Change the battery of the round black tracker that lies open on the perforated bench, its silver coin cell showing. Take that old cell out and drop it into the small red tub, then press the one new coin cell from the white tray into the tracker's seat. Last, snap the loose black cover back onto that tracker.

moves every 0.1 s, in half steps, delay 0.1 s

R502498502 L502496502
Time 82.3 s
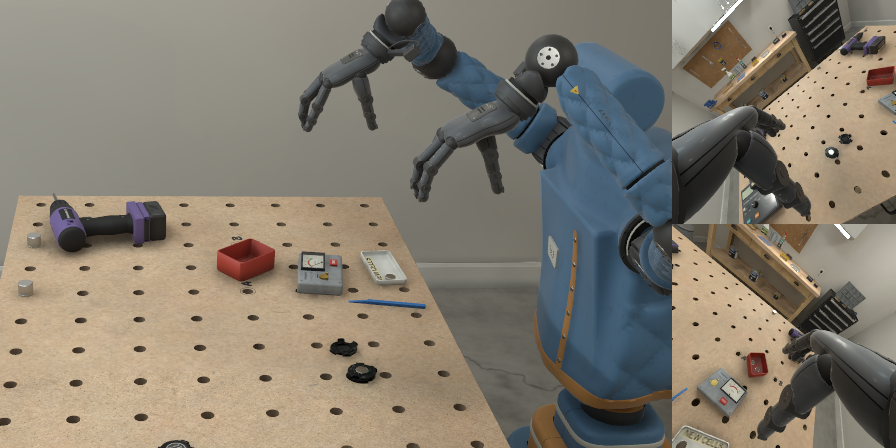C524 R513660724500600500401500483096t517487622i529606624m506607625r482607621e561645795 L555646623500600500599500517096t517513622i529394623m506393625r482393621e631645594

R504490502e493510492 L504490504e484506499
R506474504e487516483 L506474506e466510498
R506458504500500502500e486512475 L506458504498500502500e454504501
R504448504e492500470 L504448502e454492507
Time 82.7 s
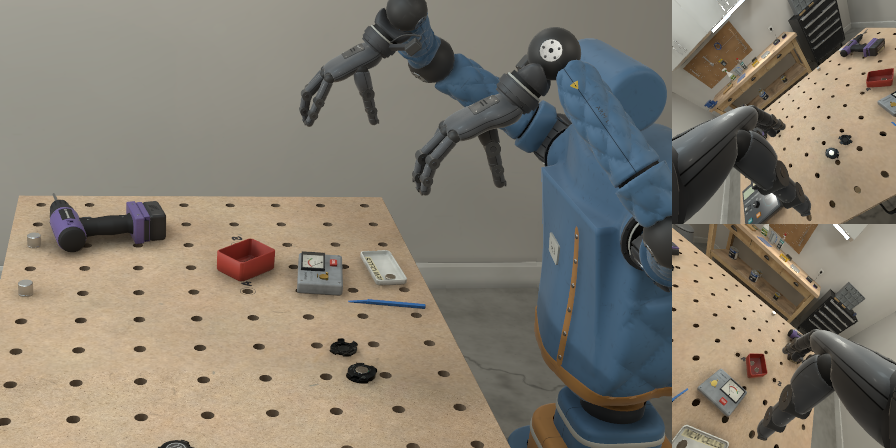C524 R514654724500600500401500483096t517487622i529606624m506607625r482607621e559647792 L555640624499600500599501517096t517513622i529394623m506393625r482393621e626646594

R502446504e496494468 L504448502500500500500e457486513
R500454502e498494466 L500454502e457486517
R498468500e498500470 L496466502e461492515
R498484502500500498500e496510474 L496482502500500498500e477494510
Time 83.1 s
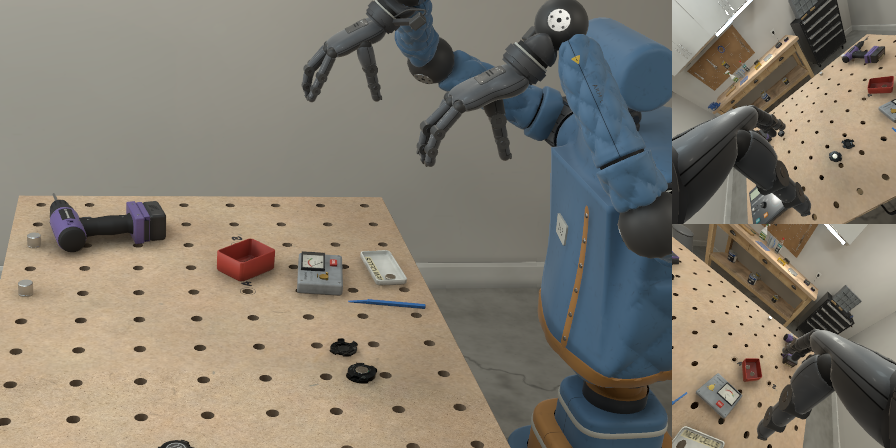C524 R513645724500600500401500483096t517487622i529606623m506607625r482607621e558645786 L555631623499600500599501517096t517513622i529394623m506393625r482393621e618643597

R500496502e495514482 Le488496505
R500502502e497510490
hold
hold
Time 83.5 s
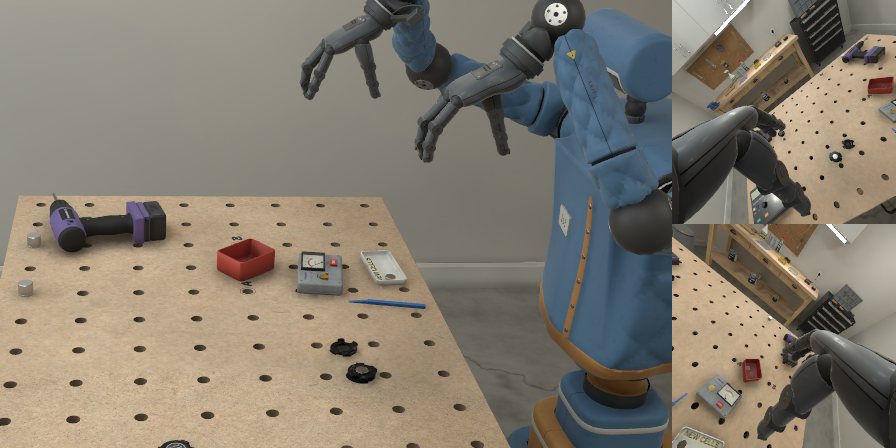C524 R513645723501600500401501483096t517487622i529606623m506607625r482607621e557647784 L555631623500600500599500517096t517513622i529394623m506393625r482393621e617643597

hold
L502496504m500502500
Lm500519499r501511502
Lm500544486r504542495
Li500501500m500554464r505563468
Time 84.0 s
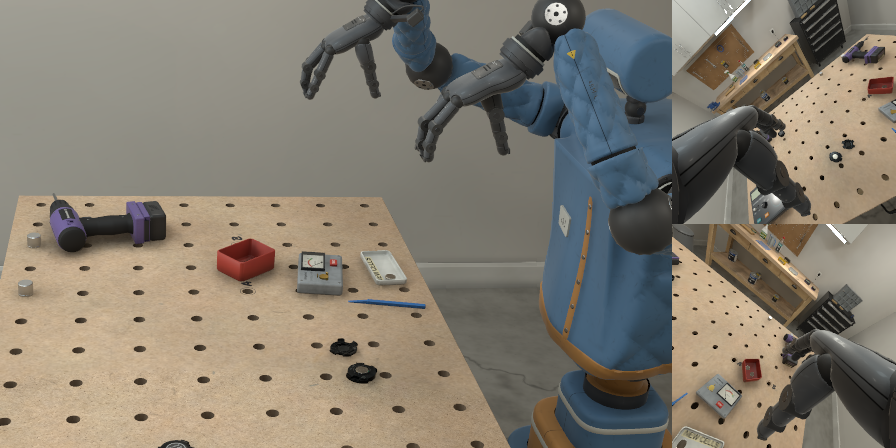C524 R513645723501600500401500483096t517487622i529606623m506607625r482607621e557647784 L555630623500600500599500517096t517513622i529394623m506406624r483401622e616643597

Lm500540458r503550450
Lm500517470r501522458
hold
Lm500502494r500501493
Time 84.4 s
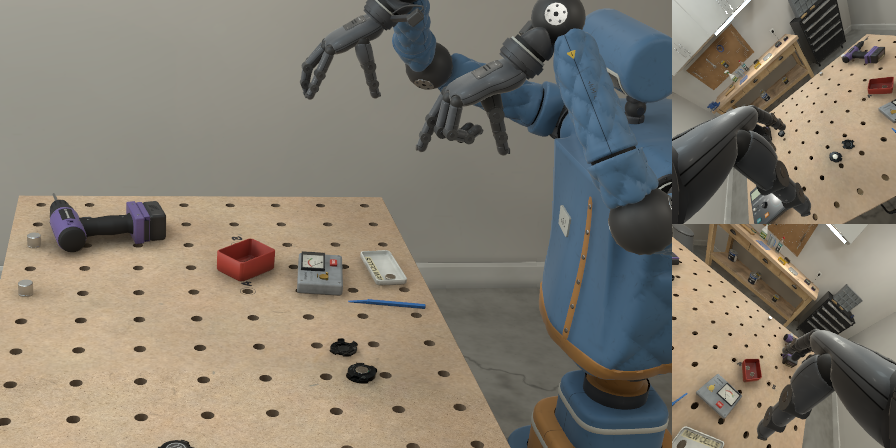C524 R513645723500600500401500483096t517487622i529606623m506607625r482607621e558647784 L555630623500600500599500517071t517513622i529395624m506456580r487460574e616643597

Li500501501m500501496r500499495
L494518504498500500500t500494502i499511502m500500497r500499496e508504493
L480550507494500500500t500489502i498516502e523512482
L470578508494502500500t500488501i499513500e519524481
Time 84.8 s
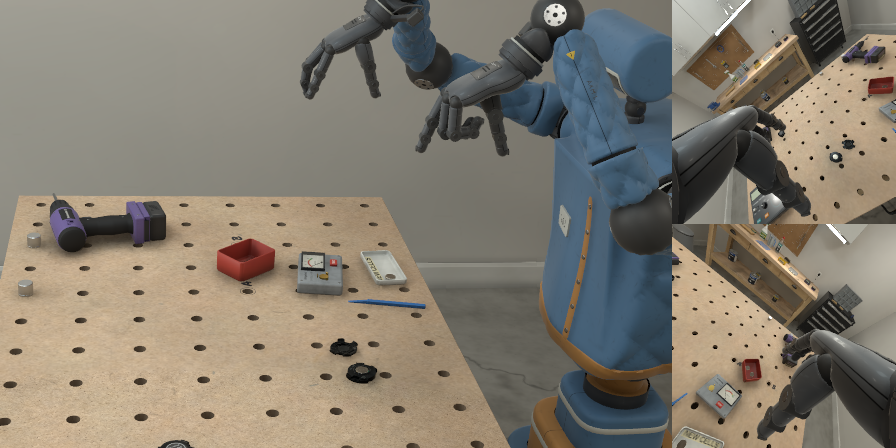C524 R513645724500600500401500483096t517487622i529606623m506607625r482607621e558647784 L553634624500600499599500517064t517510623i528402625m506456575r487460567e619643596

L465592510494502502500t500488500i499509499e511538481
L461596511492502503500t500490500i499510500
L463596511492502501500t500488500i499512500
L463598511492502501500t500488500i499512500
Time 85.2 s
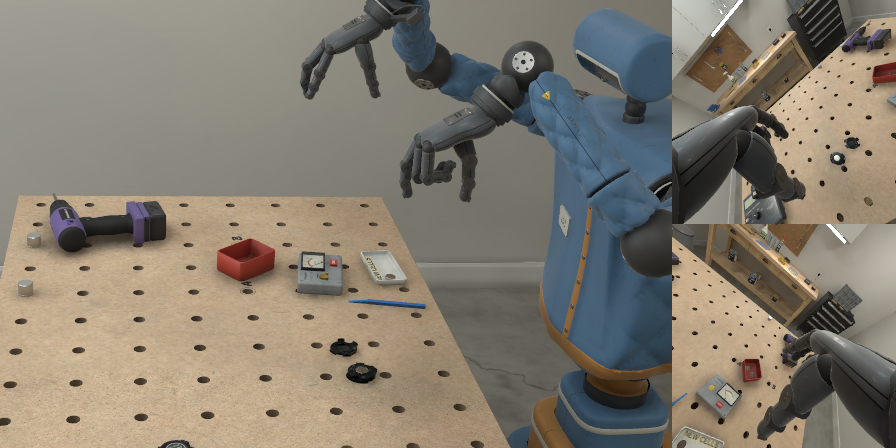C524 R513645723500600500401500483096t517487622i529606623m506607625r482607621e558647784 L545654625499600493599502515041t517495624i527417625m506456575r487460567e620652592

L463598513490500503500t500490500i499512500
L463598513490500503500t500491500i499512500
L463596511492502503500t500493500i499512500
L463596511492502503500t500491500i500506500
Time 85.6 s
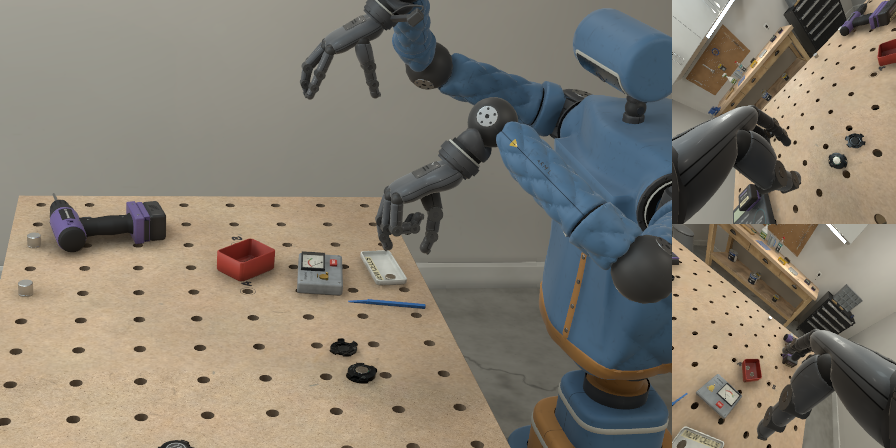C524 R513645723500600500401500483096t517487622i529606623m506607625r482607621e558647784 L536677627498599486599504515021t517482624i525433625m506456575r487460567e618661592

L463598511492502501500t500490500i500505500
L465596510492502501500t500489500
L469596510492502503500t500492498i499512497m500500498r500500499
L478586507t500498500i500501500m500500499r500500499
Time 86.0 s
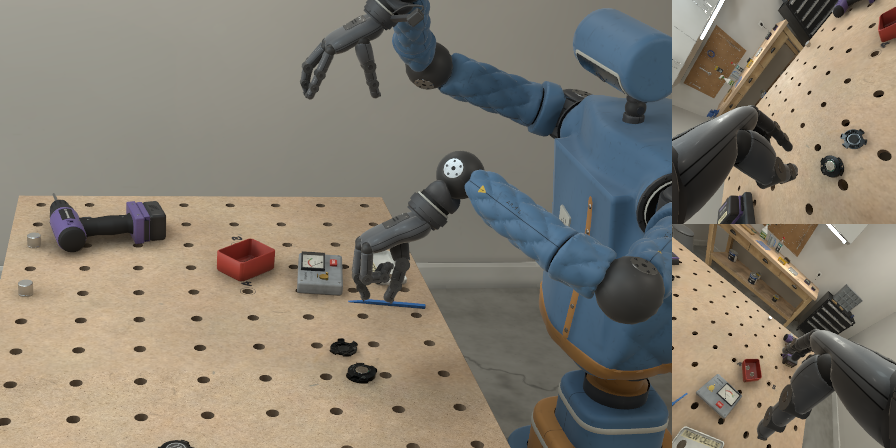C524 R513645723500600500401500483096t517487622i529606623m506607625r482607621e558647784 L528699629498598480599505513006t517470624i525440625m506456575r487460567e614671594

L488572505498500502500t500496499i500503499
L496554502498500500500t500499501i501495501m500500501r500500501e494516504
L500536502t500499500
L502518502
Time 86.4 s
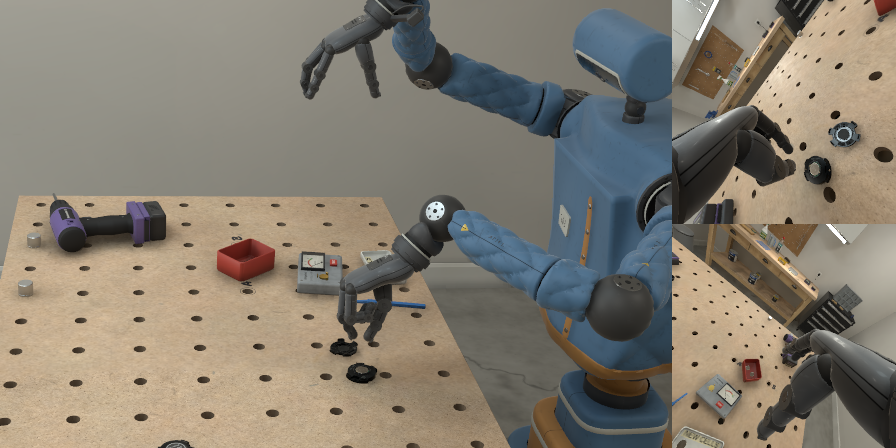C524 R513645723500600500401500483096t517487622i529606623m506607625r482607621e558647784 L525714629497598478599506512001t517467623i524442624m506456575r487460567e613675594

L504508502
hold
hold
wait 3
L502492502
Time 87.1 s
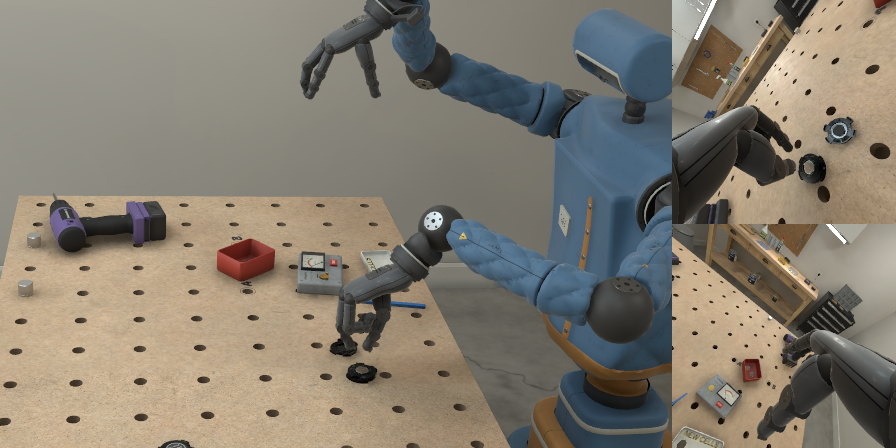C524 R513645723500600500401500483096t517487622i529606623m506607625r482607621e558647784 L525716629497598478599506512003t517467623i525440625m506456575r487460567e613676594

hold
L502494504
hold
hold
L502514502500498500500
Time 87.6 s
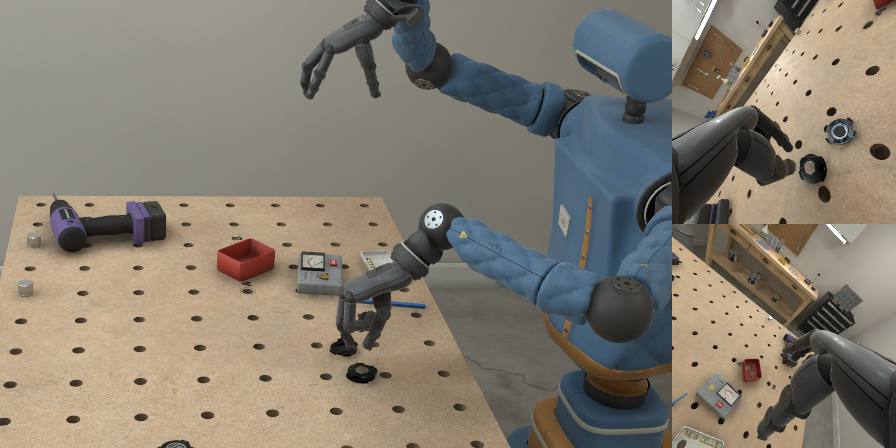C524 R513645723500600500401500483096t517487622i529606623m506607625r482607621e558647784 L525716629497598478599506512003t517467623i525440625m506456575r487460567e613675594

L502530500
L502532500500498502500
L502524500
L502516502
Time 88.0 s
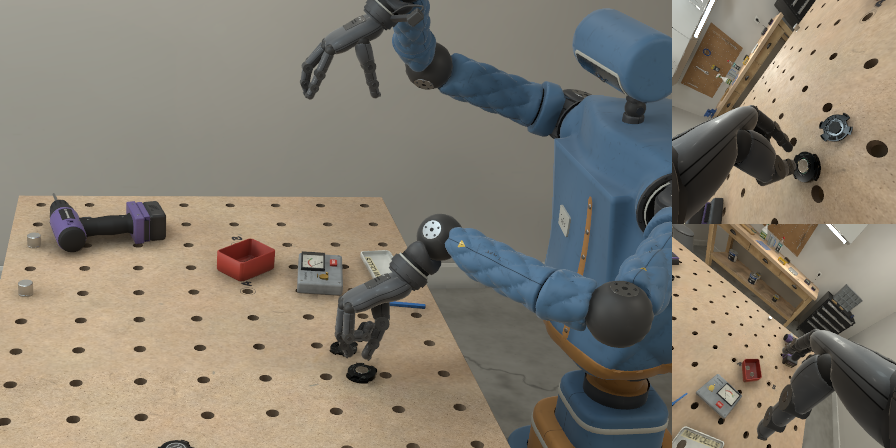C524 R513645723500600500401500483096t517487622i529606623m506607625r482607621e558647784 L525722629497598479599506514003t517467623i525440625m506456575r487460567e614678594

L502512502
L502508502
L502506502
L506504502
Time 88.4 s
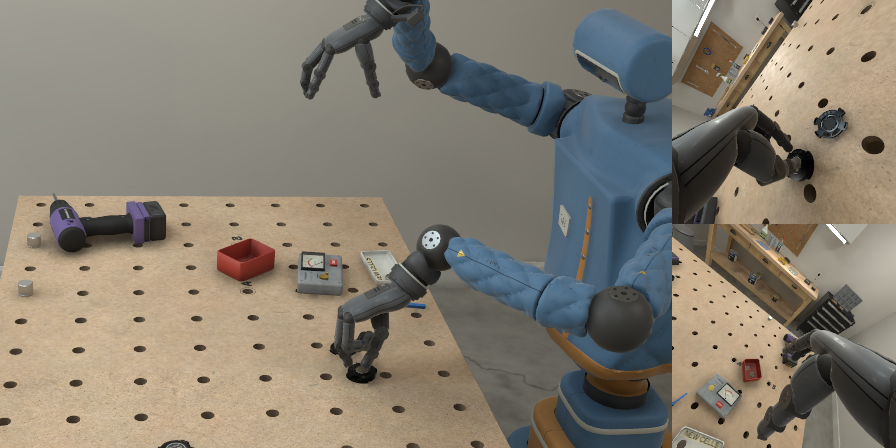C524 R513645723500600500401500483096t517487622i529606623m506607625r482607621e558647784 L525725629496598479599507514003t517467623i525440625m506456575r487460567e614680594

L510504501
L512504501
L512504501
Lt500504501
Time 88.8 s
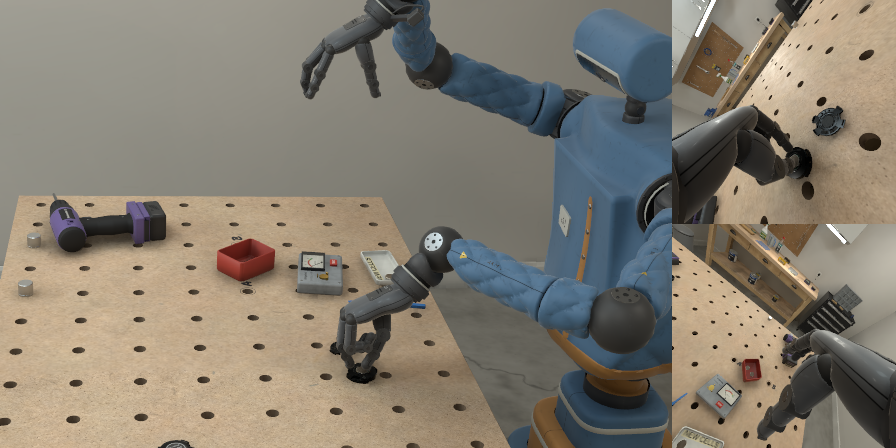C524 R513645724500600500401500483096t517487622i529606623m506607625r482607621e558647784 L526725629496598479599507514000t517465623i525440625m506456575r487460567e615680594

Lt500504502
Lt500505502
Lt500505502
Lt500505501
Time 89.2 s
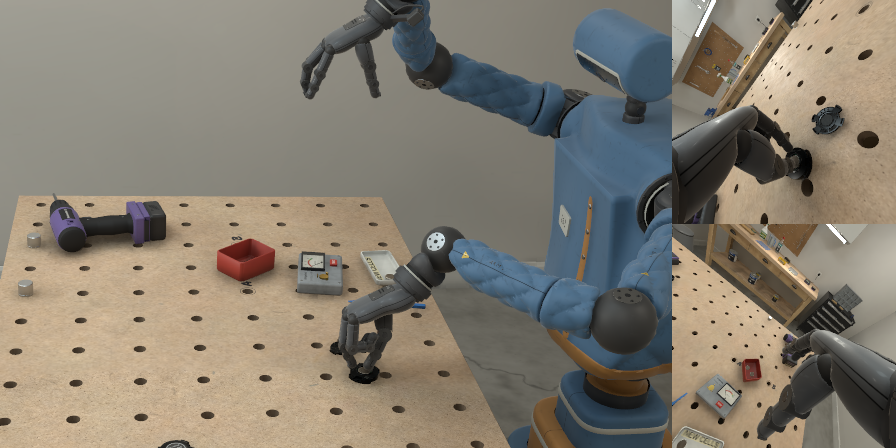C524 R513645724500600500401500483096t517487622i529606623m506607625r482607621e558647784 L527725629496598479599507514001t517466624i525440625m506456575r487460567e615680594

Lt500505501
hold
Lt501499501i500503500
Lt501495500i500505500
Lt501494500i500505500
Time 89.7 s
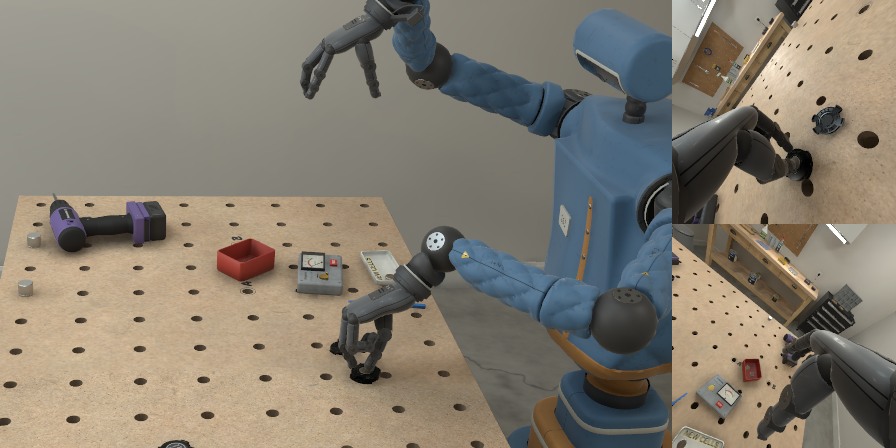C524 R513645724500600500401500483096t517487622i529606623m506607625r482607621e558647784 L527725629496598479599507514000t516465624i524442625m506456575r487460567e615680594

Lt501494500i500505500
Lt500495500i499505500
Lt501497499i500504499r500500499
L504504502t501492497i499510496m500500498r500500497
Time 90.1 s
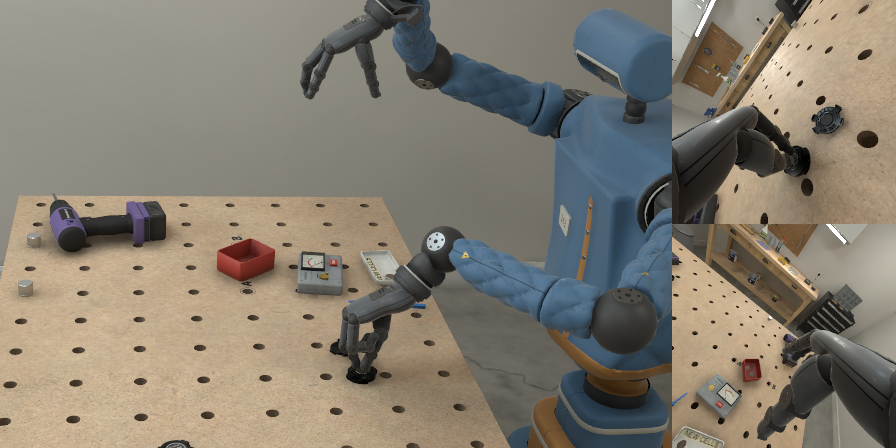C524 R513645724500600500401500483096t517487622i529606623m506607625r482607621e558647784 L527725629496598479599507514000t516459624i524447626m506456575r487460567e615680594

Lt502487495i499514494m500500497
Lt502490497i499511496m500500497r500500497
Lt502497499i500504499m500500497r500500497
Lt502498499i500503499m500500497r500500497
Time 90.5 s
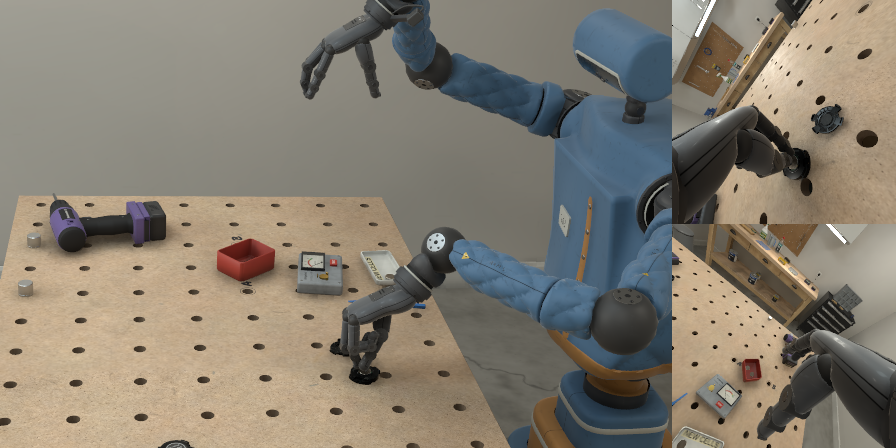C524 R513645723500600500401500483096t517487622i529606623m506607625r482607621e558647784 L527725629496598479599507514000t515457623i524448625m506456571r487460563e615680593

hold
Lt501501500i500501500m500501500r500500501
L502498502t501506500i500495500m500500503r500500503
Lt501510501i501492500m500500505r500500505
L502494502t501510501i501492500
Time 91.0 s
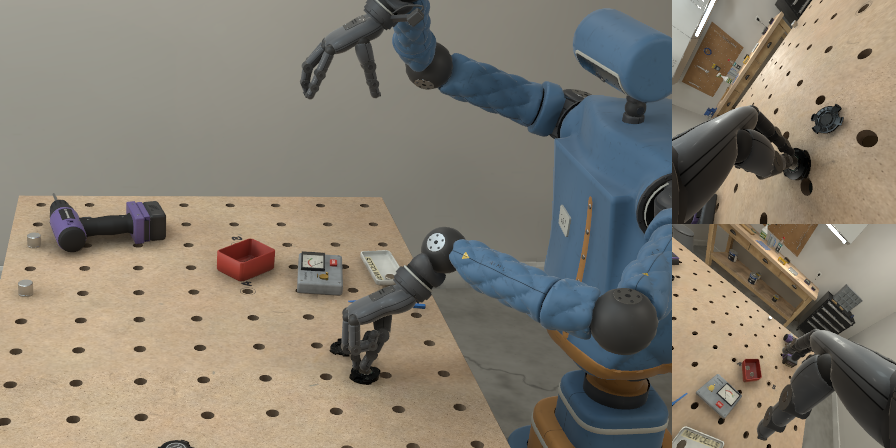C524 R513645723500600500401500483096t517487622i529606623m506607625r482607621e558647784 L527725629496598479599507514000t516460623i524446625m506456572r487460564e615680594

L504490502t501508501
L502486502t501505501m500500501
L500474502t501500500
L498462504t500498500
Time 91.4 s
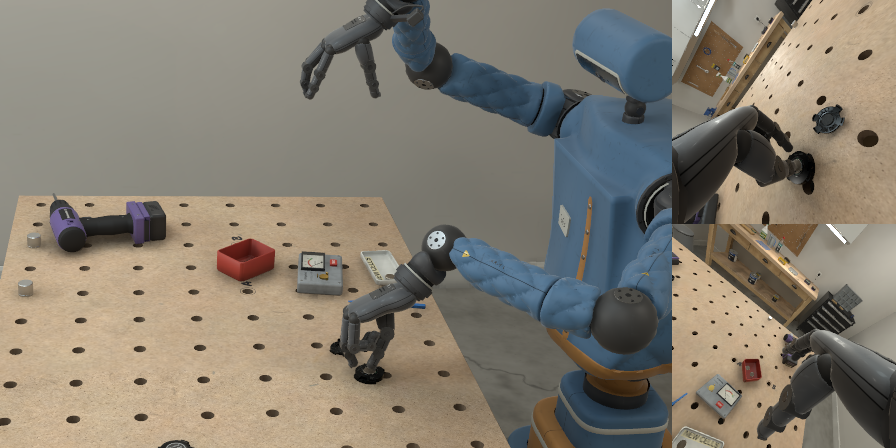C524 R513645723500600500401500483096t517487622i529606623m506607625r482607621e558647784 L527723629497598479599506514005t517469624i525440625m506456575r487460566e615679593

L498462504i500501500
L500468504
L500480502
hold
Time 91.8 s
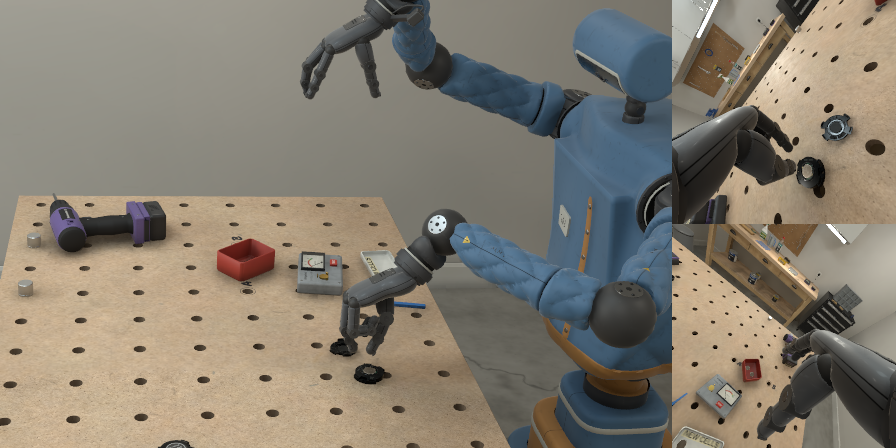C524 R513645723500600500401500483096t517487622i529606623m506607625r482607621e558647784 L526716629496598479599507514002t517467624i525440625m506456575r487460566e614677594

hold
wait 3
L504498502
hold
L502498502
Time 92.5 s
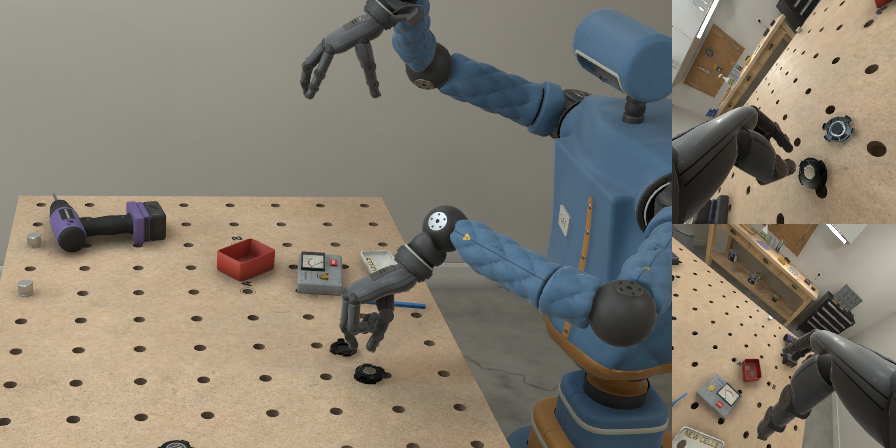C524 R513645723500600500401500483096t517487622i529606623m506607625r482607621e558647784 L526716629496598479599507514002t517467624i525440625m506456575r487460566e614677594

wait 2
L508512501500498498500
L514526499
L514526497500498500500e506506498
L510520499
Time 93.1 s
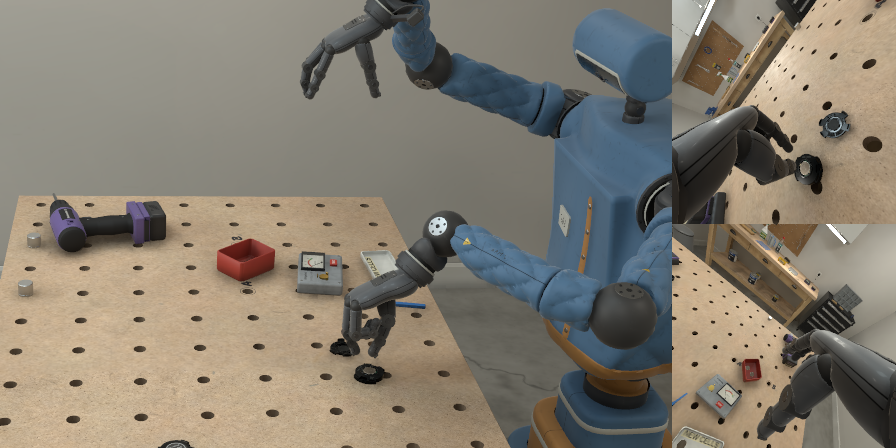C524 R513645723500600500401500483096t517487622i529606623m506607625r482607621e558647784 L528721629498598479599506515002t517467624i525440625m506456575r487460566e616678593

L506516502
L504514502
L502510500
L502508500
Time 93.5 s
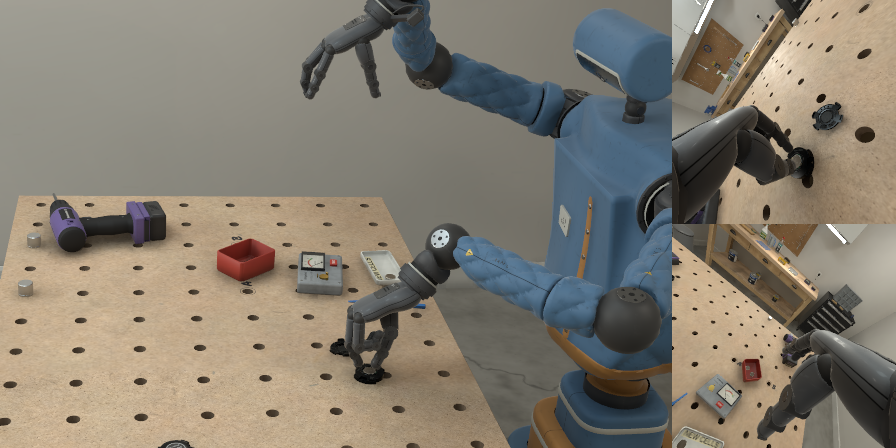C524 R513645723500600500401500483096t517487622i529606623m506607625r482607621e558647784 L529724629497598479599506515002t517467624i525440625m506456575r487460566e616679593

L506504502
L510504503
L510504501
L510504501t501502500
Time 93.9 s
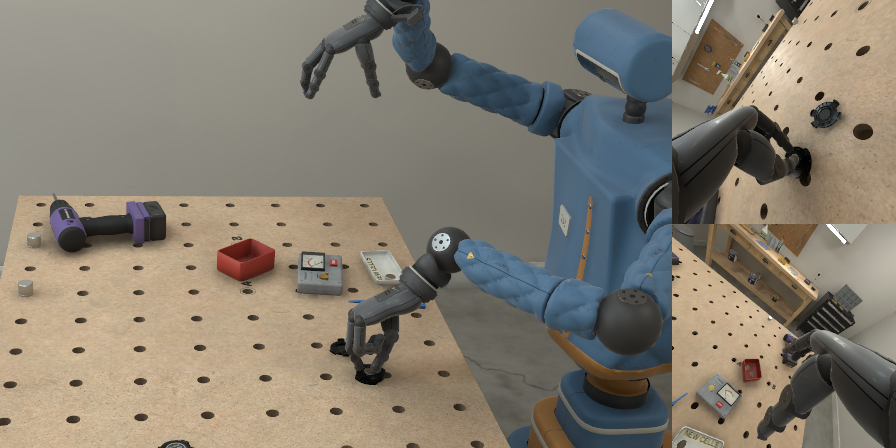C524 R513645724500600500401500483096t517487622i529606623m506607625r482607621e558647784 L530725629497598479599506515001t516466623i525440625m506456575r487460566e617679592

L508502501
Lt501503501
Li500499499
hold
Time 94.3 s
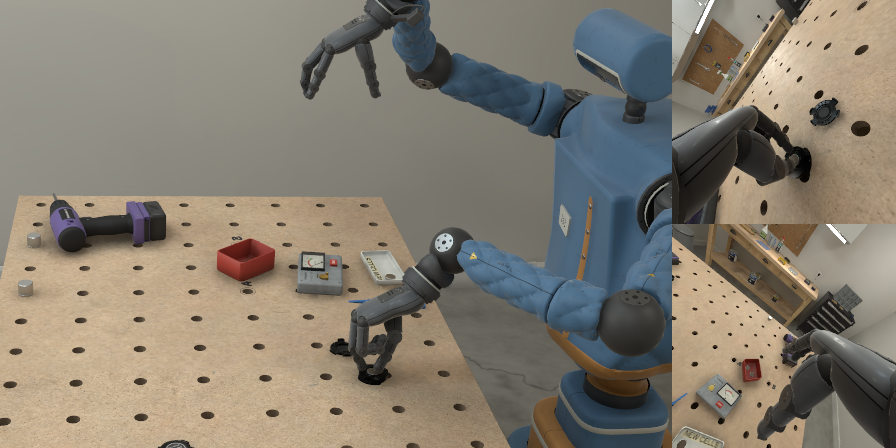C524 R513645724500600500401500483096t517487622i529606623m506607625r482607621e558647784 L530725629497598479599506515001t517466623i525441625m506456575r487460566e617679592

Li500504500
Lt500502500i500503500
Li500504500
Li500505500
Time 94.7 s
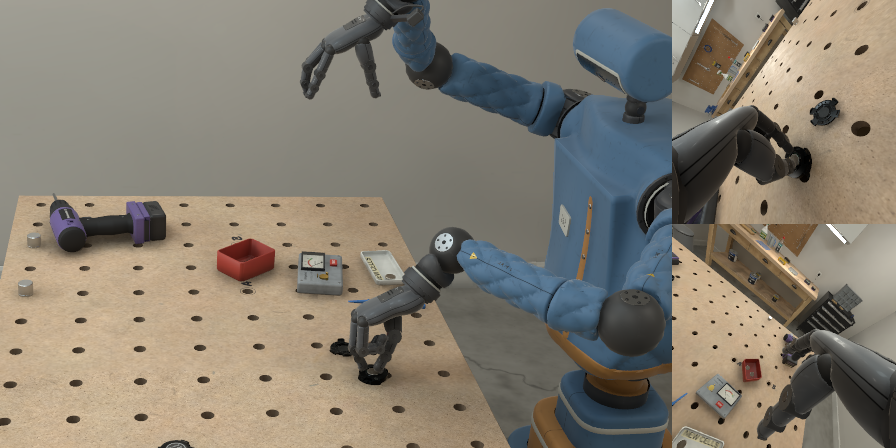C524 R513645724500600500401500483096t517487622i529606623m506607625r482607621e558647784 L530725629497598479599506515000t517466623i524443625m506456575r487460566e617679592

L504502504
Li499505500
Lt501496499i500503498
Lt501491498i499507496m500500497r500500497
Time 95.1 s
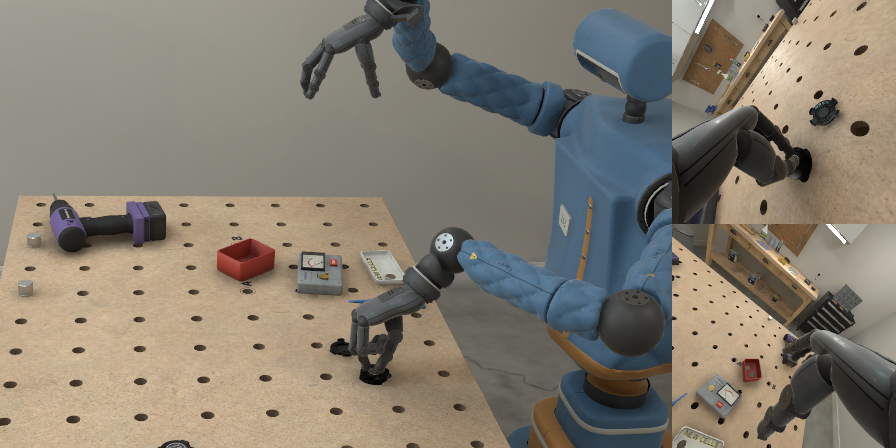C524 R513645724500600500401500483096t517487622i529606623m506607625r482607621e558647784 L530725629497598479599506515000t516467623i524448625m506456575r487460566e617679592

Lt501487496i499510494
Lm500500497r500500497
Li499511495m500500497r500500497
Lm500500497r500500497
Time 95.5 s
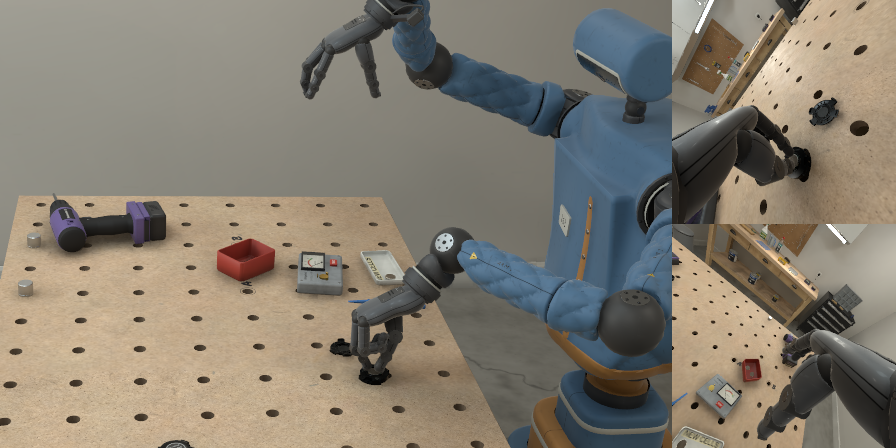C524 R513645724500600500401500483096t517487622i529606623m506607625r482607621e558647784 L531725629497598479599506515000t515466623i524448624m506456572r487460563e617680592

Lm500500497r500500497
L502502502498500498500
L500502500497500492500m500500497r500499497
L496502500499500488500
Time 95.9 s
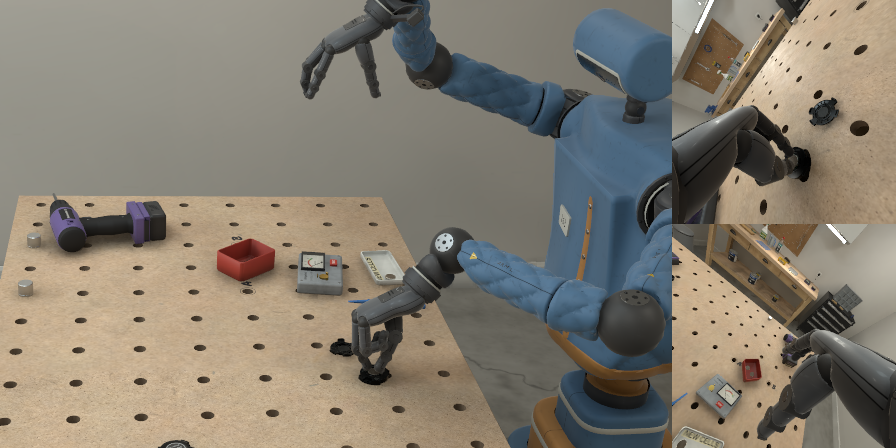C524 R513645724500600500401500483096t517487622i529606623m506607625r482607621e558647784 L530725629498598478599505515000t515466623i524448624m506456568r487459560e616679593

L494504502501500486500m500500497r500499498
L496504502499500486500m500500497r500499498
L498502502499500490500m500499498r500499499
hold
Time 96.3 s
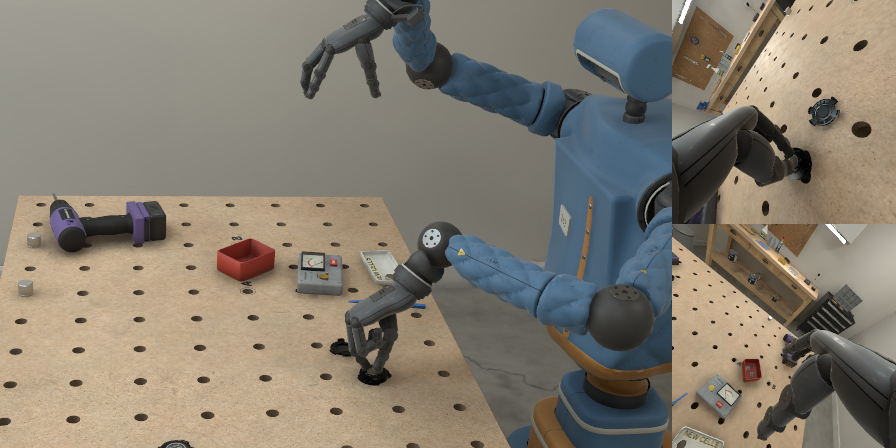C524 R513645724500600500401500483096t517487622i529606623m506607625r482607621e558647784 L529725629507597478599496516000t514467623i524449623m506456564r487458557e613679595

Lm500499499
L502498502500500500500
hold
hold
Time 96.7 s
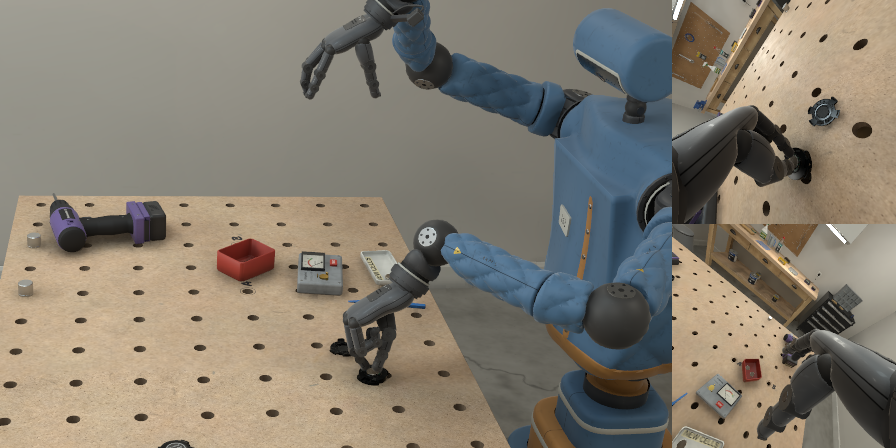C524 R513645723501600500401500483096t517487622i529606623m506607625r482607621e558647784 L529725629508597478599495516000t514467623i524449623m506455563r486458557e613679595

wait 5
Lt504488497i500508497m500500501
L504496502498502500500t504492498i500503498m500501504r500501503
Lt503497500i501496501m500502507r500502506
L502494502t502501500i501492501m500500506r500501506
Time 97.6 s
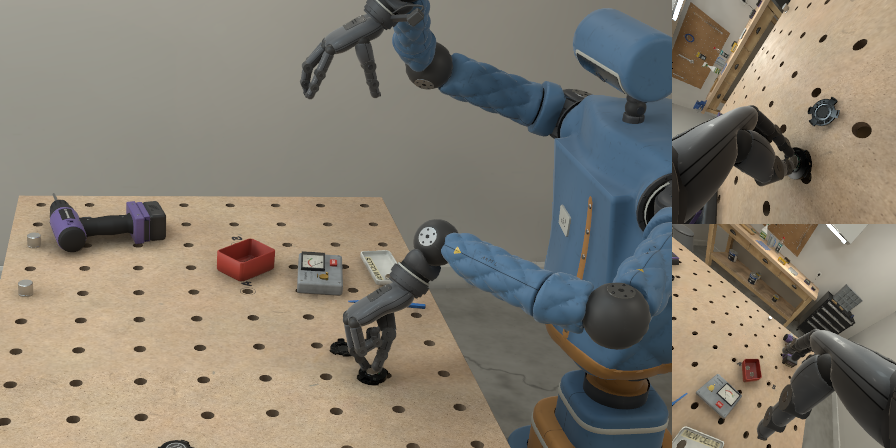C524 R513645724500600500401500483096t517487622i529606623m506607625r482607621e558647784 L529725629508597478599495515000t516466623i524448624m506456566r487458558e613678595

L502490502i501492501m500500506r500501506
L502486502502500500500t500502501m500500506r500501505
L504484500510500503500i500498500m500500504
L508484497518500507500
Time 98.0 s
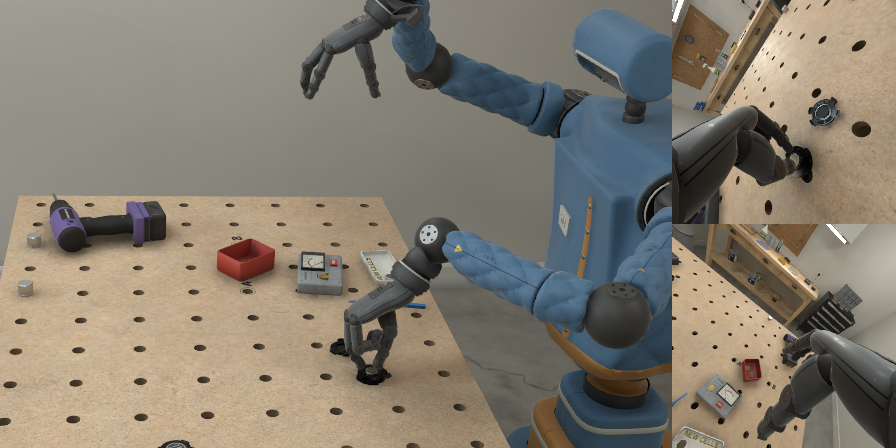C524 R513645724500600500401500483096t517487622i529606623m506607625r482607621e558647784 L530724629508597479599495515003t517467624i525440625m506456574r487460566e614678594

L510486497521498509500
L510486497521498509500
L508488499518500507500
L506488500515500507500
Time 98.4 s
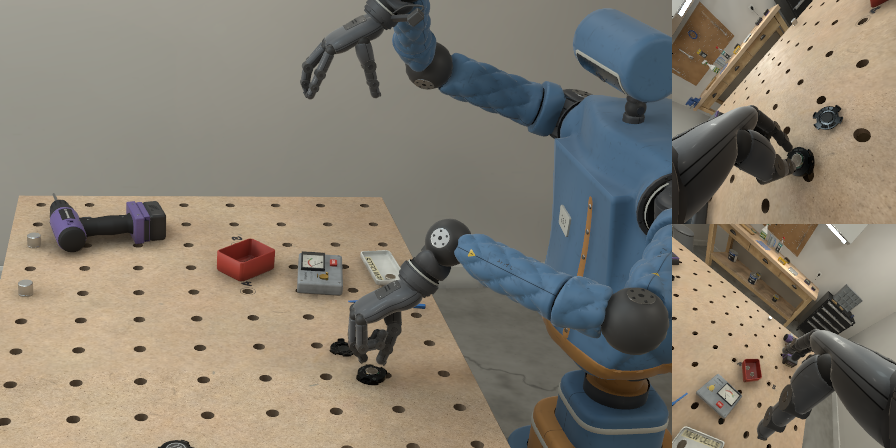C524 R513645723500600500401500483096t517487622i529606623m506607625r482607621e558647784 L531721628502600494599499515003t517467624i525440625m506456575r487460567e621678590

L506492500508500503500
hold
hold
L500498504
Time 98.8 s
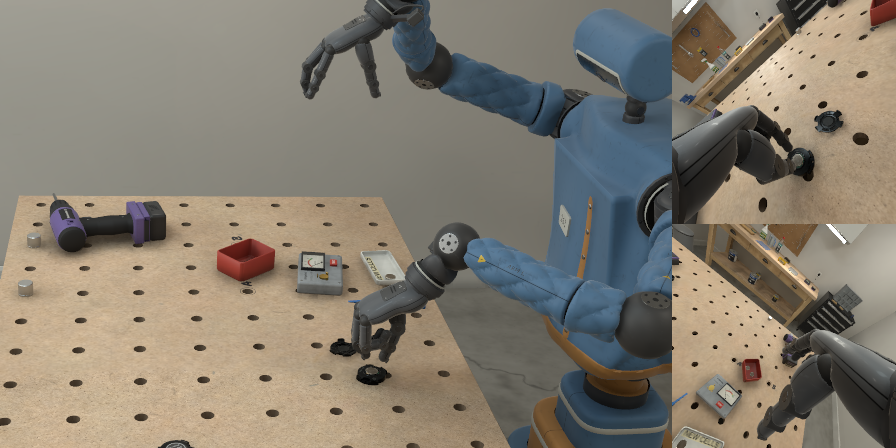C524 R513645723500600500401500483096t517487622i529606623m506607625r482607621e558647784 L531720628500600500599500515003t517467624i525440625m506456575r487460567e622678589

hold
Lt500505501i501494502
Lt500518502i502479503
L502496502t500534501i503465501
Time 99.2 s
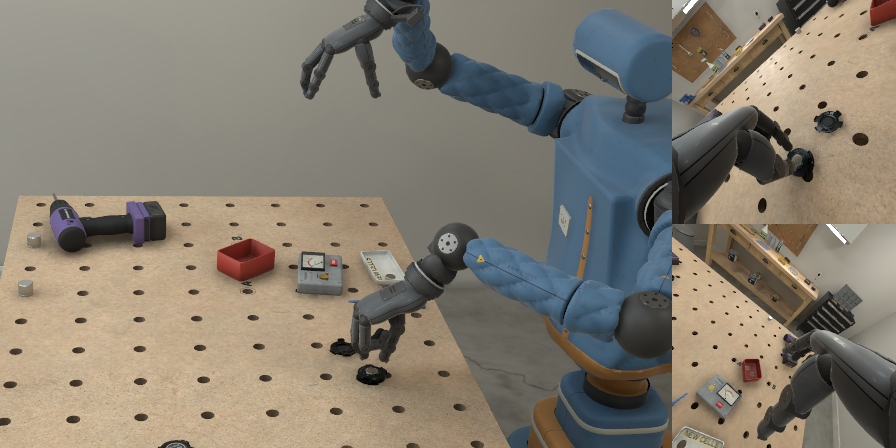C524 R513645723500600500401500483096t517487622i529606623m506607625r482607621e558647784 L531720628500600500599500515013t517474625i525431627m506456575r487460567e622678590

Lt500538497i503464497
Lt500528496
Li501490497
hold
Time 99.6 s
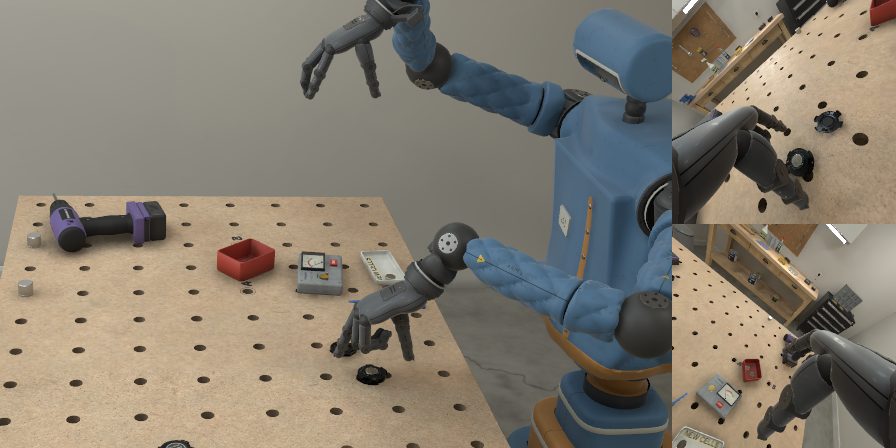C524 R513645723500600500401500483096t517487622i529606623m506607625r482607621e558647784 L531720628500600500599500515068t517511622i529396624m506456575r487460567e622678590

hold
L502500502t500498501i499506501
L502502502t500492502i499512501
L502504500t500489501i498515498
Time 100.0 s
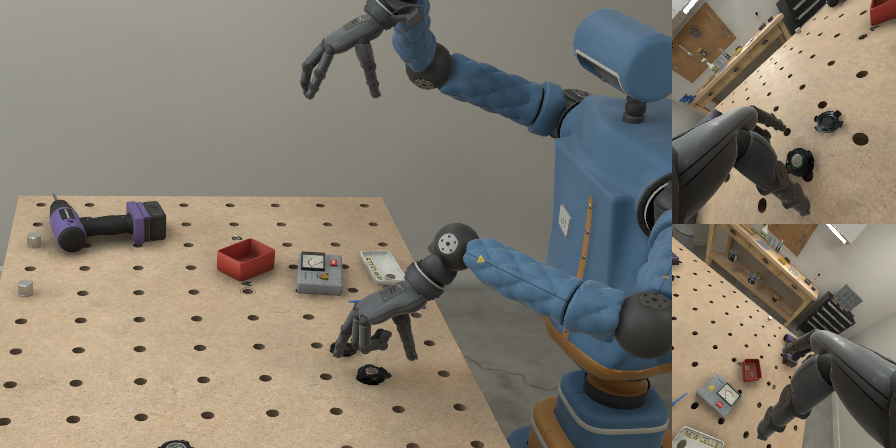C524 R513645723500600500401500483096t517487622i529606623m506607625r482607621e558647784 L531721628500600500599500515064t517510623i528402625m506456575r487460567e622679590

L502502500500498500500t500487501i499512494
L502502502i499512487
L500502502i499512487
L500504502t500498496i499511491
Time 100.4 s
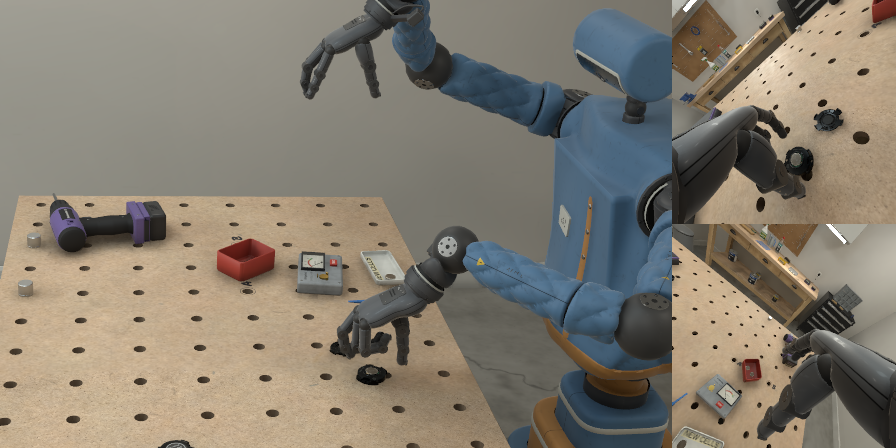C524 R513645723500600500401500483096t517487622i529606623m506607625r482607621e558647784 L531722628500600500599500516042t517497624i527421612m506456575r487460567e622679590

L502504502t500494491i499510497
L502502502t500489484i499510499
L502502500500498500500t500490487i499505500
L502502500t500490492i499505500
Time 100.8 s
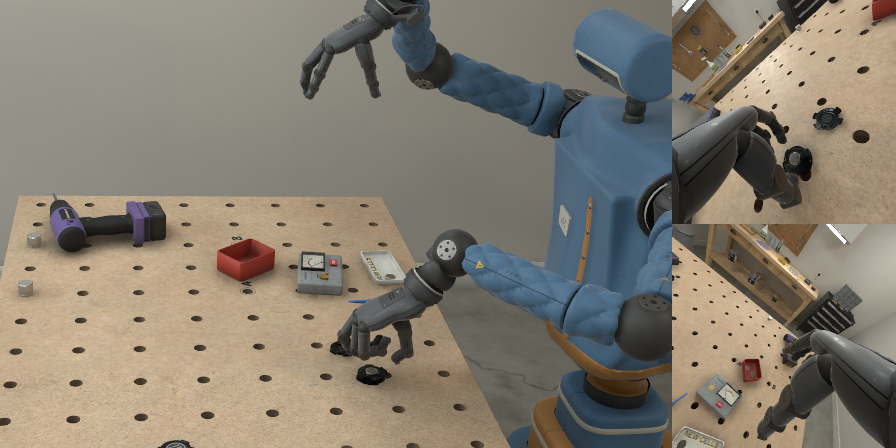C524 R513645723500600500401500483096t517487622i529606623m506607625r482607621e558647784 L531723628500600500599500516025t517486610i526433609m506456575r487460567e622680590

L502502502t500490498i499504500
L502502502t501488500
L502502500t500494500
L502502500t501501499i500503499m500500499r500499499
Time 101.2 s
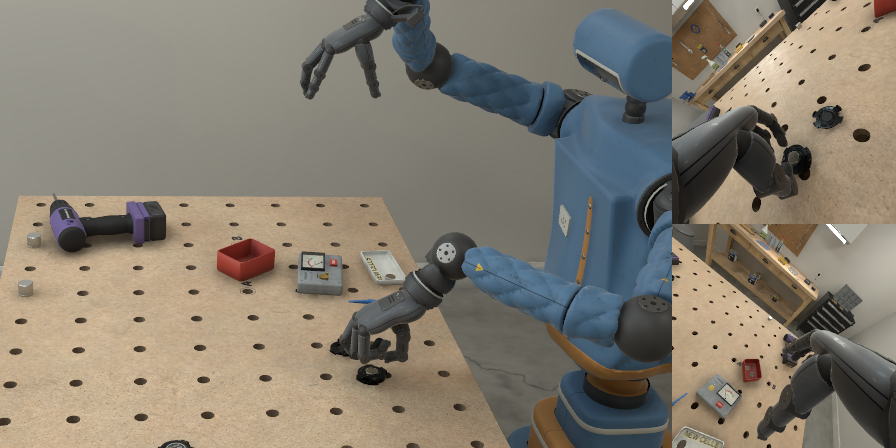C524 R513645723500600500401500483096t517487622i529606623m506607625r482607621e558647784 L531725628500600500599500517011t517474608i525437609m506456575r487460567e623680590

L500502502t500503499i500501500m500500501r500499500
L500502502t500498500i500499500m500500501
L502502502
L502502502t500496500i500499500
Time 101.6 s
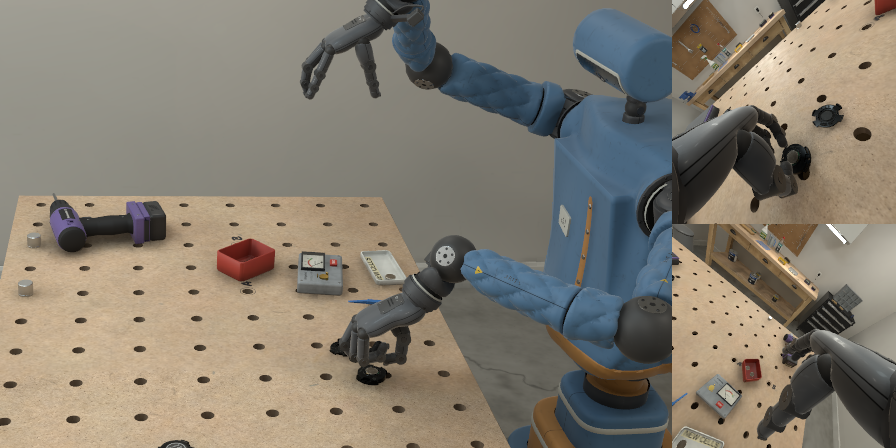C524 R513645723500600500401500483096t517487622i529606623m506607625r482607621e558647784 L531726627500600500599500517010t518473608i525437609m506456575r487459567e623680590

L502502502t500499499i500502499m500500499
L502502504t500497498i499505498m500500497r500500498
L502502504t499500500i500501500m500500499r500501500
L502502502t500497500i500501500m500500499r500500499
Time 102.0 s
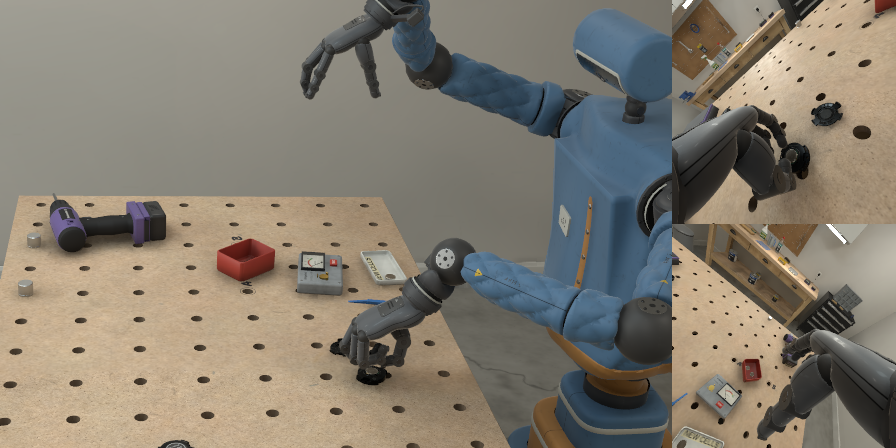C524 R513645723500600500401500483096t517487622i529606623m506607625r482607621e558647784 L531727628500600500599500517006t517471607i525440608m506456574r487459566e623681590

L502502502t500499501i500497501m500500501r500500501
L502502502m500500501
L502502502
L502502502
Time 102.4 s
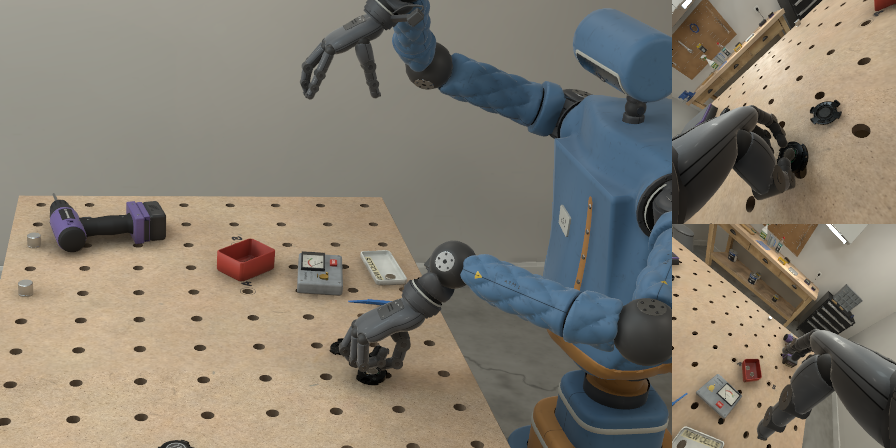C524 R513645723500600500401500483096t517487622i529606623m506607625r482607621e558647784 L531728628500600500599500517006t517470608i525437609m506456575r487460567e623681590

L502502502
L502504502
L502504502
L502502502
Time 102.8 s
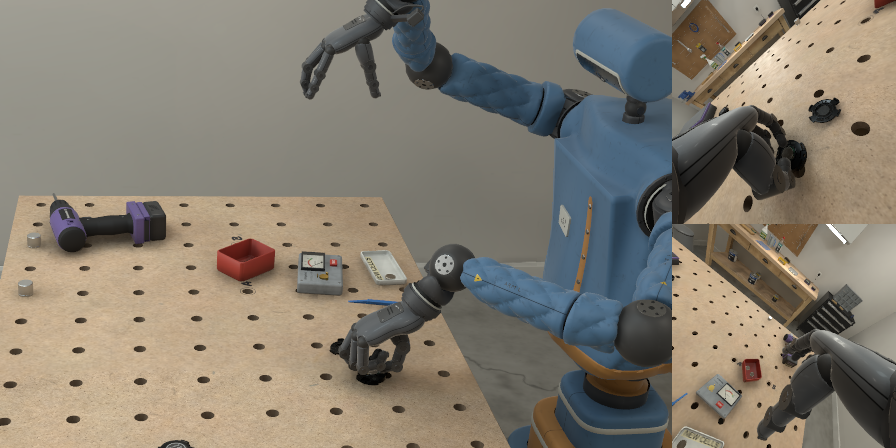C524 R513645723500600500401500483096t517487622i529606623m506607625r482607621e558647784 L531729628500600500599500517006t517470607i525437609m506456575r487459567e623682590

Lt500501500
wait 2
Lt500496501i500504501
hold
Li500505500
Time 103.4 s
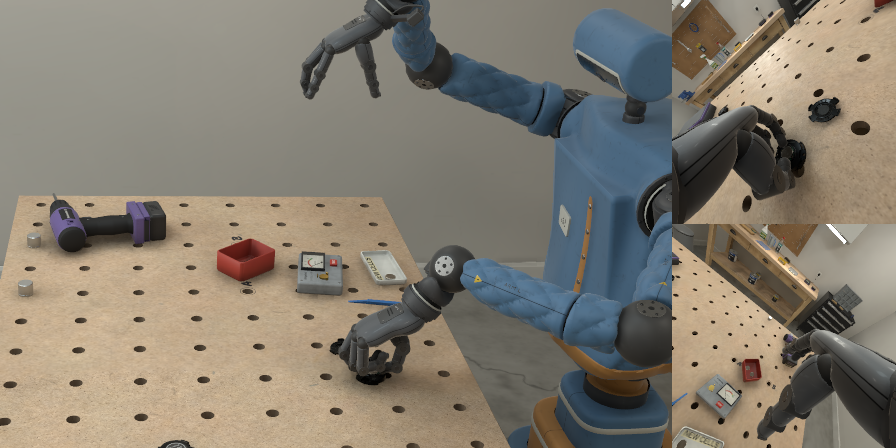C524 R513645723500600500401500483096t517487622i529606623m506607625r482607621e558647784 L531729628500600500599500517005t517469608i525439609m506456575r487459567e623682590

Lt500500499i500502499
Lt501497498i500504497m500500498r500500498
Lt501496497i500504497m500500497r500500497
Lt501495498i500505498m500500497
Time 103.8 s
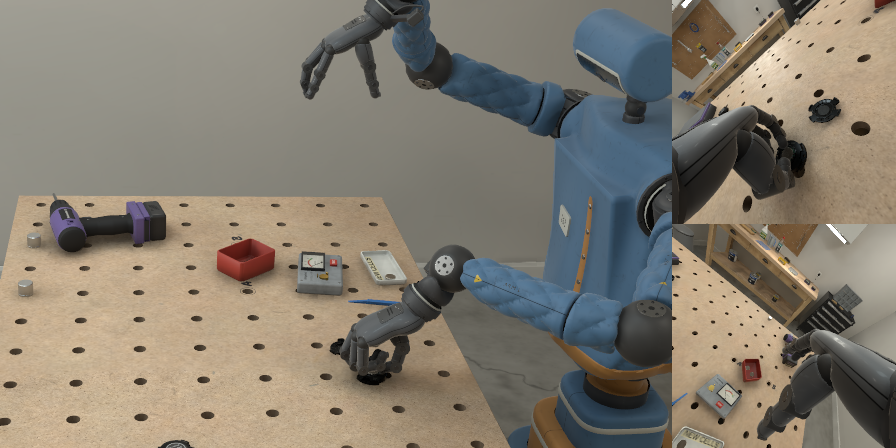C524 R513645723500600500401500483096t517487622i529606623m506607625r482607621e558647784 L531729628500600500599500517005t517469607i525439609m506456573r487459565e623682590

Lm500500497r500500497
Lm500500497r500500497
hold
Lm500500497r500500497
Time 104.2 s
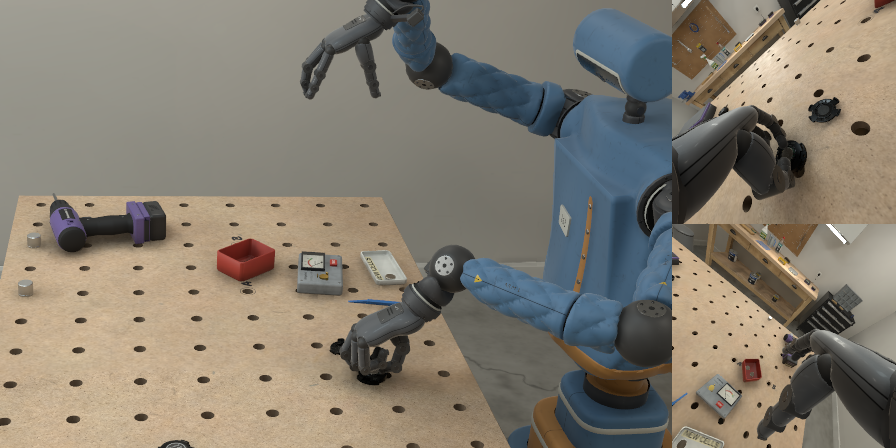C524 R513645723500600500401500483096t517487622i529606623m506607625r482607621e558647784 L531729628500600500599500517005t517469607i525440609m506456569r487459561e623682590

L502496502
L502488502m500500497r500499497
L500474502
L500462502m500500497r500499498
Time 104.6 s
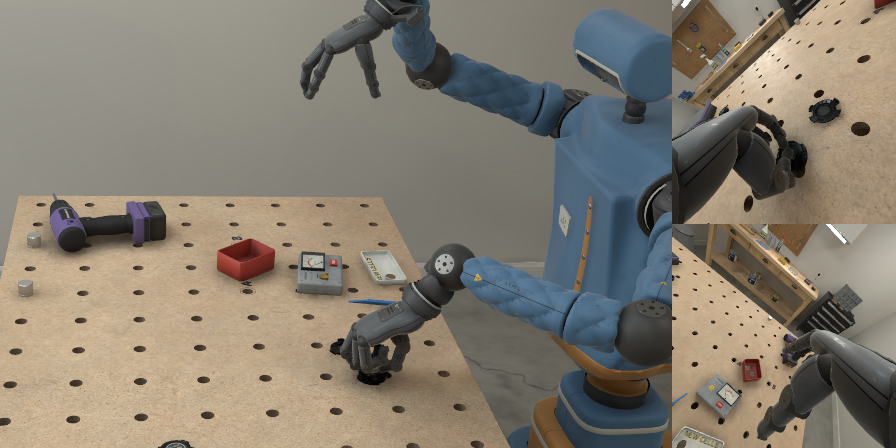C524 R513645723501600500401500483096t517487622i529606623m506607625r482607621e558647784 L531727627500600500599500517005t517469608i525440609m506456566r487459558e623681590

L502458504
L502458502e494480500
L502466502
L502482502
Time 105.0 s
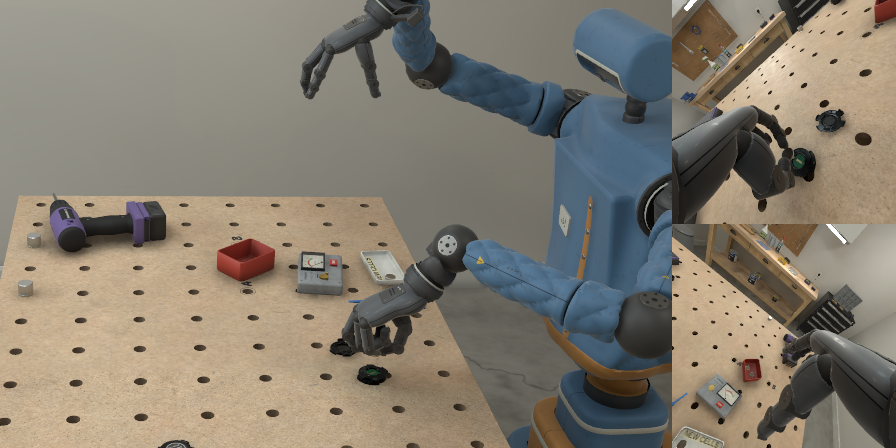C524 R513645723500600500401500483096t517487622i529606623m506607625r482607621e558647784 L531719627500600500599500517005t517469608i525440609m506456564r487458557e622677590

hold
hold
L486482527500500504500
L470466554500502506500
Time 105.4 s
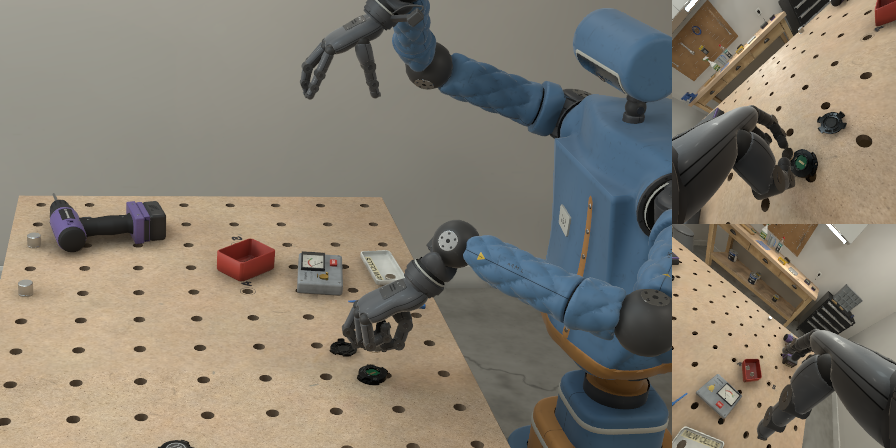C524 R513645723500600500401500483096t517487622i529606623m506607625r482607621e558647784 L530718630499600500599501517005t517469608i525440609m506456564r487458557e621677590

L457460573499504508500
L451464581497504510500
L450474586499504510500
L448484586499504510500e431498553
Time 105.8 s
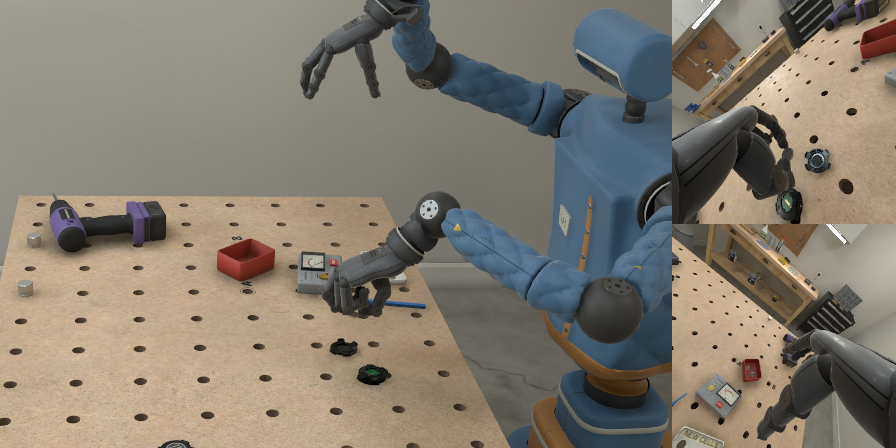C524 R513645723500600500401500483096t517487622i529606623m506607625r482607621e558647784 L519711646493600499599507514005t517469608i525440609m506456564r487458557e607677599

L448490588499504512500e434498559
L448492590499504512500
L448492590499504512500
L448494588499504510500
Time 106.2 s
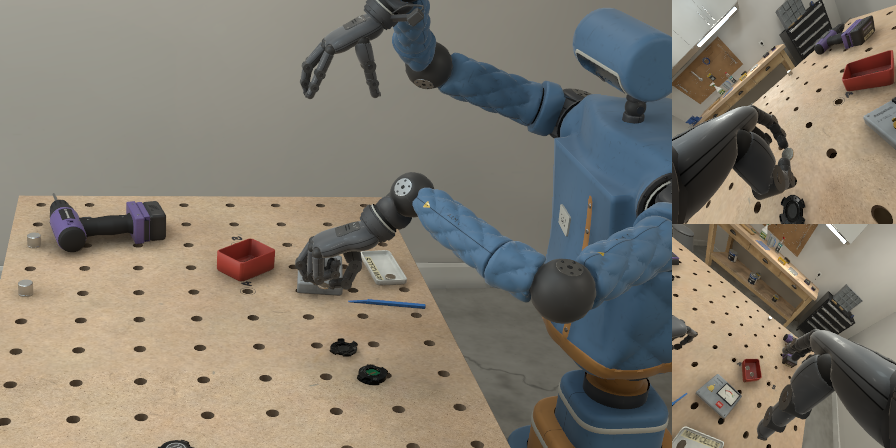C524 R513645724500600500401500483096t517487622i529606623m506607625r482607621e558647784 L507710666485599499598515511005t517469608i525440609m506456564r487458557e593677612

L448494586499504510500
L448494588499504512500e453496575
L448494588499504512500
L448492586499504512500
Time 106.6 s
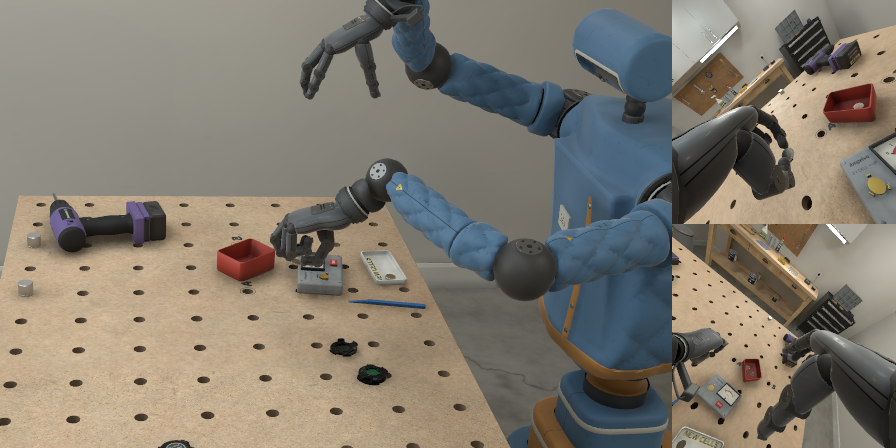C524 R513645724500600500401500483096t517487622i529606623m506607625r482607621e558647784 L495709685478597498597522507005t517469608i525440609m506456564r487458557e583677629

L448492586499504512500
L448494588499504512500
L448500586499504512500
L451508581501504512500e485496601
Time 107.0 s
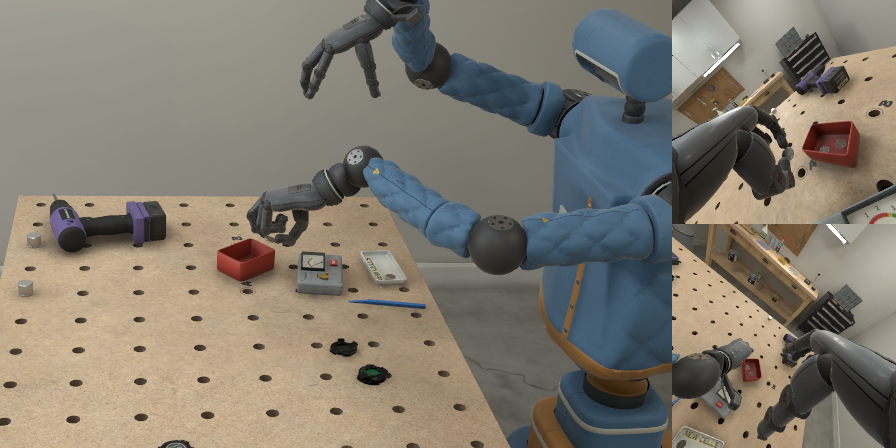C524 R513645724500600500401500483096t517487622i529606623m506607625r482607621e558647784 L482709704470595498595530504005t517469608i525440609m506456564r487458557e577677650

L464526561501504508500e491494581
L478538536500502506500e498506556
L491544513e502518530
L500536502
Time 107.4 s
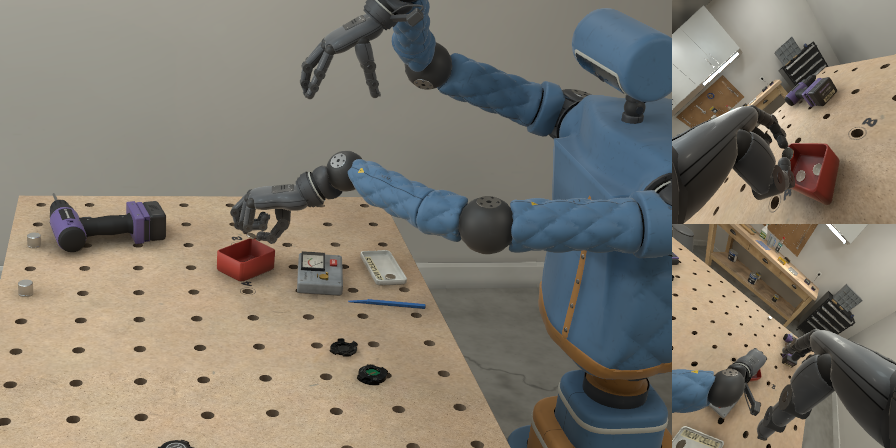C524 R513645724500600500401500483096t517487622i529606623m506607625r482607621e558647784 L476717714466594499594534503005t517469608i525440609m506456564r487458557e576678663

L504518498500500502500
L504504498
hold
hold
hold
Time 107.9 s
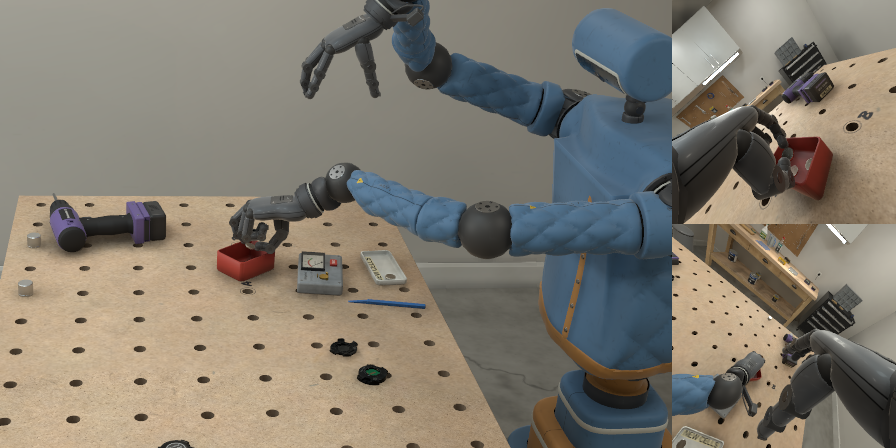C524 R513645724500600500401500483096t517487622i529606623m506607625r482607621e558647784 L476719714466594499594534503005t517469608i525440609m506456564r487458557e576679663

hold
L504496498
L506496496
hold
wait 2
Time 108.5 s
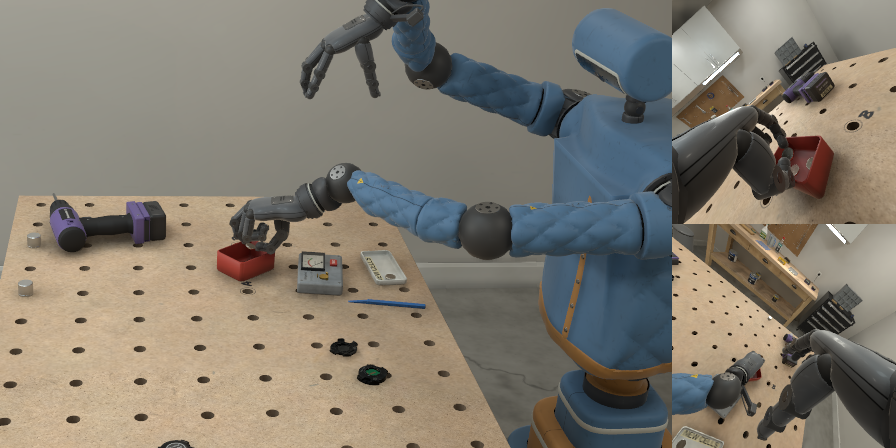C524 R513645724500600500401500483096t517487622i529606623m506607625r482607621e558647784 L476719713466594499594534503005t517469608i525440609m506456564r487458557e576679662

L502496500t501497499i500503498
L502494500t499500500i500501500
L504490500t500501500i500499500
L504486498t500502500i500498500
L504478498t500503500i500496500m500500501
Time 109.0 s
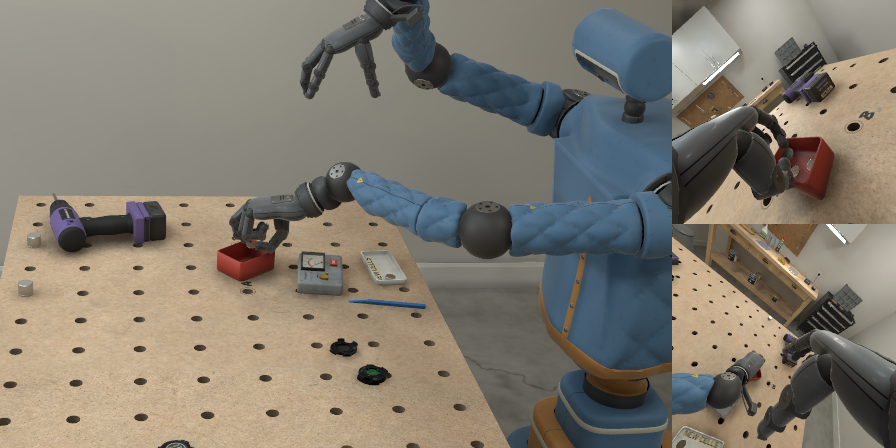C524 R513645724500600500401500483096t517487622i529606623m506607625r482607621e558647784 L476718713466594499594534503005t517470608i525439609m506456564r487458557e576679662

L504470500t500508501i501491500m500501505r500501505
L504460500m500501507
L504458500t500504500m500501507r500501506
L504472498m500499506r500501505
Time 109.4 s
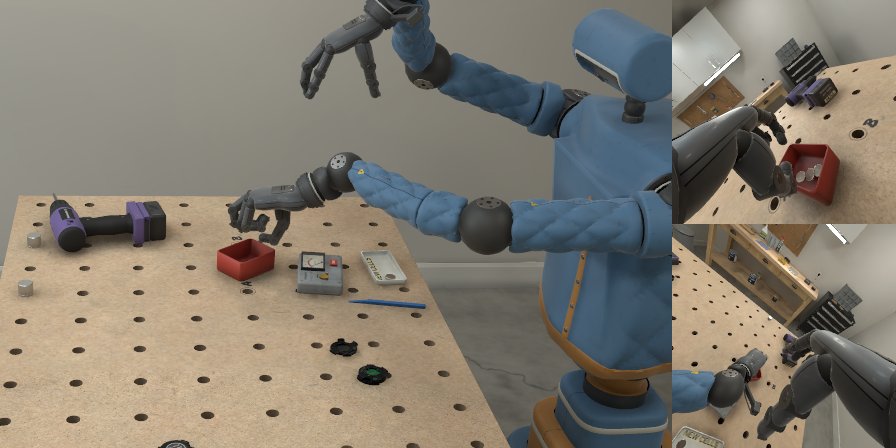C524 R513645724500600500401500483096t517487622i529606623m506607625r482607621e558647784 L476712713466594499594534503016t517477608i526431609m506457570r487459561e575675662

hold
Lr500500502
Lm500500501r500500501
hold
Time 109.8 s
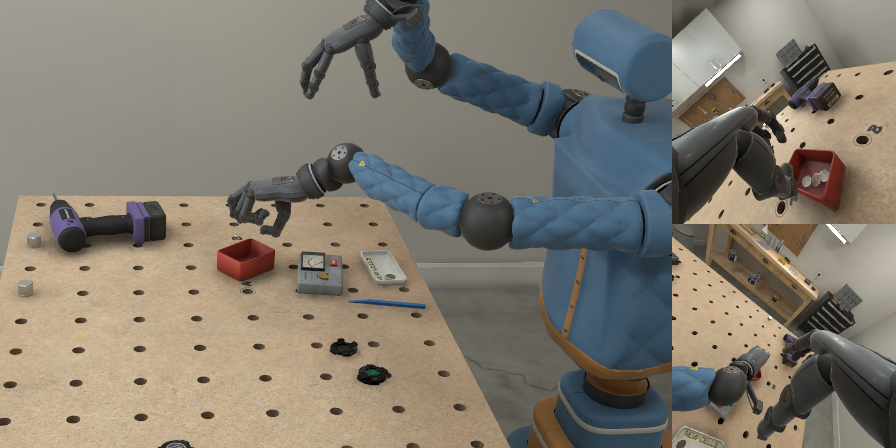C524 R513645724500600500401500483096t517487622i529606623m506607625r482607621e558647784 L476710713466594499594534503018t517477608i526430609m506456575r487460566e575675661

Lr500500501
L504496502
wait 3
Lt500500501i500499502
Lt500505507i501492509
Lt500518514i502479515
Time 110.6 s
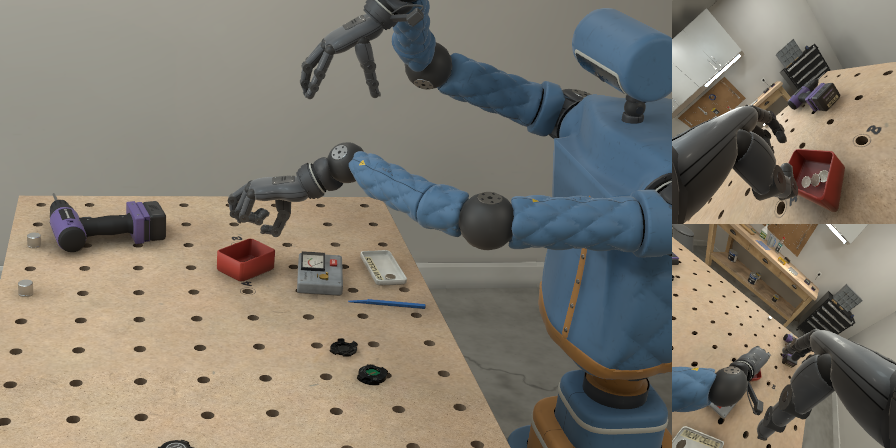C524 R513645724500600500401500483096t517487622i529606623m506607625r482607621e558647784 L476710713466594499594534503020t517478610i526427613m506456575r487460567e575675662

Lt500527513i502472511
Lt500528506i502479504
Li501490500
Li501494499
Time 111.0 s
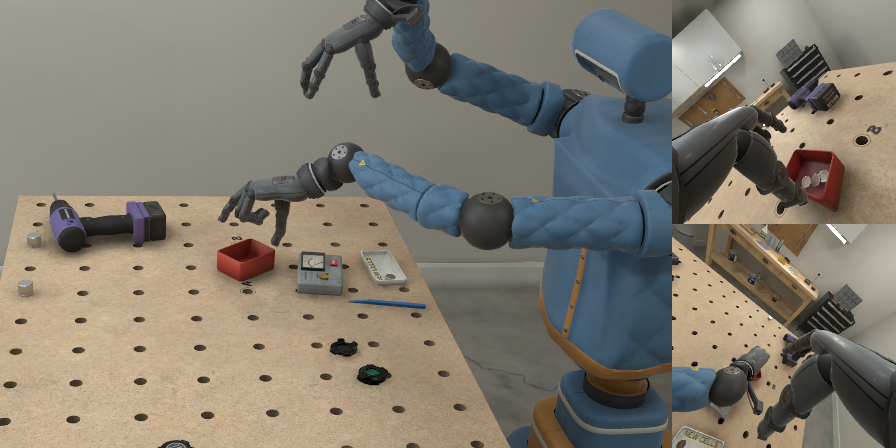C524 R513645724500600500401500483096t517487622i529606623m506607625r482607621e558647784 L476710713466594499594534503067t517511622i529398624m506456575r487460567e575675662

Lt500503499
hold
hold
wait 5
L534496500500500496500t500491502i499507502
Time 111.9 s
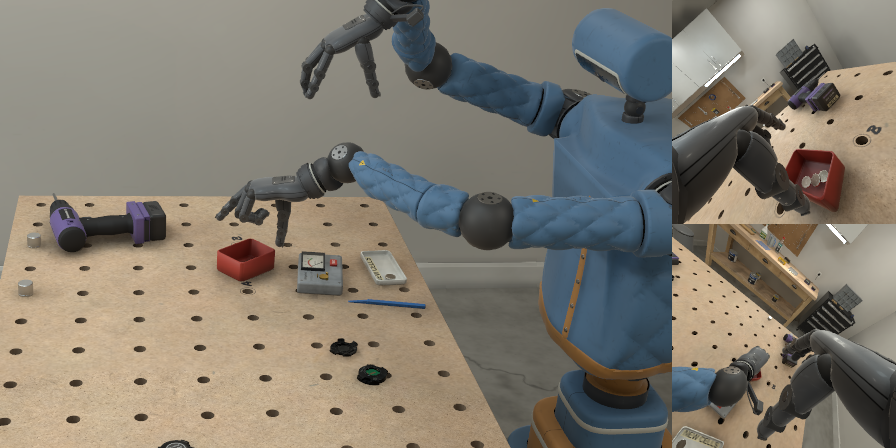C524 R513645724500600500401500483096t517487622i529606623m506607625r482607621e558647784 L476710713466594499594534503070t517512622i529394624m506456575r487460567e575675662

L568494499499502490500t500485502i499513502e501496454
L588492498501502486500t500483501i498515501e504492444
L598492499501502484500t500488500i499511499e506492447
L602494501501502482500t500489500i499509500
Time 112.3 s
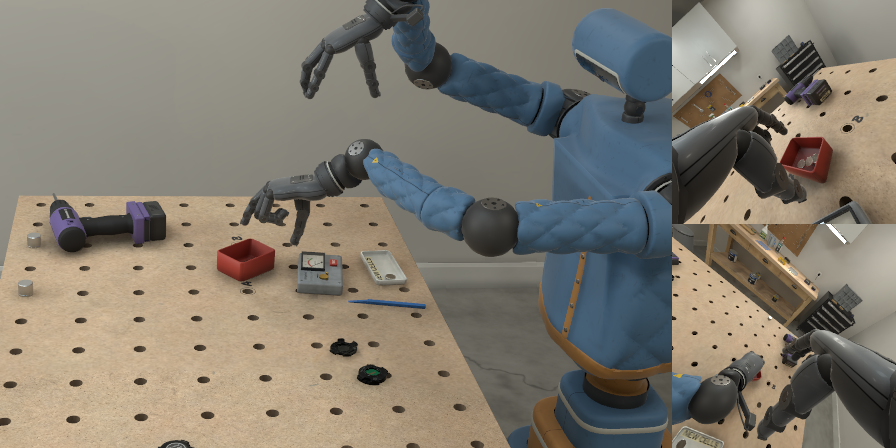C524 R513645724500600500401500483096t517487622i529606623m506607625r482607621e558647784 L491709713473596500596527502047t517496624i528410625m506456575r487460567e576674649

L600492501499500482500t500487500i499511500
L600494501499500482500t500485500i499512500
L602494501501502482500t500490500i499511500e506494472
L602494499501502482500t500493500i499512500e506492474
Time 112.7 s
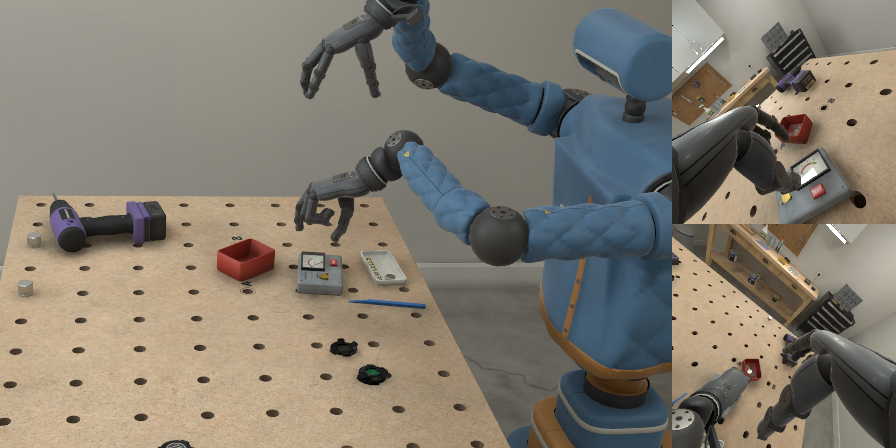C524 R513645724501600500401500483096t517487622i529606623m506607625r482607621e558647784 L513708714484599500599516501025t517481624i526423625m506456575r487460567e578673641

L600494499499502482500t500494500i499512500e507496478
L598500501499502482500t500492500i499506500e505502484
L590508502499502484500t500497500i499505500e505506486
L566522502499500488500t500496500
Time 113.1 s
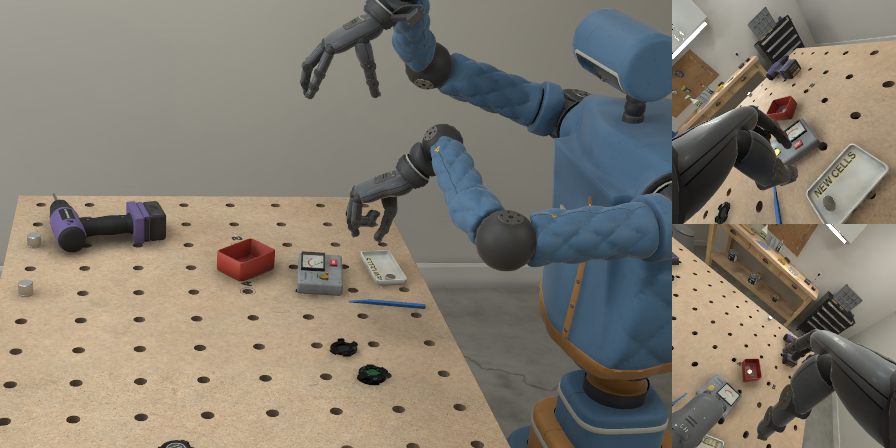C524 R513645724501600500401500483096t517487622i529606623m506607625r482607621e558647784 L534708714496600500600504499011t517473624i525435625m506456575r487460567e579673637

L542532501499500490500t500498499i499505499
L522534501500500494500t500493498i499508497m500500498r500500498
L508526499t500499500i500499500m500500501r500499500
L504514500i500497501m500500501r500500501
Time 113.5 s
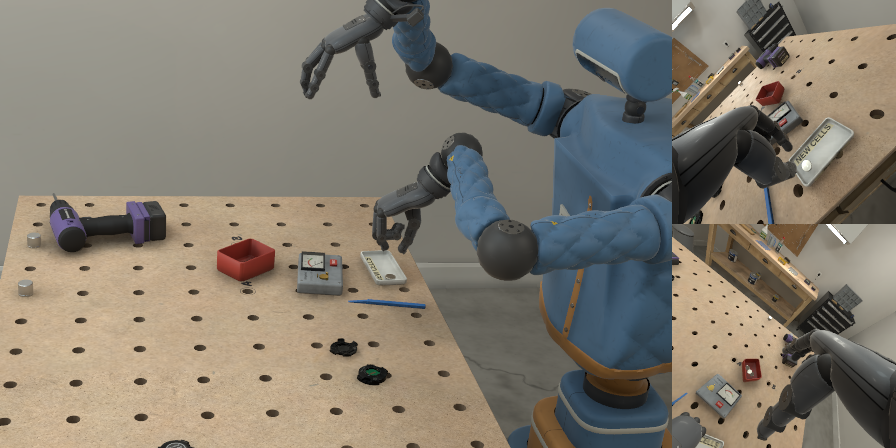C524 R513645724500600500401500483096t517487622i529606623m506607625r482607621e558647784 L542715714501600500600499499002t517468623i525442624m506456574r487460566e580677636

Lm500500501r500500501
L502498500
hold
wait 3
L500496500
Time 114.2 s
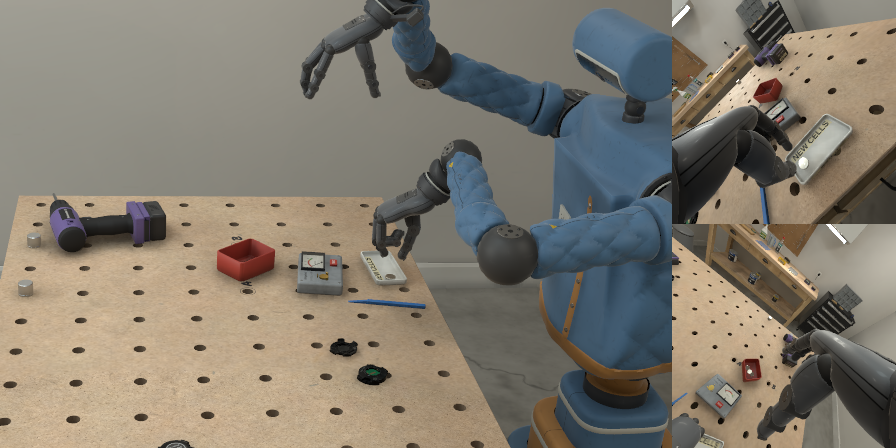C524 R513645724500600500401500483096t517487622i529606623m506607625r482607621e558647784 L542716714502600500600498499006t517470624i525438625m506456575r487460567e580677636

hold
hold
hold
L498518500
L494536500
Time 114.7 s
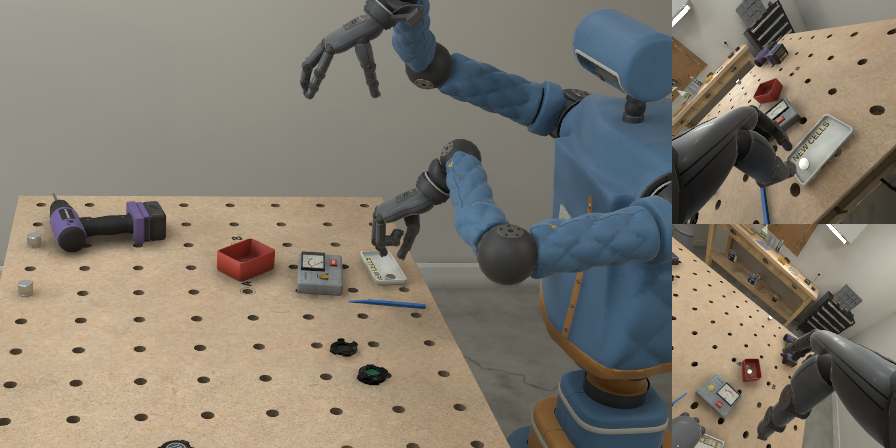C524 R513645724500600500401500483096t517487622i529606623m506607625r482607621e558647784 L542716714501600500600499499006t517470624i525438625m506456575r487460567e580678636

L494536498
L498526498
L502520500
L504514500
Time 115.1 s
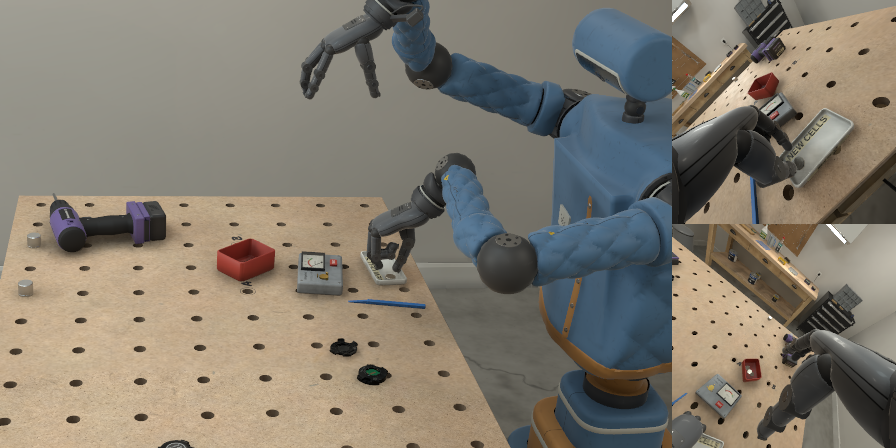C524 R513645724501600500401500483096t517487622i529606623m506607625r482607621e558647784 L540724713502600500600498499006t517470624i525438625m506456575r487460567e581682636

L502510500
L502506500
hold
hold
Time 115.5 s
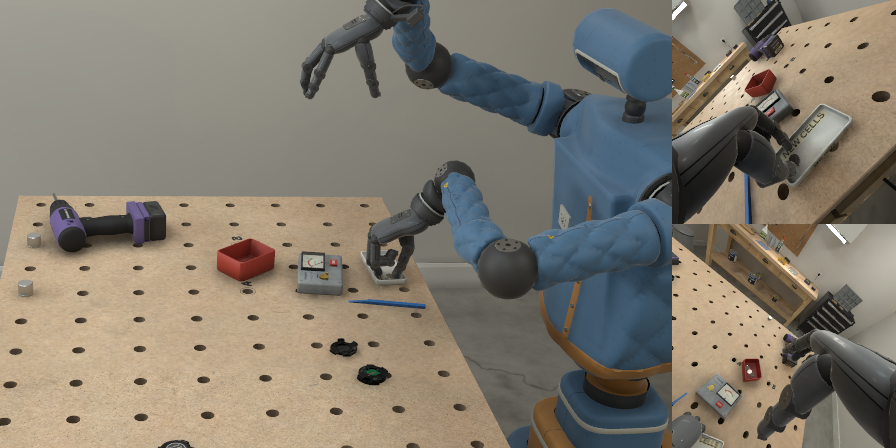C524 R513645724500600500401500483096t517487622i529606623m506607625r482607621e558647784 L540726713501600500600499499006t517470624i525438625m506456575r487460567e581683636

L502500500
hold
hold
Lt500496500i499503500
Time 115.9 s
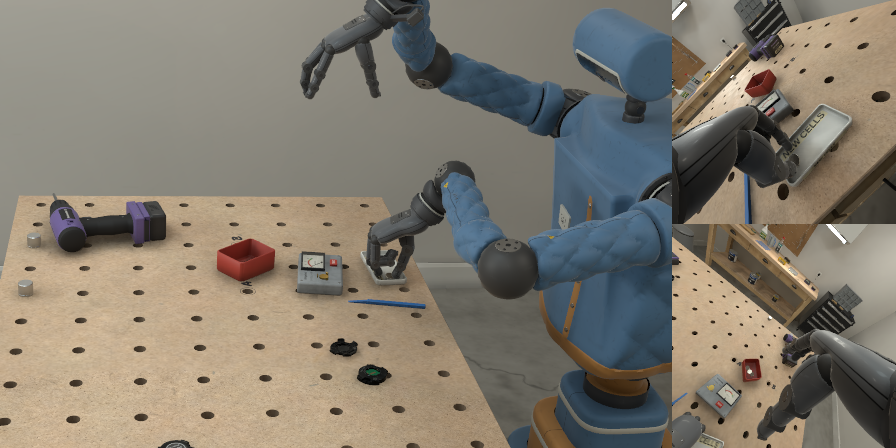C524 R513645724500600500401500483096t517487622i529606623m506607625r482607621e558647784 L540726713501600500600499499006t517470624i525438625m506456575r487460567e581683636

Lt500494500i499505500
Li499506500
Lt500495500i499506500
Lt500495500i500501500
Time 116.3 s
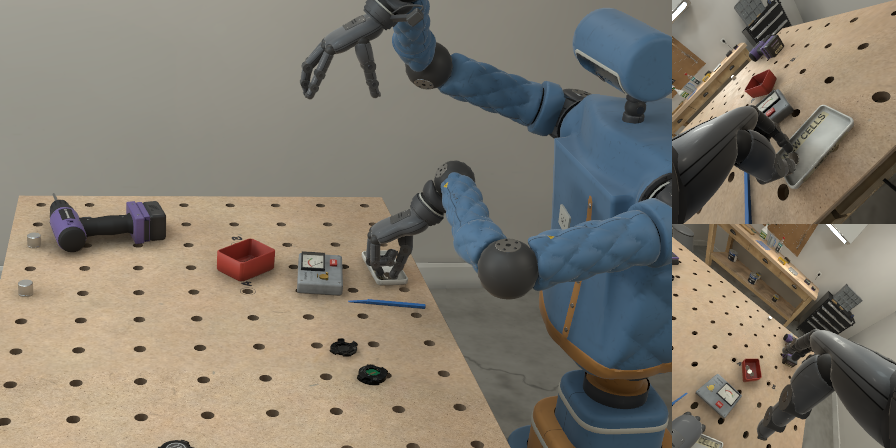C524 R513645724500600500401500483096t517487622i529606623m506607625r482607621e558647784 L540726713501600500600499499000t516466624i524442625m506456575r487460567e581683636

Lt500495500
Lt500494499i500500499
Lt501496499i500506499
Lt501493497i499510497m500500497r500500498
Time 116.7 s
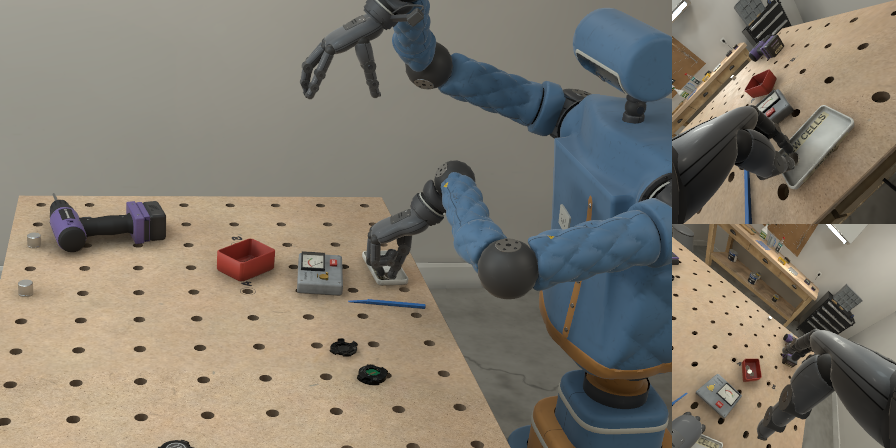C524 R513645724500600500401500483096t517487622i529606623m506607625r482607621e558647784 L540726713501600500600499499000t516462624i524442625m506456575r487460567e581683636

Lt502492497i499512496r500500497
Lt502491497i499511496m500500497r500500497
Lm500500497r500500497
Lm500500497r500500497
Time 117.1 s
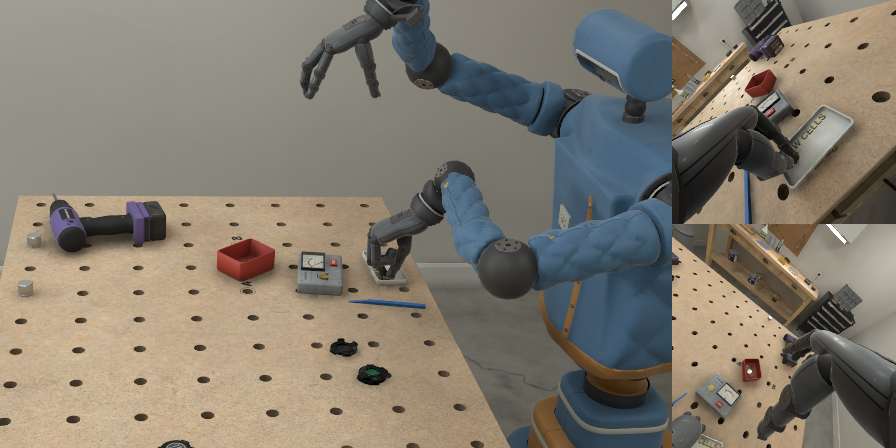C524 R513645724500600500401500483096t517487622i529606623m506607625r482607621e558647784 L540726713501600500600499499000t516461623i524447624m506456572r487460564e581683636

Lm500500497r500500497
Lm500500497r500500497
L504498500
L504492500m500500497r500499497
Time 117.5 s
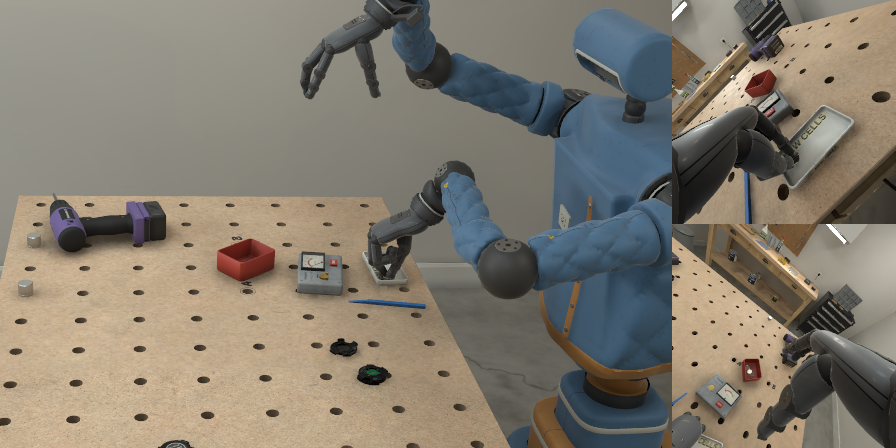C524 R513645724500600500401500483096t517487622i529606623m506607625r482607621e558647784 L540726713501600500600499499000t516461623i524447624m506456568r487460560e581683636

L502480500
L502466502m500500497e496478500
L502460502m500499498r500499499e496474500
L502472500
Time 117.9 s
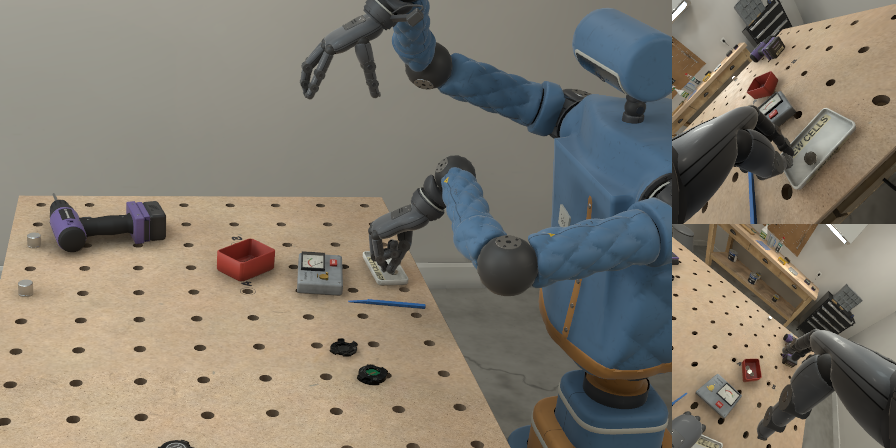C524 R513645724500600500401500483096t517487622i529606623m506607625r482607621e558647784 L540722713502600500600498499000t516459623i524449624m506456564r487459557e580679636

Lm500499499r500499499
hold
hold
L496508504t501495498i499505498
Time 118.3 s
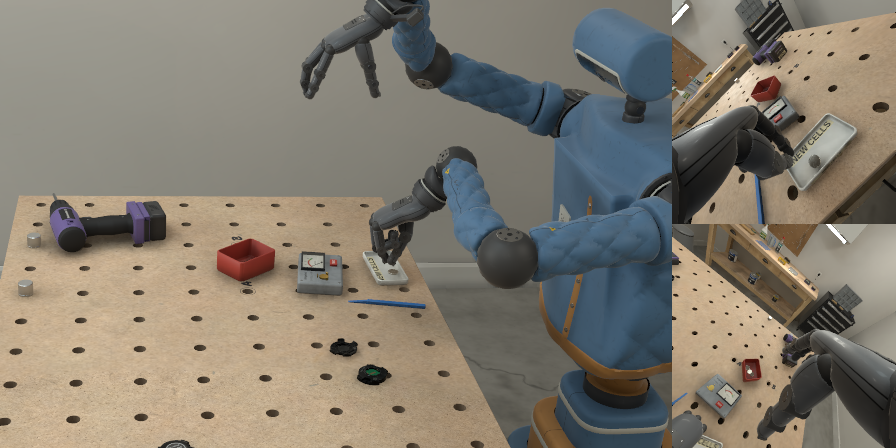C524 R513645724500600500401500483096t517487622i529606623m506607625r482607621e558647784 L540720713502600500600498499000t516459623i524449624m506455563r486457556e580679636

L490520507502500500500t501499499i500500499m500501503r500501503
L492522507t501507501i501493501m500500506r500502506
L496518502t500511501i501488501m500501509r500500507
L502514500t500509501i501490501m500500506r500501506
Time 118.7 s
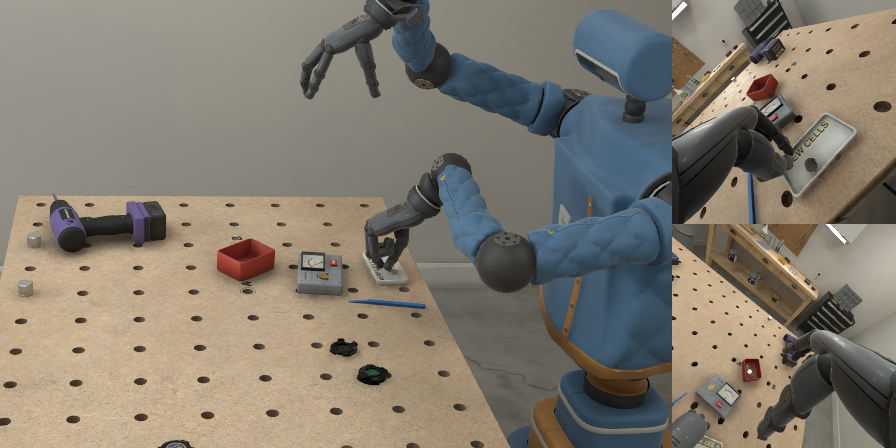C524 R513645724501600500401500483096t517487622i529606623m506607625r482607621e558647784 L538724715502600500600498499000t517465623i524443624m506456569r487459562e580682637

L502512500m500500505r500501505
L502508500m500500503
L502504500
L502502500
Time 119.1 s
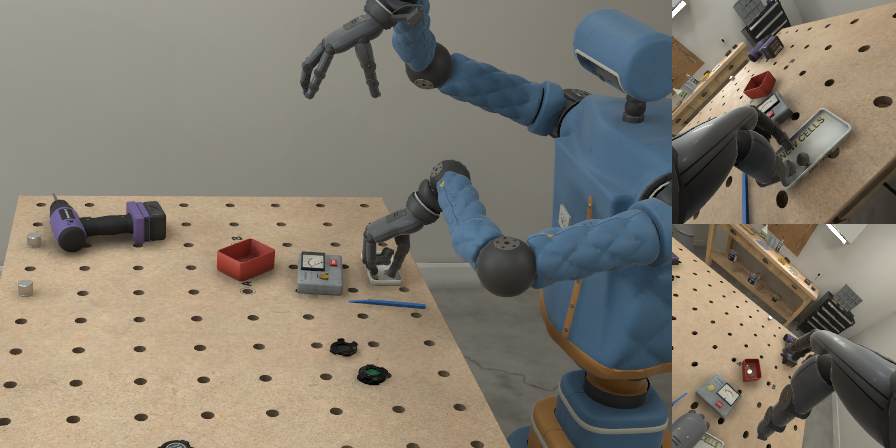C524 R513645724500600500401500483096t517487622i529606623m506607625r482607621e558647784 L538727715502600501600498499006t516469624i525438625m506456574r487460567e581683637

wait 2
Lt501495500i500504500
hold
Lt500495500
Lt500495500i500504500
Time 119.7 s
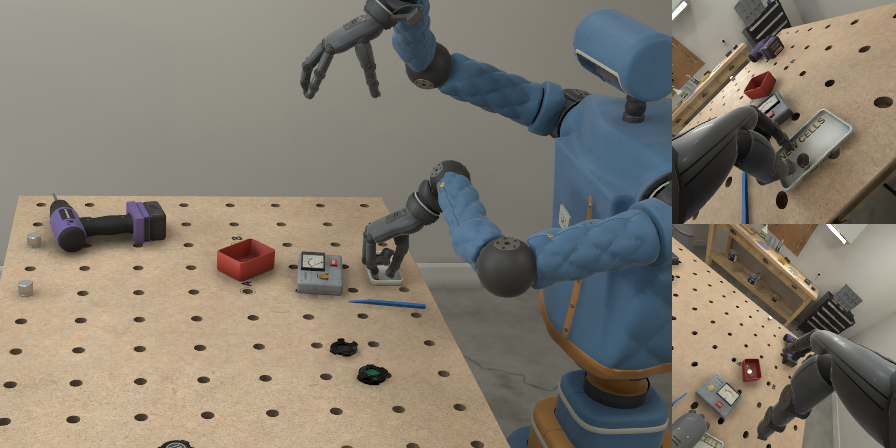C524 R513645724500600500401500483096t517487622i529606623m506607625r482607621e558647784 L538727715501600501600499499001t517466624i525441625m506456575r487460567e581683637

Lt500495500i500504500
Lt500495500i500504500
Lt500495500i500504500
Li500504500
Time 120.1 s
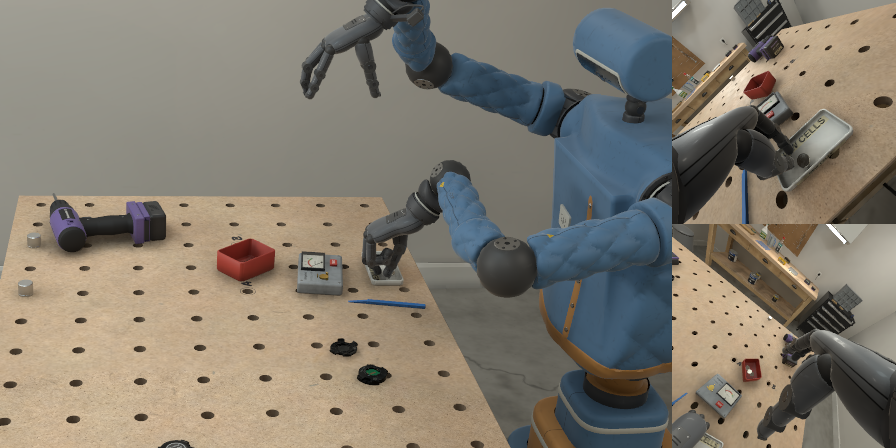C524 R513645724500600500401500483096t517487622i529606623m506607625r482607621e558647784 L538727715502600501600498499000t517460624i524445625m506456575r487460567e581683637

Li500502500
Lt501493498i500506498m500500499r500500499
Lt501490497i499509497m500500497r500500497
hold
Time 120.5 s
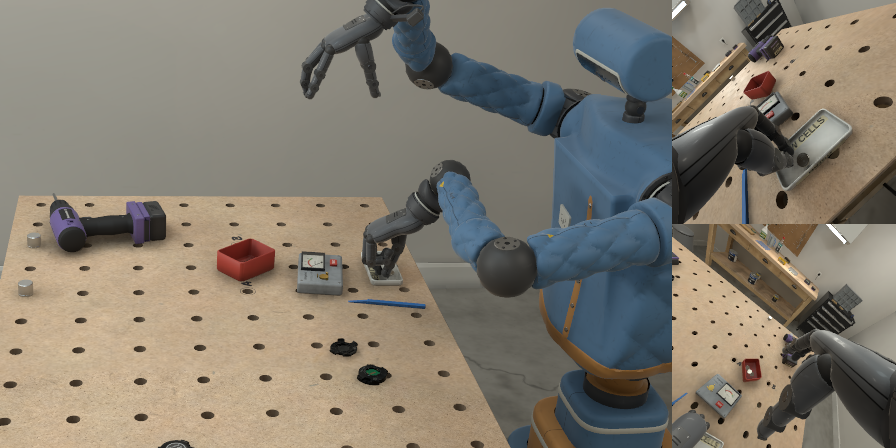C524 R513645724500600500401500483096t517487622i529606623m506607625r482607621e558647784 L538726715502600501600498499000t517458624i524447625m506456574r487460566e581683637

Lt501492497m500500497r500500497
Lt502494498i500506498m500500497r500500497
Lm500500497r500500497
Lt502493498m500500497r500500497
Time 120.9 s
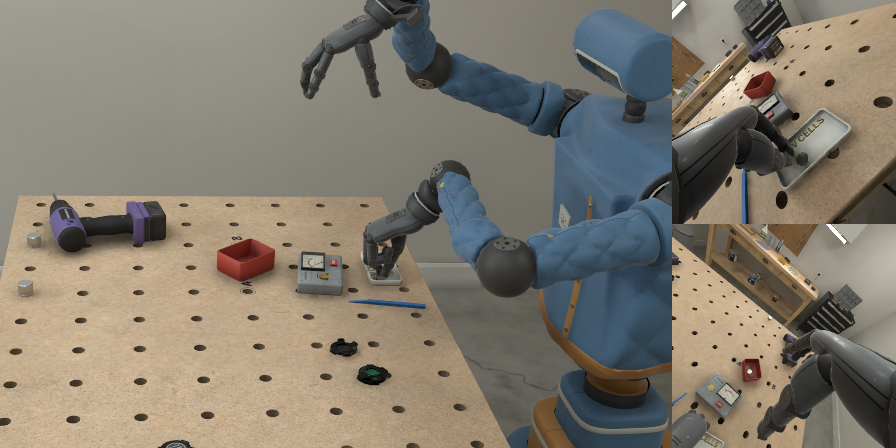C524 R513645724500600500401500483096t517487622i529606623m506607625r482607621e558647784 L538727715502600501600498499000t516457624i524448625m506456570r487460562e581683637

Lm500500497r500499498
L504500500t502495498i500505498m500500499
L504498500t501502499i500499499m500500503r500500503
L502492500t501510500i501492500m500500506r500501506
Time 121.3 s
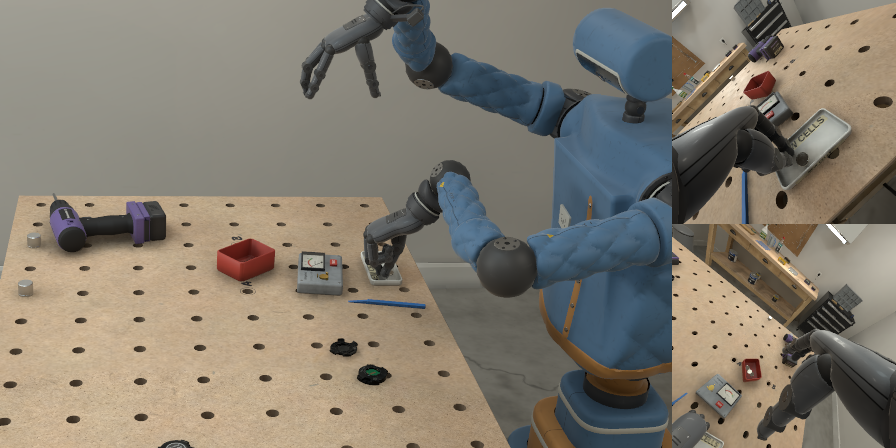C524 R513645724500600500401500483096t517487622i529606623m506607625r482607621e558647784 L538727715502600501600498499000t516458624i524448625m506456567r487459560e581683637

L502482500t501511500i501490500m500500506r500500506
L502464500m500500505r500500504
L502444500
L502446500t500502500i500498500m500500501e494468502
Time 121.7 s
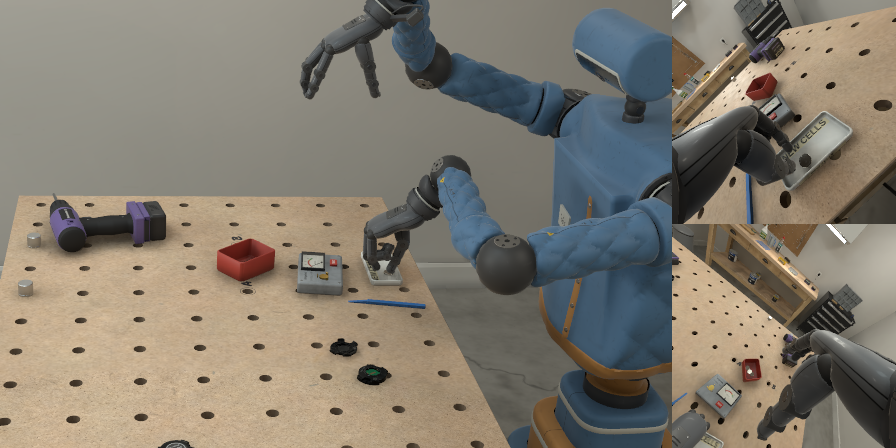C524 R513645724500600500401500483096t517487622i529606623m506607625r482607621e558647784 L538721714502600501600498499005t517469623i525439625m506456575r487460566e580680637

L504472500
hold
L502498500
hold
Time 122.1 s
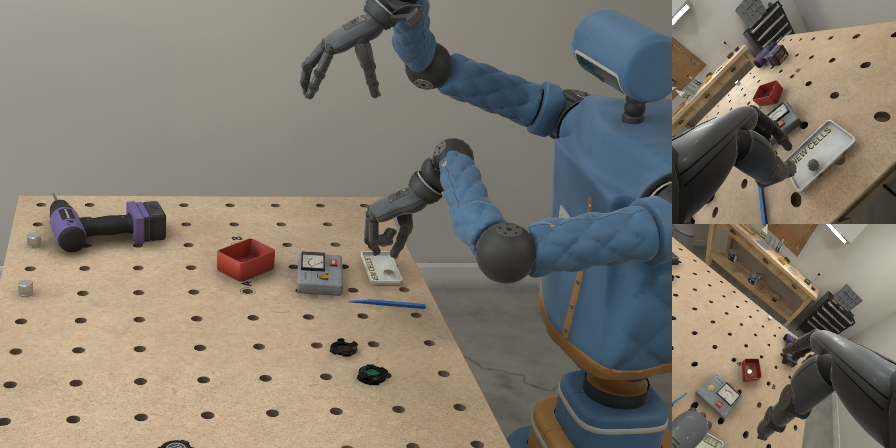C524 R513645724501600500401500483096t517487622i529606623m506607625r482607621e558647784 L538716714502600501600498499006t517470623i525437625m506456575r487460567e580677637

L502498502500506500500
L502498502500516500500
L504498504500524500500
L506496506500530500500
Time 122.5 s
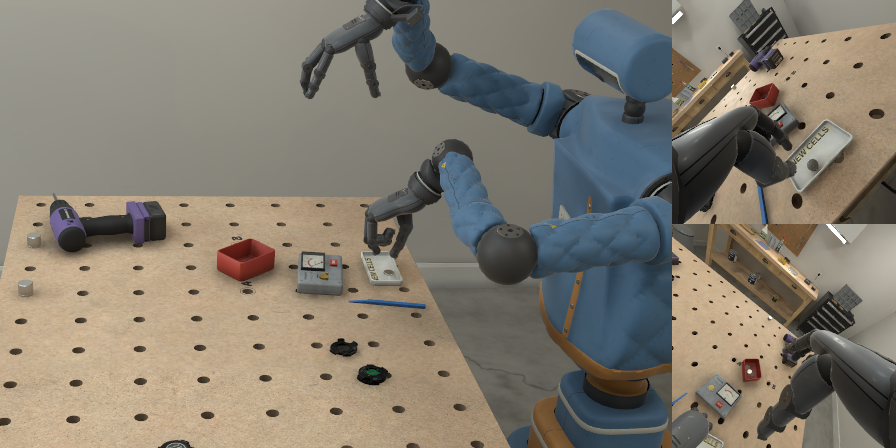C524 R513645724500600500401500483096t517487622i529606623m506607625r482607621e558647784 L539716715502600500599498488006t517470623i525437625m506456575r487460567e580677635

L506496506500534502500
L504498506500534502500
L504498506500534500500
L504498506500534500500
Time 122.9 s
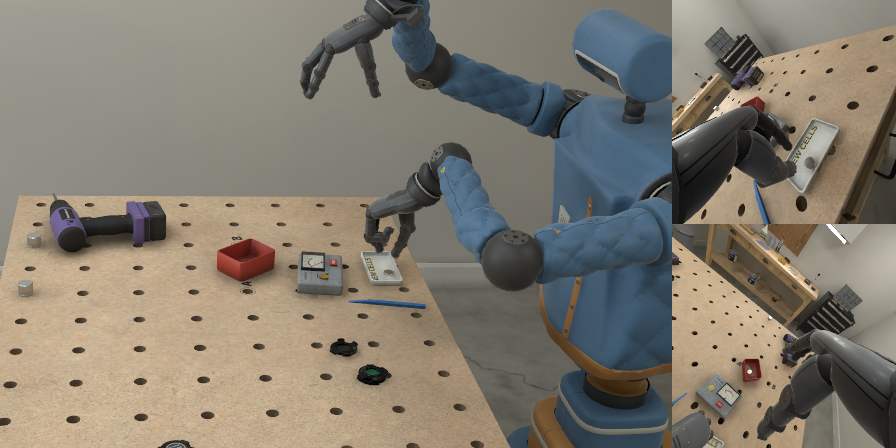C524 R513645724500600500401500483096t517487622i529606623m506607625r482607621e558647784 L539716716501600499593499463006t517470623i525437625m506456575r487460567e582678632

L504498506500534500500
L506498506500534500500e505498488
L506498506500534500500
L504496506500532500500
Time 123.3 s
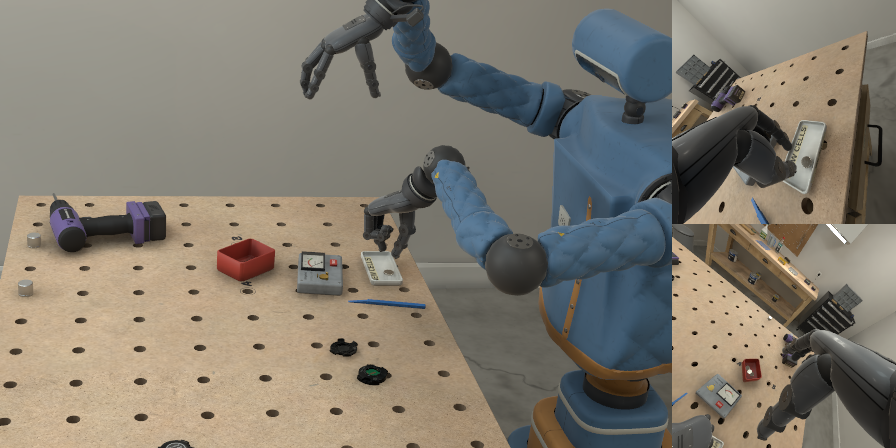C524 R513645724500600500401500483096t517487622i529606623m506607625r482607621e558647784 L540716717501600499580499440006t517470623i525437625m506456575r487460567e583678629

L504498506500526500500
L504498504502522500500
L504498502502516500500
L504498502500512500500
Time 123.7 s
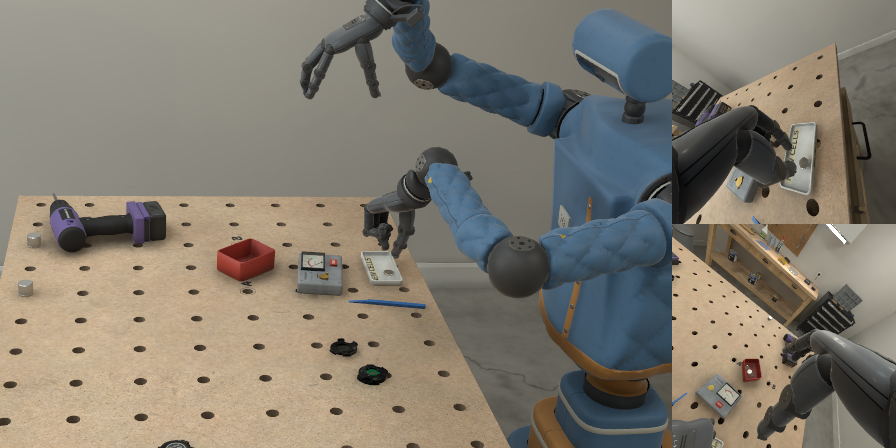C524 R513645724500600500401500483096t517487622i529606623m506607625r482607621e558647784 L540716718501600499569499427006t517470623i525437625m506456575r487460567e583679628

L502498502500508500500
hold
hold
hold
L504516502498500500500
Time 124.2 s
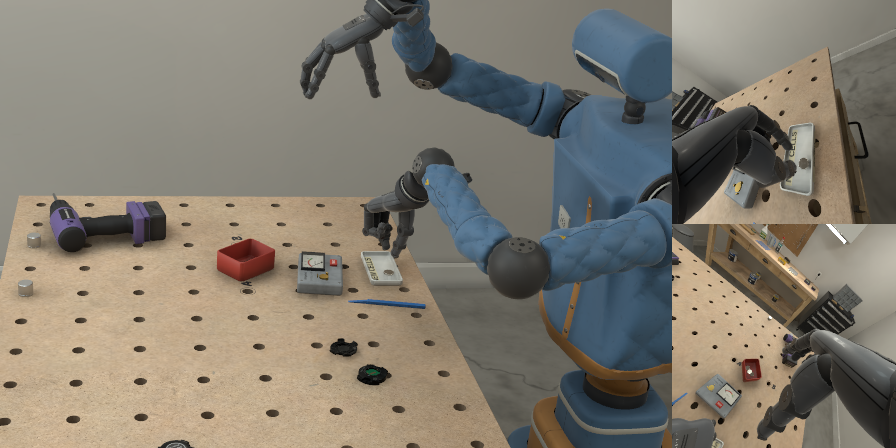C524 R513645724500600500401500483096t517487622i529606623m506607625r482607621e558647784 L540716719501600499566499425006t517470623i525437625m506456575r487460567e583679628

L504534502
L504536502
L502528502
L502520502
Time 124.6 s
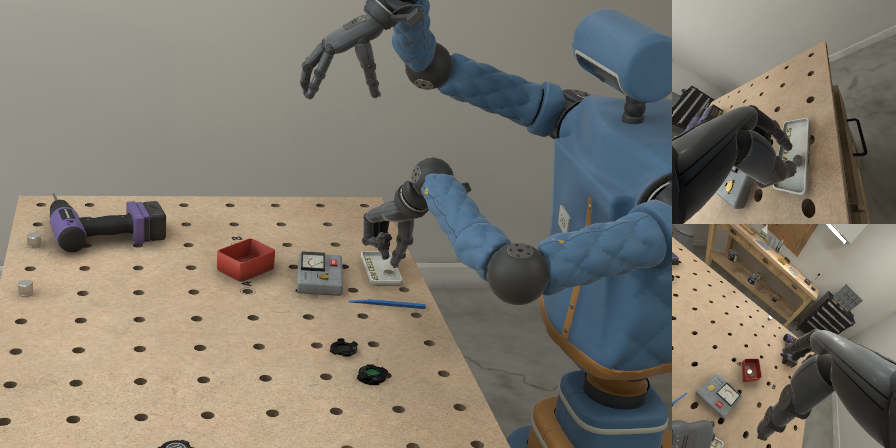C524 R513645724500600500401500483096t517487622i529606623m506607625r482607621e558647784 L541723719501600498566498425006t517470623i525437625m506456575r487460567e584683629

L502514500
L502508500
L502506500
hold
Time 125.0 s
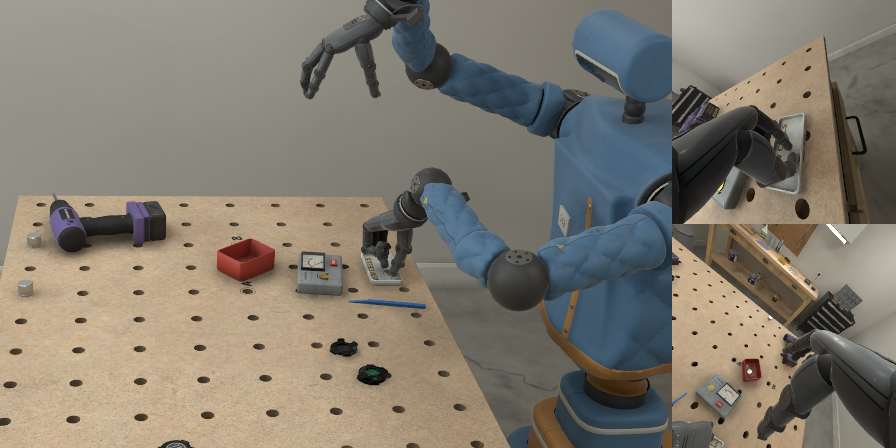C524 R513645724500600500401500483096t517487622i529606623m506607625r482607621e558647784 L541726719501600499566498425006t517470623i525437625m506456575r487460567e584684629

hold
Lt500497500i500502500
Lt500495500i500504500
hold
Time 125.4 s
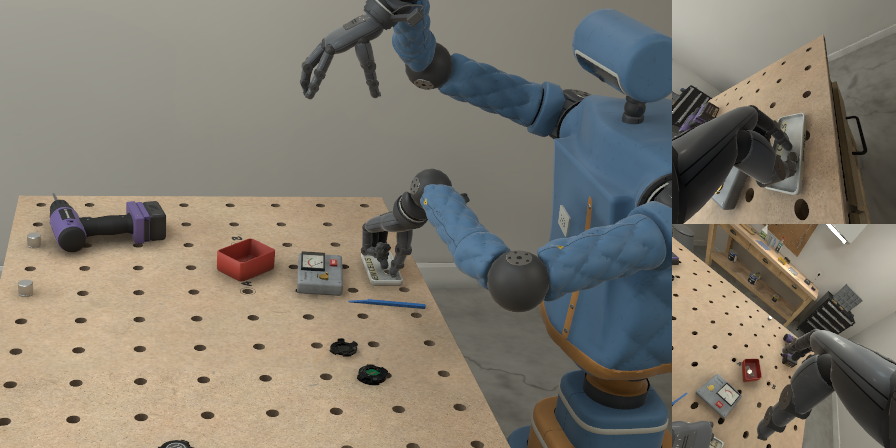C524 R513645724500600500401500483096t517487622i529606623m506607625r482607621e558647784 L541726719501600499566498425003t517467623i525439625m506456575r487460567e584684629

Lt500496500i500504500
Lt500496500i500499500
Lt500496500i500499500
Lt500496500
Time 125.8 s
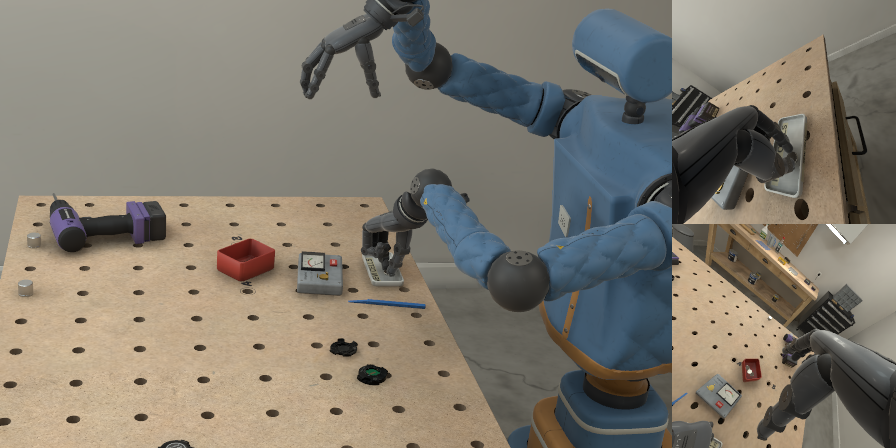C524 R513645724500600500401500483096t517487622i529606623m506607625r482607621e558647784 L541726719501600499566498425000t517463624i525440625m506456575r487460567e584684629

Lt500496500
hold
Lt501497499i500505499m500500499r500500499
Lt501494497i499509497m500500497r500500497
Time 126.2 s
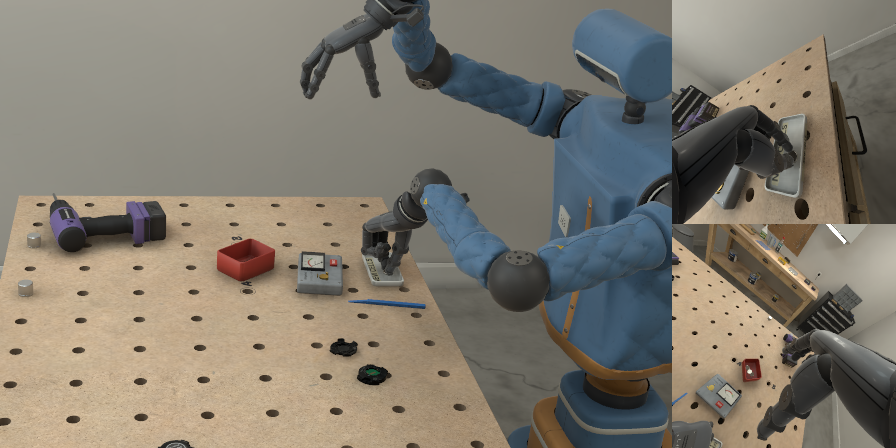C524 R513645724500600500401500483096t517487622i529606623m506607625r482607621e558647784 L541726719501600499566498425000t517459623i525440625m506456575r487460567e584684629

hold
Lt501494498m500500497r500500497
Lm500500497r500500497
Lm500500497r500500497
Lm500500497r500500497
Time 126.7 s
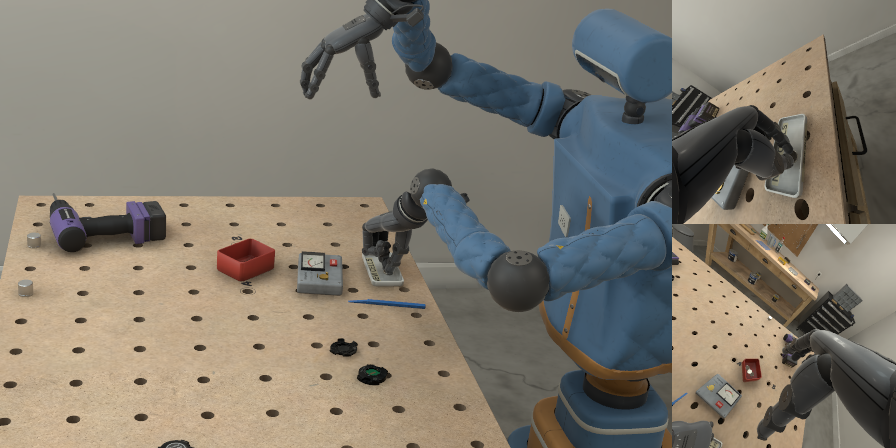C524 R513645724500600500401500483096t517487622i529606623m506607625r482607621e558647784 L541726719501600499566498425000t517459623i524443624m506456570r487460562e584684629

hold
L504498500m500500497r500499497
L504492500
L502482500m500500497r500499498
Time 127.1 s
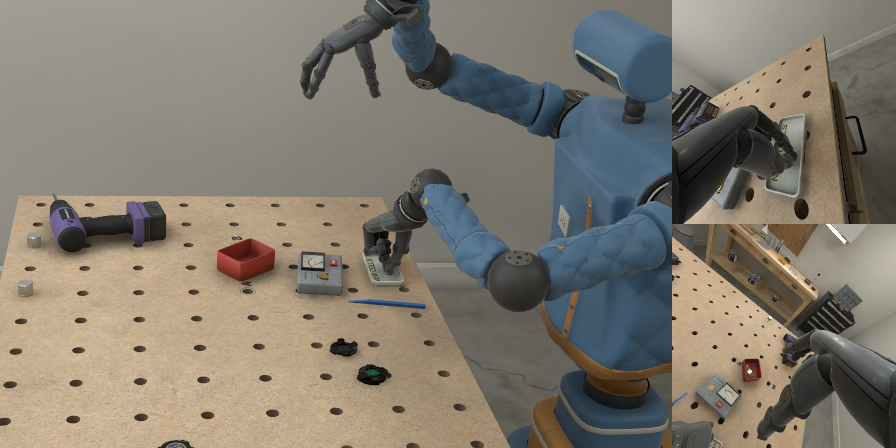C524 R513645724500600500401500483096t517487622i529606623m506607625r482607621e558647784 L541726719501600498566498425000t517459623i524443624m506456566r487459558e584684629

L502466502e496478502
L502458502
L502472502m500499498r500499499
L502490500
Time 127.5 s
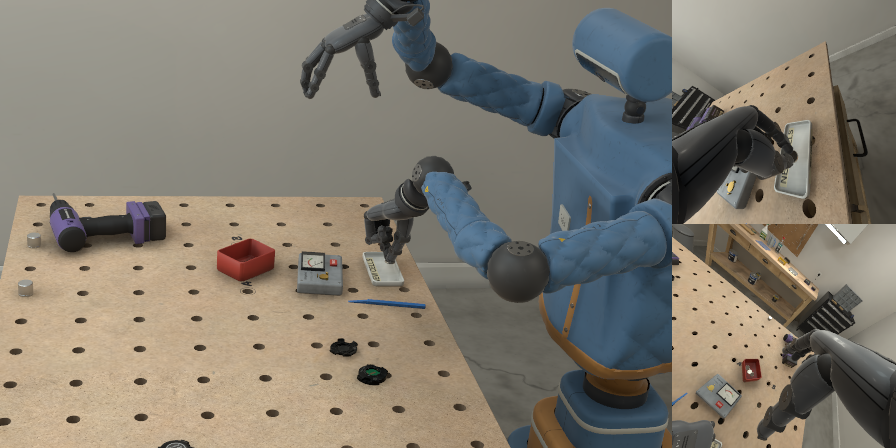C524 R513645724500600500401500483096t517487622i529606623m506607625r482607621e558647784 L541720719501600499566498425000t517459623i524443624m506456564r487458557e583680629

hold
hold
L501472478500492500500
L499448454500484500500
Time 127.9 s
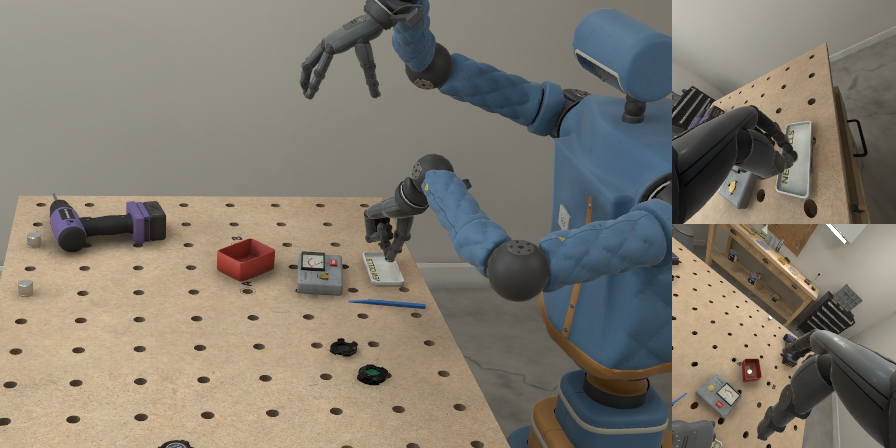C524 R513645724501600500401500483096t517487622i529606623m506607625r482607621e558647784 L540718717501600498568498426000t517459623i524443624m506455563r486457557e584679627

L495444430500478500500
L494456414500472500500
L493470402500468500500
L493484400500466500500e542488441
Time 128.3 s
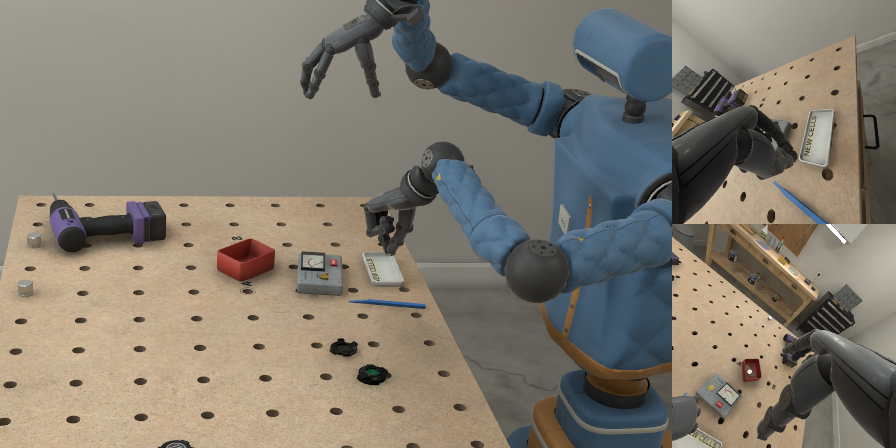C524 R513645724500600500401500483096t517487622i529606623m506607625r482607621e558647784 L539708699501600499581499442000t517459623i524443624m506455563r486457557e591675616

L491494398500466500500e544490445
L491498398498466498500
L493498398498466498500
L493496398500466500500
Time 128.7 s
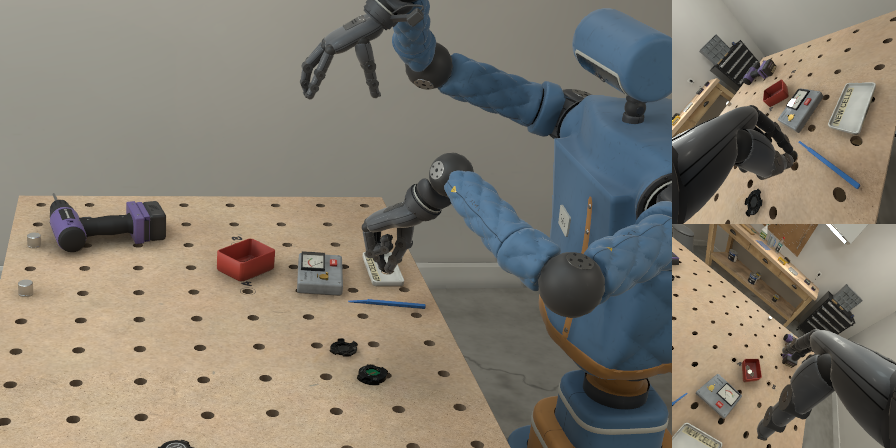C524 R513645724500600500401500483096t517487622i529606623m506607625r482607621e558647784 L536708676502600499594498465000t517459623i524443624m506455563r486457557e601673603

L493496398500466500500
L493498398498466500500
L491500400498466500500e540496471
L491504400500466500500e540496473
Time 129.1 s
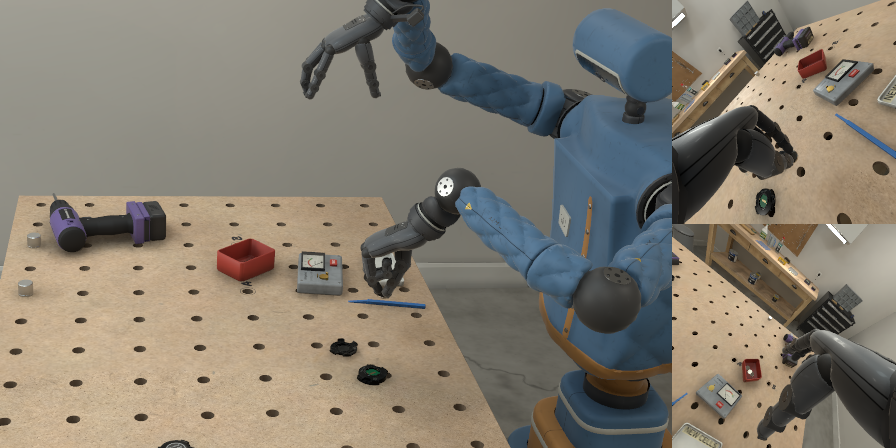C524 R513645723500600500401500483096t517487622i529606623m506607625r482607621e558647784 L534708654502600500600498490000t517459623i524443624m506455563r486457557e611673595

L491510402500468500500e537502478
L494520410498470500500e529508484
L495524426498474500500e523508488
L496522446498480500500
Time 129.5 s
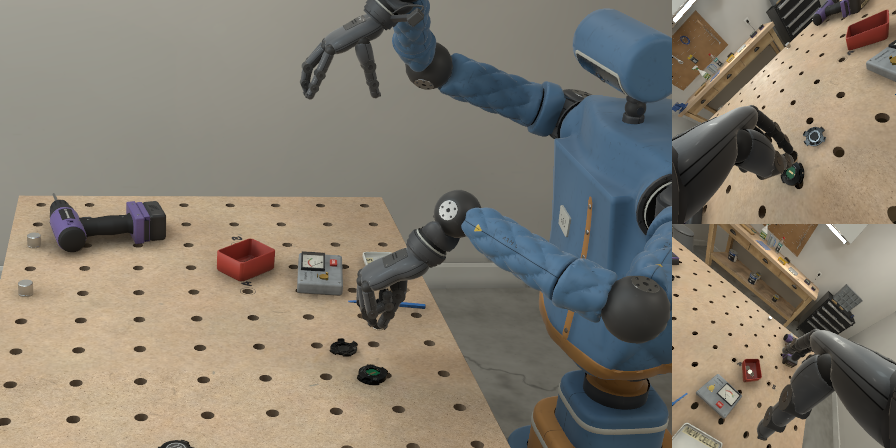C524 R513645723500600500401500483096t517487622i529606623m506607625r482607621e558647784 L532712634502600500599498513000t517459623i524443624m506455563r486457557e619674591

L497518462498486500500
L500512474500492500500
L501504488500496502500
hold
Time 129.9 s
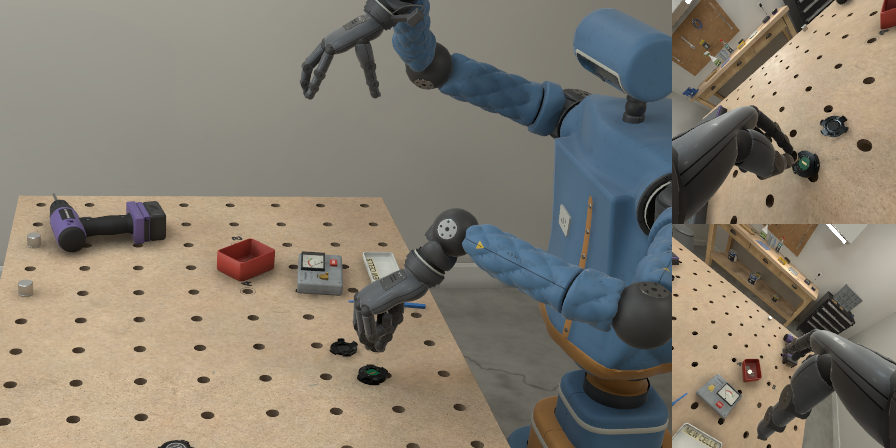C524 R513645723500600500401500483096t517487622i529606623m506607625r482607621e558647784 L532716627502600500598498520000t517459623i524443624m506455563r486457557e621675590

hold
hold
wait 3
L500496504
hold
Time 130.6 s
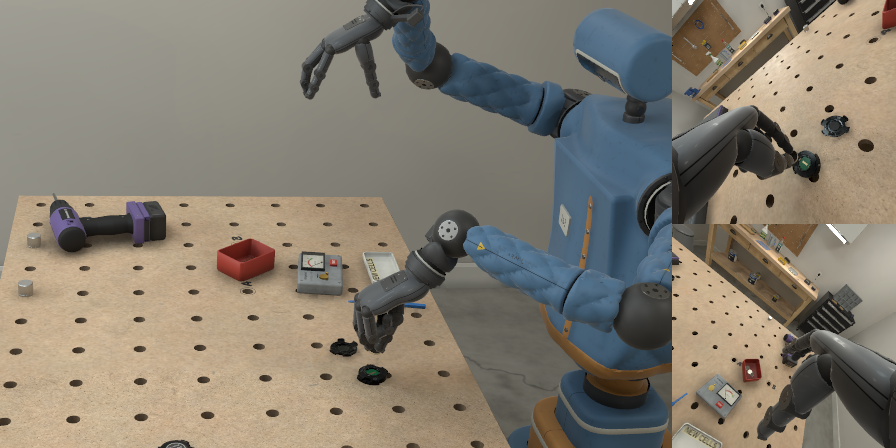C524 R513645723500600500401500483096t517487622i529606623m506607625r482607621e558647784 L531716628502600500598498520000t517459623i524443624m506455563r486457557e621675590

hold
hold
L504514504
L504530506
L504532506
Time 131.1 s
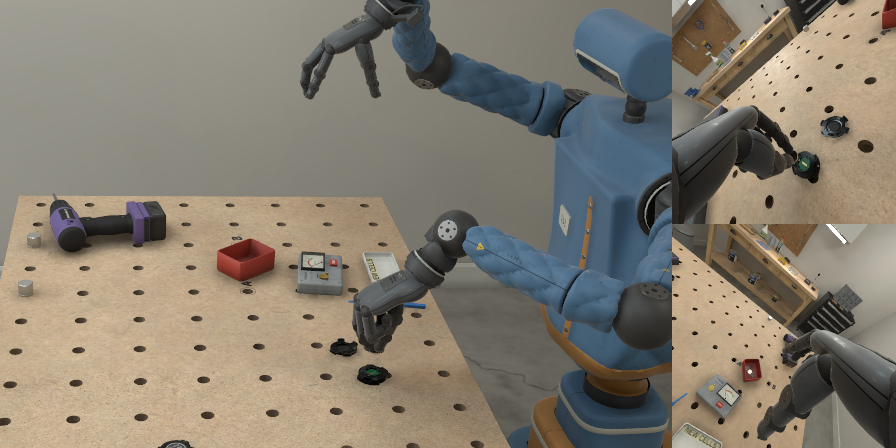C524 R513645723500600500401500483096t517487622i529606623m506607625r482607621e558647784 L532718628502600500598498520000t517459623i524443624m506455563r486457557e621676590

L504524504
L502518504
L502514502
L502508502
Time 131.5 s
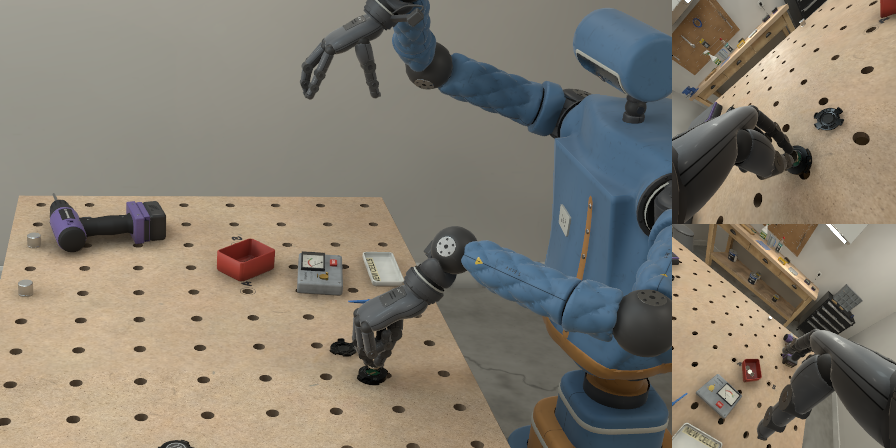C524 R513645723500600500401500483096t517487622i529606623m506607625r482607621e558647784 L532724628502600500598498520000t517459623i524443624m506455563r486457557e622678590

L502504502
L502502502
hold
L502498502
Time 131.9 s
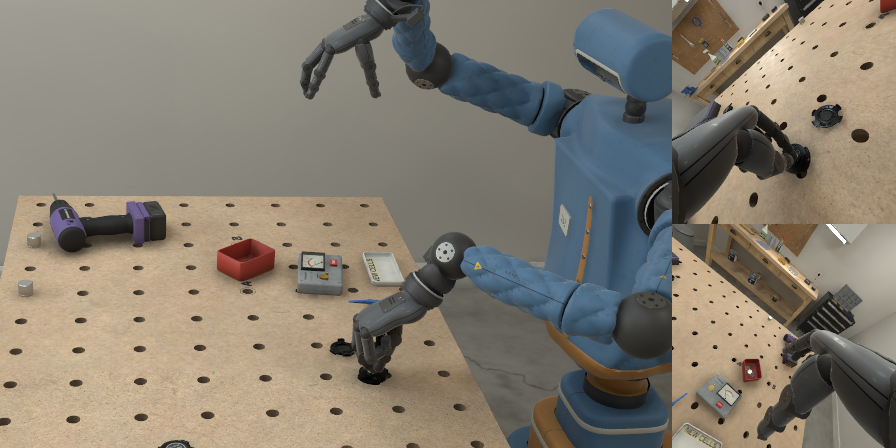C524 R513645723500600500401500483096t517487622i529606623m506607625r482607621e558647784 L532725628501600500598499520000t517459623i524443624m506455563r486457557e622679590

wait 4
L502496502t501498499i500503499m500501503r500501502
L502494502t500504500i500499500m500502507r500502506
L502492502t500508501i500497501m500499508r500502507
L502490502t500508501m500499507r500501506
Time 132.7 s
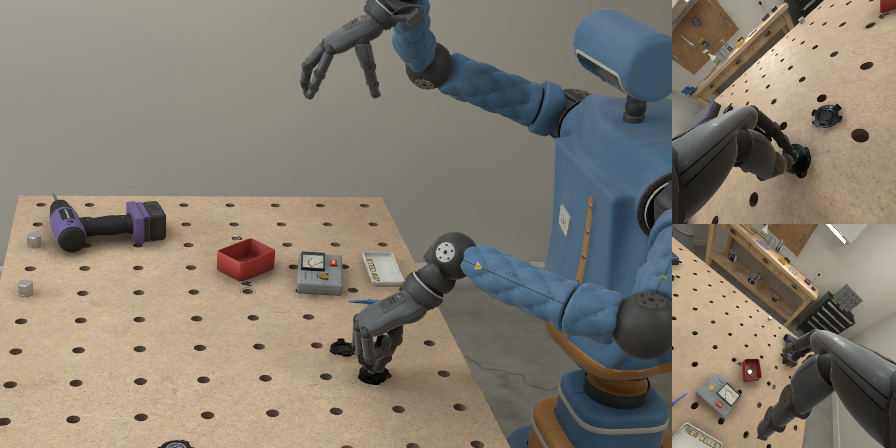C524 R513645723500600500401500483096t517487622i529606623m506607625r482607621e558647784 L532725628502600500598498520000t517462623i524442624m506456569r487460562e622679590

L498488502m500500506r500500505
L488488503497500510500t500502500
L480488501495500520500
L486492501497500516500
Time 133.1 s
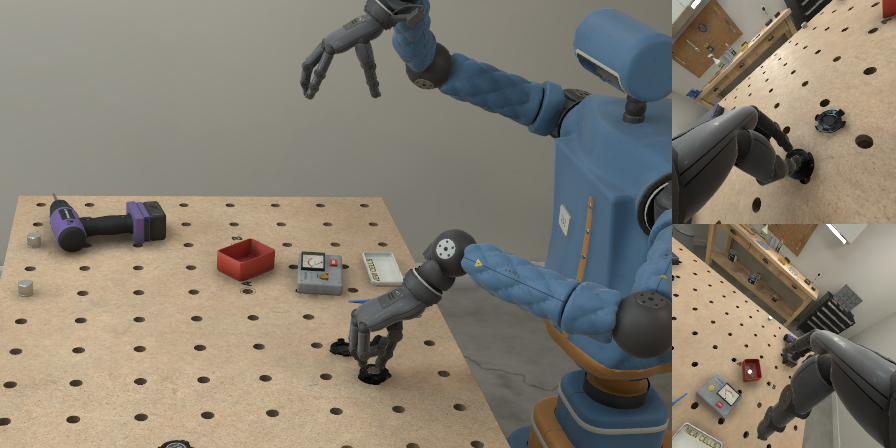C524 R513645723500600500401500483096t517487622i529606623m506607625r482607621e558647784 L529723628494600499598506520002t517467624i525440625m506456575r487460567e622679590

hold
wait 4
L502498500
hold
hold
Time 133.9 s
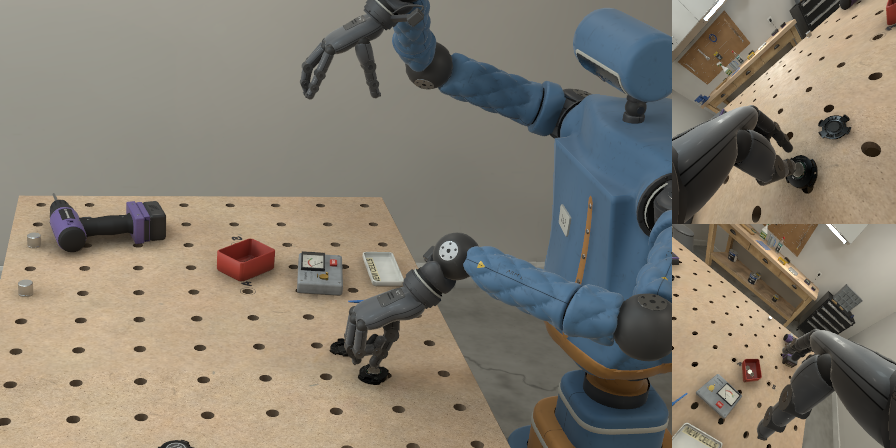C524 R513645723500600500401500483096t517487622i529606623m506607625r482607621e558647784 L528723628492600498598509520002t517467624i525440625m506456575r487460567e622679590

hold
L502502504
L502508504
L502510504
L502510502
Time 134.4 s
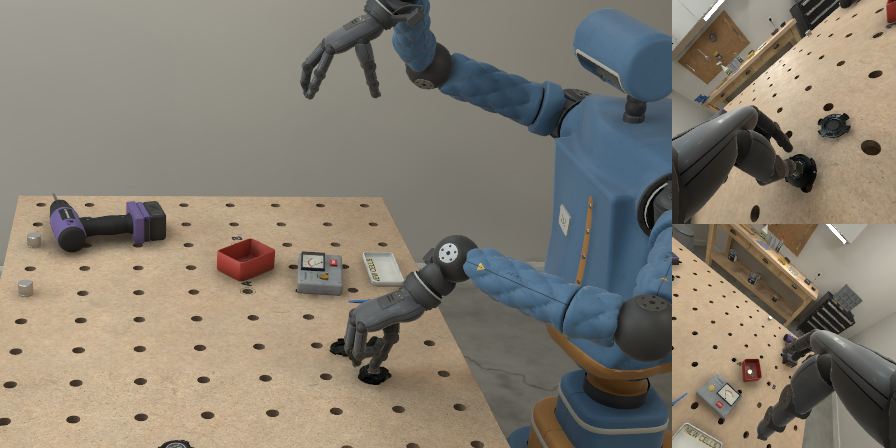C524 R513645723500600500401500483096t517487622i529606623m506607625r482607621e558647784 L528725628492600498598509520002t517467624i525440625m506456575r487460567e622680590

L502510502
L502514502
hold
hold
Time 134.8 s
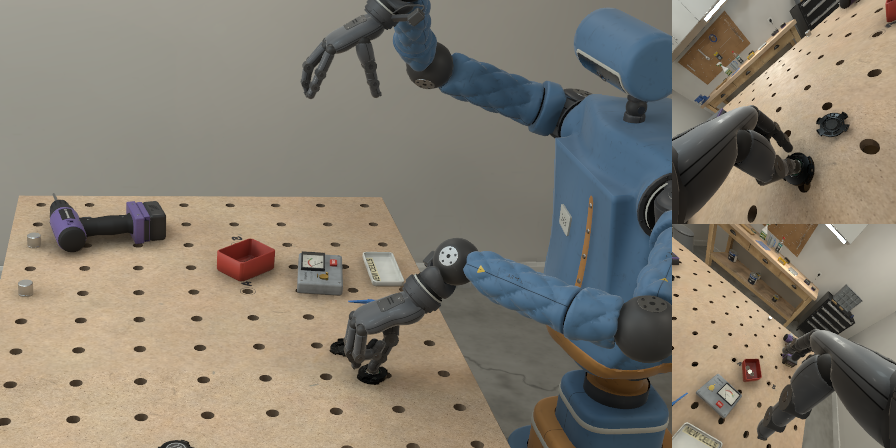C524 R513644724500600500401500483096t517487622i529606623m506607625r482607621e558647784 L528725628491600498598509520001t516466623i525440625m506456575r487460567e622680590

L502506500t501502501
L502496500
L502480502e494488500
L502462504
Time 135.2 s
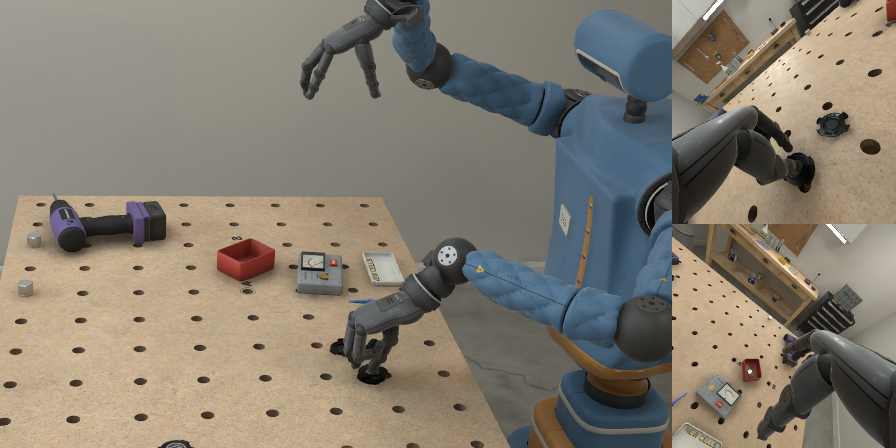C524 R513645723501600500401501483096t517487622i529606623m506607625r482607621e557647784 L528725628492600498598508520002t517467624i525440625m506456575r487460567e622679590

L504450502
L504452502
L502470502t500499500
hold
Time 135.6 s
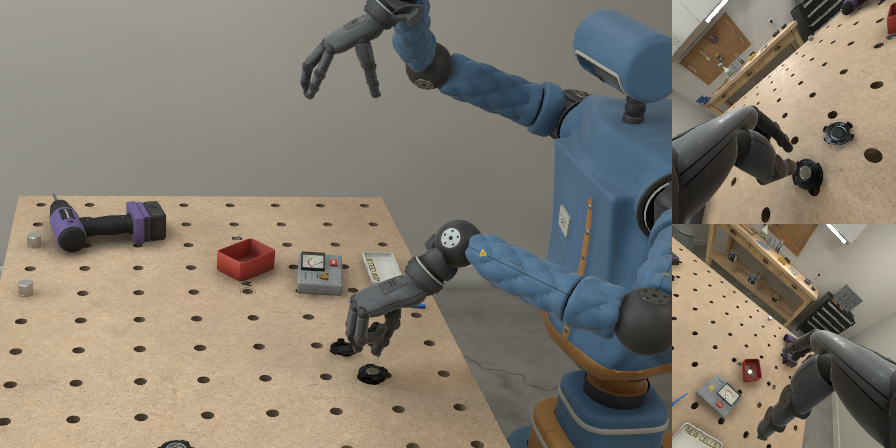C524 R513644723500600500401500483096t517487622i529606623m506607625r482607621e558647784 L528716628491600498598509520003t517468624i525440625m506456575r487460567e622676589

hold
hold
Li500499500
Lt499505501i500493502
Lt499519502i502478503
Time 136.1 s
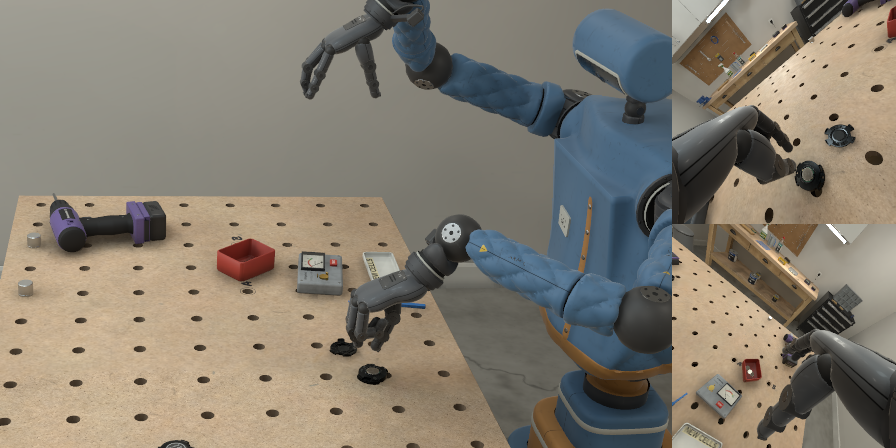C524 R513645723500600500401500483096t517487622i529606623m506607625r482607621e558647784 L528715628492600498598509520004t517468624i525438625m506456575r487460567e622676590

Lt499534501i503465501
Lt500538497i503464497
Lt501528495
Li501490497
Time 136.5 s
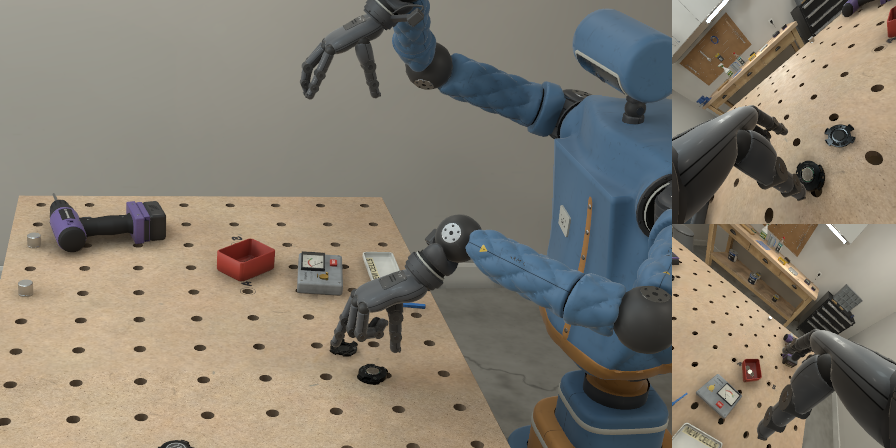C524 R513645723500600500401500483096t517487622i529606623m506607625r482607621e558647784 L528715628492600498598509520063t517507623i529399625m506456575r487460567e622676590

hold
hold
hold
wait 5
L500496504498500500500t500497501i500501500
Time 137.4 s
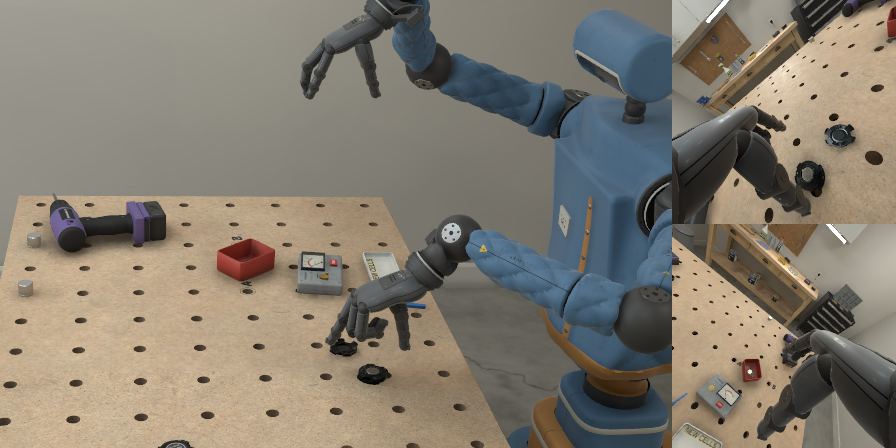C524 R513645723500600500401500483096t517487622i529606623m506607625r482607621e558647784 L528715628492600498598509520070t517513621i529397624m506456575r487460567e622676589

L495500516490508499500t500486502i500506500
L488506533482516499500t500483500i499510500
L483508543476520500500t500485495i499510499
L483510547474524498500t500487488i499510493
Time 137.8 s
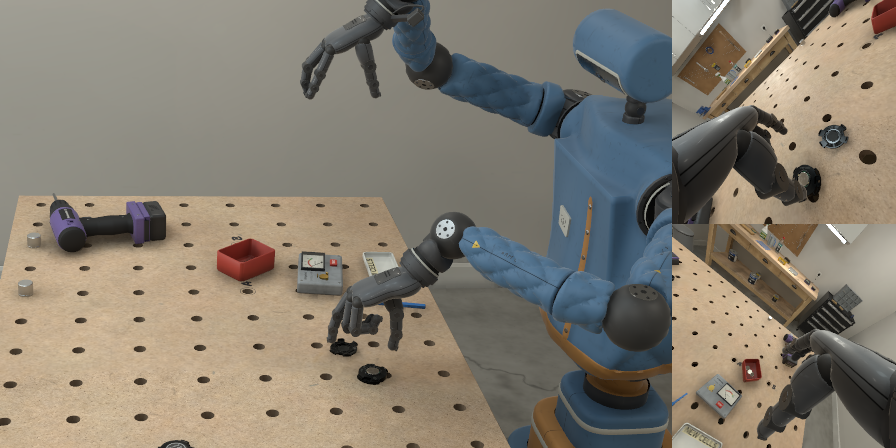C524 R513645723500600500401500483096t517487622i529606623m506607625r482607621e558647784 L526717633491599487599510509047t517496622i528408625m506456575r487460567e616677593

L481510549472526498500t500489486i499512486
L483510549472524500500t500496493i500510486
L485508545476522500500t500497495i500504493e458496531
L487508539478518499500t500498499i500500501
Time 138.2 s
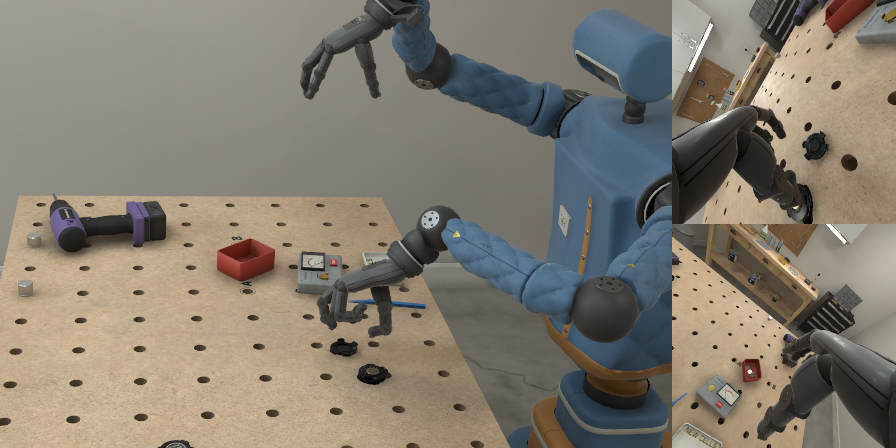C524 R513645723500600500401500483096t517487622i529606623m506607625r482607621e558647784 L521720643489595469599508489031t517487609i527421610m506456575r487460567e607677599

L490506529484514499500t500495498i500503501m500500497r500500498
L493504520488512499500t500499500i500502499m500500499r500501500
L499500512t500497500i500504497m500500498r500500499
Lt500502500i500499498m500500501r500500501
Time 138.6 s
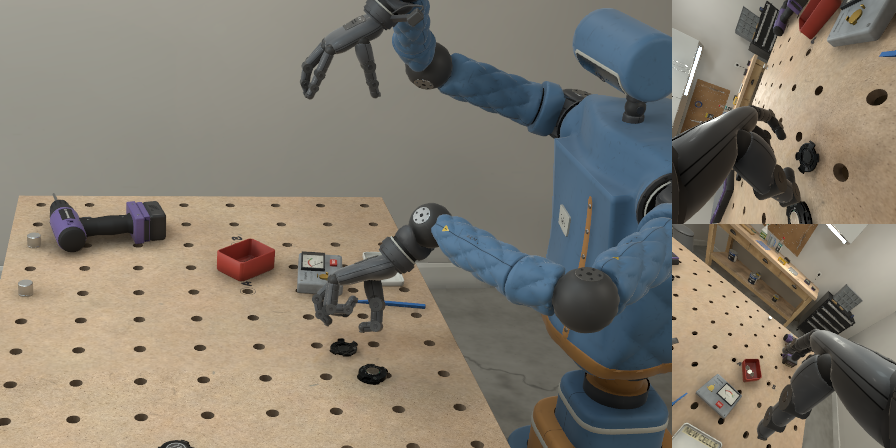C524 R513645724500600500401500483096t517487622i529606623m506607625r482607621e558647784 L519721647486591461598506480027t517483608i527424610m506456573r487460566e603677602

hold
hold
L502506502484500505500m500500501
L502512504471498510500
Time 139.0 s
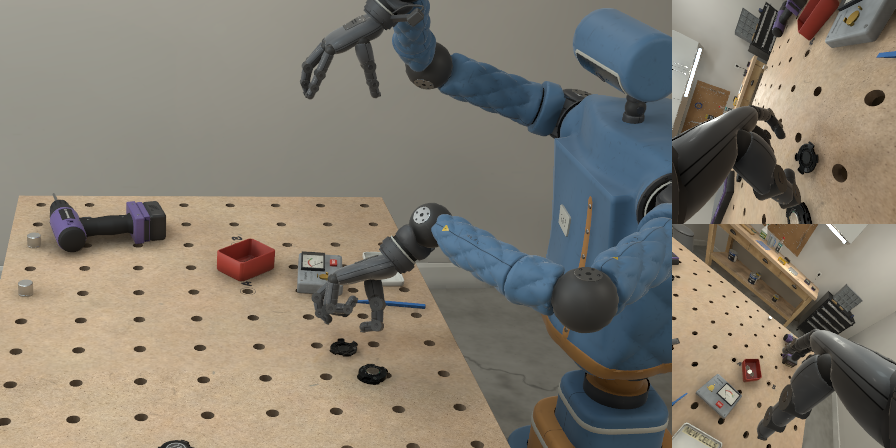C524 R513645723500600500401500483096t517487622i529606623m506607625r482607621e558647784 L519721647485589458598507480029t517485608i527422609m506456574r487460567e602677603

L505516508465498512500
L504514506465498512500
L504516504465500512500
L502516504469500510500e476508528
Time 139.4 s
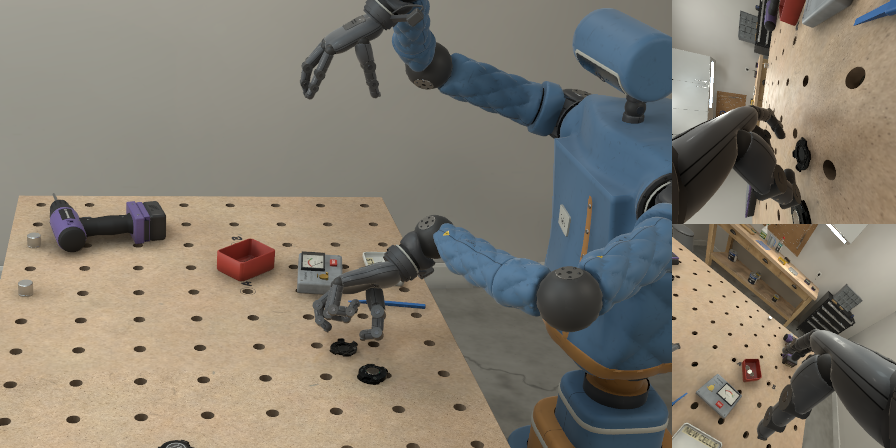C524 R513645724500600500401500483096t517487622i529606623m506607625r482607621e558647784 L520725647478573436597511479029t517485608i527422609m506456575r487460567e598680608

L502518502480498507500
L502516502
L504516502
L502514502
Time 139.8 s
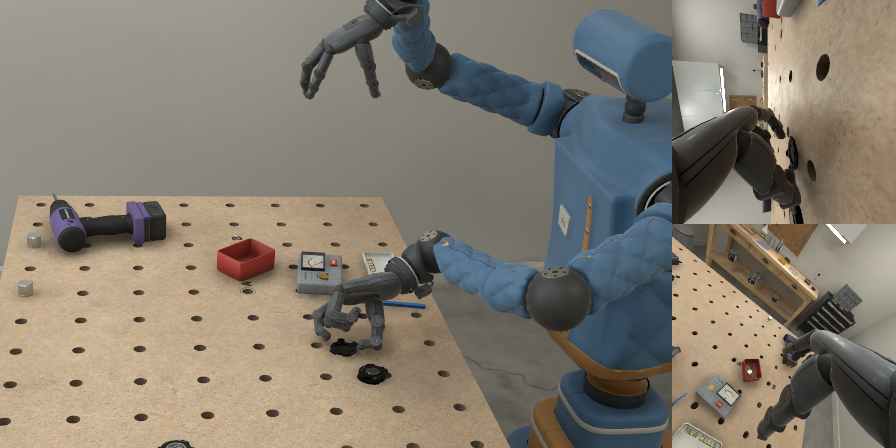C524 R513645724500600500401500483096t517487622i529606623m506607625r482607621e558647784 L520729647476567429597512479029t517485608i527422609m506456575r487460567e596682610

hold
L502500500
L502500500
hold
Lt501497500i500502500
Lt500495500i499505500
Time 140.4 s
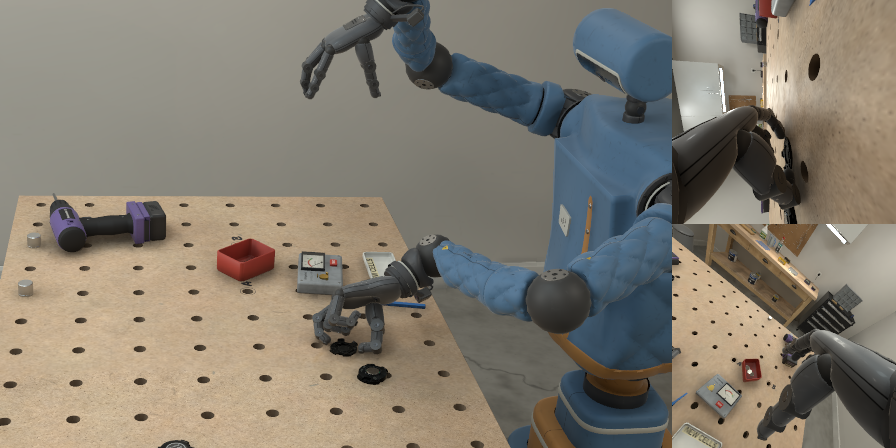C524 R513645724500600500401500483096t517487622i529606623m506607625r482607621e558647784 L520730647476567430597512479029t517485608i527422609m506456575r487460567e596682610

hold
Lt500496500i499505500
Lt500497500i499505500
Lt500501500i500501500
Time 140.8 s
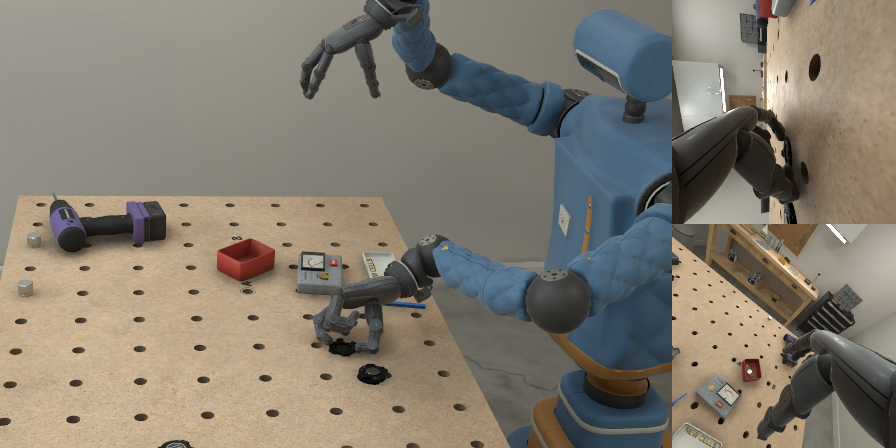C524 R513645724501600500401500483096t517487622i529606623m506607625r482607621e558647784 L519730647476567430597513479022t517480608i526427609m506456575r487460567e596682610

Lt501499499i500504499m500500499r500500499
Lt501495498i500507497m500500497r500500497
Lt501495499i500505498
Lt501493499i500507498m500500497r500500497
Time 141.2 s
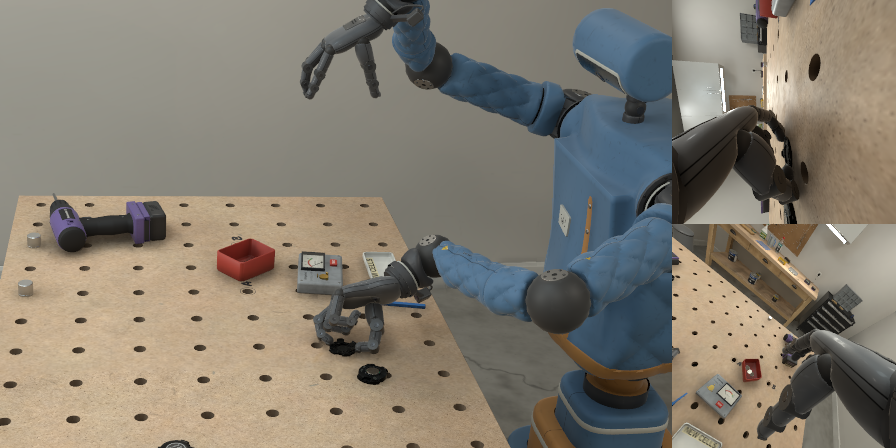C524 R513645724500600500401500483096t517487622i529606623m506607625r482607621e558647784 L519730647476567430597513479023t517481608i526427609m506456572r487460564e596682610

Lm500500497r500500497
Lt501492498i499508498m500500497r500500497
Lt501491498i499509498m500500497r500500497
hold
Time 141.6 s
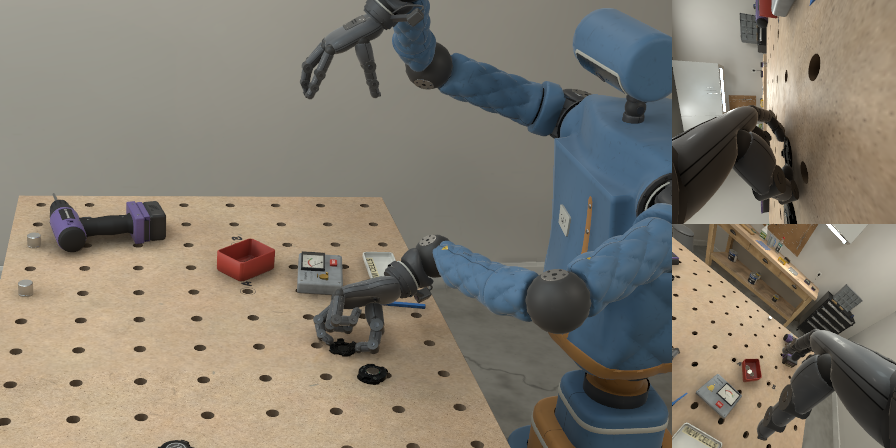C524 R513645724500600500401500483096t517487622i529606623m506607625r482607621e558647784 L520730647476567430597513479022t516481608i526427609m506456569r487460561e596682610

L502492500t501490498i499510497m500500497r500499498
L502482500500500498500
L500462500508500497500t502491498i499509497m500500497r500499498
L498450502516500497500t502494498i499506498r500499498
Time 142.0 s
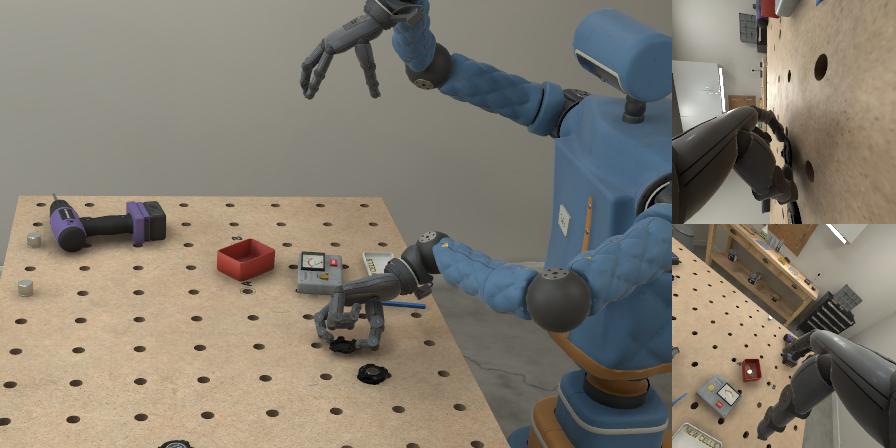C524 R513645724501600500401501483096t517487622i529606623m506607625r482607621e558647784 L519726647477569431597512479022t516481608i526428609m506456566r487459558e596681610

L494460500526498494500t502495498i500505498m500499498
L492480499534496492500r500499499e511488485
L492492499538496493500e513494485
L492494499538494493500
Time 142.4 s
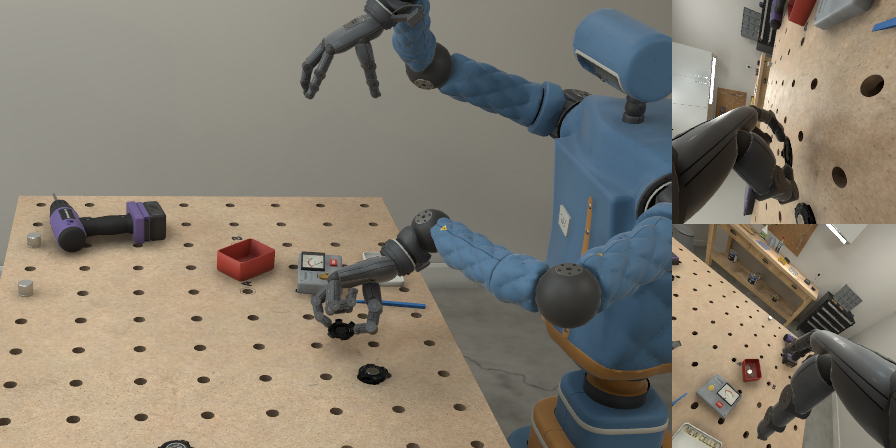C524 R513645724501600500401501483096t517487622i529606623m506607625r482607621e558647784 L518722647482584449598511484023t517481608i526427609m506455564r486457557e599678606

L492496499538496491500
L492496499538496491500
L492496499538496493500
L492496499538496493500
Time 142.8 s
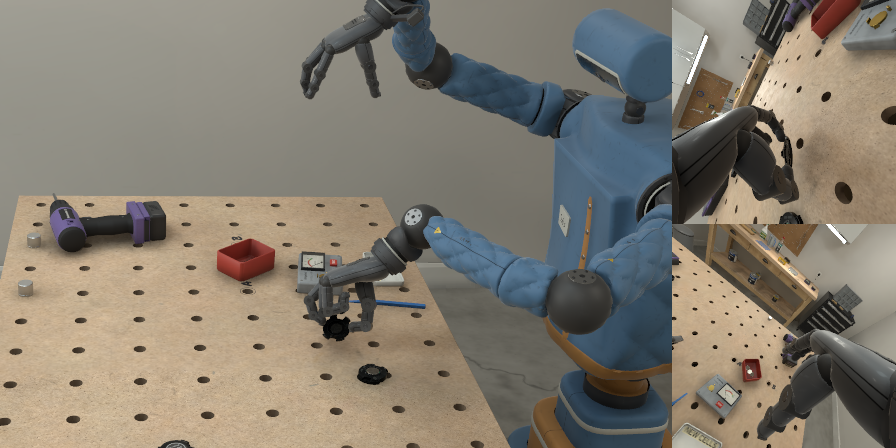C524 R513645724500600500401500483096t517487622i529606623m506607625r482607621e558647784 L516722648489596474599509490023t517481608i526427609m506455564r486457557e602679603

L492496497538496493500
L492496499538496493500
L492498499538496491500
L492498499538496491500
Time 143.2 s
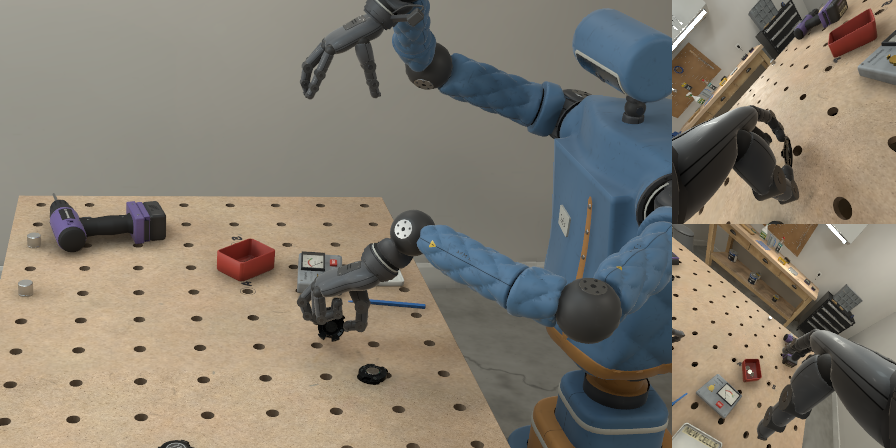C524 R513645723500600500401500483096t517487622i529606623m506607625r482607621e558647784 L514722648496600503600504495023t517481608i526427609m506455564r486457557e605681601

L492498499538496493500
L492500499536496494500e502508500
L492500499536496494500
L492500499538496493500
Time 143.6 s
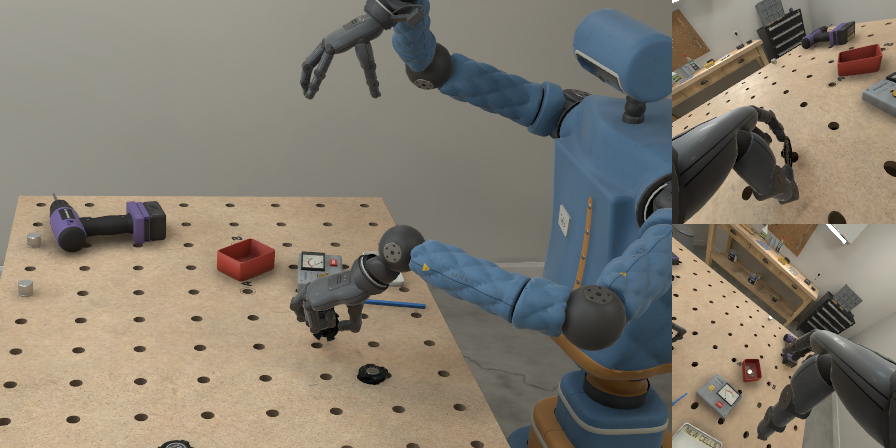C524 R513645723500600500401500483096t517487622i529606623m506607625r482607621e558647784 L511722649501595530600500498023t517481608i526427609m506455564r486457557e606683600

L492502499538496491500
L492500501538496491500
L492500501538496493500
L492502501536496494500
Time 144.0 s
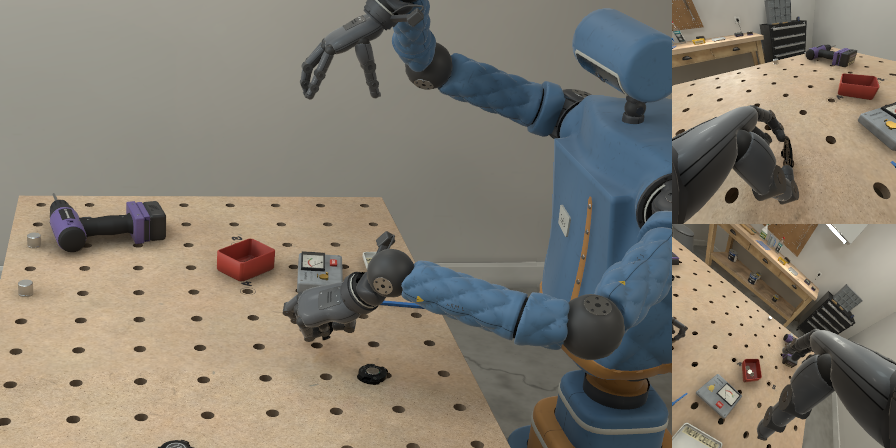C524 R513645723500600500401500483096t517487622i529606623m506607625r482607621e558647784 L509722649505582556600493500023t517481608i526427609m506455564r486457557e607688601

L494504500534496494500
L496508500530498494500
L498510502524498496500
L500512502518498497500
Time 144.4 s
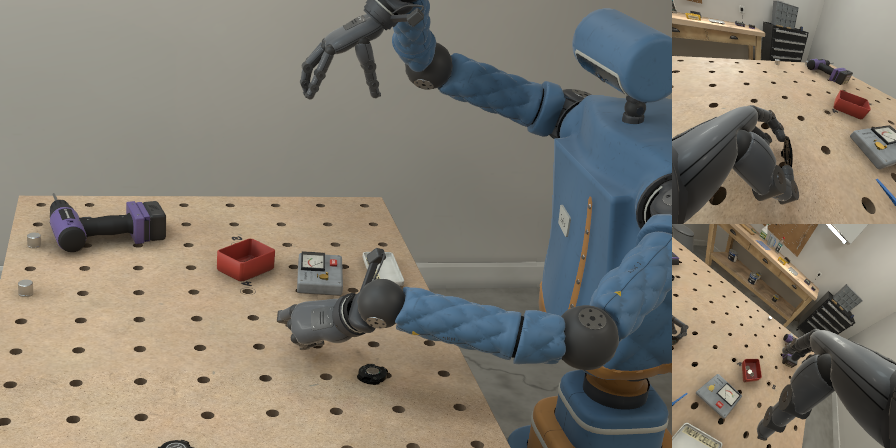C524 R513645723500600500401500483096t517487622i529606623m506607625r482607621e558647784 L508724649507567574599489500023t517481608i526427609m506455564r486457557e606694604

L502514502512498497500
L502514502508500499500
L502508498
L501502490502500500500t501495499
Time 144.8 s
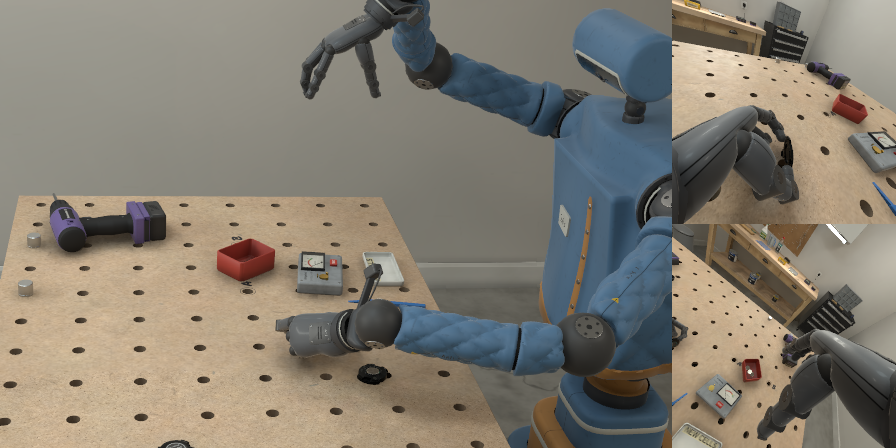C524 R513645723500600500401500483096t517487622i529606623m506607625r482607621e558647784 L508727649508562578599488500023t517481608i526427609m506455564r486457557e606697605

L501500490t501496499
L501498490
L501498490496500500500m500500501
L501496492
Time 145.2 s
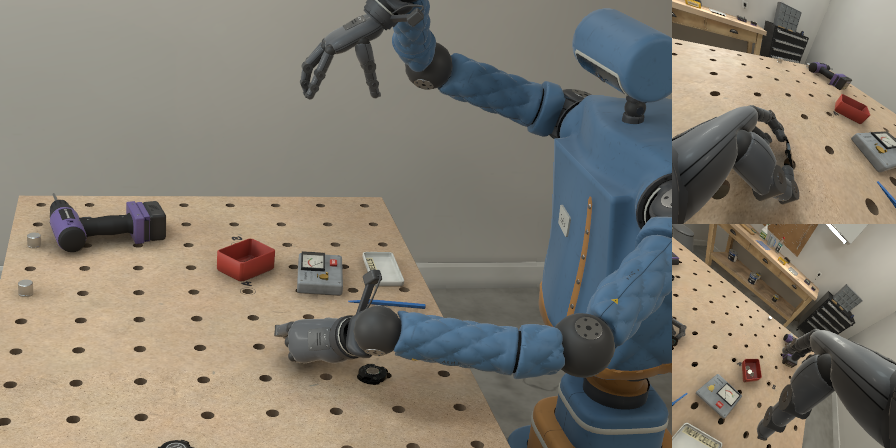C524 R513645723500600500401500483096t517487622i529606623m506607625r482607621e558647784 L507728646508562578599488500023t517481608i526427609m506455564r486457557e606697605

L502496496496500500500
L502496500498500500500
L502496502
hold
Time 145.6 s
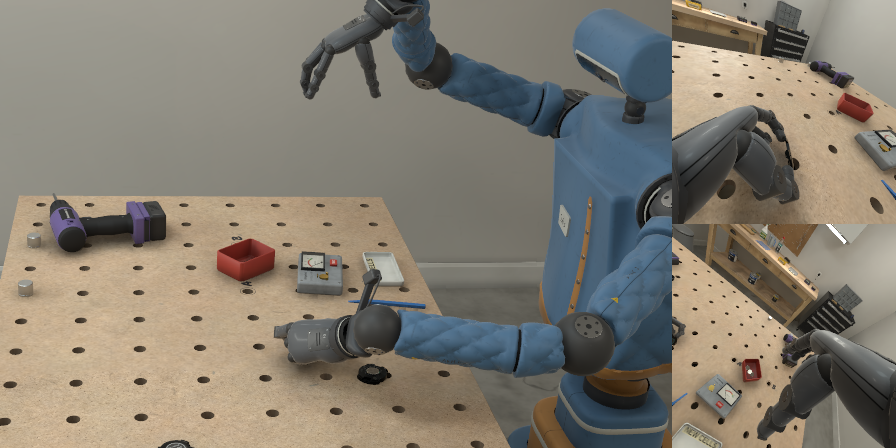C524 R513645723500600500401500483096t517487622i529606623m506607625r482607621e558647784 L507728645508563577599487500023t517481608i526427609m506455565r486457557e606696605

hold
hold
hold
hold
hold
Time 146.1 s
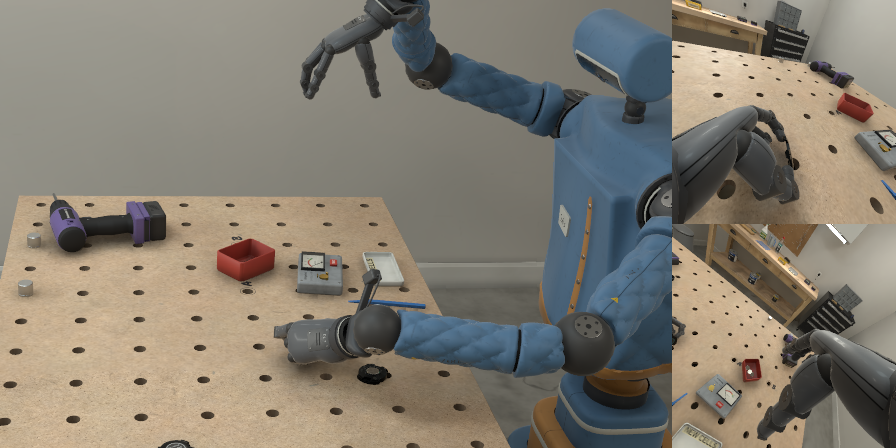C524 R513645723500600500401500483096t517487622i529606623m506607625r482607621e558647784 L507728645508563577599487500023t517481608i526427609m506455565r486457557e606696605

L502494502t500498500i500503499
Lt501500500i500501500
L502494502t500501500i500499500
L502494500t500502500i500498500
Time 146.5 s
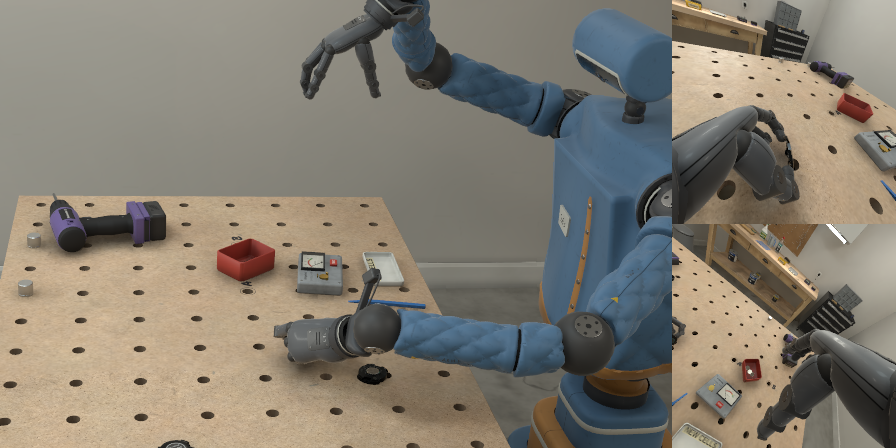C524 R513645723500600500401500483096t517487622i529606623m506607625r482607621e558647784 L507727645508563577599487500023t517481608i526427609m506455565r486457557e606696605

L502492500t500503500i501497500
L502488502t500507504i501492504m500501505r500502504
L502484504t500511511i501488511m500501507r500502506
L504482506498500500500m500501507r500502507
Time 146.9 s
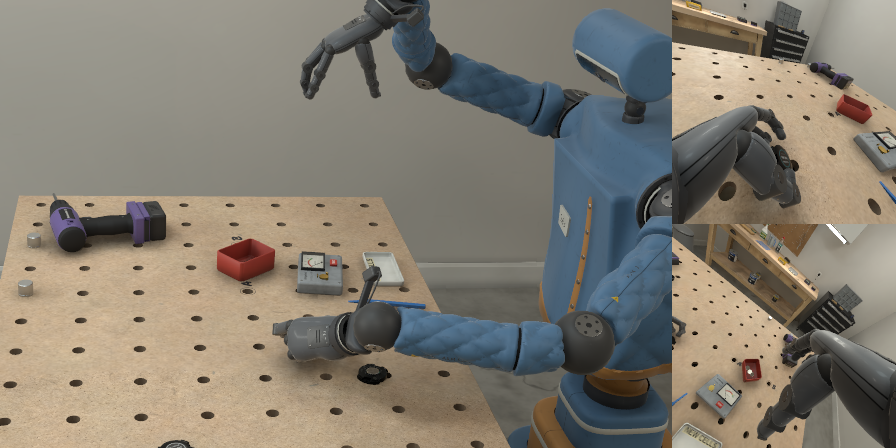C524 R513645723500600500401500483096t517487622i529606623m506607625r482607621e558647784 L507725645508563577599488500035t517489613i527418615m506456569r487459560e605695605

L504486504490502503500m500500505r500501506
L502490504478504503500m500500503r500500504
L502490504470504504500e492470497
L504488504466504506500m500500501
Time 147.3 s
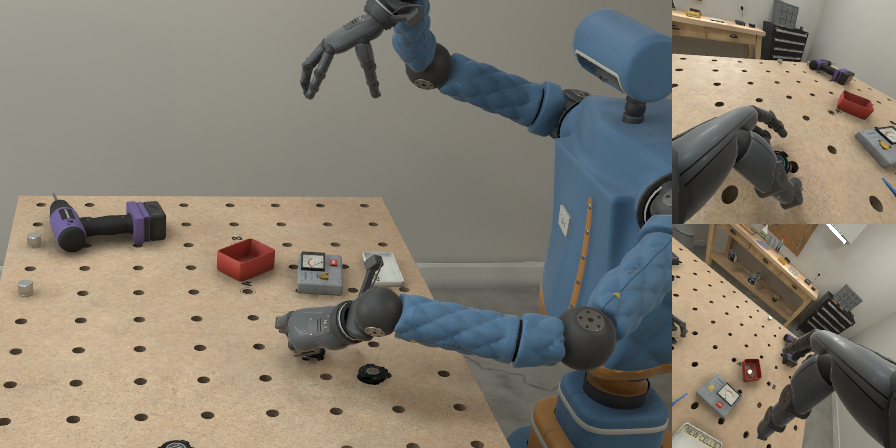C524 R513645723500600500401500483096t517487622i529606623m506607625r482607621e558647784 L507724645508573567599490499042t517494619i527414620m506457574r487460566e605691604

L504488502466506506500
L504490504466506506500
L504490506464506506500
L504492504464504504500
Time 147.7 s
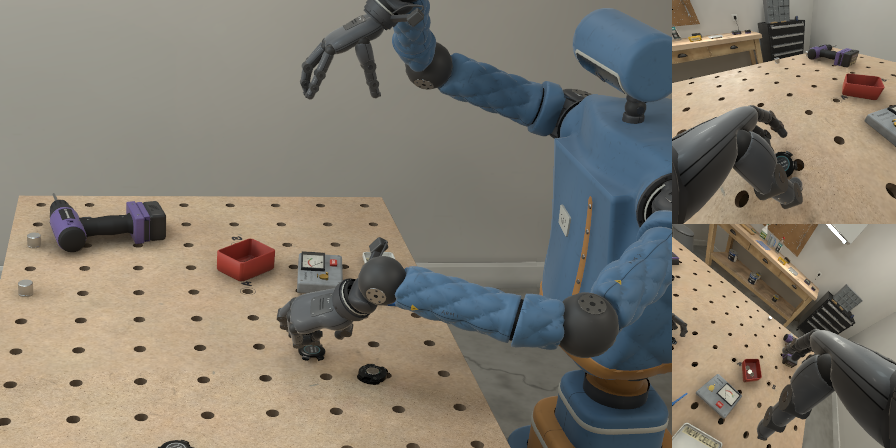C524 R513645723500600500401500483096t517487622i529606623m506607625r482607621e558647784 L508723645506589546600494497042t517494619i527414620m506457575r487460566e605686602

L504490504466504504500
L504492506466506506500
L504492506466506506500
L504492506466506506500
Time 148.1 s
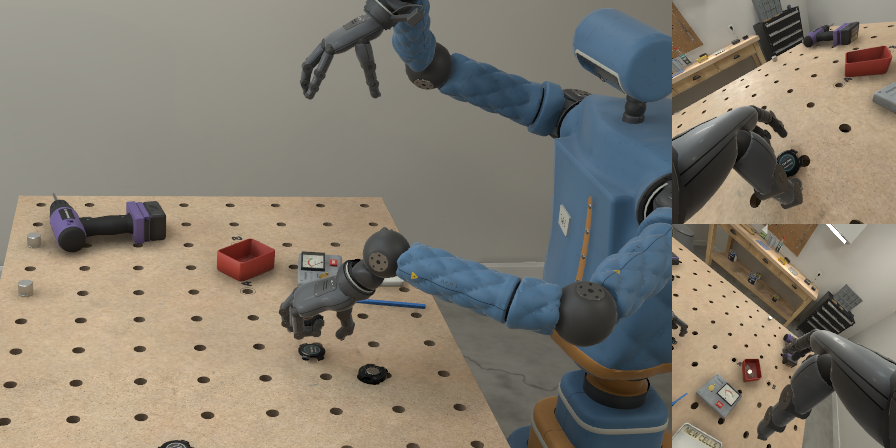C524 R513645723500600500401500483096t517487622i529606623m506607625r482607621e558647784 L508722644503598521600498495042t517494619i527414620m506457575r487460566e603682603

L504492504470504504500
L504494504476502504500e487486509
L502494504484502503500
L502496502488502501500
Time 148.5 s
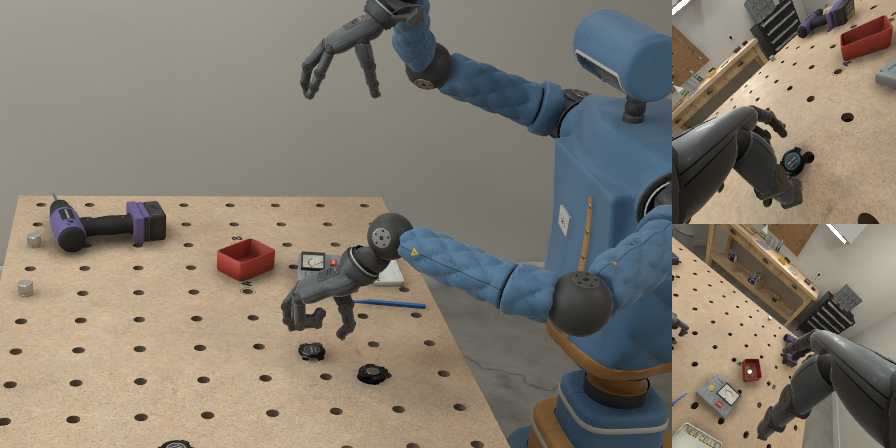C524 R513645724500600500401500483096t517487622i529606623m506607625r482607621e558647784 L508721644500600503600500493042t517494619i527414620m506457575r487460566e601679604

L502496502492502501500
hold
hold
L502502500t500495493i500505493
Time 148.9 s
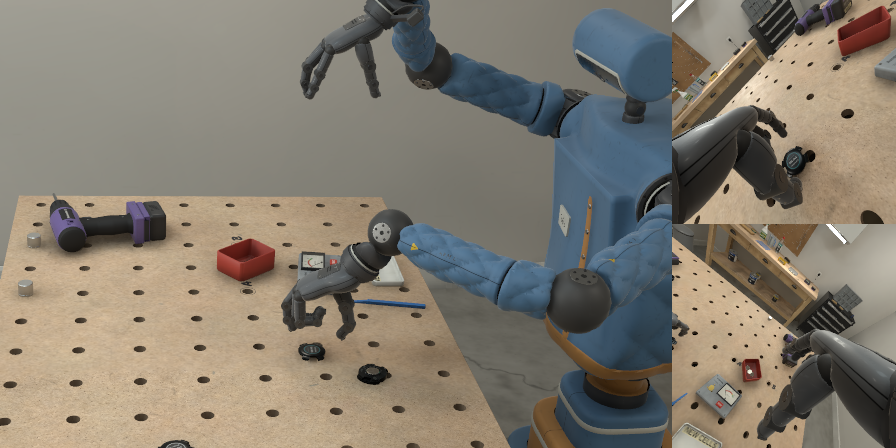C524 R513645724500600500401500483096t517487622i529606623m506607625r482607621e558647784 L508721644500600499600500492042t517494619i527414620m506457575r487460566e601678604

L500508498
L500512496500502500500t500496493i500504493
L500510498t500496494i500504494
L500508498t500498500i500502500
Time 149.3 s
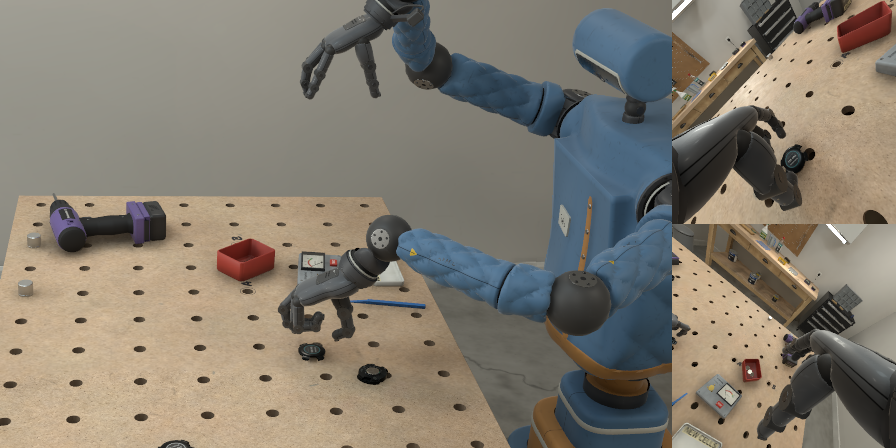C524 R513645723500600500401500483096t517487622i529606623m506607625r482607621e558647784 L508724643500600500600500491032t517487610i527421611m506457575r487460566e601679604

L498510498500502502500t500495499i500505499m500500498r500500498
L498510498t500499500i500501500m500500501r500500501
L500510496500502500500t500496498i500504497m500500499r500500499
L502512498t500493498i499506497m500500497r500500497
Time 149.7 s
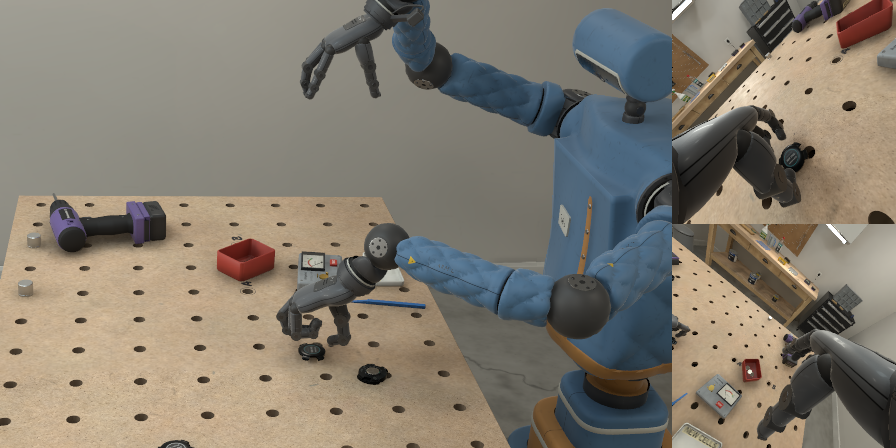C524 R513645723500600500401500483096t517487622i529606623m506607625r482607621e558647784 L507727642500600500599500490027t517484609i527424610m506457574r487460566e601681604

L502516502t500491497i499508496r500500497
L502516504t500503499i500496500m500500502r500500502
L502514502
L502508502
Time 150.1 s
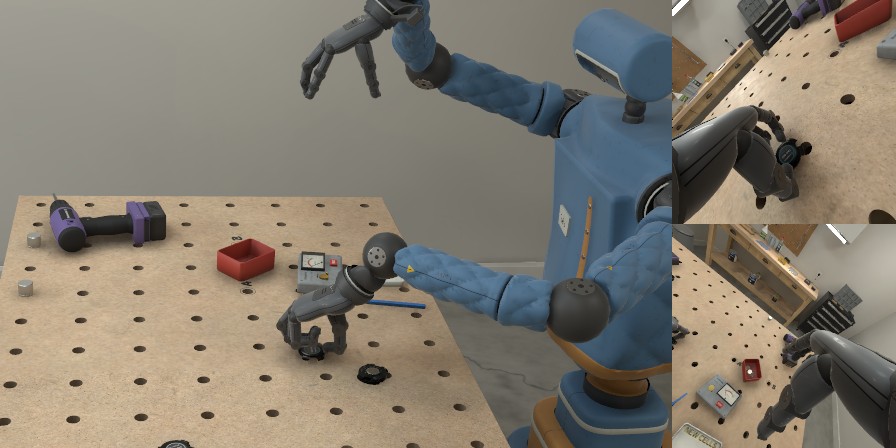C524 R513645724500600500401500483096t517487622i529606623m506607625r482607621e558647784 L507731642500600500599500489025t517482608i527425608m506457574r487460566e601683604

hold
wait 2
Lt500495500i500505500
hold
Li500505500
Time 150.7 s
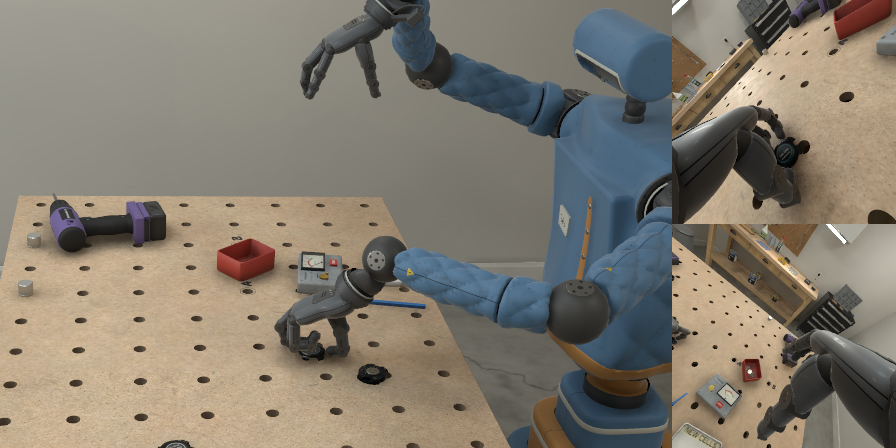C524 R513645723500600500401500483096t517487622i529606623m506607625r482607621e558647784 L507731642500600500599500489025t517482608i527425609m506456575r487460567e601683605

Lt500501500i500501500
Lt500499499i500502499m500500499r500500499
Lt501498499i500503499m500500497r500500497
Lt501496499i500504499
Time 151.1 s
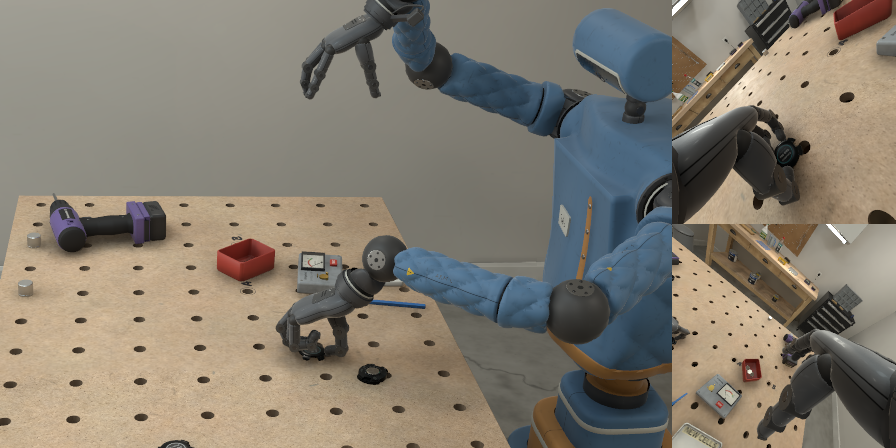C524 R513645724500600500401500483096t517487622i529606623m506607625r482607621e558647784 L507731642500600500599500489023t517482608i526427609m506456574r487460566e601683605

Lm500500497r500500497
Lm500500497r500500497
Lt500495499i500505499m500500497r500500497
Lm500500497r500500497
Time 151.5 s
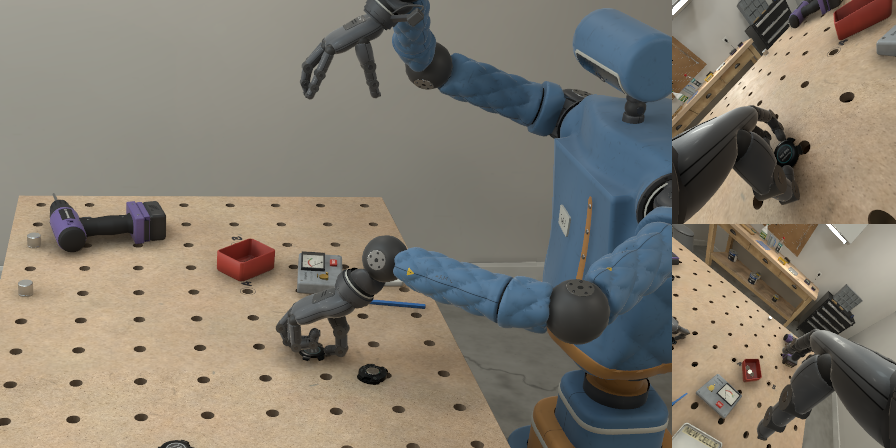C524 R513645724500600500401500483096t517487622i529606623m506607625r482607621e558647784 L507731642500600500599500489023t517481608i526427609m506456570r487460562e601683604

L502494502t500494499i499506499m500500497
L502486502m500500497r500499498
L502472502
L502456502t501493499i499507498m500499498r500499498e494478500
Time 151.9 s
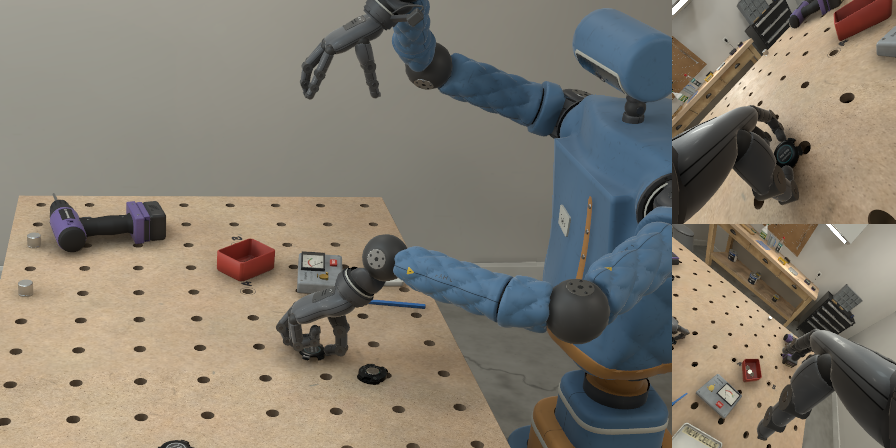C524 R513645723501600500401500483096t517487622i529606623m506607625r482607621e558647784 L507729642500600500599500489023t516481608i526427609m506456566r487459559e601682604

L502460502
L502478502
Lm500500498r500499499
hold
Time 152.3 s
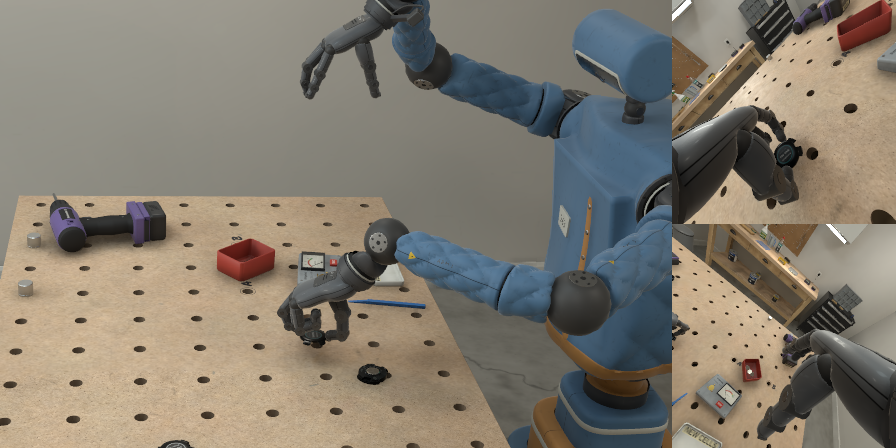C524 R513645724500600500401500483096t517487622i529606623m506607625r482607621e558647784 L507724642500600500599500489023t516481608i526427609m506455564r487458557e601679604

hold
L521494491500510500500
L543492479500522500500
L558492468500530500500
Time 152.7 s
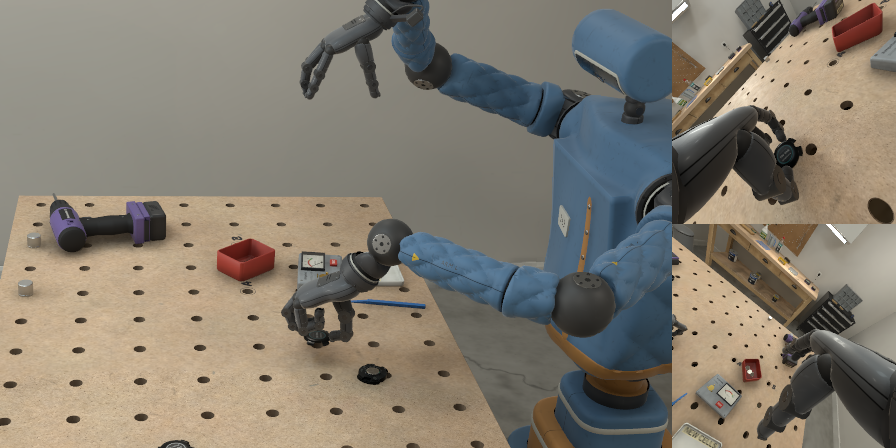C524 R513645724501600500401500483096t517487622i529606623m506607625r482607621e557647784 L511723640500600500598500481023t516481608i526427609m506455563r486457557e605679600

L562492468502534500500
L560492468502534500500
L556492470500530500500
L547494477500524500500
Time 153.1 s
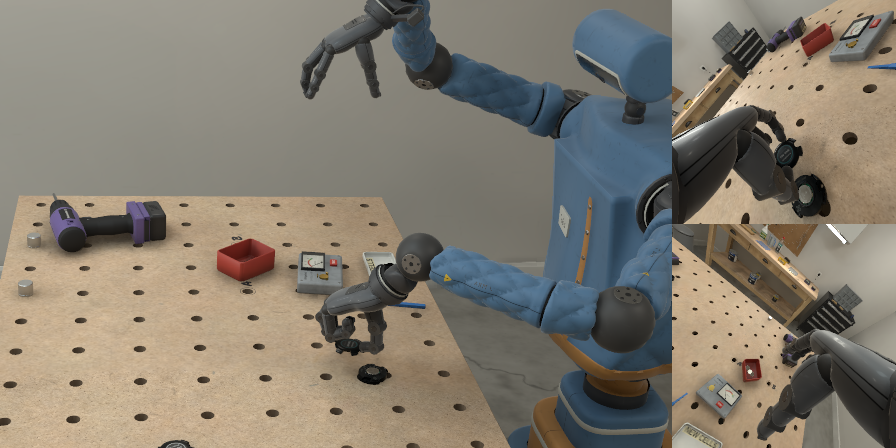C524 R513645723500600500401500483096t517487622i529606623m506607625r482607621e558647784 L524722633499600500591501458023t516481608i526427609m506455563r486457557e617679592

L537494483500520498500
L527494488500516498500
L522494493500512500500
L512496495
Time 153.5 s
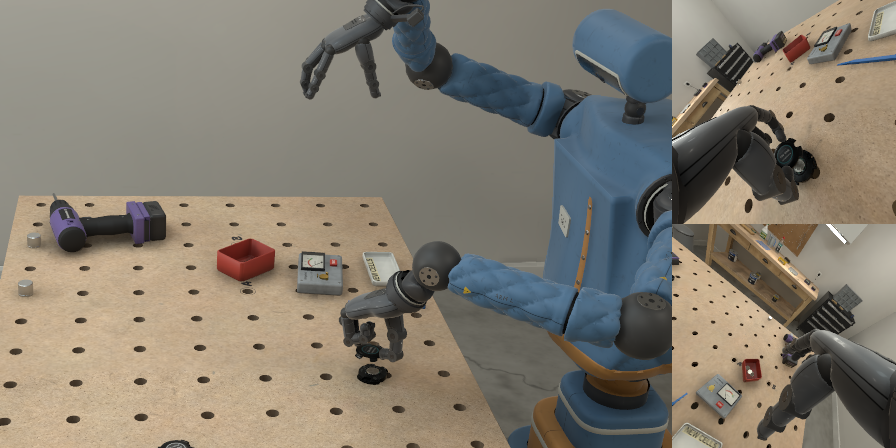C524 R513645723501600500401500483096t517487622i529606623m506607625r482607621e557647784 L530721629500600500585501447023t516481608i526427609m506455563r486457557e622679590

hold
L502498502
hold
L502500504
L502516504t502493498i499507497
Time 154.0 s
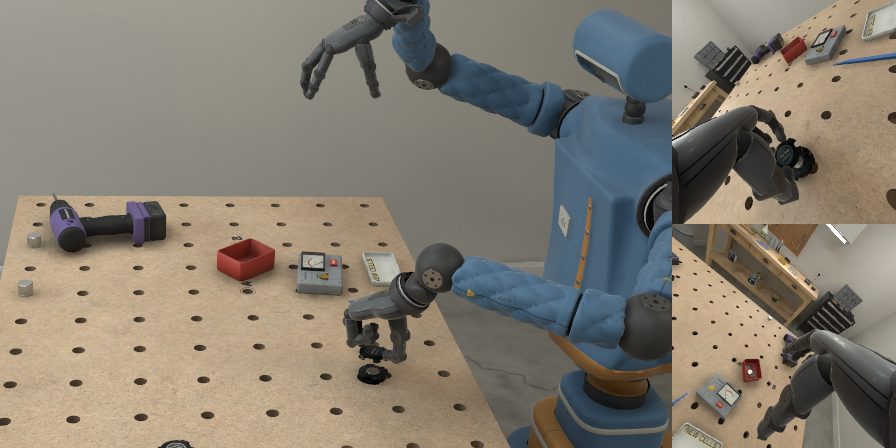C524 R513645723500600500401500483096t517487622i529606623m506607625r482607621e557647784 L530721629500600500585500447023t516481608i526427609m506455563r486457557e623679589

L500532504
L500532504e494506504
L502522504
L502512502
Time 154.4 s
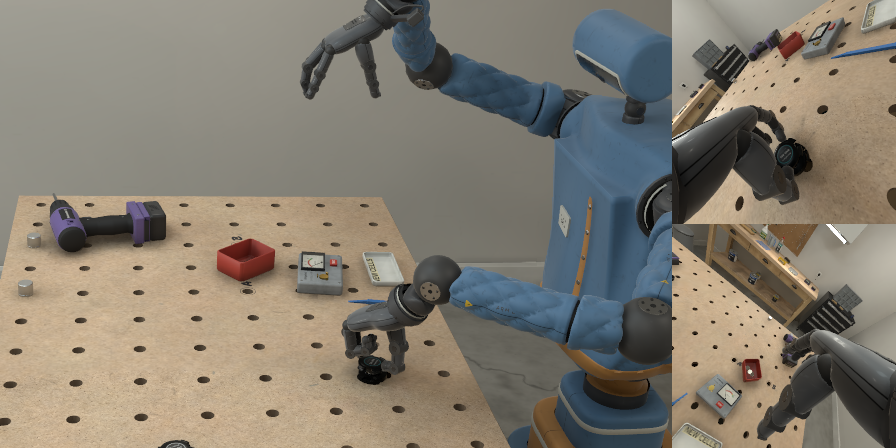C524 R513645723500600500401500483096t517487622i529606623m506607625r482607621e558647784 L530728629500600500585500447023t517481608i526427609m506455563r486457557e623680590

L502508502
L500504502
L502504502
L502504502
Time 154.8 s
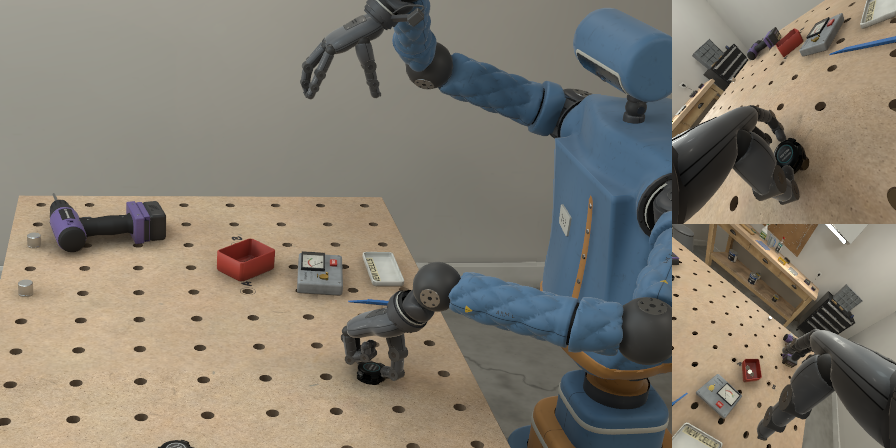C524 R513645724500600500401500483096t517487622i529606623m506607625r482607621e558647784 L530729629499600500585501447023t517481607i526427609m506455563r486457557e623681590

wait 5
Lt501496500i499505499
L504502502t500499500i500501500
L504498502t500501500i500499500
L502494502t500502500i500498500
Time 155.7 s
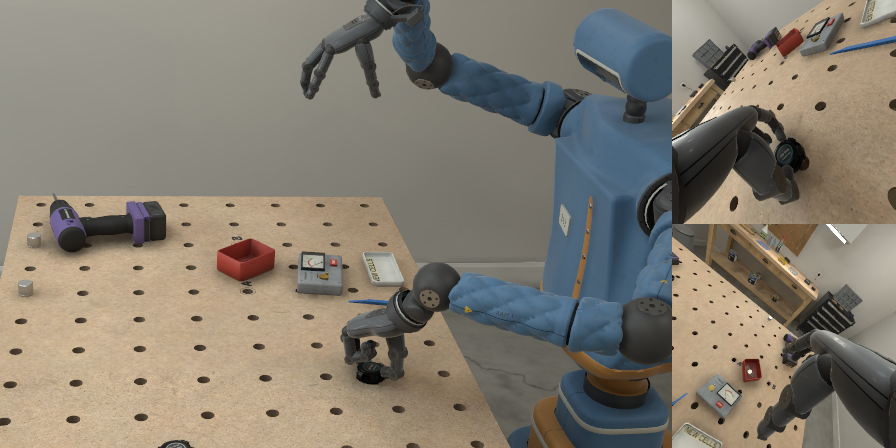C524 R513645723500600500401500483096t517487622i529606623m506607625r482607621e558647784 L530729629500600500585500447023t517481607i526427609m506455563r486457557e623681590

L502486502t500503500i500497500
L502482502t500503500i500496500m500500501r500500501
L502486502m500501506r500501505
Lm500500507r500502506
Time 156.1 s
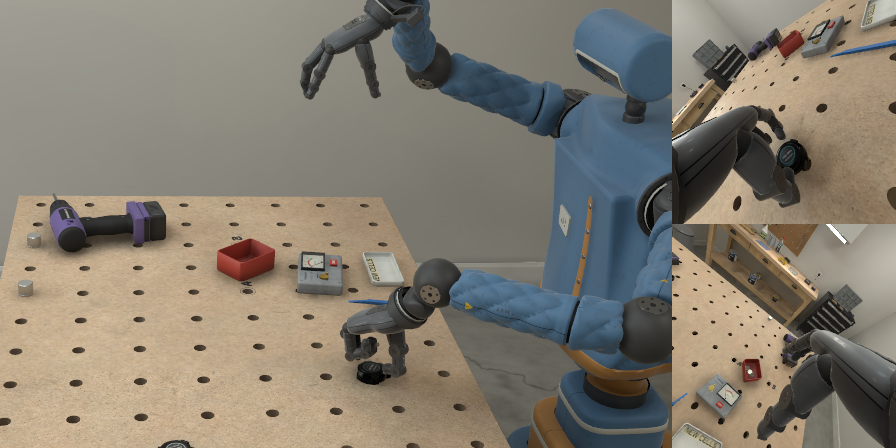C524 R513645723500600500401500483096t517487622i529606623m506607625r482607621e558647784 L530727629500600500585500447028t517484607i527423609m506456565r487458558e623680590

Lm500500506r500502507
Lm500500506
Lt500497500i500502500m500500505r500500504
L504496502t500495500i499505500r500500502
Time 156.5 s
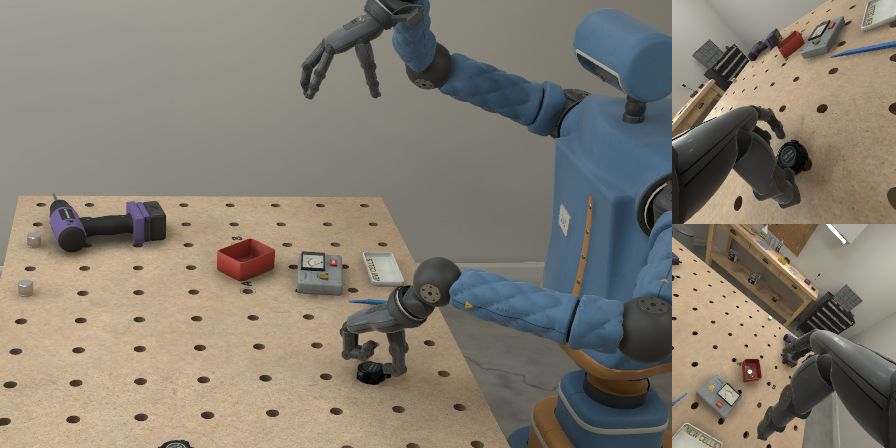C524 R513645723500600500401500483096t517487622i529606623m506607625r482607621e558647784 L530727629500600500585500447028t517484607i527423609m506456574r487460566e623680590

hold
L504498500t500497500i499505500
Lt500498500i499505500
L502498502t500498500i499505500
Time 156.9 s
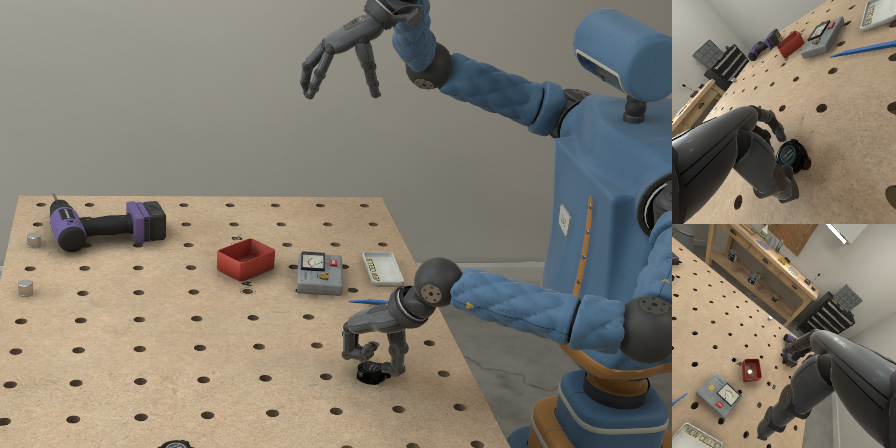C524 R513645723500600500401500483096t517487622i529606623m506607625r482607621e558647784 L531727629500600500585500447020t517479608i526429609m506456575r487460567e623680590

Lt500498500i499505500
L502500504t500497500i499505500
Lt500497500i499505500
L502500502t500497500i500505500
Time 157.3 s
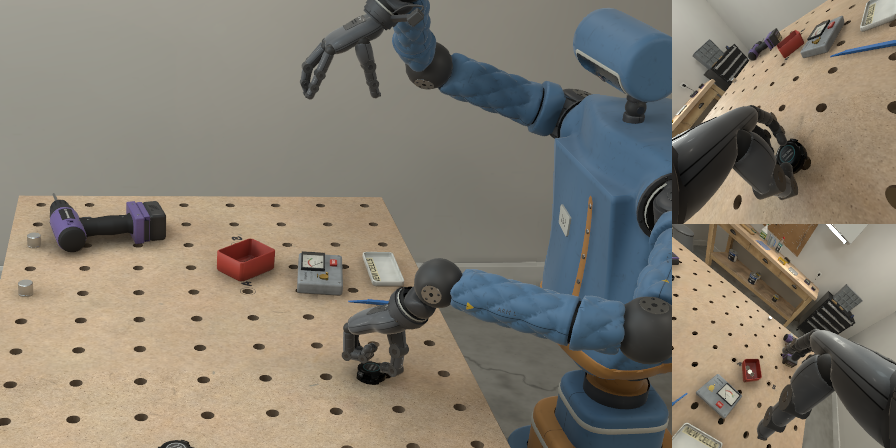C524 R513645723500600500401500483096t517487622i529606623m506607625r482607621e558647784 L531728629500600500585500447013t517476608i526436609m506456575r487460567e623680590

Lt500497500i500505500
L502498502t500497500i500505500
L502498502t500496500i500505500
Lt500496500i500504500
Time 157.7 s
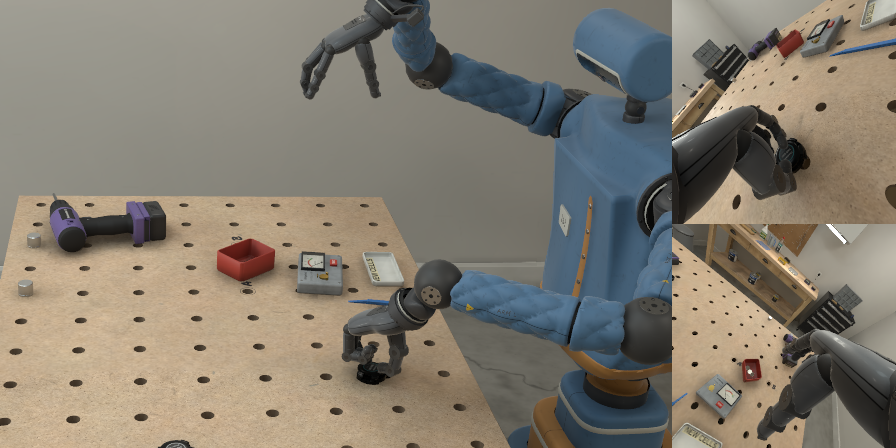C524 R513645723500600500401500483096t517487622i529606623m506607625r482607621e558647784 L531728629500600500585500447006t517471608i525442609m506456575r487460567e623681590

L502500502t500496500
L502506502t500497500
L502512502t500496500
L502518502t500497500
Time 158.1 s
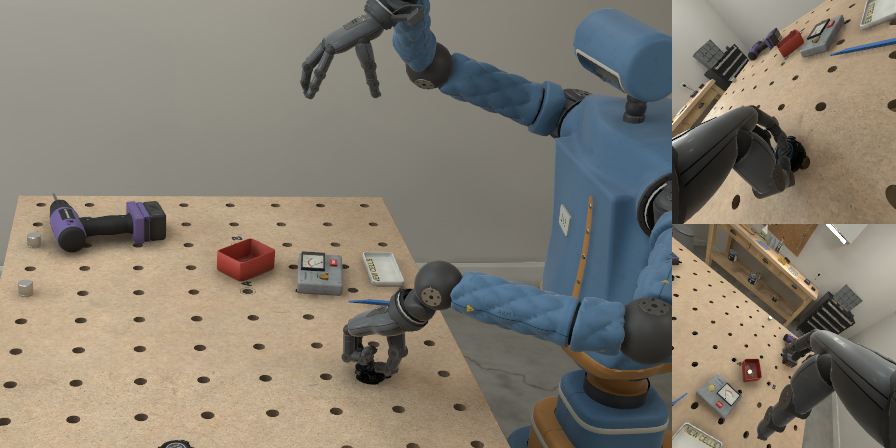C524 R513644724500600500401500483096t517487622i529606623m506607625r482607621e558647784 L530729629499600500585501447000t518466607i525445608m506456575r487460567e623681590

L502524502t500497501
L504530502t500502501i500499501
L504536500498500496500t500501501i500501500m500500499r500500499
L506540500t500499501i500503500m500500497r500500497
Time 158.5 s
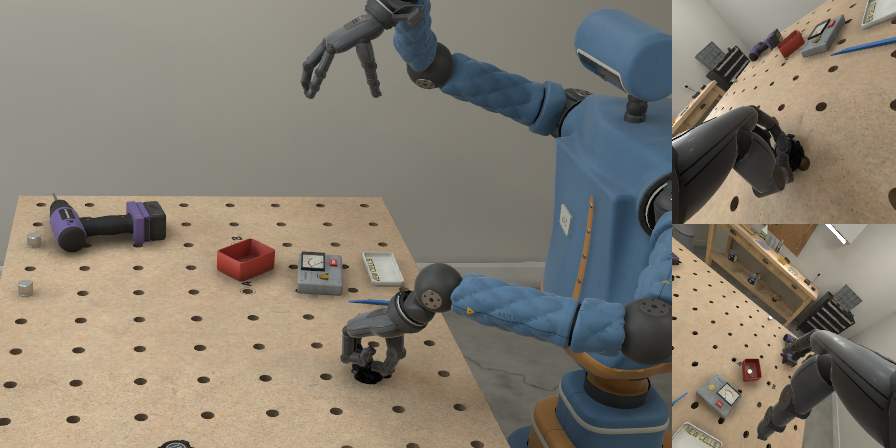C524 R513645724500600500401500483096t517487622i529606623m506607625r482607621e558647784 L530729629498600501585502447000t518464604i525447606m506456575r487460567e623682590

L508542499t500497501i500503500
Lm500500497r500500497
L508540497i500500502m500500497r500500497
Lm500500497r500500497
hold
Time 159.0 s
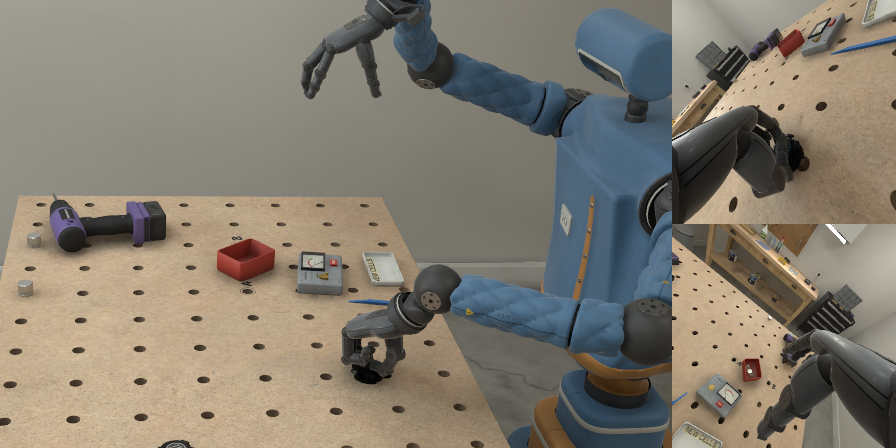C524 R513645724500600500401500483096t517487622i529606623m506607625r482607621e557647784 L530730629498600501585502447000t518462603i524450604m506456570r487460562e622682590

Lm500500497r500500497
L508542497
L508544497
L508546497m500500497r500499498
L508548497
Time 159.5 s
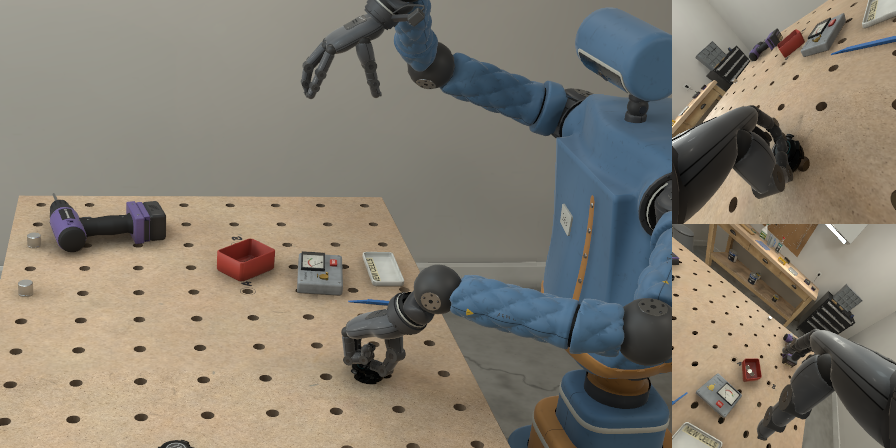C524 R513645724500600500401500483096t517487622i529606623m506607625r482607621e558647784 L530730629498600501585503447000t518463602i524450604m506456566r487460559e622682590

hold
Lm500499499r500499499
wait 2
L510528497t499501504i500497504r500499501
L510508497t499510507i501487506m500501505r500501504
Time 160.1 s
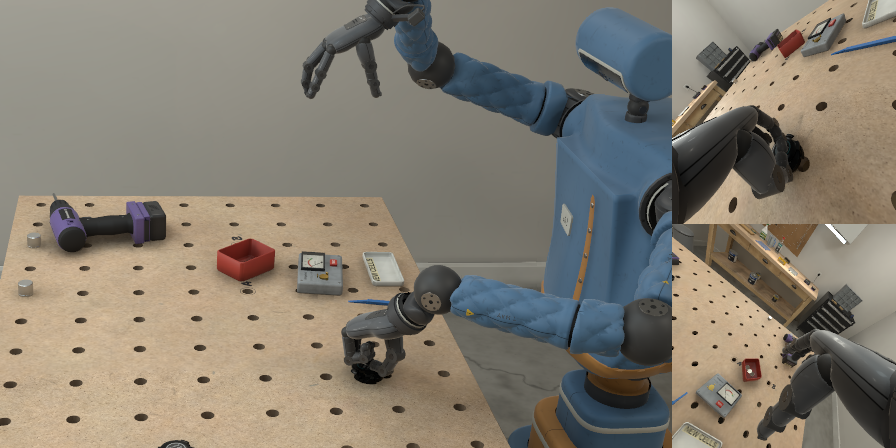C524 R513645724500600500401500483096t517487622i529606623m506607625r482607621e557647784 L530730629498600501585502447000t518463602i524450604m506455564r487458557e622682590

L508492499t499520507i502476507m500499507r500503507
L508478499t499523505m500501509r500501506
L504476502t499519502i502478502m500501507r500500506
L500480506t500508500i501488500r500500504
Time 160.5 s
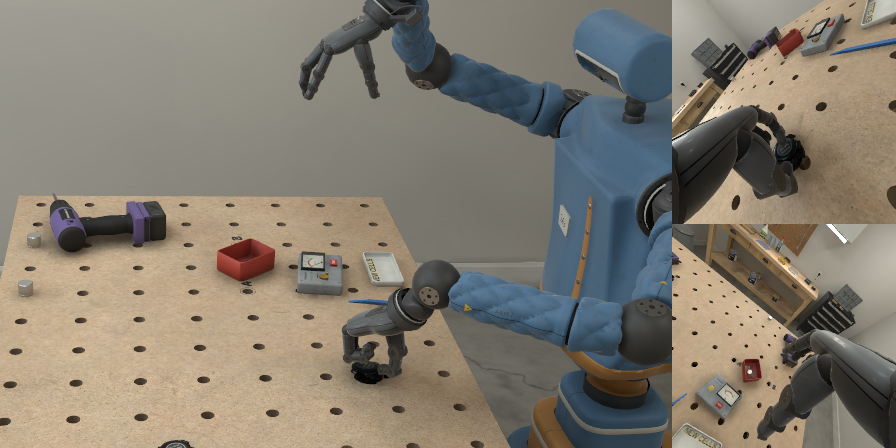C524 R513645723501600500401500483096t517487622i529606623m506607625r482607621e558647784 L530727629500600500585500447024t517482609i526427611m506456572r487459564e623681590

L500486506i500496500
L498488506i500501500
L498490506t500499500
L498490504
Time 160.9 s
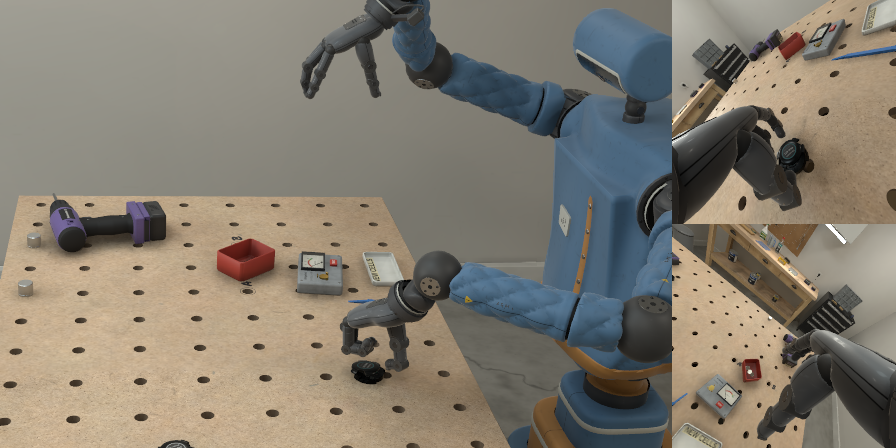C524 R513644723500600500401500483096t517487622i529606623m506607625r482607621e558647784 L530725630500600500585500447032t517487609i527420610m506456575r487460567e622680590

L498488504
L498488504
L500490504
L500490504
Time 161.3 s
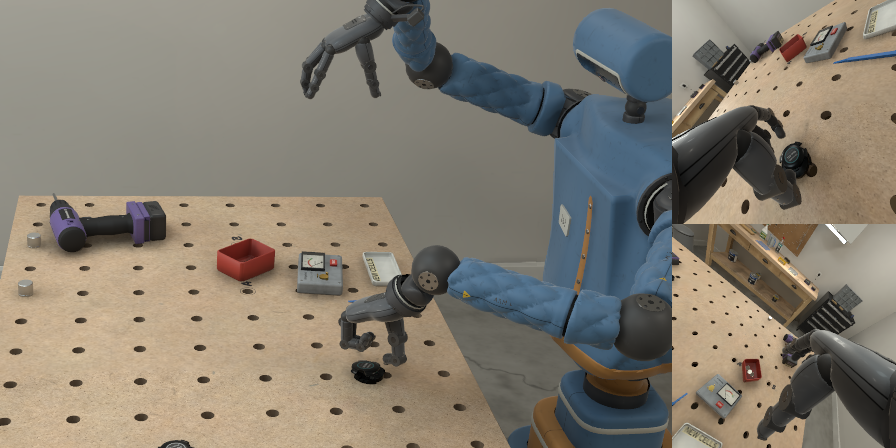C524 R513644723500600500401500483096t517487622i529606623m506607625r482607621e558647784 L529723630500600500585500447031t517486609i527421610m506456575r487460567e621679590

hold
hold
hold
hold
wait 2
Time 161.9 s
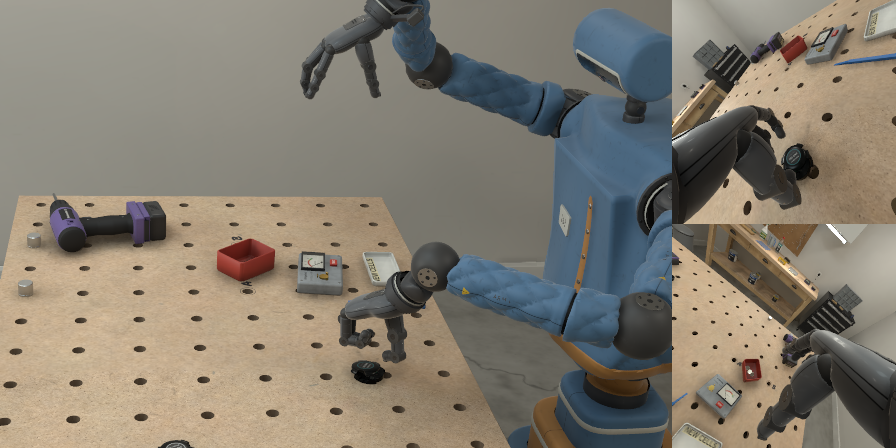C524 R513645723500600500401500483096t517487622i529606623m506607625r482607621e558647784 L529722630500600500585500447031t517486609i527421610m506456575r487460567e621679590

hold
L498506506494496498500t500499500i500502500
L495514508488494497500t500496499i500505499m500500498r500500498e479494509
L495514508486492495500t500499500i500501500m500499500r500500499
L496512506488494497500t500498500i500502500m500500499r500500499
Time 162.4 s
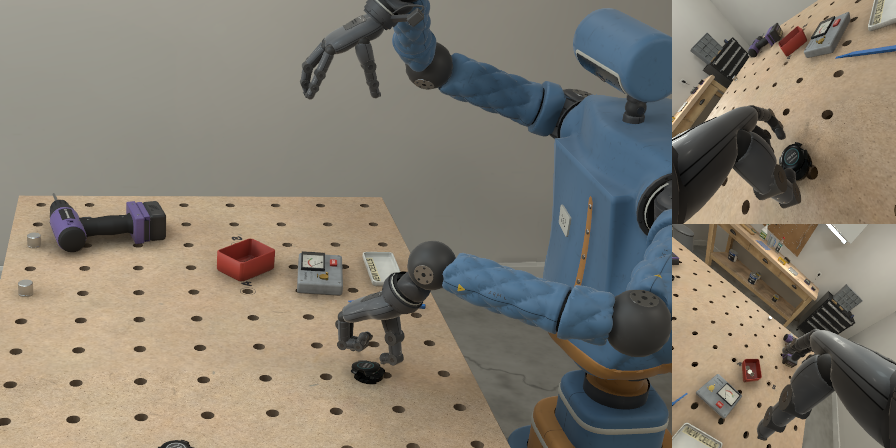C524 R513645723501600500401500483096t517487622i529606623m506607625r482607621e558647784 L528725631503600493587494451027t518484609i527424610m506456574r487460566e618678592

L498516504492496499500t500501499i500499499m500500501r500500501
L500518502494496498500
L502516502
L502512502
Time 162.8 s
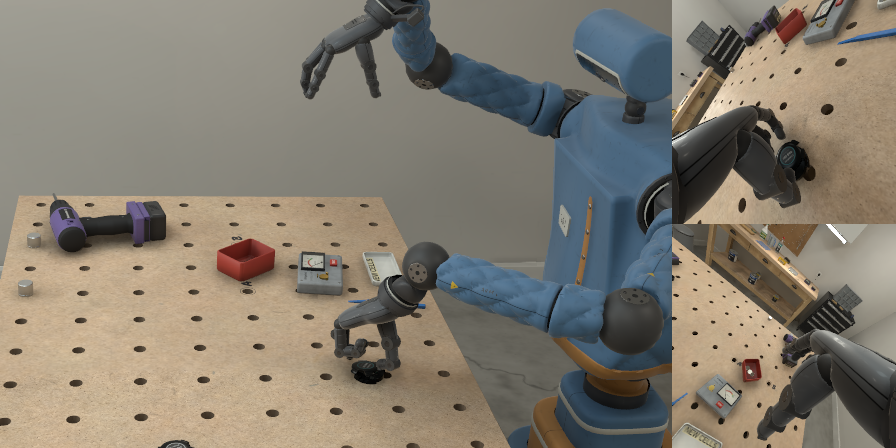C524 R513645723500600500401500483096t517487622i529606623m506607625r482607621e558647784 L528729631504599489588491453028t518484608i527423609m506456575r487460566e617679593

L502506500
hold
L502496502
hold
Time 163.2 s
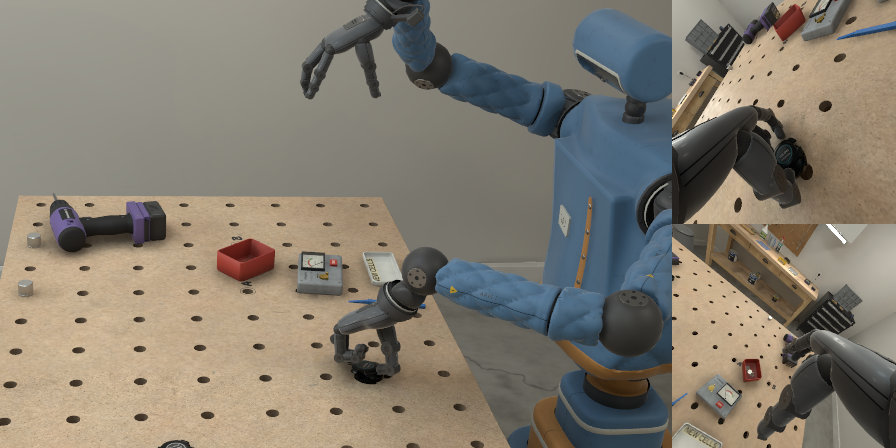C524 R513645723500600500401500483096t517487622i529606623m506607625r482607621e558647784 L528730631504599489588491453028t517484608i527423609m506456575r487460566e617680593

hold
hold
hold
L502494502
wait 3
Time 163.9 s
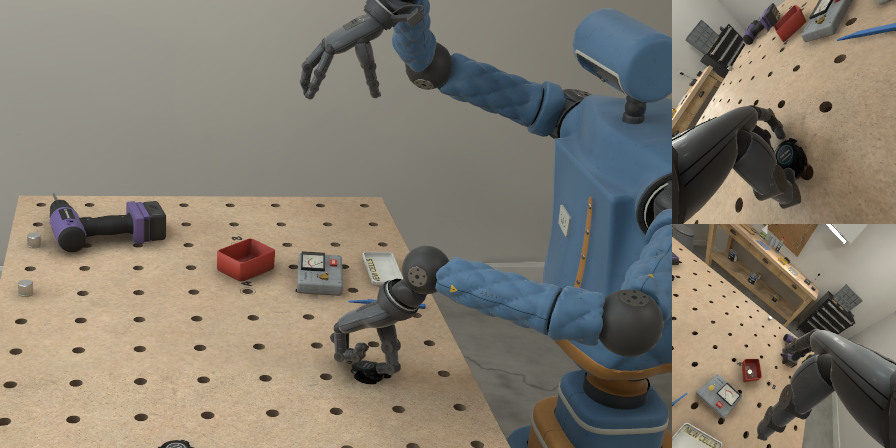C524 R513645723500600500401500483096t517487622i529606623m506607625r482607621e558647784 L528729631504599489588491453028t517484608i527423609m506456575r487460566e617680592

Lt500495500i500505500
hold
Li500505500
Lt500501500i500501500
Lt500499499i500502499m500500499
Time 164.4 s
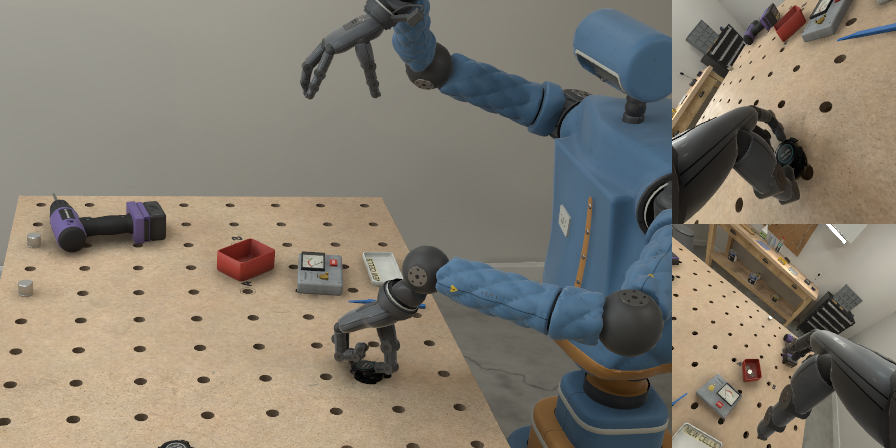C524 R513645723500600500401500483096t517487622i529606623m506607625r482607621e558647784 L528729631504599489588491453023t517481608i526427609m506456575r487460566e617680592

Lt500498499i500503499m500500497r500500497
Li500503499
Lt500495500i499505499m500500497r500500497
Lt501495499i500506498m500500497r500500497
Lt501494499i500507498m500500497r500500497
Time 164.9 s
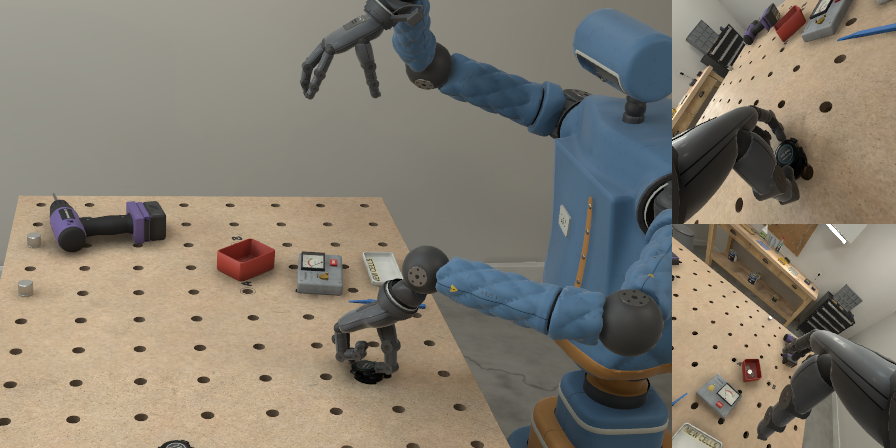C524 R513645723500600500401500483096t517487622i529606623m506607625r482607621e558647784 L528729631504599489588491453023t517481608i526427609m506456571r487460563e617680593

Lt501493498m500500497r500500497
hold
Lm500500497r500499497
L502492502
L502484502m500500497
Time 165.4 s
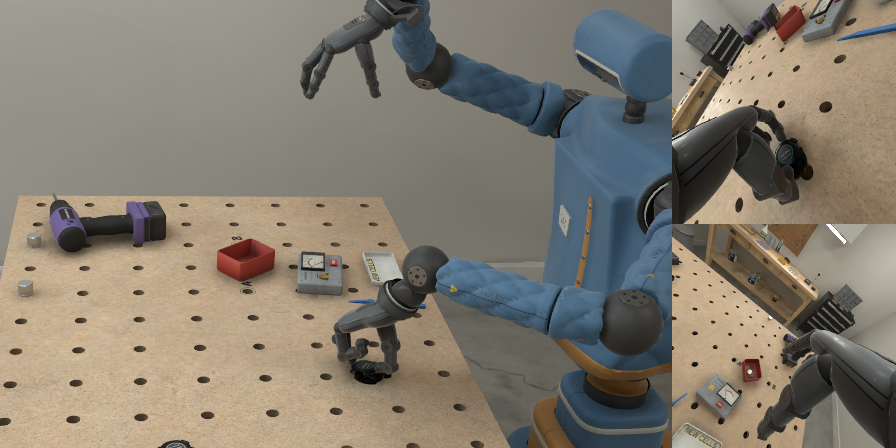C524 R513645723500600500401500483096t517487622i529606623m506607625r482607621e558647784 L528729631504599489588491453023t517481608i526427609m506456567r487459559e617679593

L506472500504498504500r500499499
L512466497510496505500
L516470493512494505500m500499499r500499499
L514478493510494503500
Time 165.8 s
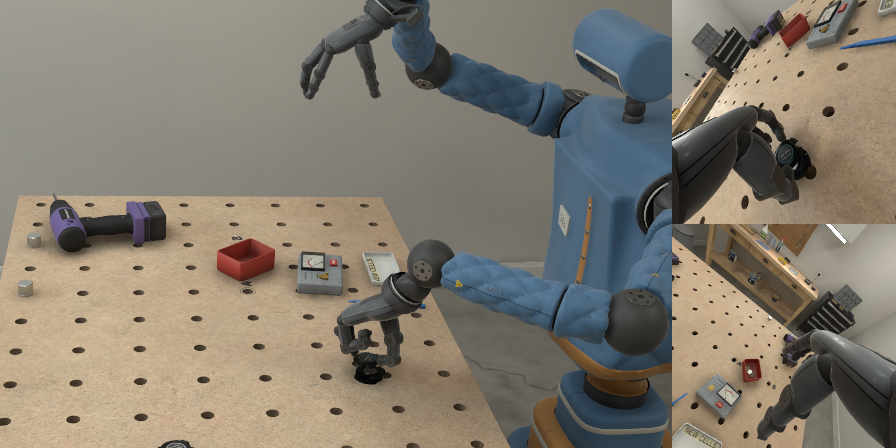C524 R513645723500600500401500483096t517487622i529606623m506607625r482607621e558647784 L529724630502600493589495455023t517481608i526427609m506456564r487458557e621678590

L512484495510496503500
L508488497508498503500
L506492500
hold
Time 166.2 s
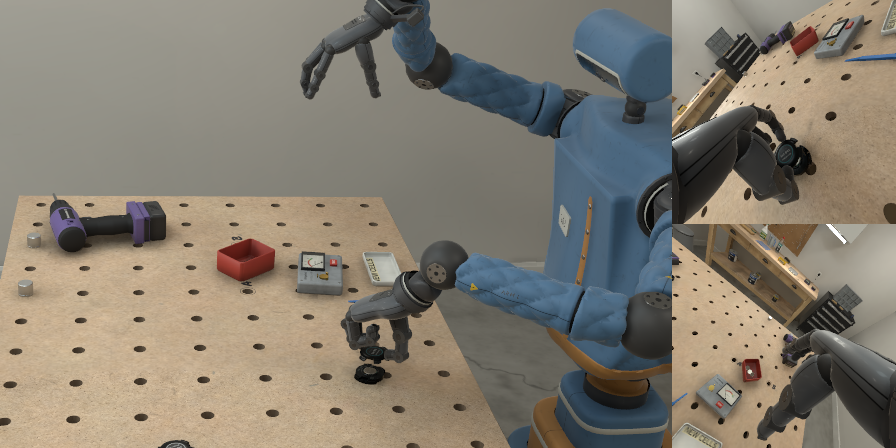C524 R513645723500600500401500483096t517487622i529606623m506607625r482607621e558647784 L531722629500600500590500457023t517481608i526427609m506455564r486458557e624678589

hold
L498514502498500502500
L494532500496502504500
L496534500498502504500
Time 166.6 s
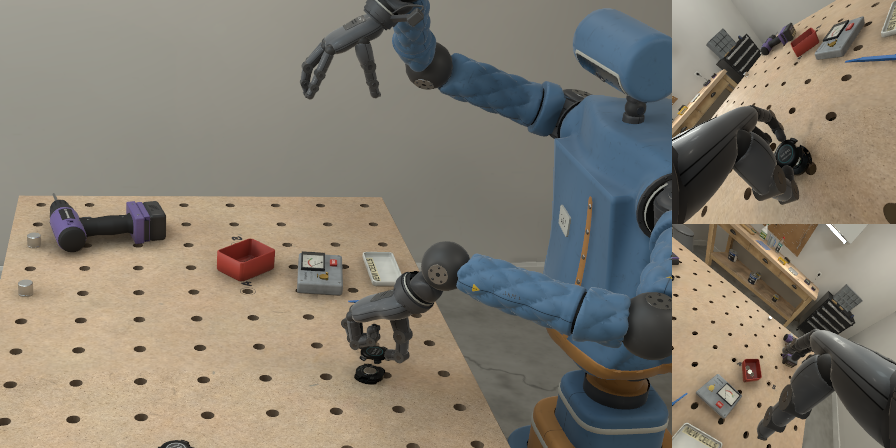C524 R513645723500600500401500483096t517487622i529606623m506607625r482607621e558647784 L530724629499600499590501457023t517481608i526427609m506455564r486458557e624680589

L498522502
L502510502
hold
hold
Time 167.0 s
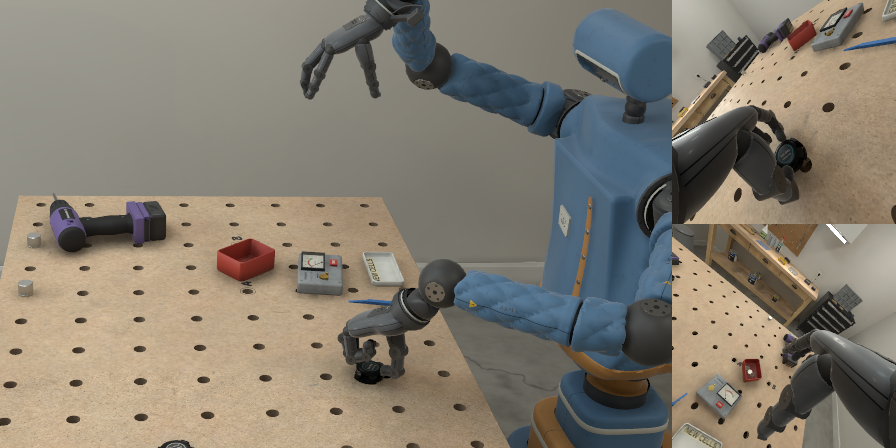C524 R513645723500600500401500483096t517487622i529606623m506607625r482607621e558647784 L530729629497600499590502456023t517481608i526427609m506455564r486458557e624681589

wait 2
L502496502498498500500
L502498502
L502500502
hold
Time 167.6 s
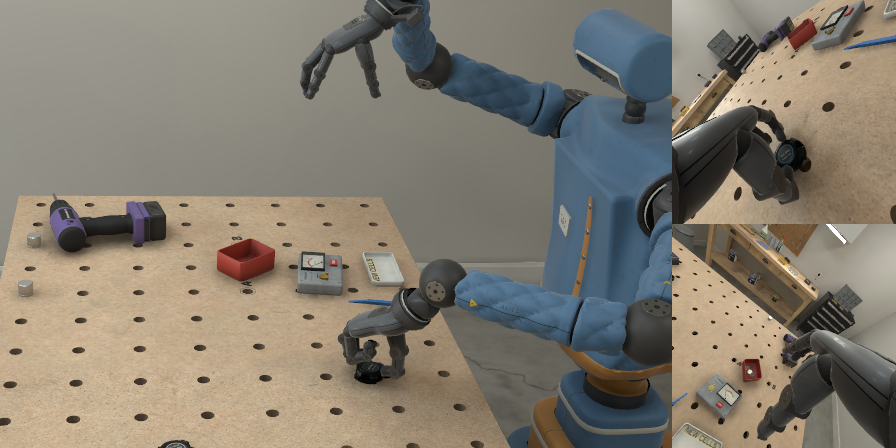C524 R513645723500600500401500483096t517487622i529606623m506607625r482607621e558647784 L530729629497600498590502457023t517481608i526427609m506455564r486458557e624681589

hold
Lt501495499i499506498
Lt501498500i500502500
Lt500501500i500499500
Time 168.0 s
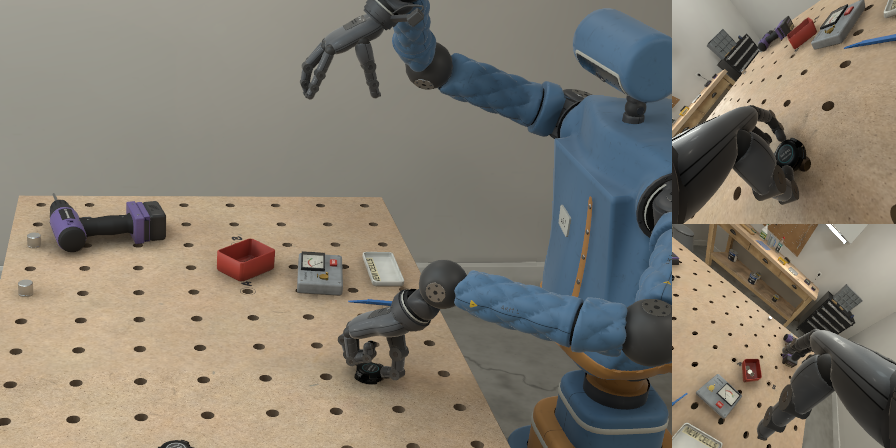C524 R513645723500600500401500483096t517487622i529606623m506607625r482607621e558647784 L530729629497600498590502457023t517481608i526427609m506455564r486458557e624681589

L502494502t500502500i500498500
L502492502t500503500i500497500
L502488502t500504500i500496500m500501504r500501504
L502482504m500500506r500501505
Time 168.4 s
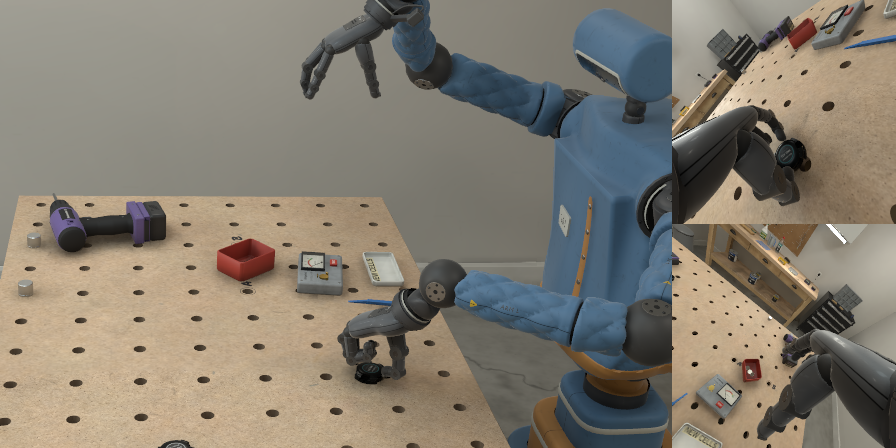C524 R513645723500600500401500483096t517487622i529606623m506607625r482607621e558647784 L530728628497600498590502457027t517483608i527425609m506455564r486458557e624681589

L502480504m500500506r500501505
L500486502m500500506r500501505
L502494502502500500500m500501505r500501505
hold
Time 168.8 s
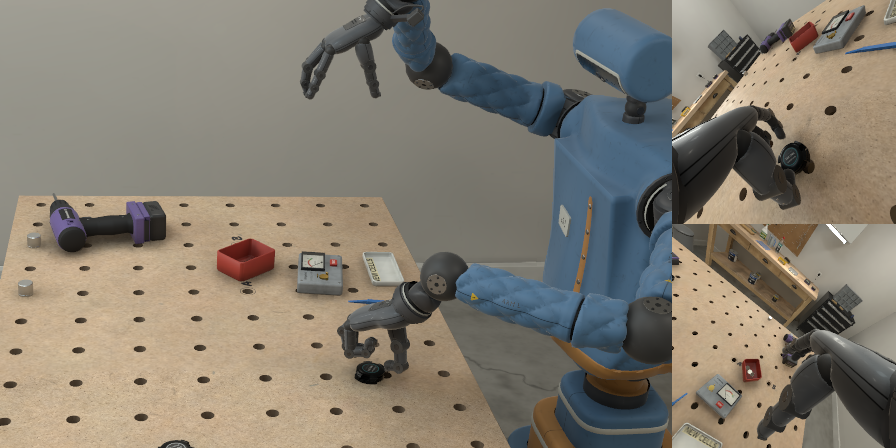C524 R513645723500600500401500483096t517487622i529606623m506607625r482607621e558647784 L530726629497600498590502457030t517485608i527423609m506456572r487459564e624680589

L502498502m500500502
Lt501497500i500503500r500500501
L500498504t500495500i499505500
L500500504i499505500
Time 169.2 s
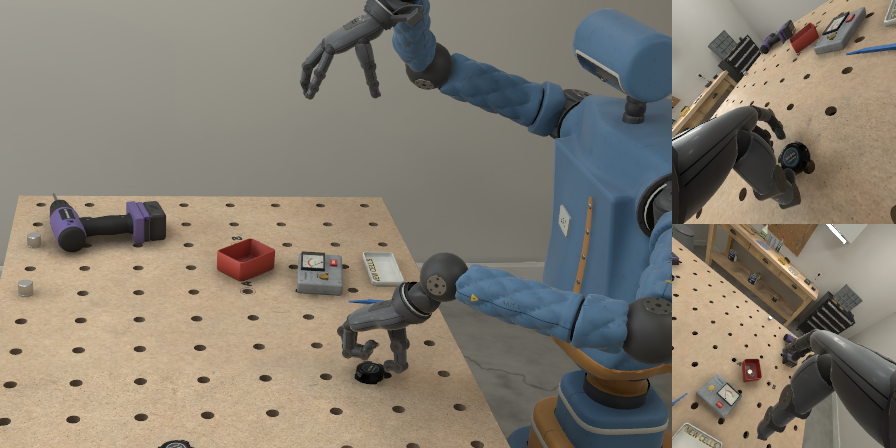C524 R513645723500600500401500483096t517487622i529606623m506607625r482607621e558647784 L530726629497600499590502457026t517483608i527425609m506456575r487460567e624680589

Lt500496500i500505500
L502500502t500497500i499505500
Lt500497500i499505500
L502498502t500497500i499505500
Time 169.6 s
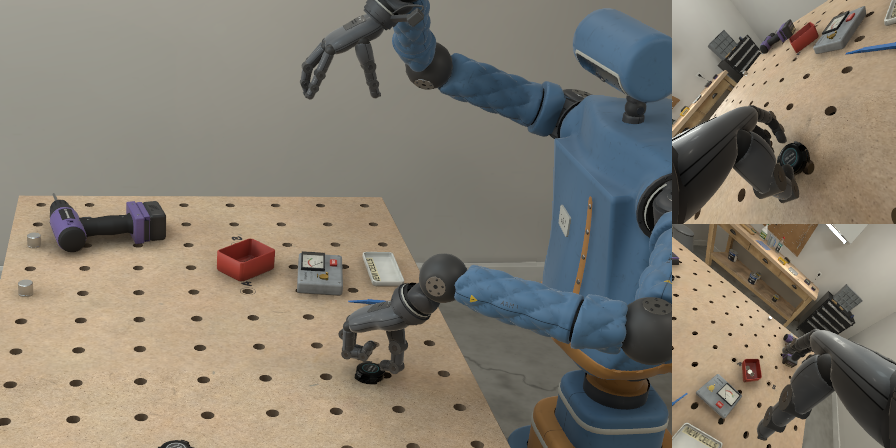C524 R513645723500600500401500483096t517487622i529606623m506607625r482607621e558647784 L530727629497600499590502457018t517478608i526432609m506456575r487460567e624680589

L502498502t500497500i499505500
Lt500497500i499505500
L502498502t500497500i500505500
Lt500496500i500505500
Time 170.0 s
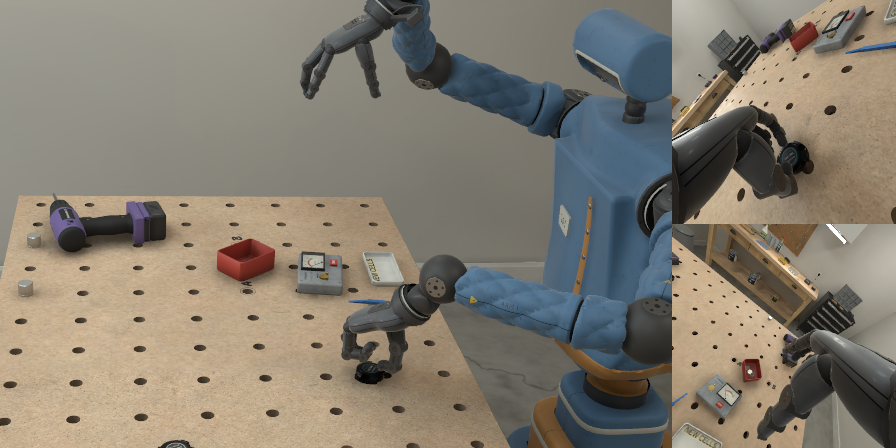C524 R513645723500600500401500483096t517487622i529606623m506607625r482607621e558647784 L530727629497600499590502457011t517475608i525438609m506456575r487460567e624680589

L502498502t500496500i500506500
Lt500496500i500505500
L502500502t500496499
Lt500496499
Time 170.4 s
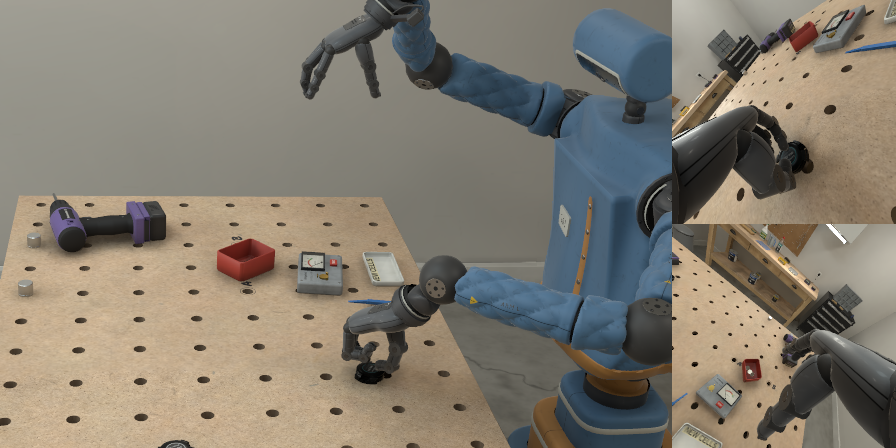C524 R513645723500600500401500483096t517487622i529606623m506607625r482607621e558647784 L530727629497600499590502457003t517470608i525444609m506456575r487460567e624681589

L502502504t500496500
L500504504t500496500
L500508502t500496500
L502512502t500499499i500502499
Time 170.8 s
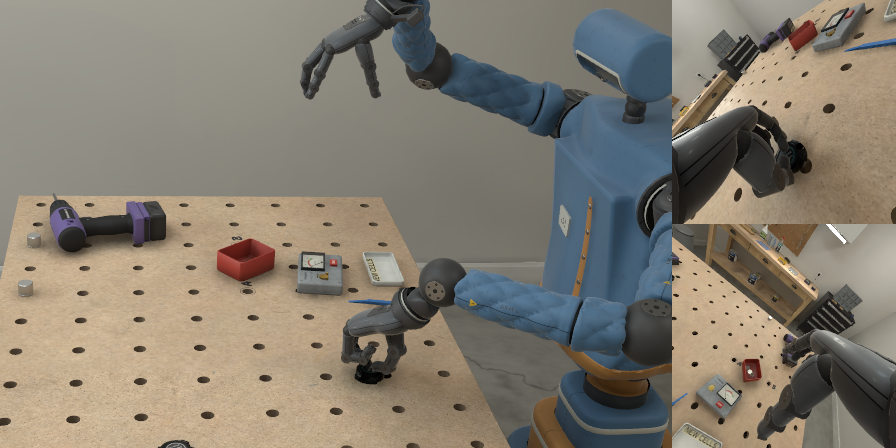C524 R513645723500600500401500483096t517487622i529606623m506607625r482607621e558647784 L529728629497600499590502457000t518465607i525445609m506456575r487460567e624681589

L504518502t500498499i500504498m500500498r500500498
L504524502t501496498i500505497m500500497r500500497e496502502
L504530500m500500497r500500497
L504534500498500498500m500500497r500500497
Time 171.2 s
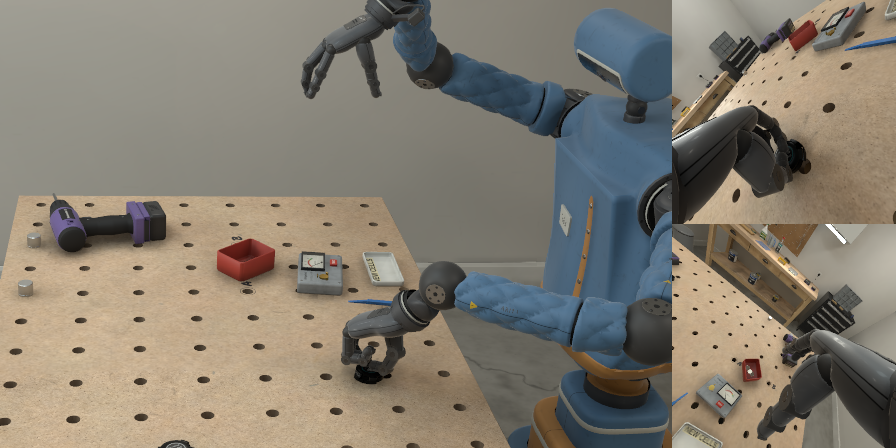C524 R513644724500600500401500483096t517487622i529606623m506607625r482607621e558647784 L529729629496600500590503457000t518461604i524449605m506456572r487460564e624681589

L506536500t500499502i500501501m500500497r500500497
L506538500m500500497r500500497
hold
Lm500500497r500500497
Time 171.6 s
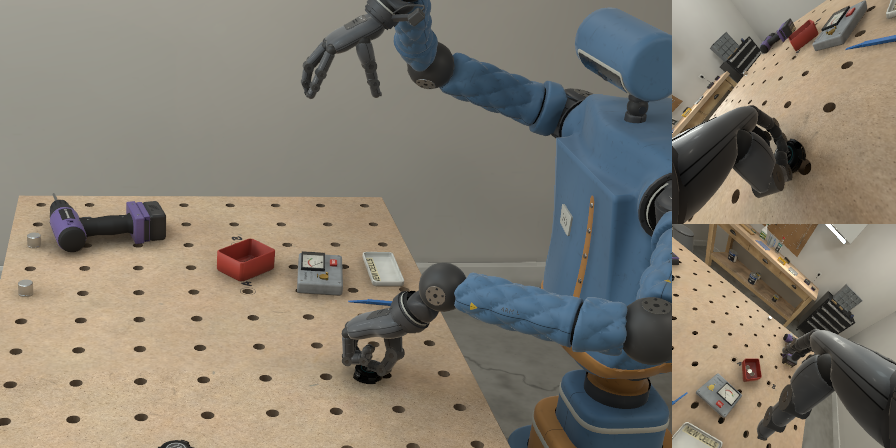C524 R513645724500600500401500483096t517487622i529606623m506607625r482607621e557647784 L529730629495600500590504457000t518461603i524450604m506456568r487460561e623681589

Lm500500497
Lm500500497r500499498
L508534499i500500502m500500498
L508516499t500504504i501494504m500500501r500500501
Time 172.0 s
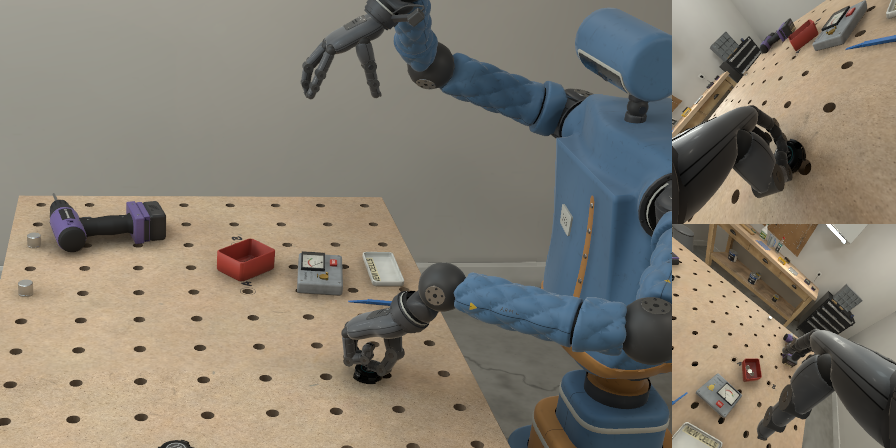C524 R513645724500600500401500483096t517487622i529606623m506607625r482607621e557647784 L529730629496600500590504457000t518461603i524450604m506456565r487459558e623681589

L508496499t499512505i501483505m500500506r500501505
L508478499t500518505i502480505m500500509r500500507
L506462500t499520503i502478503m500500507r500500506
L504438502500494500500i501488500m500500504r500500504
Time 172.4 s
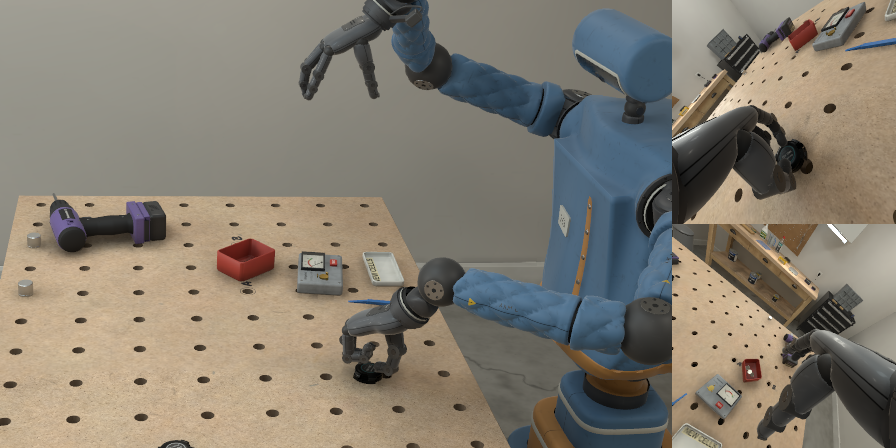C524 R513645723501600500401501483096t517487622i529606623m506607625r482607621e557647784 L529726629498600499590502457018t518478608i526430609m506456573r487459565e624680589

L502422504502490498500t500505500i501495500
L502420504502488498500
L502428502500488498500
L502454502500492498500
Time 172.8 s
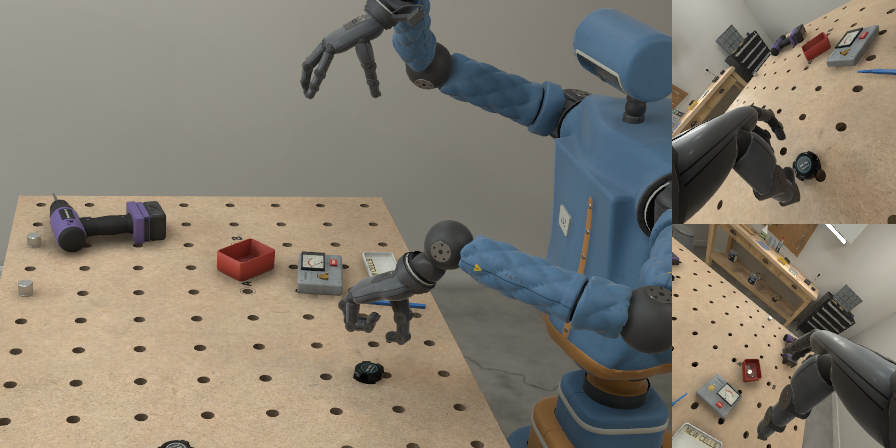C524 R513645723500600500401500483096t517487622i529606623m506607625r482607621e558647784 L530710629499600500594501465026t517483608i527425609m506456575r487460566e623675589

hold
hold
hold
hold
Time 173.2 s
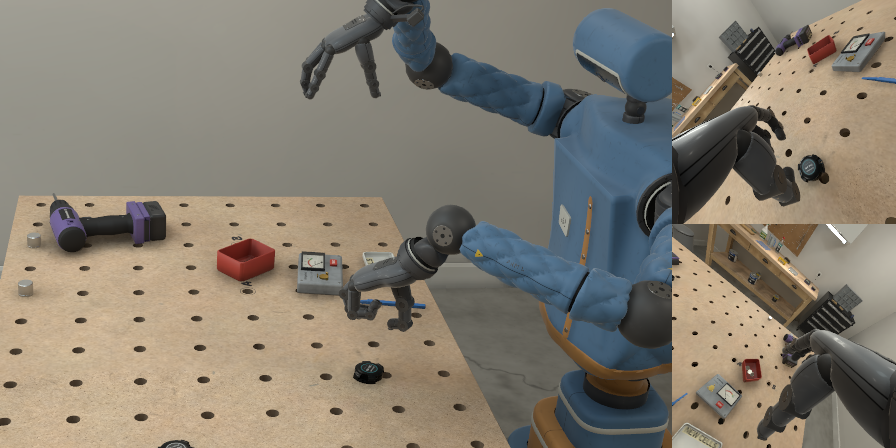C524 R513645723500600500401500483096t517487622i529606623m506607625r482607621e558647784 L530708629500600500594500466026t517483608i527425609m506456575r487460566e622674589

hold
hold
hold
hold
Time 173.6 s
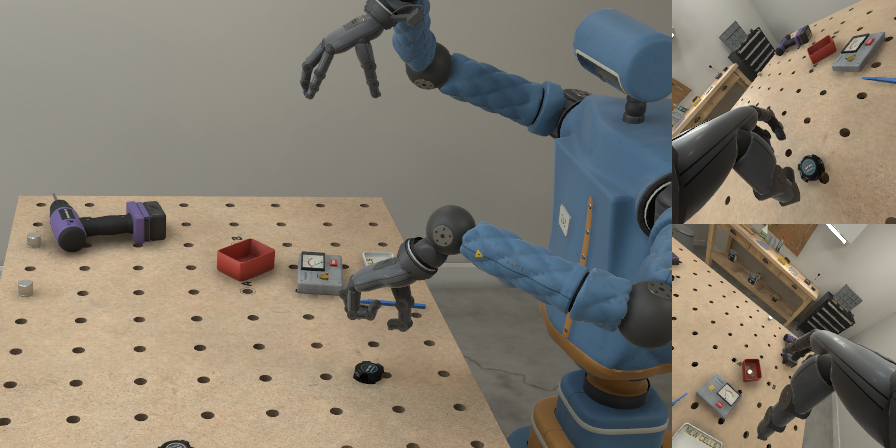C524 R513645723500600500401500483096t517487622i529606623m506607625r482607621e558647784 L530708629500600500594500466026t517483608i527425609m506456575r487460566e622674589

hold
hold
hold
hold
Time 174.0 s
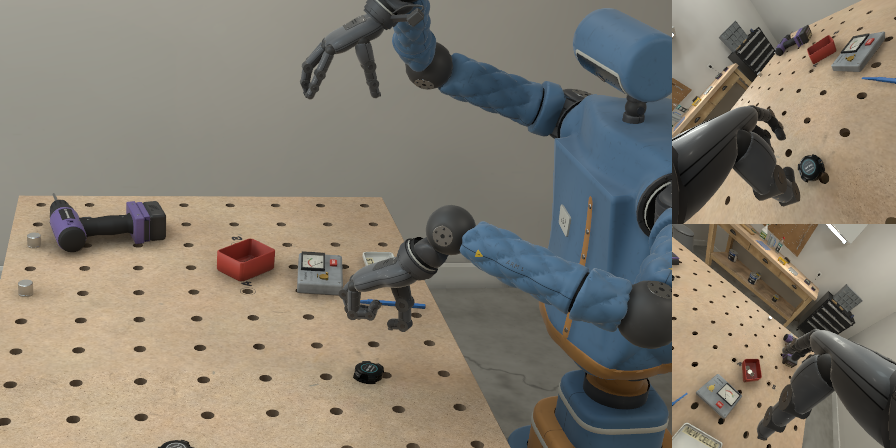C524 R513645723500600500401500483096t517487622i529606623m506607625r482607621e558647784 L530708629500600500594500466026t517483608i527425609m506456575r487460566e622674589

done
